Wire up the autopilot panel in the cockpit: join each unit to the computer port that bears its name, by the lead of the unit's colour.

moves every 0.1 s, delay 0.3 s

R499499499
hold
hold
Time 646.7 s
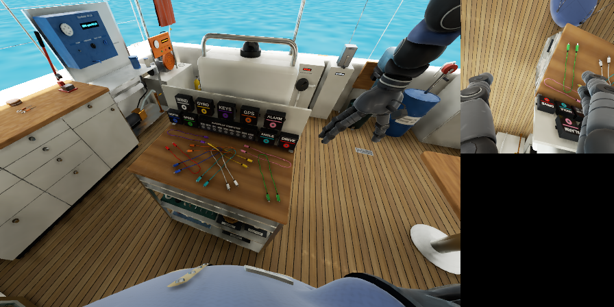C548 R605591353500600500400500504152t500408677i515590678m485590678e659463266

hold
R498498498
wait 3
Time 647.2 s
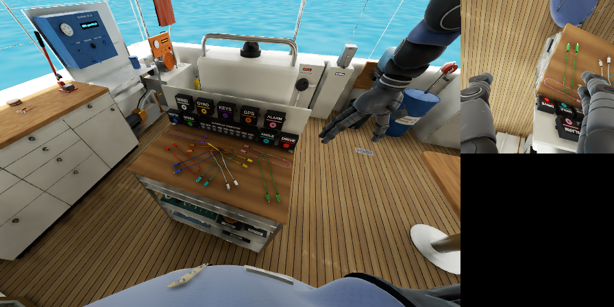C548 R605591353500600500400500504152t500408677i515590678m485590678e659464266

hold
R499499499t500501500i500499500m500499500
R499503499t500509500i500491500m500491500
R498507499t500512500i500488500m500488500
R498506499t500511500i500489500m500489500
Rt500509499i500490499m500490499
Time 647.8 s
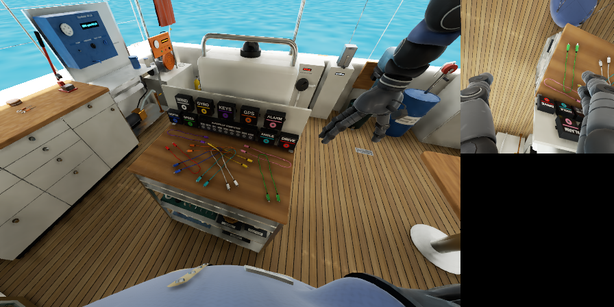C548 R605591353500600500400500504152t500409677i515589678m485589678e659464266

Rt500507499i500489499m500489499
Rt500506500i500489500m500489500
Rt500506500i500488500m500488500
Rt500507500i500488500m500488500
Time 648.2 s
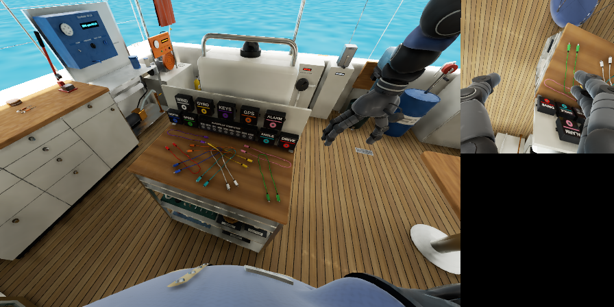C548 R605594353500600499400500504132t500422677i515576679m485576679e660464268

R498498499t500508500i500488500m500488500
R497497498t500508500i500488500m500488500
Rt500509500i500488500m500488500
Rt500509500i500488495m500488495
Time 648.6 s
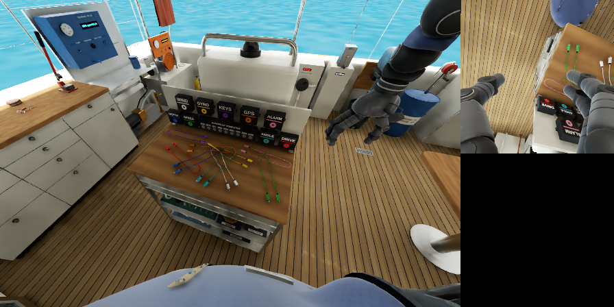C548 R605593353500600500400500504107t500431677i515560678m485560678e660464268

Rt500509500i500488490m500488490
R499499499t500509500i500487483m500487483
Rt500509500i500489486m500489486
Rt500511493i500490491m500490491 B500504499
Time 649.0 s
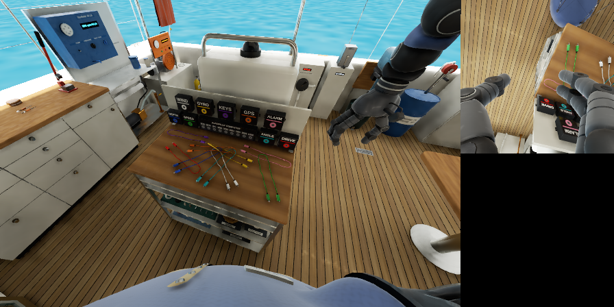C548 R604593353500600500400500504082t500441677i515545676m485545676e660464267

Rt500512488i500490497m500490497 B501510496
Rt500512485i500494500m500494500 B502517492
Rt500513487i500495500m500495500 B502524489
Rt500510492i500497500m500497500 B502532487
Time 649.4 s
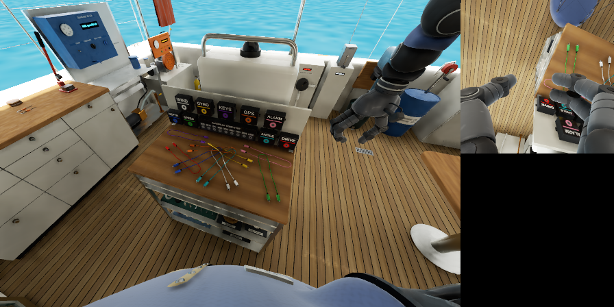C548 R604593353500600500400500504059t500451676i515532661m485532661e659464267

Rt500508497 B503539484
Rt500506500 B504545481
Rt500505500i500499500m500499500 B505550479
B505556477
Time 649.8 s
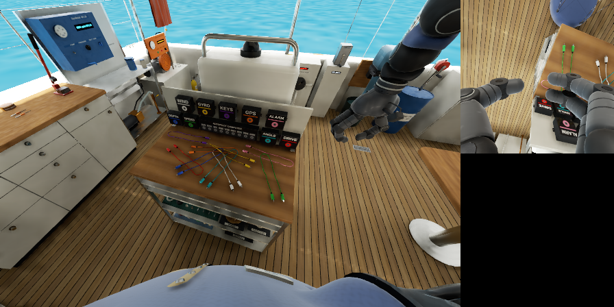C548 R603593353500600500400500504036t500467659i515525660m485525660e658464268

Rt500504498i500498499m500498499 B506560475
Rt500500499i500499500m500499500 B506565473
Rt500502499i500497499m500497499 B507569471
Rt500500501i500501500m500501500 B507570470
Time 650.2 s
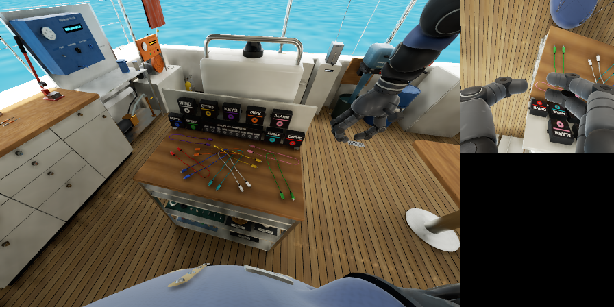C548 R604593353500600500400500504028t500474658i515524660m485524660e661464269

B507573469
B508576468
Ri500501501m500501501 B508575469
B508574469
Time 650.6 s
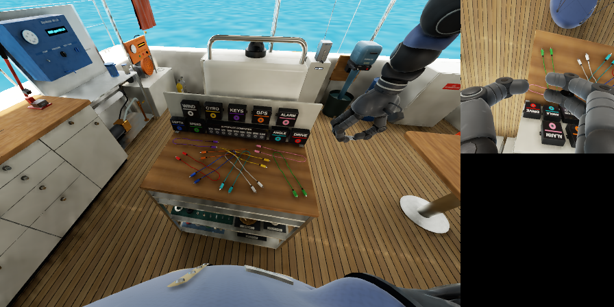C548 R604593353500600500400500504024t500475657i515522659m485522659e659464268

B507574469
B507572469
B507570471
B507567472
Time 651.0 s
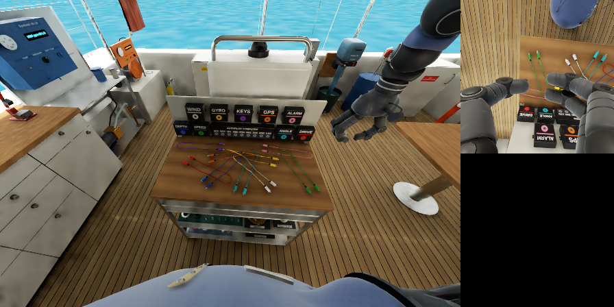C548 R604593353500600500400500504027t500475658i515524660m485524660e660464268

B506563473
B506559475
B505554478
B504549480
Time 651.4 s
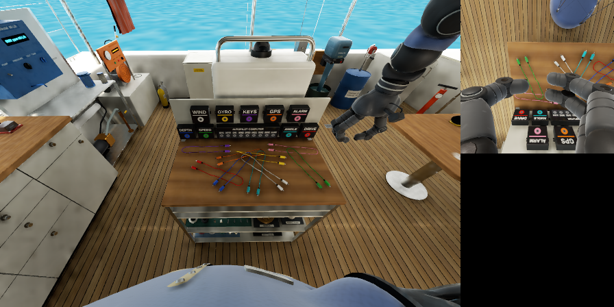C548 R605593353500600500400500504027t500475658i515524660m485524660e660464268

B504542482
B503536484
B502529488
B502523491
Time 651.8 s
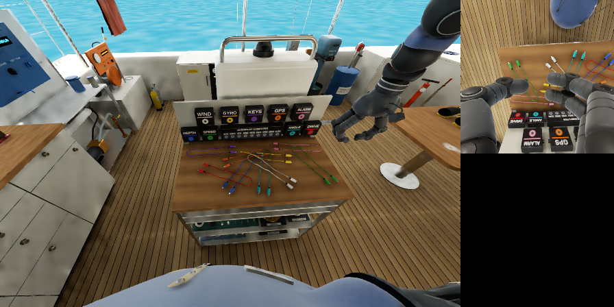C548 R605593353500600500400500504027t500475658i515524660m485524660e662465268

B502515494
B501507496
hold
hold
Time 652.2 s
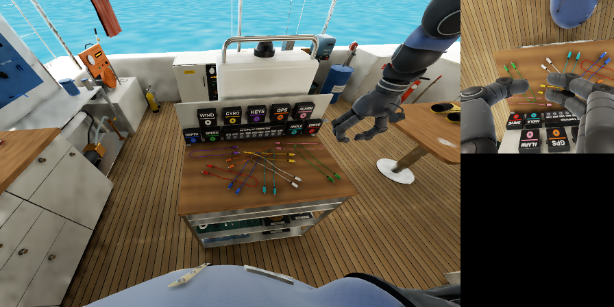C548 R605593353500600500400500504027t500475658i515524660m485524660e661465267

hold
hold
hold
hold
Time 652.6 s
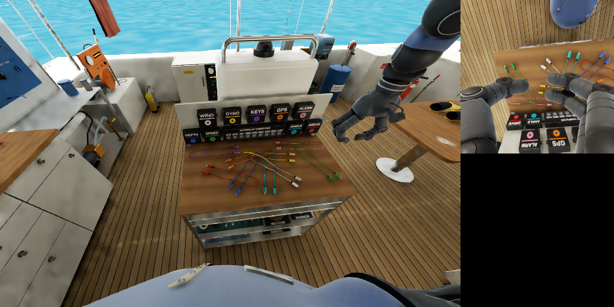C548 R605593353500600500400500504027t500475658i515524660m485524660e660465267

hold
hold
hold
hold
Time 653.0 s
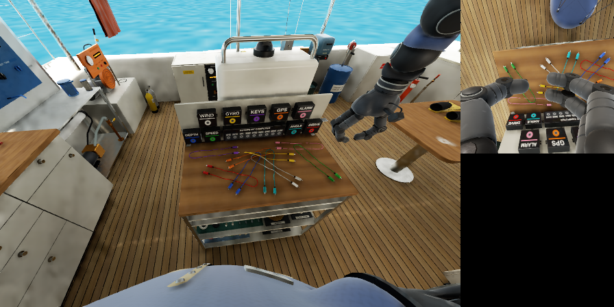C548 R604593353500600500400500504027t500475658i515524660m485524660e660464267

R499498499
R500498498
R502499498501499500500
R504499497
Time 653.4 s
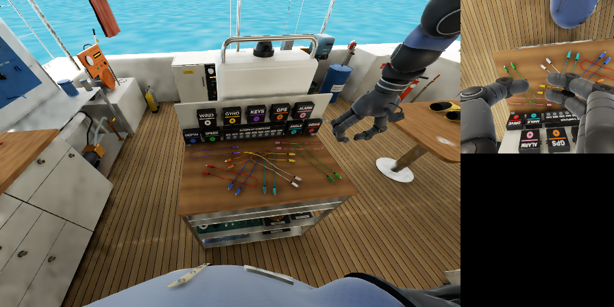C548 R604593353500600500400500504027t500475658i515524660m485524660e659464267

R506499497500499500500
R507499497500498500500
R507499497501498500500
R508499496501498500500e507505490
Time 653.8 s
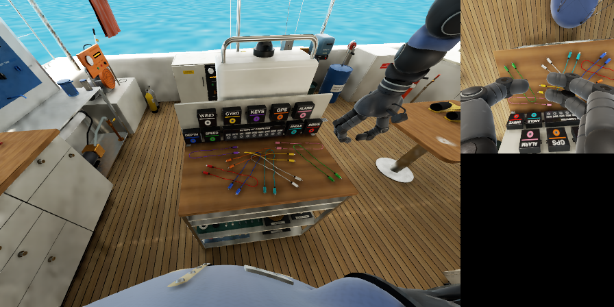C548 R606593352500600500400500503027t500475658i515524660m485524660e661465266

R509499496501498500500e507505489
R510500496501498500500e508506489
R512501495501498500500e509508488
R513501495502497500500e510508486
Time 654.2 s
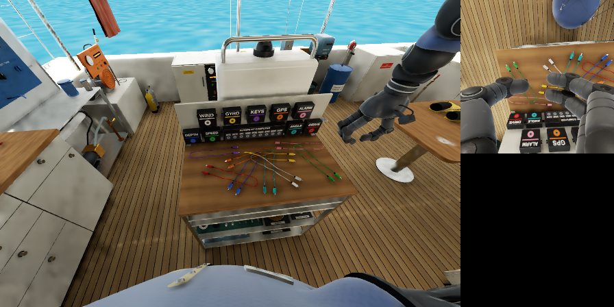C548 R610593351499600501400499500027t500475658i515524660m485524660e663466263

R513501494502496500500
R513501494501496500500
R514503493501496501500
R514503494502496501500
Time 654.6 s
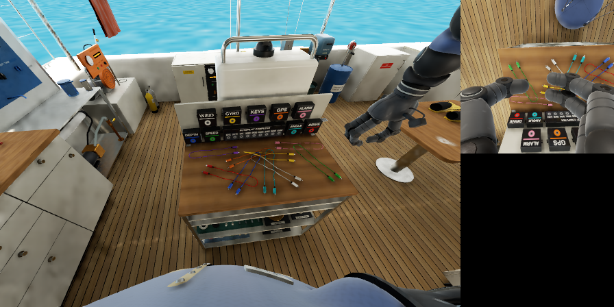C548 R615594350499600503400499496027t500475658i515524660m485524660e666469258

R514504493502496500500e511512483
R514504492502496500500e508510484
R514505492501495500500
R514507492501494501500
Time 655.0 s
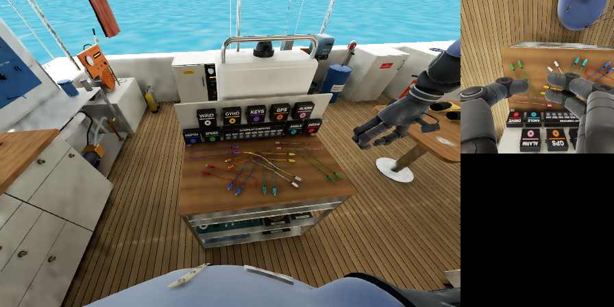C548 R622596348497600505401497490027t500475658i515524660m485524660e670474251

R514508491502494501500
R514510491502494501500
R514510490502493501500
R512511491502493501500
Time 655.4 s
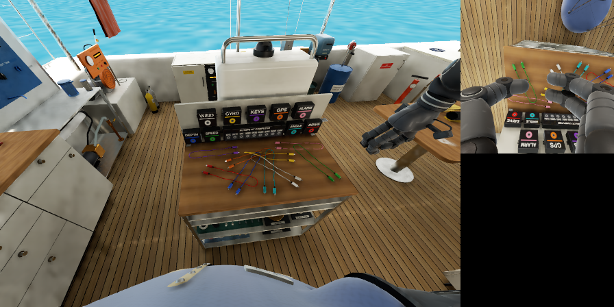C548 R627598345495600506401497483027t500475658i515524660m485524660e674478245

R510512491502492501500
R509513491502492500500e512523486
R508515491502491501500e512526487
R507516491502491501500e511527488
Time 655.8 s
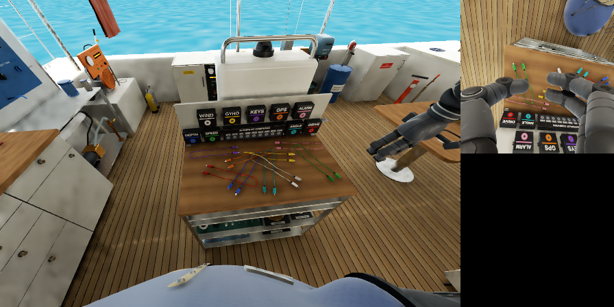C548 R634604342492599509404494472027t500475658i515524660m485524660e679486237

R506517492502491501500e511528488
R504518492502490501500e511529489
R502519493502489501500e511530490
R500520494502489501500e511532492
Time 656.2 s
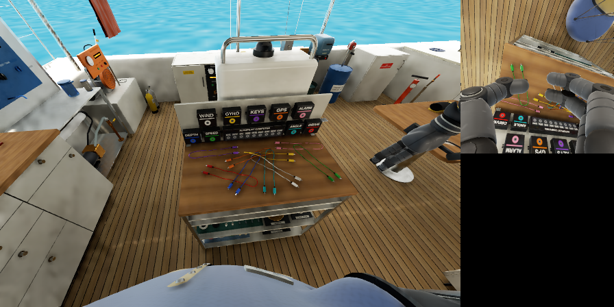C548 R637610339489599510408494461027t500475658i515524660m485524660e683496231

R498521495502488501500e510530494
R496522495502487502500e509530495
R495523496503487502500e508532495
R493523497503487501500e508532497
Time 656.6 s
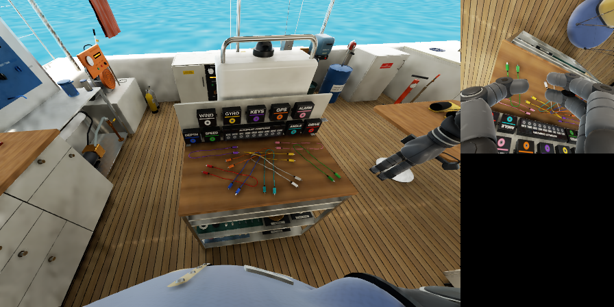C548 R639620336484598511416493446027t500475658i515524660m485524660e688508227

R491522497503486501500e506531501
R488522499503485501500e506530502
R486523500503485501500e505530505
R485523501503485501500e505529505
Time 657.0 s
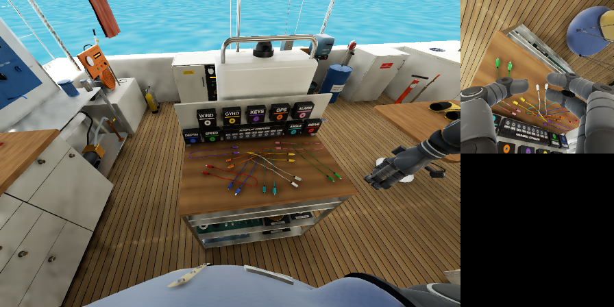C548 R637630335479597512429493430027t500475658i515524660m485524660e691521226

R483523501503484501500e504528508
R481522502504483501500e503529509
R480521503504483501500e503528510
R478521504504482501500e503527513
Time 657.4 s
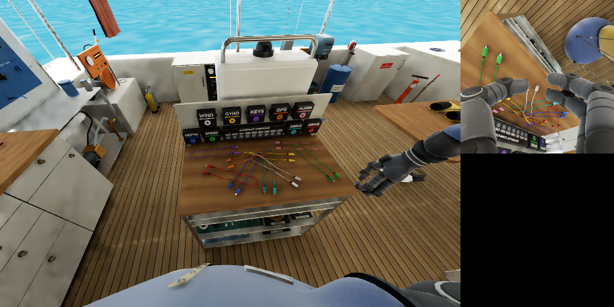C548 R631640335475596511446495416027t500475658i515524660m485524660e694534228

R477520504504482500500e501525516
R476519505504482500500
R475518506504481500500
R475517506505481500500e499521519
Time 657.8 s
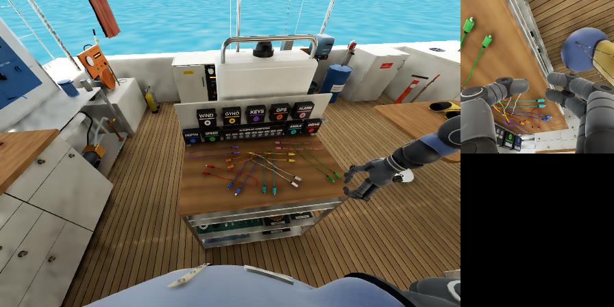C548 R623650337470595509470499405027t500475658i515524660m485524660e695547233

R474516506505481500500e499516520
R474514506505480500500e498514521
R471515506505477499500e496519528
R469514508506476499500e495516531
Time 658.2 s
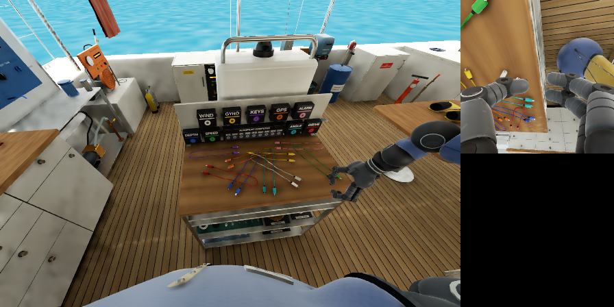C548 R613658339468595507496506400027t500475658i515524660m485524660e694559241

R471513508505478499500e495514528
R475511507505479498500e495511526
R476510505505480498500e494510526
R477508505505480498500e494506526
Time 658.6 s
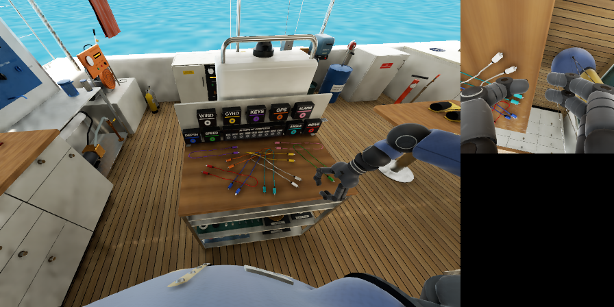C548 R604663342467594504522511403027t500475658i515524660m485524660e693565252

R478507506505480498500e493505527
R479506507505479498500e492504528
R480507506505479497500e492501528
R481506505505480497500e492500526
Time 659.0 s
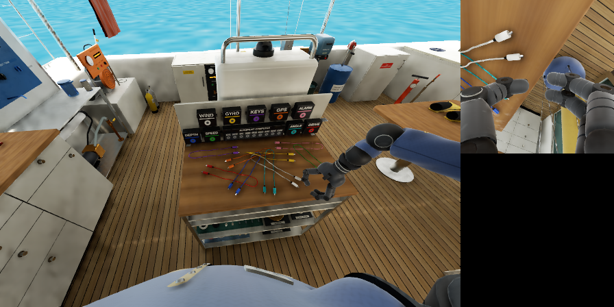C548 R593669345469595500553518417027t500475658i515524660m485524660e690569264

R482504505505480497500e490499528
R484504505504480496500e491498527
R486503506504480496500e490497527
R487502506504481496500e491493525
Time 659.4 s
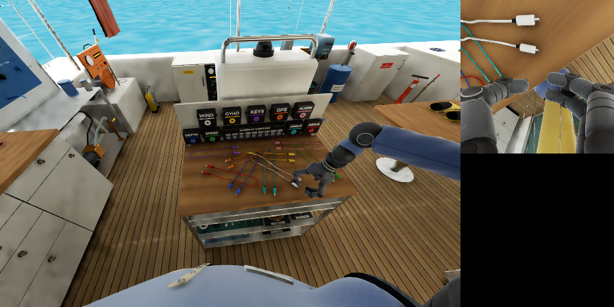C548 R587672348472596499573520435027t500475658i515524660m485524660e687570276

R489502505504481496500e491493523
R490501505504482496500e490492523
R491500505503482496500e490490523
R493500505503482495500e490488523
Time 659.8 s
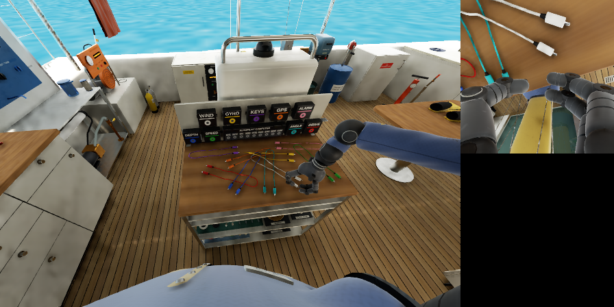C548 R581674350479598497591519463027t500475658i515524660m485524660e683569288

R494499505503482495500e489490522
R496499505503484495500e490490519
R497498506503484495500e490489518
R498498505502485495500e490487518
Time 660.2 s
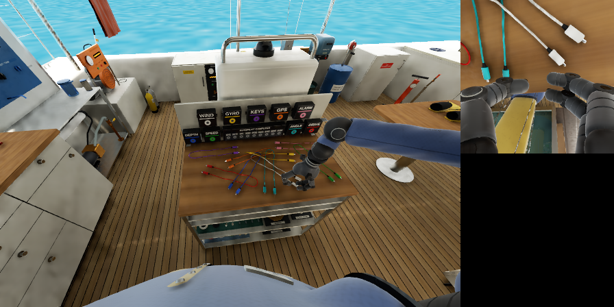C548 R578674353486599497599514490027t500475658i515524660m485524660e678564299

R499497505502485495500e490486517
R499498505502486495500e490488516
R500497505502486495500e490487515
R501496505501487495500e491486514
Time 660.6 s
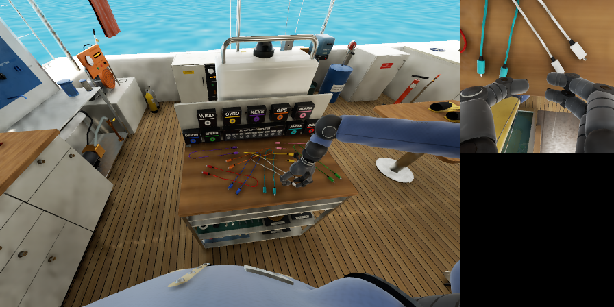C548 R578675355493600498599507513027t500475658i515524660m485524660e674560307

R502495505501488495500e492487512
R502496505501489495500e492489511
R503496505501489495500e493487510
R503496504501490495500e492489510
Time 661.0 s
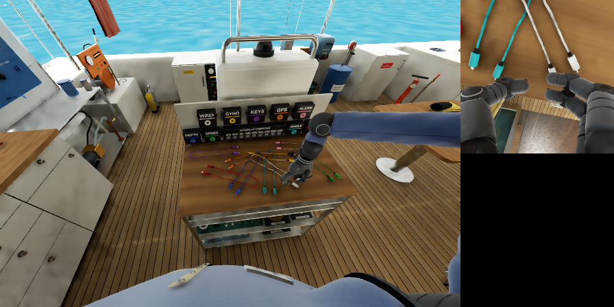C548 R579674358499600499595501530027t500475658i515524660m485524660e669553314

R503495504501490495500e494489508
R503496503501491496500e496492505
R503494504501492496500e496489505
R503496503500493496500e495491506
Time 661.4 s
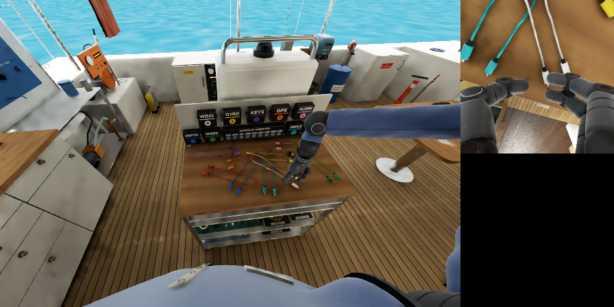C548 R580673360507600501588493546027t500475658i515524660m485524660e666548319

R503496503500494496500e496492505
R503496503500494497500e497494503
R502496502501495497500e497494503
R501497502501496498500e496496503
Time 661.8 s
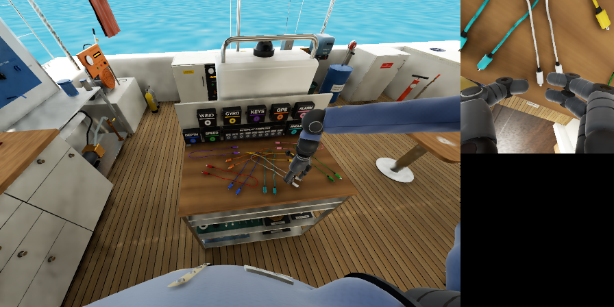C548 R582671362512599503582489556027t500475658i515524660m485524660e663543322

R501496501500496498500
R501497501500497498500
R500497501500498499500
hold
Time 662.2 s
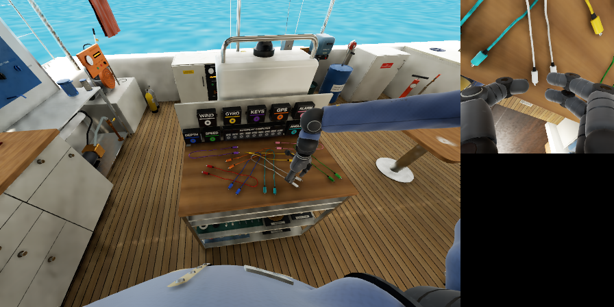C548 R584670364515599505577486562027t500475658i515524660m485524660e661540324

hold
hold
R500505498500499499500
R500514497
R501524496500499499500e500513502
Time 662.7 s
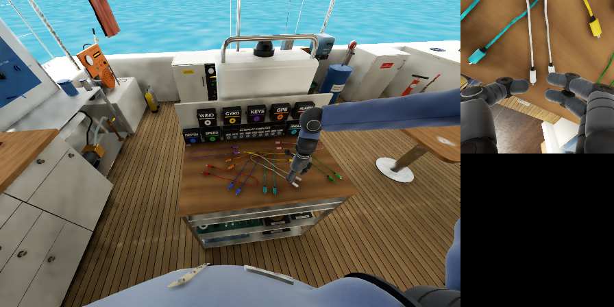C548 R584670364516599505576485564027t500475658i515524660m485524660e660540325

R502529495501498500500e500516501
R501528495
R500524496
R499517499
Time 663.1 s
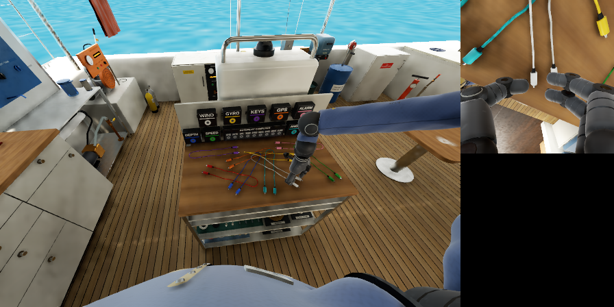C548 R585676364517598504575484565027t500475658i515524660m485524660e660543326

R499511499
R499504499
hold
R500501499500500499500t500498502
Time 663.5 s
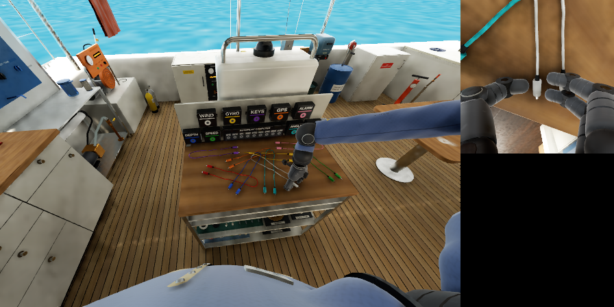C548 R585686362516598505574484566027t500475658i515524660m485524660e659549327

hold
Rt500498503
Ri500499500m500499500
R500501499500500500500t500503502i500495500m500495500
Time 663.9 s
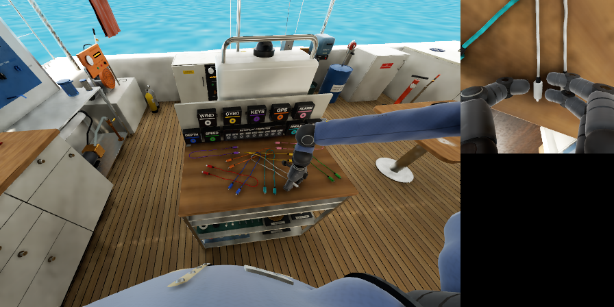C548 R585688363516599505574484566025t500476657i515524660m485524660e659550327

R500501499498500502500
R500502499498500503500t500503501i500495500m500495500
R500502499498500502500t500503501i500495500m500495500
Rt500503500m500495500
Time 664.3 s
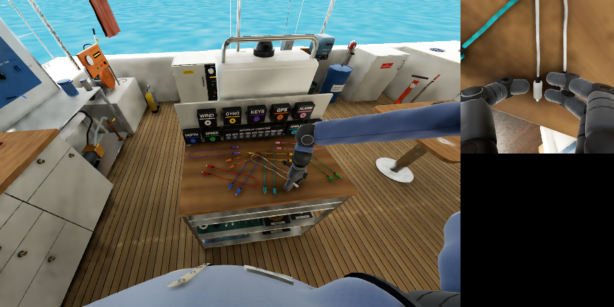C548 R585687363516599505574485566024t500476657i515523660m485523660e659550327

Rt500503500i500495500m500495500
Rt500504500i500496501m500495500
Ri500496501m500499500
Rt500498501i500496501
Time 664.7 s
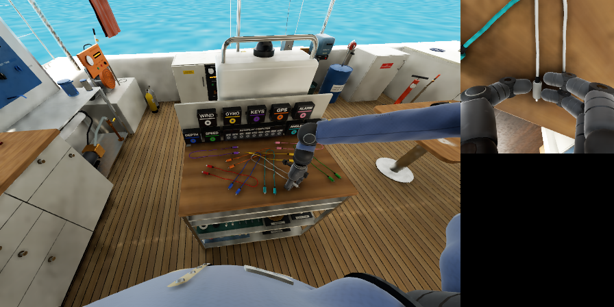C548 R585687363514599503574488566015t500480659i515518660m485517660e660550326

Rt500497500i500496500
Rt500499500i500501500m500499499
Rt500506498i500497498m500495498
Rt500512495i500492495m500490495
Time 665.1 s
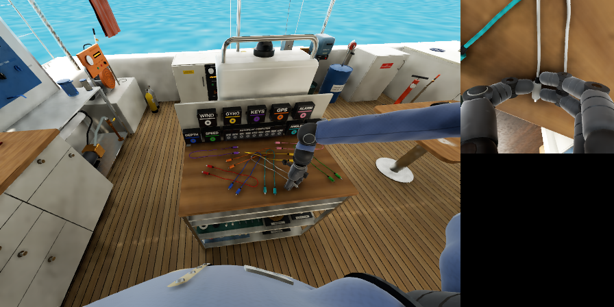C548 R585688363514599503574488567008t500483658i515513660m485515661e661550326

R500498498t500516492i500488493m500486493
R500493499i500488493
R499486499t500515492i500488493m500486493
R498480499
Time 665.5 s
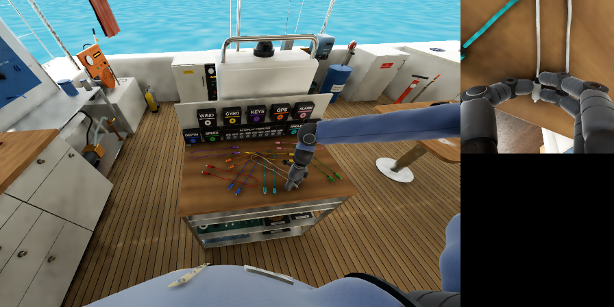C548 R585688363513599502574489566007t500483657i515511659m485514660e660550326

R498477499i500487494
R499479499i500487493m500485492
R499485499
hold
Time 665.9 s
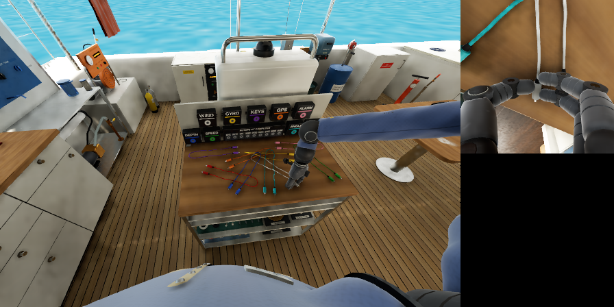C548 R585685362513599502574489566005t500485657i515511659m485514660e661548324

hold
hold
hold
R499495499e503496497
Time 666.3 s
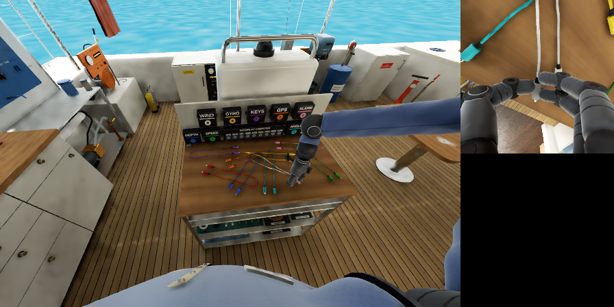C548 R585678363513599502574489566005t500485658i515511660m485514660e662545323

R501489498e504492495
R509479496
R521471492500502500500
R536465488500509501500
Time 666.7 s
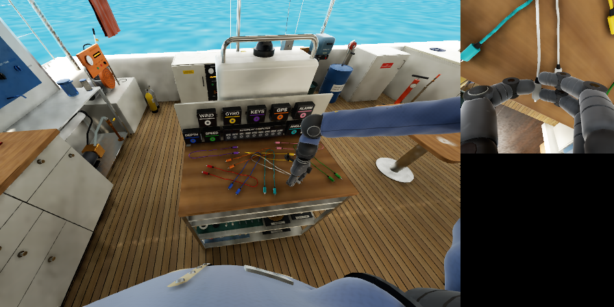C548 R585677362513599502574489566005t500485658i515511660m485514660e662544323

R547465485499517501500
R552465484499529501500e532491445
R552465487499539500500
R542465497499545500500
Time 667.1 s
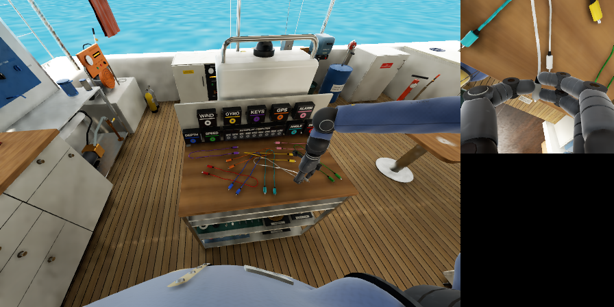C548 R594667360513599502577489562005t500485658i515511660m485514660e670539312

R528467509499548501500e508493480
R497482523499547501500e492482512
R469498532499545501500e478484539
R453509535500545500500e473496549
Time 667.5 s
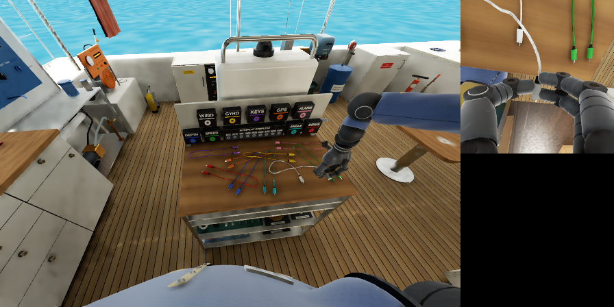C548 R614653356510599495598491517005t500485658i515511660m485514660e681536292

R450511534501545500500e476505543
R451512530501545501500e478509537
R451512530502546501500e478512535
R451512530502546501500e477514534
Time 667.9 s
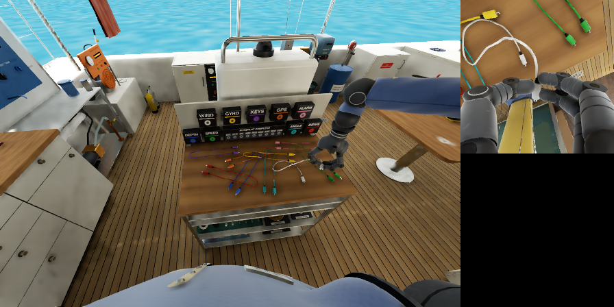C548 R607650367503599490588493453005t500485658i515511660m485514660e675531303

R450512531502546501500e476516533
R450512532502545501500e478518530
R451513531503546500500e476518530
R449512531503547500500e471518532
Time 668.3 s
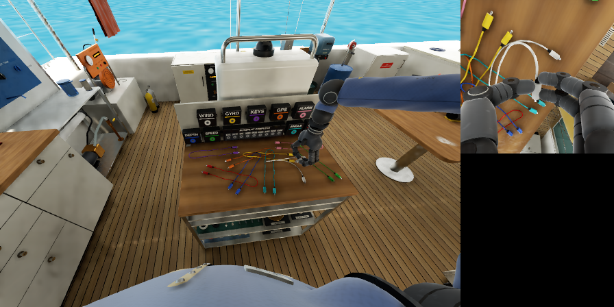C548 R587656380496600491540494409005t500485658i515511660m485514660e664534319

R450512530502545500500e469520532
R451512531502545500500e466521532
R452512531502546499500e462518533
R452513531502546499500e457519533
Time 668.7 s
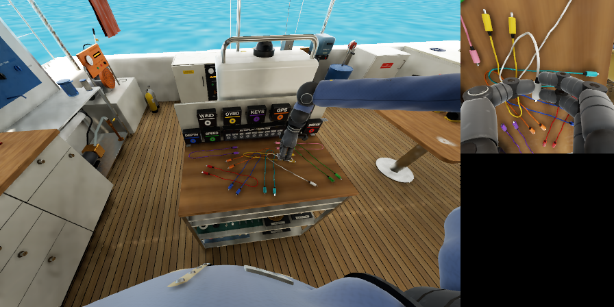C548 R567662394493600498475496403005t500485658i515511660m485514660e652540333

R452511534502546499500
R455513536502543499500
R460510541502533499500
R468511542501522499500
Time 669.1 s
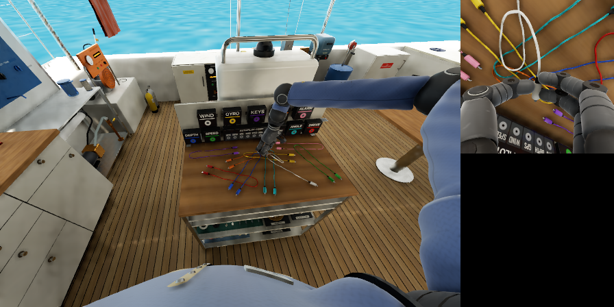C548 R547667407495600503422498438005t500485658i515511660m485514660e636547347

R480508542501511499500e460510519
R491506535e470505514
R497502522e483501507
R499499511e492502503
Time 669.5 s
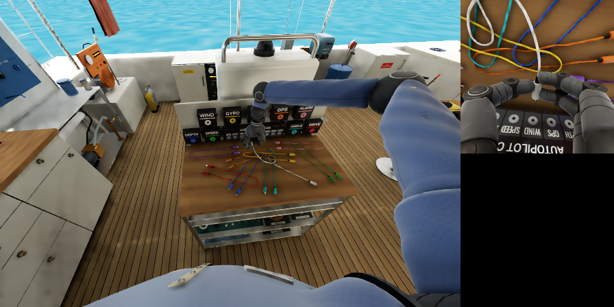C548 R532671422498600506402500479005t500485658i515511660m485514660e616554359

hold
R499500500501500500500
hold
hold
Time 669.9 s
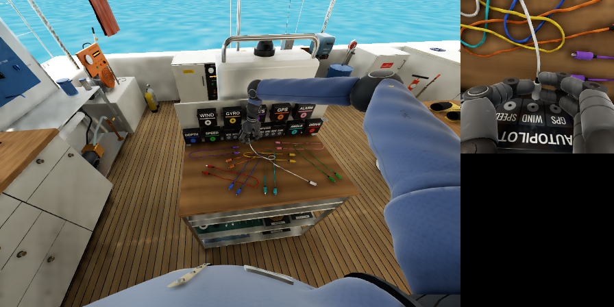C548 R529674434499600506401500485005t500485658i515511660m485514660e607555363

R500498502
R501498505
R501498506
R500498505
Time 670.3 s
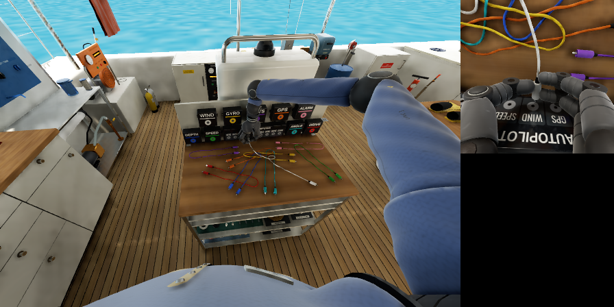C548 R528675435499600506401500485005t500485658i515511660m485514660e607555363

R499498505
R499498505
R499498506
R498498508
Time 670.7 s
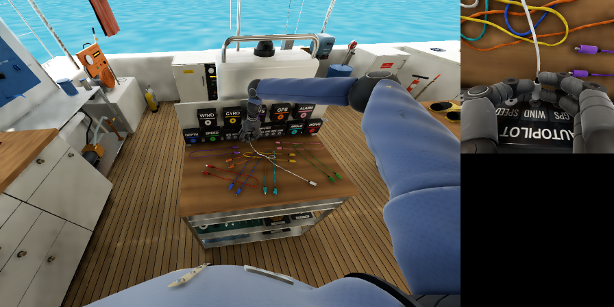C548 R529674438499600506401500485005t500485658i515511660m485514660e606555363

R498498508
R498498508
R498498506
hold
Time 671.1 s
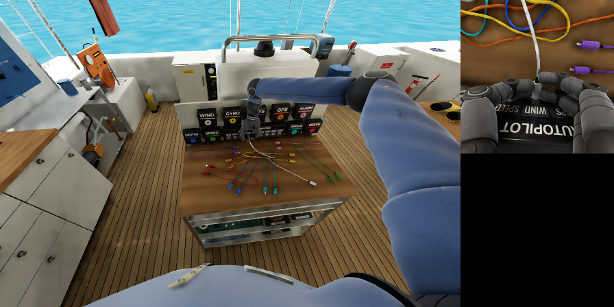C548 R529674440499600506401500485005t500485658i515510660m485514660e604556364

R499498504
R499498502
R499498499
R499498498
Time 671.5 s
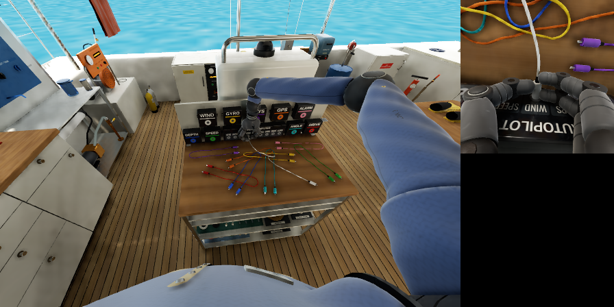C548 R529674441499600507401500485005t500485658i515510660m485514660e604556365

R499498498
R499498498
hold
hold
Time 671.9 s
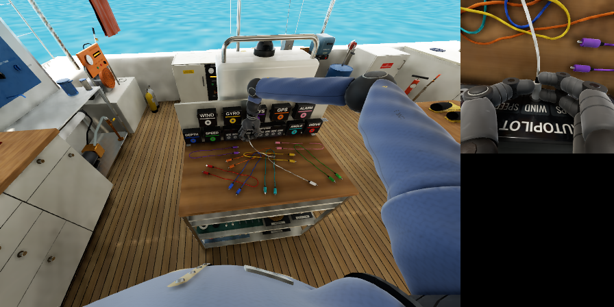C548 R529674440499600507401500485005t500485658i515510660m485514660e604556364

hold
hold
R500498497
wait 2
R499498499
R499498501
R499498503
R499498504
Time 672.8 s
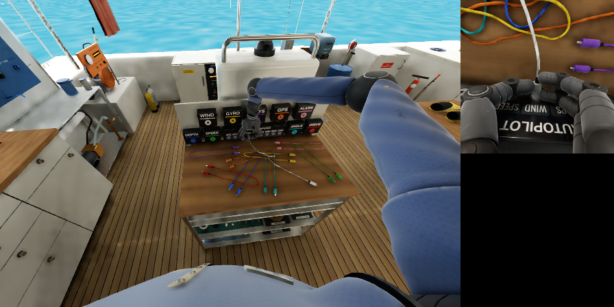C548 R529674440499600507401500485005t500485658i515510660m485514660e605555363

R499498504
hold
R499498502
R500498500
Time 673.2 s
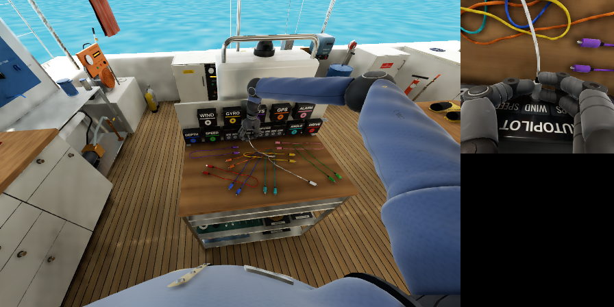C548 R529674441499600506401500485005t500485658i515510660m485514660e604556364

hold
R499498500
R499498500
hold
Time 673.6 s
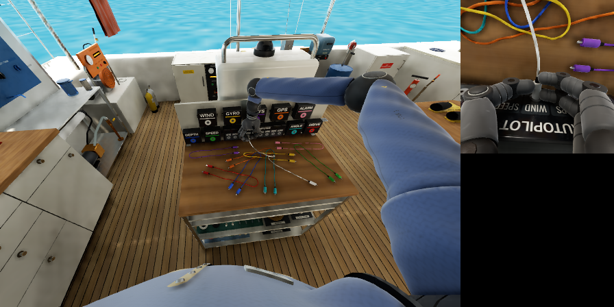C548 R529674441499600507401500485005t500485658i515510660m485514660e604556364

R499498499
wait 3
Rt500515491i500487493
R499498500500500501500t500510494i500493495m500491494
Rt500496500i500508499m500505498
R500498499500500500500t500483502i500519500m500516499
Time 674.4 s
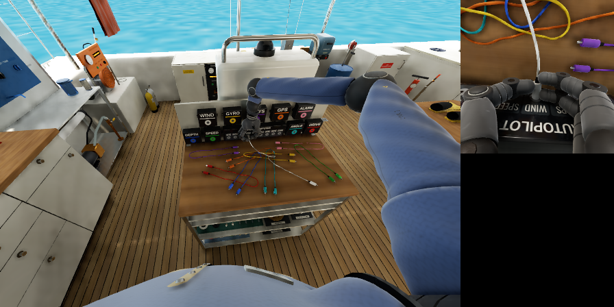C548 R529674440499600507401500485005t500485658i515510660m485514660e605556364

R500497497t500479501m500515500
R500496493500500499500t500481501i500519501m500517501
R500492483500499499500t500492500i500510501
R500488474500496500500
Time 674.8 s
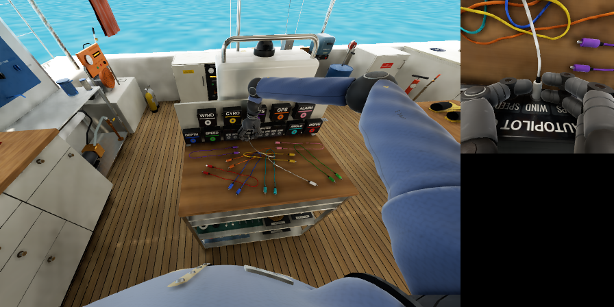C548 R529674440499600506401500485022t500477659i515521659m485522659e605556364

R496486468500485501500m500502500
R490488467500473501500
R483493471499462501500e505490499
R477497477498455502500e495489502
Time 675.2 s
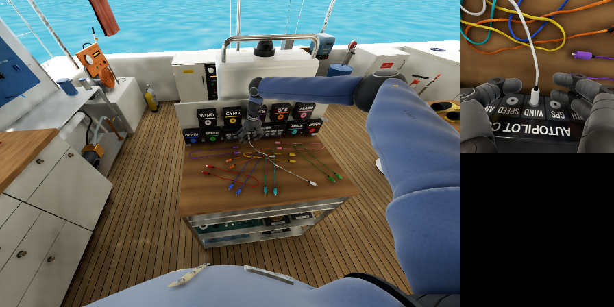C548 R529672434499600507402500483047t500464659i515533660m485534660e610554362

R475499482498451502500e488490505
R475500483498451501500e484491506
R475500483498450501500e480491508
R476501483497451501500e476491509
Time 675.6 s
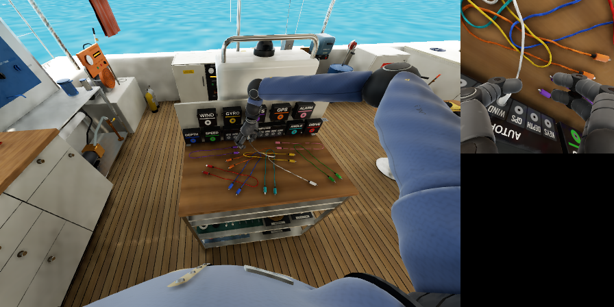C548 R522669422493600504428498431047t500464659i515534660m485534660e612549361

R475496484497451501500e471484510
R475499483497450500500
R474500483498450499500
R475500484498452499500
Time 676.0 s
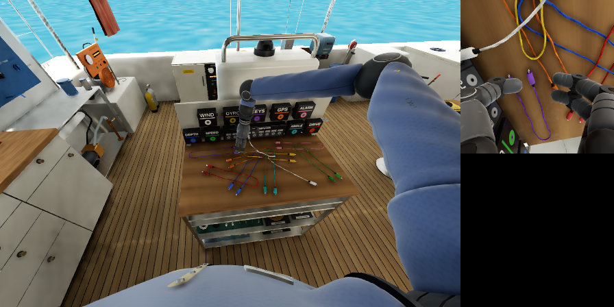C548 R512669415492600495491494401047t500464659i515534660m485534660e605544364

R478500485498457499500
R483501488499466499500
R489503492500480499500e477495504
R494506496500490500500e486501503
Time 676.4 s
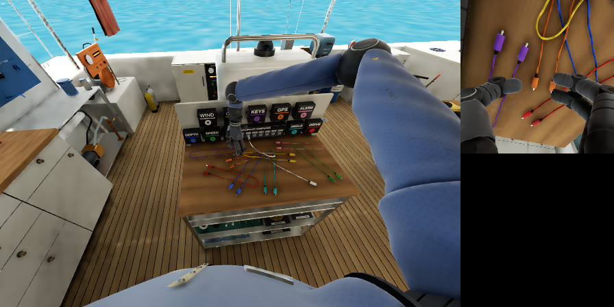C548 R504669409498599489551491414047t500464659i515534660m485534660e590537368

R498506498
R500504499
R499501499
hold
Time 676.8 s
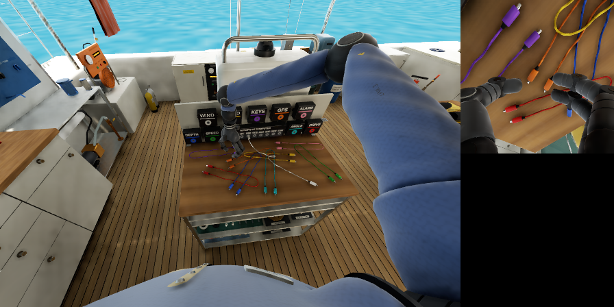C548 R499672406503599488577490437047t500464659i515534660m485534660e581535370

hold
R499499499
hold
hold
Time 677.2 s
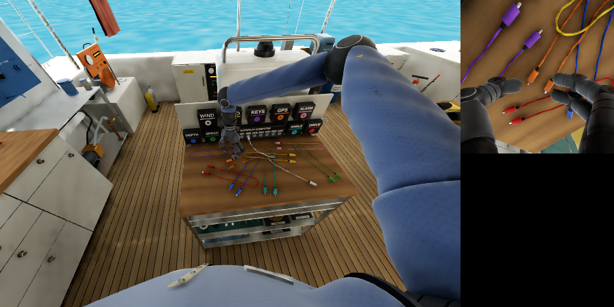C548 R499673406503599488577490437047t500464659i515534660m485534660e580536370

hold
R499499500
hold
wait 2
R499505498500503499500t500504500i500495500m500495500
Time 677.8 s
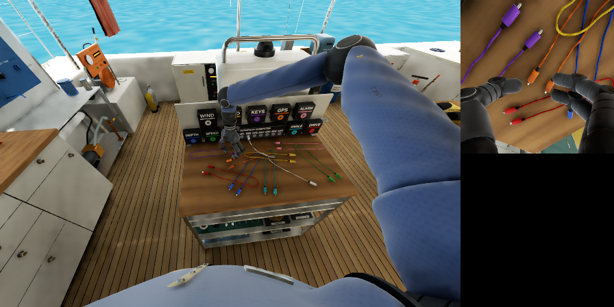C548 R499673406503599488577490437047t500464659i515534660m485534660e580536370

R499512497499506498500
R498520497498509497500i500495500m500495500
R498524497497511497500t500506500i500495500m500495500
R498524497498509498500i500495500m500495500
R499520498i500495500m500495500
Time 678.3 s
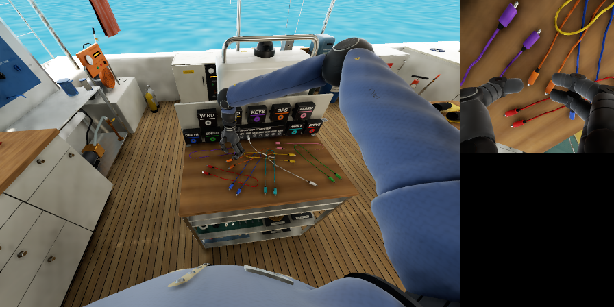C548 R499676406504599487574489434042t500467659i515531660m485531660e579538370

R499514498t500503499i500495500m500495500
R499509498t500503499i500495500m500495500
R500505499503500502500t500503500i500495500m500495500
R500504498505500504500t500502501i500495500m500495500
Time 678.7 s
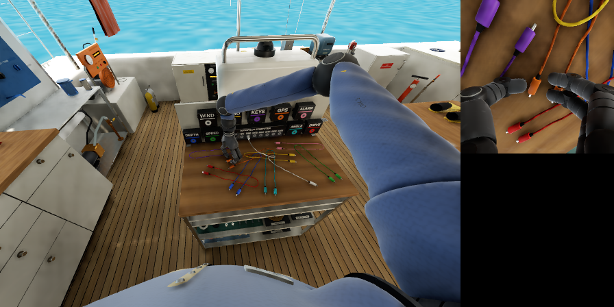C548 R499686405505598483565484426031t500472659i515525660m485526660e576546371

R501503497504500503500t500502502i500495500m500495500
Rt500503501i500495500
R499504499501500501500t500504500i500495500m500496501
R499504499502501502500t500504500i500495500
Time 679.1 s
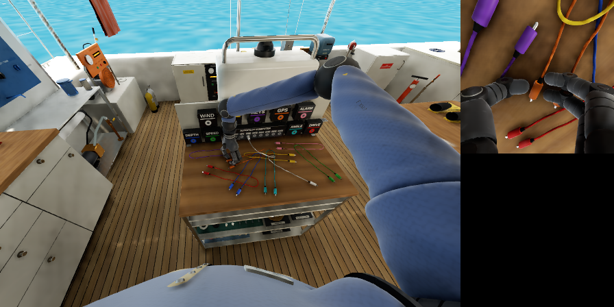C548 R499688405502599487566489426022t500476657i515520660m485521660e580548371

Rt500504500i500495500m500497501
Rt500504500i500495500m500497501
Rt500505500i500499500m500497501
Rt500499500m500497501
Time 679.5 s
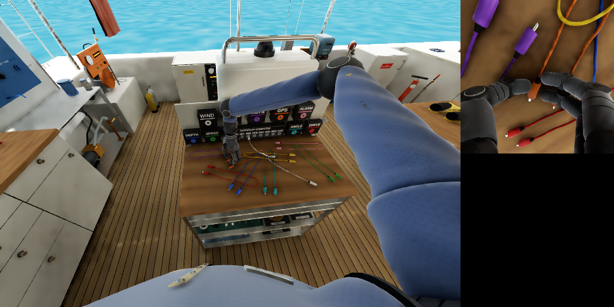C548 R499688406500599488566491425013t500479658i515514660m485516659e582548371

Rm500500501
Rt500506497i500494497m500497499
Rt500513493i500489494m500493496
Rt500518490i500485492m500489495
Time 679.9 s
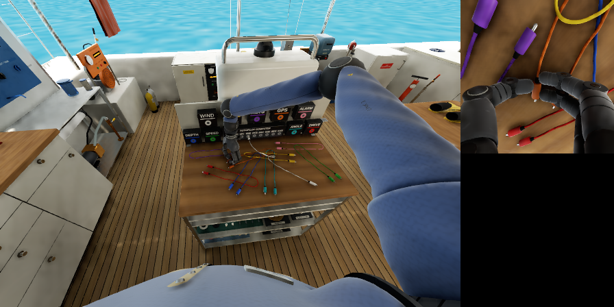C548 R499688406500599488566491425008t500483659i515512661m485514659e582548371

hold
hold
R499501497
R500496497m500488494
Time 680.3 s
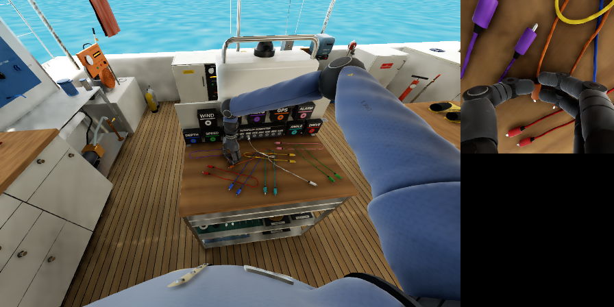C548 R499688406500599488566491425005t500484658i515510660m485513658e582548371

R500486498i500486492
R501474499503504501500e509483497
R504466502503514501500e519483495
R508467505504524502500e530490492
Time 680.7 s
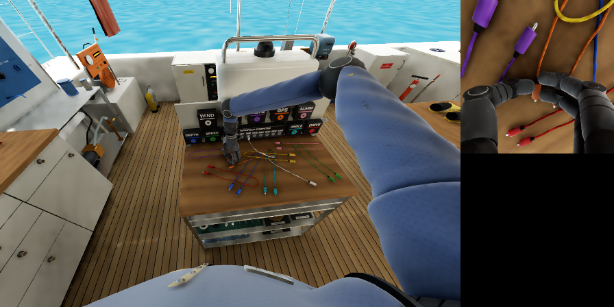C548 R499687405500599488566491425005t500485658i515510660m485514659e582548370

R512477509505535503500
R515488512507543503500
R516496513508546501500
R515501512508546500500e518513495
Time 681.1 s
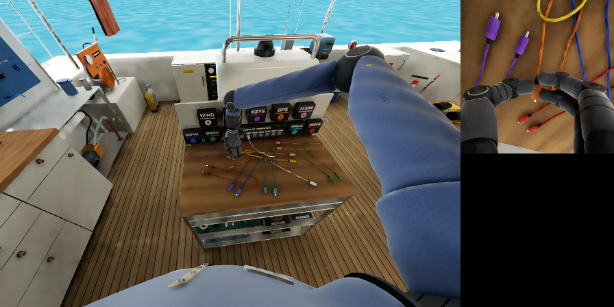C548 R501675407496600493551496414005t500485658i515510660m485514659e591541368

R513502512508548499500
R513501512508547497500
R513503511507547496500
R513501513507547495500e477508508
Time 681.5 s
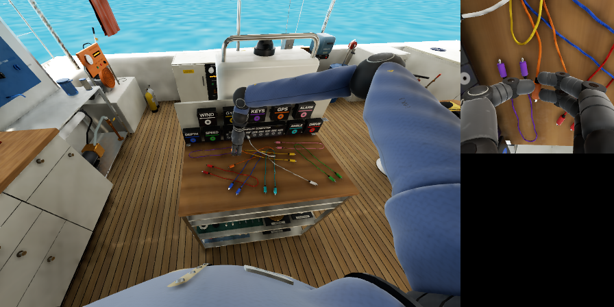C548 R507673412494600508489507401005t500485658i515510660m485514659e602545365

R514502513505546493500
R512501514504545492500
R509501516503538493500
R506502519502530494500
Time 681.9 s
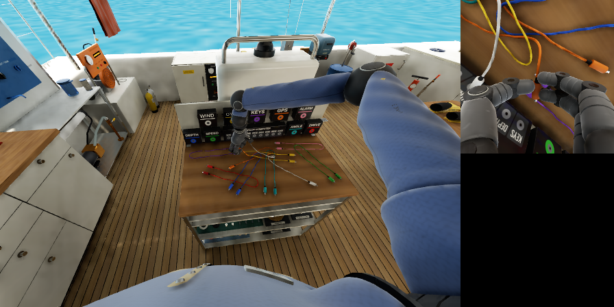C548 R514675418508598518430518431005t500485658i515510660m485514659e599550366

R502501522501517496500
R499501521501507498500
R498500515
R498499508
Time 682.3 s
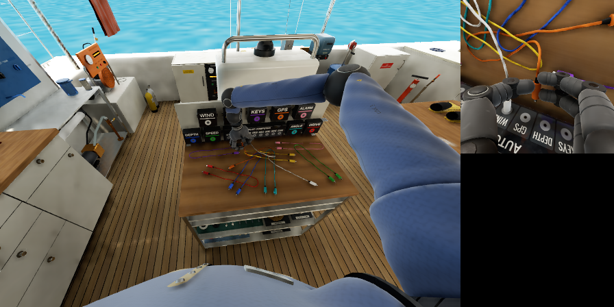C548 R518675424524596513407526474005t500485658i515510660m485514659e586553369

Re471451503
Re472450503
R498499499
Re472451503
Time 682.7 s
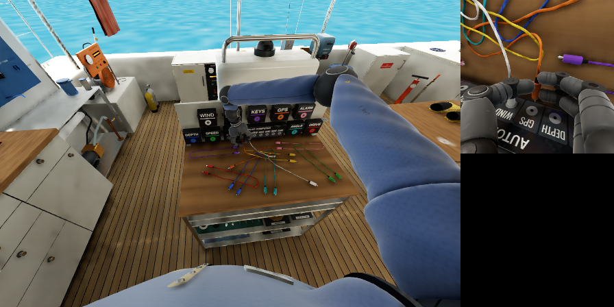C548 R519676432527596511406529484005t500485658i515510660m485514659e581555370

R499499499
hold
R500498500
R500496503e494498502
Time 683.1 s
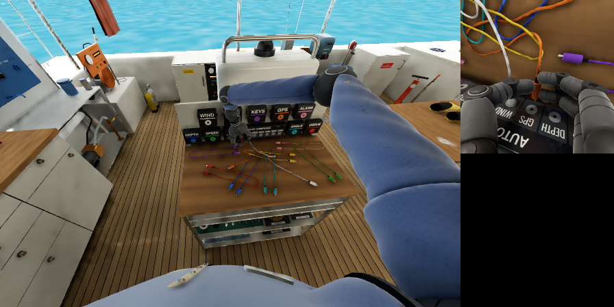C548 R518676433527595511406529484005t500485658i515510660m485514659e580555371

R500494507e492492502
R500494508e490490503
R499495508
R498496507
R498499506
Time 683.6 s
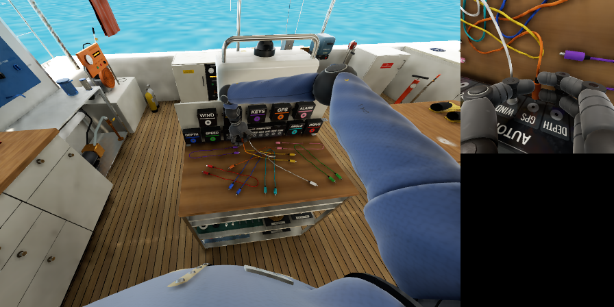C548 R519675434528595511406529484005t500485658i515510660m485514659e579552371

R498498507
R498498508
R498498508
R498498508
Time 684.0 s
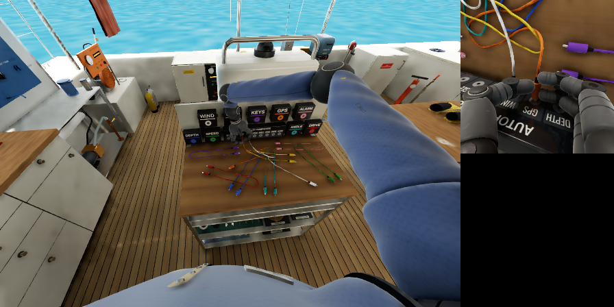C548 R519675437527596511406529484005t500485658i515510660m485513659e577552371

R498498507
R498498506
R498498504
R499498502
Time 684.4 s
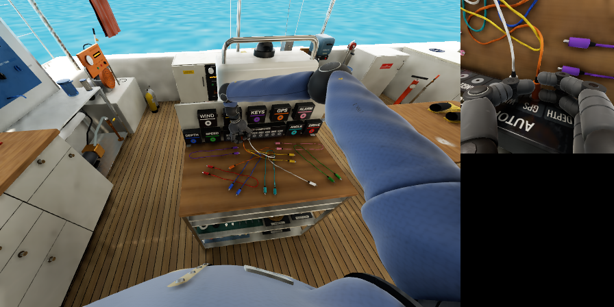C548 R518675440527595511406529484005t500485658i515510660m485513659e575552372

R499498499
R499498498
R499498498
R499498498
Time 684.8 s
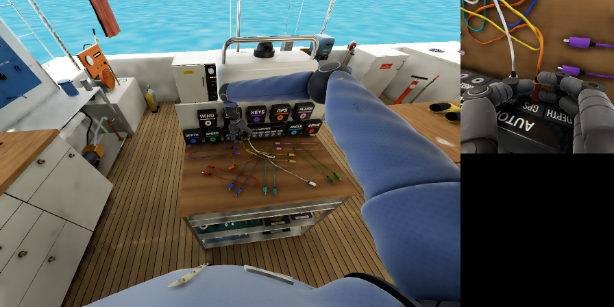C548 R518675440527595511406529484005t500485658i515510660m485513659e575552372

hold
hold
hold
Rt500516490i500486492
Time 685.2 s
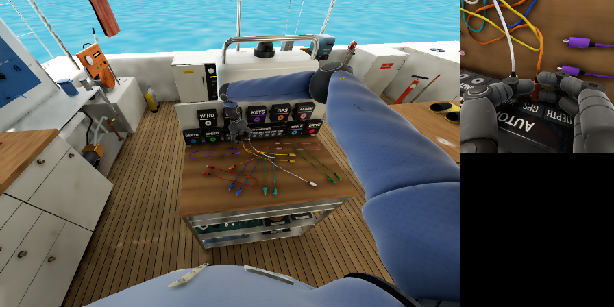C548 R519675439527595511406529484004t500484658i515509660m485513659e576552371

Rt500512492i500490494m500491495e496499501
Rt500500497i500505498m500504498e497495500
Rt500485501i500520500m500517500e495493501
Rt500480501i500519500m500516501
R498496497t500480502i500521501m500518502e492491501
R498494495t500490501i500511501m500510501e493487500
R498488491500501500500m500505500e494480500
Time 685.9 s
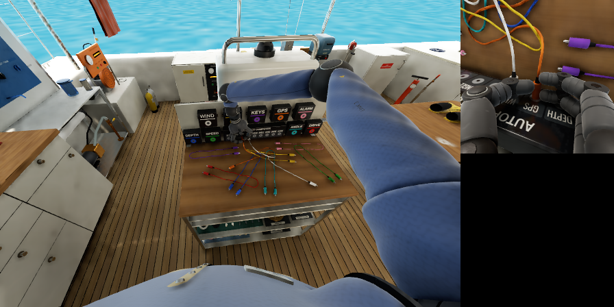C548 R519675439527595511406529484007t500484657i515512659m485515658e575550371

R503487485500504500500i500502500e500477498
R517483482500512502500e509467496
R534491476499521504500t500501499e527475493
R549495473500529506500e549492490
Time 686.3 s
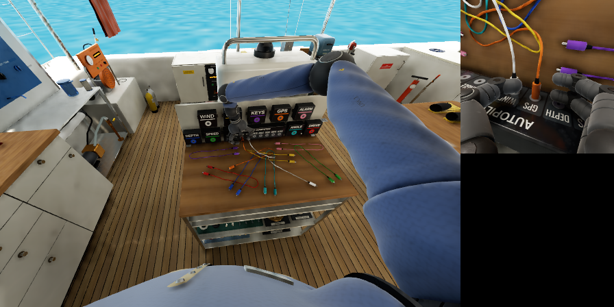C548 R518674437528595511406529484047t500464659i515533660m485534660e574544371

R559499470500535506500e567506485
R563500470501537506500e573510480
R564500470502538506500e570499475
R562499469502537506500e568497471
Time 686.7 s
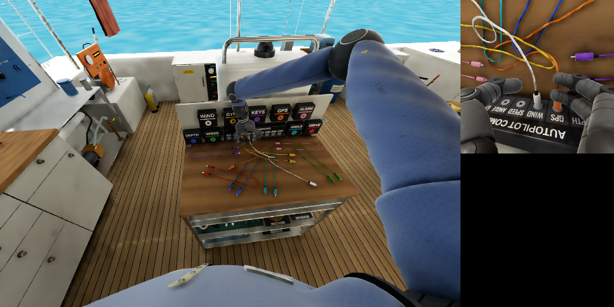C548 R528669429526596506404526505047t500464659i515534660m485534660e586532368

R560498469503536505500e570502466
R560499469504536504500e570510462
R560500469504536504500e570511456
R561500469505536504500e565511453
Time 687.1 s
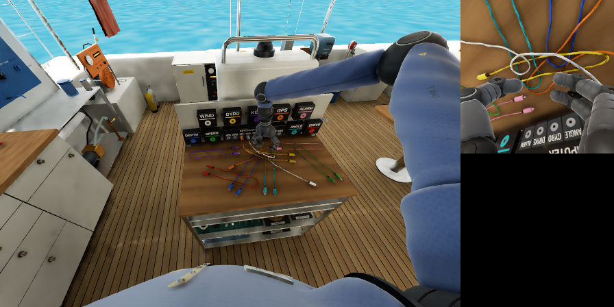C548 R556670415517599497421515559047t500465658i515534660m485534660e615532358

R562499468505537503500e562510449
R561499468506537501500e557510447
R560499468506537500500e553512445
R560499468506536500500e547510444
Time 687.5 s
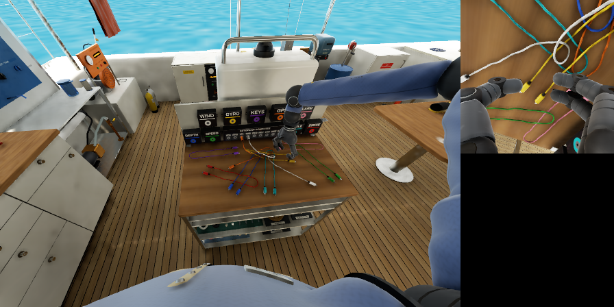C548 R581670403509600497460506592047t500465658i515534660m485534660e644535340

R561499468506536499500
R560500468505536498500
R558498470505536497500
R541499478504526497500
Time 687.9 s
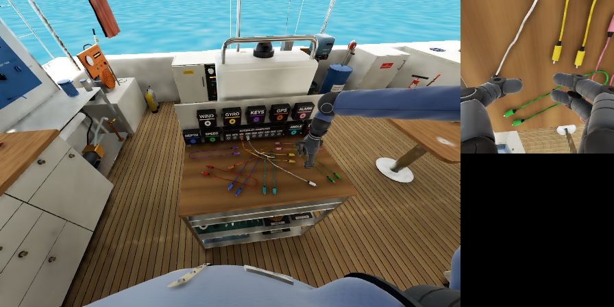C548 R607670390507600502513497599047t500465658i515534660m485534660e667538316

R520499489502513498500
R505498497500504499500
R501499499500502499500
R502499498500502499500
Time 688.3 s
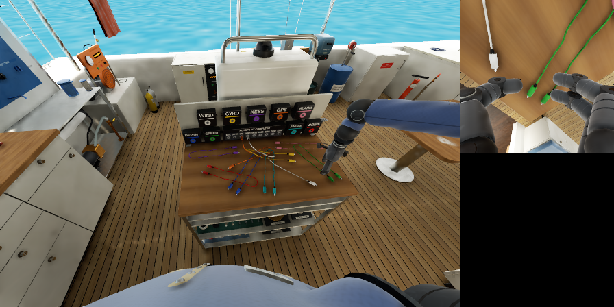C548 R629670379511599506557489581047t500465658i515534660m485534660e680542296

R503498496500502499500
R503498496500502499500
R503498497501502499500
R502499498501502500500
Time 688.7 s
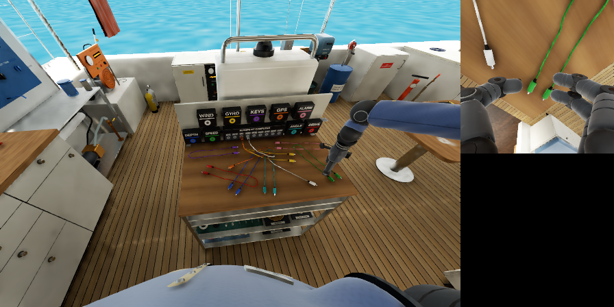C548 R632670378513599505561488578047t500465658i515534660m485534660e681543294

R502498497500503500500
R503498497
R503498497500502499500
R503499497501502499500
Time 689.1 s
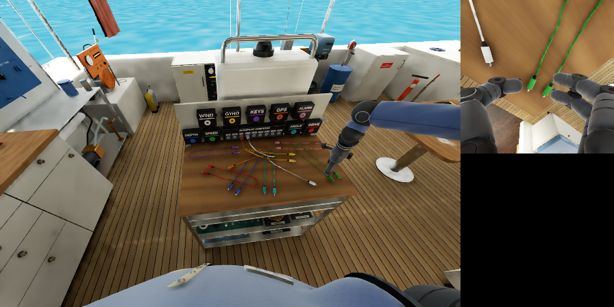C548 R634670377513599506563487576047t500465658i515534660m485534660e681543293

R503499497501503500500
R503498497500503500500
R502498497500502500500
R499499499500502499500e503515496
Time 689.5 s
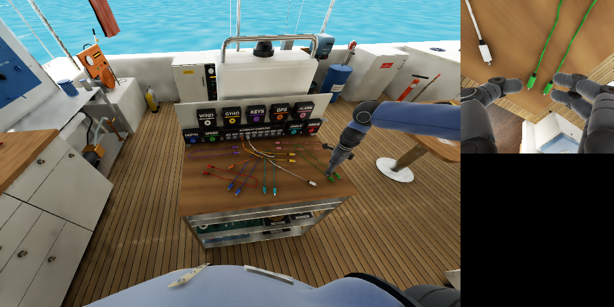C548 R635670376514599505566486574047t500465658i515534660m485534660e682543292

R498500499e505529494
R499501498500502500500
R503500497501503500500e504530487
R506497496501503499500e506534484
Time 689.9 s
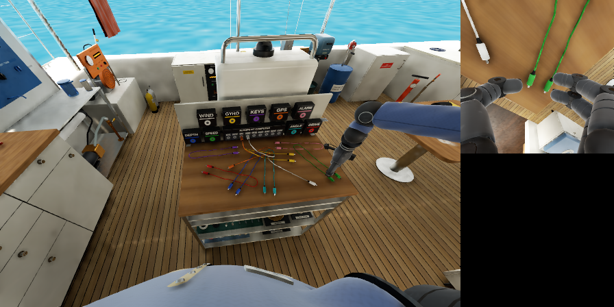C548 R636670376515599505568486572047t500465658i515534660m485534660e682545291

R509500494501503499500e505538483
R508504495500503500500e503530487
R504506496500502500500e501521492
R500505498e499513498
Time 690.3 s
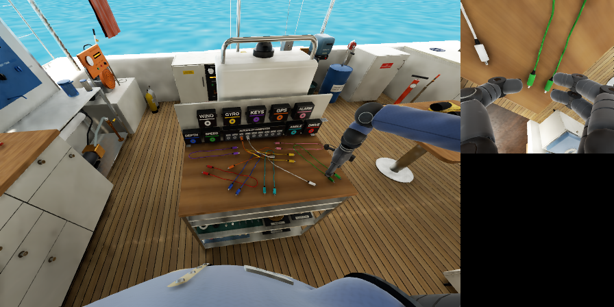C548 R638671375515599505571486569047t500465658i515534660m485534660e684557287

hold
hold
hold
hold
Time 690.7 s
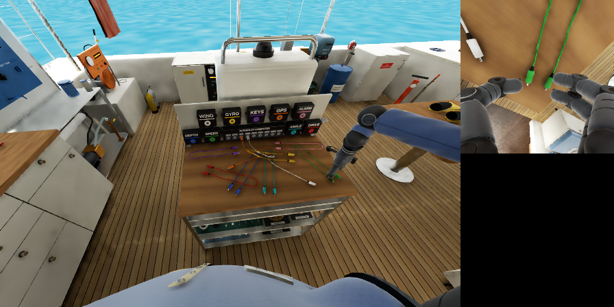C548 R640674374515599505573486567047t500465658i515534660m485534660e685567283

R499499499
R498498499
hold
hold
hold
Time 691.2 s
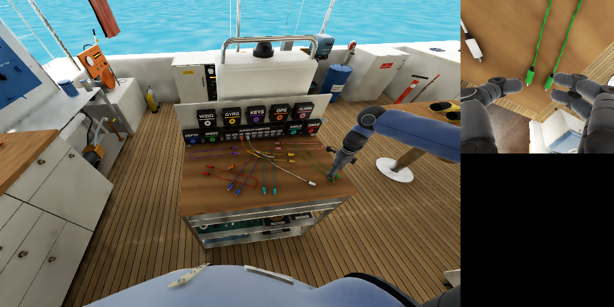C548 R640674374515599505573485567047t500465658i515534660m485534660e685567283

R499504498500501499500t500504500i500495500m500495500
R499511497e499514498
R498520495500502500500i500495500e498524496
R498525494501502500500t500505500i500495500m500495500e498528493
R498524496501502499500i500495500m500495500e497527495
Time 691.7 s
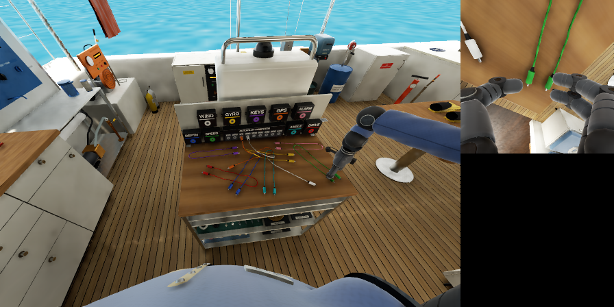C548 R640675374516599505573485567043t500466658i515532660m485532660e685567283

R498520497t500504500i500495500e497521497
R497515498t500503500i500495500m500495500e498511499
R498509499500500500500t500503500i500495500m500496500e499502501
R499504499498500503500i500495500m500496500e500496502
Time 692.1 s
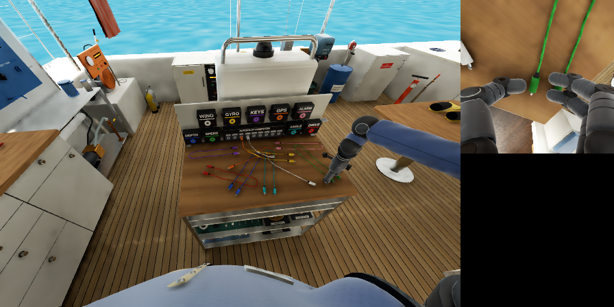C548 R639685373516599505575484565032t500471658i515526660m485526660e683577282

R500504500496500505500t500502501i500495500m500496500e499497504
Rt500502501i500495500m500496500e499497504
R500503500498501502500t500502502i500495500m500496500e500495503
R500502499497500503500t500503502i500495500m500496501e500493504
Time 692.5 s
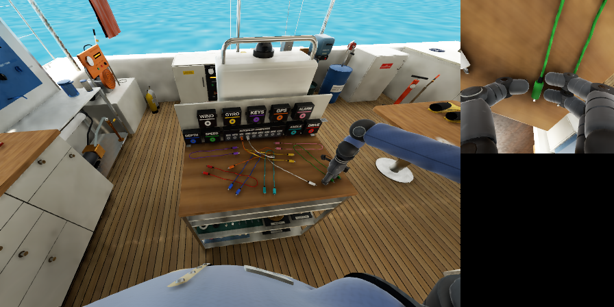C548 R639689373514599503575488565023t500475657i515521660m485521660e683579283

R500502499496500505500t500503502i500495500m500496501
R500502499497500504500t500504501i500495500m500497501
Rt500504501i500496501m500496501
Rt500504501i500496501m500495500
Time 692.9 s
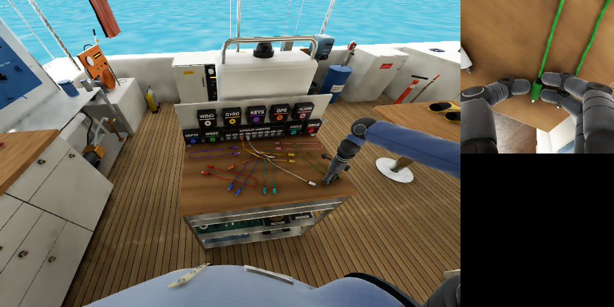C548 R639689373509600498575494565015t500478658i515515660m485515659e683576285

Rt500499501i500501501m500499500
Rt500506497i500496498m500495497
Rt500512493i500491495m500490494
Rt500517491i500487493m500486492
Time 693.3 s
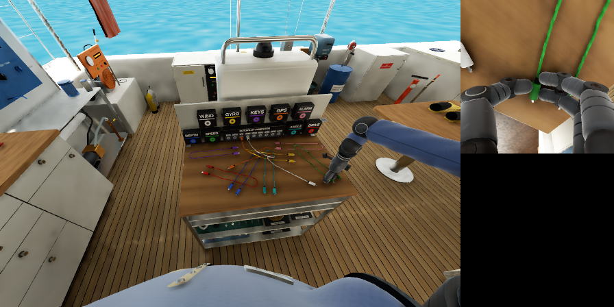C548 R639689373506600497576498565008t500481658i515512660m485512661e683576285

R499498498i500487494e500498501
R499494498e500493503
R498482498e502484502
R496468498i500487494m500486493e503482500
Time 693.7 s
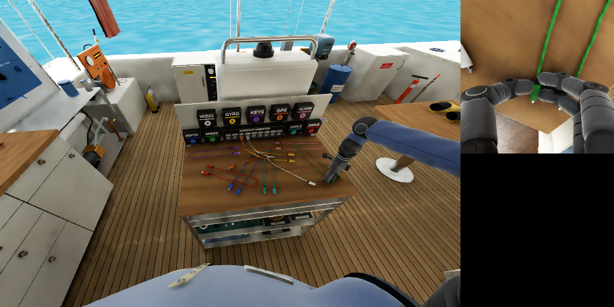C548 R639689373506600496576498565006t500483657i515511658m485512659e683576285

R493461497500498500500e503479500
R488463494499494500500e502477502
R485465493499491500500e501473504
R483467492499489500500t500516491i500486493m500485492e501472503
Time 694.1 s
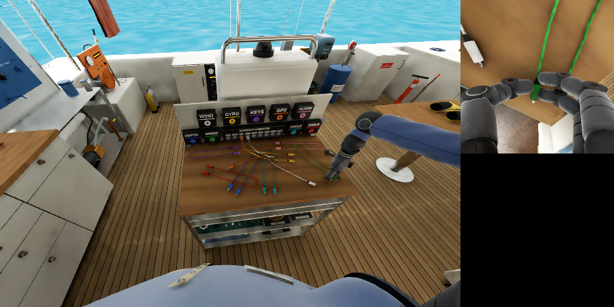C548 R638681372506600497576497565005t500483657i515510659m485512660e684570284

R481466491499485500500e501470502
R478465490499479500500e500470504
R476465490499475500500e500470503
R474464489499471500500e499470503
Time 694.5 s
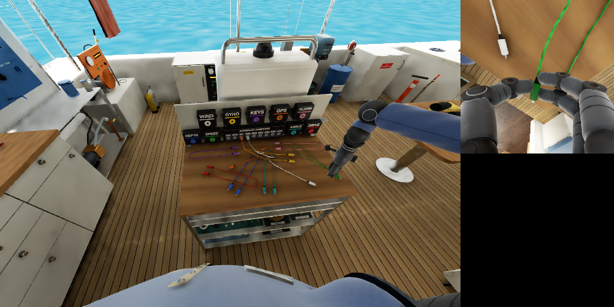C548 R632667369507600497566498575005t500483658i515510660m485511660e685560285

R472463488499469500500e498470503
R471462487499468500500e498470501
R470461487499466500500e496470502
R468457486499463500500e495468502
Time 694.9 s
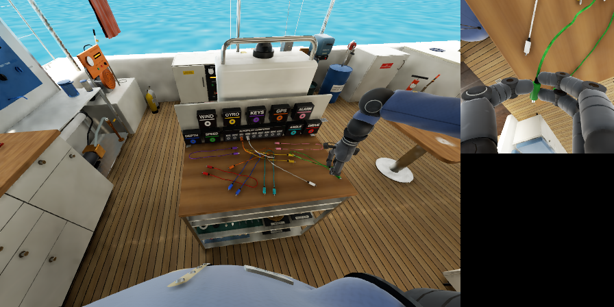C548 R623654365508600500533498594005t500483658i515510660m485511660e684548286

R466454485499461500500e494466502
R461453486499458500500e492465504
R454451488499455500500e488465510
R446461499498452500500e482469524
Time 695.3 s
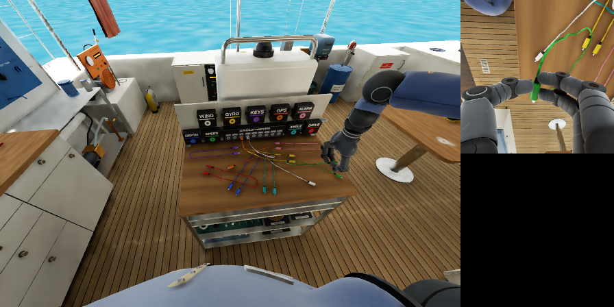C548 R611637360508600503483498599005t500483658i515510660m485511660e683533288

R441478513498452500500e473475539
R443501529499451500500e466474546
R451521538500451500500e466484546
R460534543500453500500e472503544
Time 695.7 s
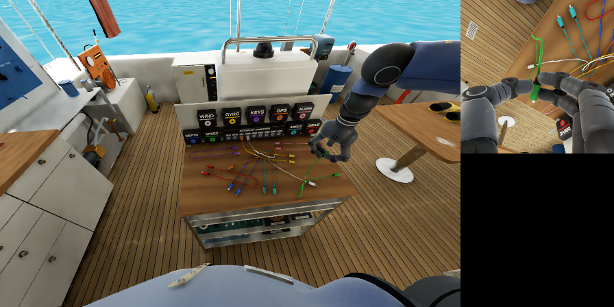C548 R592620358505600507426499568005t500483658i515510660m485511660e677518294

R467540542500456501500e476516540
R469542543501465503500e478522537
R469541543501477505500e479525534
R468541543501489507500e481530531
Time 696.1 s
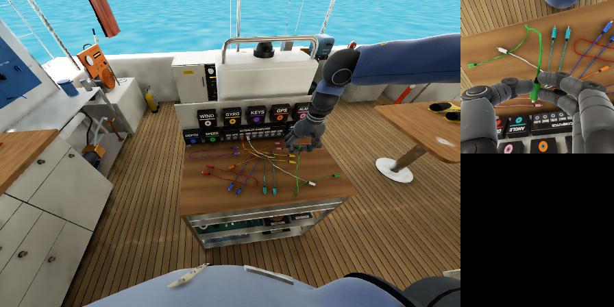C548 R573629373501600507400501506005t500483658i515510660m485511661e663510314

R469541543501497508500e482532528
R469541543501500509500e483535526
R471540543501501509500e483536524
R471540544501501509500e481537524
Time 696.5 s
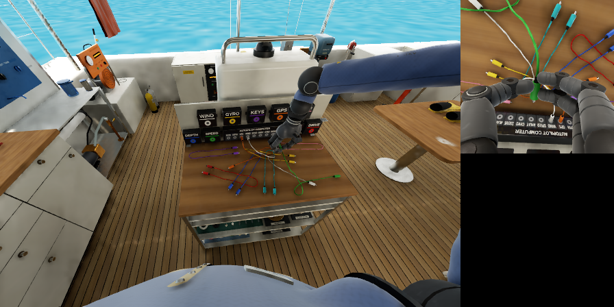C548 R562644388494600505403496477004t500483658i515509660m485511660e651518329

R472538544500501509500e478537524
R474535546500501508500e477536523
R477532549501501508500e474535522
R482524549501501506500e474534520
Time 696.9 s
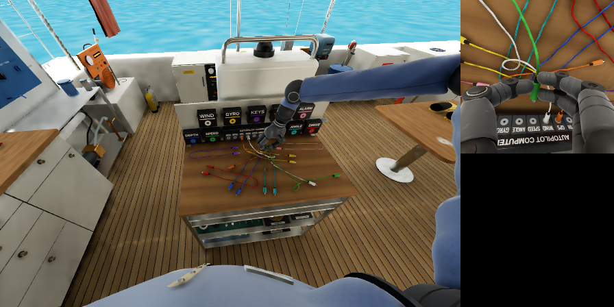C548 R549663408481598504404483476004t500483658i515509660m485511660e642531341

R488515545
R493506533
R496503519502501501500
R498500507
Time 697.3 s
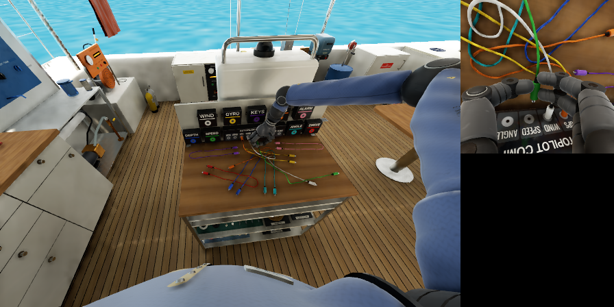C548 R541674426473596502406475477004t500483658i515509660m485511660e631544350

hold
hold
hold
R499499500
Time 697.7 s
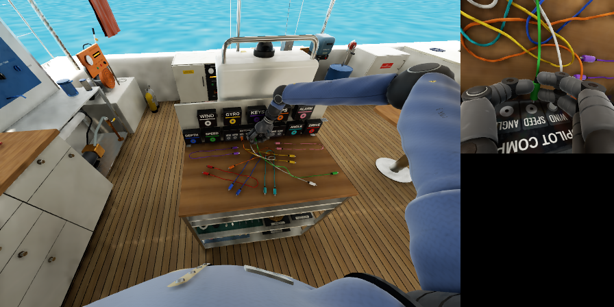C548 R539676435472596503406473477004t500483658i515509660m485511660e626547354

hold
R499499500
hold
hold
hold
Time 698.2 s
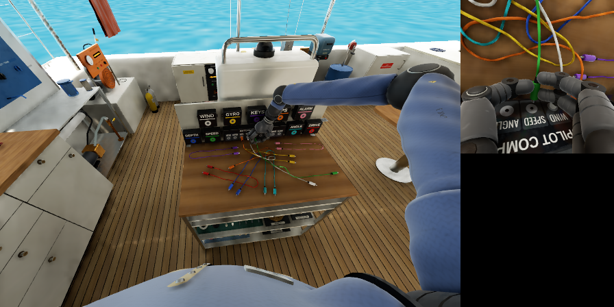C548 R539677436472596504406473477004t500483658i515509660m485511660e626548354

hold
R499498502
R499497506
R498497507
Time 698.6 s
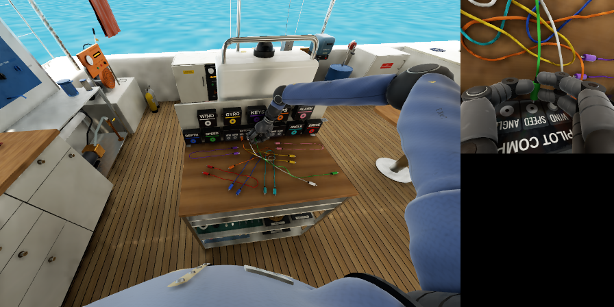C548 R539677436472596504406473477004t500483658i515509660m485511660e626548354

R498497506
R498497506
R498497506
R497497507
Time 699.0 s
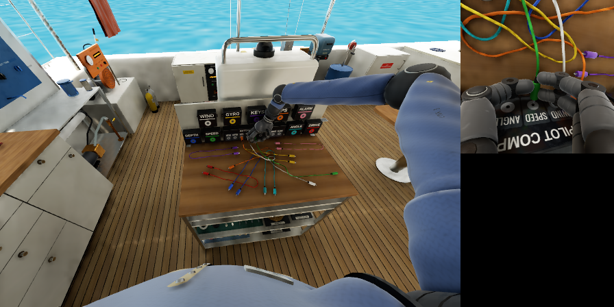C548 R539676438472596504406473477004t500483658i515509660m485511660e624548355

R497496508
R497496509
R497496510
R497496510
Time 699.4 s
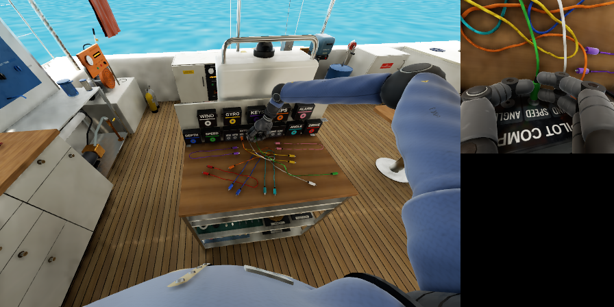C548 R539676440472596504406473477004t500483658i515509660m485511660e622548356

hold
R498497505
R498497502
R498497500
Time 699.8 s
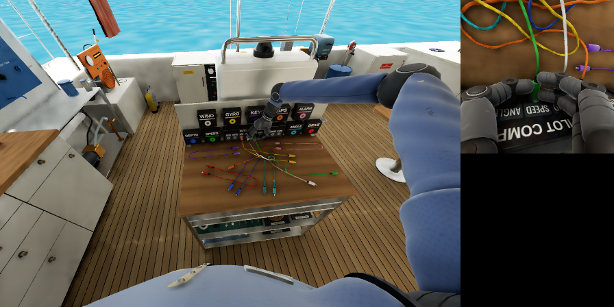C548 R539676442472596504406473477004t500483658i515509659m485511661e621548357

R498497499500500500500
R498497499
R498497499
Rt500517490i500487493m500485491
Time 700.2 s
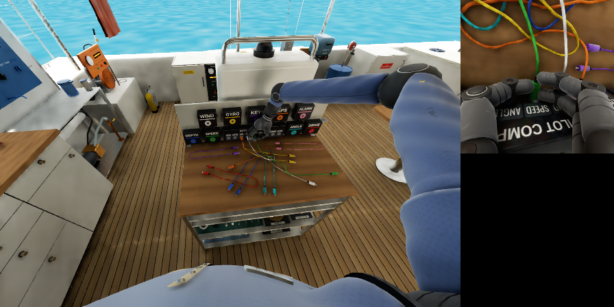C548 R539676442472596504406474477004t500483658i515509659m485511661e621548357

hold
Ri500488493m500486492
Rt500509494i500496496m500494495
R499497499500500501500t500495500i500512500m500511499
Rt500483501i500523500m500518499
R499498498500500500500t500480502i500522501m500518500
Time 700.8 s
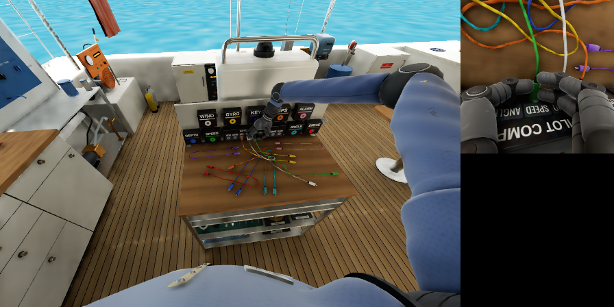C548 R539676441472596504406473478004t500483658i515508659m485511661e622548356

R499498496i500518501m500517501
R500497492t500493501i500508500m500509500
R503494482501499499500m500505500e511494494
R505492470501496499500i500501500e516490490
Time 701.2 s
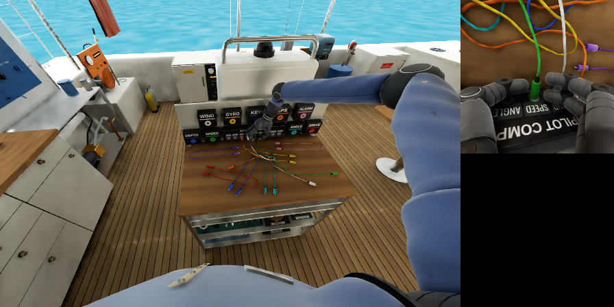C548 R539675441471596504406473478033t500470659i515526660m485525660e622548356

R506490455500486499500t500501498
R507489445500475499500
R507490440500464499500t500501499
R505492439500456498500e502475496
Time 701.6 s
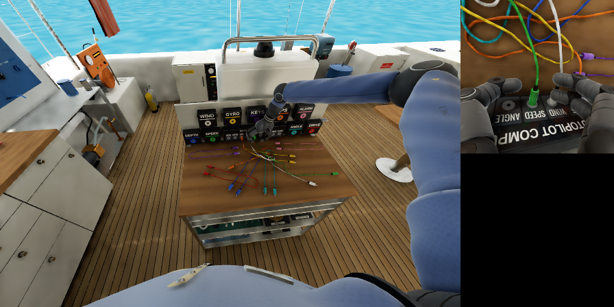C548 R540674436472596504406474477048t500463660i515534660m485534660e627545353

R503495446500452498500e488472504
R500497455500451498500e480474509
R500499461500451498500e481489510
R500499464500451498500e483495510
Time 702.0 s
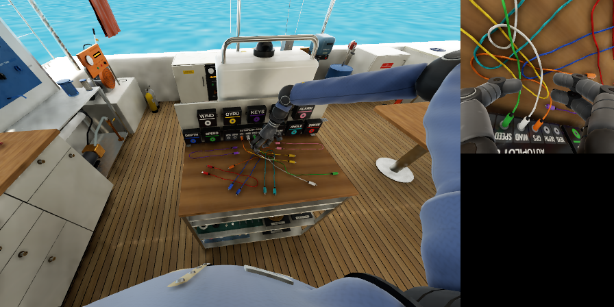C548 R543670411475596493427476436047t500464659i515534660m485534660e634536348

R500500463501451498500e486501509
R499499463501451498500e485498509
R498499462501451499500e484494508
R498499462501451499500e490498506
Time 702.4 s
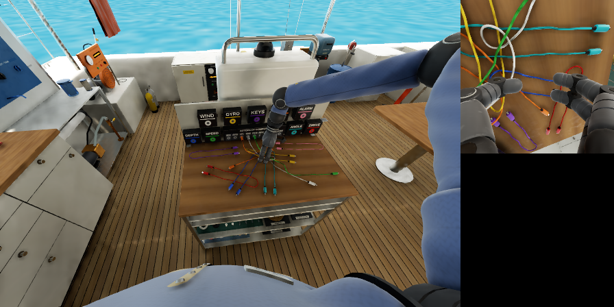C548 R545670393487597480486479403047t500464659i515534660m485534660e629529350

R499499462502451500500
R500499463502452500500
R499499464501452500500
R499500463501454500500e488487504
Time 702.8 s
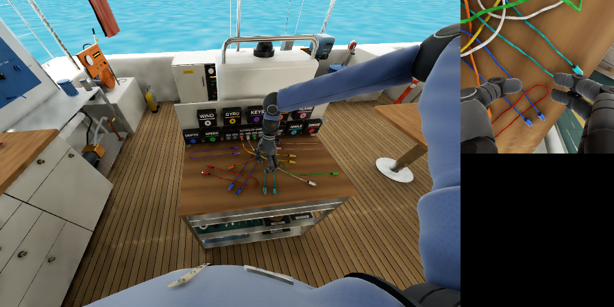C548 R545670378503598479552481417047t500464659i515534660m485534660e624527353

R499500468500461501500e497496501
R500500475500469501500e506511499
R500504485500481501500e508518499
R500507493500492500500e506514500
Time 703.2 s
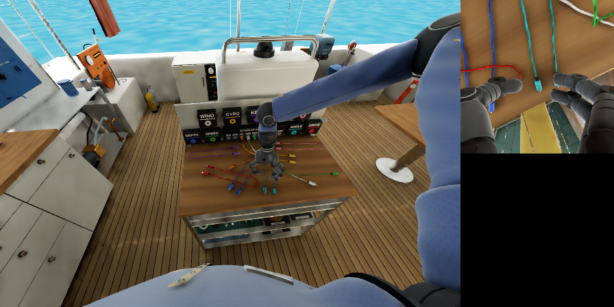C548 R545670363513598488594483469047t500464659i515534660m485534660e619522355

R499506498
R498503499
R498500499500500500500
hold
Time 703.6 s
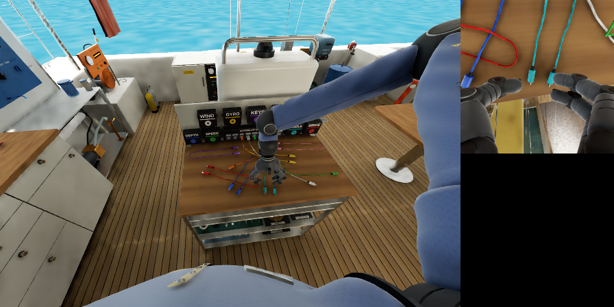C548 R546672357515599493599485499047t500464659i515534660m485534660e621526355

hold
hold
hold
hold
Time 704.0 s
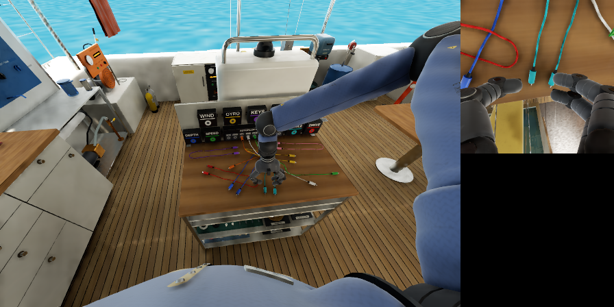C548 R546673356515599493599485499047t500464659i515534660m485534660e621527355

hold
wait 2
R498505498t500504500i500495500m500495500
R498512497500501501500
R498520496500502503500m500495500
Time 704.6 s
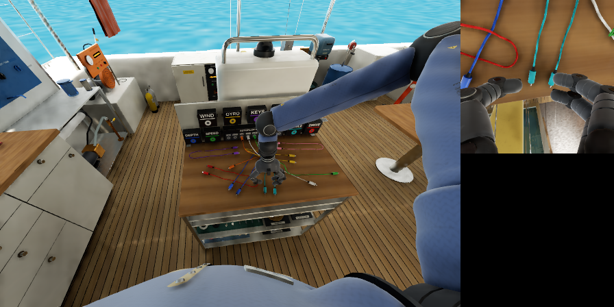C548 R546673356515599493599485499047t500464659i515534660m485534660e621527355

R499525496501502504500t500506500i500495500m500495500e518531495
R499525497i500495500m500495500e518540495
R499522498501501501500i500495500m500495500
R499516499t500503500i500495500m500495500
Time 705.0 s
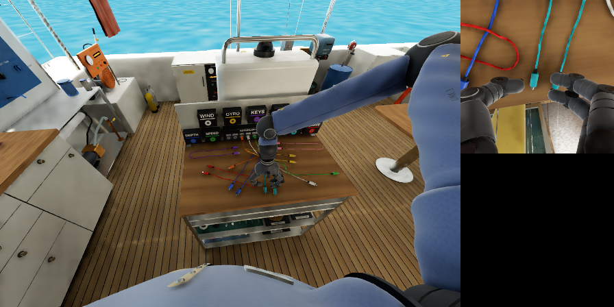C548 R545679356513599492599487498039t500468659i515529660m485529660e622531355

R498509499500500501500i500495500m500495500
R498504498500500502500t500503500i500495500m500495500
R500503498500500504500t500502501i500495500m500495500
R501502498500500506500t500502501i500495500m500495500
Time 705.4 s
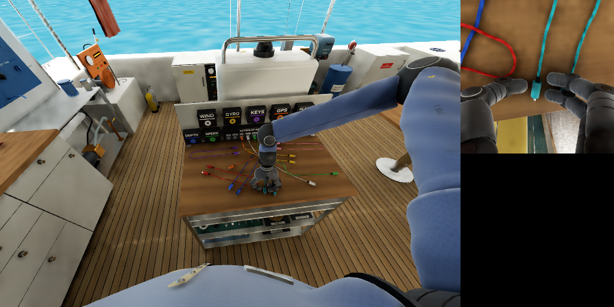C548 R545688355511599493599489497027t500474658i515524660m485523660e625544354

R502502498501500506500t500502501i500495500m500495500
R502501498501500505500t500504501i500495501m500496501
R500501499t500504501i500496501m500496501
R499501499500500502500t500504500i500496501m500495500
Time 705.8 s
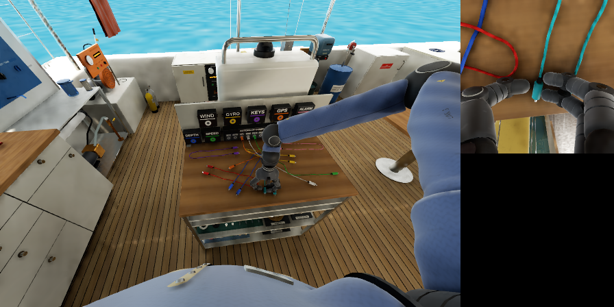C548 R545689356504600493600496497018t500477658i515518660m485516659e631545351

Rt500504500i500496501m500495500
Rt500499500i500499501m500500499
Rt500506497i500496498m500495497
Rt500512494i500491496m500490494
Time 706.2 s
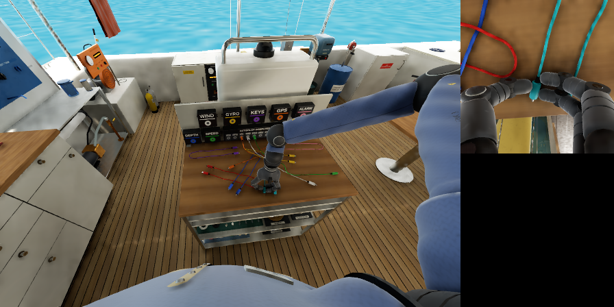C548 R545689356500600494600500497010t500480658i515513659m485513660e635546349

Rt500517491i500488494m500486493
hold
R499497499m500486493
R499493499i500488495
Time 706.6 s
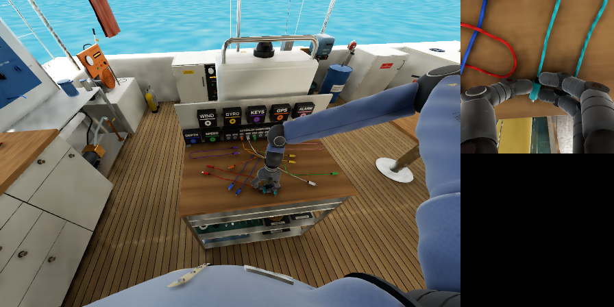C548 R545689356500600494600500496007t500482658i515512658m485511660e635547348

R499482499t500516491i500488494
R499471501500502500500i500487494m500485492
R500464510500510500500e506478493
R502463520499520500500e509478491
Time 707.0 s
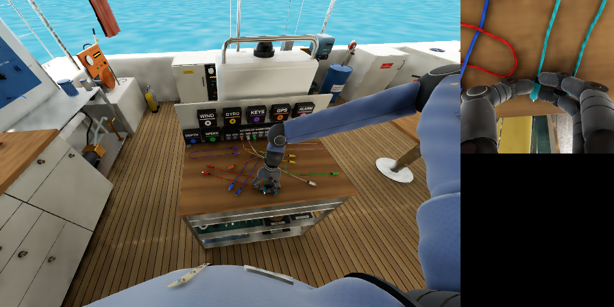C548 R545687355500600493600500497006t500483658i515511659m485511660e636546348

R504468530499532500500e511485490
R505472536499542500500e511492490
R505477540500547500500e509497492
R505479541500549500500e506499494
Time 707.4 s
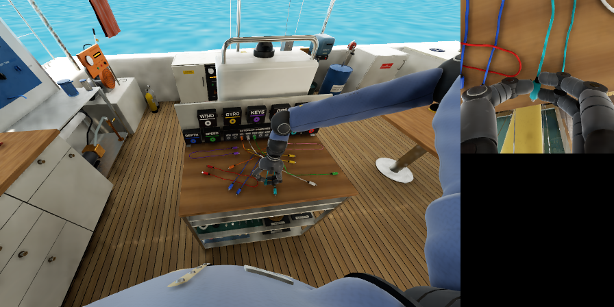C548 R546674361498600493597500477005t500483658i515511660m485511660e638538345

R505482542500550499500
R504485543499550499500
R504490544498549500500
R504495544496549500500e494510506
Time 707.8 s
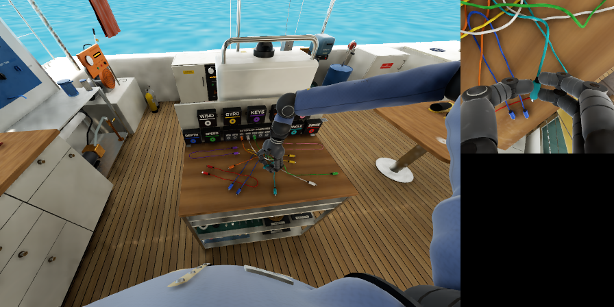C548 R548665376495600495568500426005t500483658i515511660m485511660e642534342

R504503544494549501500e492514508
R503510543492549503500e495523507
R503516540493549506500e500530502
R503520537494550507500
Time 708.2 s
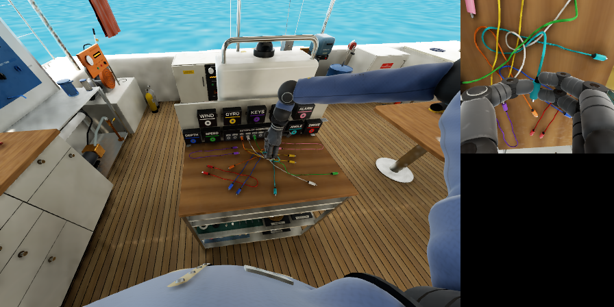C548 R550661397491599495493494400005t500483658i515511660m485511660e641537343

R502521536495550508500
R500518536496547508500
R499515537498539508500
R496511536500527508500
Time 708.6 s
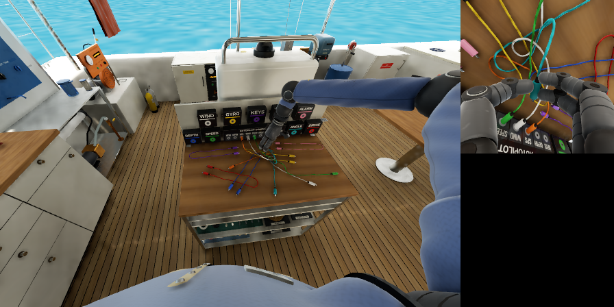C548 R551669414479598494431481430005t500483658i515511660m485511660e640548344

R495507533501515506500e493515504
R495505528501506503500
R496501519
R497500510
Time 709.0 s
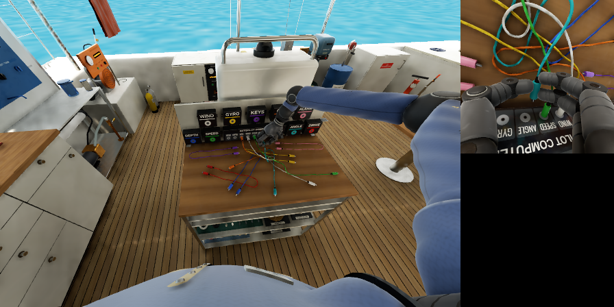C548 R551675428469595502409471470005t500483658i515511660m485511660e641561343

hold
hold
R499498499501500500500
hold
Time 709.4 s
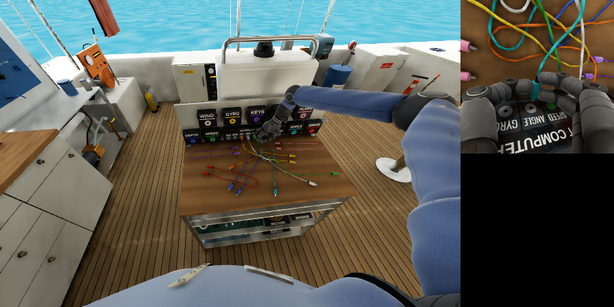C548 R550676437466594504409468475005t500483658i515511660m485511660e637562346

hold
R498498503
R498497506
R498497507
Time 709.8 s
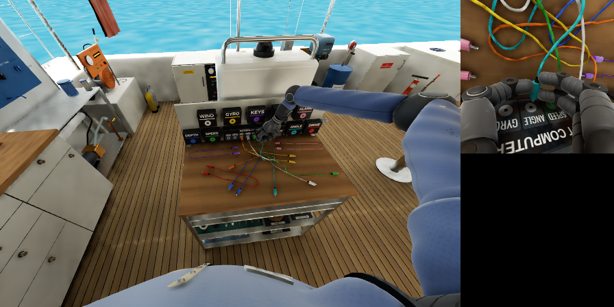C548 R549676437466594505409468474005t500483658i515511660m485511660e637562346

R498497506
R498497506
R498497506
R498497507
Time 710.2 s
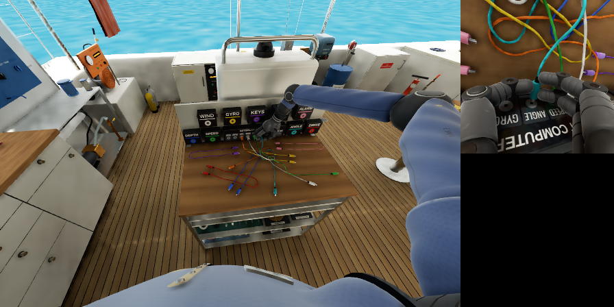C548 R549676440466594505409468474005t500483658i515511660m485511660e635562347

R497497508
R497497509
R497498508
R497497507
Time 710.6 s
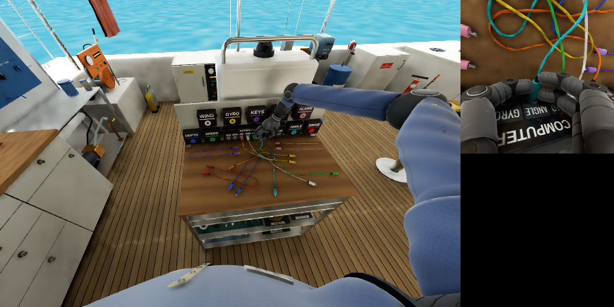C548 R549676443466594505409468475005t500483658i515511660m485511660e633562349

hold
R497498504
R498498502
R498498500
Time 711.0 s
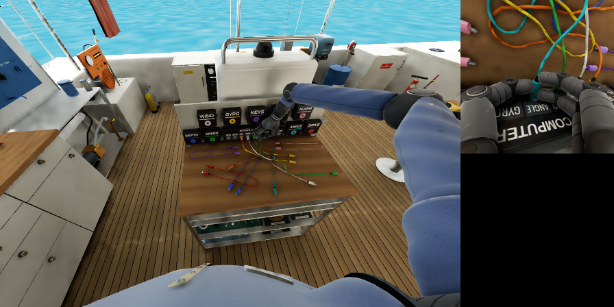C548 R549676444466594505409468475005t500483658i515511660m485511660e631562351

R498498498
hold
hold
R499498498
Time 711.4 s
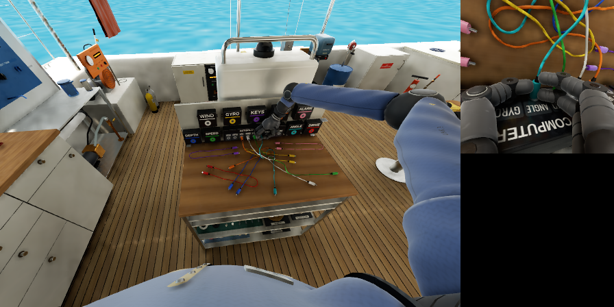C548 R549676444466594505409468475005t500483658i515511659m485511660e632562350

hold
hold
hold
hold
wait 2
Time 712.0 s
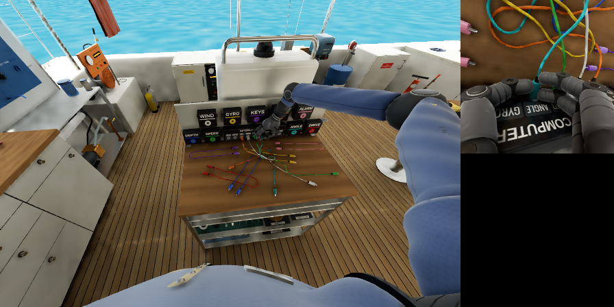C548 R549675443466594505409468475005t500483658i515511660m485511660e633562349

hold
Rt500517490i500487493m500485492
R499498499500500500500t500513492i500491494m500489493
R498498499500500501500t500500498i500505498m500504497
R498498498500500500500t500486500i500512500m500519500
Rt500482501i500518501m500518500
R499496497t500481501i500521501m500521501
R502494495t500490501i500514501m500511500
R506488491500502499500t500497500
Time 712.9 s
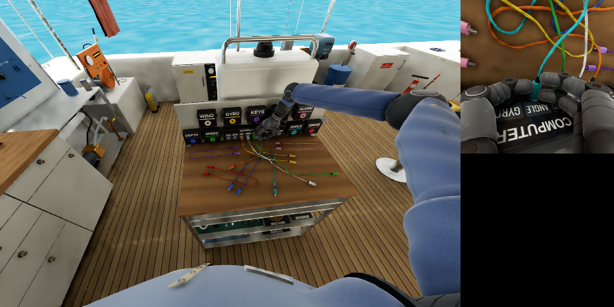C548 R549675443466594505409468475012t500481658i515515658m485515659e633562349

R511485486500506498500i500502500
R519486482500516496500
R527492478499528493500
R534496476498539490500
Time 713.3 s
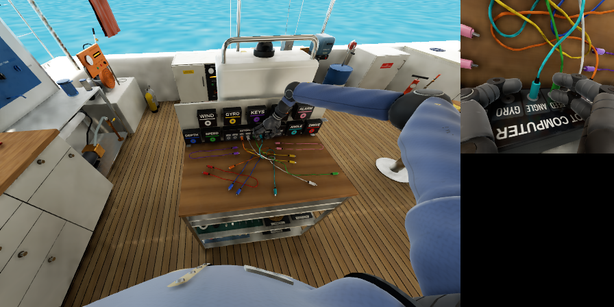C548 R550673441466594505408469475048t500463659i515534660m485534660e635561347

R537499476496544489500
R539500477494546489500
R540499477492547489500
R540499477490547490500e493495507
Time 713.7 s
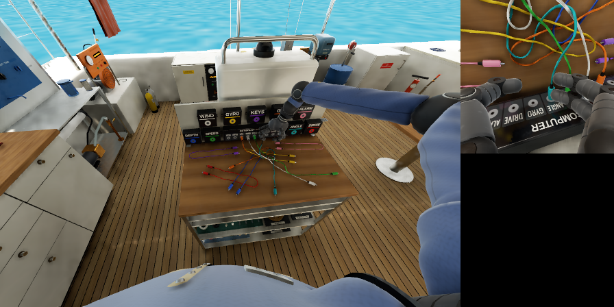C548 R561670434479597514403477511048t500464659i515534660m485534660e645560339

R540499477488547492500e489477511
R539499479488545494500e488463511
R536498482489540496500e489460510
R525502487492527498500e491475507
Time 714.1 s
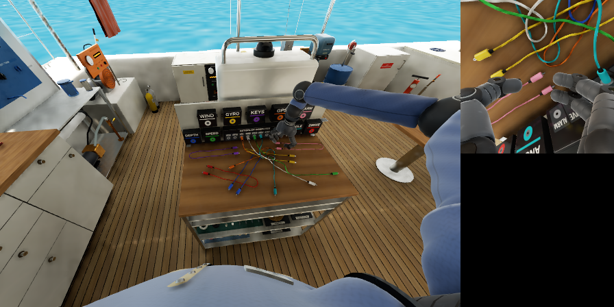C548 R579670424502599511429494571048t500464659i515534660m485534660e648560338

R512503494496515499500e492488506
R504505497e492497506
R500504499e492495506
R499502498499500500500
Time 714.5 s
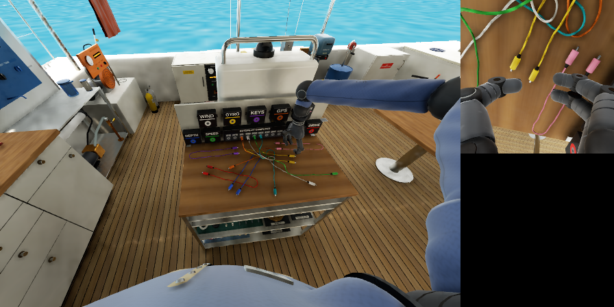C548 R594671416508599493477509597048t500464659i515534660m485534660e645546340

R499499498
R499498499
hold
Rt500501500i500498500m500499500
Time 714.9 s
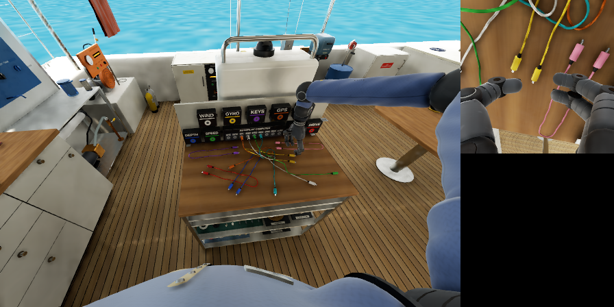C548 R595673416508599491482511598048t500464659i515534660m485534660e643543342

R499501499t500504500i500495500m500495500
R498506498
R498512497501499500500i500495500m500495500
R498516497t500506500i500495500m500495500
R499519496i500495500m500495500
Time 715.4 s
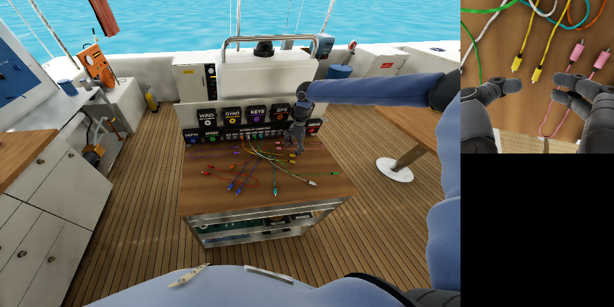C548 R595673416508599490482511598047t500464659i515533660m485534660e643543342

R499519496i500495500m500495500
R499516497t500503499i500495500m500495500e496510503
R499513498t500503499i500495500m500495500
R499510500501500499500t500503500i500495500m500495500
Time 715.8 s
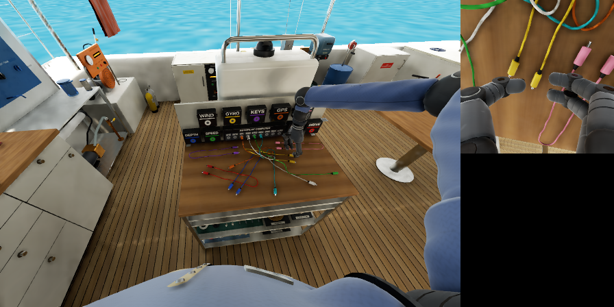C548 R595680415508599491481510598033t500471659i515526660m485527660e643547342

R499508499t500503500i500495500m500495500
R499504499502500500500t500504500i500495500m500495500
R499501498505500501500t500504500i500495500m500495500
R499501497506500501500t500504500i500495500m500495500
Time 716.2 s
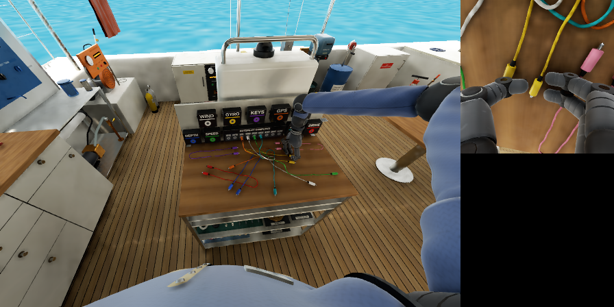C548 R595688414509599491481510598024t500475658i515521660m485521660e642551343

R499501497505500501500t500504500i500495500m500495500
R499501498504500501500t500504500i500495500m500495500
R499501499504500501500t500504500i500495500m500495500
R499500498504500501500t500499500i500500501m500499500
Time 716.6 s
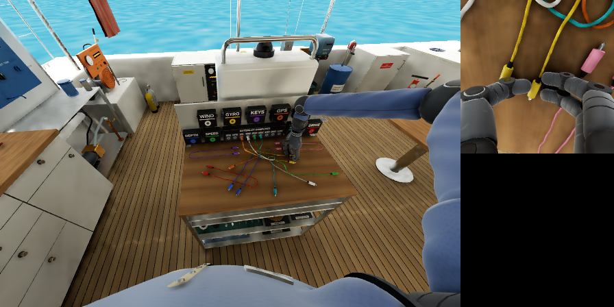C548 R595689415508600496481506598013t500479658i515515660m485516660e644552341

R500500498502500500500t500507497i500495498m500495497
Rt500513493i500490495m500490494
R499500499t500517490i500487492m500486492
Rt500516491i500487493
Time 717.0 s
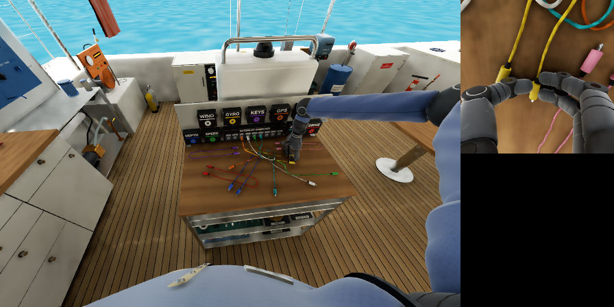C548 R594689415507600501481500598008t500481659i515512660m485512660e648552338

hold
hold
R500497499
R500494499
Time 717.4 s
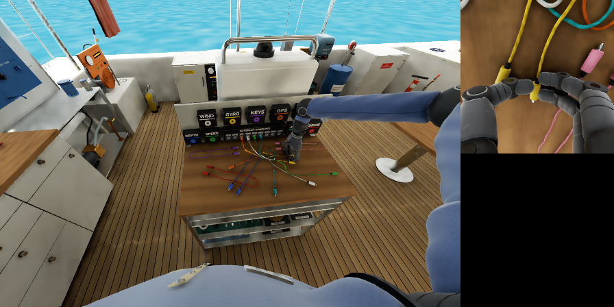C548 R595689415507600502481500598005t500484657i515511659m485511659e648552338

R498484499500499500500
R496472500501497500500
R490465503502488500500e503480497
R482465506504476501500e501477498
R473474510505463502500e500483499
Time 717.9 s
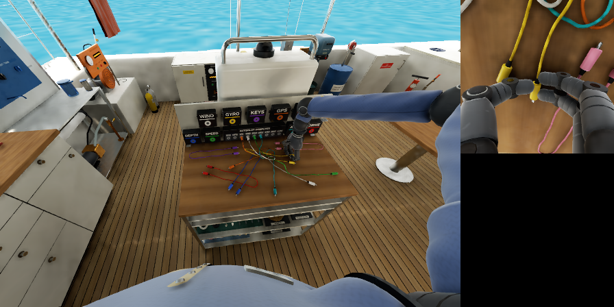C548 R595688415507600502480500598005t500484658i515511659m485511660e648551337

R469486513506455503500e499490500
R467496514506452504500e500497500
R465500515506450506500e498501502
R465501516505450508500e495502505
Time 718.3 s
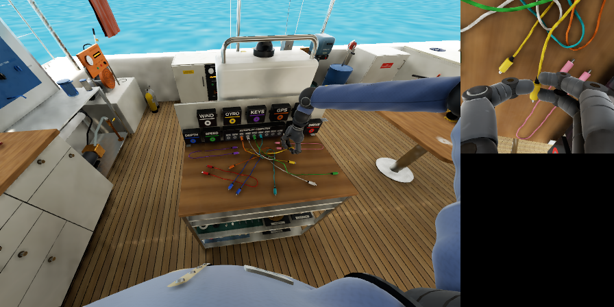C548 R589674417505600507457495590005t500484658i515511659m485511660e649542336

R466503516504450509500e489503510
R469501518503454508500e481501516
R472502520502461507500e474503521
R479501522501474505500
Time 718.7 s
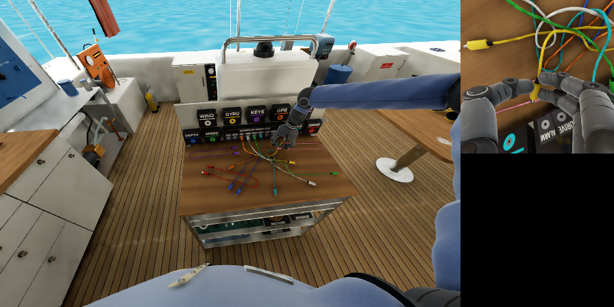C548 R574674424488598513407484533005t500484658i515511659m485511660e647541338

R488501523500487503500
R494501519
R497500512
R499499505501500500500
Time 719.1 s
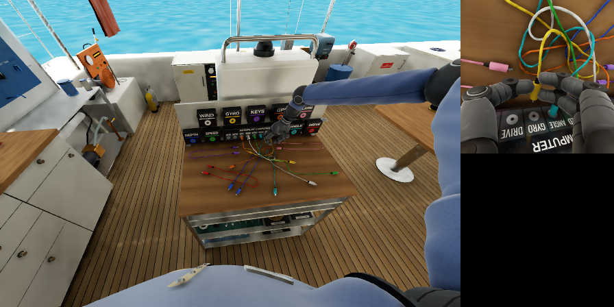C548 R563674431473596505405475482005t500484658i515511659m485511660e638540345

hold
hold
hold
hold
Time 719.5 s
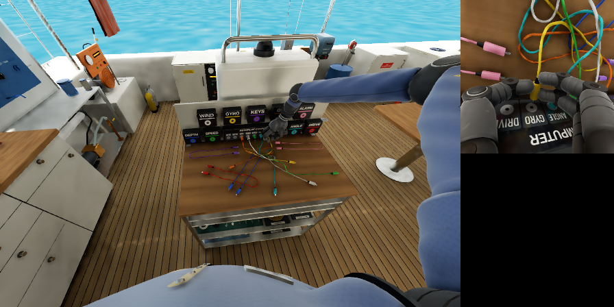C548 R561675438471596503407473476005t500484658i515511659m485511660e633541349

hold
hold
R498498502
R497498506
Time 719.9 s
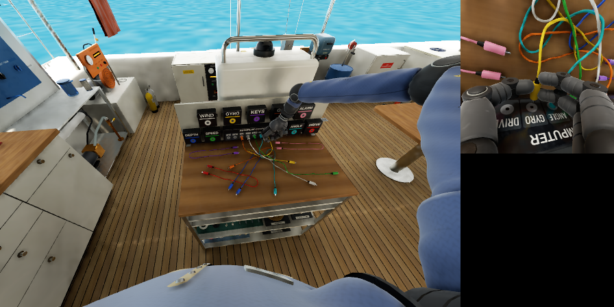C548 R561675438471596503407473475005t500484658i515511659m485511660e633541349

R497498507
R497498506
R498498505
R498497506
R498497507
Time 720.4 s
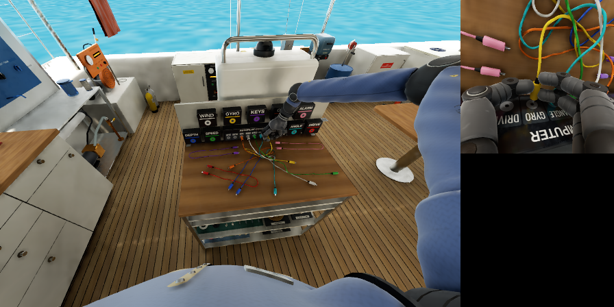C548 R561675441471596503407473476005t500484658i515511659m485511660e631542350

R497498508
R497498509
R497498510
R497498509
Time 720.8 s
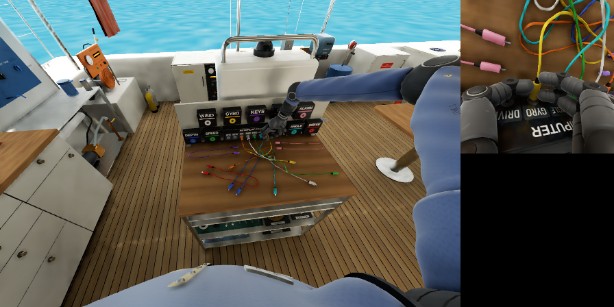C548 R560675443471596503407473476005t500484658i515511659m485511659e630542351

hold
R498498504
R498498502
R498498500e497497502
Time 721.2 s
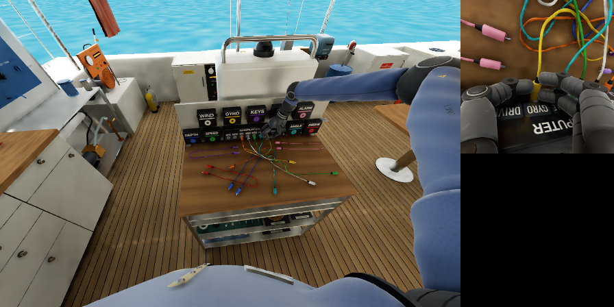C548 R560675445471596503407473476005t500484658i515511659m485511659e628543353

R498498498e496497502
Re497500502
hold
hold
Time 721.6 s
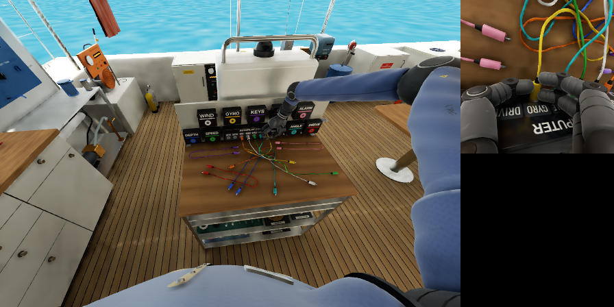C548 R560675445471596503407473476005t500484658i515511659m485511659e628543352

R499498498
hold
hold
hold
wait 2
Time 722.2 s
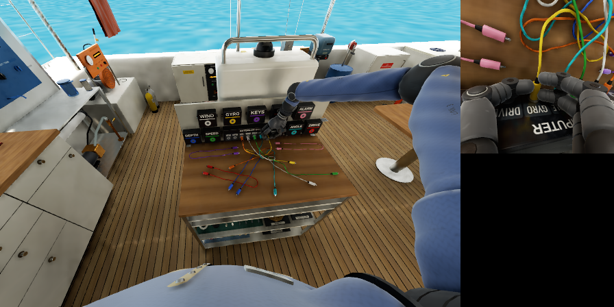C548 R560676444471596503407473476005t500484658i515511659m485511659e629542351

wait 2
R499498499m500487493
R498498499500500501500t500507495i500497496m500496496
R498498499500500500500t500492501i500512500m500512500
Rt500482501i500516500m500519500
R499496497t500480502i500523501m500518501
R500494495t500485502i500516501m500516501
R501489491t500494501m500508501
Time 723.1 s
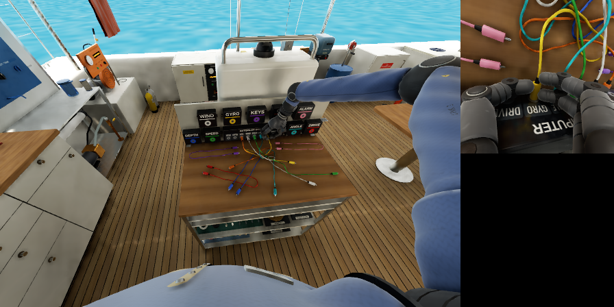C548 R560676444471596503407472476007t500483657i515513659m485513659e629542351

R499485487500499499500
R486486482500495499500
R469491477500491498500t500501499m500501500
R452496473500487497500e480493512
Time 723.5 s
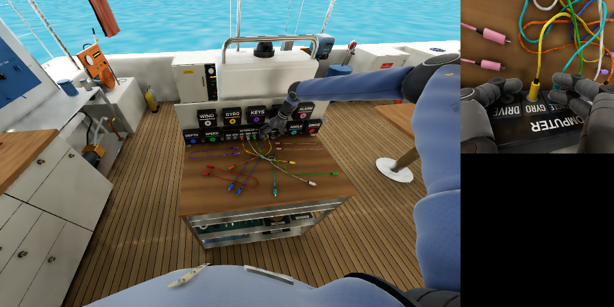C548 R561674442471596503407473476047t500464660i515533660m485533660e631541350

R442498470500485497500e472492516
R438499468500484497500e467493518
R438499467501484497500e464493518
R439498468501484497500
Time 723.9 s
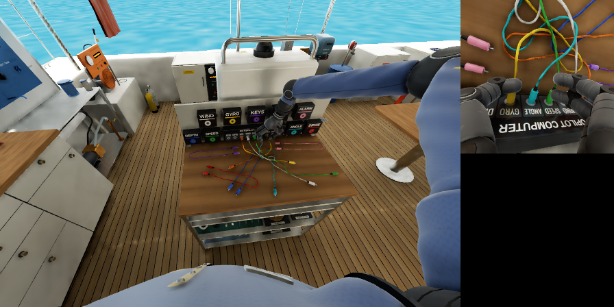C548 R550670434473596501410475465048t500464659i515534660m485534660e628537351

R439499468501484497500
R437499468501484497500
R438500468501484497500e454496517
R438499468501484498500e451495516
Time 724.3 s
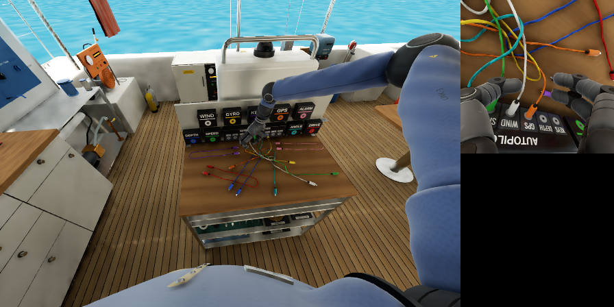C548 R525670421478598496419480445048t500464659i515534660m485534660e615532358

R437499467502484498500e448497515
R439499468502484498500e447499513
R440500467502484498500e446500511
R447500472502487498500e452499508
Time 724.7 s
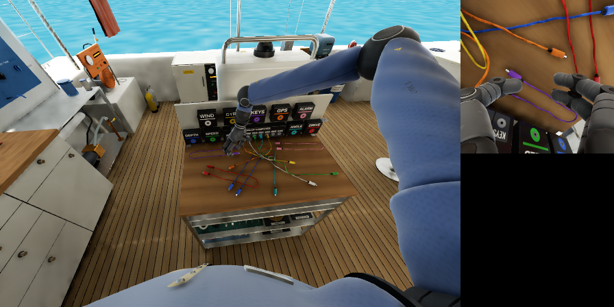C548 R500671407484598494434484427048t500464659i515534660m485534660e596530365

R457500477502490499500e459499505
R474503487501494499500e475503503
R488506494500497500500
R497505498
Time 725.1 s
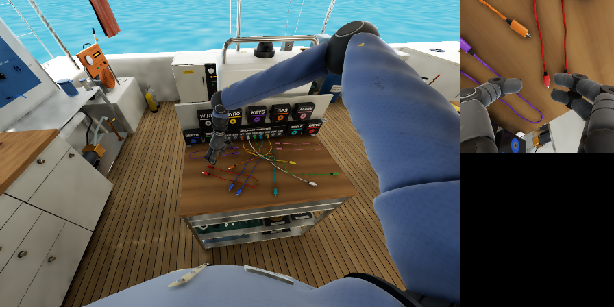C548 R476671395488599494451489414048t500464659i515534660m485534660e574529370

R500503499
R499501499
hold
hold
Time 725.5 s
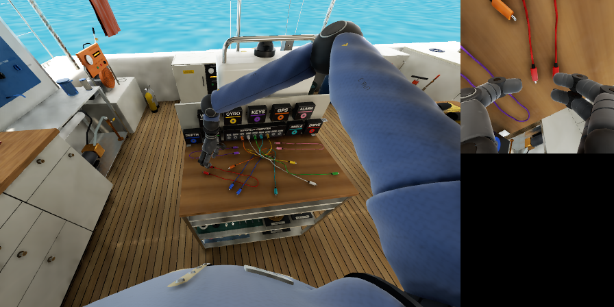C548 R470673392489599494456490411048t500464659i515534660m485534660e568529371

hold
R500505499500496500500t500503500i500496500m500496500
R501512500499491501500t500504500i500495500
R501521500497485501500m500495500
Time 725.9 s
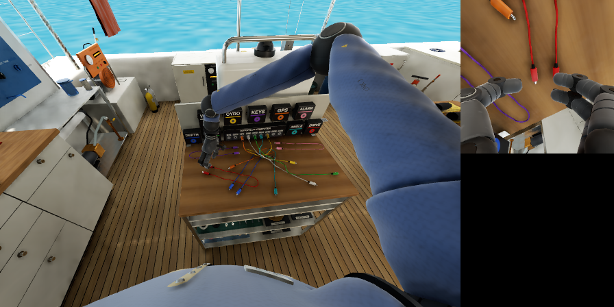C548 R469673392489599494455489411048t500464659i515534660m485534660e568530371

R501525501496482501500t500506500i500495500m500495500
R499524500498486501500t500505500i500495500m500495500
R499521500499493500500i500495500m500495500
R500515498t500503500i500495500m500495500
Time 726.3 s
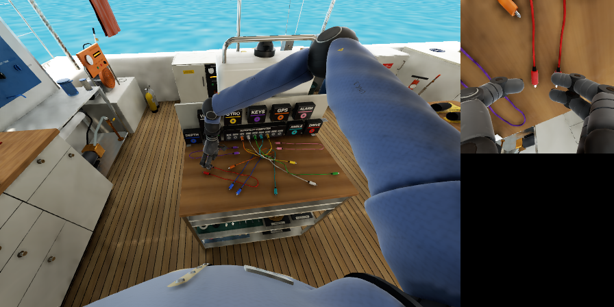C548 R470678392489599490467487407041t500468659i515530660m485531660e566532371

R500509499501500500500i500495500m500495500e496506501
R500505498504500499500t500503500i500495500m500495500
R499505497507500498500t500502501i500495500m500495500
R498504497507501498500t500502501i500495500m500495500
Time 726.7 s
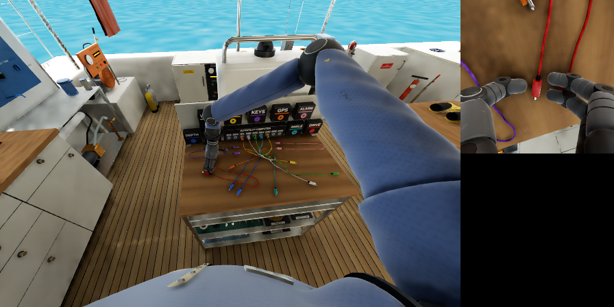C548 R470687392490599486479484403031t500472659i515526660m485526660e562538372

R499503497506500499500t500502502i500495501m500495500
R499503497506500499500t500503501i500495500m500495500
R499502497506500499500t500504501i500495501m500496501
R499502497504500499500t500504500i500495500m500496500
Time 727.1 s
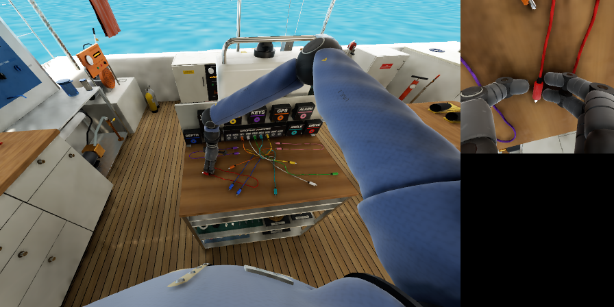C548 R470689392492599494479492403021t500476658i515519660m485519660e561537372

R499501499t500504500i500496501m500495500
Rt500504500i500496501m500495500
Rt500500501i500501501m500499500
Rt500506497i500496498m500495497
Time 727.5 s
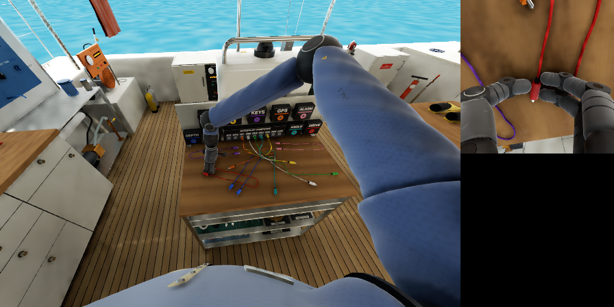C548 R470689392493600501479499402011t500479658i515513659m485513660e560536372

Rt500513494i500491496m500489494
Rt500517491i500487494m500486492
R499501499501501500500t500516491
Rm500486492
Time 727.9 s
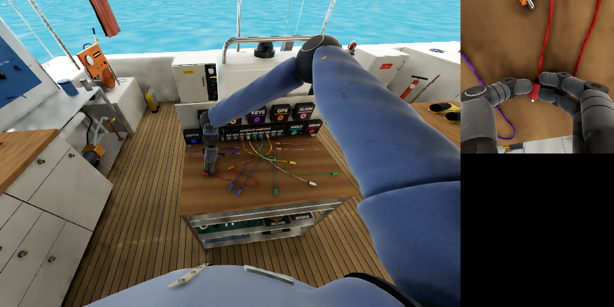C548 R470689392493600501479500402009t500481659i515512659m485512661e560536372

R499499499
R499496499i500488494
R501486499
R504470499
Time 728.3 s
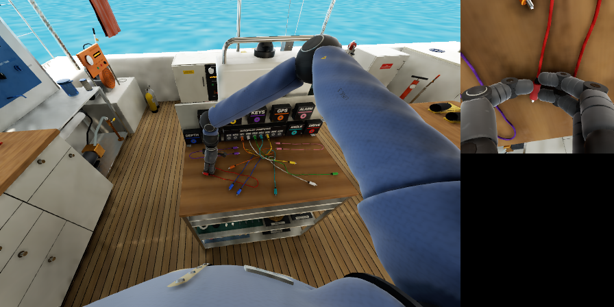C548 R470689392493600502479500402006t500483658i515511658m485511660e560536372

R516460498500502500500e521472495
R537459498500507500500e537470492
R553466497500513500500e554476489
R562473497499520500500e560485487
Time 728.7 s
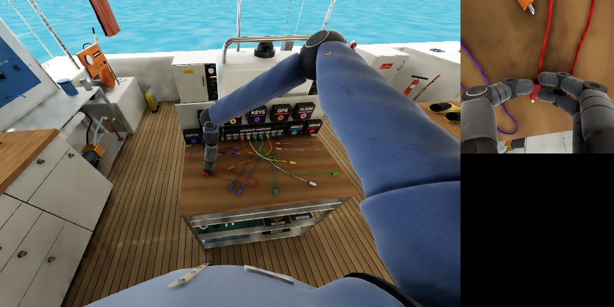C548 R471684392493600502479500402005t500483658i515511659m485511660e562532371

R565477497499526500500e563488484
R565479497499528500500e562490481
R564480497499528499500e560493479
R566481497499529499500e563494475
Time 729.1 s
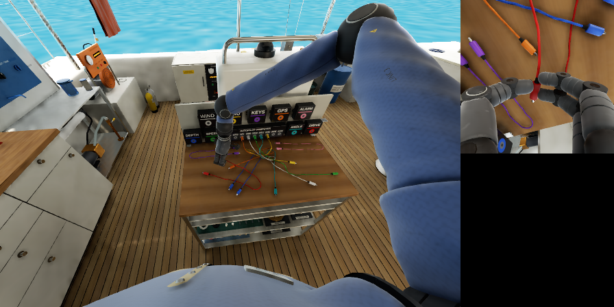C548 R491669391493600504462501408005t500483658i515511659m485511660e583520367

R567484501499529501500e562498472
R566489507498529503500e565502468
R566495515497528505500e563512467
R564502523497525507500e558517467
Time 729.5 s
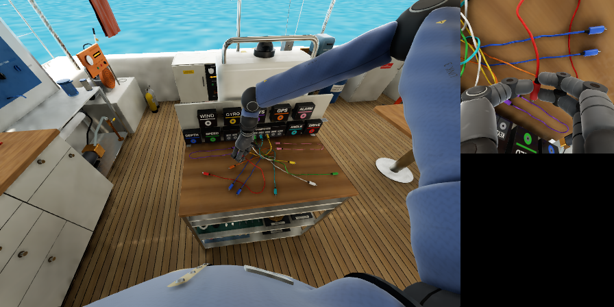C548 R518661390495600505428500431005t500483658i515511659m485511660e609516357

R558509530497519508500e549522471
R551516537498511509500e537526478
R544521541499505509500e524528487
R539523545499502509500e515529494
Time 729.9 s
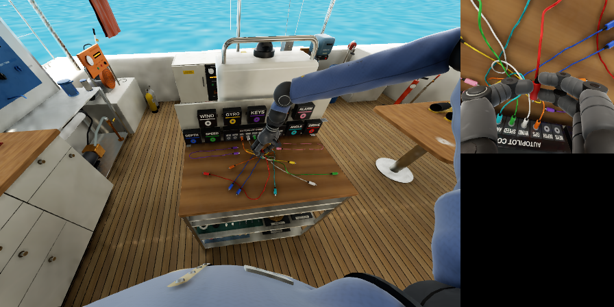C548 R542659395491599505408493460005t500483658i515511659m485511660e635519344

R534523548500501508500e503528503
R527521551500500507500e493528511
R517516550501500506500e487528515
R505511545501500504500e482530518
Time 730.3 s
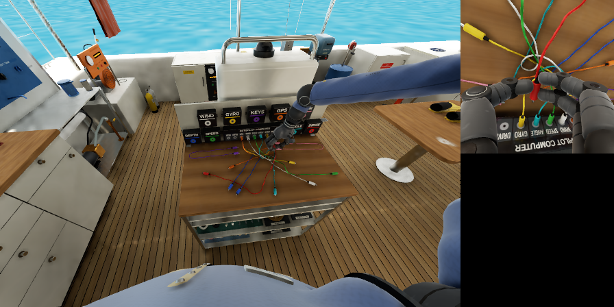C548 R564668413476597503406478475005t500483658i515511659m485511660e646529337

R496506535e480524518
R494502521
R496499510
R498498502
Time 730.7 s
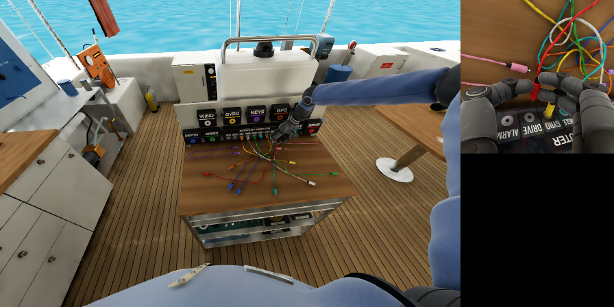C548 R573675432468595502408469476005t500483658i515511659m485511660e641540342

hold
hold
hold
hold
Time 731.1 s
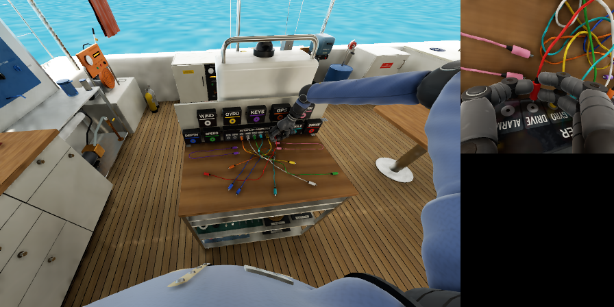C548 R572676440468595502408469476005t500483658i515511659m485511660e638542346

R497497502
R497496505
R497497506
R497498505
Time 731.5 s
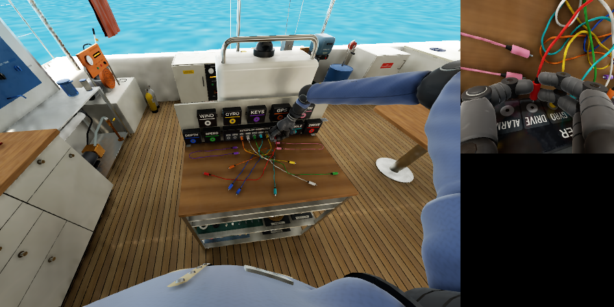C548 R572676440468595503408469476005t500483658i515511659m485511660e637542346

R497498505
R498497506
R498497507
R497497508
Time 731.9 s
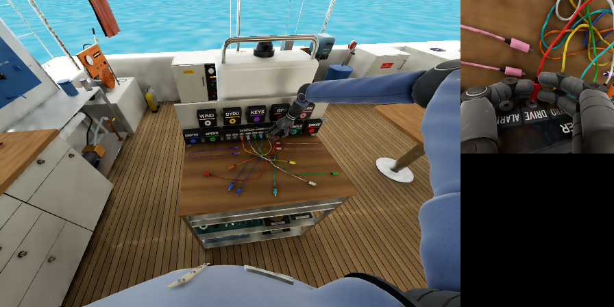C548 R571676443468595503408469476005t500483658i515511659m485511660e636543347

R497497509
R497497509
R497497508
hold
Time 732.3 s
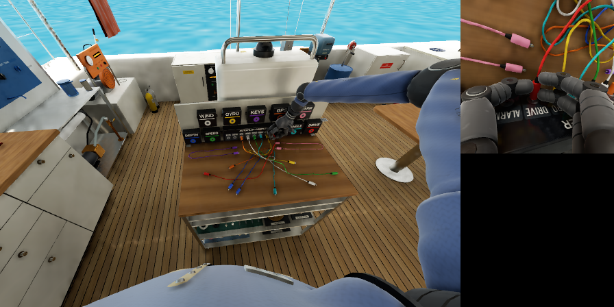C548 R571676445468595502408469476005t500483658i515511659m485511660e633543349

R498497503
R498498501
R498498499
R498497498
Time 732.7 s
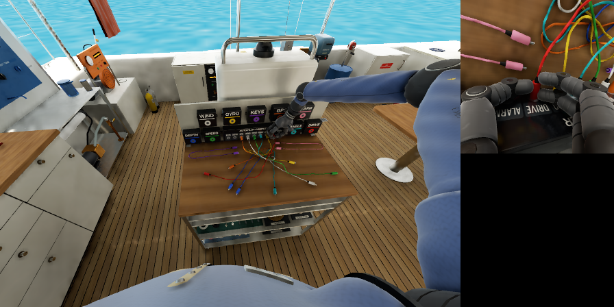C548 R571676446468595503408469476005t500483658i515511659m485511660e632544350

R498498498
R498498498
hold
hold
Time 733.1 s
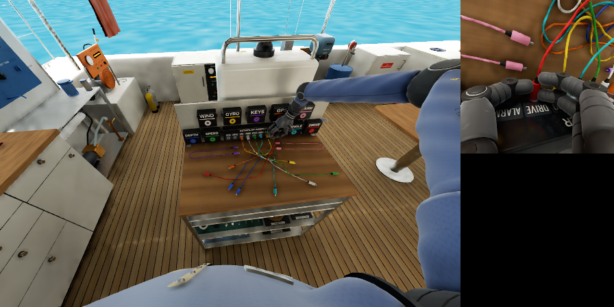C548 R571676446468595503408469476005t500483658i515510659m485511660e633543349

R498498498500500501500t500513493i500490495m500489494
Rt500502498i500503499m500503498
Rt500487500i500517501m500516500
R498498498500500499500t500482502i500523501m500523500
R499497496t500481502i500521501m500521501
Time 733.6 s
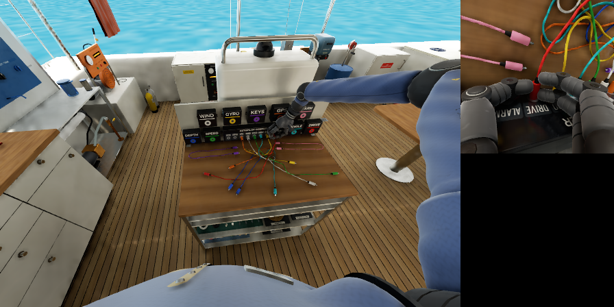C548 R571676445467594503408469476005t500483658i515511659m485511660e634543348

R500496493t500489502
R503492484500501500500t500496500i500504500m500504500
R501489476500503500500m500501500e518492487
R490487470500511499500t500501499
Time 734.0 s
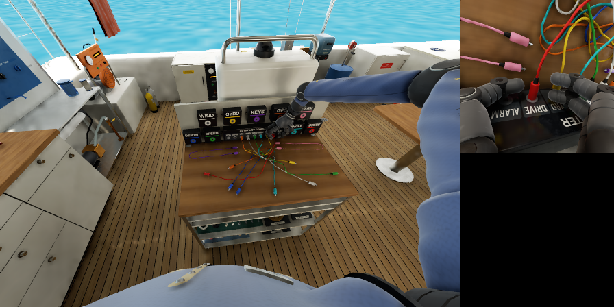C548 R571675444467595503408469476044t500465660i515532660m485532660e634543348

R474488469500520498500
R459492474499528497500e510514493
R448495481498533497500e494516506
R443499486498536497500t500501500e481514516
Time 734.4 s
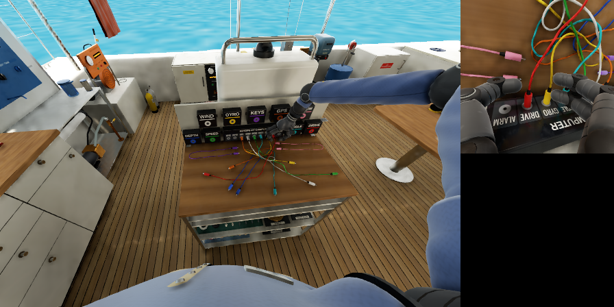C548 R569672435469595507406470486048t500463659i515534660m485534660e641541342

R441498489498537497500e469510524
R441501487497537497500e461510528
R441498488497538498500e453507531
R442499488497537498500
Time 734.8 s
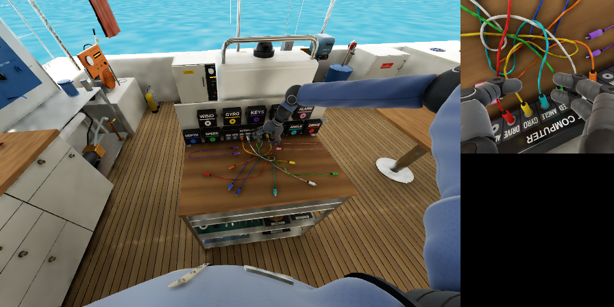C548 R548670428479596518409475532048t500464659i515534660m485534660e641544344

R440498488497538498500
R441501488496538498500
R447499490497534499500e441510525
R458500492497527499500e451506518
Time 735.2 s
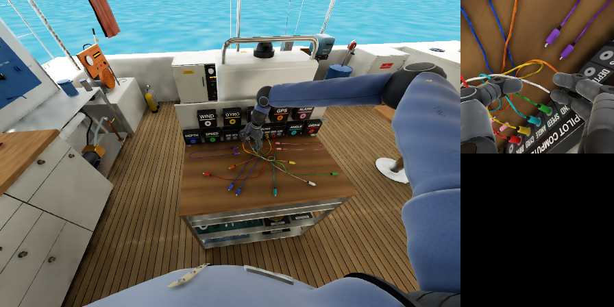C548 R528670424491597521433479571047t500465659i515534660m485534660e623548356

R475503495498517500500
R488506497499508500500
R498506498
R499504498
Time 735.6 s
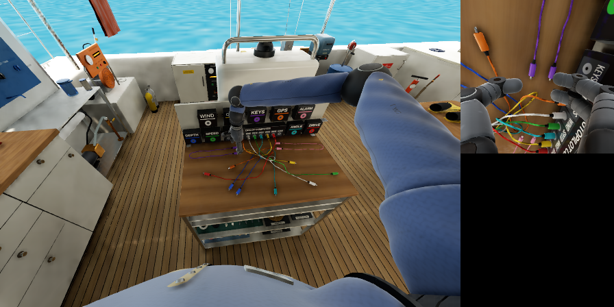C548 R506671420503599517477484596047t500465659i515534660m485534660e600551366

hold
hold
hold
hold
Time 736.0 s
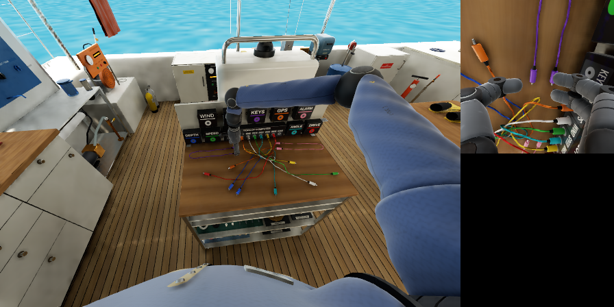C548 R505673420504599516481485597047t500465659i515534660m485534660e595553367

R500505499t500502500i500497500m500497500
R500512499t500504500i500495500m500495500
R501520499501499500500
R501524500t500506500i500495500m500495500
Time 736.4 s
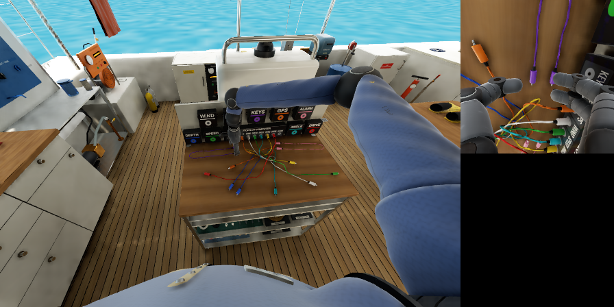C548 R505673420504599516480485597047t500465659i515534660m485534660e596554367

R501524499t500505500i500495500m500495500e497515500
R499521499i500495500m500495500
R498514499t500503500i500495500m500495500
R500510498499500499500i500495500m500495500
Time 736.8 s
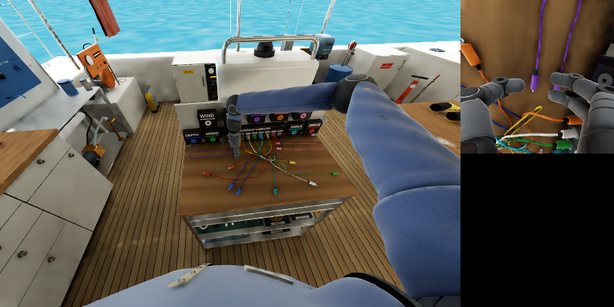C548 R505683420504598517480484597036t500470659i515528660m485529660e595559367

R500505499496499499500t500503500i500495500m500495500
R500504500494500499500i500495500m500495500
R499503501495500499500t500502501i500495500m500495500
R499503501496500499500t500502501i500495500m500495500
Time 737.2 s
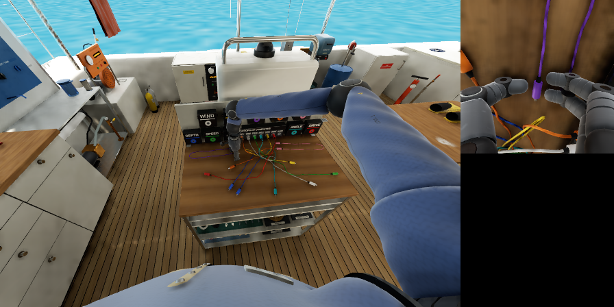C548 R505689420504599516479485597026t500474657i515523660m485523660e594563367

R499502500495500498500t500503501i500495500m500496500
R500502500493500498500t500504501i500495500m500496501
R499502500494500499500t500504501i500495500m500497501
Rt500504500i500496500m500497501
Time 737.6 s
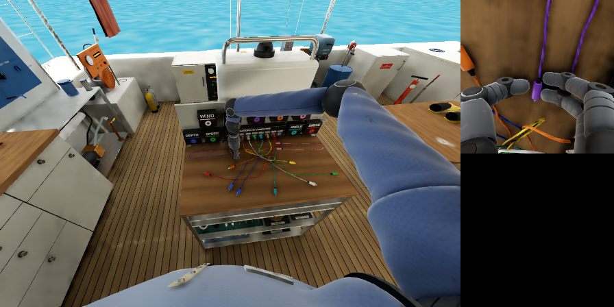C548 R505689420505599509479492597019t500476658i515518660m485517659e590563368

R500501498t500499500i500496501m500495500
Rt500500501i500501501m500499500
Rt500506498i500496499m500495498
Rt500513494i500492496m500491495
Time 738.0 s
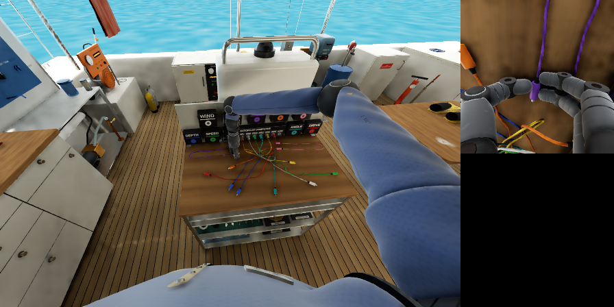C548 R505689420506600502479499598009t500480658i515512659m485513660e587564369

Rt500517490i500488493m500487492
Rt500516491i500487494m500486492
R499498496
R500494493
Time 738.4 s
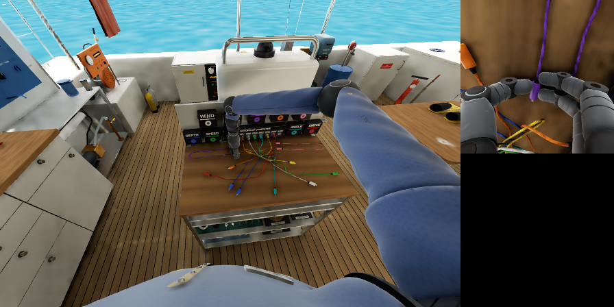C548 R505689420506600502479499598007t500482658i515511659m485512660e587564369

R500482485t500516492e505483500
R500466476500499500500t500516491
R494450472500493500500
R487441474500484499500e500450500
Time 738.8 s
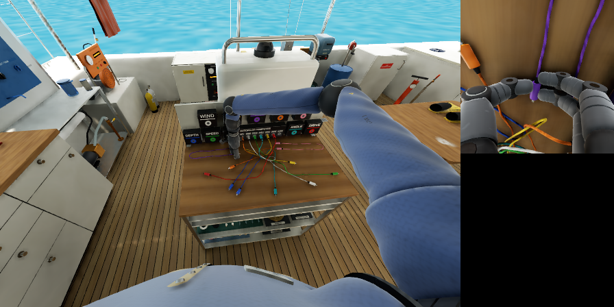C548 R506689419507600502479500598006t500483657i515510659m485511660e588563369

R478433481499473499500e489440501
R472430487499463499500e484444500
R469431491499458499500e484451498
R468430493499456499500e483449496
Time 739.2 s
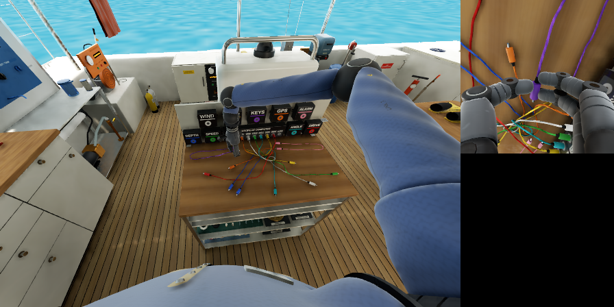C548 R502668408506600504464498593005t500483658i515510659m485511660e591548368

R468432493499456499500e482451494
R467430494499455500500e482451492
R467432494500456500500e482453490
R466431494501457500500e481452488
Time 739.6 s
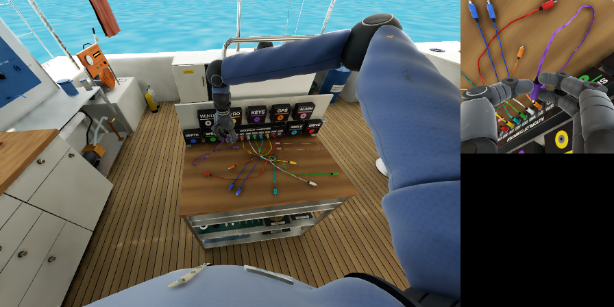C548 R492643405505600507423499563005t500483658i515510659m485511660e586525367

R467433494503464500500e482456487
R467431494505471500500e484458485
R468433493506483500500e484462485
R468433493507493501500e482463484
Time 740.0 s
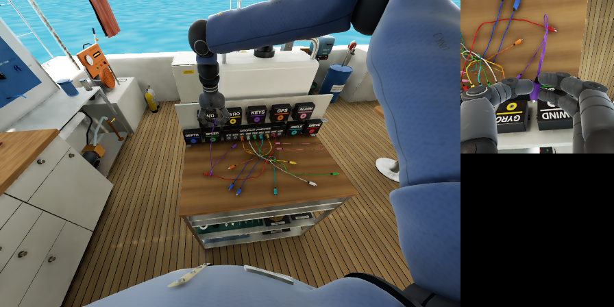C548 R477612403500600509400500498005t500483658i515510659m485512660e578504363

R467433494507498502500e480463483
R467431494507500502500e478463481
R469432491507500502500e479465480
R472432489507500502500e481466478
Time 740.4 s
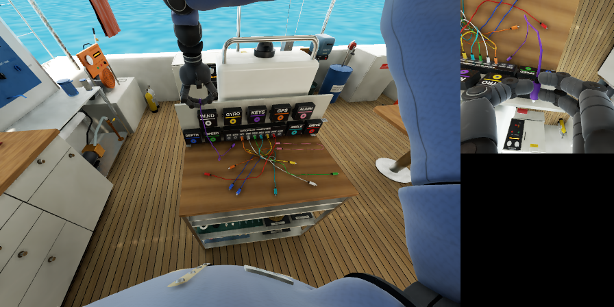C548 R464584401496598518403500476005t500483658i515510659m485512660e571486356

R485435479507500502500e495466476
R505444469506500501500e513469476
R528465464e534466469
R547494465e545463460
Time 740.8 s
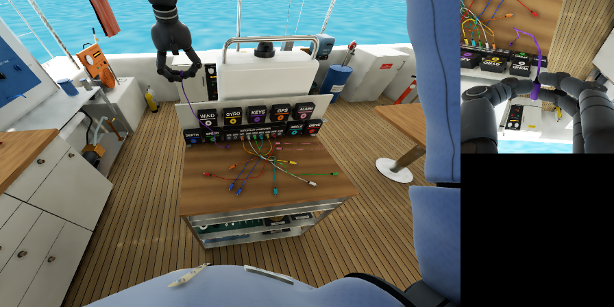C548 R453558399493596526403500476005t500483658i515510659m485512660e563470347

R558518473497500500500e550471462
R558532484495500499500e550494482
R554542497494500499500e546516502
R549547506494500498500
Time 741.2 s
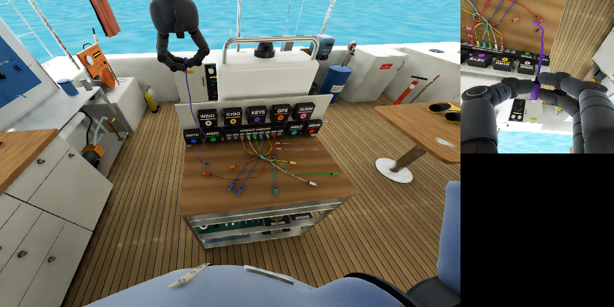C548 R466545384493594532403501476005t500483658i515510659m485512660e575454333

R547550511494500498500
R546551511494500498500e536533515
R545550512495500498500e534532512
R546551512495500498500e532532511
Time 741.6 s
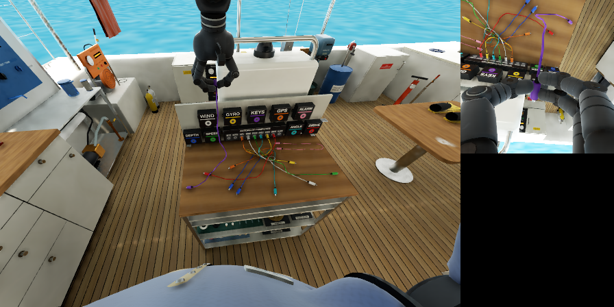C548 R488563384494597525403500476005t500483658i515510659m485511660e593457330

R545549512495500498500e529532511
R540545512495500498500e526531510
R538544513495501498500e526538512
R540548516495501498500e526540512
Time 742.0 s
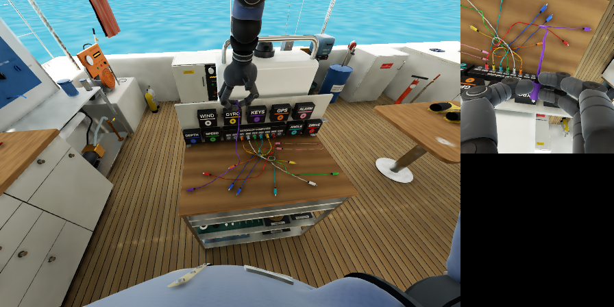C548 R508585389496598517403500476005t500483658i515510659m485511660e607470335

R543553519495500498500e523539511
R541555523496500499500e518537511
R536556529498500499500e512538513
R526554536e502536517
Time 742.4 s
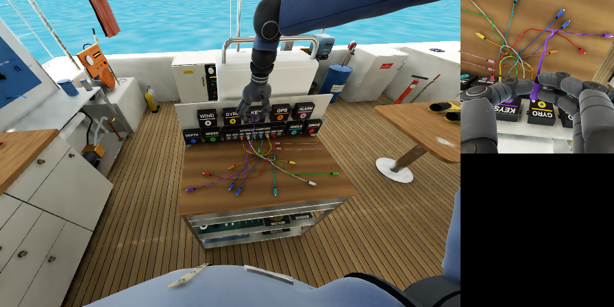C548 R525605395498600509403500476005t500483658i515510659m485511660e618484339

R517550542e492535520
R509543549501500499500e482531523
R502533551
R496520550
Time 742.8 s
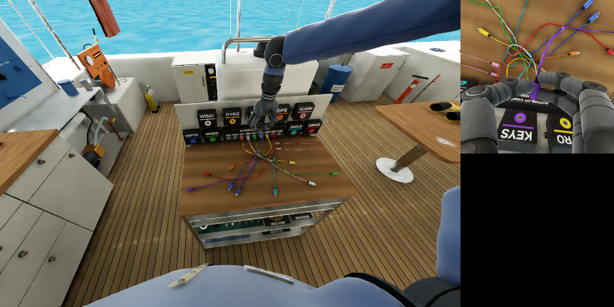C548 R538626406498600505403500476005t500483658i515510659m485511660e622499345

R494509543
R495501528
R496499513
R497497504
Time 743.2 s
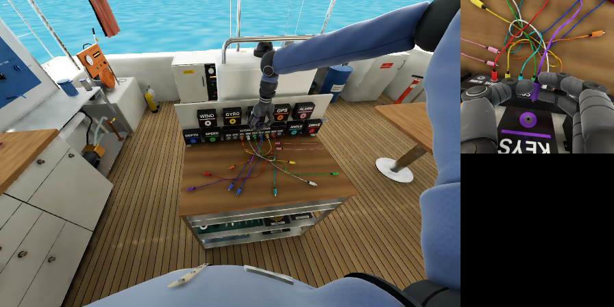C548 R540642429499600505403500476005t500483658i515510659m485511660e613510353

hold
hold
hold
R498499499
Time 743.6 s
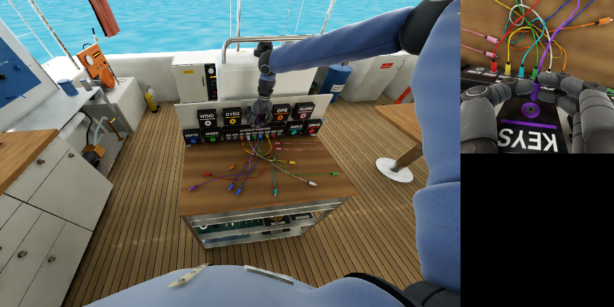C548 R540643435499600505403500476005t500483658i515510659m485511660e609513356

hold
R499498502e494500503
R499498506
R499498509
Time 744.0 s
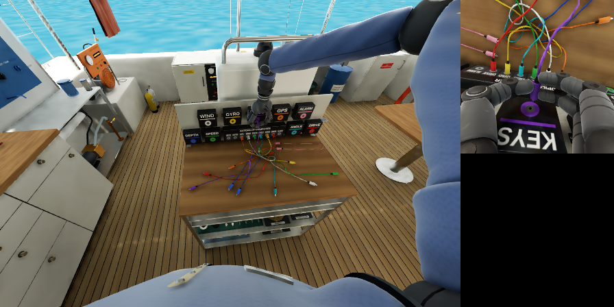C548 R540643435499600506403501476005t500483658i515510659m485511660e609513356

R499499508
R498498507
R498497506
R498497506
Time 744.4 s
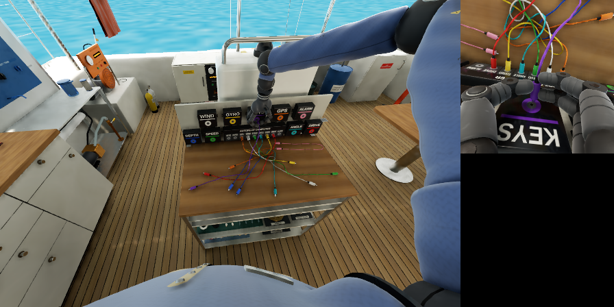C548 R540643438499600506403501476005t500483658i515510659m485511660e607512357

R497497508
R496498509
R496498510
R497498508
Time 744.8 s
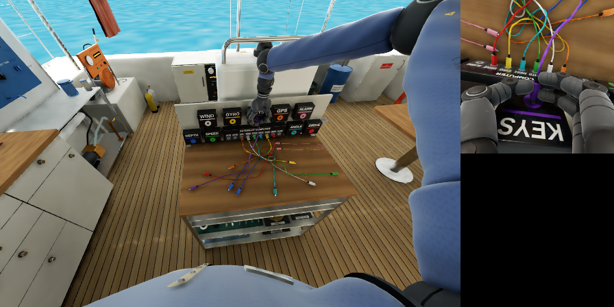C548 R539643440499600506403500476005t500483658i515510660m485511660e605513358

hold
R498499504
R498499502
R498499500
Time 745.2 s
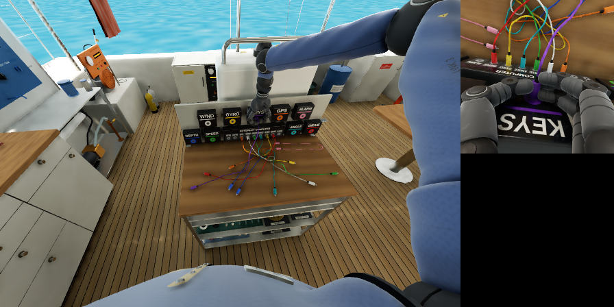C548 R539643443499600506403501476005t500483658i515511659m485511660e603514360

R498499498
R498498498
R498498498
hold
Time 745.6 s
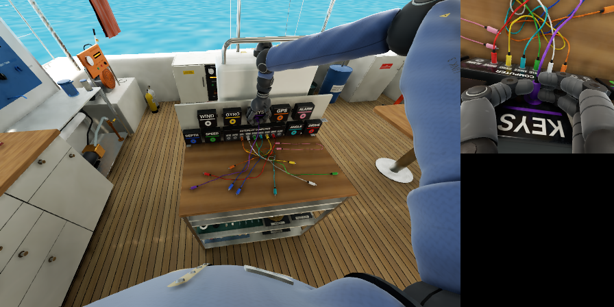C548 R539643442499600506403501476005t500483658i515510659m485511660e604514359

hold
Rm500487493
R498499498500500501500t500505497i500498497m500497496
R498499498500500500500t500491500i500512500m500512500
Rt500482500i500519500m500522500
R498497496t500481501i500519501m500523501
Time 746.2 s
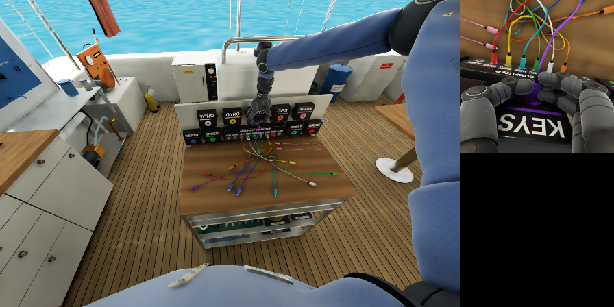C548 R539643442499600506403501476005t500483658i515510659m485511660e605513358

R499495493i500516501m500515501
R501492484500499499500t500495501m500506500
R501490473500496499500e512491492
R498493460500488499500t500501500e517487488
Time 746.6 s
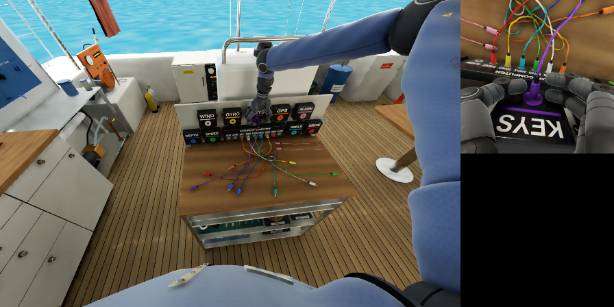C548 R539643441499600506403500476036t500469658i515526659m485528660e605513358

R493498450500477499500e516487488
R486507446501466498500e511490491
R481515446501458498500e505493495
R479520448501454498500e505503499
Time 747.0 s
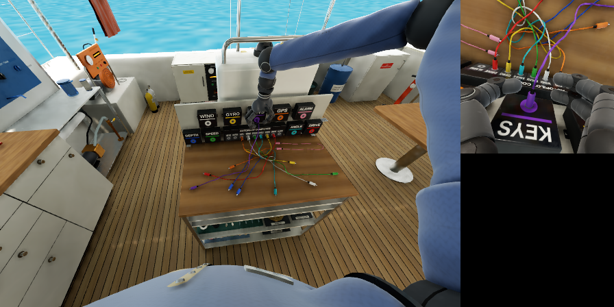C548 R540640434500600506404501472048t500463659i515534660m485534660e610509354

R479522448501453498500e511516501
R479523448502453499500e510517501
R480522449503453500500e503509501
R479521449503452500500e504512502
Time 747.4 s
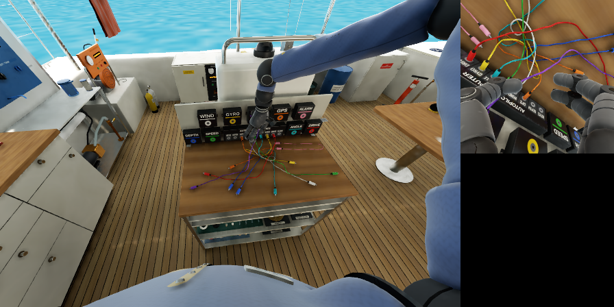C548 R533645410499600508436505423048t500464659i515534660m485534660e614505352

R479521448502452500500e509526504
R479522449502453501500
R480522451502453502500
R480522450502453502500
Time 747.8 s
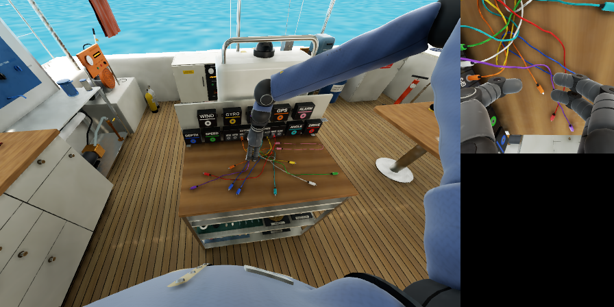C548 R524655389494599510500510400048t500464659i515534660m485534660e615509352

R480521452502455502500
R482518458501461502500e501527506
R487514469500471502500e507529503
R493512481500482501500e506522502
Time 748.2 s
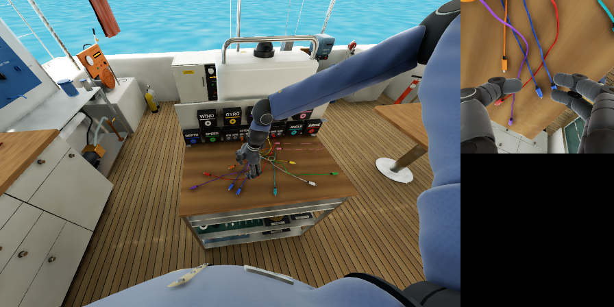C548 R516664368487599506562513423048t500464659i515534660m485534660e616518355

R497510491500492501500
R498506497
R498504499
hold
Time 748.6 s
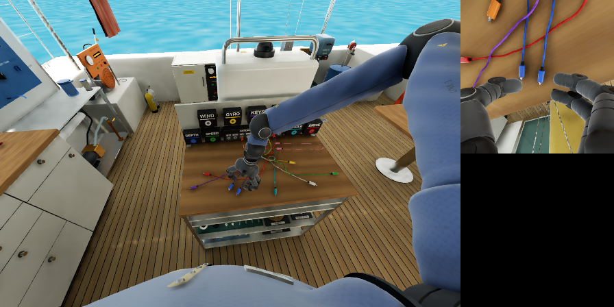C548 R511671354483599501589516458048t500464659i515534660m485534660e616527357

R499499499
hold
hold
R499505499t500503500i500496500m500496500
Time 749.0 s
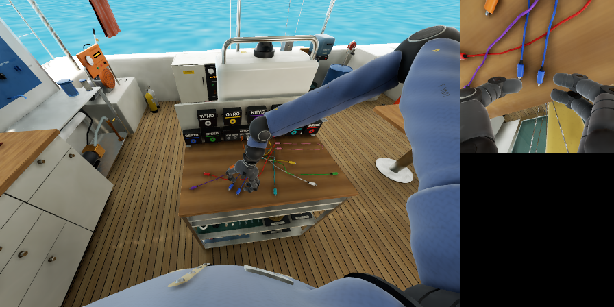C548 R510674354483598500590516459048t500464659i515534660m485534660e616529358

R498512499t500504500i500495500m500495500
R498519498500500499500m500495500
R498523498t500506500i500495500m500495500e501529503
R499524498t500505500i500495500m500495500e508538500
R499521498i500495500m500495500e508532499
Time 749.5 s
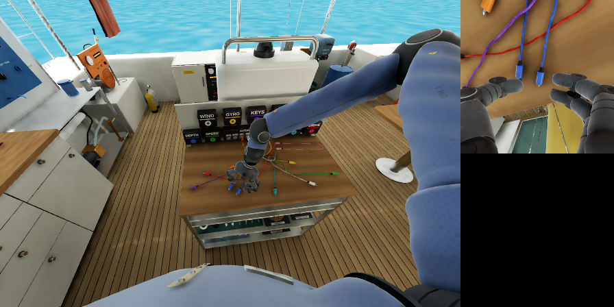C548 R511675354482598500590516459045t500466659i515533660m485533660e615532358

R500514499t500503500i500495500m500495500
R499509499i500495500m500495500
R498505498498500496500t500503500i500495500m500495500
R497503498497500493500t500503500i500496500m500495500
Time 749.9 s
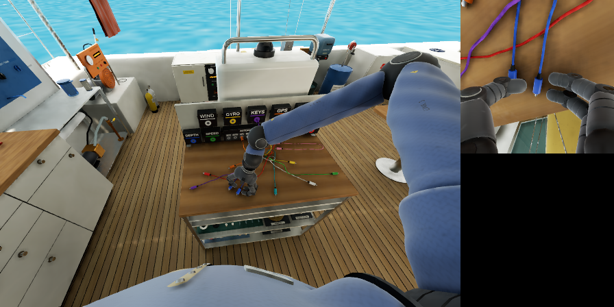C548 R510684353483599500590515459033t500472659i515527660m485527660e616543359

Rt500504500i500496501m500495500
R499503499499500497500t500504500i500496500m500495500
R501503499498500497500t500504500i500496500m500495500
R500504499498500495500t500505500i500495500m500495500
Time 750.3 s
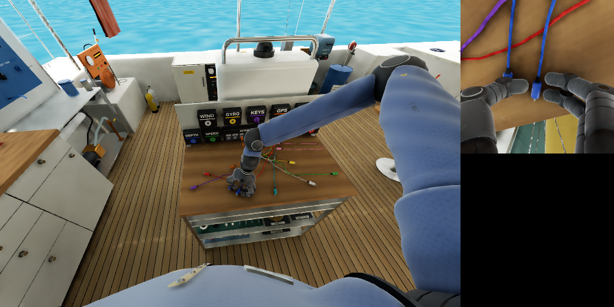C548 R510688354486599499590512459024t500474658i515521659m485521660e611544362

Rt500504501m500495500
R499504499t500504501i500496500m500495500
Rt500504501i500495500m500495500
Rt500500501m500499500
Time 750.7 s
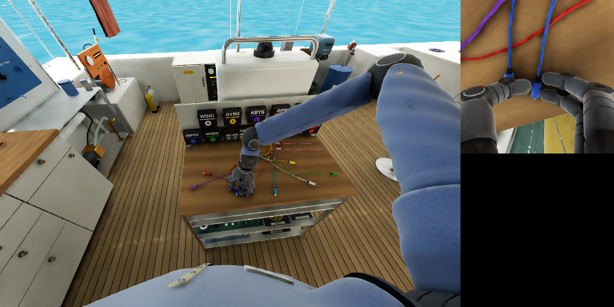C548 R510688354490599497591508459013t500480657i515516660m485515660e609544363

Ri500495500m500500499
Rt500501500i500501500m500499499
Rt500507497i500497498m500494497
R499502499t500513494i500493495m500489495
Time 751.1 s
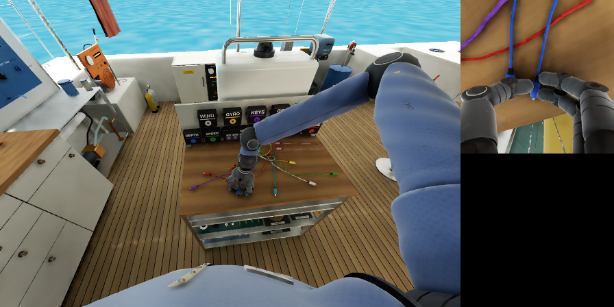C548 R510688354491600497591508459007t500482658i515512660m485512661e609543363

R499499499t500517491i500488493m500485492
R499490499498501498500
R497478500499503498500t500517490m500484491
R489469507499510499500
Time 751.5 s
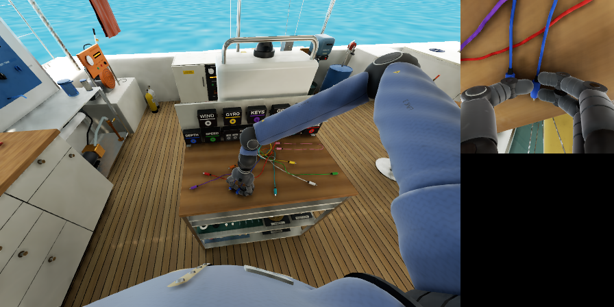C548 R510688354491600497591507459006t500483658i515510659m485512660e608543363

R479467516500520499500e487479503
R467474525499531499500
R458484533499540499500
R453494537498546499500
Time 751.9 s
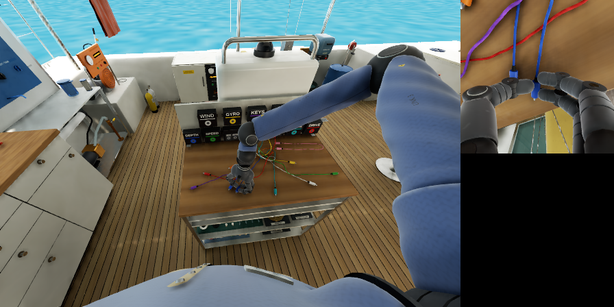C548 R509681355492600497588505453005t500483659i515510659m485512661e607539363

R452498539499548499500e460516513
R451500539499548499500e460518512
R452500538500548500500e459519510
R452501538500548500500e459521509
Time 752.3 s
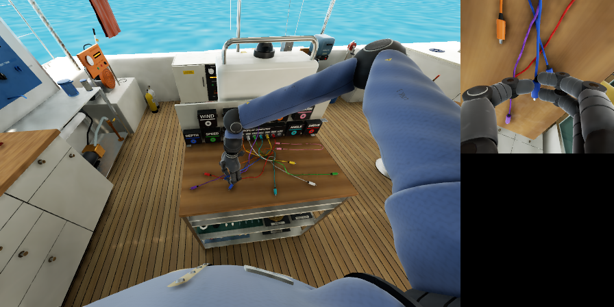C548 R496674366492600499559504419005t500483659i515510660m485512661e595538367

R452500538500548500500e457521508
R451501539500548501500
R451502539500548501500
R452501539500548501500
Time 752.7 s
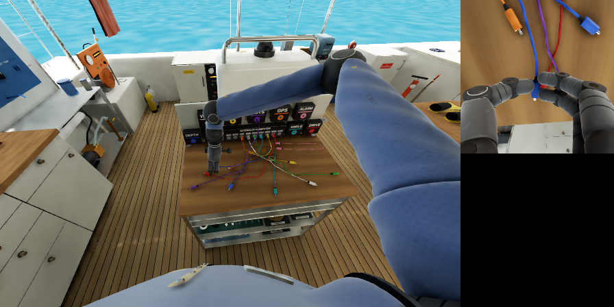C548 R474674384493600502486501401005t500484659i515509660m485512661e578545371

R453501538500547501500e447521500
R457501537501542501500e448518498
R465501535502534500500e452515496
R476501532502523500500e463505495
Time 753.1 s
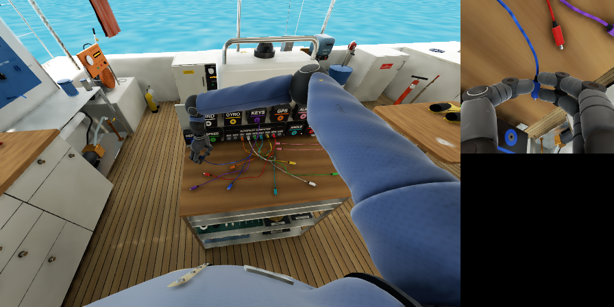C548 R454675401495600504426499433005t500484659i515509660m485512661e558555373

R487502528502511501500e471495498
R495500521e482490499
R498499512
R500500504
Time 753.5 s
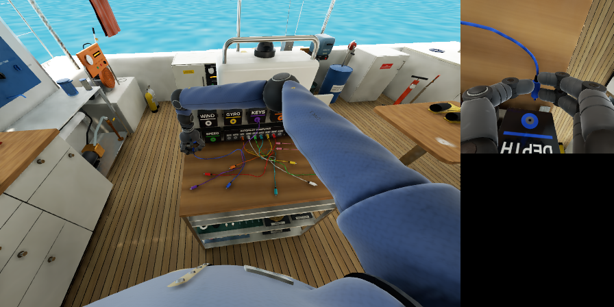C548 R440676415497600505403498477005t500484659i515509660m485512661e539559371

hold
hold
hold
R499498499
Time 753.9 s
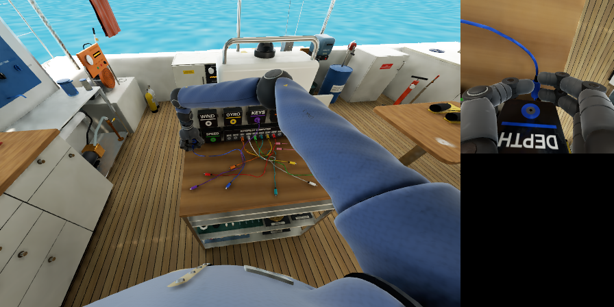C548 R438677422496600506402498480005t500484659i515509660m485512661e534557371

hold
R500497503
R501495508
R500494510
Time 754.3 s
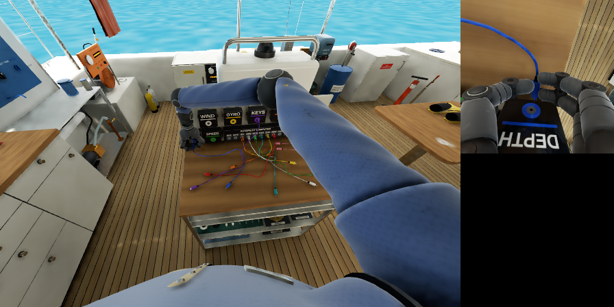C548 R439677422496600507402498479005t500484659i515509660m485512661e535557371

R499495510
R499497508
R499498507
R497499507t500518489i500487493
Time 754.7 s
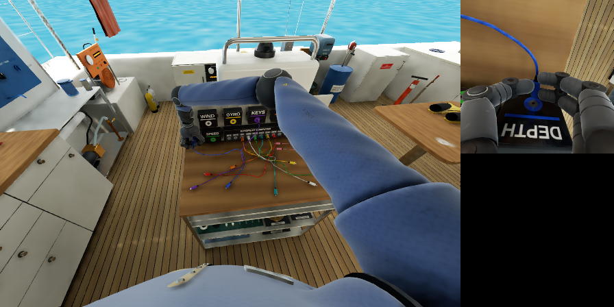C548 R439675425496600507402498479005t500484659i515509660m485512661e534556371

R497498508
R497498508
R497498509
R497499507
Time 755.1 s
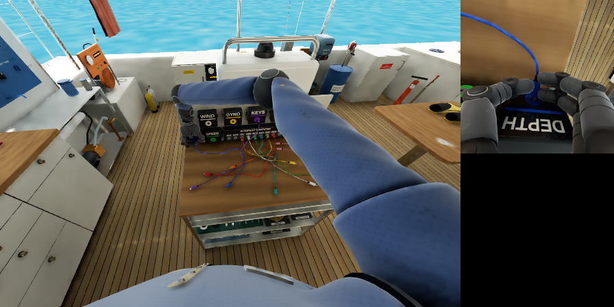C548 R439675428496600507402498480005t500483659i515509660m485512661e531557371

hold
R498498505
R498498503
R499498501
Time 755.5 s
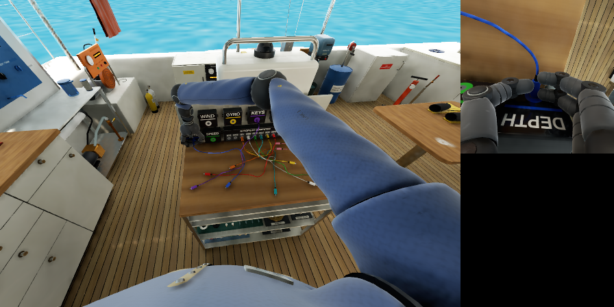C548 R438675430496600506402498480005t500483660i515509660m485512661e529557371

R499498498
hold
Rm500483491
hold
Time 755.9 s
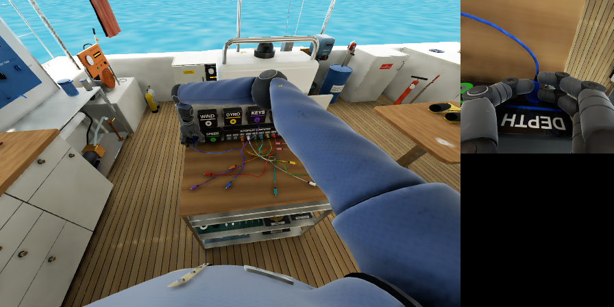C548 R438675430496600507402498480005t500483660i515509660m485512661e530557371

hold
R499499498t500517489i500488492m500485491
Rt500508494i500499496m500496495
Rt500491497i500515499m500511498
Rt500482500i500522500m500519499
R499497496t500479502i500522501m500519500
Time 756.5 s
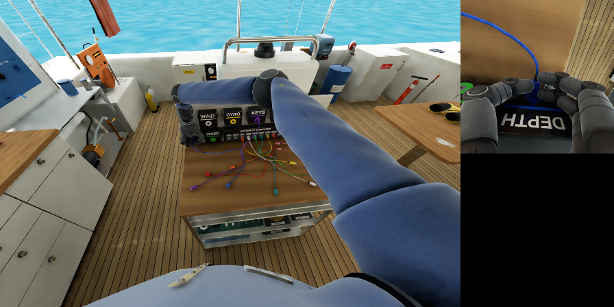C548 R438675429496600507402498480005t500483660i515509660m485511661e531557370

R500496491t500486503i500515501m500516501
R504493482t500495501
R509490473m500504500
R524487468
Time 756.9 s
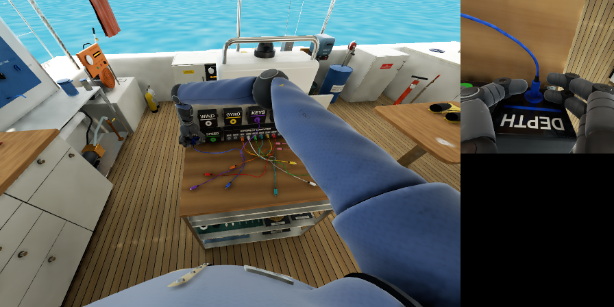C548 R438675429496600507402498479028t500473658i515523659m485523660e531556370

R539486466t500501499
R557487467
R567488468
R572489471498500499500e567465496
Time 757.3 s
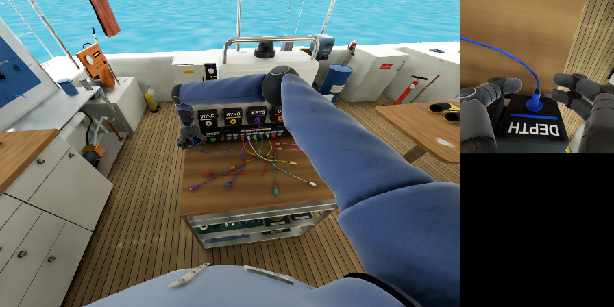C548 R441672421496600508402498479048t500464660i515534660m485534660e541554372

R572490475498499499500e563461492
R569492484499495498500
R568498493499490498500
R567499504499485498500e554492486
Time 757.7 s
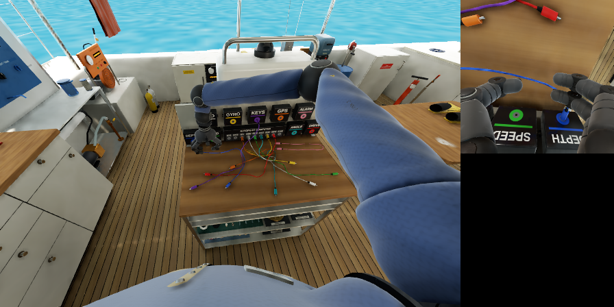C548 R468667406496600508402498479047t500465659i515534660m485534660e569547372

R568502510499482497500e550491485
R566501511500480497500e550499483
R566502510501479497500
R566502510501479497500
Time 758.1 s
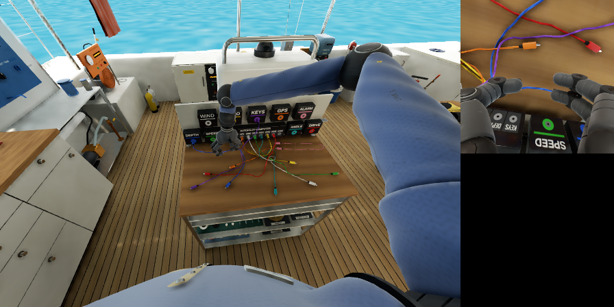C548 R493665403497600508405499470047t500465659i515534660m485534660e595539367

R565501510502479497500
R565502510502479498500e542493477
R565501510502479498500e540492476
R565500511502479498500e539495475
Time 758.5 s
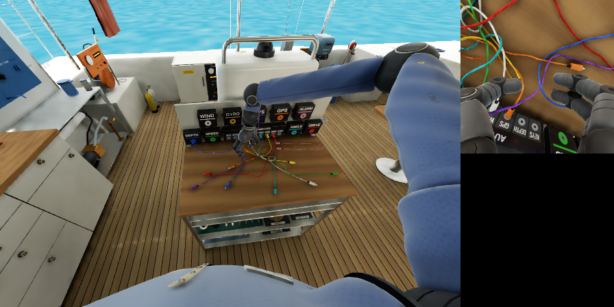C548 R524666408498600508420503440047t500465659i515534660m485534660e615537359

R565501510502479498500e538498474
R565502511502479498500e535496474
R562503513502480498500e531499476
R553505520503482498500e519502485
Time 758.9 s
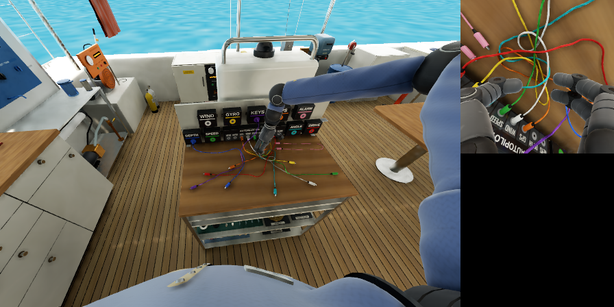C548 R551667413498600509442506419047t500465659i515534660m485534660e632534349

R540507525502486499500e508504494
R521509528501492499500
R507509526501497499500
R498506519
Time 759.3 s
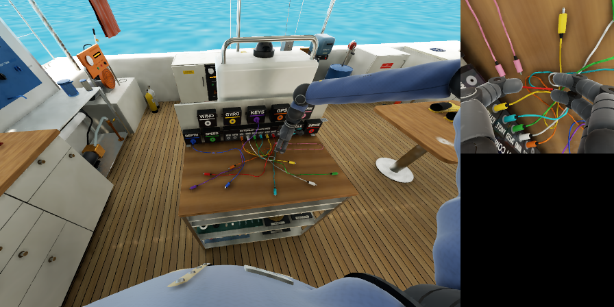C548 R577669419496599511467509406047t500465659i515534660m485534660e644533339

R497502509
R498499502501500500500
hold
hold
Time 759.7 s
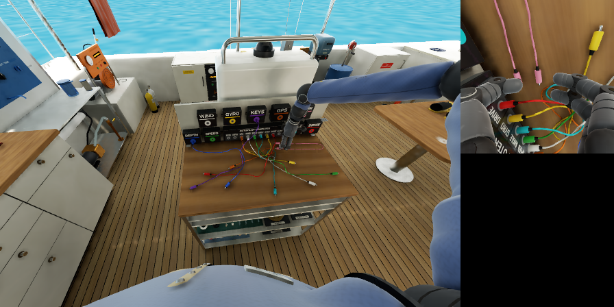C548 R583673430496599511475510404047t500465659i515534660m485534660e642535342

hold
hold
hold
R499505499t500504499i500495500m500495500
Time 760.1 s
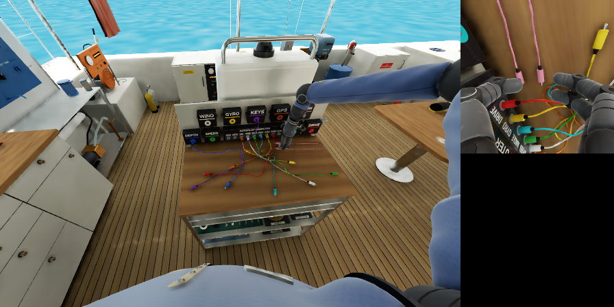C548 R582673431496599512475511404047t500465659i515534660m485534660e641535342

R499511499500499500500
R499519499m500495500
R499523499500498500500t500506500i500495500m500495500
R499524498i500495500m500495500
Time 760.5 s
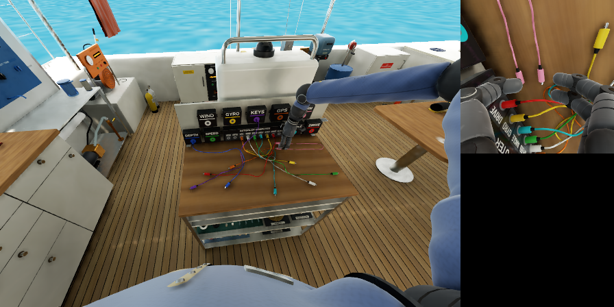C548 R582674431496599512475511404046t500465659i515533660m485533660e641536342

R499519499m500495500e492513507
R498514499t500503500i500495500m500495500
R498509499500500500500i500495500m500495500
R499505499497500500500t500503500m500495500
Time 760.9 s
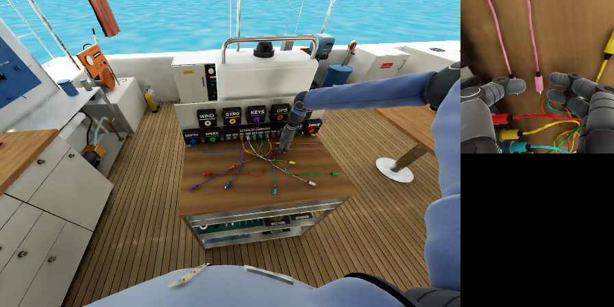C548 R582684431496599511477510403033t500471658i515527660m485527660e640542344

R500501500493500501500t500503500i500496501m500495500
R499501500493500502500t500504500i500496501m500495500
R499501500495500502500t500504500i500496501m500495500
R499501499497500501500t500504500i500495500m500495500
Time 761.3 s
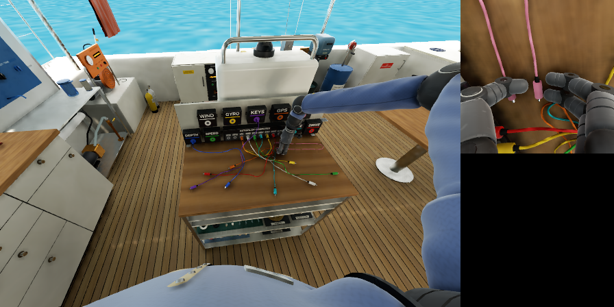C548 R582688431496599511477510403026t500474658i515522659m485522660e638544346

R499501499498500500500t500504500i500495500m500495500
Rt500504500m500499500
Rt500498500i500496501m500501500
Rt500498500i500496501
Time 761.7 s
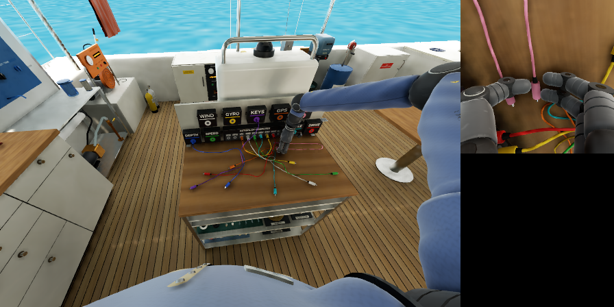C548 R582689431493600503476501403015t500479658i515517659m485516660e635545348

Ri500496501
Ri500496501
Ri500496501
Rt500505499i500499500m500497499
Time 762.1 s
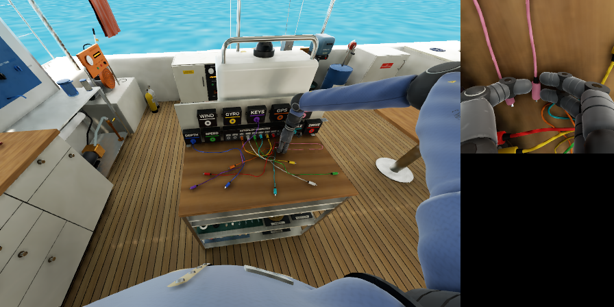C548 R582689431493600502476500403012t500479658i515512659m485516660e634545348

Rt500511495i500495497m500492496
R500499499t500517491i500491494m500487493
Rt500517491i500489494m500486493
hold
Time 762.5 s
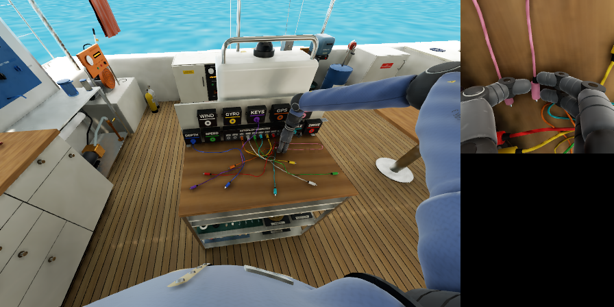C548 R582689431493600502476500403010t500479658i515508659m485516660e634545349

R499495499i500488494
R499490499
R499483499t500515491i500487493m500486493
R499478498
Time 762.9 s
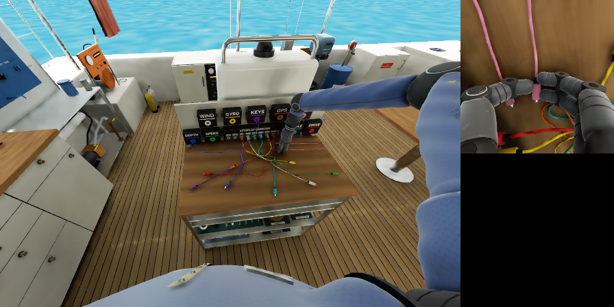C548 R582689431493600502477500403005t500483657i515509659m485514659e634545348

R498477499
R498481499
R498488499
R499494500
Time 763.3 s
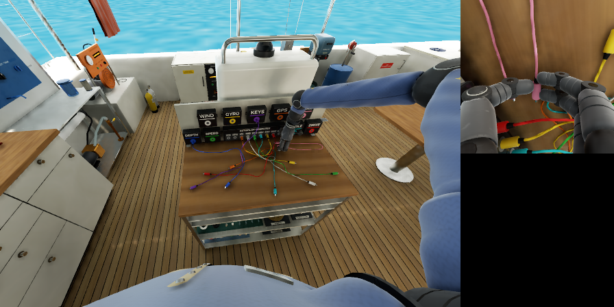C548 R582684431493600502476500403005t500484658i515509659m485514660e636542347

hold
hold
R499496495
R500493489
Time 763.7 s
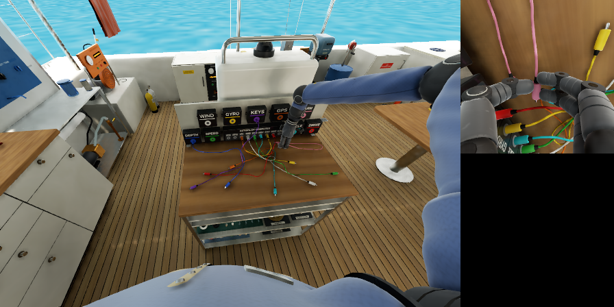C548 R582679431493600502477500403005t500483658i515509659m485514660e636539346

R503483477e516490487
R507472467500502500500e523483480
R512455466500507500500e529478473
R515443470499513500500e530475469
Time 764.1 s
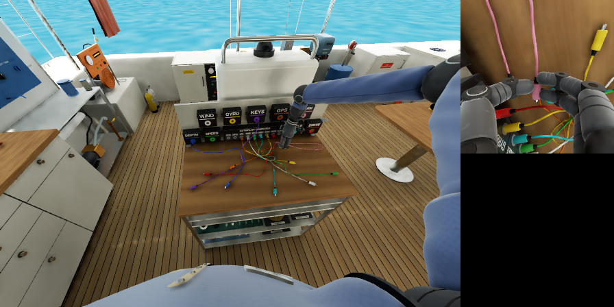C548 R582678429493600502477500403005t500483658i515508659m485514660e638538345

R517436476499522500500e528475468
R518437480499530500500e524478470
R517438483499533500500e521479471
R517438484498535501500e518480473
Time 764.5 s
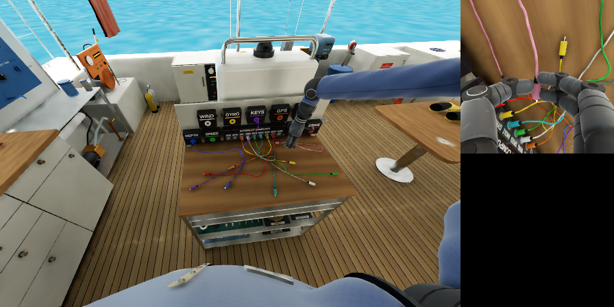C548 R586665418494600503470501405005t500483658i515508659m485514660e650529333

R516440485498534500500e515483476
R516440485499534500500e513483477
R516440484499534500500e512484477
R517439484500534500500e511483476
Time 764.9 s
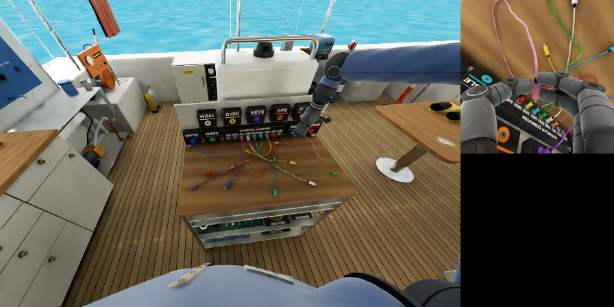C548 R595636410495600506429500429005t500483658i515508659m485514660e660519320

R516438484502529501500e512483473
R516440484504522501500e513485471
R516440484505514501500e513486470
R516442484505507500500e511483469
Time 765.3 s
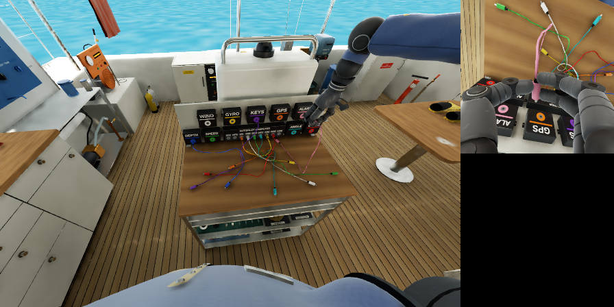C548 R602612404497600508404500470005t500483658i515508659m485514660e666512309

R516443485505502500500e509478467
R514445485505500500500e506476467
R514445485505500500500e505476466
R514446485505500500500e503476466
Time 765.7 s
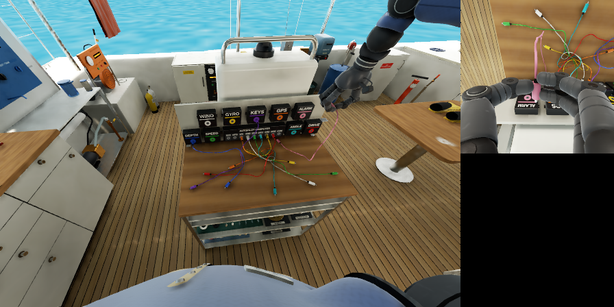C548 R609588398498599516400500492005t500483658i515508659m485514660e672505295

R515445486505500500500e502476466
R516446486505500500500e501478466
R520452493504500500500e500482472
R526466503503500500500e500490484
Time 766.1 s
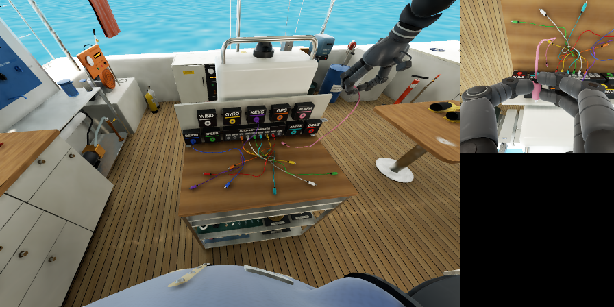C548 R616566392498597524400500492005t500483658i515508659m485514660e674494281

R526490516e499497500
R522520527498500499500e496502517
R515542534495500498500e493506529
R511552535495500498500e492509535
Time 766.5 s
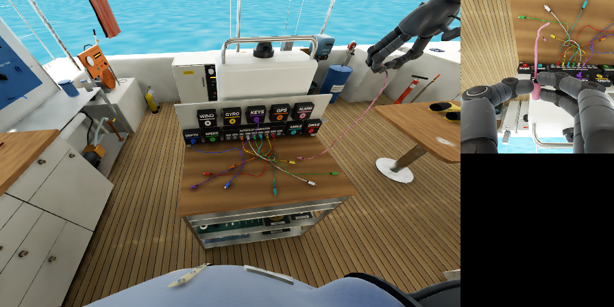C548 R625547390497595530400499492005t500483658i515508659m485514660e674486270

R509554534495501499500e491511537
R508553532495501499500e489512538
R507555532495500499500e486514543
R505558533495500499500e484517546
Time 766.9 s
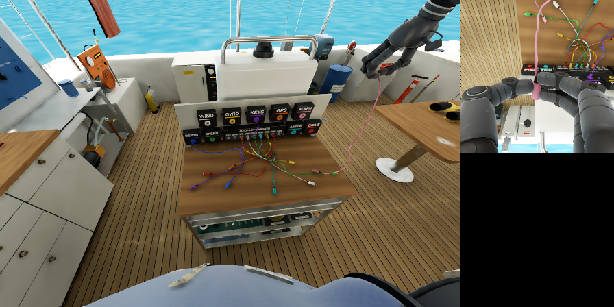C548 R633561403498597525400500492005t500483658i515508659m485514660e670487280

R500562532494500499500e482520549
R493565528494500499500e480523550
R483568523495500499500e480526547
R473567515497500500500e484529540
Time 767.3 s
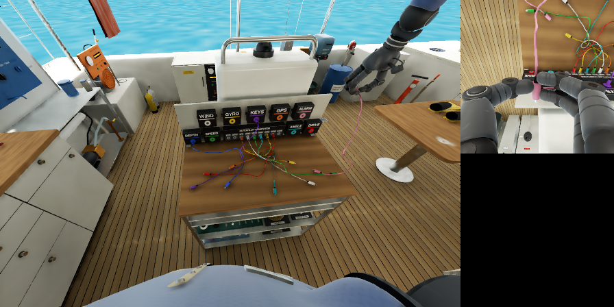C548 R636581415498599517400500492005t500483658i515508659m485514660e664491297

R465564507498500501500e489531532
R458561501500500504500e495532524
R455557497501500506500e501535517
R454555495501500509500e504538513
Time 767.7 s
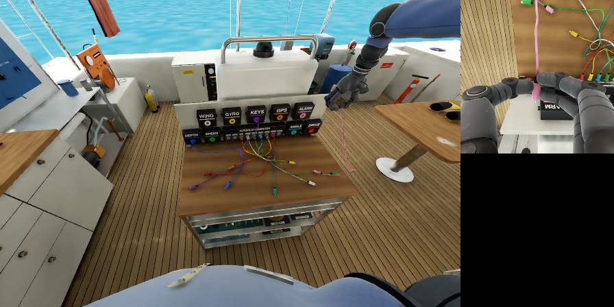C548 R632612426499600507400499493005t500483658i515508659m485514660e656499315

R454555494501500510500e504542513
R454554495501500511500e504542511
R454553496500500512500e501540512
R454552498500500512500
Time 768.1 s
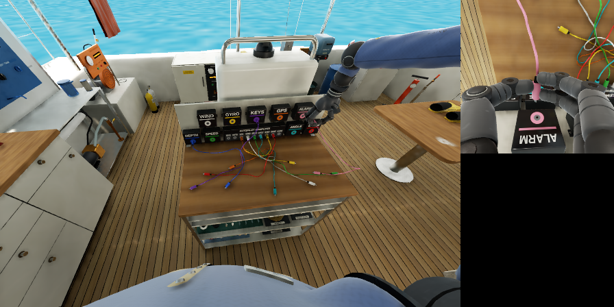C548 R617634427494600506400494493005t500483658i515508659m485514660e654512323

R457549504501500511500
R459547512501500510500
R467538522501500508500e481536524
R478523533501500505500e472525528
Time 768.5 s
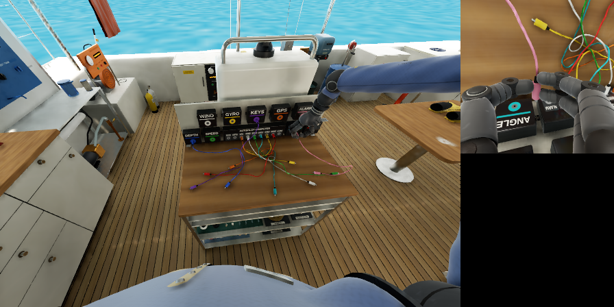C548 R599656426479598505402480493005t500483658i515508659m485514660e654527329

R487510533501501503500e476516523
R493503521
R497500508
R498499501
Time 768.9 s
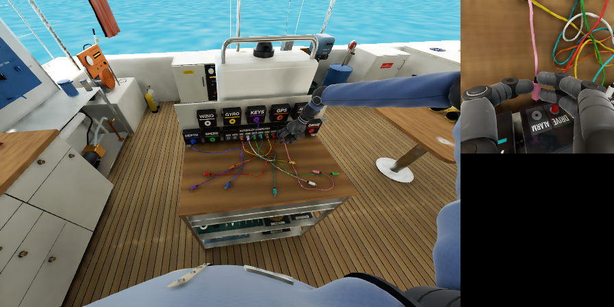C548 R584675435467594505406468492005t500483658i515508659m485514660e646540338

hold
hold
hold
hold
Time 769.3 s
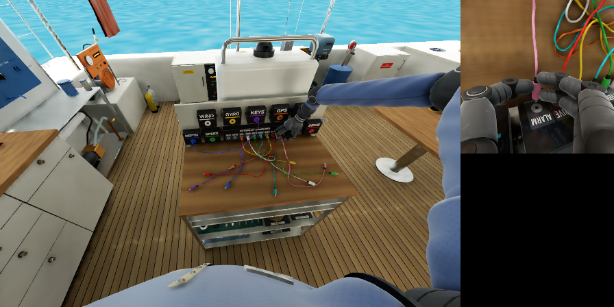C548 R583677441466594506406467493005t500483658i515508659m485514660e643542342

R498497502
R497497506
R497497507
R497498506
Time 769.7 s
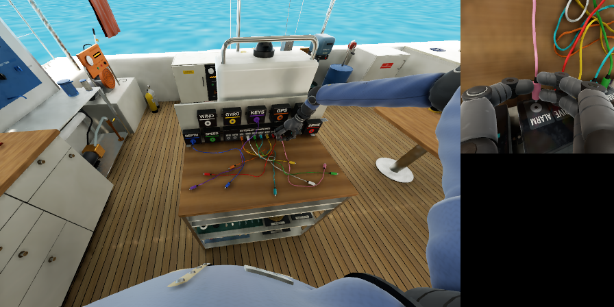C548 R582677441466594506406467493005t500483658i515508659m485514660e643542342

R498497506
R499497506
R499497507
R498497508
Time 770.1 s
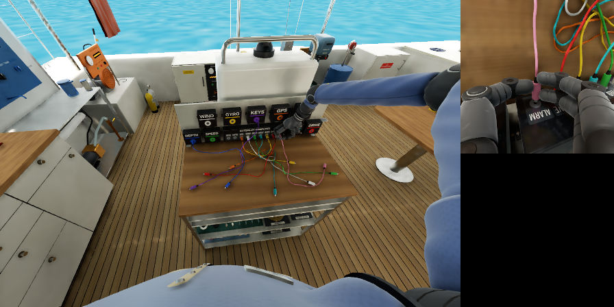C548 R582676444466594506406467493005t500483658i515508659m485514660e640543343

R498497509
R498497510
R498497509
hold
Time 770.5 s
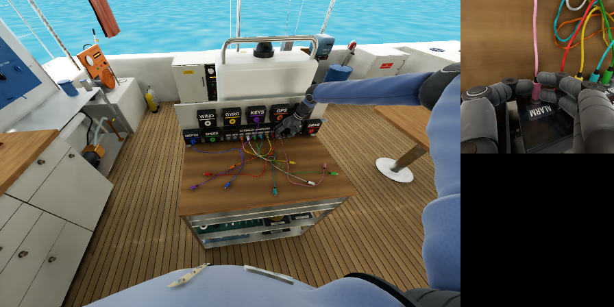C548 R582676447466594506406467493005t500483658i515509659m485513660e638543346

R498497505
R499497503
R499497500
R499497499
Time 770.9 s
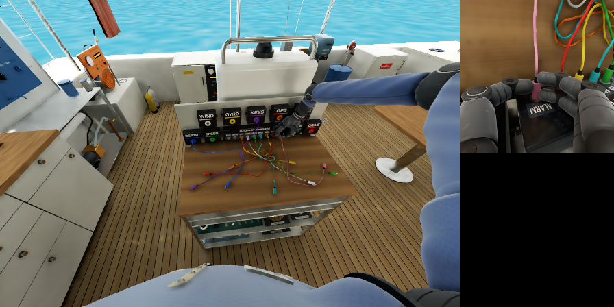C548 R581676448466594506406467493005t500483658i515509659m485513660e637544347

hold
R498497499
hold
hold
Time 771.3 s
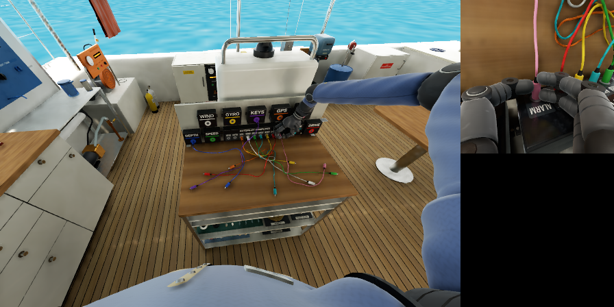C548 R582676447466594506406467493005t500483658i515508659m485513660e638543345

Rt500514492i500489494m500488494
R499498499500500501500t500505497i500499498m500497497
Rt500495500i500511500m500507500
R499498499500500499500t500492501i500513500m500510500
R499496496t500491501i500515501m500510500
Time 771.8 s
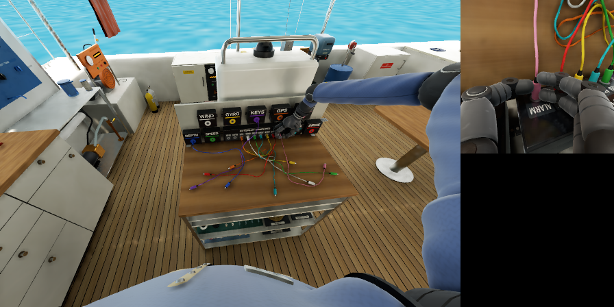C548 R582676447466594506406467493005t500483658i515508659m485513660e638543345

R500494492i500509501m500509501
R502491482t500498500i500504500
R500489471m500501500e518492485
R490487461i500499500m500499500e522490481
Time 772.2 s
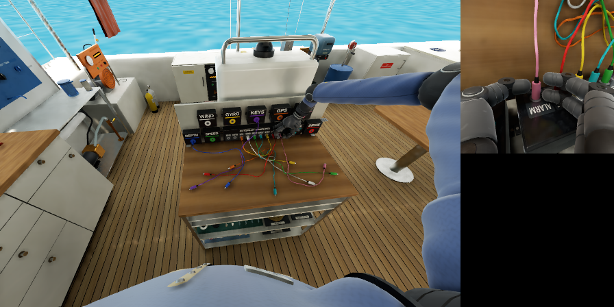C548 R581676447466594506406467493021t500477658i515520659m485521660e639543345

R475487455500499500500m500498500e517491484
R458490456499493500500
R448494459499485499500
R442496463499472498500
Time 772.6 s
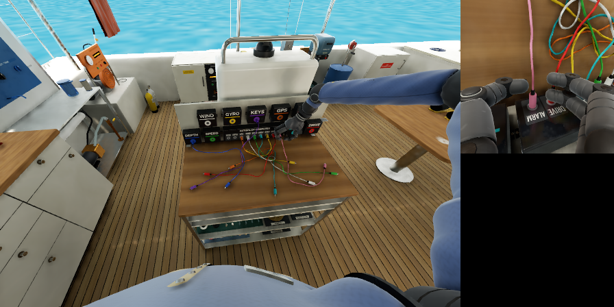C548 R582673438467594507406467493028t500475658i515524660m485525660e647539338

R442497464500460498500e467497527
R441496464500452498500e457491532
R441496463501450498500e447487535
R440496463501449497500e444491535
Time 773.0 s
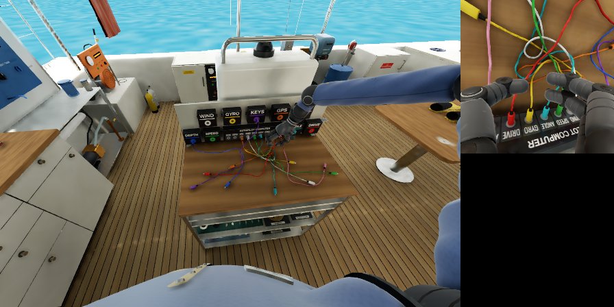C548 R562669419468595500409469473026t500475658i515523660m485524660e645534339

R440495463502449497500e438490534
R441497462502450498500e433483531
R441496463502449499500e426476528
R441497463502449499500e423477524
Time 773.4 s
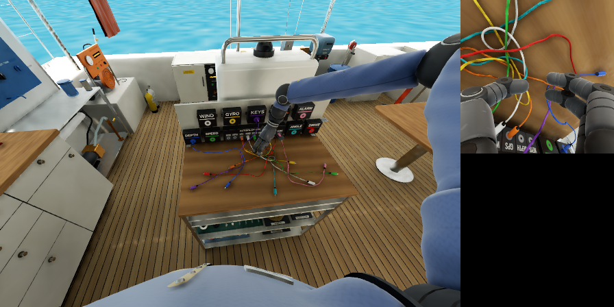C548 R538668404478596482447473420026t500475658i515523660m485524660e626530352

R443497465503451500500e424481519
R448501476503457500500e438499516
R457504490502464500500e446508513
R472509506501478500500e460510509
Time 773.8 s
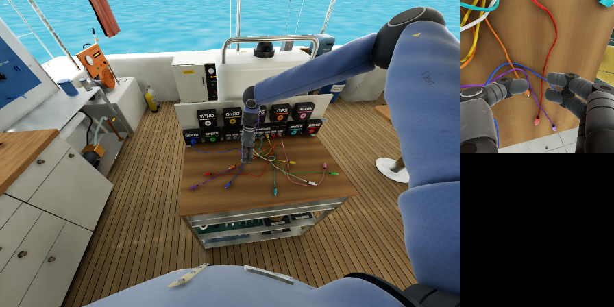C548 R518667390493597476505476403026t500475658i515523660m485524660e597521363

R485509518500490501500
R494506517500497501500
R498503511
hold
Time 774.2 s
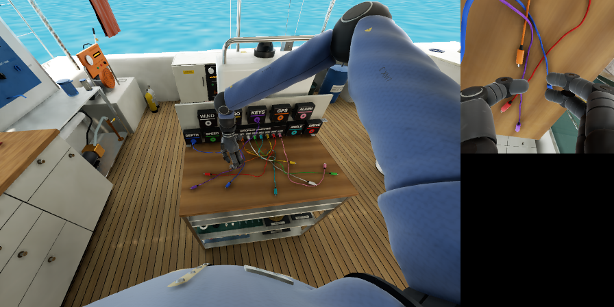C548 R499669384508598479560479423026t500475658i515523660m485524660e575520368

hold
hold
hold
R500504500500499500500t500503500i500498500m500497500
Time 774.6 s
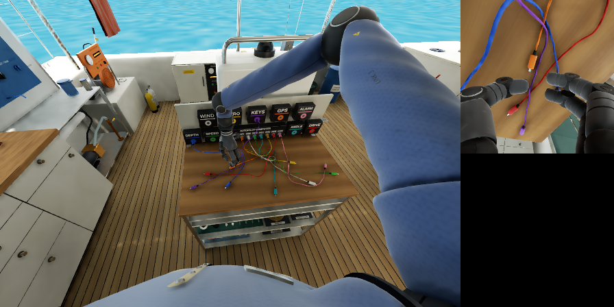C548 R497671389507598479562479424026t500475658i515523660m485524660e571522369

R502509502500497500500t500502499i500498499m500498499
R506513504500493499500t500502500i500498500m500498500e500514503
R510514506501490499500t500502499i500498499m500498499e501521504
R511517507501488500500t500501501i500499501m500499501e503520503
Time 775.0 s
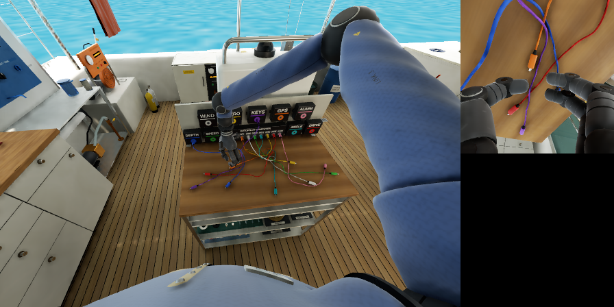C548 R497671389507598479562479424026t500475658i515523660m485524660e572522369

R511520507501488500500t500502499i500498499m500498499e503522503
R507518504500492500500t500499501i500501501m500500501e504525503
R503515502500496500500t500499500i500500501e501524503
R500513500t500499501i500501501
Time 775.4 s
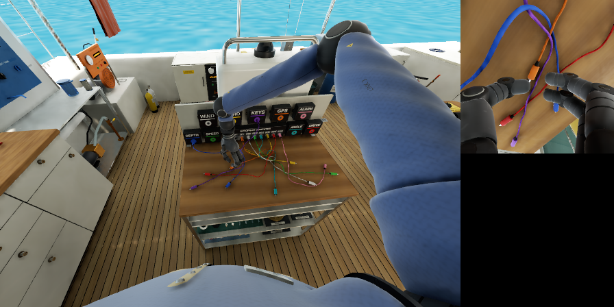C548 R501679392510598481571479433021t500478658i515521659m485521660e572529370

R499511499
R499508499
R499506499
hold
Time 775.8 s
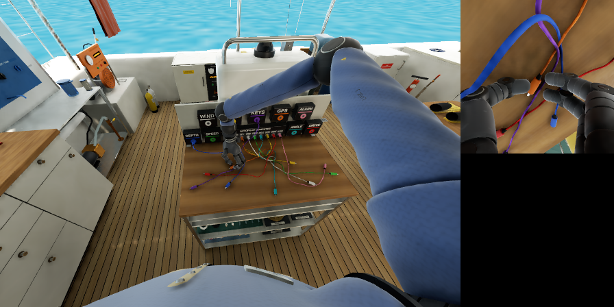C548 R503686393512598481577479439021t500477658i515521660m485521660e573537371

R500502498500500499500
hold
hold
Rt500504501i500495499m500494499
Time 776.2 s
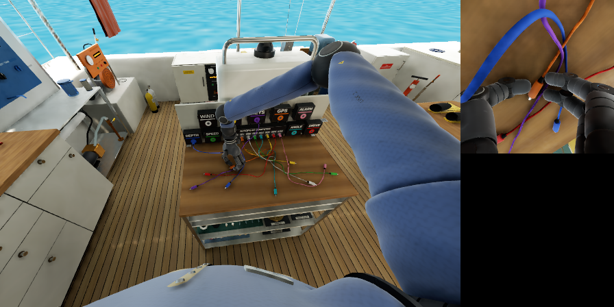C548 R503689394511598482577480439020t500479658i515521660m485521661e573539372

hold
Rt500504501i500495500
Rt500503501i500495500m500495500
Rt500503500i500495500m500496500
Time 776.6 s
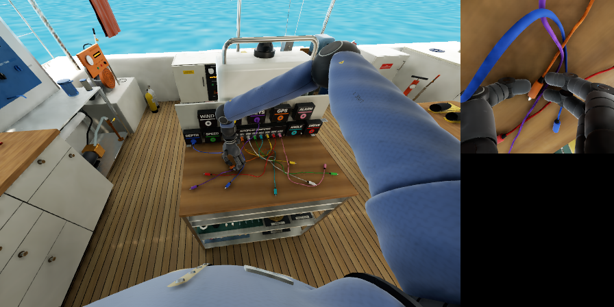C548 R503689394511598482577480439020t500479658i515521660m485521661e573539372

Rt500503501i500495500m500496501
Rt500498500i500501500m500495500
Rt500501499i500498499m500499499
Rt500508496i500493496m500494496
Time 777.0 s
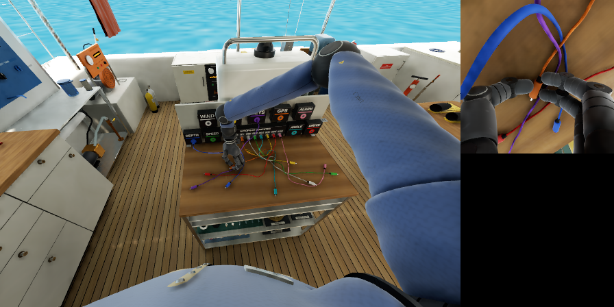C548 R503689394511598483577480439009t500483658i515515660m485514660e573539371

Rt500514493i500488494m500489494
Rt500516491i500486493m500487493
Rt500516491
hold
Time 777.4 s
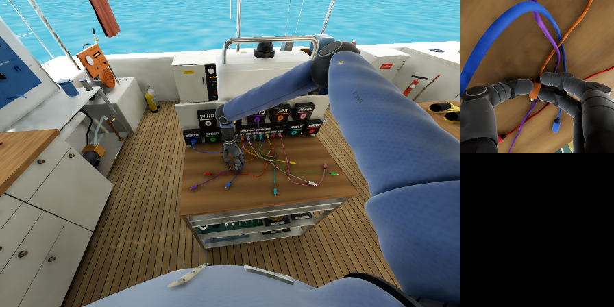C548 R503689394512598482577480439008t500482658i515514660m485512660e573539372

Rt500516491m500486493
hold
hold
R500497497
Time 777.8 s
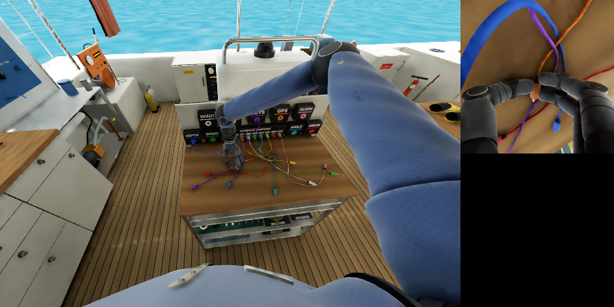C548 R503689394512598482577480439005t500484658i515510659m485512660e573539372

R500491497
R499484498
R499478499t500517490i500488494m500485492
R499478499
R499482499
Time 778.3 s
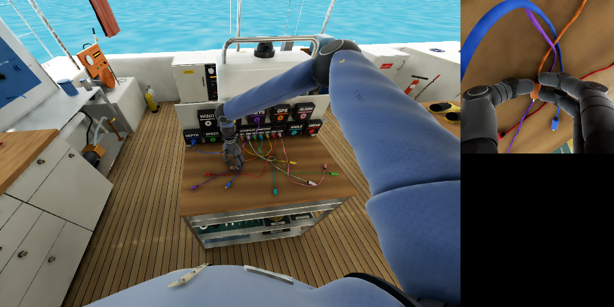C548 R504687393512598482577479439005t500484658i515511659m485512660e573538371

R499490499
hold
hold
R499494499
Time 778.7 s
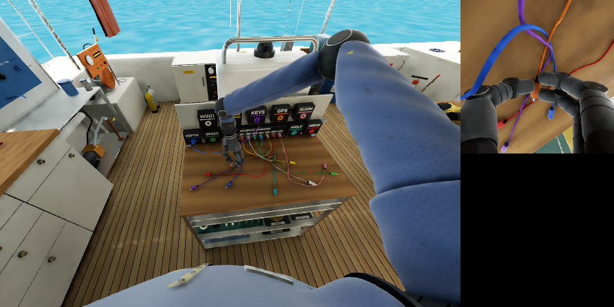C548 R503680393512598482577479439005t500484659i515511659m485512660e574533371

R497489497
R488483486
R476480471500502500500
R465482456500511501500e495498500
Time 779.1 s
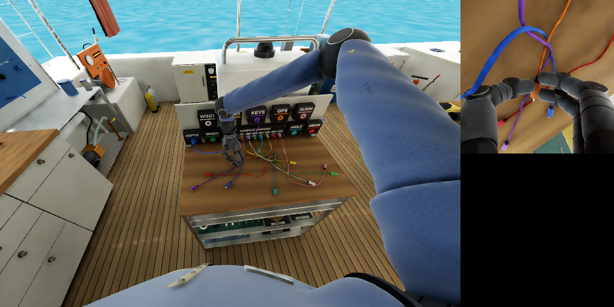C548 R504678393512598482577479439004t500485659i515511659m485512660e575532370

R458486448501521501500
R459489449502530501500
R462491452502536502500
R465492455502538502500
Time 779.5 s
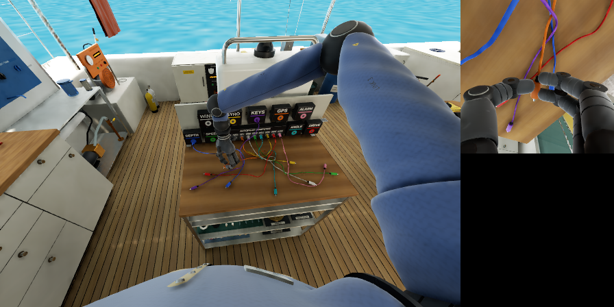C548 R495671383510598482573480434004t500485659i515511659m485512660e574529370

R466493456502538502500e503521501
R465493456503538501500e497518503
R466493456503537501500e492524503
R467491458503536500500e486523504
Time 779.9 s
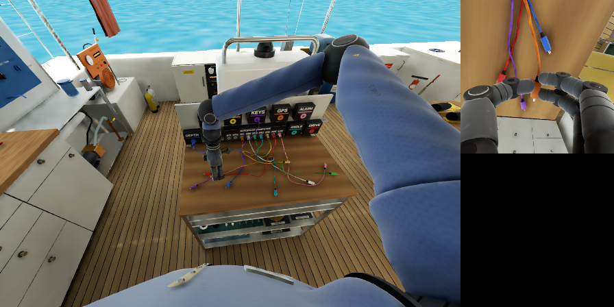C548 R479667363500599483535484408004t500485659i515511659m485512660e576536371

R472492460502536499500
R493485475503539499500
R518481492503543498500
R540481514503547498500e537488494
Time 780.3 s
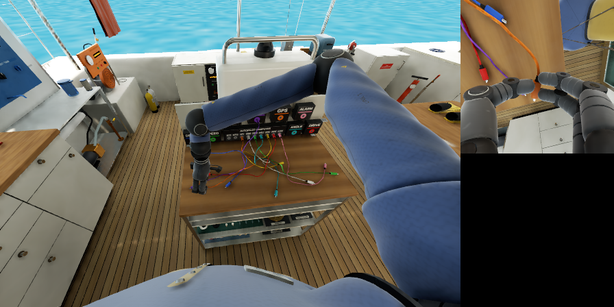C548 R464664344491599492477490403004t500484659i515511659m485512660e572544372

R550486529503549497500e544487492
R554489537502544497500e550489490
R554489540501537496500e550490488
R553489541501525497500e553490485
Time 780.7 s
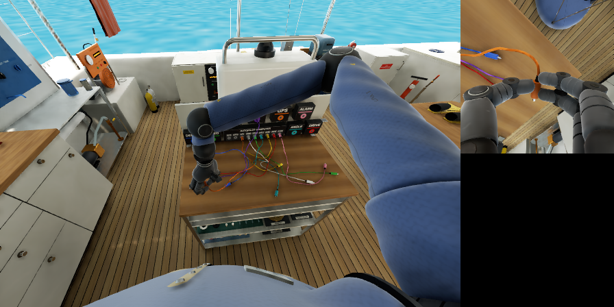C548 R473657344492600503424495435004t500485659i515511659m485512660e576542372

R553491540500512498500e557491481
R555487541500504499500
R555490539500501499500
R555489540
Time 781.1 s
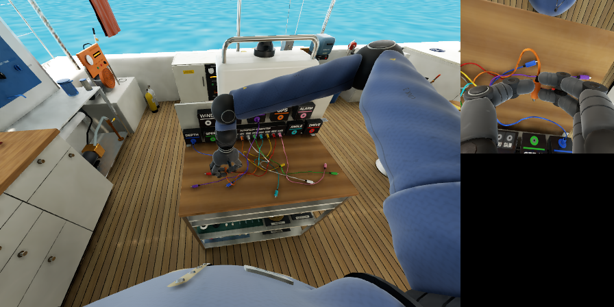C548 R496653361497600507403499477004t500485659i515511659m485512660e596538366

R554489541
R553489540e540493476
R553489540e538493476
R553489540500500499500e533495478
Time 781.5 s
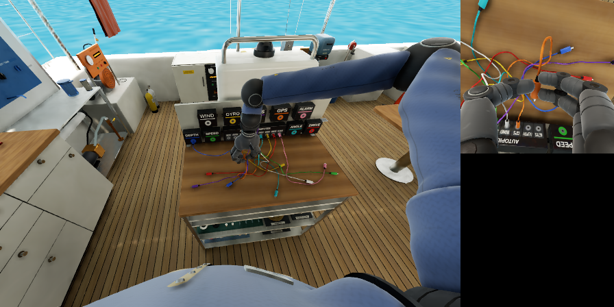C548 R519649378498600506402499478004t500484659i515511659m485512660e619534357

R554489539e527494480
R553489540499500499500e518480483
R551489538499500499500e509472487
R548488539e505479491
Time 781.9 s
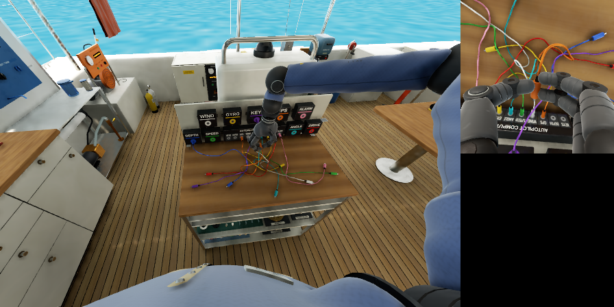C548 R538646393498600505402499478004t500484659i515511659m485512660e635532347

R548490540500500499500e505492494
R545492544499500499500e500500500
R540494548e490501508
R526498550
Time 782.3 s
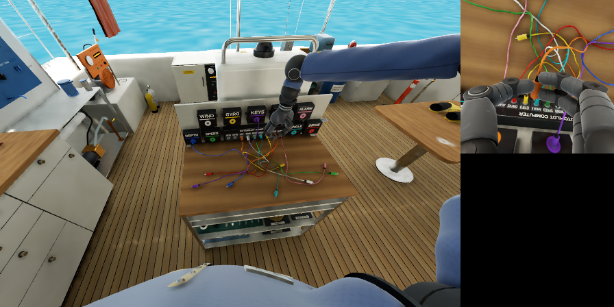C548 R560642410498600503402499478004t500484659i515511660m485512660e640523341

R509502548
R497504535501500498500
R495502521
R496499508
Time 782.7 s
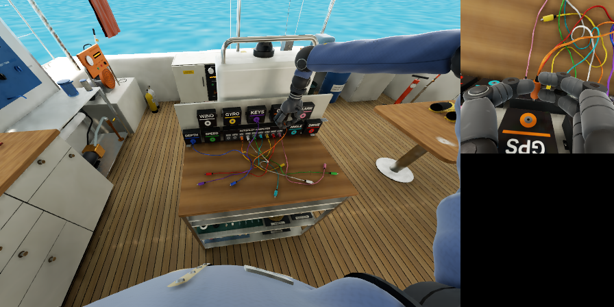C548 R577640432498600501402499478004t500484659i515511660m485512660e637522343

hold
hold
R499499499
hold
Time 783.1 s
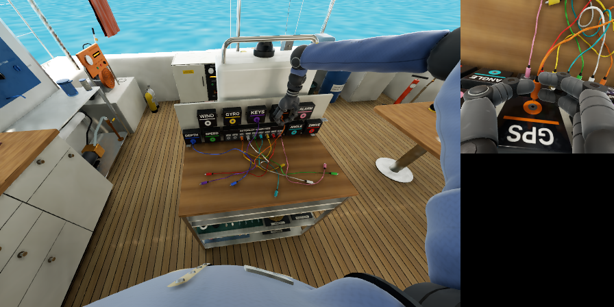C548 R577641440500600501402500478004t500484659i515511660m485512660e630524348

hold
hold
R498498499
hold
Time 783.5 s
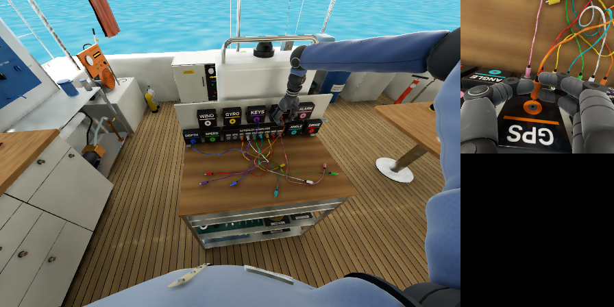C548 R577642441500600502402500478004t500484659i515511660m485512660e629524348

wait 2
R498499502
R498498505
R498498506
R498498505500500500500
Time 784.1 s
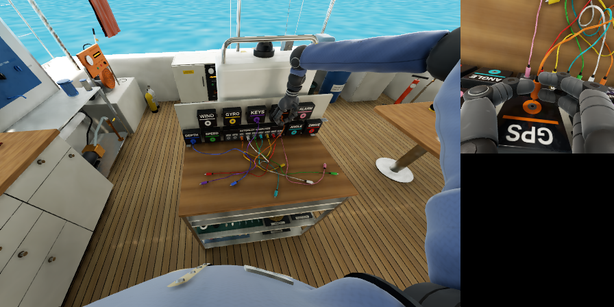C548 R577642441500600502402500478004t500484659i515511660m485512660e629524348

R498498505
R498498505
R498498506
R497498507
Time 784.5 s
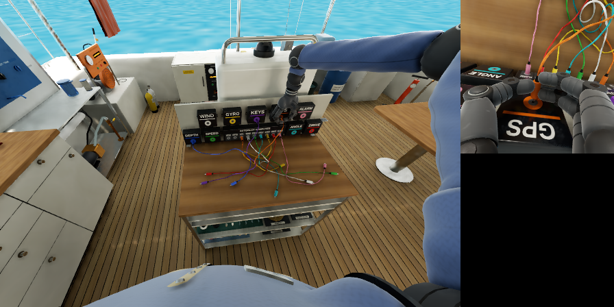C548 R576642444500600502402500478004t500484659i515511660m485512660e627525350

R497498508
R497498508e488499507
R498498507t500517489i500487493e491499505
Re494502504
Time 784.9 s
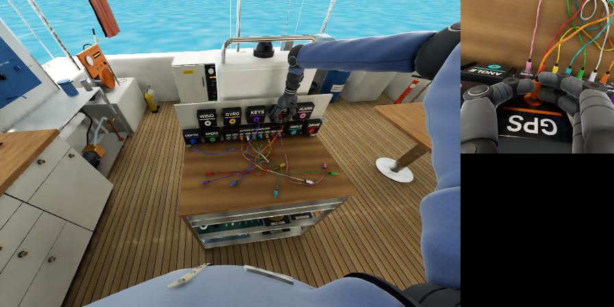C548 R576642446500600502402500478005t500484659i515511660m485512660e625525352

R498498503
R498498501
R498498498
R498498497
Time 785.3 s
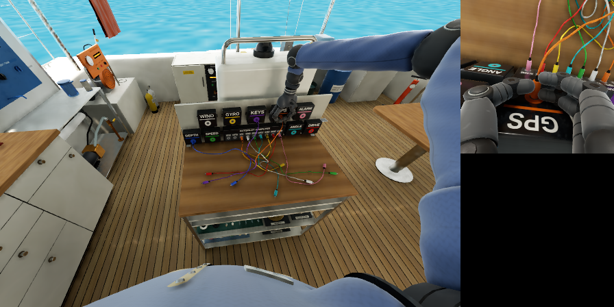C548 R576642447500600501402500478004t500485659i515511660m485512660e624525353

R498498497
R498498497
hold
hold
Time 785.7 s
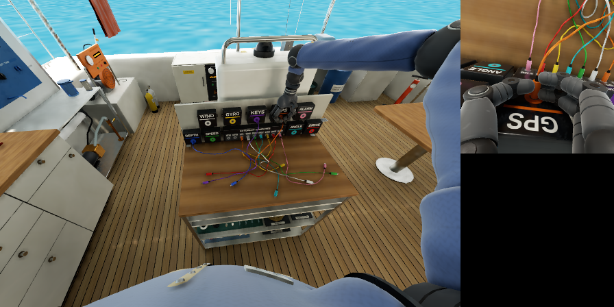C548 R576642446500600502402500478004t500484659i515511660m485512660e625524351

Rt500514491i500490494m500488493
R498498497500500501500t500502497i500503498m500501497
Rt500486499i500516500m500512499
R499498497500500500500t500480501i500522501m500520500
R499496496500500499500t500478502i500521501m500522501
R499493495t500488502m500514501
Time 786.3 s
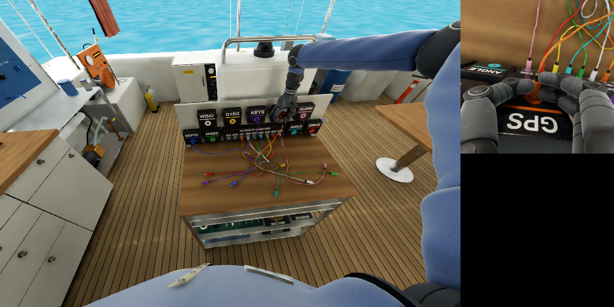C548 R576642446499600502402500478005t500484659i515511660m485512660e625524351

R498488491500498500500t500496501i500505500m500506500
R495486484500495500500t500501500
R485493474500485500500
R473504465501474500500t500501498
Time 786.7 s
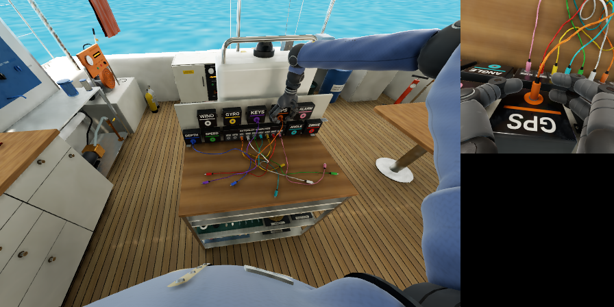C548 R576640445500600502402500478047t500463660i515533660m485533660e626524350

R462514457501463500500e504498497
R456519452500457500500e501498499
R453521451500455501500e497500502
R453522451500455502500e496502503
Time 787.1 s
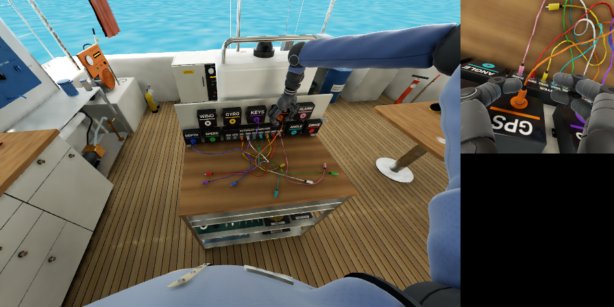C548 R572638438499600502407500464048t500464660i515534660m485534660e630521347

R453522450500454502500e491502506
R454520450500455502500
R453521450500455501500
R453521451499455501500
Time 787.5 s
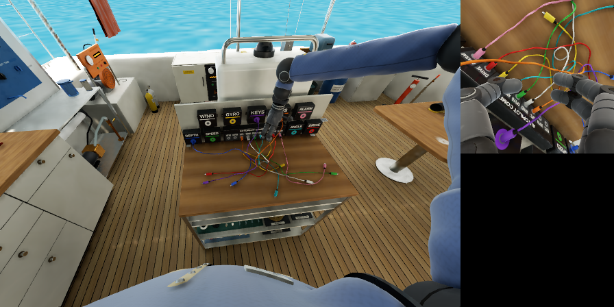C548 R552648416497600502451501413048t500464658i515534660m485534660e630519347

R453521451499455502500e475504515
R453522450499458502500e469505517
R453522450499468501500e468509518
R454521452499479501500e468514518
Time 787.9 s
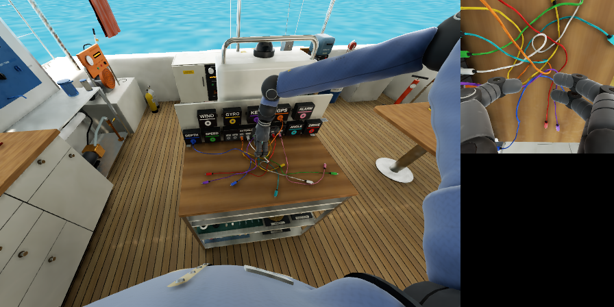C548 R533657396496600500515500401048t500464658i515534660m485534660e622520352

R459519455499489501500
R467516464
R478514476
R489511488
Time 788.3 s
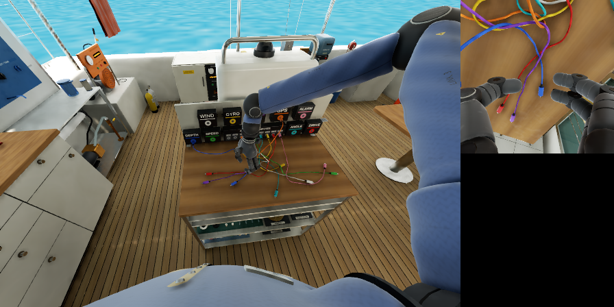C548 R517665378495600496557500418048t500464658i515534660m485534660e608522360

R497507496
R499504499
hold
hold
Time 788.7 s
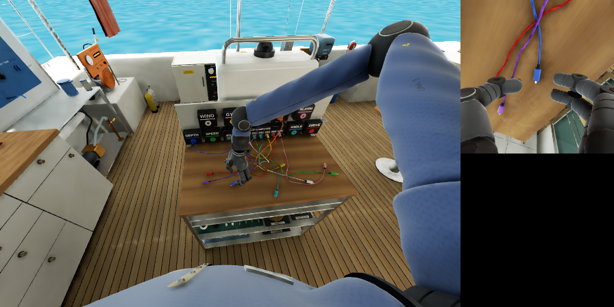C548 R505673365495600496562500421048t500464658i515534660m485534660e600528364

R499499499
hold
hold
hold
hold
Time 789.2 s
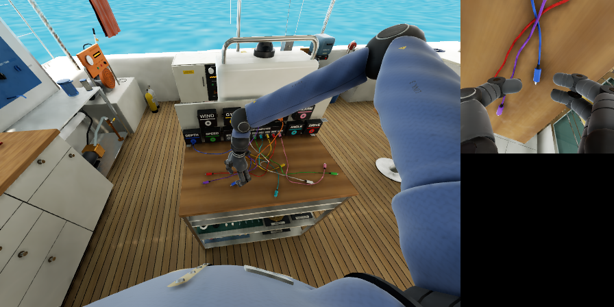C548 R505674365494600495561500421048t500464658i515534660m485534660e600530364

R500499499
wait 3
R499504499t500504500i500495500m500495500
R499511499
R499520499501499500500i500495500m500495500
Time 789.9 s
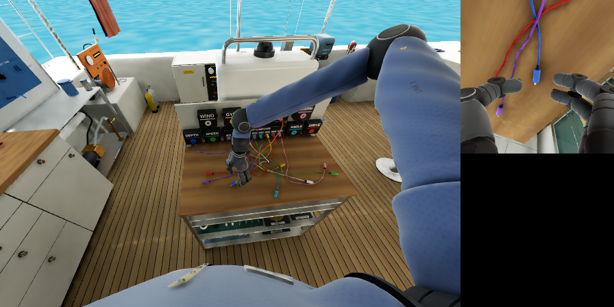C548 R505674365494600495561500421048t500464658i515534660m485534660e600530364

R499524499t500506500i500495500m500495500e494517504
R499524499i500495500m500495500
R500520500i500495500m500495500
R500515499t500503500i500495500m500495500
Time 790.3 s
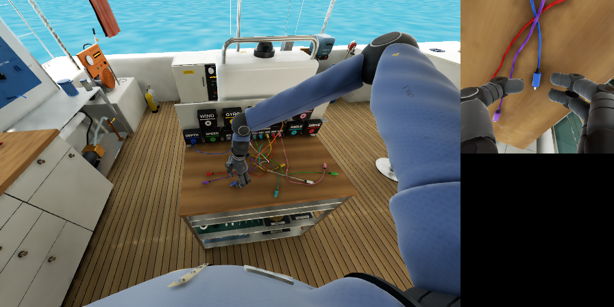C548 R505679365494600496562500421040t500468658i515530660m485530660e600533365

R499509499i500495500m500495500
Rt500503500i500495500m500495500
Rt500503500i500496501m500495500
Rt500504500i500496501m500495500
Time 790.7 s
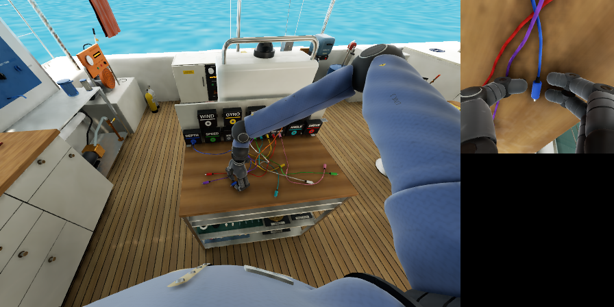C548 R506689365494600496562500422028t500473658i515523660m485524660e598540366

Rt500504500i500496501m500495500
Rt500504500i500496501m500495500
Rt500504500i500496501m500495500
R499500499t500504500i500496501m500495500
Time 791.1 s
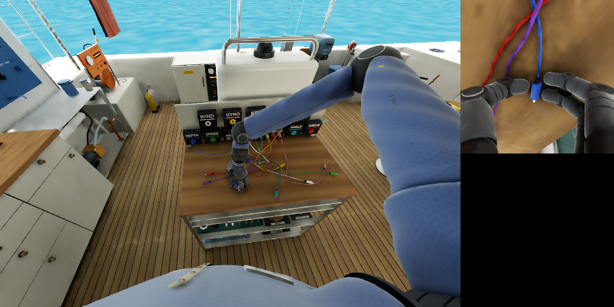C548 R505689365495600496562500422019t500477658i515518659m485518660e598541366

Rt500504500i500496501m500495500
Rt500499500i500496501m500501500
Ri500496501m500501500
Rt500503498i500499499m500496498
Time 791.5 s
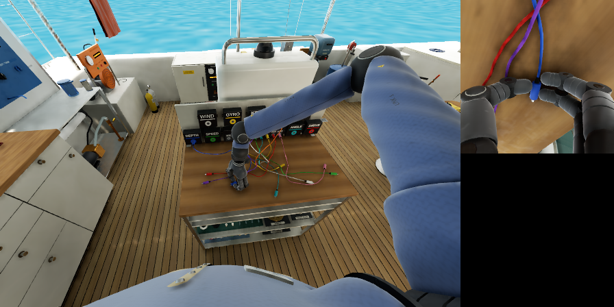C548 R505689365495600496562500422010t500481658i515514659m485513660e598541366

Rt500511495i500495497m500490495
Rt500516492i500491495m500486493
R499496500t500517491i500489494m500486492
R499490500
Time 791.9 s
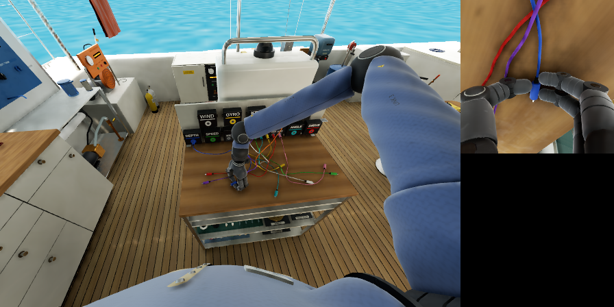C548 R505689365495600496562500422009t500481658i515511659m485512660e598541366

R501475500i500488494m500485492
R507461501500501500500
R524456507500508500500e531468484
R541459514499518499500e546471477
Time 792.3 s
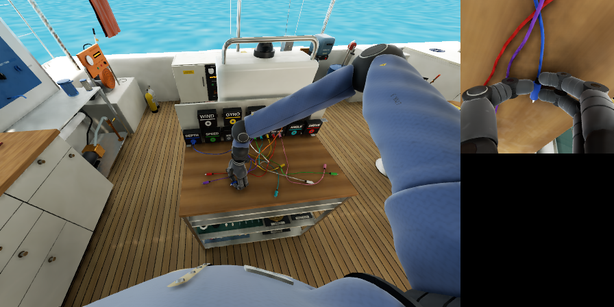C548 R506687365494600496562500422005t500484658i515511659m485512660e598540366

R551465522500531500500t500516490i500489494m500485492e557481471
R549470529501540500500e552489472
R530474541503546500500e529494483
R504475551505548499500e502495498
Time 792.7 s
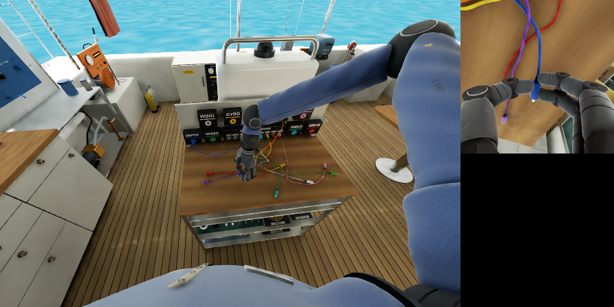C548 R518670369494600497547501412005t500484658i515510658m485511660e611527360

R481480552507547497500e473497514
R468484550508547496500e454498523
R463490545508546494500e439501528
R464494543508545493500e431504528
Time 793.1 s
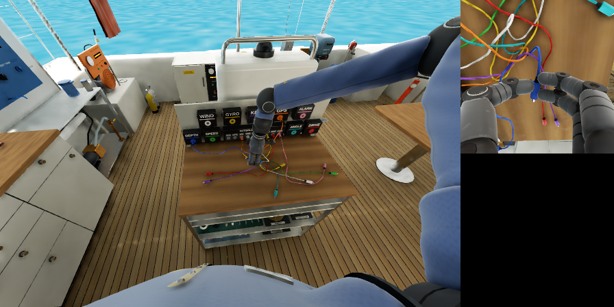C548 R526659388494600507483505402004t500484658i515510659m485511660e622523353

R466503543507545492500e422512528
R471512543506545491500e419520525
R479527538505538491500e418519520
R488540533504528491500e426525515
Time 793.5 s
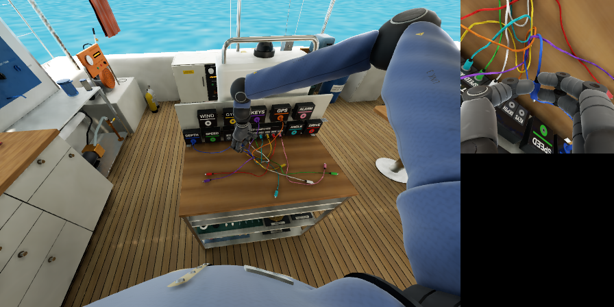C548 R516656405508599515433516428004t500484658i515510659m485511660e601523362

R494539530503516493500e446531510
R497533528502507496500e464530506
R498521522e478521503
R498511514
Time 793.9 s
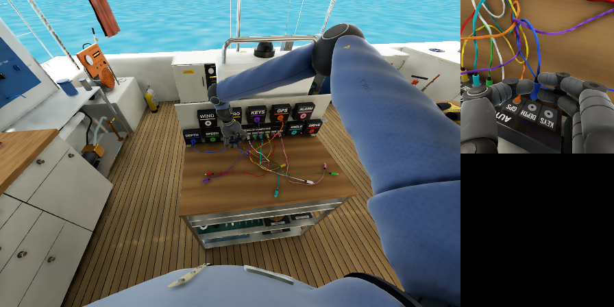C548 R509669423529595510408530476004t500484658i515510659m485511660e570530370

R498503505
R498500501
hold
hold
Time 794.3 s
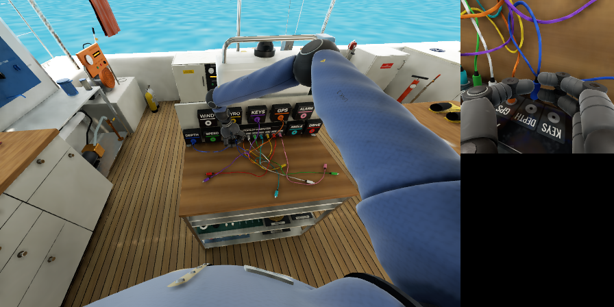C548 R508676431531595510407532480004t500484658i515510659m485511660e559538372

R499498503
R500497506
R500497508
R499498507
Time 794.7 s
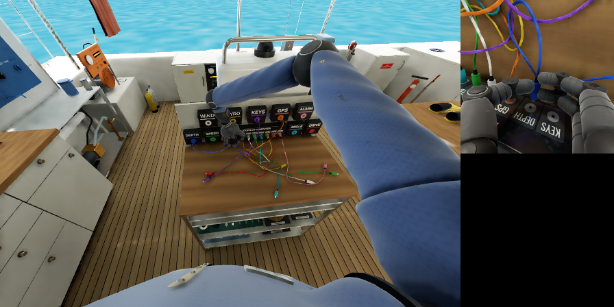C548 R508676432531595511408532480004t500484658i515510659m485511660e559539372

R498498506
R498498505
R498498506
R498497508
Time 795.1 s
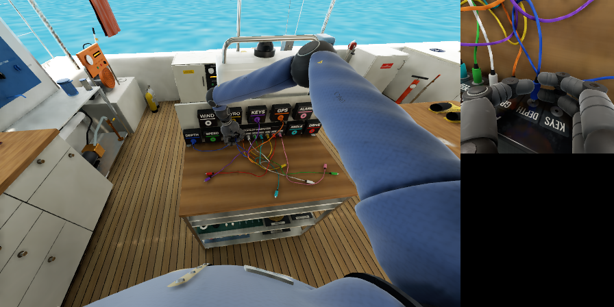C548 R508676435531595510408532480004t500484658i515510659m485511660e558539372

R497497509
R498498509
R498498507
hold
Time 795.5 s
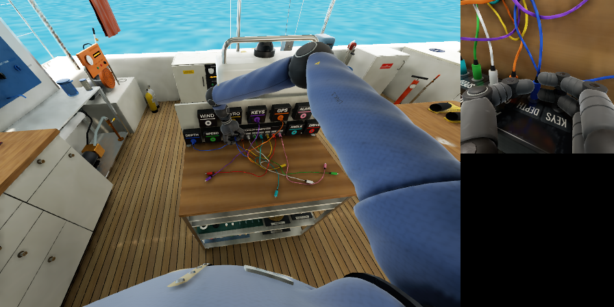C548 R508676438531595510408532480004t500484658i515510659m485511660e556540373

R498498505
R499498503
R499498500
R499498499
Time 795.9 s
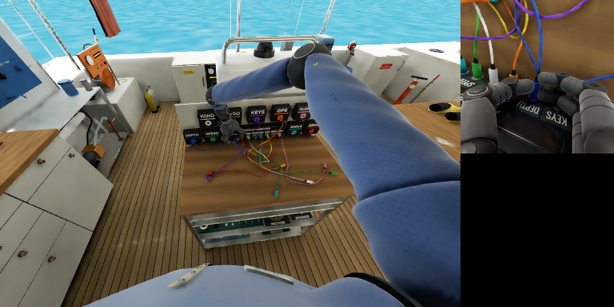C548 R507676439531595510408533480004t500484658i515510659m485511660e555540373

R499498498
hold
hold
Rt500514491i500491495m500487493
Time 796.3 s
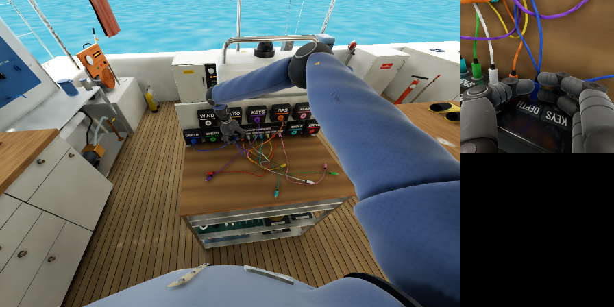C548 R508676438531595511408532480004t500484658i515510659m485511660e556540372

Rt500505496i500501499m500498497
Rt500493501i500512501m500511499
Rt500488500i500513501m500515500
R498497497t500487501i500517502m500516500
R498494495t500492501i500509501m500509501
R496489491500498500500t500498500m500503500
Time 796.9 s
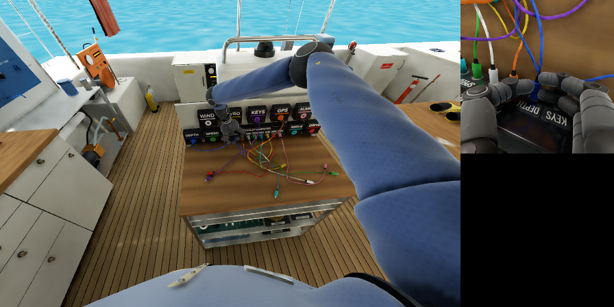C548 R508675437531595511408532480006t500483658i515511658m485512660e557540372

R494486485500495500500
R489487477500485501500
R485491471499474503500e519480497
R481495466498463504500e525480496
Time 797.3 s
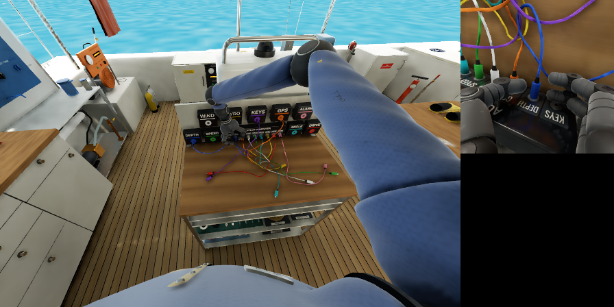C548 R507673436531595511408532479033t500471659i515526660m485527660e558538372

R478498462497455505500e528481495
R477500460495452505500e529483494
R477500460494450505500e527485494
R477500462494450504500e521488495
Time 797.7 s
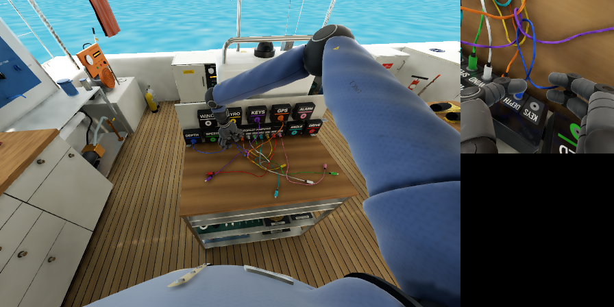C548 R503670427524595518416530455033t500472659i515527660m485527660e565529371

R475499461494450503500
R476499462493451501500
R475500461493450500500e495492499
R474500462493450499500e485488499
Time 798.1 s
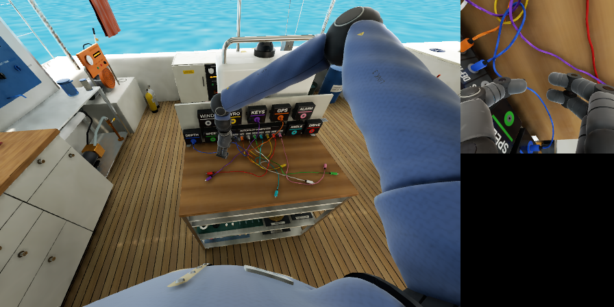C548 R491670409501598521472521406032t500472659i515527660m485527660e574522369

R474500462493451499500e476489500
R474500461493451497500
R475499463495452496500e469500502
R478500467496458496500e471505502
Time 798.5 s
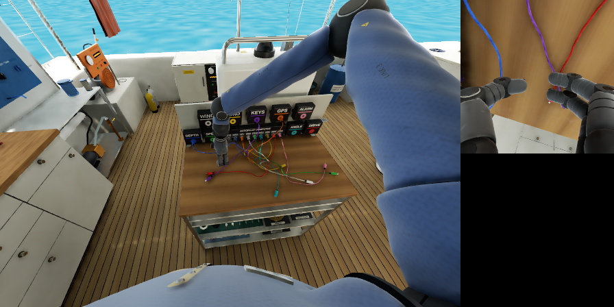C548 R481671393491599509541512409032t500472659i515527660m485527660e571517368

R482502473497466497500
R489503484498479498500
R495506492499491499500
R498506498
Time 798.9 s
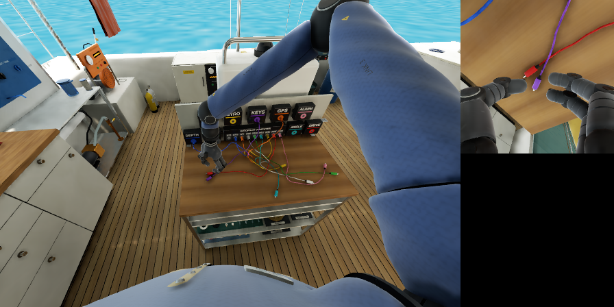C548 R472671378495600496589503455032t500472659i515527660m485527660e559514368

R499504499500500500500
R499502499
hold
hold
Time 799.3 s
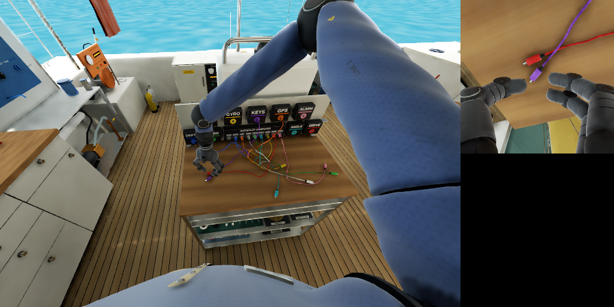C548 R469673374498600493596501473032t500472659i515527660m485527660e552514368

hold
R500504499500499500500
R500511499500498499500
R500519499500498499500
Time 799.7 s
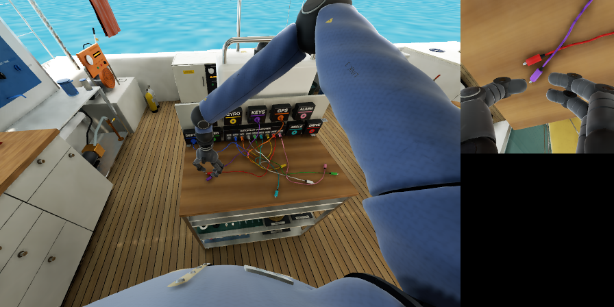C548 R469674373498600493596501473032t500472659i515527660m485527660e552515368

R500524499501498499500e499526506
R500525498501498500500e508536508
R500521498
R500515499
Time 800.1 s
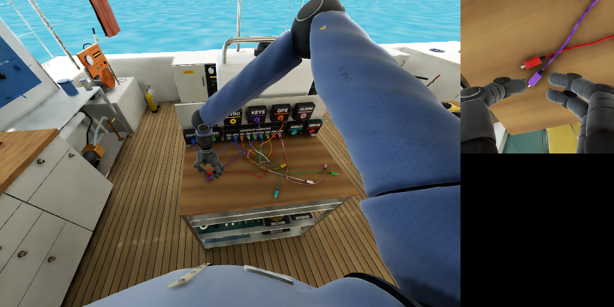C548 R469680374499600493597500475032t500472659i515527660m485527660e550518369

R499509499
hold
R499501498
hold
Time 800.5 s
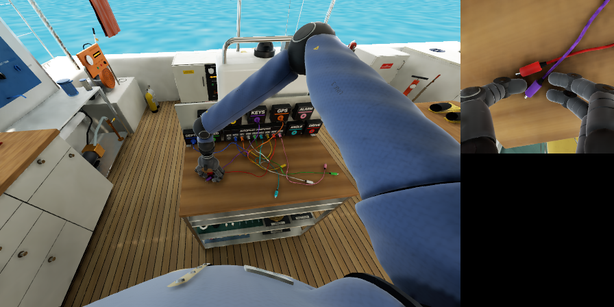C548 R469689373498600493597500476032t500472659i515527660m485527660e552529371

hold
Rt500506500i500497501m500496500
Rt500507500i500496501m500495500
Rm500495500
Ri500496501m500495500
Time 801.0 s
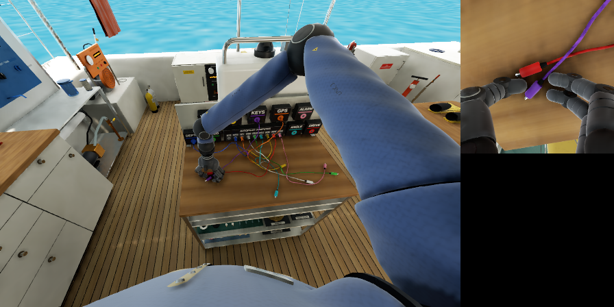C548 R470689373499600494597500476032t500472659i515526659m485527660e551530371

Rt500502500i500496501m500495500
Ri500496501m500495500
Rt500503500i500496501m500495500
Rt500503500i500496501m500495500
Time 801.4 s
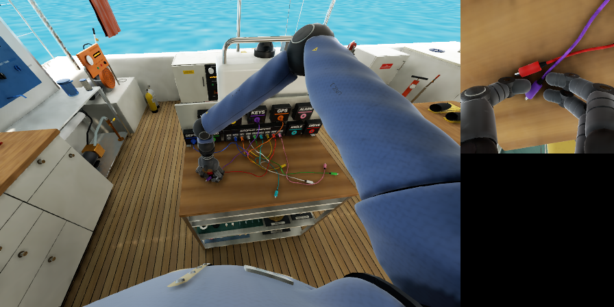C548 R470689373499600494597500476021t500479659i515522659m485521660e551530371

Rt500504500i500496501m500495500
Rt500504500i500496501m500495500
Rt500498500i500496501m500495500
Ri500496501m500500499
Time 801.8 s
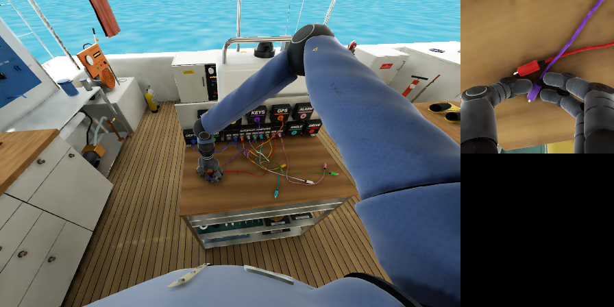C548 R470689373499600494597500476013t500481659i515518659m485515660e551530371

Ri500495500m500501499
Ri500495501
hold
Ri500496501
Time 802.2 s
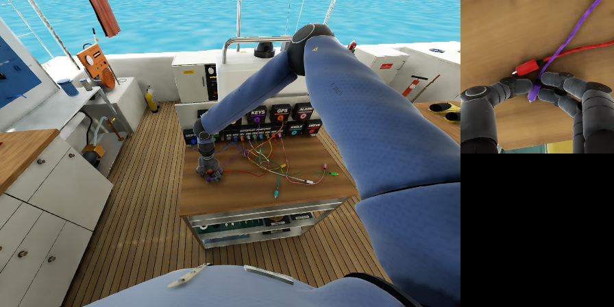C548 R470689373499600494597500476011t500481659i515515660m485512660e551530371

Ri500495500
Ri500495500
Rt500504498i500498499m500498499
Rt500511495i500494497m500493497
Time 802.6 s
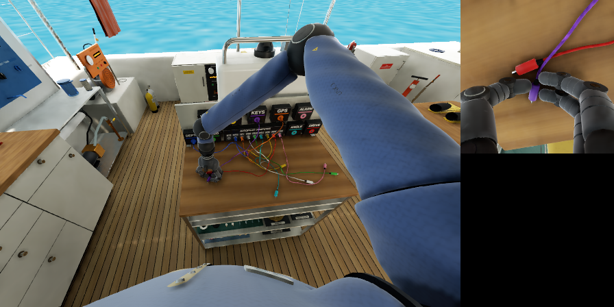C548 R470689373499600494597500476010t500479659i515511660m485514660e551530371

Rt500517491i500490493m500489494
Rt500517490i500488493m500487493
R499499499t500516491
R499495499
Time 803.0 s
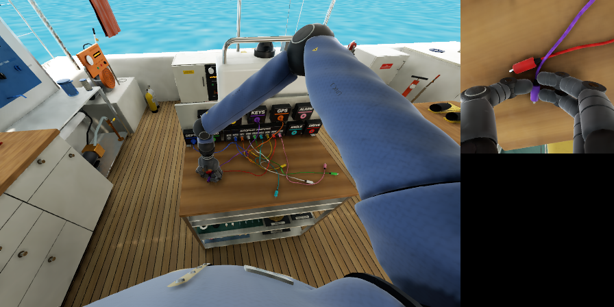C548 R470689373499600494597500476007t500481658i515509659m485513659e552530371

R499490499i500487493
R499483499t500516491
R499478499
R499478499
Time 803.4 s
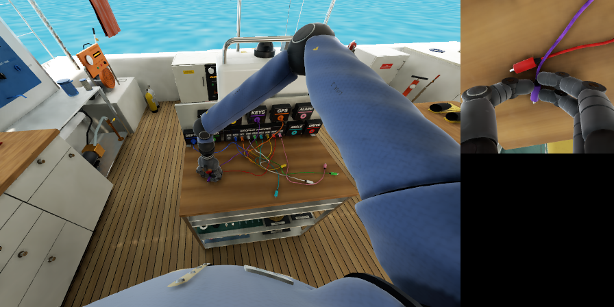C548 R470688373498600494597500476005t500484658i515509659m485512659e552530371

R499483498
R499490499
hold
hold
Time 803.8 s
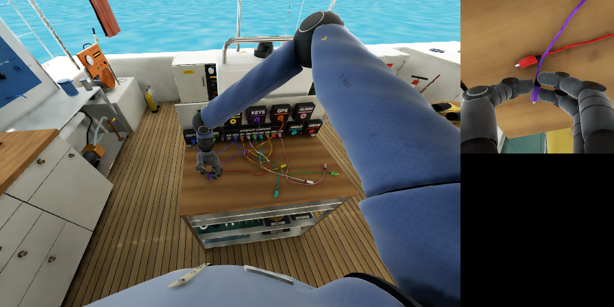C548 R470680373498600494597500476005t500484658i515509660m485513659e554524370

hold
R499498496
R500496492
R501490483
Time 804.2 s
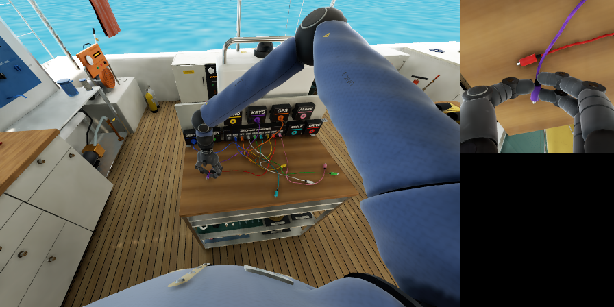C548 R470679373498600494597500476005t500484658i515509660m485513659e554523370

R503484479500502500500
R509478493499509500500
R516473514499518499500e526486496
R518474532499530500500e531491496
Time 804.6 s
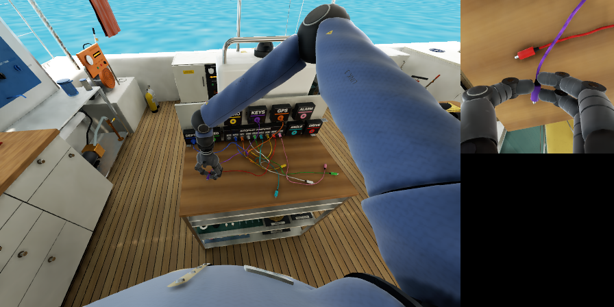C548 R470677370498600494597500476005t500484658i515509660m485513659e555521370

R517477539500540500500
R516481541500546500500
R515483541500547499500
R514485541500548500500e525511499
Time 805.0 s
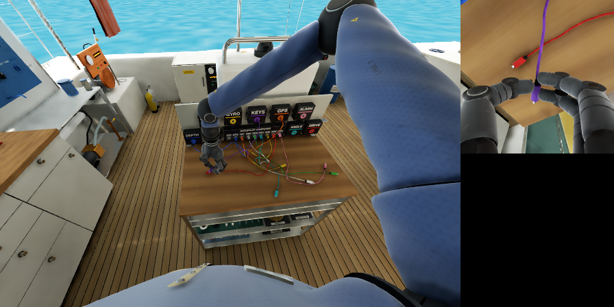C548 R477666376496600494584500446005t500484658i515509660m485513659e565516368

R514486540501548500500e522511499
R515487539504548500500e519511499
R516490538506549499500e513510500
R515493537508549497500e502510502
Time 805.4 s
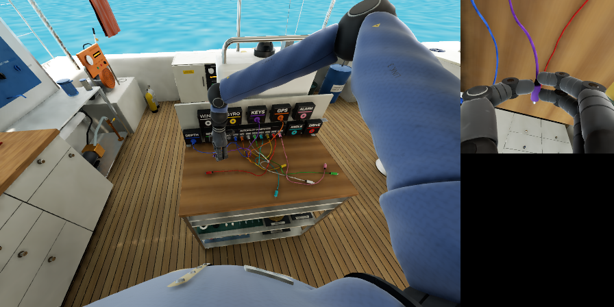C548 R483660394493600497531500405005t500484658i515509660m485513659e577519367

R513495535509549496500e490509504
R512500533509548494500e477510506
R511504531508548492500
R509511527506548491500e453515509
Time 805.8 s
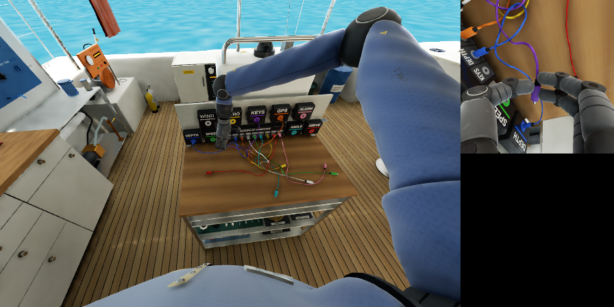C548 R490656410498600509462508408005t500484658i515509660m485513659e583523367

R507518523505545490500e442513508
R504525516504536490500e440514506
R501531510503526491500e442517504
R500531506502513494500e460518502
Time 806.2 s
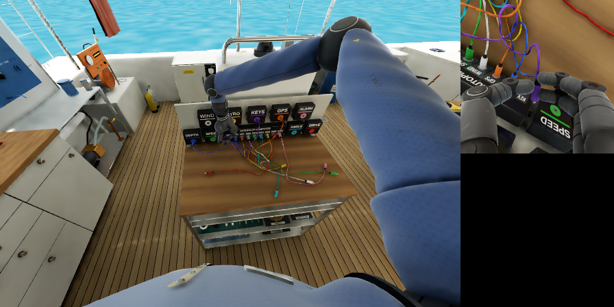C548 R495659423516598514414521454004t500484658i515509660m485513659e571527370

R500528505501505497500e475521502
R501517504
R499509502
R499503500501499499500
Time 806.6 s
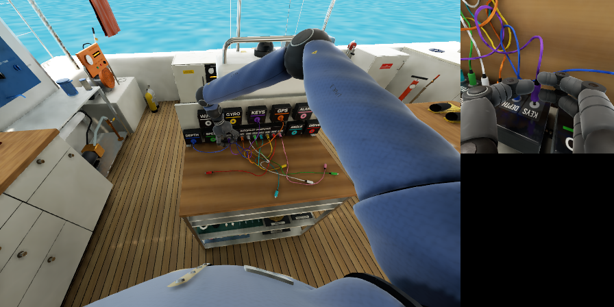C548 R497671427530595509406531483005t500484658i515509660m485513659e551532371

hold
hold
hold
hold
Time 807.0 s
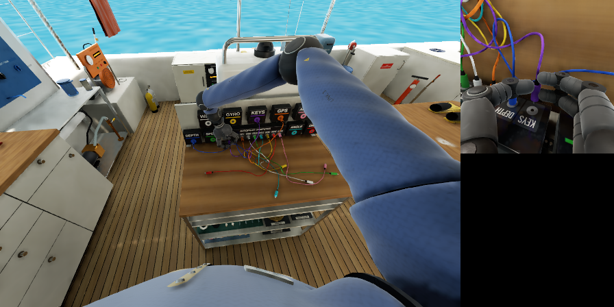C548 R497677429531595509407532484005t500484658i515509660m485513659e548537372

R499498504
R500497508
R499497509
R499498507
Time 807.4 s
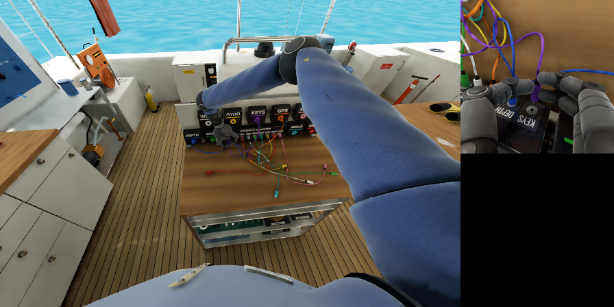C548 R497676429531594509407533484005t500484658i515509660m485513659e548537372

R498498506
R498498506
R498498507
R498498508
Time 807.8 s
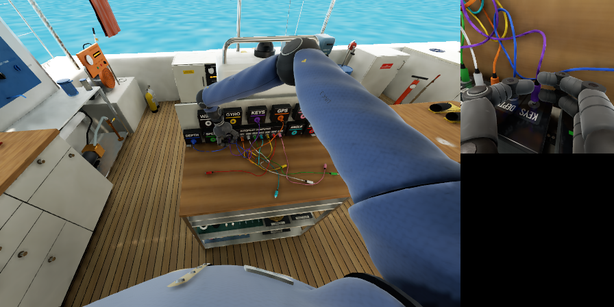C548 R497676433531595509407532484005t500484658i515509660m485513659e547537372

R498498508
R498499508
R498499507
R498498506
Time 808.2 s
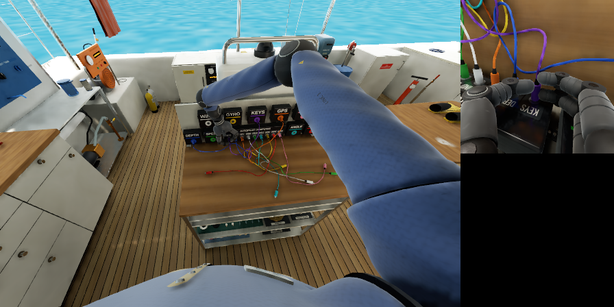C548 R497676436531594509407533484005t500484658i515509660m485513660e545538372

R498498504
R499498502
R499498500
R499498498
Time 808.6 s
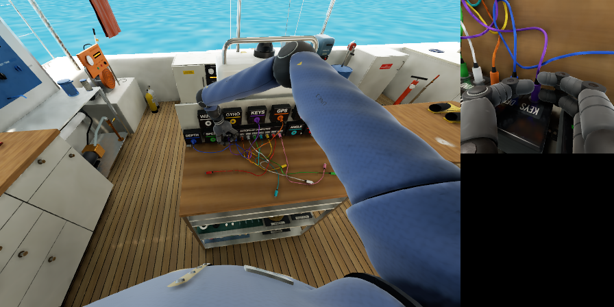C548 R497676437531594509407533484005t500484658i515509660m485513660e544539373

R499498498
hold
hold
R499498498500500501500t500514492i500489494m500488494
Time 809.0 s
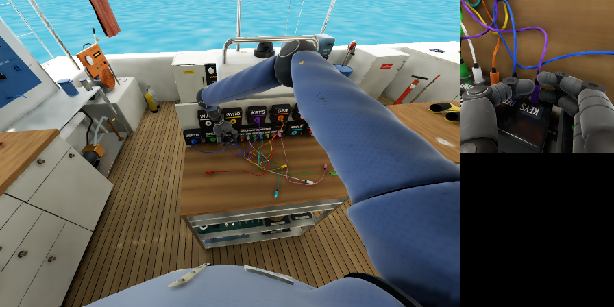C548 R497676436531594510407533484005t500484658i515509660m485513660e545539372

Rt500505497i500499497m500497497
Rt500495500i500510500m500507500
R499498498500500499500t500491501i500513500m500511500
R498498496t500490501i500514500m500511500
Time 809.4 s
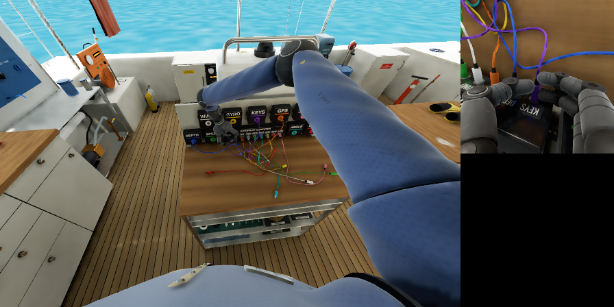C548 R497676435530595510407532484005t500484658i515509660m485513660e546538372

R499497492t500493501i500508501m500507501
R501494484500501500500t500498500m500502500
R505491475500503501500e514491500
R517489466500510502500
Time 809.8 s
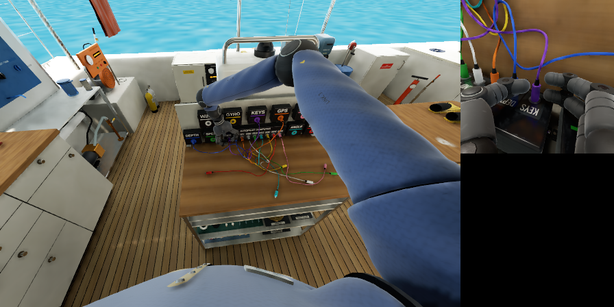C548 R497676435531595509407532484025t500475659i515522659m485523660e546538372

R529488461500518504500e545490499
R541490462500527505500e549482496
R549492464500532506500e556482493
R551493465501534507500e569491490
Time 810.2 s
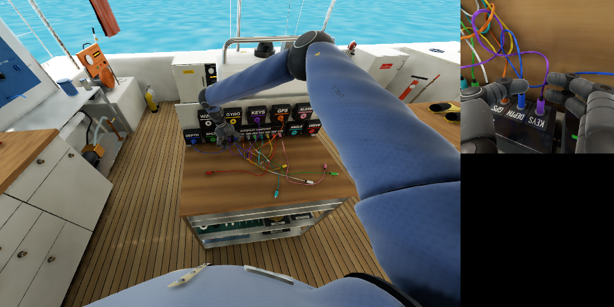C548 R502672423530595507405530493027t500475659i515524660m485524660e554534372

R552493465501535507500e579502486
R552493467502535506500e579507482
R554496470503537505500e580509477
R555497475505538505500e579511472
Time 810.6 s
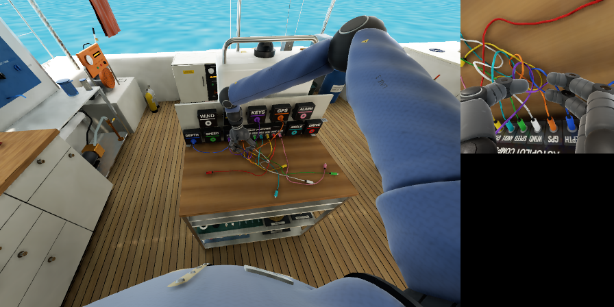C548 R521669409522598498409521536027t500475659i515524660m485524660e579526369

R558500480505537505500e575513468
R560502487505535504500e570513465
R561503492504527502500e559509466
R560504493502516501500e551507467
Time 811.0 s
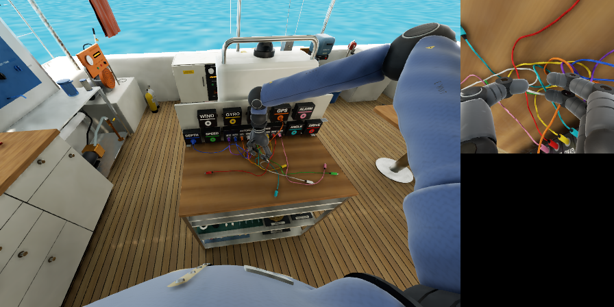C548 R543668397512599496438511578027t500475659i515524660m485524660e611528359

R553504495501507500500e540505472
R542504495e528505479
R525505497
R510506498
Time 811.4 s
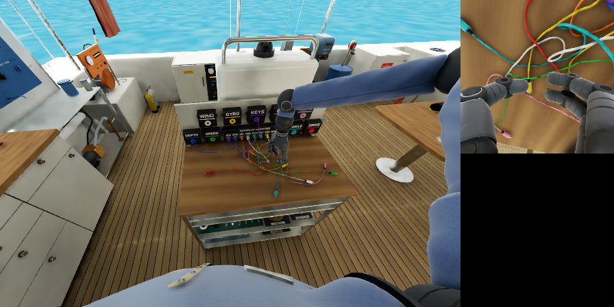C548 R568670394507600497467505594027t500475659i515524660m485524660e637532345

R503506499
R500504499
R499501499
hold
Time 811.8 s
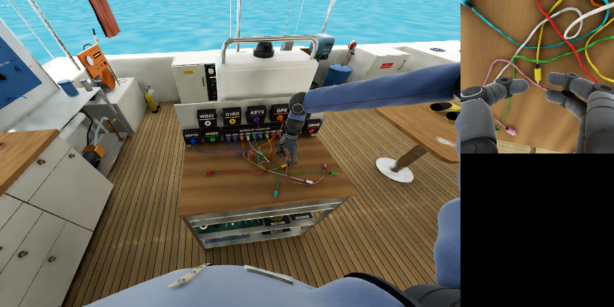C548 R577673393508600497468505594027t500475659i515524660m485524660e645533339

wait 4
R498498500
hold
hold
R499499499500499500500t500502500i500499500
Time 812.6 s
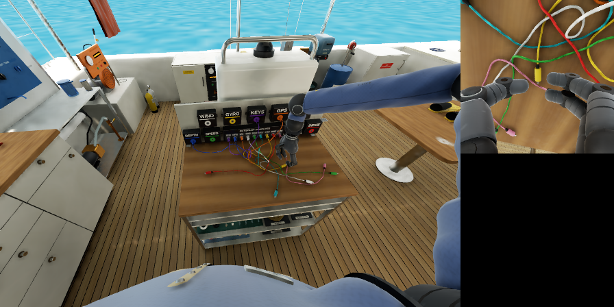C548 R577674393508600497468505594027t500475659i515524660m485524660e645534339

R500503499500497500500t500503500
R502507499500494500500t500505498i500497499m500497499
R504512501500488499500t500501500i500499500m500499500
R506514502501482499500t500503499i500497499m500497499e507520497
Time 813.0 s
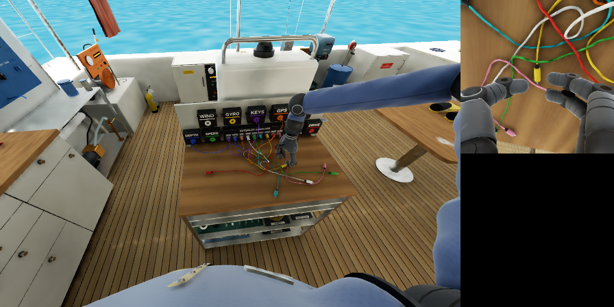C548 R577674394508600497467505594027t500475659i515524660m485524660e645534339

R506516501501482500500t500505498i500495498m500495498e506522497
R506516500500487500500t500499500i500499500m500499500e503517499
R502513500500493500500t500501500i500498500m500498500
R499510500t500496502i500502502m500501502
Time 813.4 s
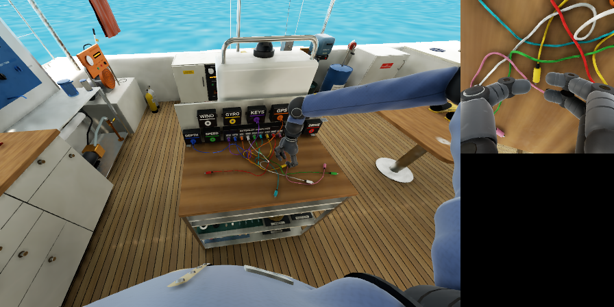C548 R579679395509600499452505588022t500478658i515522660m485522659e645538339

R498508499i500501501m500501501
R497505498t500498501m500501501
R495502496
R493500495
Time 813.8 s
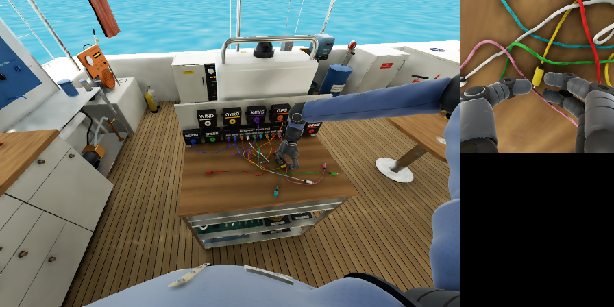C548 R581685395509600500442505581018t500480658i515520659m485520659e646543339

R492498494
R492499494
R494503496
R496506497
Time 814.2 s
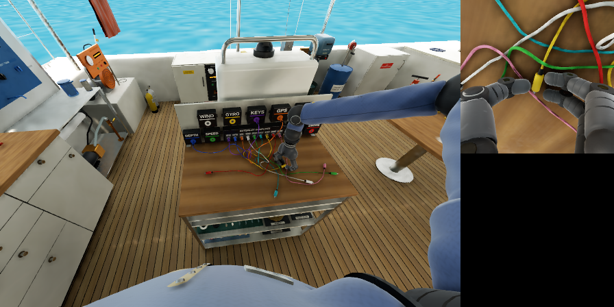C548 R579687394509600500442505581020t500478658i515520660m485521660e646544340

R498504498
hold
R499500498i500501501
Ri500502501
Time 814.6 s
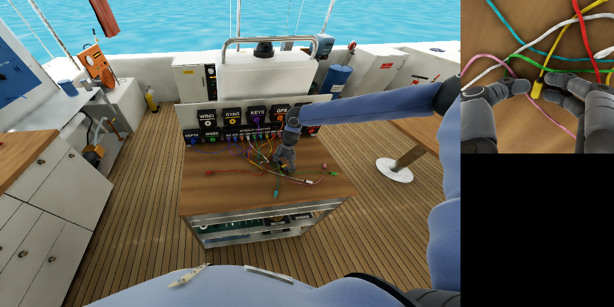C548 R577689393509600500442505581020t500478658i515520660m485521660e645545341

Rt500505500i500497501m500496500
R499501498502500501500i500496501m500495500
R499501498503500502500t500505500
R501501497503500501500t500504500i500496501m500495500
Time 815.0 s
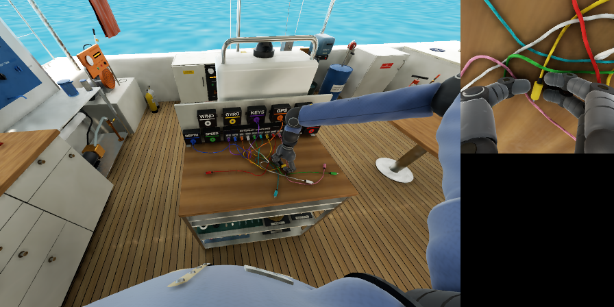C548 R577689393508600500442505581020t500478658i515520659m485521660e645546341

R500501498502500501500i500496501m500495500
Rt500503500i500496501m500495500
Rt500498500i500496501m500501500
Rt500503498i500498499m500497498
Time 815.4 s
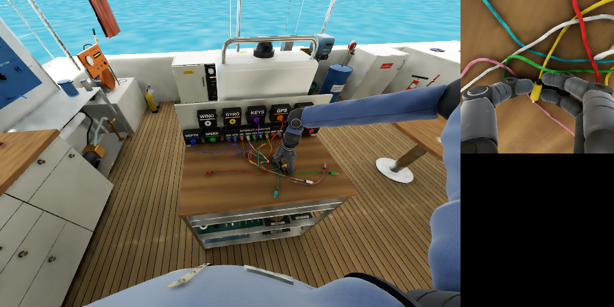C548 R577689393506600504442501581010t500483659i515516659m485515660e647546339

Rt500510494i500493496m500492495
Rt500516491i500489494m500487493
Rt500516491i500488494m500486493
R500499498
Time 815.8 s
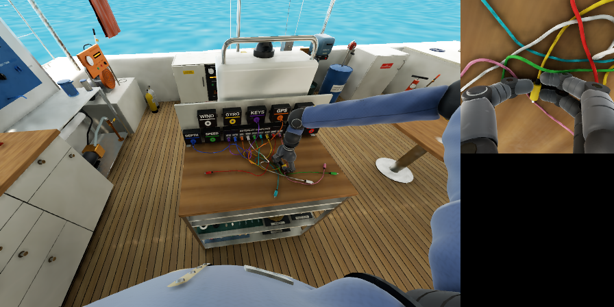C548 R577689393506600504442500581009t500483658i515513660m485514660e648546338

R501495499
R503491500t500515491i500488494e502494498
R505490502
R506490504
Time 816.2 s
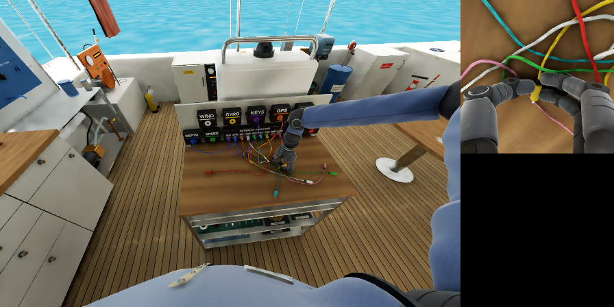C548 R577689393506600504442500581005t500485657i515513659m485513660e648546338

R506488505
R505483505
R503482502
R500484499
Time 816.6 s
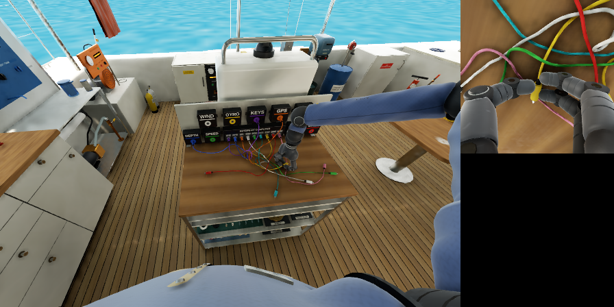C548 R579686394506600504442500581005t500485658i515513659m485513660e649544337

R499490499
R499495499
hold
hold
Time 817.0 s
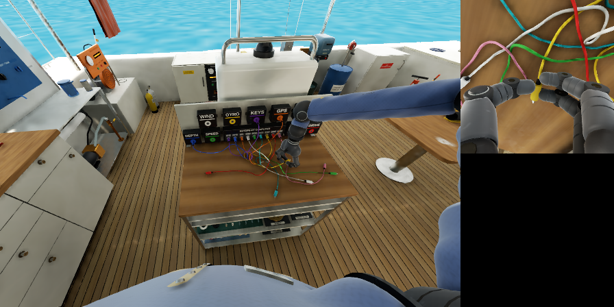C548 R580680395506600504442500581005t500485658i515513659m485513660e651541335

R499494499
R499487499
R502471498500499500500e505484493
R506455495500498500500e510475486
R510440492500493500500e516469478
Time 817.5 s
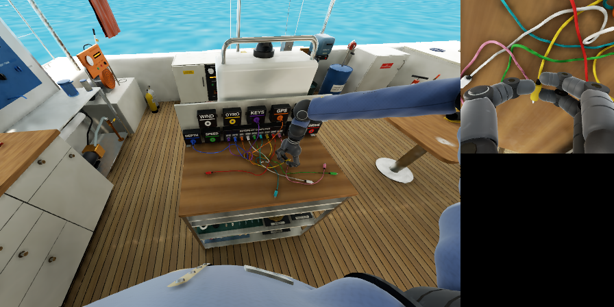C548 R581679395506600504442500581005t500485658i515513659m485513660e651540335

R513431490500486500500e518466473
R515427490500477499500e519464469
R514427490499471499500e518466468
R512427491499467499500e516468468
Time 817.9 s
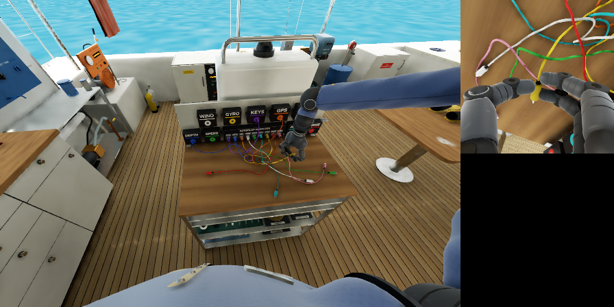C548 R583662393505600505438500579005t500485658i515513659m485513660e655530329

R507428493499466500500e511469472
R488436500499466500500e498470488
R466448507499466499500e482471509
R447475516499466499500e468480530
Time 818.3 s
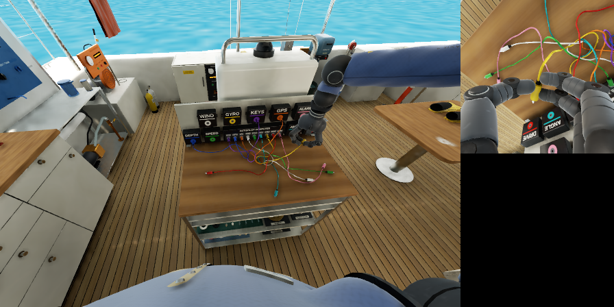C548 R589633390503600507413499550005t500485658i515513659m485513660e663515315

R437499522499468499500e462491541
R435516523500474500500e459502545
R437521522500480500500e459505543
R439522520501489500500e455508543
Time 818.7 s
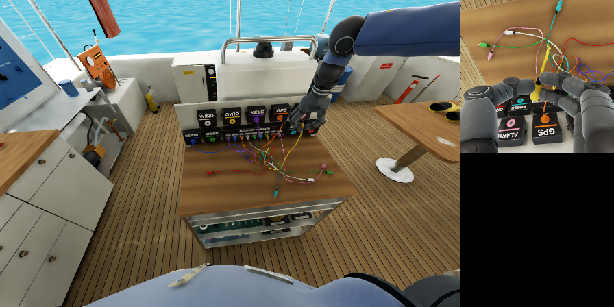C548 R581613392500600508400500510005t500485658i515513659m485513660e656503318

R437522520e452511543
R437523520501499501500e450515541
R437523522e447516539
R439522522501500500500e448516535
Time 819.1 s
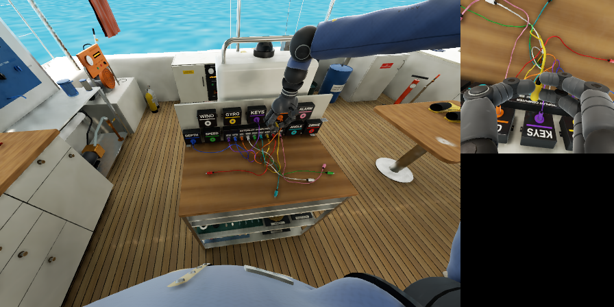C548 R553621402499600507403501474005t500485658i515513659m485513660e637504336

R439521523e446518533
R442522525e446520530
R447521527e447520526
R460518531e455519520
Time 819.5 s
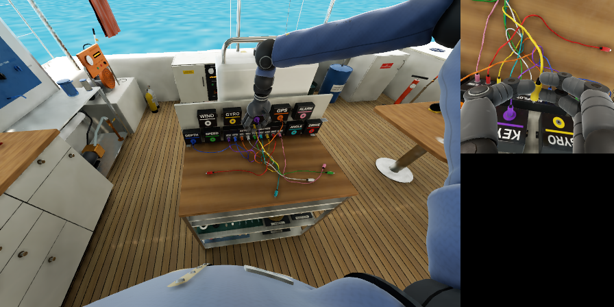C548 R528630411499600506404501473005t500485658i515513659m485513660e615508352

R474515533e465518515
R488508526
R496503514
R500500505
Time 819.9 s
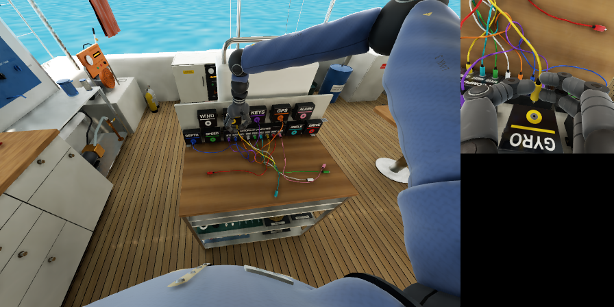C548 R507640423499600506404501473005t500485658i515513659m485513660e593515363

hold
hold
hold
R498499503
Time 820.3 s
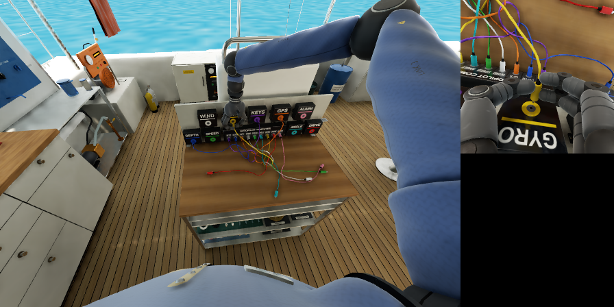C548 R504642431499600507404501473005t500485658i515513659m485513660e588518365

R498499506
R498499507
R498498507
R498498506
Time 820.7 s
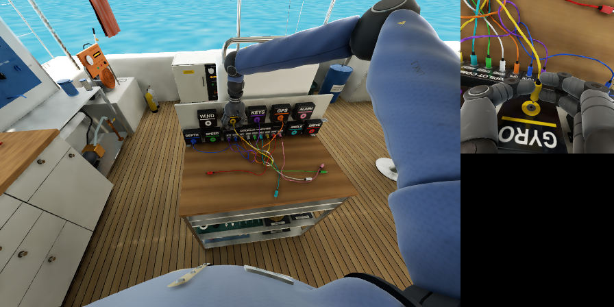C548 R504642431499600507404501473005t500485658i515513659m485513660e587518365

R498498506
R497498507
R497498508
R497498508
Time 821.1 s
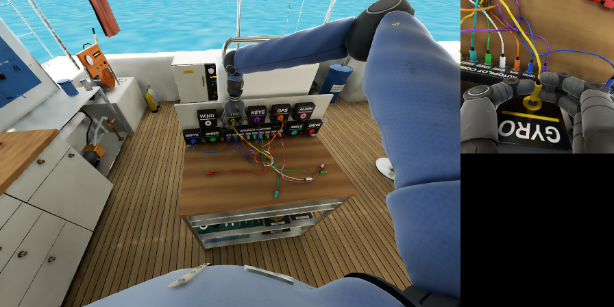C548 R503642434499600507404501473005t500485658i515513660m485512660e585519366

R497499508
R497499507
hold
R497499504
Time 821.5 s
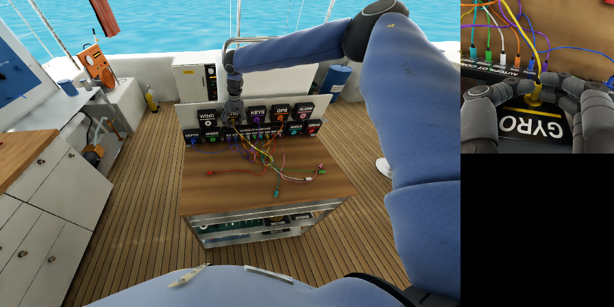C548 R503642437499600507404501473005t500485658i515513659m485513660e583519367

R498499502
R498499500
R498499498
R498499498
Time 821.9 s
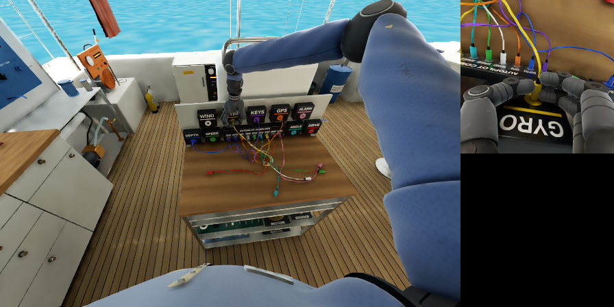C548 R503642438499600507404501473005t500485658i515513659m485513660e583520368

hold
hold
R499498498
hold
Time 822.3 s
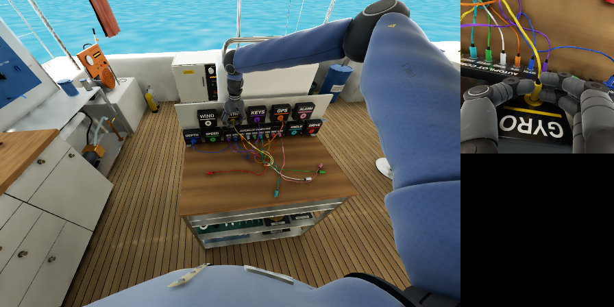C548 R503642437499600507404501473005t500485658i515512659m485513660e584519366

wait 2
R498499498t500514491i500489494m500488493
R498499498500500501500t500503498i500500498m500499497
Rt500488500i500513500m500512500
R498499498500500499500t500480502i500516500m500516500
R498497496t500478501i500521501m500516501
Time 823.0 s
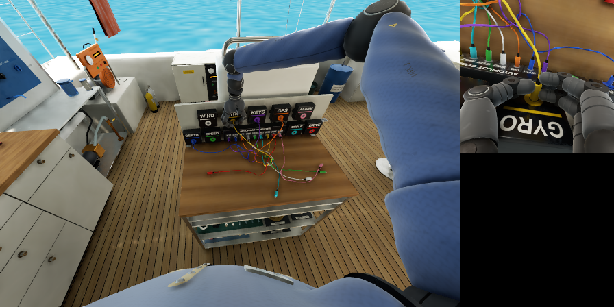C548 R503642436499600507404501473005t500485658i515512659m485513660e585519366

R499495492t500487501i500513501m500514501
R500491482500499500500
R499489470500496500500t500500499
R493494456500485500500t500501500m500502500e514491494
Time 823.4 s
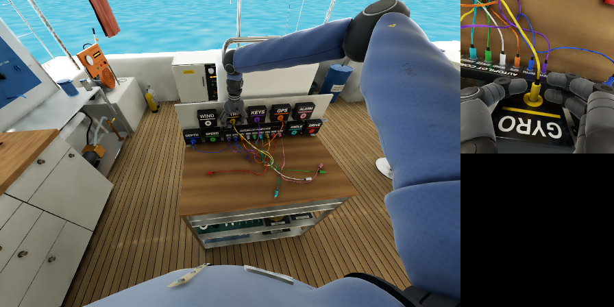C548 R503642436499600507404501473035t500469659i515527659m485526660e584519366

R483504444500474500500e509493496
R473516438500463500500e499499500
R466525438499456500500e489504504
R463534446499453500500e480509507
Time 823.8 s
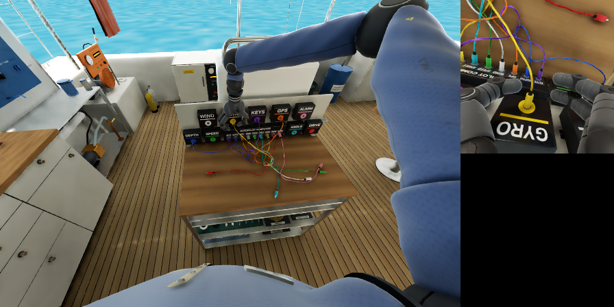C548 R502639425498600508407501465047t500464658i515534660m485534660e590515364

R462539454499452500500e472514510
R462542461499452500500e466517511
R461542465499453500500e460518511
R466537470499459500500
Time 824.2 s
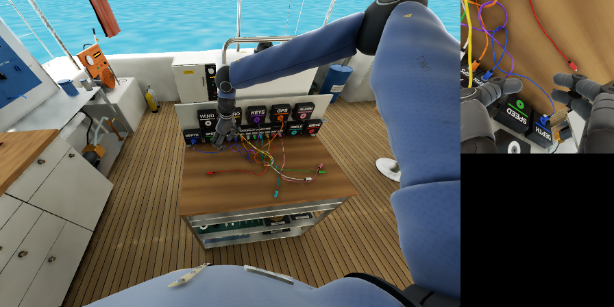C548 R491647403495600506436501423047t500464659i515534660m485534660e586515365

R473530475500467500500
R483522484500480501500
R493514492500491501500
R498508498
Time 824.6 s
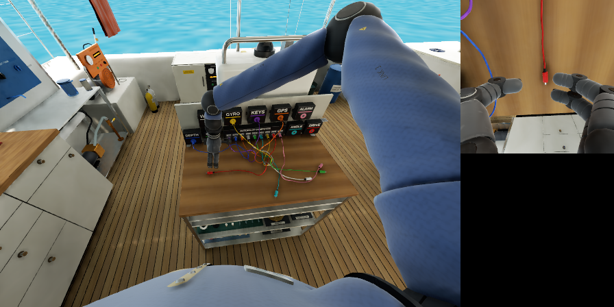C548 R475666386494600500505500400047t500464659i515534660m485534660e570521369

R499504499
R499501499500500500500
hold
hold
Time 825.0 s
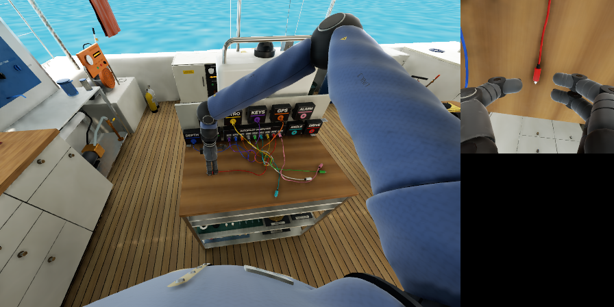C548 R471674382493600498524500403047t500464659i515534660m485534660e565525370

hold
hold
hold
hold
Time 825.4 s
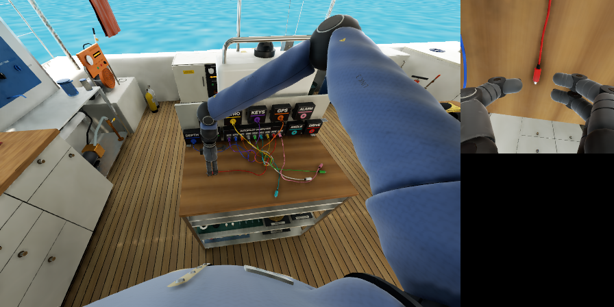C548 R471674382493600498524500403047t500464659i515534660m485534660e565526370

R500500499
hold
R499499499
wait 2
R499505499t500504500i500495500m500495500
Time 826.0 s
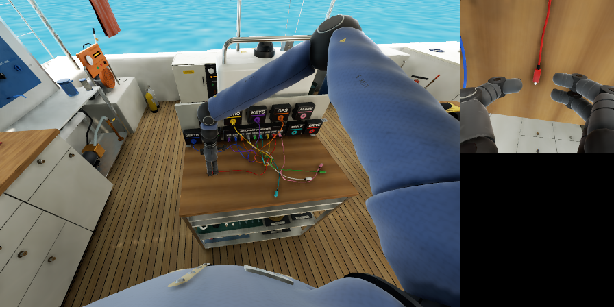C548 R471674382493600498524500403047t500464659i515534660m485534660e565526370

R500512499500501500500
R500519499i500495500m500495500e495516503
R500523500t500506500i500495500m500495500e494517503
R499523499501501500500i500495500m500495500
R499521498i500495500m500495500
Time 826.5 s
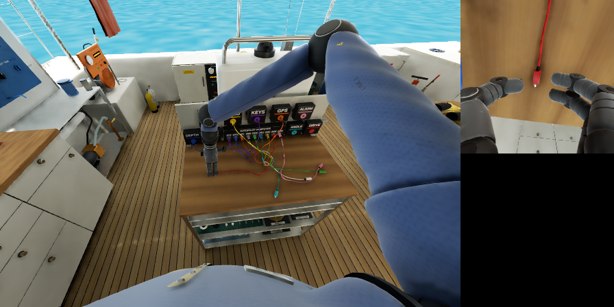C548 R471677382493600498524500403042t500467659i515531660m485531660e565528371

R499514499t500503500i500495500m500495500
R499509499i500495500m500495500
R499503499t500503499i500495500m500495500
R499501499t500504500i500496501m500495500
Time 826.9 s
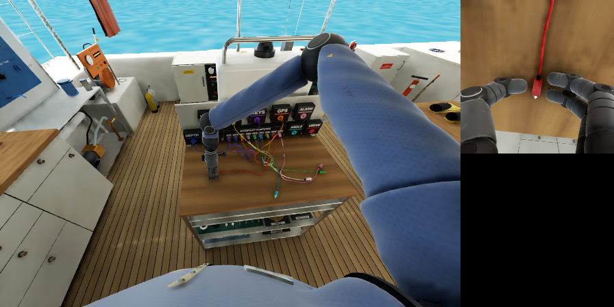C548 R471688382493600499523500403030t500473659i515525660m485525660e563535372

Rt500504500i500496501m500495500
Rt500504500i500496501m500495500
Rt500504500i500496501m500495500
Rt500504500i500496501m500495500
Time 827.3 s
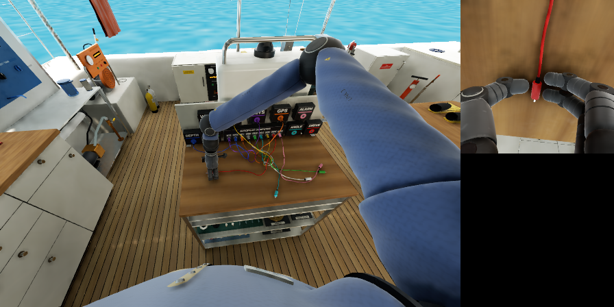C548 R471689382493600499522500403022t500475659i515520659m485520660e562537372

Rt500504500i500496501m500495500
Rt500504500i500496501m500495500
Rt500499500i500496501m500500499
Rt500503499i500499500m500497499
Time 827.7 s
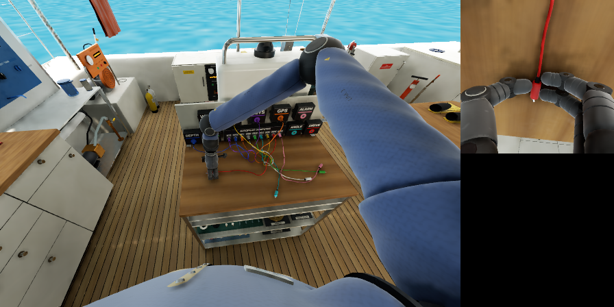C548 R471689382493600499522500403011t500481659i515515659m485514660e562537372

Rt500509495i500494497m500492496
Rt500516491i500490494m500487493
Rt500517490i500488494m500486492
R499496499i500488494m500486492
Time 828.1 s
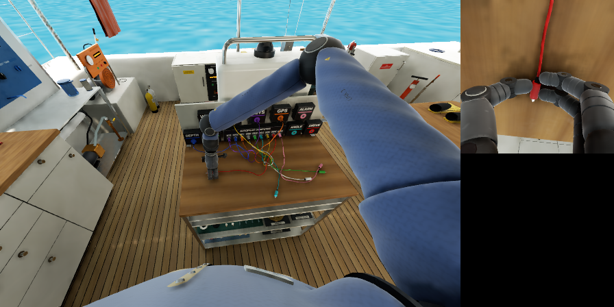C548 R471689382493600499522500403009t500481659i515512659m485513660e562537372

R500489499
R503473500i500488494m500485492
R510459501500502500500e515471495
R526452503499508500500e532467492
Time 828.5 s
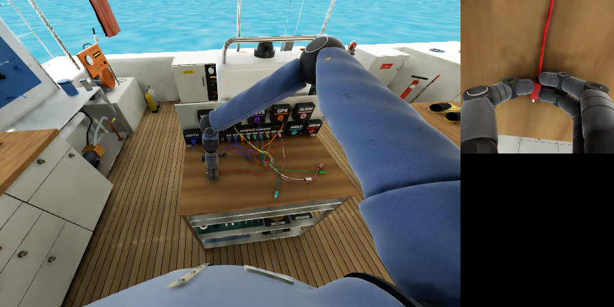C548 R471689382493600499523500403005t500484658i515512659m485512660e562537372

R543454505499517499500e549471489
R555457508499528500500e561477485
R559461508499536500500e564482482
R561463509499541500500e564485479
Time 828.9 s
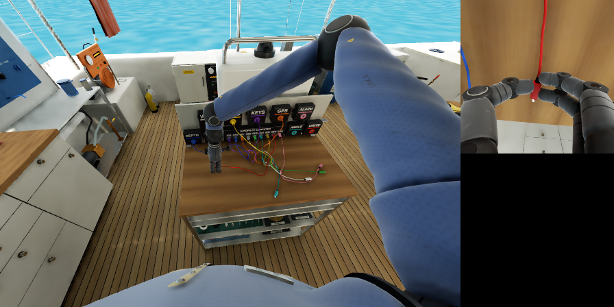C548 R479673383493600499515501401005t500484658i515512659m485512660e570526370

R560464509499542499500e561486477
R560465508499542499500e558488475
R560465508499542499500e556488472
R561465508499543499500e553488470
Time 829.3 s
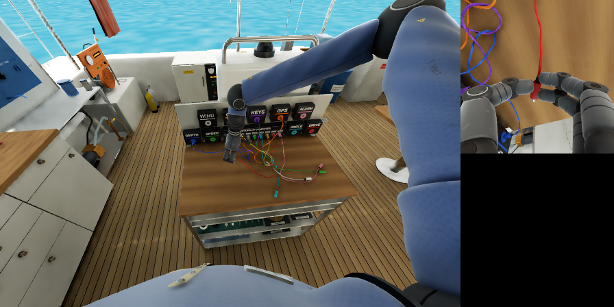C548 R503656387493600503463500407005t500484658i515512659m485512660e596516362

R561465508499541499500e551489468
R560465509500535499500e545489468
R561464509500528499500e544488465
R561464509499517499500e541488464
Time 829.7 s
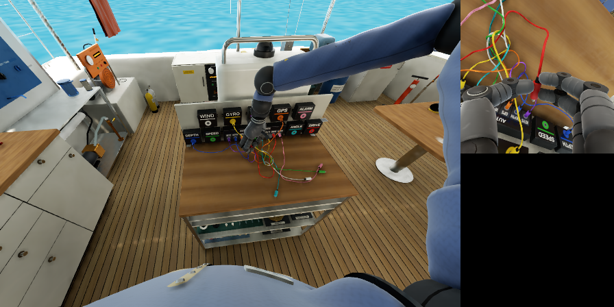C548 R528642390495600505417499444005t500484658i515512659m485512660e620511350

R561466509499508499500e538490464
R564471512e537493464
R565478513500500499500e533498467
R566490517e529505472
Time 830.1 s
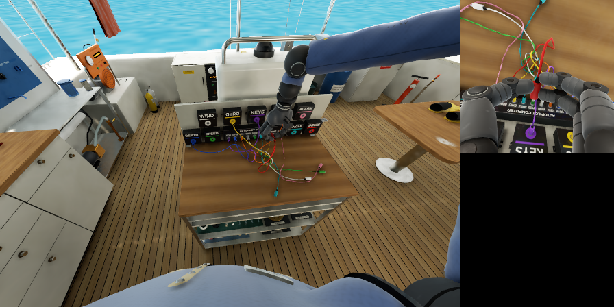C548 R551630394497600507403499475005t500484658i515511659m485512660e639505335

R566503520e524511479
R562518522e518517488
R555528523e513520495
R550537523e508524502
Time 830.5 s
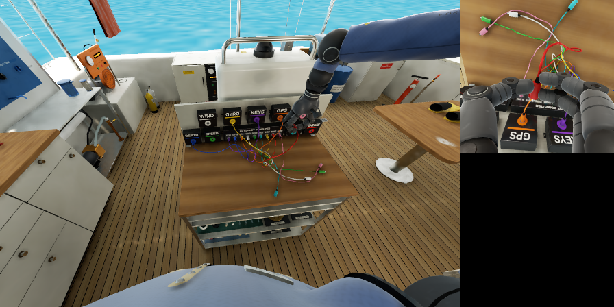C548 R582621401497600506403498477005t500484658i515511659m485512660e653504321

R547542523e505526506
R545544523e502526509
R543543522e499525511
R544544523501500498500
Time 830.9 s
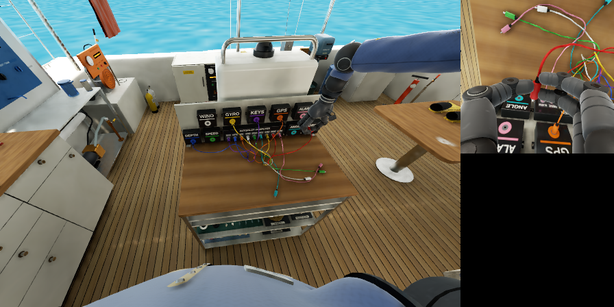C548 R605634411497600505403498477005t500484658i515511659m485512660e659511318

R543543523
R540542525501500499500
R538541527
R534539533e478529530
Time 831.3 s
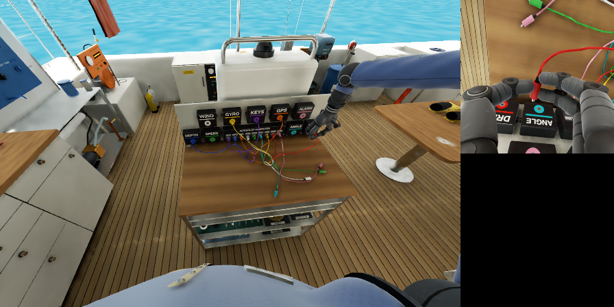C548 R624653421498600505403499477005t500484658i515512659m485512660e659521321

R528535539e470531536
R512523543e467535536
R500514541e467539533
R494505529e475533523
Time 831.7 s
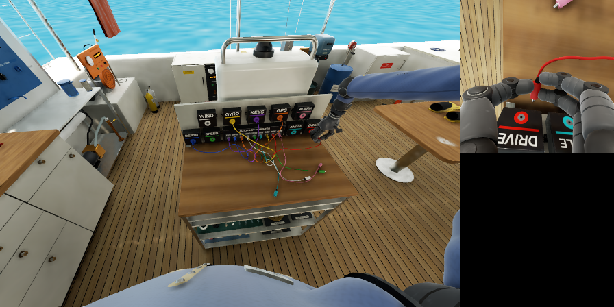C548 R638669431498600504403499477005t500484658i515512659m485512660e654532330

R495501515e484522515
R497500504501500499500e491514507
hold
hold
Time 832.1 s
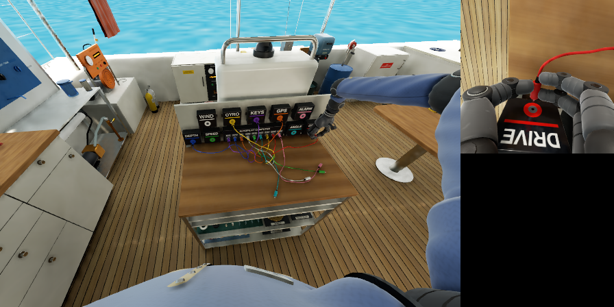C548 R642677447498600504403499477005t500484658i515512659m485512660e643545341

hold
hold
hold
R498498499
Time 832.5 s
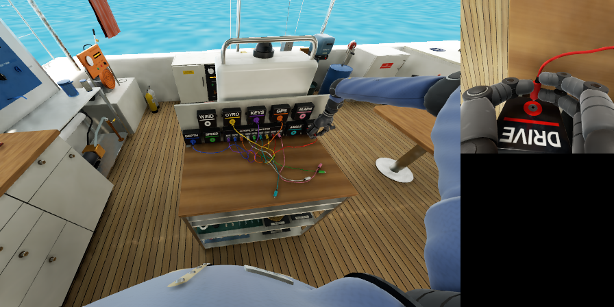C548 R642677448499600505403500477005t500484658i515512659m485512660e643546342

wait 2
R498497502
R497497505
R497497507
R498497506
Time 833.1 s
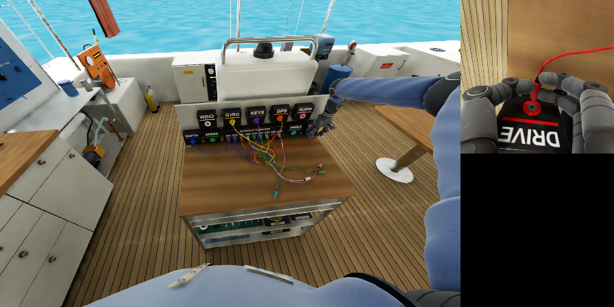C548 R641677448499600505403500477005t500484658i515512659m485512660e642547342

R498497505
R498498505
R498498506
R498498507
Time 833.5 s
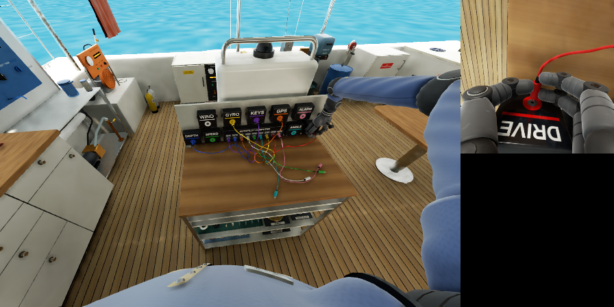C548 R641677451499600505403500477005t500484658i515512659m485512660e639547344

R498498508
R498498508
R498498506
hold
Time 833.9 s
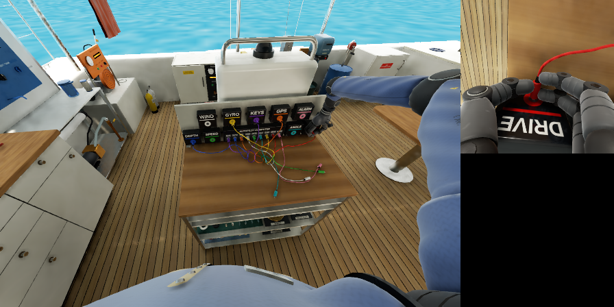C548 R640677454499600505403500477005t500484658i515511659m485511660e637548347

R498498502
R498498500
R498498498
R498497497
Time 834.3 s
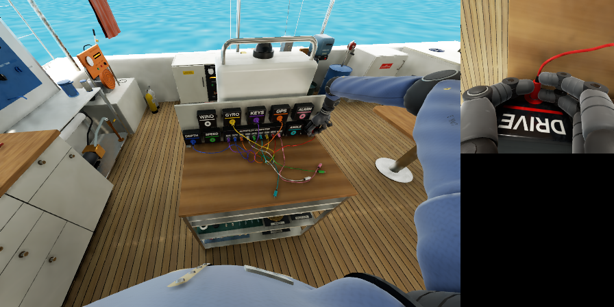C548 R641677455499600505403500477005t500484658i515511659m485512660e635549348

R498497497
hold
hold
R498498498t500513492i500491495m500489494
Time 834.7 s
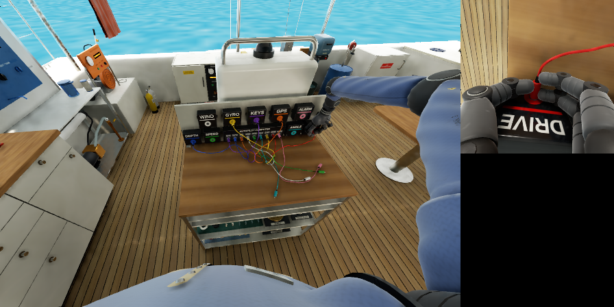C548 R641677454499600505403500477005t500484658i515511659m485511660e637549346

Rt500501498i500503499m500502498
Rt500486500i500513500m500512499
R499498497t500481502i500520501m500518500
R499497495t500480502i500521501m500522501
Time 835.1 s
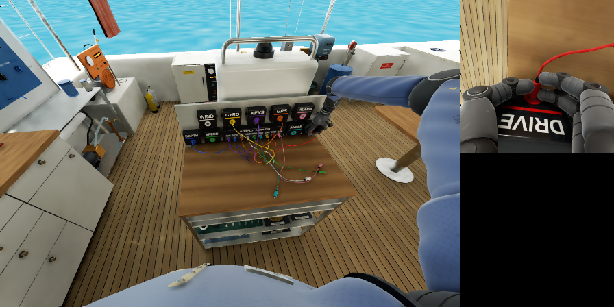C548 R640677454499600505403500477005t500484658i515511659m485511660e637548346

R500495491t500489502i500513501m500514501
R500490481t500497500
R498487469
R488486455
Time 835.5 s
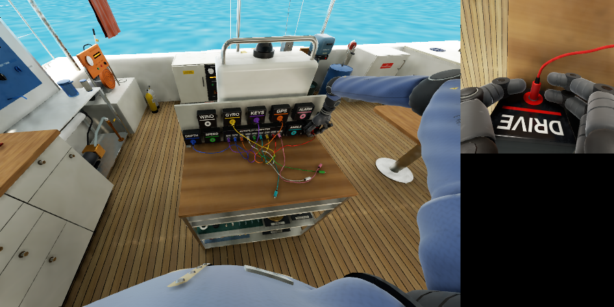C548 R640677453499600505403500477038t500467660i515528660m485527660e637548346

R476488446500498500500t500501499e535487467
R463491444499493500500e528487471
R455496445499485500500
R451500447499471501500
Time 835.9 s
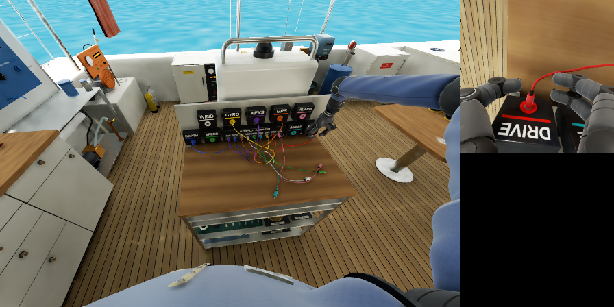C548 R639673442499600505403500477047t500464659i515534660m485534660e649543335

R451500448499459501500
R452501447499452501500
R452500448499450500500e509504490
R452500447499448500500e506503493
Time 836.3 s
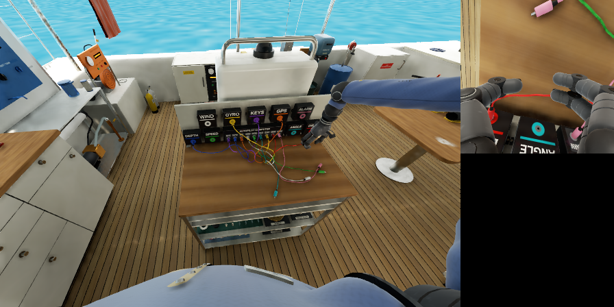C548 R622671420499600506410501457047t500465659i515534660m485534660e661537324

R452500449499449501500e501497498
R452500450499449501500
R451500448498449501500e499506503
R451500449499449501500e495510507
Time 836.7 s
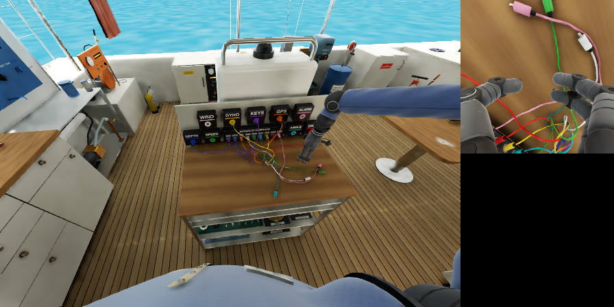C548 R605672401496600504452502412047t500465659i515534660m485534660e665537318

R452501449499449501500
R452500449499449500500
R452499450499450500500e481496522
R457500455499456500500e479497523
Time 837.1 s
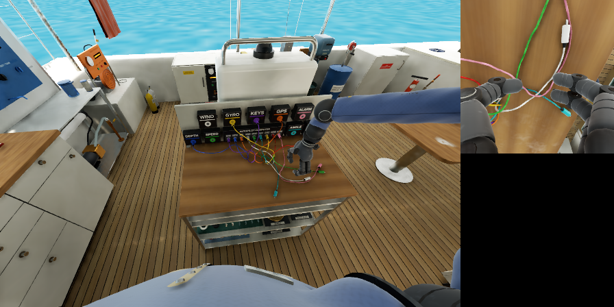C548 R586672380494600500523501403047t500465659i515534660m485534660e664537320

R465501463498464500500e481498521
R478504476498478501500e488501513
R490507489499490501500e494505506
R497506496e499507501
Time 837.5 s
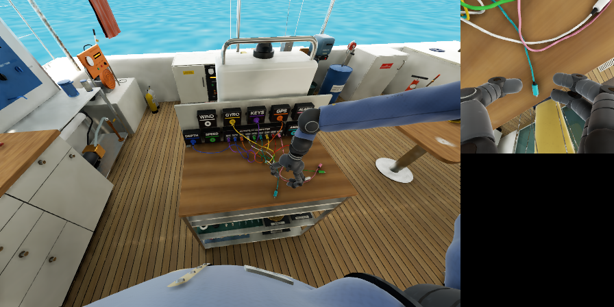C548 R565672357497600496586501448047t500465659i515534660m485534660e656535329

R499504499
hold
R499500499500500500500
hold
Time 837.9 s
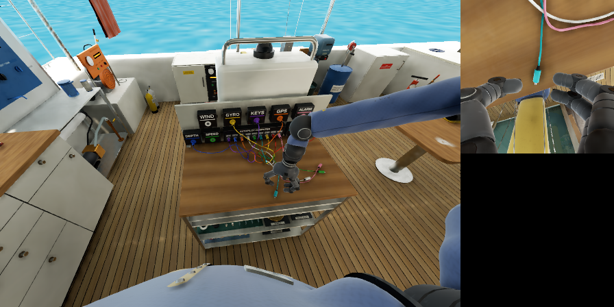C548 R560675351498600494595500468047t500465659i515534660m485534660e652536333

hold
hold
hold
hold
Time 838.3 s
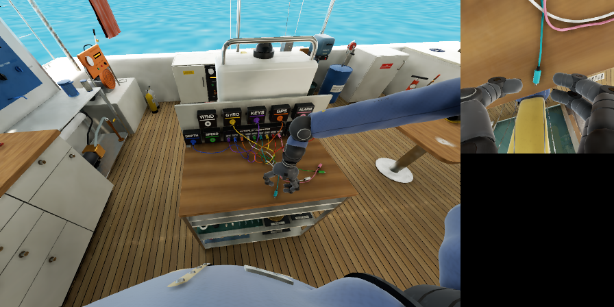C548 R559675351497600494595501468047t500465659i515534660m485534660e652536333

R500498499
hold
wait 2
R498505499t500504500i500495500m500495500
R498512499
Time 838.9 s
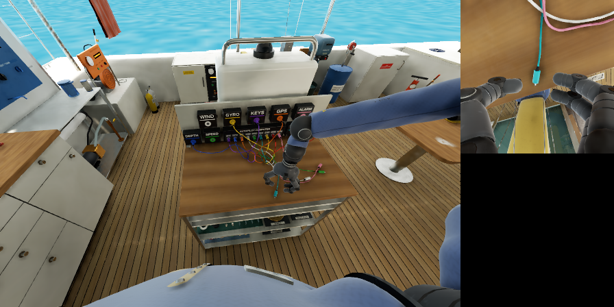C548 R560675351497600494595501468047t500465659i515534660m485534660e652536333

R498520498500501499500i500495500m500495500
R498524498t500505500i500495500m500495500e503529500
R498524498t500505500i500495500m500495500e507536496
R499520498i500495500m500495500
R499513499t500503500i500495500m500495500
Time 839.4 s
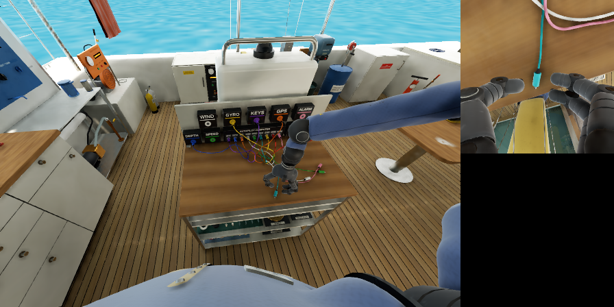C548 R560679351497600493595500468040t500468659i515530660m485530660e651540335

R498510498t500503500i500495500m500495500
Rt500503500i500495500m500495500
Rt500503500i500496501m500495500
Rt500503500i500496501m500495500
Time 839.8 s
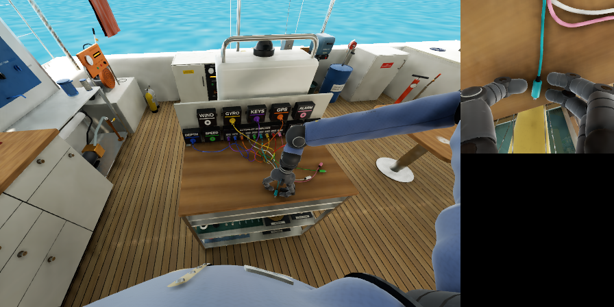C548 R559687350498600493594500467029t500473659i515524660m485524660e651548335

Rt500504500i500496501m500495500
Rt500504500m500495500
Rt500504500i500496501m500495500
Rt500504500m500495500
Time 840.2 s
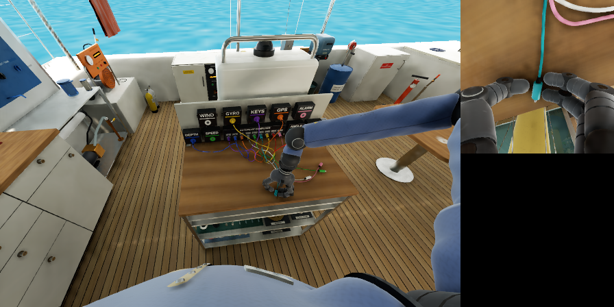C548 R559688351498600494594500467021t500476658i515519659m485519660e652549335

Rt500504500i500496501m500495500
Rt500499500i500496501m500501500
R499501499
Rt500503499i500499500m500496498
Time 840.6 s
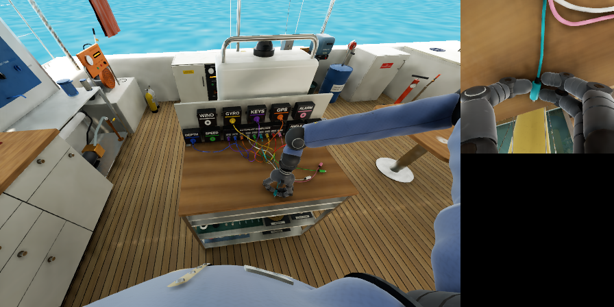C548 R559688351498600494594500467011t500481658i515515659m485513660e652549335

Rt500510496i500495498m500490496
R498500499t500516492i500491495m500486493
R498496499t500516491i500489494m500486492
R499490499t500516491m500486492
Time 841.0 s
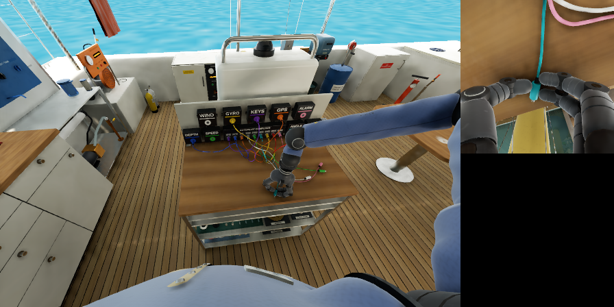C548 R559688351498600494594500467010t500480658i515512659m485514660e652549335

R499483499i500489494m500485492
R499478499
R499478499i500488494
R499483499
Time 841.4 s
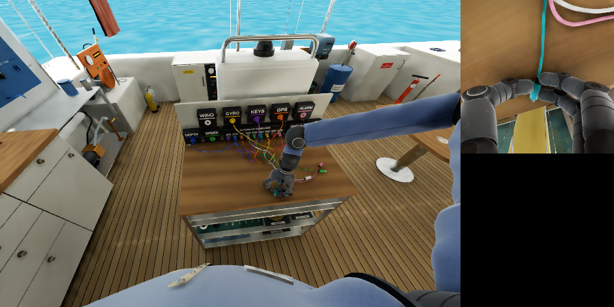C548 R559686350498600494594500467006t500484658i515512658m485512660e652548334

R498489500
hold
R499499499
hold
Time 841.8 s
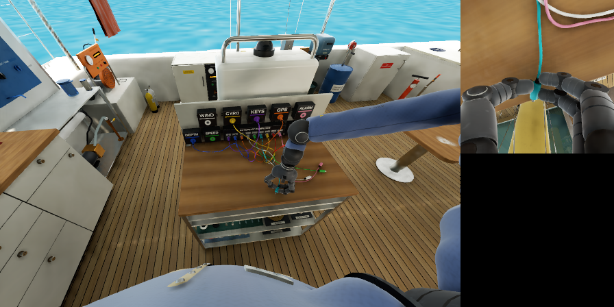C548 R559679351498600494594500467006t500484658i515512659m485512660e653544333

hold
hold
R499495499
R499488500
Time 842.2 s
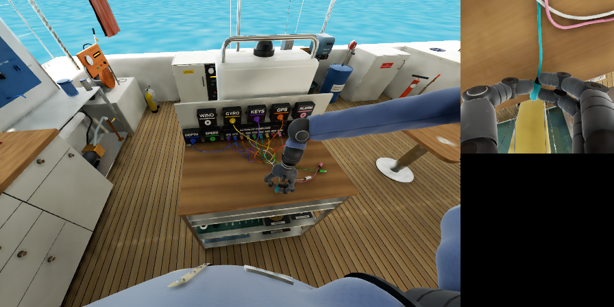C548 R559678351498600494594500467005t500484658i515511659m485512660e653543333

R501474504e506483493
R503460509500502500500e508476489
R506447517500509500500e511469484
R508439522499518500500e512468481
R510434525499530500500e513467478
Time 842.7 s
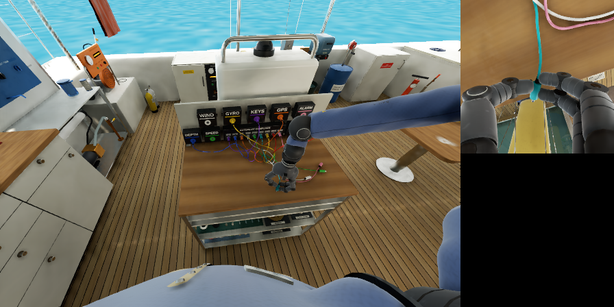C548 R559675351498600494594500467005t500484658i515511659m485512660e654540332

R510435526499541500500e512472478
R510435526500547499500e512476479
R510435526500548499500e509477481
R510435526499548500500e506477483
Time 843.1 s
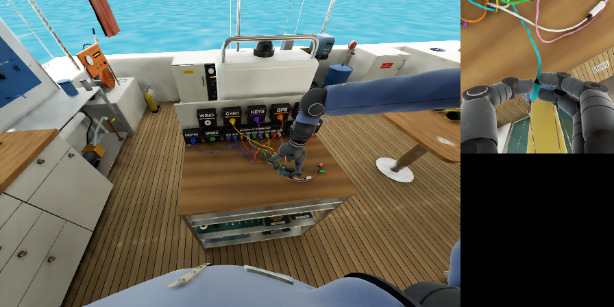C548 R563650360496600494583500445005t500484658i515511659m485512660e659526324

R510436526499548500500e505478485
R510435527500549502500e505480484
R511436528500549503500e506483484
R516443533501549504500e505489487
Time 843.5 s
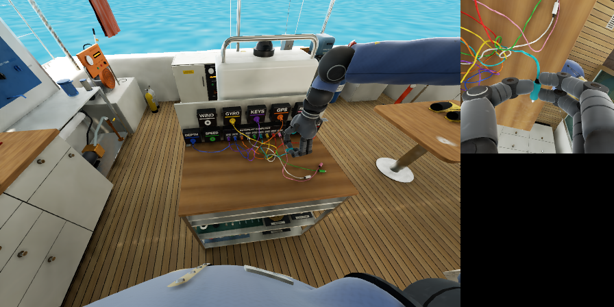C548 R568623371493600498530500405005t500484658i515511659m485512660e662516316

R520456540501549504500e501489492
R524487545500548501500e492481500
R526517547499547498500e485488513
R524541541497544496500e484505524
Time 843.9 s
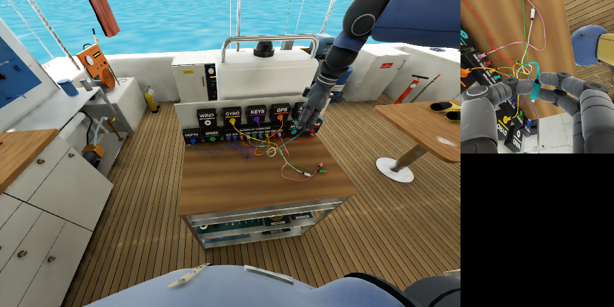C548 R573598384489599505461500408005t500484658i515511659m485511660e664508310

R521553534496538496500e488522528
R521557530498525497500e491527525
R521558527500513498500e496530519
R520557526e497531517
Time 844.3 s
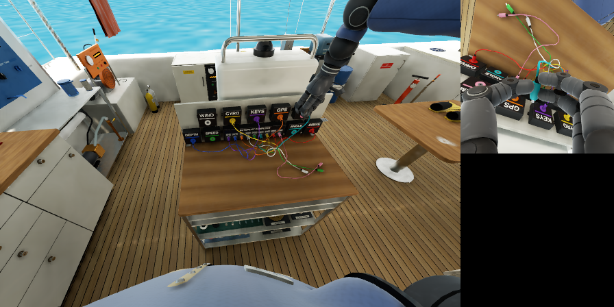C548 R584601403494599508412499452005t500484658i515510659m485511660e659504315

R519557527502501499500e496531517
R519557527e494530517
R519557527502499499500e493531517
R519557527e492533517
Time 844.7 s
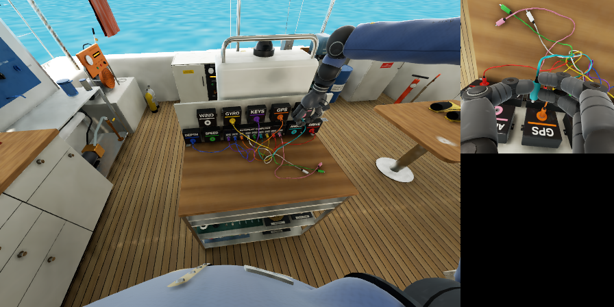C548 R593625415498600506403499476005t500484658i515510659m485511660e656515323

R519556527e490534518
R518555527502499499500e487533519
R517553527e484532520
R513545526
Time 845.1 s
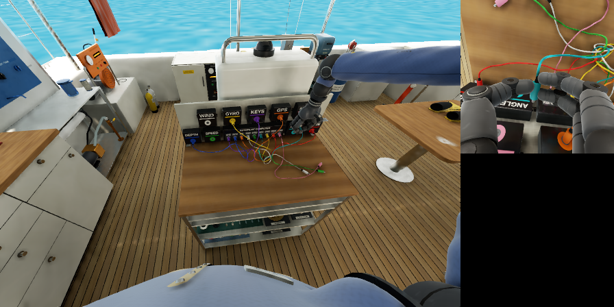C548 R601648427498600507403500476005t500484658i515510659m485511660e652526331

R508536524502499499500
R503522517
R500511509
hold
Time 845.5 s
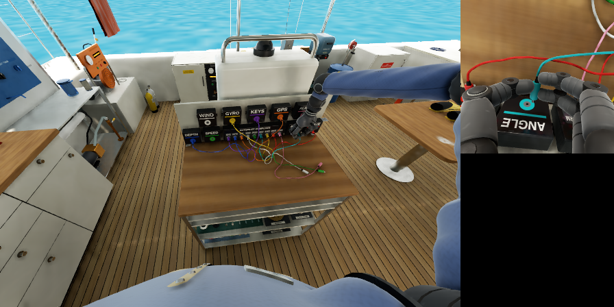C548 R608669439498600507403500476005t500484658i515510659m485511660e645538339

R498500499
R499499498501500500500
hold
R499499500
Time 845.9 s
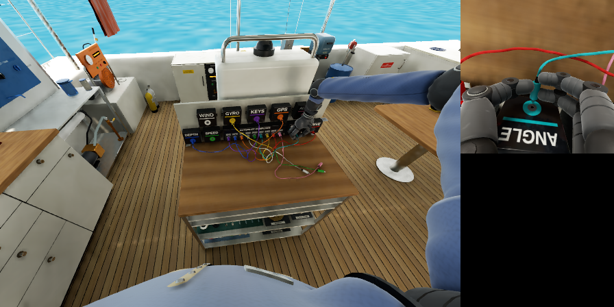C548 R610675444499600508403501476005t500484658i515510659m485511660e642542342

R497499503
R496500506
R497500508
R498498507
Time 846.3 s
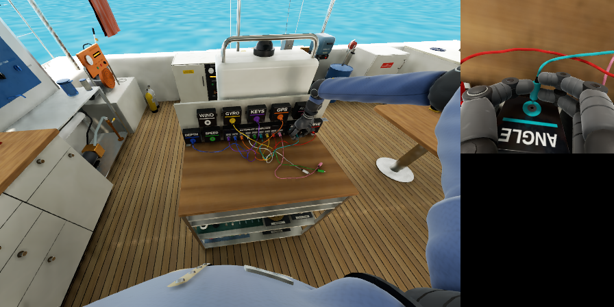C548 R610675444499600509403501476005t500484658i515510659m485511660e642542342

R498497506
R498496506
R497496507
R497496508
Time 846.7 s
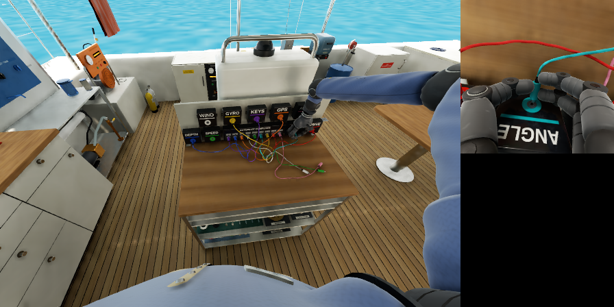C548 R609676447499600509403501476005t500484658i515510659m485511660e639543344

R497496510t500516490i500489494m500484492
R497496511
hold
hold
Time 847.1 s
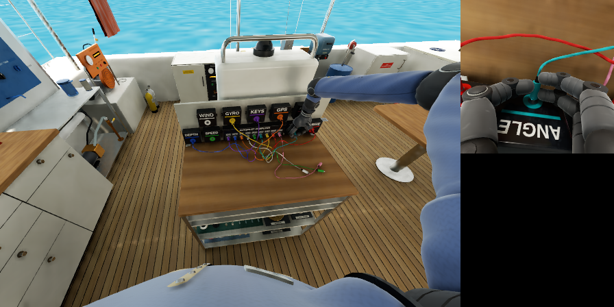C548 R609675450499600508403501476005t500484658i515510659m485511660e637544346

R498498505
R498498503
R498498501
R498498499
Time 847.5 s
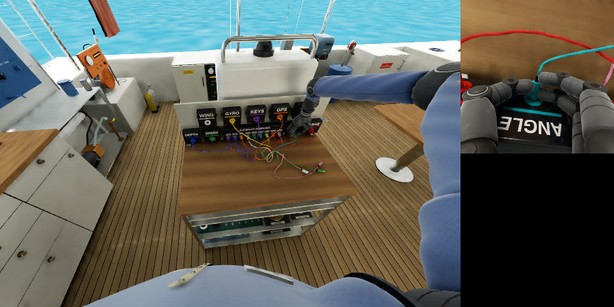C548 R609675451499600509403501476005t500484658i515510658m485511661e636544348

hold
hold
R499497498
hold
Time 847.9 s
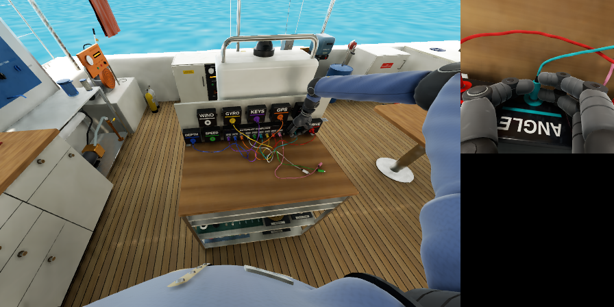C548 R609675450499600509403501476005t500484658i515510658m485511661e637544346

hold
R499498499
Rt500517490i500488494
R498498499t500511493i500494497m500490494
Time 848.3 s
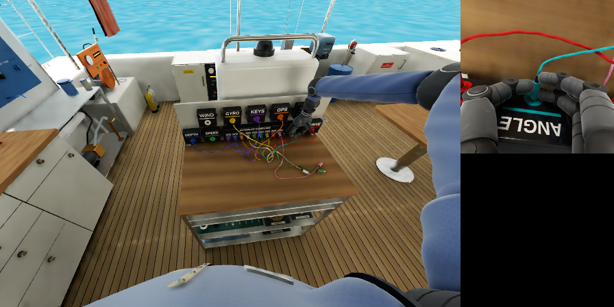C548 R609675450499600509403501476005t500484658i515510658m485511661e638544346

R498498499500500501500t500497498i500509500m500506497
Rt500484501i500521502m500518499
R498499499500500499500t500480502i500520502m500518499
R498498497t500481503i500518502m500520501
R499496494t500491501i500509500m500511500
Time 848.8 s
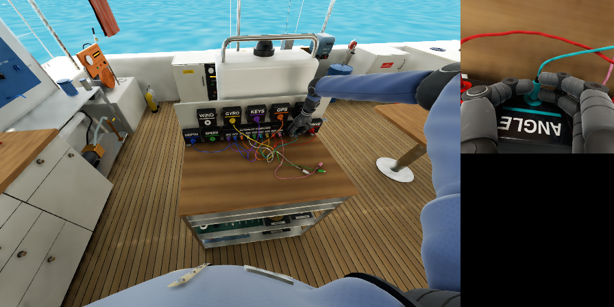C548 R609675450498600509403500476008t500483657i515513658m485513660e638544346

R502493486t500498501
R504491476500502500500t500501500m500501500
R509490462500509500500t500501499
R516491451500517501500t500501498e538499467
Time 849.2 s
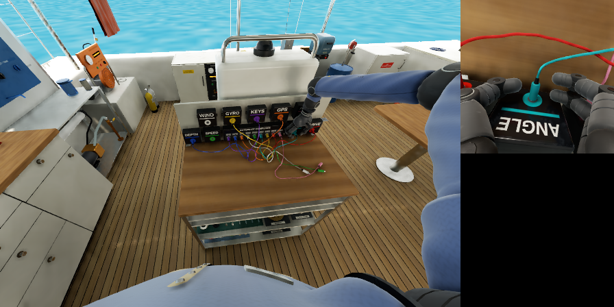C548 R609675449499600508403501476047t500463660i515533660m485533660e638543345

R524494440499528501500e543501459
R531495434499538501500e544504454
R534497430498543501500e545508448
R534496432498543501500e540509449
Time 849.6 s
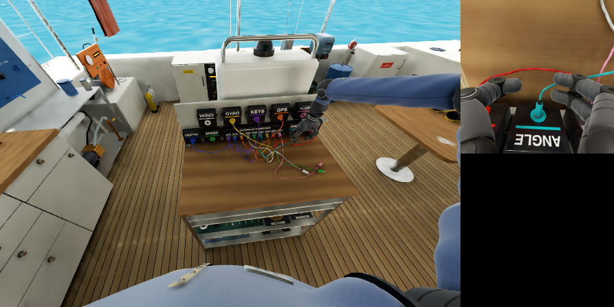C548 R613672435500600509401501488048t500464659i515534660m485534660e651541334

R530499440498537501500e532508455
R522500455499529501500
R512503473499517501500
R505506487499508500500
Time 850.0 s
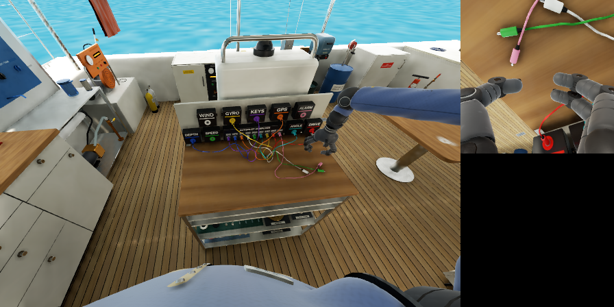C548 R628670404504600507414500551047t500465658i515534660m485534660e670543313

R500506496
R499504499
hold
hold
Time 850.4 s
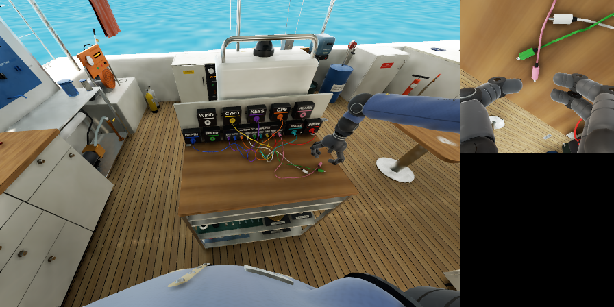C548 R633672395505600506427500568047t500465658i515534660m485534660e676545302

hold
hold
hold
hold
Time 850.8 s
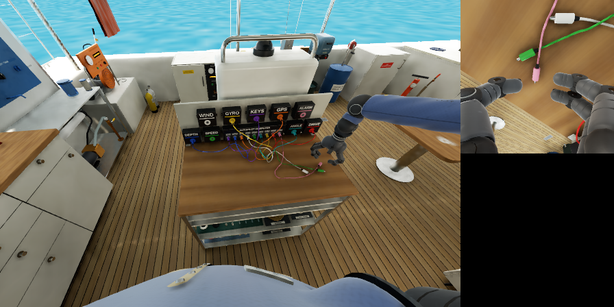C548 R633673395505600505427500568047t500465658i515534660m485534660e676545302

hold
R498498499
hold
hold
hold
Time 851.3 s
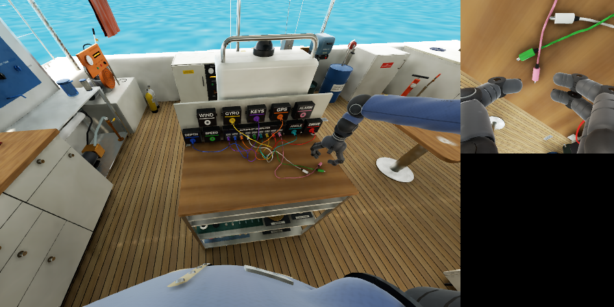C548 R633673395505600505426500568047t500465658i515534660m485534660e676545302

R499504499499500500500t500504500i500495500m500495500
R499511498
R499519497499500501500i500495500m500495500
R499523495499500501500t500506500i500495500m500495500
R499523495i500495500m500495500e498510505
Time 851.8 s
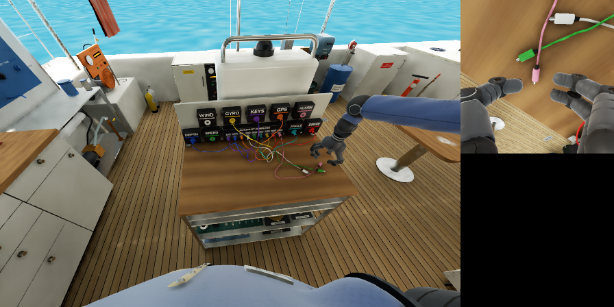C548 R633673395505600505426500568046t500465658i515534660m485533660e676545303

R499520497i500495500m500495500e498508505
R499514499t500503500i500495500m500495500
R498509499i500495500m500495500
Rt500503500i500495500m500495500
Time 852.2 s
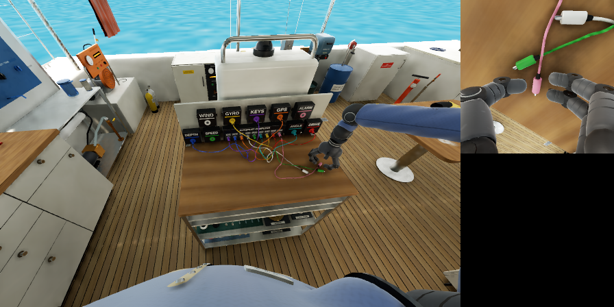C548 R633683394504600503426501568033t500471658i515527660m485527660e675550305

R499500498t500503500i500495500m500495500
Rt500504500i500496501m500495500
Rt500504500i500496501m500495500
Rt500504500i500496501m500495500
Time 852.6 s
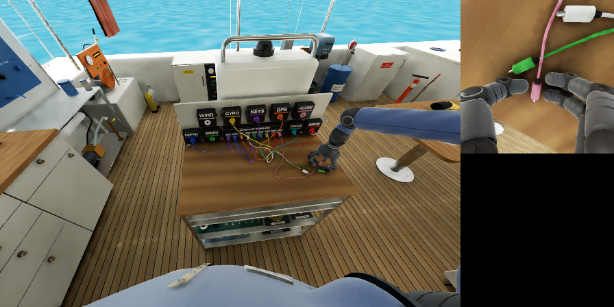C548 R632688394504600503426500568023t500475659i515521660m485520660e674551306

Rt500504500i500496501m500495500
Rt500504500i500496501m500495500
Rt500504500i500496501m500495500
Rt500499500i500495501m500501500
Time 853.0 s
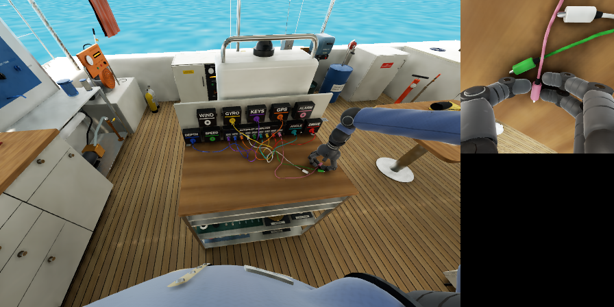C548 R633688394503600503426500568014t500479659i515516660m485515660e675551306

Rt500503498i500498499m500497498
Rt500510494i500493496m500491495
Rt500516491i500489494m500486493
Rt500517490i500488493m500486492
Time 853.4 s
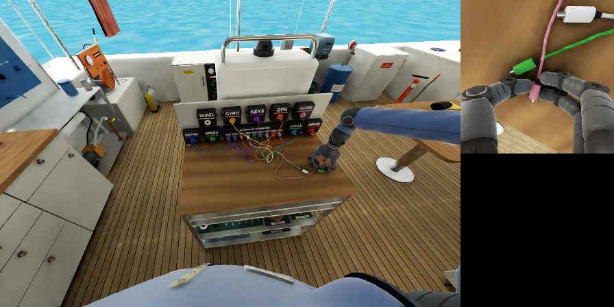C548 R633687394503600503426500568010t500481659i515513660m485513661e675551306

Rt500516491
R499496499i500488494m500486493
R499491499
R499484499t500516491
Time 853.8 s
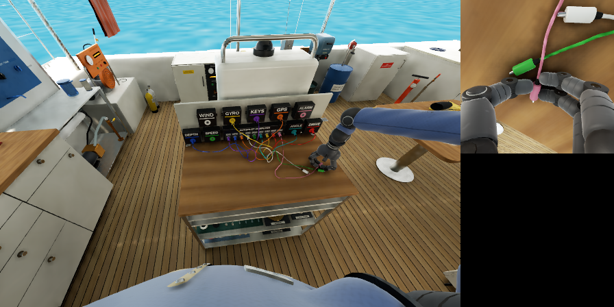C548 R633688394504600503426500568006t500483658i515512659m485512660e675551306

R499479499
R499478500
R499480499
R498486499
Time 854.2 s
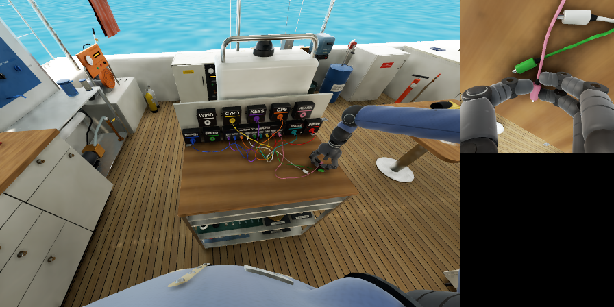C548 R633685393504600503426500568006t500483658i515511659m485512660e675550305

hold
R499497500
hold
hold
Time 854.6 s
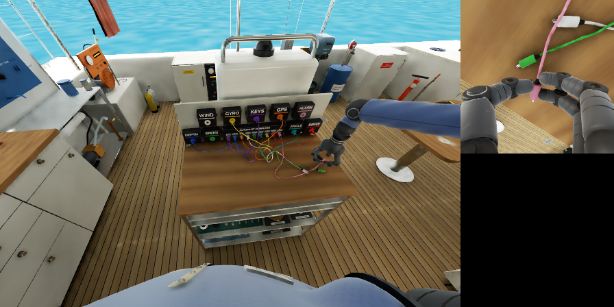C548 R633677394504600504426500568006t500483658i515512659m485512660e676548303

R499494499
R499486499e499494501
R499470502500499500500e500487499
R500453506500498500500e500482498
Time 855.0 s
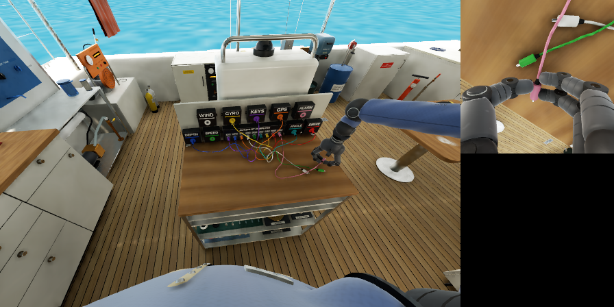C548 R633677394504600503426500568006t500483658i515512659m485512660e676547303

R502439510500494500500e500480497
R503431514500488499500e498474499
R502427516501481499500e496473501
R500429520501476498500e493472505
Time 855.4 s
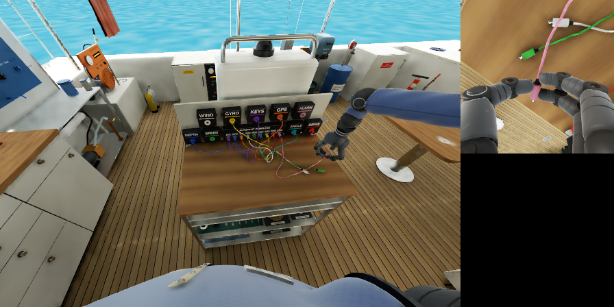C548 R633664395503600504425500566006t500483658i515512659m485512660e676542302

R492438530502474498500e486473516
R482452542502473498500e478474528
R472483548502473498500e469477540
R466510551502473498500e466487544
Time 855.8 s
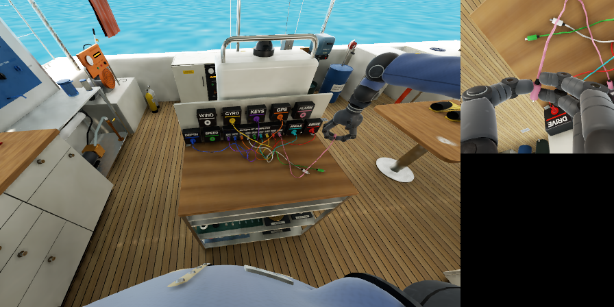C548 R634638402503600506411500546006t500483658i515512659m485512660e676531301

R464526551503472499500e466501545
R468529548503474500500e470512540
R477525544503480500500e473520536
R484518540503485500500
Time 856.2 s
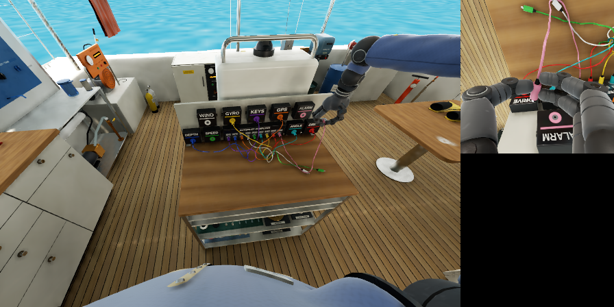C548 R623631424502599510400501504006t500483658i515512659m485512660e664521316

R491510527502492500500
R495504514
R498500504
hold
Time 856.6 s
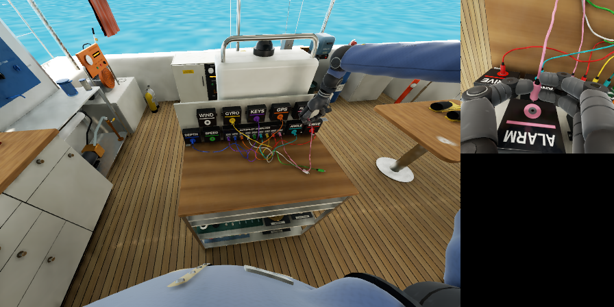C548 R614640442498599512403501476006t500483658i515512659m485512660e652526330

hold
R499499499
hold
hold
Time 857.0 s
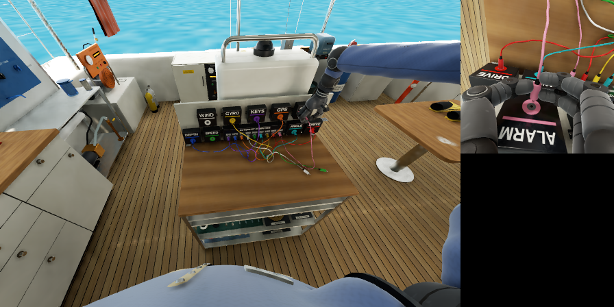C548 R614641445498599513403501476006t500483658i515512659m485512660e649527333

R499498503
R498498506
R498499507
R498499507
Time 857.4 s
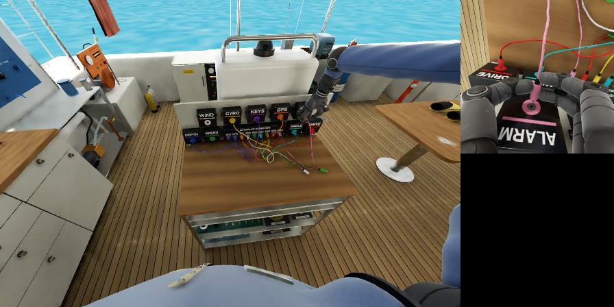C548 R614641445498599513403501476006t500483658i515512659m485512660e649527333

R498498506
R498498506
R498498506
R497498507
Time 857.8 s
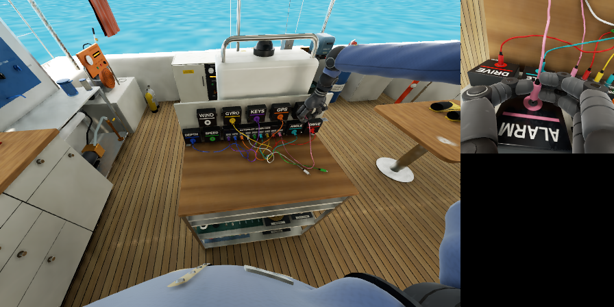C548 R613641448498599513403501476006t500483658i515512659m485512660e647527336

R497498508
R497498509
R498498507
R498498505
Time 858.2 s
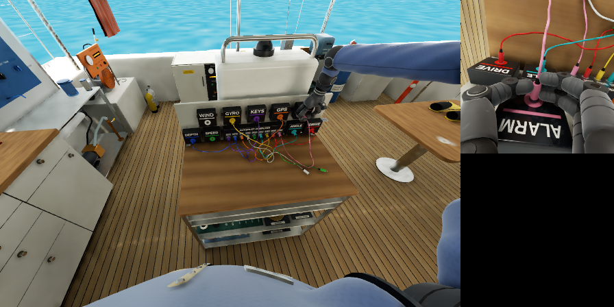C548 R613641451498599513403501476006t500483658i515512659m485512660e645528338

R498498503
R499498501
R499498499
R499498497
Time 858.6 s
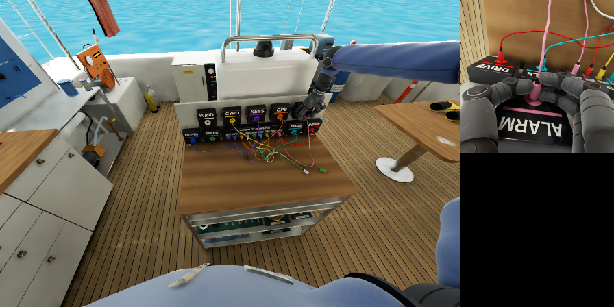C548 R613641452498599513403502476006t500483658i515512659m485512660e644528340

hold
R498498498
hold
Rt500516490i500487493m500485492
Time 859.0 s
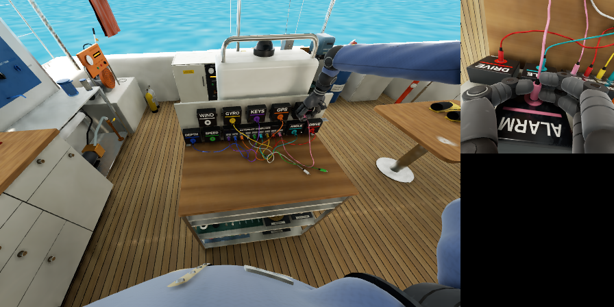C548 R613641451498599514403502476006t500483658i515512659m485512660e645528338

Rt500516491
Rt500508495i500495496m500493495
R499498498500500501500t500493499i500511500m500510499
Rt500483502i500516500m500516499
R499498497500500499500t500481501i500516501m500516500
R499497495i500516501m500517501
R499496491t500494500m500510501
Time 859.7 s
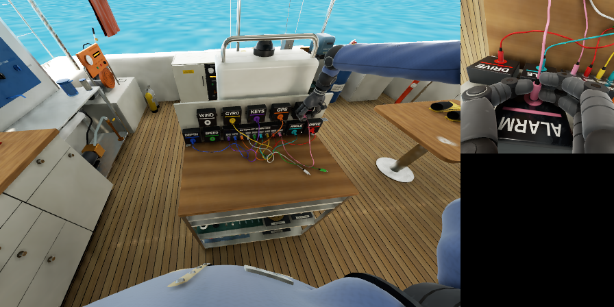C548 R613641451498599513403501476009t500482658i515513659m485513660e645528337

R501495479500502500500i500506500e513499488
R504494465500506500500e523498478
R510499449500517500500t500501500e533503468
R513505438499530501500e536509464
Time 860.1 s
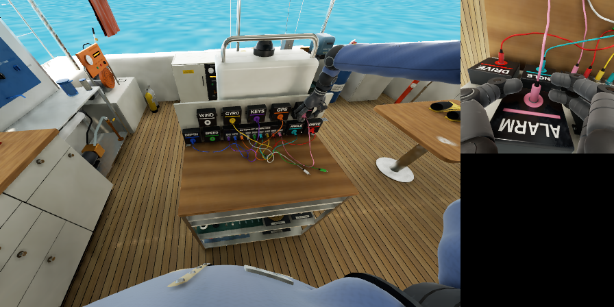C548 R613641449499599513403502476046t500464659i515532660m485532660e646528336

R514513437498539501500e532514467
R513518444498543501500e526517472
R512522453498546501500e517518482
R512525460497548502500e514519485
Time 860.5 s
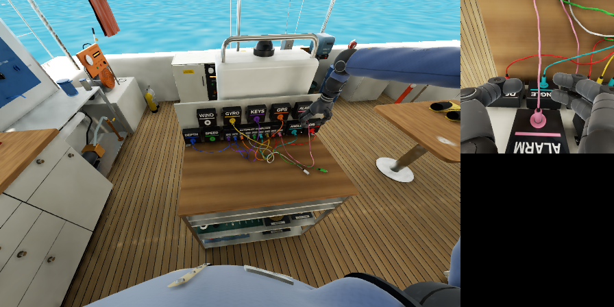C548 R617641430502599514400502499047t500465659i515534660m485534660e659528323

R512526464498549502500e511519488
R513528464498550502500e510521489
R513527464499550502500e512520485
R514528463499551502500e513522483
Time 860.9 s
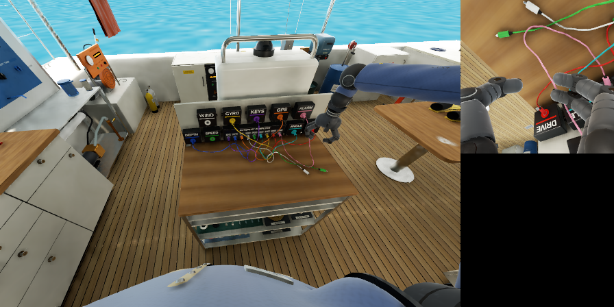C548 R623650410507599509420500560047t500465659i515534660m485534660e668534313

R512526465499548501500e513520482
R511523470500542501500e511517483
R508519478500531501500e508515487
R503513488500517501500e504509494
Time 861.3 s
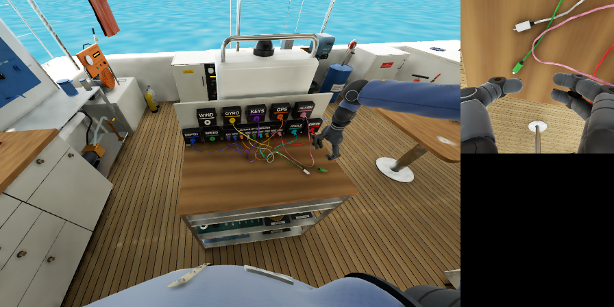C548 R629662395508600502480500598047t500465659i515534660m485534660e674542306

R500509495500507500500
R499506498
R499503499
hold
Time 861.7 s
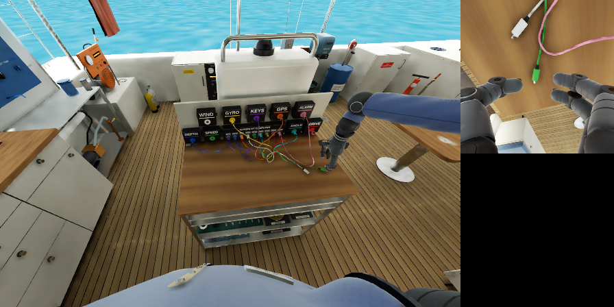C548 R632670386507600498526500597047t500465659i515534660m485534660e677547301

hold
hold
hold
R499504499t500504500i500495500m500496500
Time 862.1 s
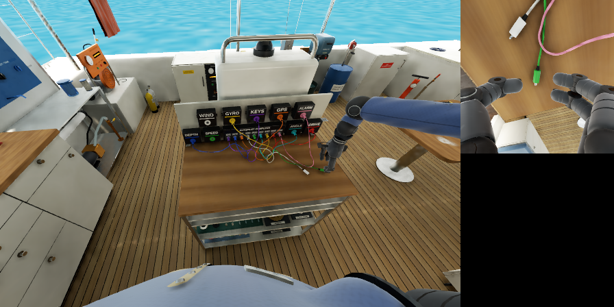C548 R632673386507600498527500596047t500465659i515534660m485534660e677548301

R499511499
R499519498i500495500m500495500
R499523499t500505500i500495500m500495500
R499523498500499500500t500505500i500495500m500495500
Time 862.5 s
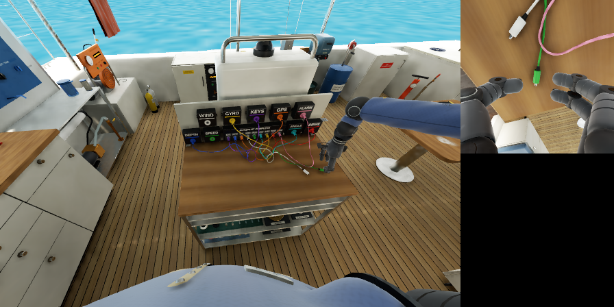C548 R632675386507600498527500596044t500466659i515532660m485533660e677548301

R499519499i500495500m500495500
R499513499t500503500i500495500m500495500
R499508499501500500500t500502500i500495500m500495500
R498503499t500503500i500495501m500495500e499501502
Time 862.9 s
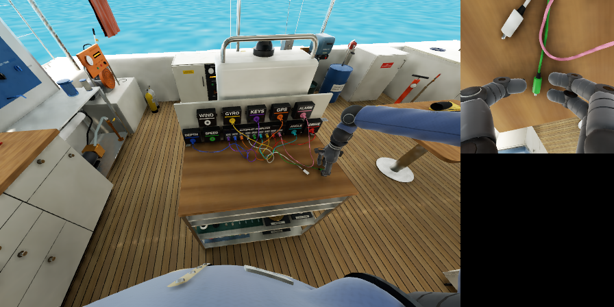C548 R632684386507600497527501596032t500472659i515526660m485527660e676553303

Rt500503500i500496501m500495500
Rt500503500i500496501m500495500
Rt500504500i500496501m500495500
Rt500504500i500496501m500495500
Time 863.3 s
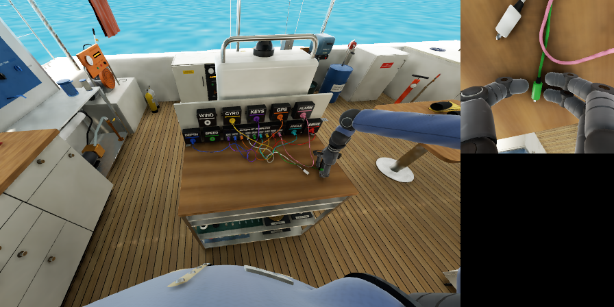C548 R632687386507600498526500596023t500475659i515520659m485521660e676554304

Rt500504500i500496501m500495500
Rt500504500i500496501m500495500
Rt500504500i500496501m500495500
Rt500499500i500496501m500499500
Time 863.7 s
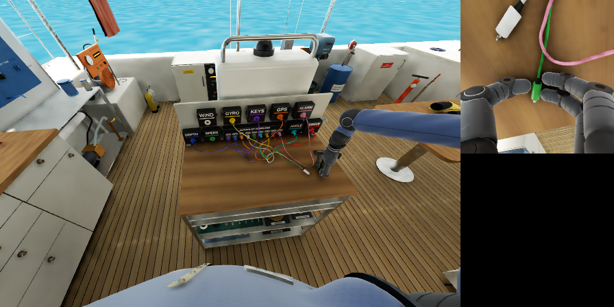C548 R632687386506600498527500596014t500479659i515516659m485516660e676554304

Rt500500499i500500501m500499499
Rt500506497i500496498m500494497
Rt500513493i500491495m500489494
R499499498t500517491i500488494m500486492
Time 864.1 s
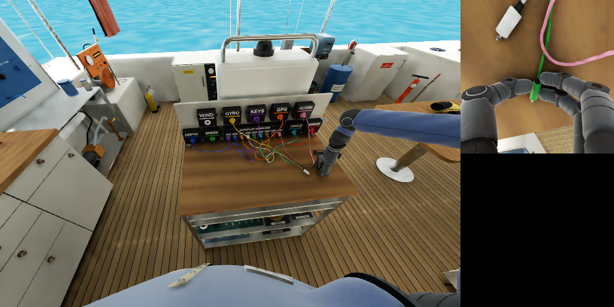C548 R632687386506600498527500596009t500481659i515512660m485513661e676554304

R499495498m500486492
R499489498i500488494
R496473498t500515491
R489459497500498500500m500485492
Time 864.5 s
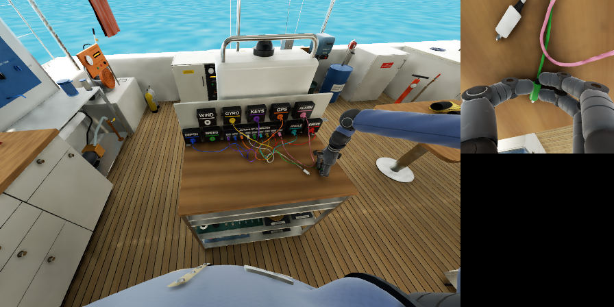C548 R632688386506600498526500596006t500483657i515512659m485512660e676554304

R473450494500490500500i500488494
R458450489499481500500e496479506
R448453487499469499500e494477510
R442456485499458499500e491478514
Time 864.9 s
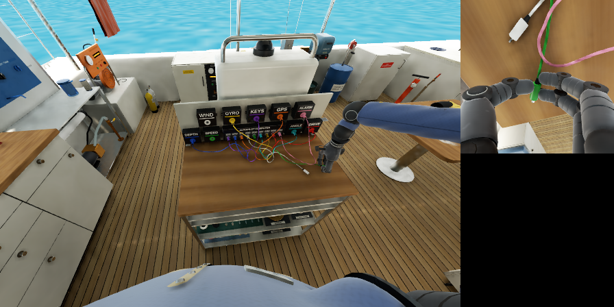C548 R630678385506600499525500597005t500484657i515511659m485512660e677550301

R441460484499453500500e490481514
R440460485499451500500e488480516
R440462485499451500500e485481519
R438463487499450500500e483480522
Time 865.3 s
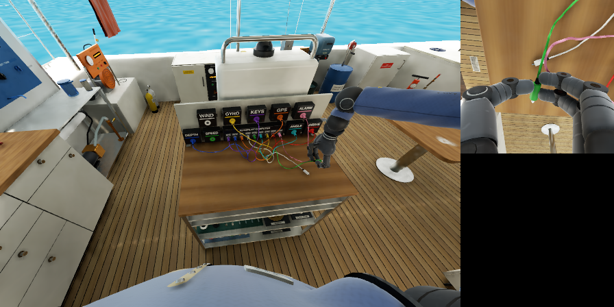C548 R608658380507600502476500597005t500484658i515511659m485512660e675543305

R434468491499450500500e478481528
R431475496499450500500e471481534
R430485504499452500500e462472539
R432494511499455501500e457475540
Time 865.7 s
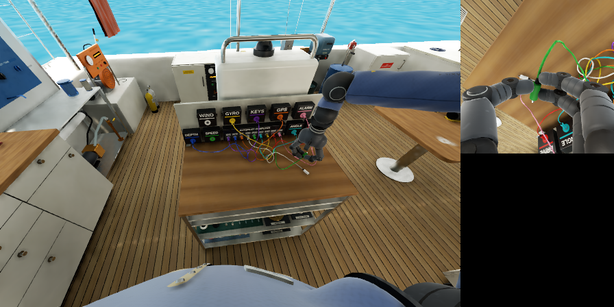C548 R584643375505600506419500558005t500484658i515511659m485512660e669533313

R433505517500462501500e453490543
R436513521500473501500e453504543
R438519525500484501500e451511543
R440521528e448514541
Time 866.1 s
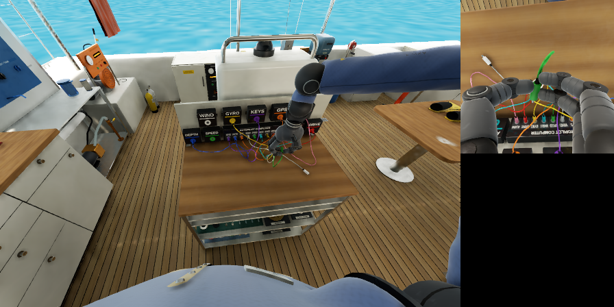C548 R557638377501600507400501495005t500484658i515511659m485512660e653522329

R442523527e449517537
R443522527e447518534
R443523527e447520531
R443523528e446521528
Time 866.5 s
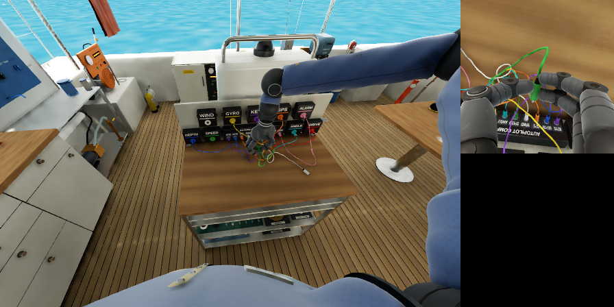C548 R532646388499600506403501475005t500484658i515511659m485512660e631524348

R443523528e445522525
R443523528501500500500e444520522
R444522528
R445522528
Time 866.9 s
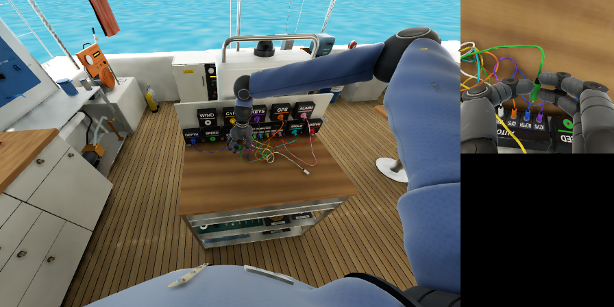C548 R511655398499600506403501475005t500484658i515511659m485512660e607530361

R447522529
R449522529502501500500e442522510
R458520530e450519507
R470517530e461517504
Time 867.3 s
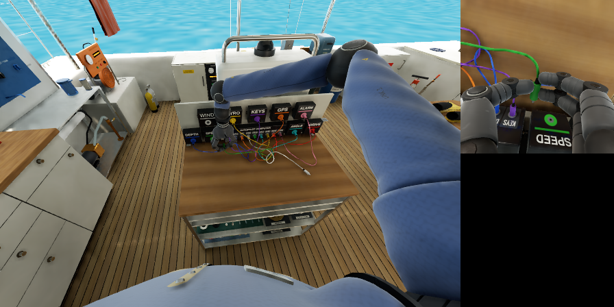C548 R486666411499600505403501475005t500484658i515511659m485512660e583538370

R484511523
R494507513
hold
hold
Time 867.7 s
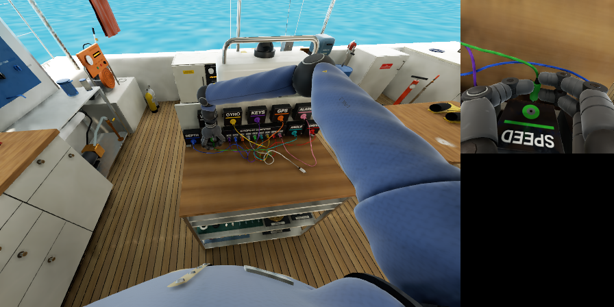C548 R471675424500600506403501475005t500484658i515511659m485512660e562546373

R500499500
R499499500
hold
hold
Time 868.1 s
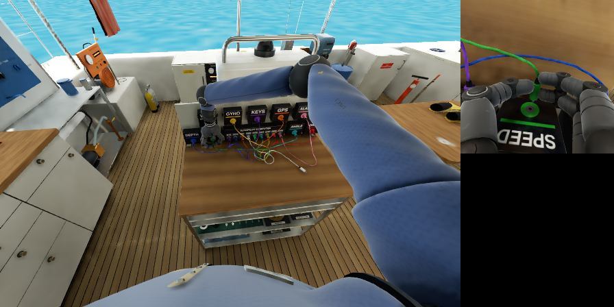C548 R470675426499600507403501475005t500484658i515511659m485512660e559548373

hold
R499499498
hold
hold
hold
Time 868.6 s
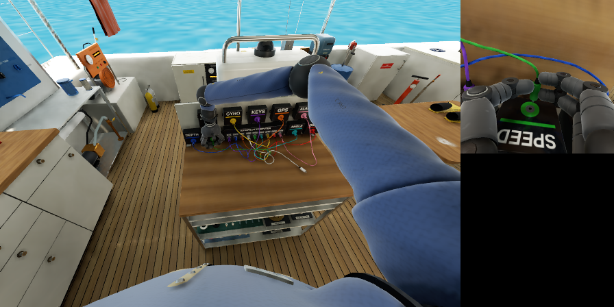C548 R470676426499600507403501475005t500484658i515511659m485512660e559548373

R500498504
R500498508
R499498509
R498498508
R498498507
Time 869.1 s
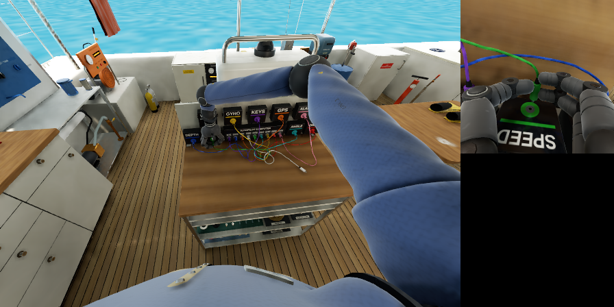C548 R470676426499600507403501475005t500484658i515511659m485512660e559548373

R498498506
R498498506
R498498508
R498498509
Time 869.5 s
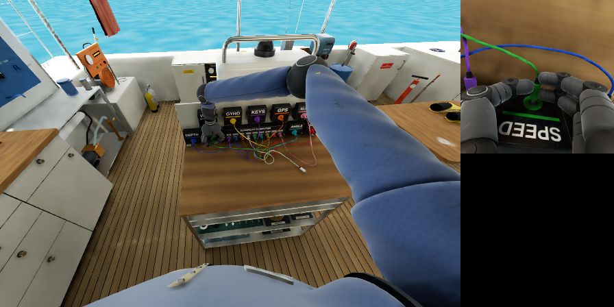C548 R470675431499600507403501475005t500484658i515511659m485512660e557548373

R498498509
hold
hold
R499499504
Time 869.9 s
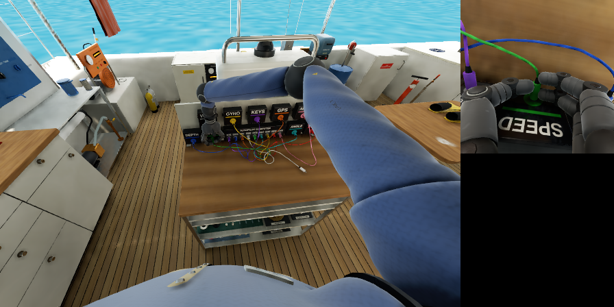C548 R470675433499600507403501475005t500484658i515511659m485512660e555549373

R499499502
R499499499
R499499498
R499499498
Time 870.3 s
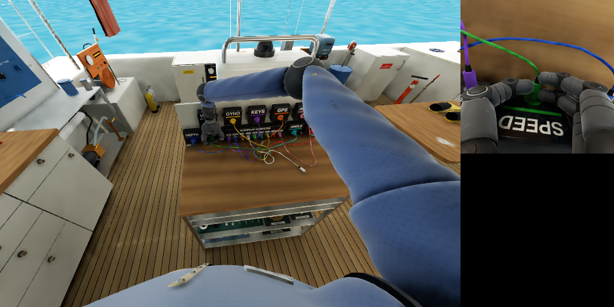C548 R470675434499600507403501476005t500484658i515511659m485511660e555549374

hold
hold
R499498498500500501500t500513492i500491495m500488493
Rt500501497i500504498m500502497
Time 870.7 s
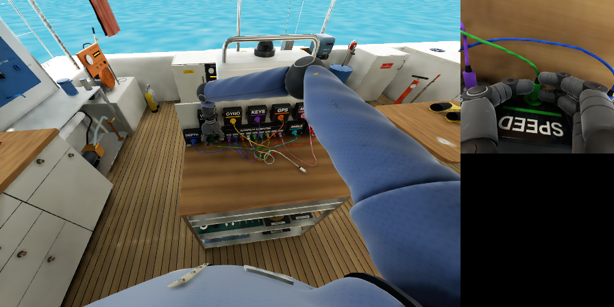C548 R470675433499600507403501476005t500484658i515511659m485511660e556549373

Rt500487501i500517501m500512499
R499499498500500499500t500481503i500516501m500517500
R499498495t500480503i500520502m500522501
R500497491t500489502m500514501
R504493480e512493500
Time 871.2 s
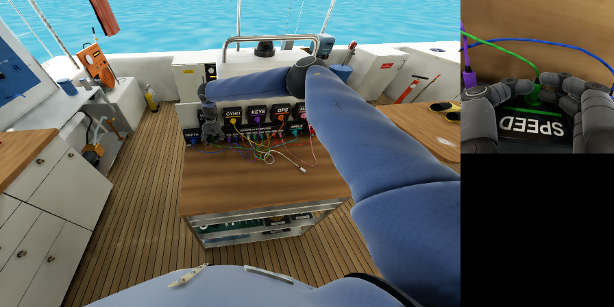C548 R470675432498600507403500475011t500481657i515515658m485514659e557549373

R510490469i500503500
R526487459t500501499
R542487454
R558486456e566489490
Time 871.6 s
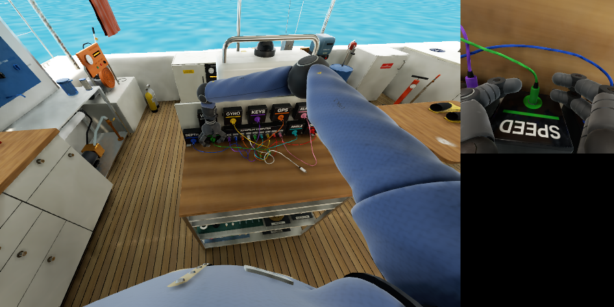C548 R471674428499600507403501475048t500463660i515534660m485534660e559547373

R565488463t500501499e567488486
R569490473499502500500e568490482
R567492482499506499500e561493481
R567494488498517499500e559498479
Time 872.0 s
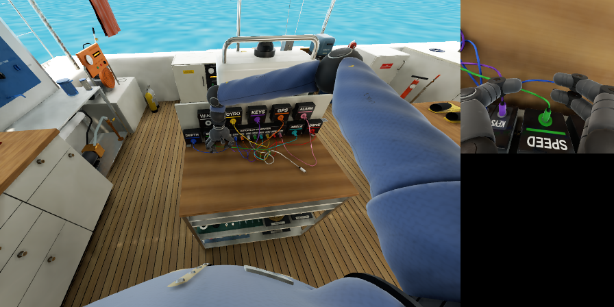C548 R486669412499600508403501475048t500464659i515534660m485534660e581542370

R566494489498530500500e557502477
R565494488499541500500e553506476
R566493488499548499500e552507474
R566494489499551499500e548506473
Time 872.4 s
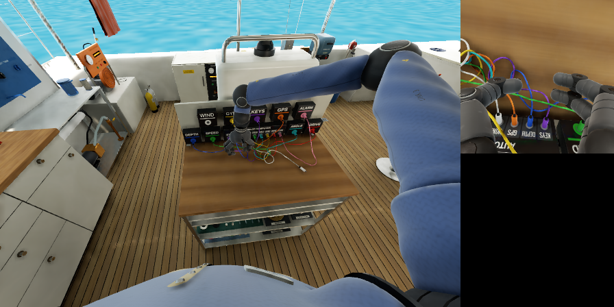C548 R514665403500600508401501487047t500465659i515534660m485534660e608537362

R565495489499551500500e546505471
R565494489500551500500e546504468
R565493488499551499500e544504467
R564493489499551499500e542507466
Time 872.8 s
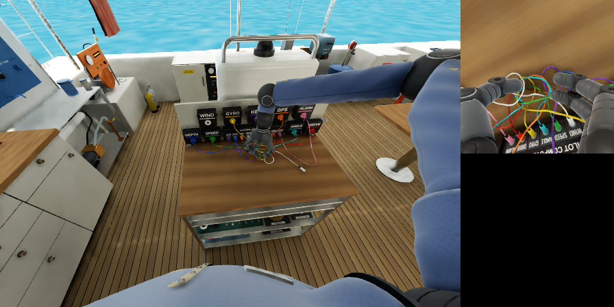C548 R542663399504600506413500549047t500465659i515534660m485534660e630539351

R564493490500551499500e541506464
R565495489500551499500e538506463
R563498489500549499500e534504464
R557507490500545500500e528498468
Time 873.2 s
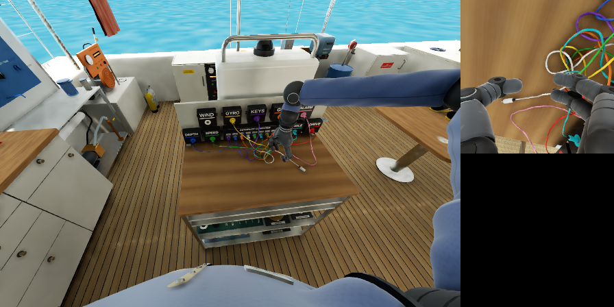C548 R569660394506600502469500595047t500465659i515534660m485534660e648540337

R546517492500536500500e520501476
R528526495500523499500e509510489
R512528497500511499500e502517498
R502520499e499513502
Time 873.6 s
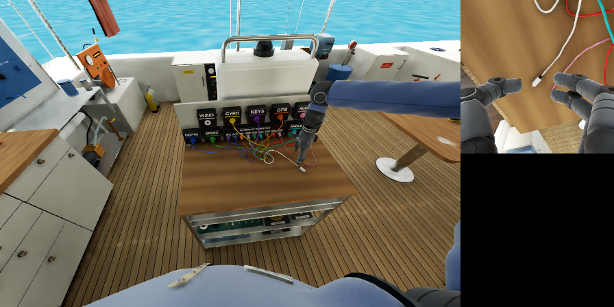C548 R595662390506600497538500593047t500465659i515534660m485534660e663542322

R500510499e501507500
R499504499e501504500
Re499503501
hold
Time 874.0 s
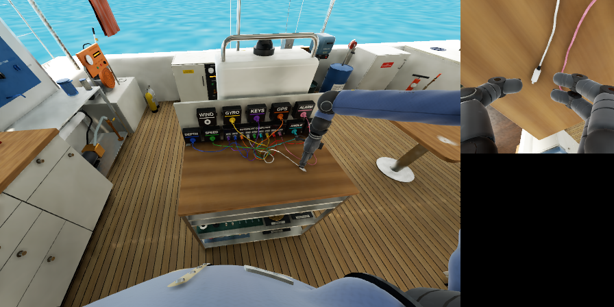C548 R603671389505600495558501582047t500465659i515534660m485534660e665545319

hold
hold
hold
hold
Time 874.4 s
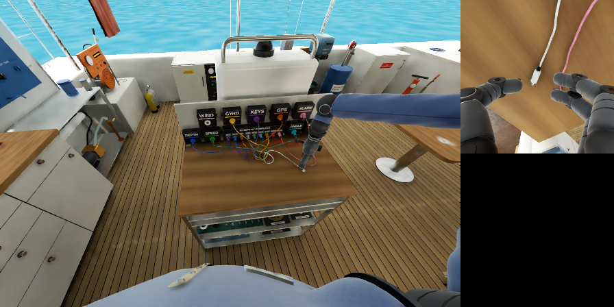C548 R603673389506600496557500582047t500465659i515534660m485534660e665546319

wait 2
R499503499t500504500i500495500m500495500
R499510498
R499519498500498500500i500495500m500495500
R500524498t500506500i500495500m500495500
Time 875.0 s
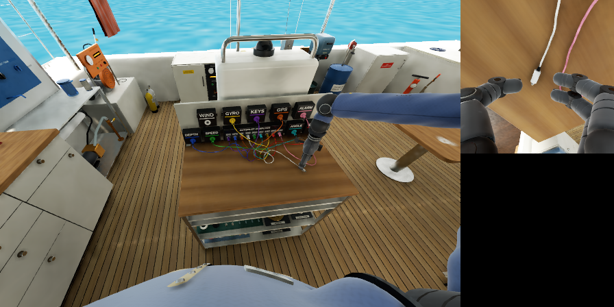C548 R603673389506600496557500582047t500465659i515534660m485534660e665546319

R500523498i500495500m500495500
R499519498501499500500i500495500m500495500e498508503
R498513498t500503500i500495500m500495500e498506503
R498508499i500495500m500495500
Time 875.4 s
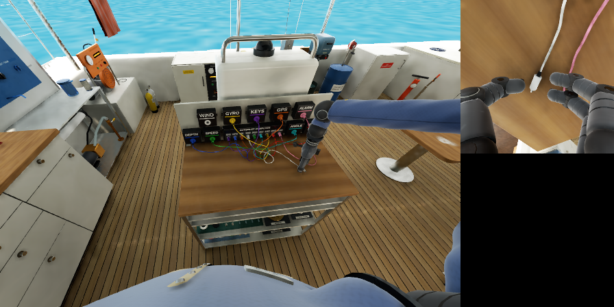C548 R604682389506600496556500583035t500470659i515528660m485528660e665550320

R499504499t500503500i500495500m500495500
Rt500503500i500495500m500495500
Rt500504500i500495501m500495500
Rt500504500i500496501m500495500
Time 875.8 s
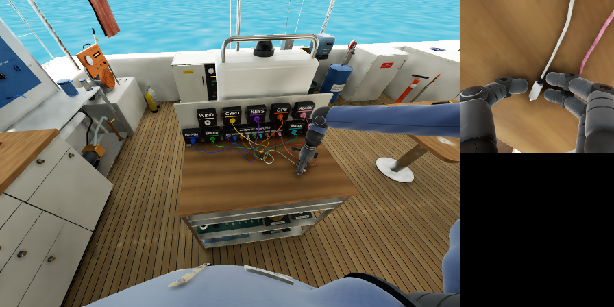C548 R603688389506600496555500584026t500474659i515522660m485522660e664552321

Rt500504500i500496501m500495500
Rt500504500i500496501m500495500
Rt500504500i500496501m500495500
Rt500504500i500496501m500495500
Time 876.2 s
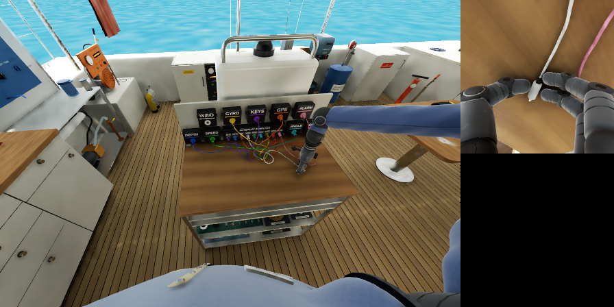C548 R603688389505600497555500584016t500478659i515517659m485516660e664553321

Rt500499500i500495501m500495500
Rt500503498i500497499m500497498
Rt500510494i500492496m500492495
Rt500517490i500488493m500488492
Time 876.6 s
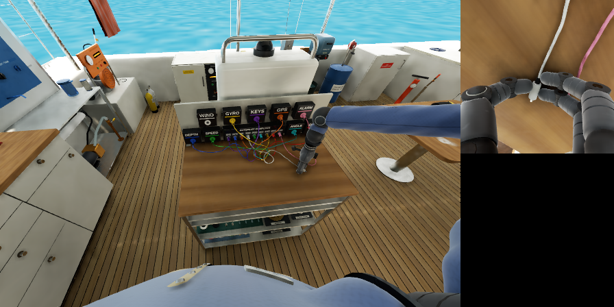C548 R603688389505600497555500584009t500481659i515514660m485512661e664553321

R499499498t500518490i500488493m500487492
R499495498
R498488499i500488494
R496470500i500487494m500486493
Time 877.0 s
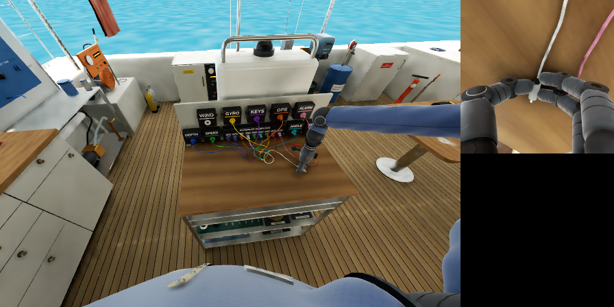C548 R603688389505600497555500584006t500483658i515512659m485511660e664553321

R492454500500497499500e500479499
R481442500500488499500e495471504
R470436501499478500500e490469509
R463434503499465500500e488466511
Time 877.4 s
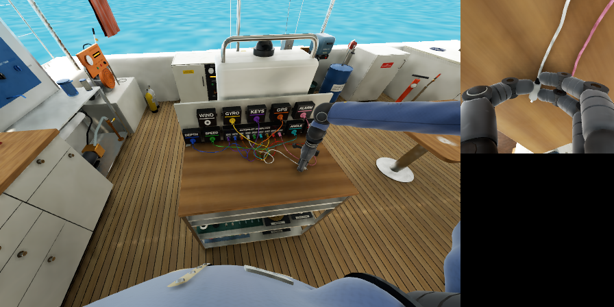C548 R603680389506600497555500584005t500483658i515512659m485511660e664550320

R459435503499455500500e483465514
R458437502499450499500e483465513
R458438502499449499500e482465512
R457437502500449499500e480463511
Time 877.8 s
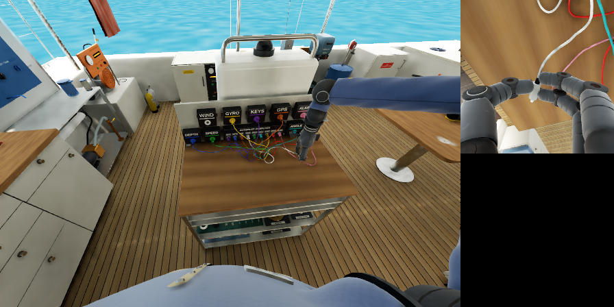C548 R591655390507600500519499598005t500483658i515512660m485511660e662537322

R455437503500449500500e479463510
R452442503499449500500e477466511
R447448505499449500500e472469515
R440462507500449499500e466475521
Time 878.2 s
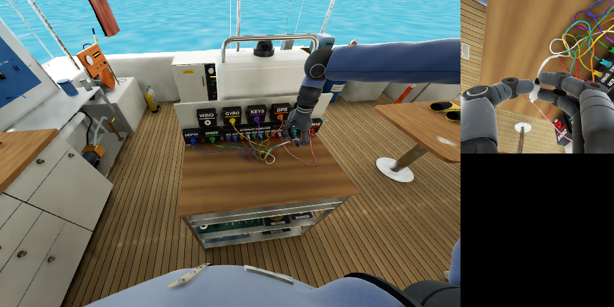C548 R574629391507600505449499586005t500484658i515511660m485511660e655521327

R432473509501449500500e458476525
R430492509500452500500e450468524
R432505510500456500500e445464522
R434516510500467500500e445481526
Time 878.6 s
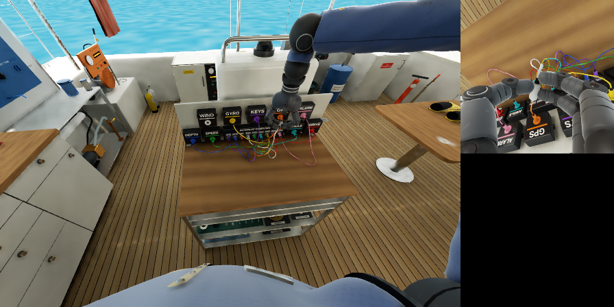C548 R551611394503600508404500529005t500484658i515511660m485511660e642507334

R436522510500479501500t500517490m500485491e449503530
R436526510500490501500e449516533
R436527511e445519532
R435527510500500501500e443521530
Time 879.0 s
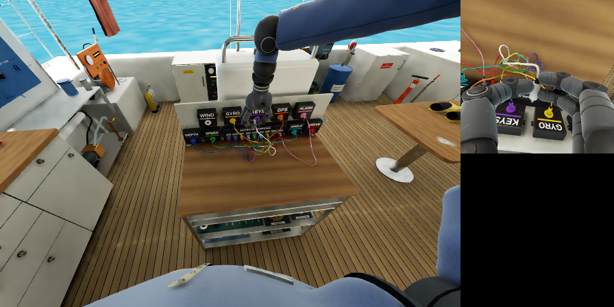C548 R524614399499600507403501474005t500484658i515511660m485511660e619494344

R435526510e442523527
R436525511500501500500e442523524
R439525514e441526521
R443525520e442526517
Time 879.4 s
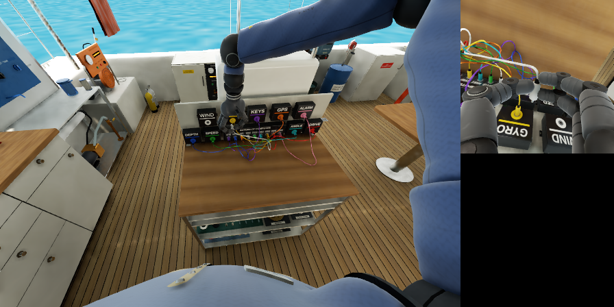C548 R497625403499600506405501468005t500484658i515511660m485511660e595500357

R448524528e445525513
R464518536e456524510
R480512540e470528509
R493506531
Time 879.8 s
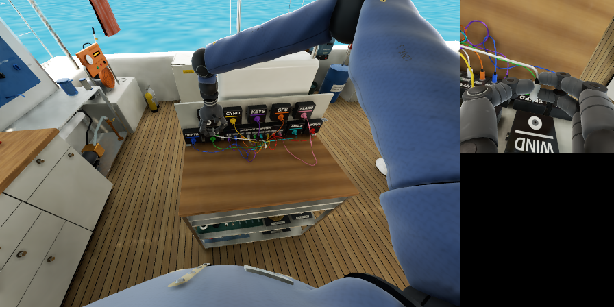C548 R474636411500600505405501468005t500484658i515511660m485511660e570509366

R498503517
R500499507
hold
hold
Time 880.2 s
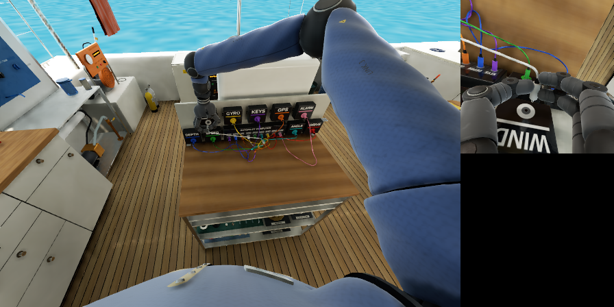C548 R466641424499600505405501468005t500484658i515511660m485511660e556517368

hold
R498500504
R498500508
R498499508
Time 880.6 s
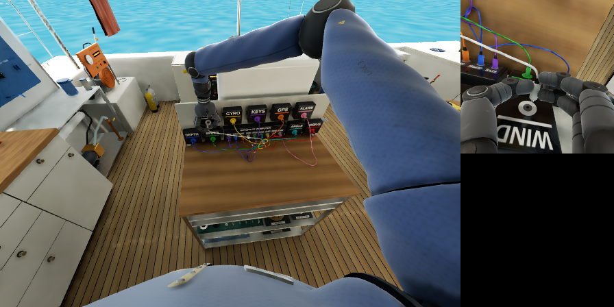C548 R466641426499600506405501468005t500484658i515511660m485511660e556518369

R498498507
R498498506
R498499506
R498498508
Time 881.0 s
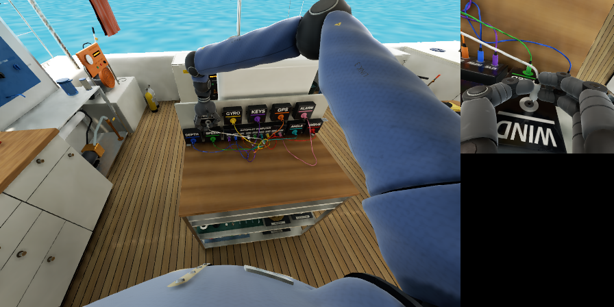C548 R466641429499600506405501468005t500484658i515511660m485511660e554519369

R498498511
R498499513
R497500514
Ri500488492
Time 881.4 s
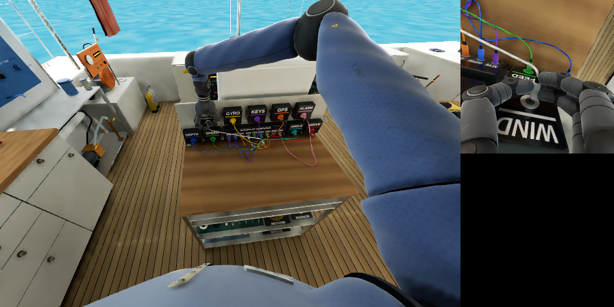C548 R465641431499600506405501468005t500484658i515511660m485511661e553519370

hold
R500496507
R501497502
R501497499
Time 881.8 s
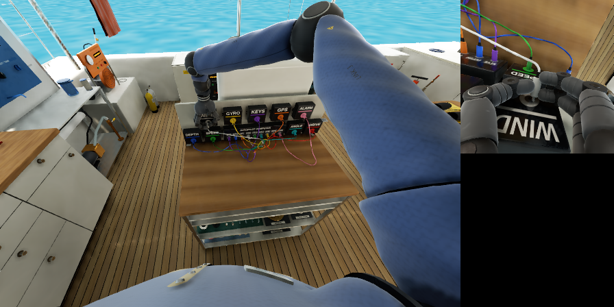C548 R465641433499600506405501468005t500484659i515512662m485511660e551521370

R501497498
hold
R499498498
hold
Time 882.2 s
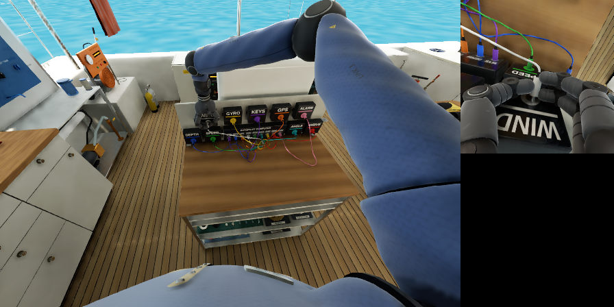C548 R465641433499600507405501468005t500484659i515512662m485511660e552520369

hold
hold
Rt500512493i500490494m500489495
Rt500504498i500497499m500496499
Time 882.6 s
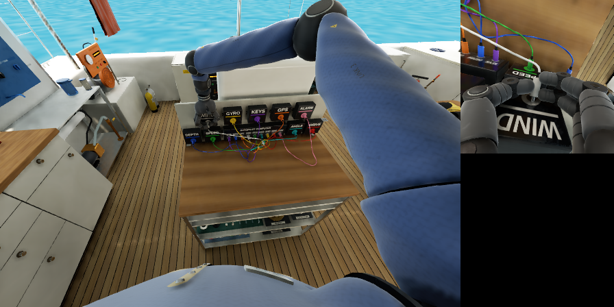C548 R465641432499600506405501468005t500484659i515512661m485511660e553520369

Rt500499500i500501500m500501500
Rt500498500i500503500m500502500
Rt500496500i500504500m500503500
Rt500496499i500506499m500504499
Rt500494499i500508499m500507499
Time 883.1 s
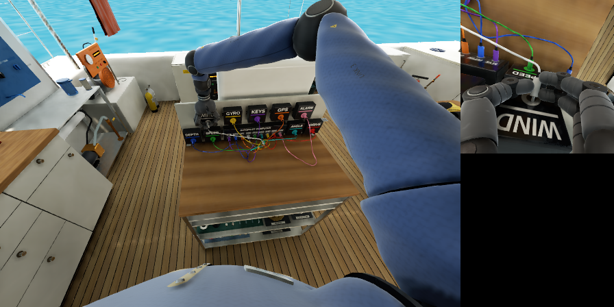C548 R465641432499600506405501468007t500483659i515512662m485512661e553520369

Rt500497499i500506499
Rt500499500m500504500
hold
Rt500501500
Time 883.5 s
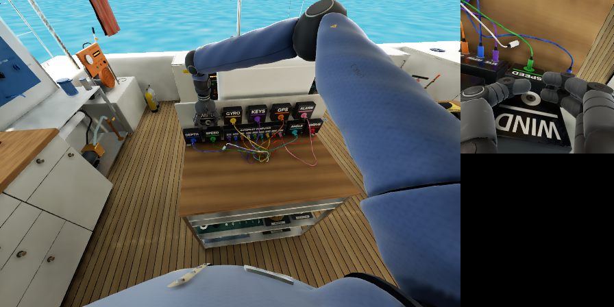C548 R465641432499600506405501469019t500477659i515519661m485518660e553520369

Rt500501500
Ri500500499
hold
hold
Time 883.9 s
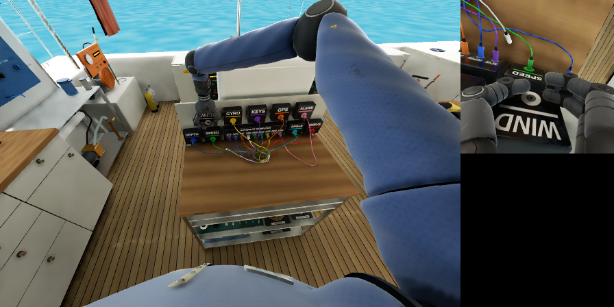C548 R465641432499600506405501469021t500478659i515521660m485521660e553520369

hold
hold
hold
R500499498
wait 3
R499499496
R500499492t500502499i500499499m500498499
R502500482t500502500i500498500m500498500e506498500
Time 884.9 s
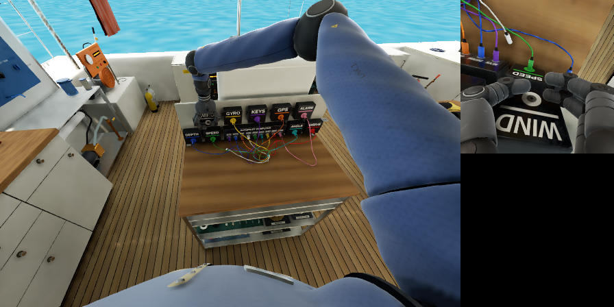C548 R466641432499600506405501469020t500478659i515521660m485521660e553520369

R506501471t500503499i500498500m500498499
R518507463500499499500t500505498i500496499m500496499
R531514459500497499500t500500501i500499500m500499500
R543522463500491497500t500501500i500499500m500498500
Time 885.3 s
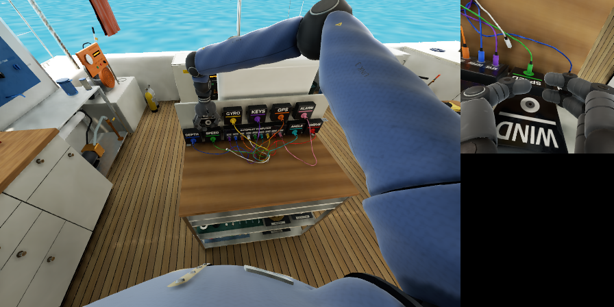C548 R466642427499600506405501469018t500479658i515520659m485519660e555519369

R550527469500483495500t500498501i500501501m500501501e533501497
R553530472501474492500e525497496
R552529474503468490500e523494495
R552529475505466490500e522496495
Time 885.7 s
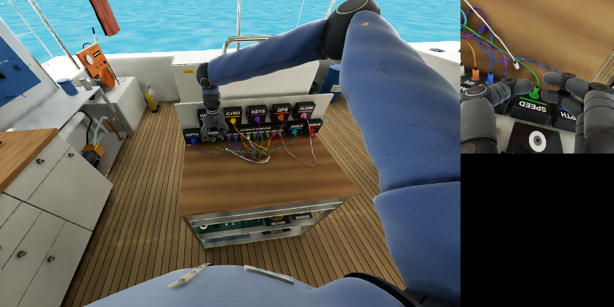C548 R481649412501600507408504460014t500481658i515518659m485517659e570519369

R551529477506467490500m500501500e527499495
R546527483505471492500e533516497
R538525492505477494500e535527498
R524520504503487497500e529531499
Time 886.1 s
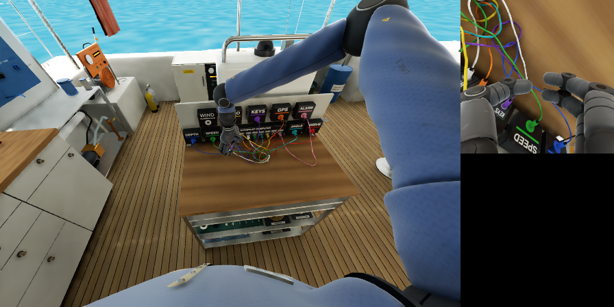C548 R503661402509598515436518425016t500480658i515519660m485518660e581516366

R511515513501494498500e519532501
R503509513500498499500e512523501
R500505507
R499500502
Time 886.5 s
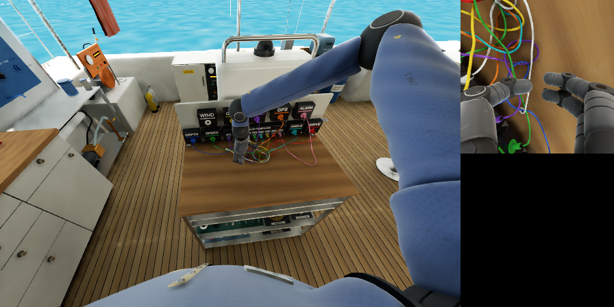C548 R516670400510597524461526412016t500480658i515519660m485519660e593524365

R499499499
hold
hold
R500504501
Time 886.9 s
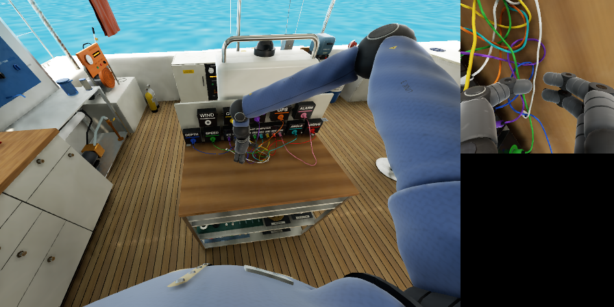C548 R518674404510597524462526411016t500480658i515519660m485519660e596530365

R500509503500501500500
R501515505
R502519506500502501500
R502519505499502501500
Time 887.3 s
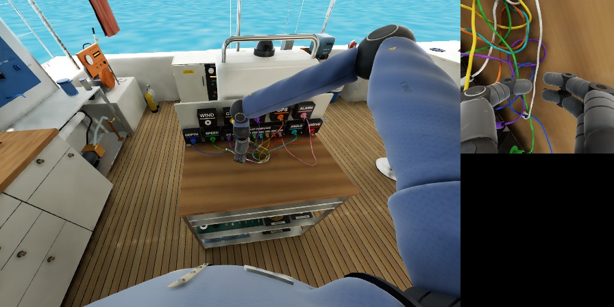C548 R518675405510597524462526411016t500480658i515519660m485519660e596530366

R501516504
R500511503500501500500
R500507502
Rt500500501
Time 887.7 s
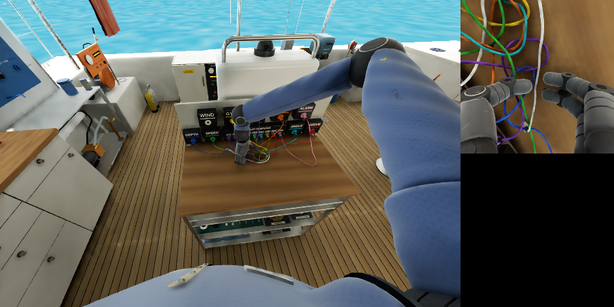C548 R519683407510597522460524412016t500480658i515519660m485519660e596536366

hold
hold
Rt500505500i500495500m500495500
hold
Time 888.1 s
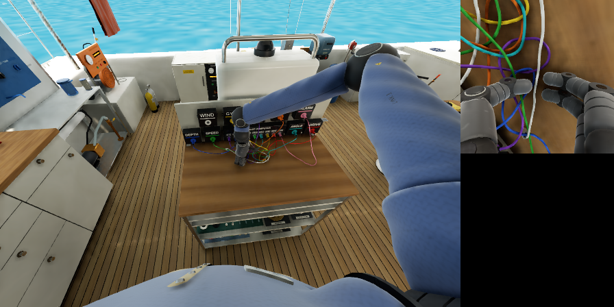C548 R519686408510597522459525412016t500480658i515519660m485519660e595539367

Rm500495500
Rt500504500i500495500m500495500
Ri500495500m500495500
R499499499t500503500i500495500m500495500
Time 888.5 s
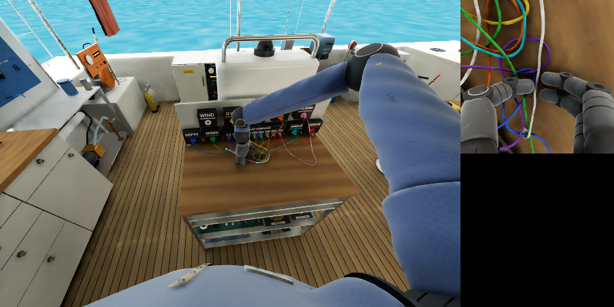C548 R519686408510597522459525412008t500484659i515515660m485515660e595539367

Rt500504500i500495500m500495500
Rt500504500i500495500m500495500
R499497499t500504500i500495500m500495500
R499494498t500505500i500495500m500495500e499497500
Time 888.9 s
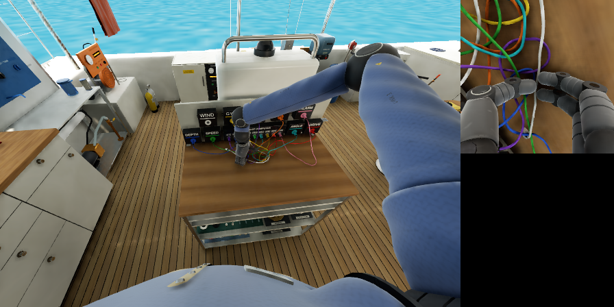C548 R519686408510597522459525412000t500488659i515510660m485510660e595539367

R498490497t500505499e501493499
R497486496t500503498i500498498m500497498e501493499
R498487497t500505496i500495497m500495497e501494499
Rt500507495i500493496m500493496
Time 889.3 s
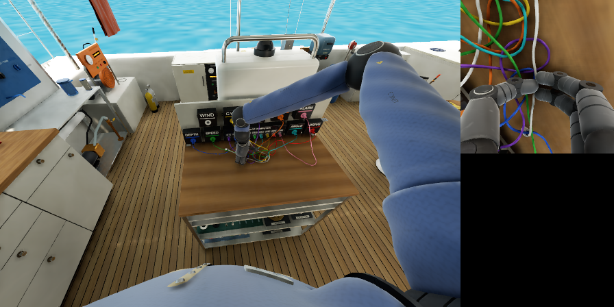C548 R519685408510597522459525412000t500490660i515506661m485506662e595538367

R499498498
hold
hold
R498497498
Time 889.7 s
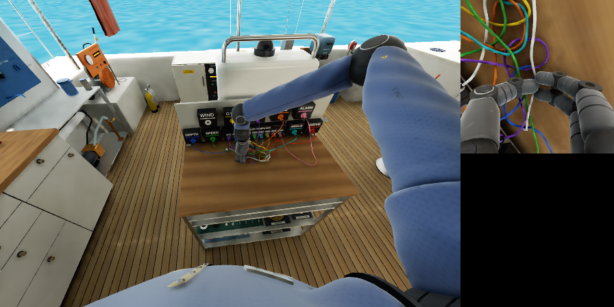C548 R519681407510597523459525412000t500491660i515506661m485506661e595535366

R497495497
R494490494
R493484491499500500500
R491475489498499501500
R491465488497498502500
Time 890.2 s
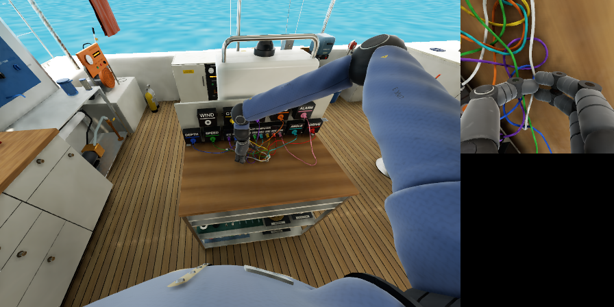C548 R518680407510597522459525412000t500491660i515505661m485505661e595535366

R491454486495498502500e507473493
R490447486493497502500e509468491
R490447487493496502500e509469490
R492453488493497502500e508476491
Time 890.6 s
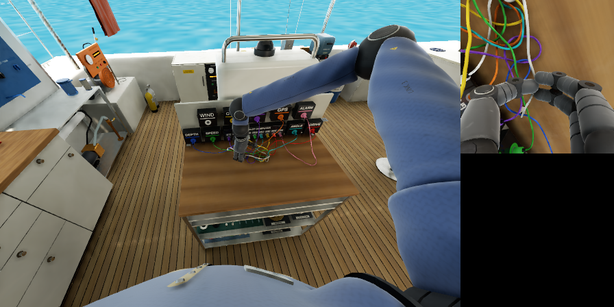C548 R515671402508598520460522411000t500491660i515505661m485505661e597529365

R494468492495498502500e505485494
R496482496497499501500
hold
hold
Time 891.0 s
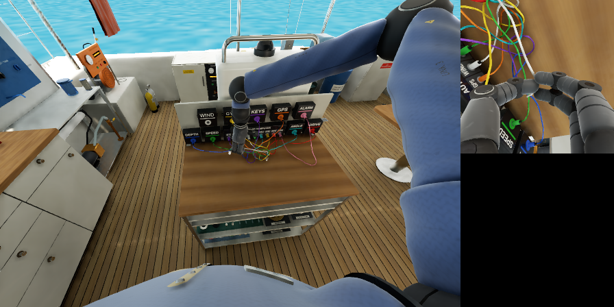C548 R512651397505599512463513408000t500491660i515505661m485505661e600516361

hold
hold
hold
hold
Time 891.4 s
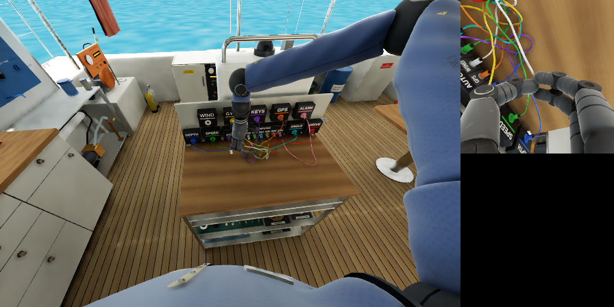C548 R511647396504599510464510407000t500491660i515505661m485505661e601514360

hold
hold
hold
hold
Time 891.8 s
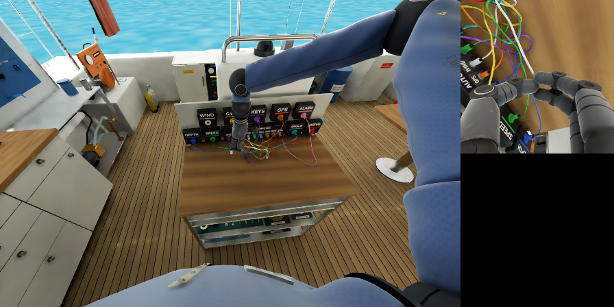C548 R511647396504599509464510407000t500491660i515505661m485505661e601514360

hold
R497497498
R495496499
R491494500500502500500
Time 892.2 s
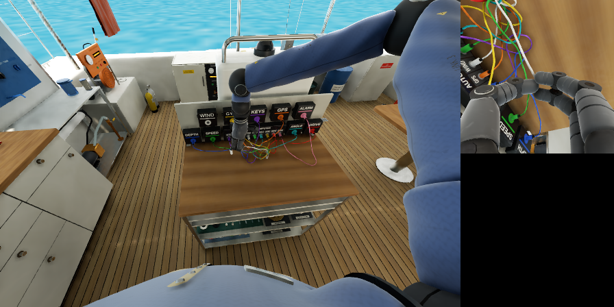C548 R511647396504599509464510407000t500491660i515505661m485505661e601514360

R487492504500505500500
R481491517500516500500
R476491531500528499500
R472491541500536499500e458507513
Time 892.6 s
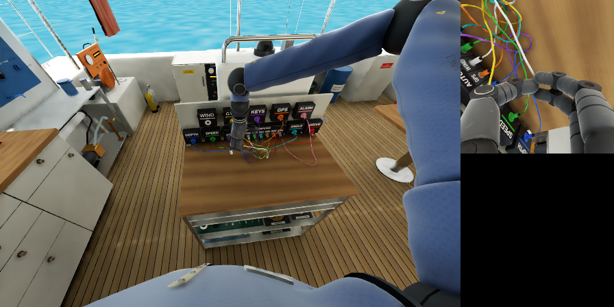C548 R510646396504600509463510408000t500491660i515505661m485505661e599513360

R471491544501537499500e450495510
R478492533501528500500e460492506
R487494517501516500500
R496496505501507500500
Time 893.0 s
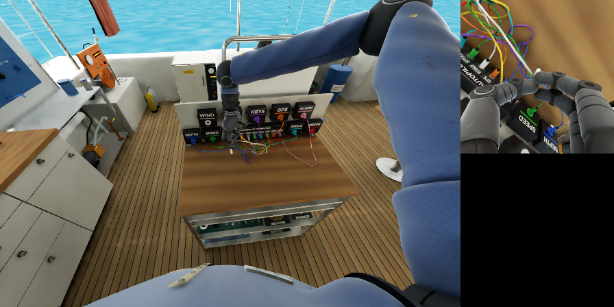C548 R501643408507600507434510425000t500491660i515505661m485505661e587515365

hold
hold
hold
hold
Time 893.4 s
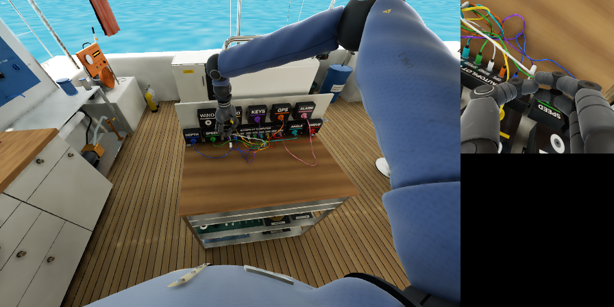C548 R496641417509599505416510447000t500491660i515505661m485505661e577513366

hold
R498498499
R498498499
hold
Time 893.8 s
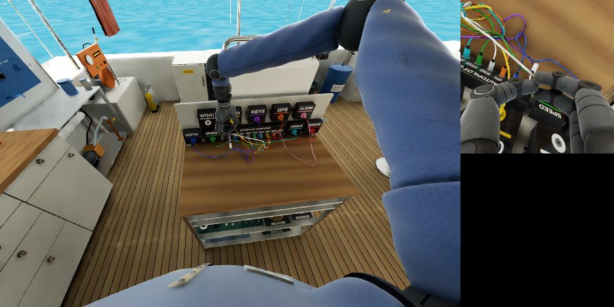C548 R495641417509599505416510447000t500491660i515505661m485505661e576513366

hold
hold
hold
hold
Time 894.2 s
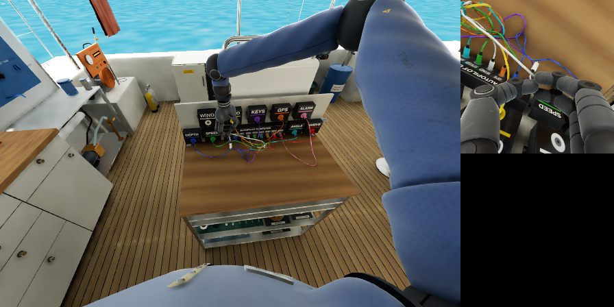C548 R495641417509599505416510447000t500491660i515505661m485505661e576513366

hold
R498498501
R497498504
R495496506
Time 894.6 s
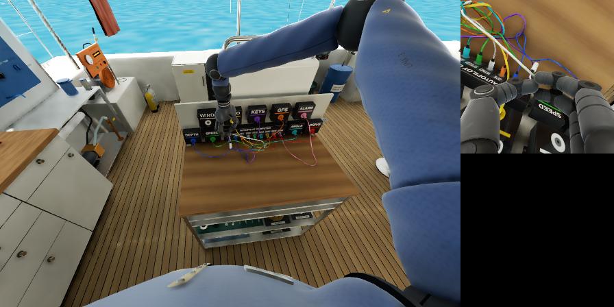C548 R495641417509599505416510447000t500491660i515505661m485505661e576513366

R494495507
R495491508501501500500
R496488508
R498482505
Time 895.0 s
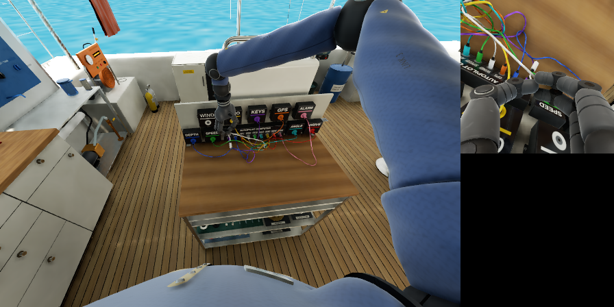C548 R495641419509599505416510447000t500491660i515505661m485505661e575513366

R500477503
R503472501
R504472500e502484494
R504475499e500483494
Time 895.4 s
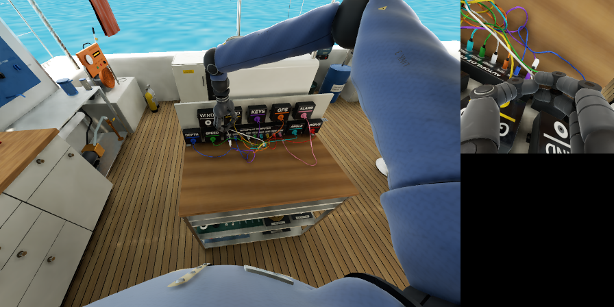C548 R493636422509599506415511448000t500491660i515505661m485505661e573511366

R502483498e497485495
R500490499e497491497
hold
hold
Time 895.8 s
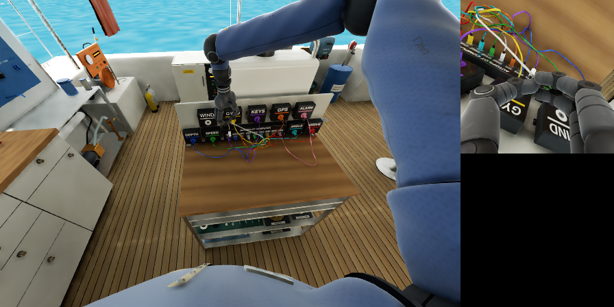C548 R495626423509599506415511448000t500491660i515505661m485505661e575504363

hold
hold
hold
R499498498
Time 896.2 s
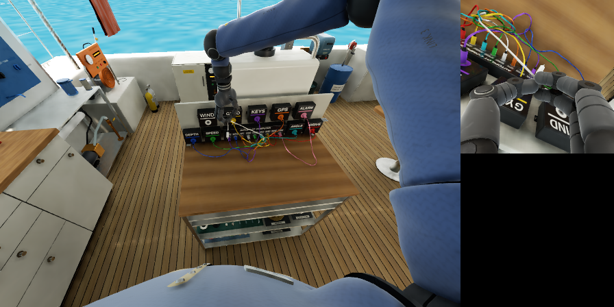C548 R496623423509599506415510448000t500491660i515505661m485505661e574501362

hold
hold
hold
hold
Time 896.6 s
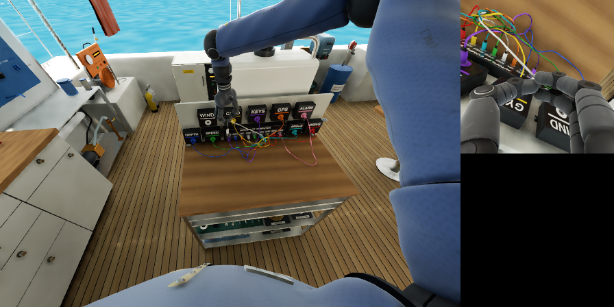C548 R496623423509599506415511448000t500491660i515505661m485505661e574501362

hold
hold
hold
hold
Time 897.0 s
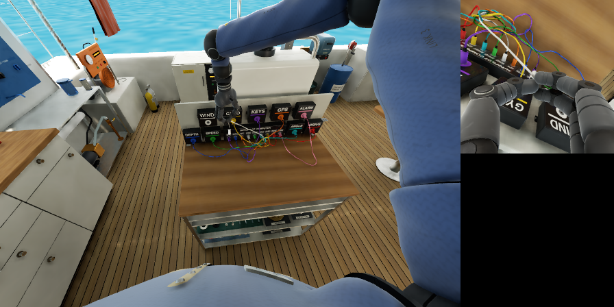C548 R496623423509599506415511448000t500491660i515505661m485505661e574501362

hold
hold
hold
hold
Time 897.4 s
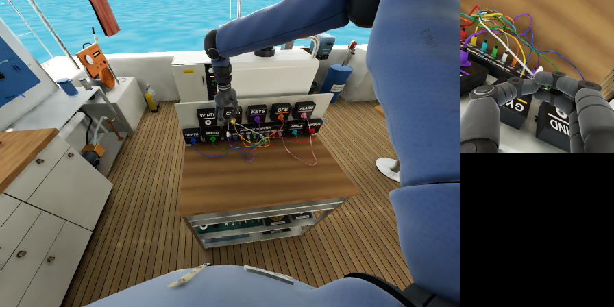C548 R496623423509599506415511448000t500491660i515505661m485505661e574501362

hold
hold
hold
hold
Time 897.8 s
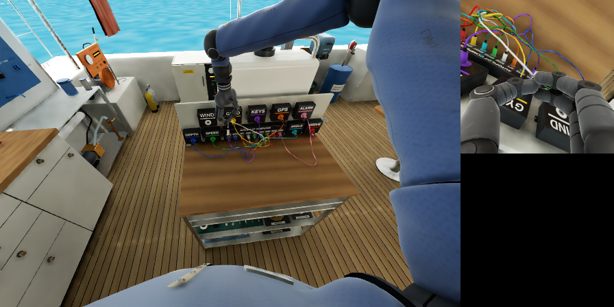C548 R496623423509599506415511448000t500491660i515505661m485505661e574501362

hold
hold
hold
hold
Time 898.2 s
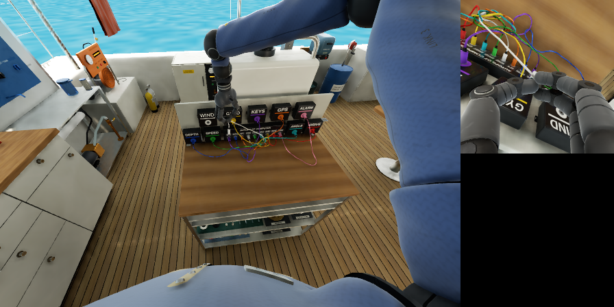C548 R496623423509599506415511448000t500491660i515505661m485505661e574501362

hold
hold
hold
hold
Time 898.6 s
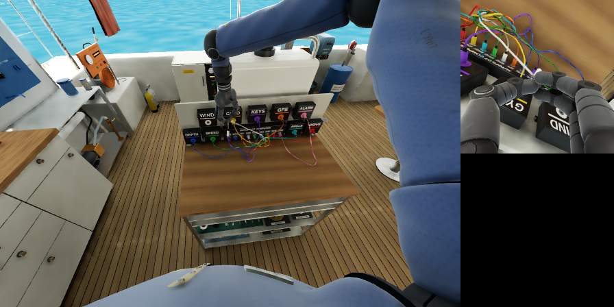C548 R496623423509599506415511448000t500491660i515505661m485505661e574501362

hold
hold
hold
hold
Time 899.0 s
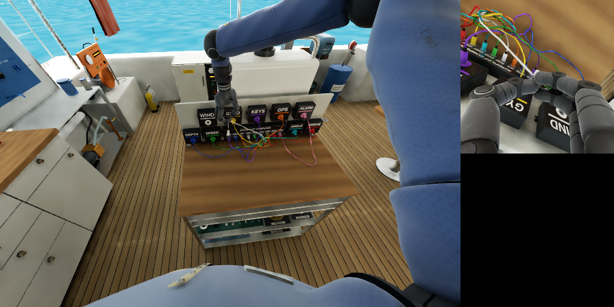C548 R496623423509599506415511448000t500491660i515505661m485505661e574501362

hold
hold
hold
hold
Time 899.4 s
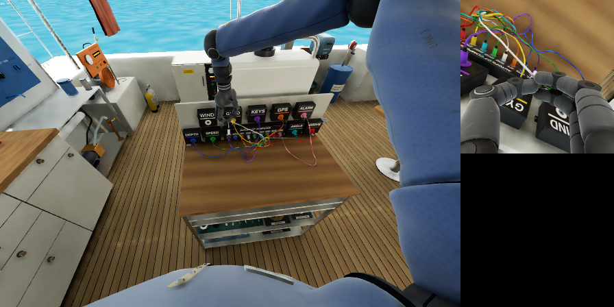C548 R496623423509599506415511448000t500491660i515505661m485505661e574501362

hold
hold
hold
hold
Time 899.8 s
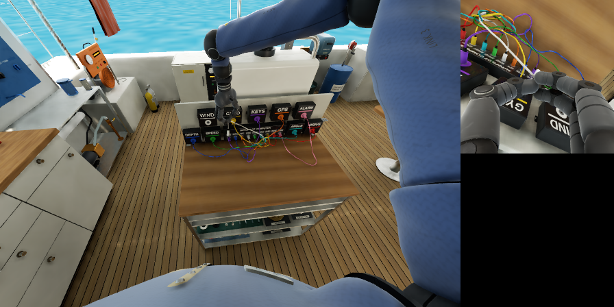C548 R496623423509599506415511448000t500491660i515505661m485505661e574501362

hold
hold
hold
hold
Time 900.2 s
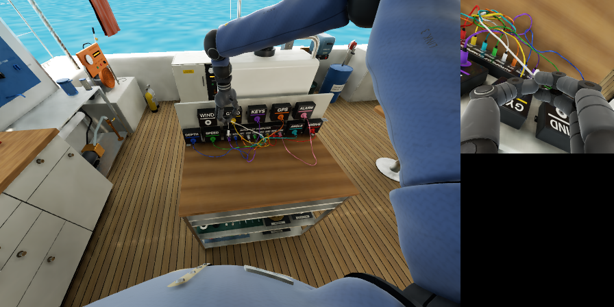C548 R496623423509599506415511448000t500491660i515505661m485505661e574501362

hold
R499498496
R498499491
R496501480
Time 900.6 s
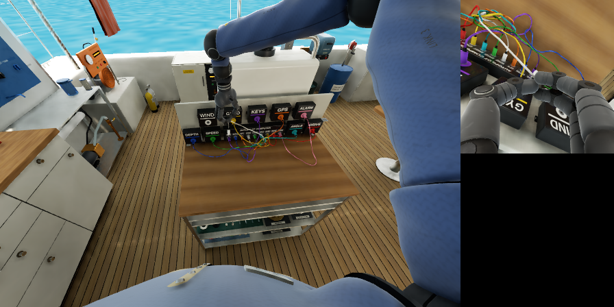C548 R496623423509599506415511448000t500491660i515505661m485505661e574501362

R495503469500499500500
R495505460499497501500
R495508456499496501500e513502499
R497516457498494501500e513506500
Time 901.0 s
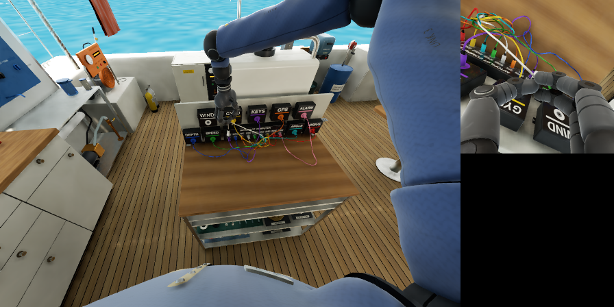C548 R496624419509599506415511448000t500491660i515505661m485505661e576501362

R499524461498491502500e514513502
R502532469498490502500e515521504
R504535476498490502500e514523505
R505536479497491503500e513525505
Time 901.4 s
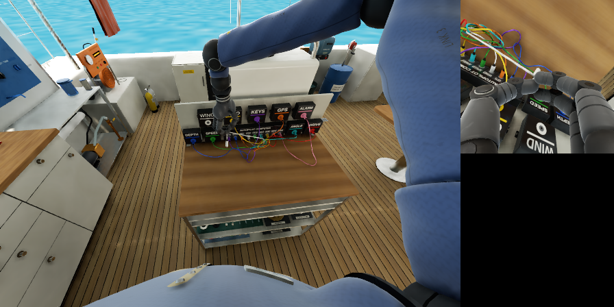C548 R494628403507600506419509443000t500491660i515505661m485505661e581501361

R506533481497491503500
R510531480497490502500
R514527479498490502500
R519522478498493502500
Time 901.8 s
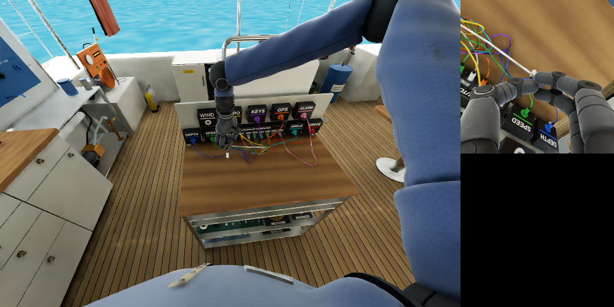C548 R496642392503600504427505432000t500491660i515505661m485505661e587509363

R521517478499495501500
R523515478e523508495
R524515478e524507494
R524515479500500500500e524510494
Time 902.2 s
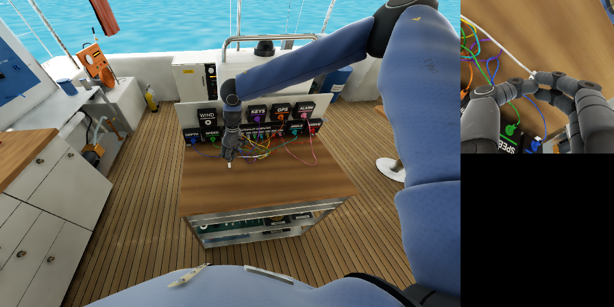C548 R502654384500600500437500423000t500491660i515505661m485505661e595517363

R523517480e522514495
R522520482e522514495
R521522482
R521523483
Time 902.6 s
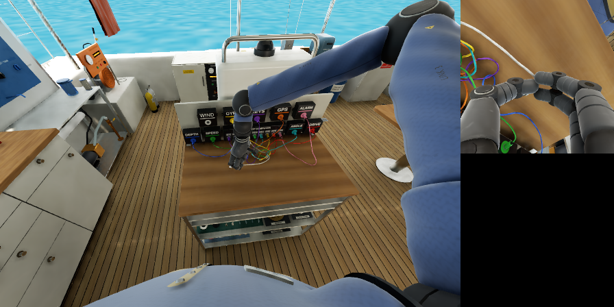C548 R512661375500600500438500421000t500491660i515505661m485505661e604520361

R519523483
R517525485
R515527486
R513526489e516530496
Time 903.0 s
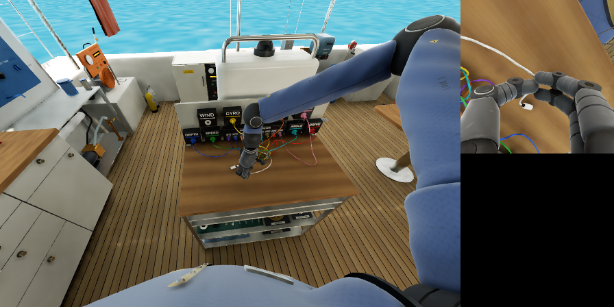C548 R521671368500600500438500421000t500491660i515505661m485505661e612526359

R509522491e518534495
R506515494e515526495
R502507497
R500502498
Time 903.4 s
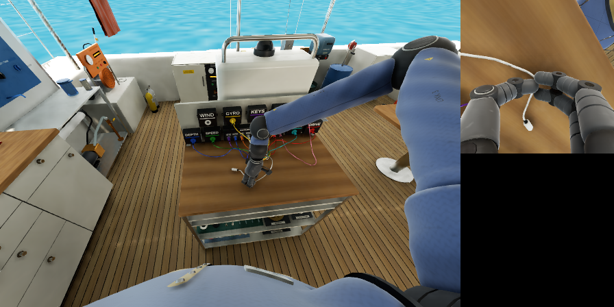C548 R528682363500600500438500421000t500491660i515505661m485505661e618536358

hold
hold
hold
hold
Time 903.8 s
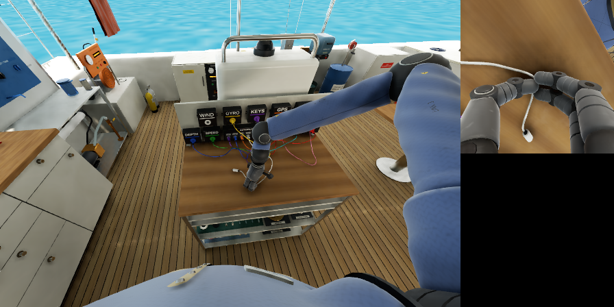C548 R530686361500600500438500421000t500491660i515505661m485505661e620542357

hold
hold
R499499500
hold
hold
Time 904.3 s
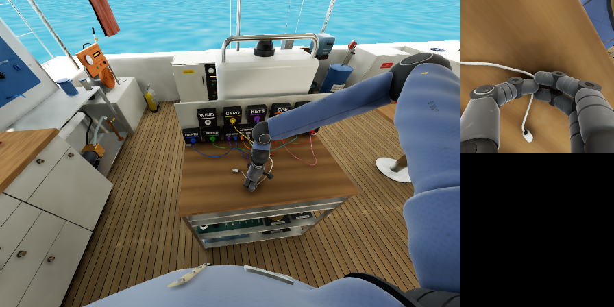C548 R530686361500600500438500421000t500491660i515505661m485505661e621542357

hold
Rt500505496i500497497m500497497
Rt500497498i500506499m500505499
Rt500488499i500515500m500515499
Rt500484500i500518500m500518500
hold
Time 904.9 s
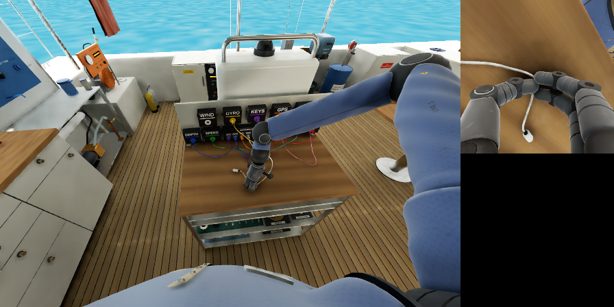C548 R530686361500600500438500421000t500491660i515505661m485505661e621542357

hold
hold
hold
hold
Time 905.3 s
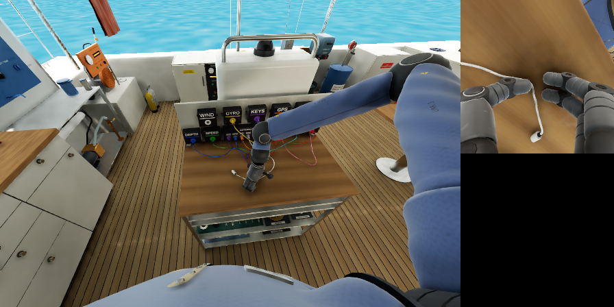C548 R530686361500600500438500421021t500477659i515520660m485521660e621542357

hold
R499496499
R499492499
R499486499
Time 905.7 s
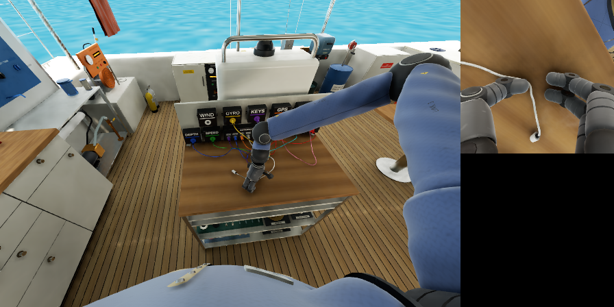C548 R530686361500600500438500421026t500475659i515523660m485523660e621542357

R499480499
R499476499
R499475499
R499477499e504484496
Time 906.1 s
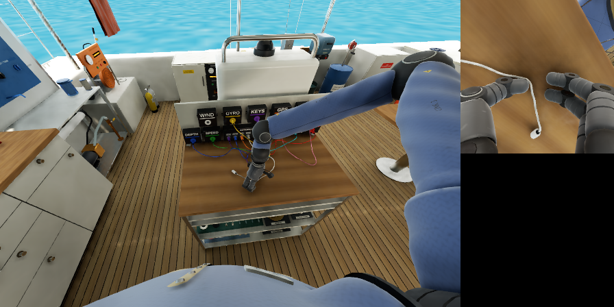C548 R530684361500600500438500421026t500475659i515523660m485523660e621541356

R499483499e503487497
R499489499
hold
R499498499
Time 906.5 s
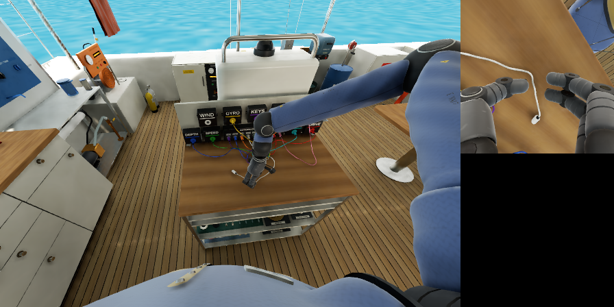C548 R530675362499600500438500421026t500475659i515523660m485523660e623534355

hold
hold
R493499501
R486498503501500501500
R469497509502501502500
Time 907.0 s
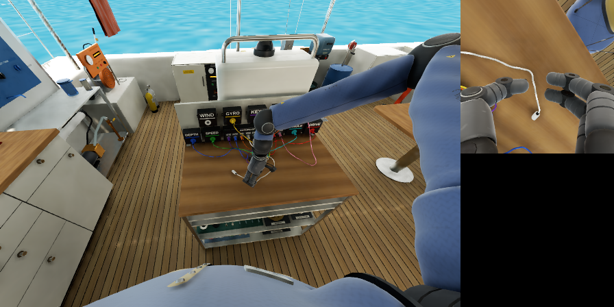C548 R530672361500600500438500421026t500475659i515523660m485523660e623532354

R454497516502502502500e468504517
R449498523502502502500e463504518
R452499529503502503500e465505515
R468502531
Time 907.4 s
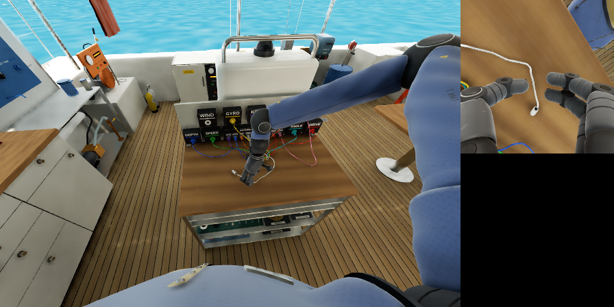C548 R524672364498600501438500422026t500475659i515523660m485523660e618533357

R483503530
R494503521
R498501511
hold
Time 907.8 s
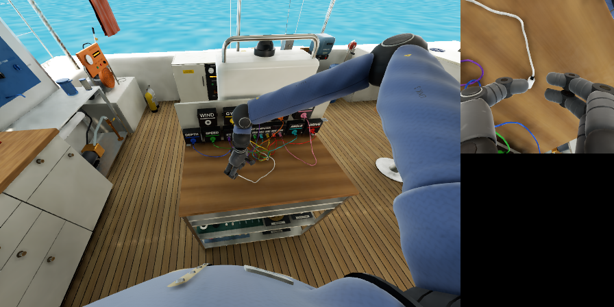C548 R506672375496600504436500423026t500475659i515523660m485523660e604534363

hold
hold
hold
R499503499500502499500
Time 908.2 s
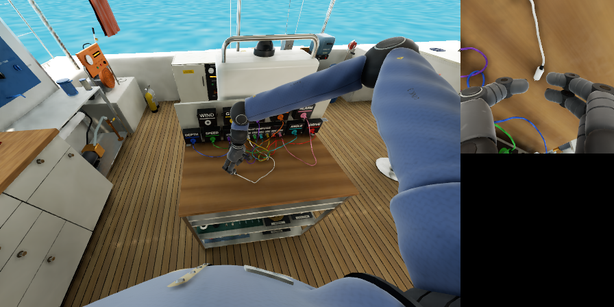C548 R504673381495600504436500423026t500475659i515523660m485523660e602536364

R499508498499505498500
R499513496497511497500
R499516496495515496500
R499517495495514495500e486515506
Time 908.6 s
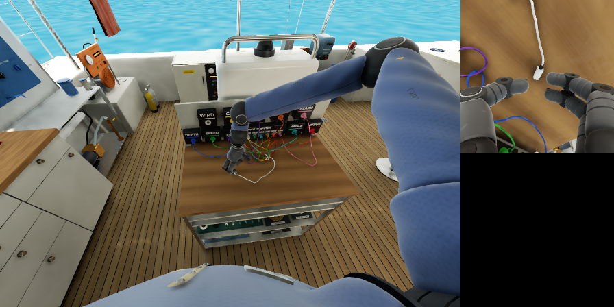C548 R504674381495600504435500424026t500475659i515523660m485523660e602536364

R500516496496511496500e486512505
R500514497
R500512499
R500510499
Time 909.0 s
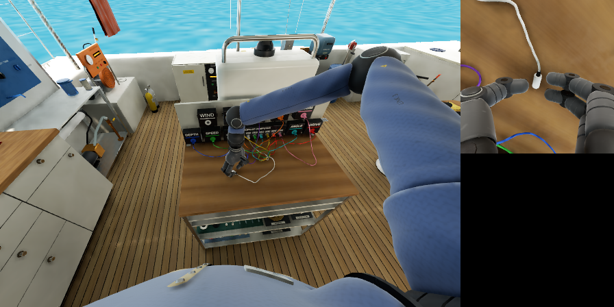C548 R505680380501600499423500436026t500475659i515523660m485523660e597541366

R499506499
hold
hold
hold
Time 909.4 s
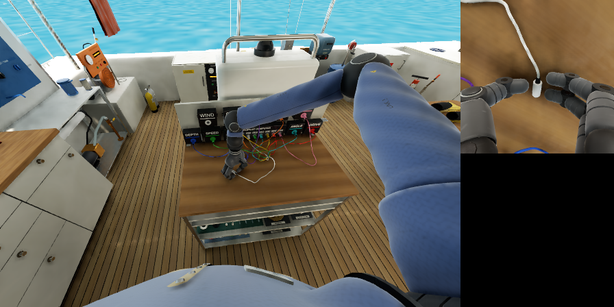C548 R505686379502600497420500441026t500475659i515523660m485523660e595545367

R499500499t500507500i500495500m500495500
R499501499
R499501499i500495500m500495500
R499500499t500504500i500495500m500495500
Ri500495500m500495500
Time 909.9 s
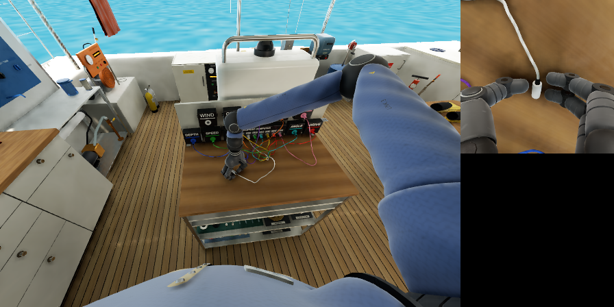C548 R505687379502600497420500440025t500476659i515523660m485523660e594546367

Rt500503500i500495500m500495500
Rt500499499i500495500m500499500
Ri500495500m500501500
Rt500502498i500498499m500497499
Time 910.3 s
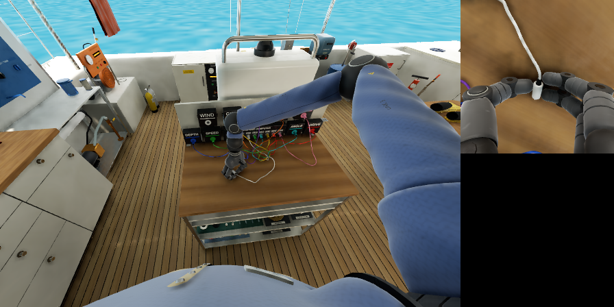C548 R505688379502600497420500440012t500482659i515516660m485517660e594546368

Rt500510495i500495496m500492496
Rt500515492i500492494m500488494
R499493499t500511495i500493496m500491496
R499486499i500493497m500490496
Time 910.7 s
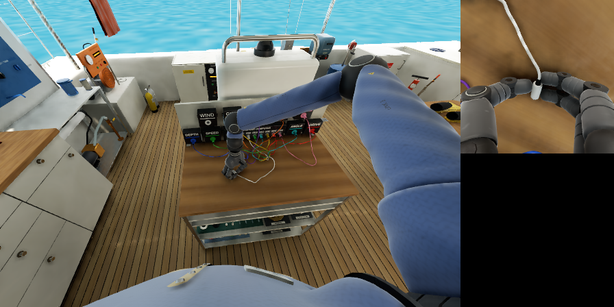C548 R505688379502600497420500440010t500481658i515512660m485516660e594546368

R499480499m500490495
R499478499m500489495
R499479500
R499482499
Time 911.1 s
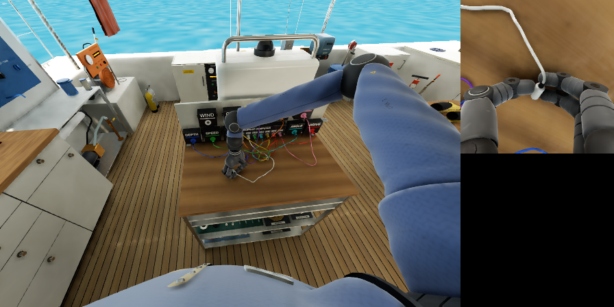C548 R505685379502600497420500440004t500486657i515511658m485515660e595545367

R499490499
hold
R499499499
Re500498500
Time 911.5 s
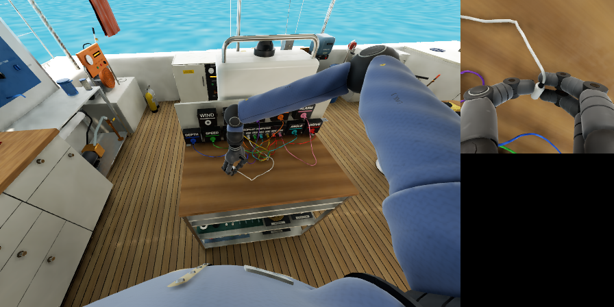C548 R505677379502600497420500440004t500486657i515511659m485514660e597540367

hold
hold
hold
hold
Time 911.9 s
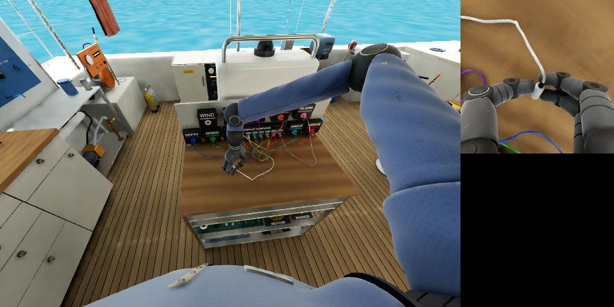C548 R505677379502600497420500440004t500486657i515511659m485514660e596539366

R498496499
R498490498
R497478498501501500500t500508497m500489494
R495467500502502501500
R484457509506503502500e498476497
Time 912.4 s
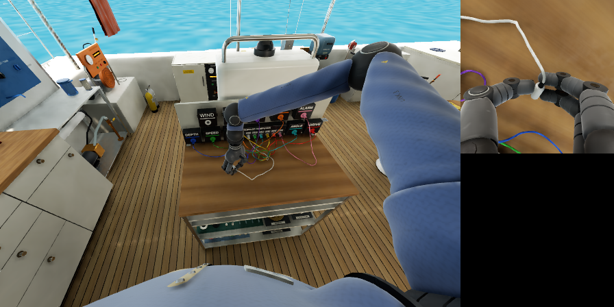C548 R505676379502600497420500440004t500486657i515511659m485514660e596538366

R471454520510505503500e490473499
R459458532514508504500t500509496i500493496m500488493e480476502
R452467539516509505500e471486505
R450474545517509505500t500510495i500492496m500487492e467489506
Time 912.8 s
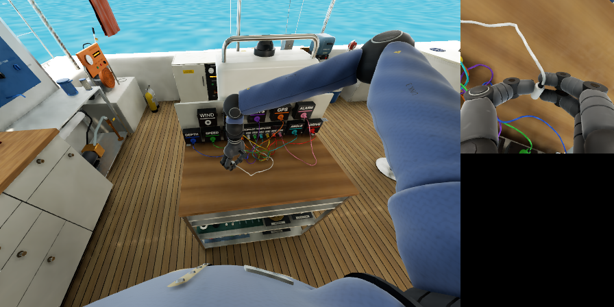C548 R502664381501600501418501442004t500486657i515510659m485514660e597531365

R451478548518508504500t500512494i500491495m500485491
R454480555517507503500t500512493i500490494
R460483559514506503500t500513493i500490494m500484491
R473489553510504502500e474503504
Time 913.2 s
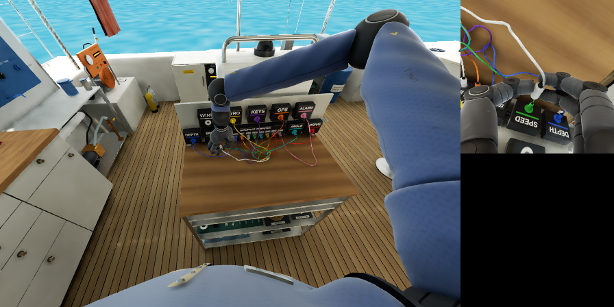C548 R484650397496598522412507453004t500486657i515510659m485514660e586523367

R485494543506502501500e482504503
R493497527e491505502
R498499514e497504501
Rt500512495i500492496m500485491e500505501
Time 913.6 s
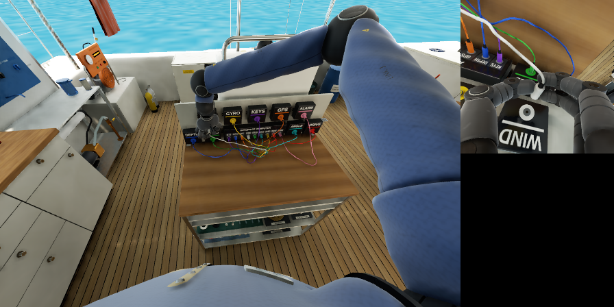C548 R469643420495592540408511463003t500486657i515509658m485514659e571522369

R499499500t500508497i500495498m500487493
R498499499501500500500
hold
hold
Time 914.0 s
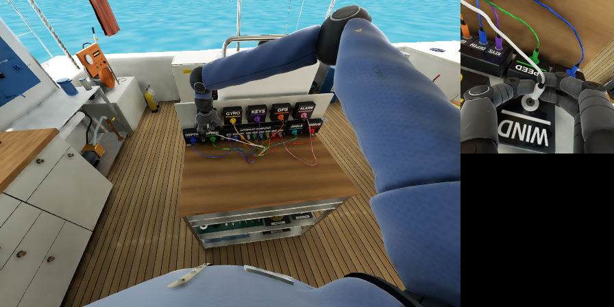C548 R467643428495591541408512463003t500486657i515509658m485514659e568522369

R499499502
R500499505
R499498507
R498498507
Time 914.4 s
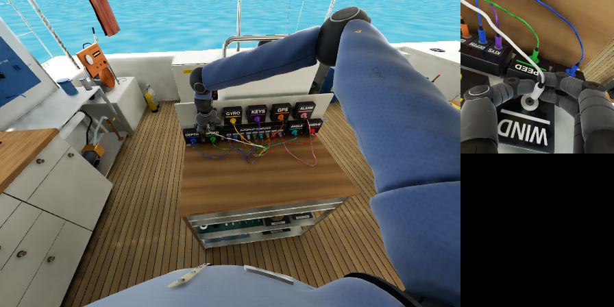C548 R467643428495591542408512463003t500486658i515509659m485514660e568523369

R498498507
R498499506
R498499506
R497498507t500510495i500493496m500486492
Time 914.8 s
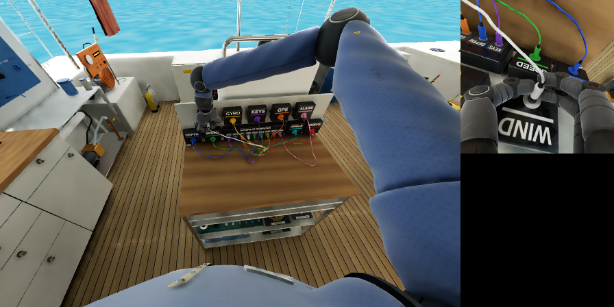C548 R467643431495591542408512463003t500486658i515509659m485514660e567523370

R497498508t500512494i500492495m500485491
R498498509t500513493i500491494m500484490
R498498509
Rt500514491i500490494m500486493
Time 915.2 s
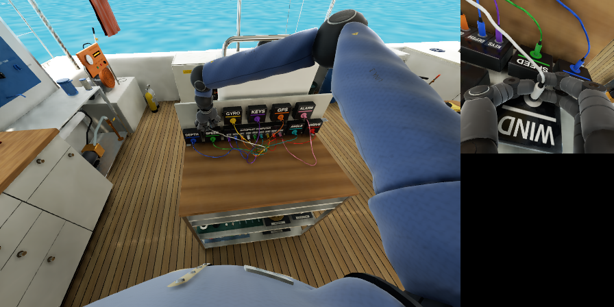C548 R467643434495591542408512463003t500486658i515509659m485514660e567524370

R498498504
R498497501
R498497499
R499497497
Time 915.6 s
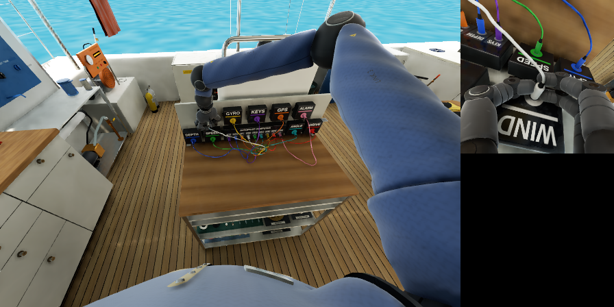C548 R466643436495591542408512463003t500486657i515509658m485514659e566525371

hold
R499498497
Re497499500
hold
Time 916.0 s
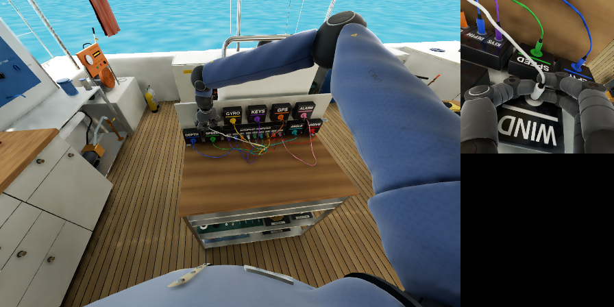C548 R466643435495590542408512463002t500486657i515509658m485514659e567524370

hold
R499498499
hold
hold
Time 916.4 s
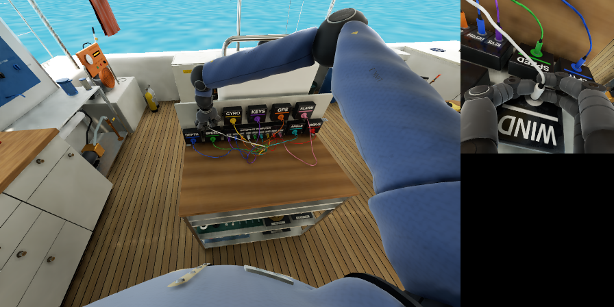C548 R466643434495590542408512463002t500486657i515508658m485514659e567523369

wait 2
R499498498t500507496i500495498m500492497
R498498497499500501500t500499500i500499500m500499500
Rt500498500i500501500m500501500
R499498497500500499500t500498499i500503499m500503499
R499496497t500497499i500504499m500504499
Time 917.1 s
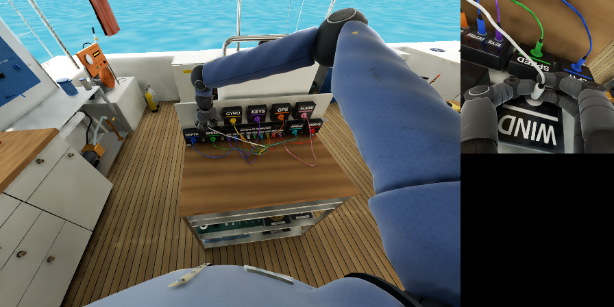C548 R467643435495591542408512463003t500486657i515509659m485514660e567523370

R498492496t500493500i500512500m500508500
R498482491t500485501i500517500m500512500
R501474485t500489501i500519500m500509500
R508468473497501500500t500494501i500510501m500505500e514480494
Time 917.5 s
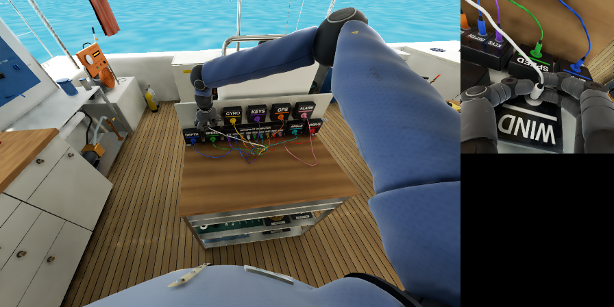C548 R466642434495591542408512463010t500482657i515512659m485517659e566523369

R515466461494501500500i500503501e521477492
R521469451491501500500i500498501e528478490
R527475445489501499500e532483490
R529479443488501499500e533487490
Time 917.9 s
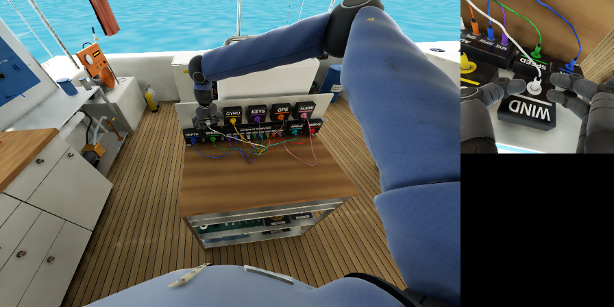C548 R469632426495592540407511464035t500471658i515530659m485527660e570517368

R529481444488501499500e533488489
R530481444488500499500e534490488
R530482445488500498500e532488487
R527482447488500499500e526474482
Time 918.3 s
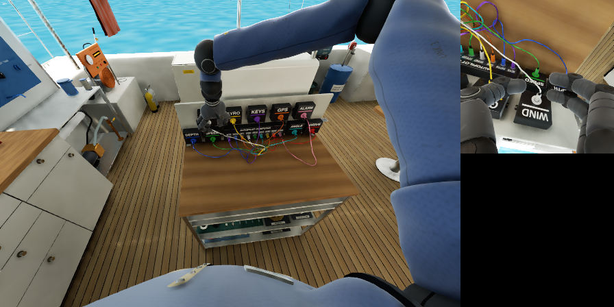C548 R480622404495596527407506463034t500471658i515528660m485527660e583508364

R523485454490500499500e522474482
R515489468493500499500e516487489
R508494482495500499500e511497495
R502498493e504501499
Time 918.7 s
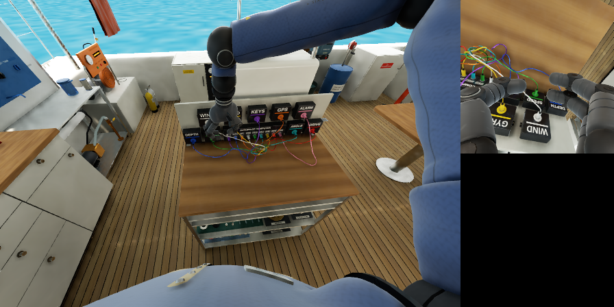C548 R492615382496599513407501463034t500471658i515528660m485527660e596500357

R500499498
R499499498
hold
hold
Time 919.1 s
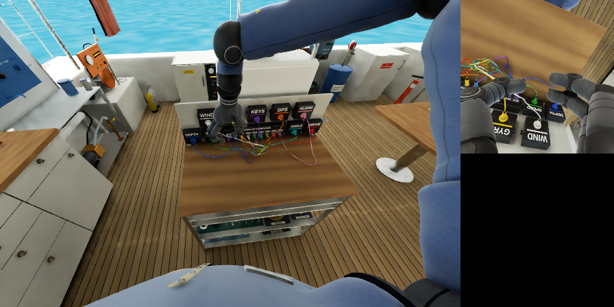C548 R495613375497600508407500463034t500471658i515528660m485527660e600496354

hold
hold
hold
hold
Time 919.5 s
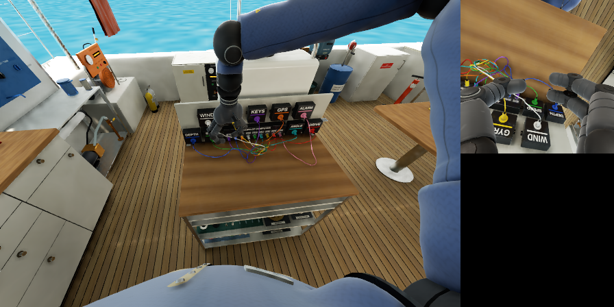C548 R496612375497600508407500463034t500471658i515528660m485527660e600496354

R498499498
hold
hold
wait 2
R499499499
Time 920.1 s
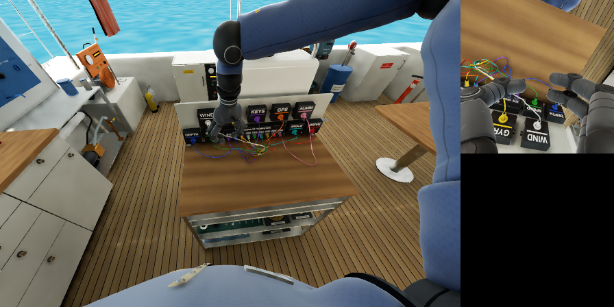C548 R495613375497600508407500463034t500471658i515528660m485527660e600496354

hold
hold
hold
hold
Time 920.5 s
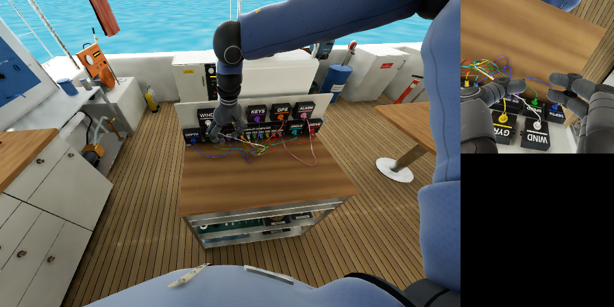C548 R495613375497600508407500463034t500471658i515528660m485527660e600496354

hold
hold
hold
hold
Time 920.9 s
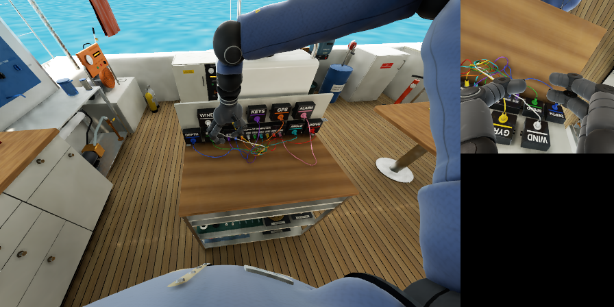C548 R495613375497600508407500463034t500471658i515528660m485527660e600496354

done
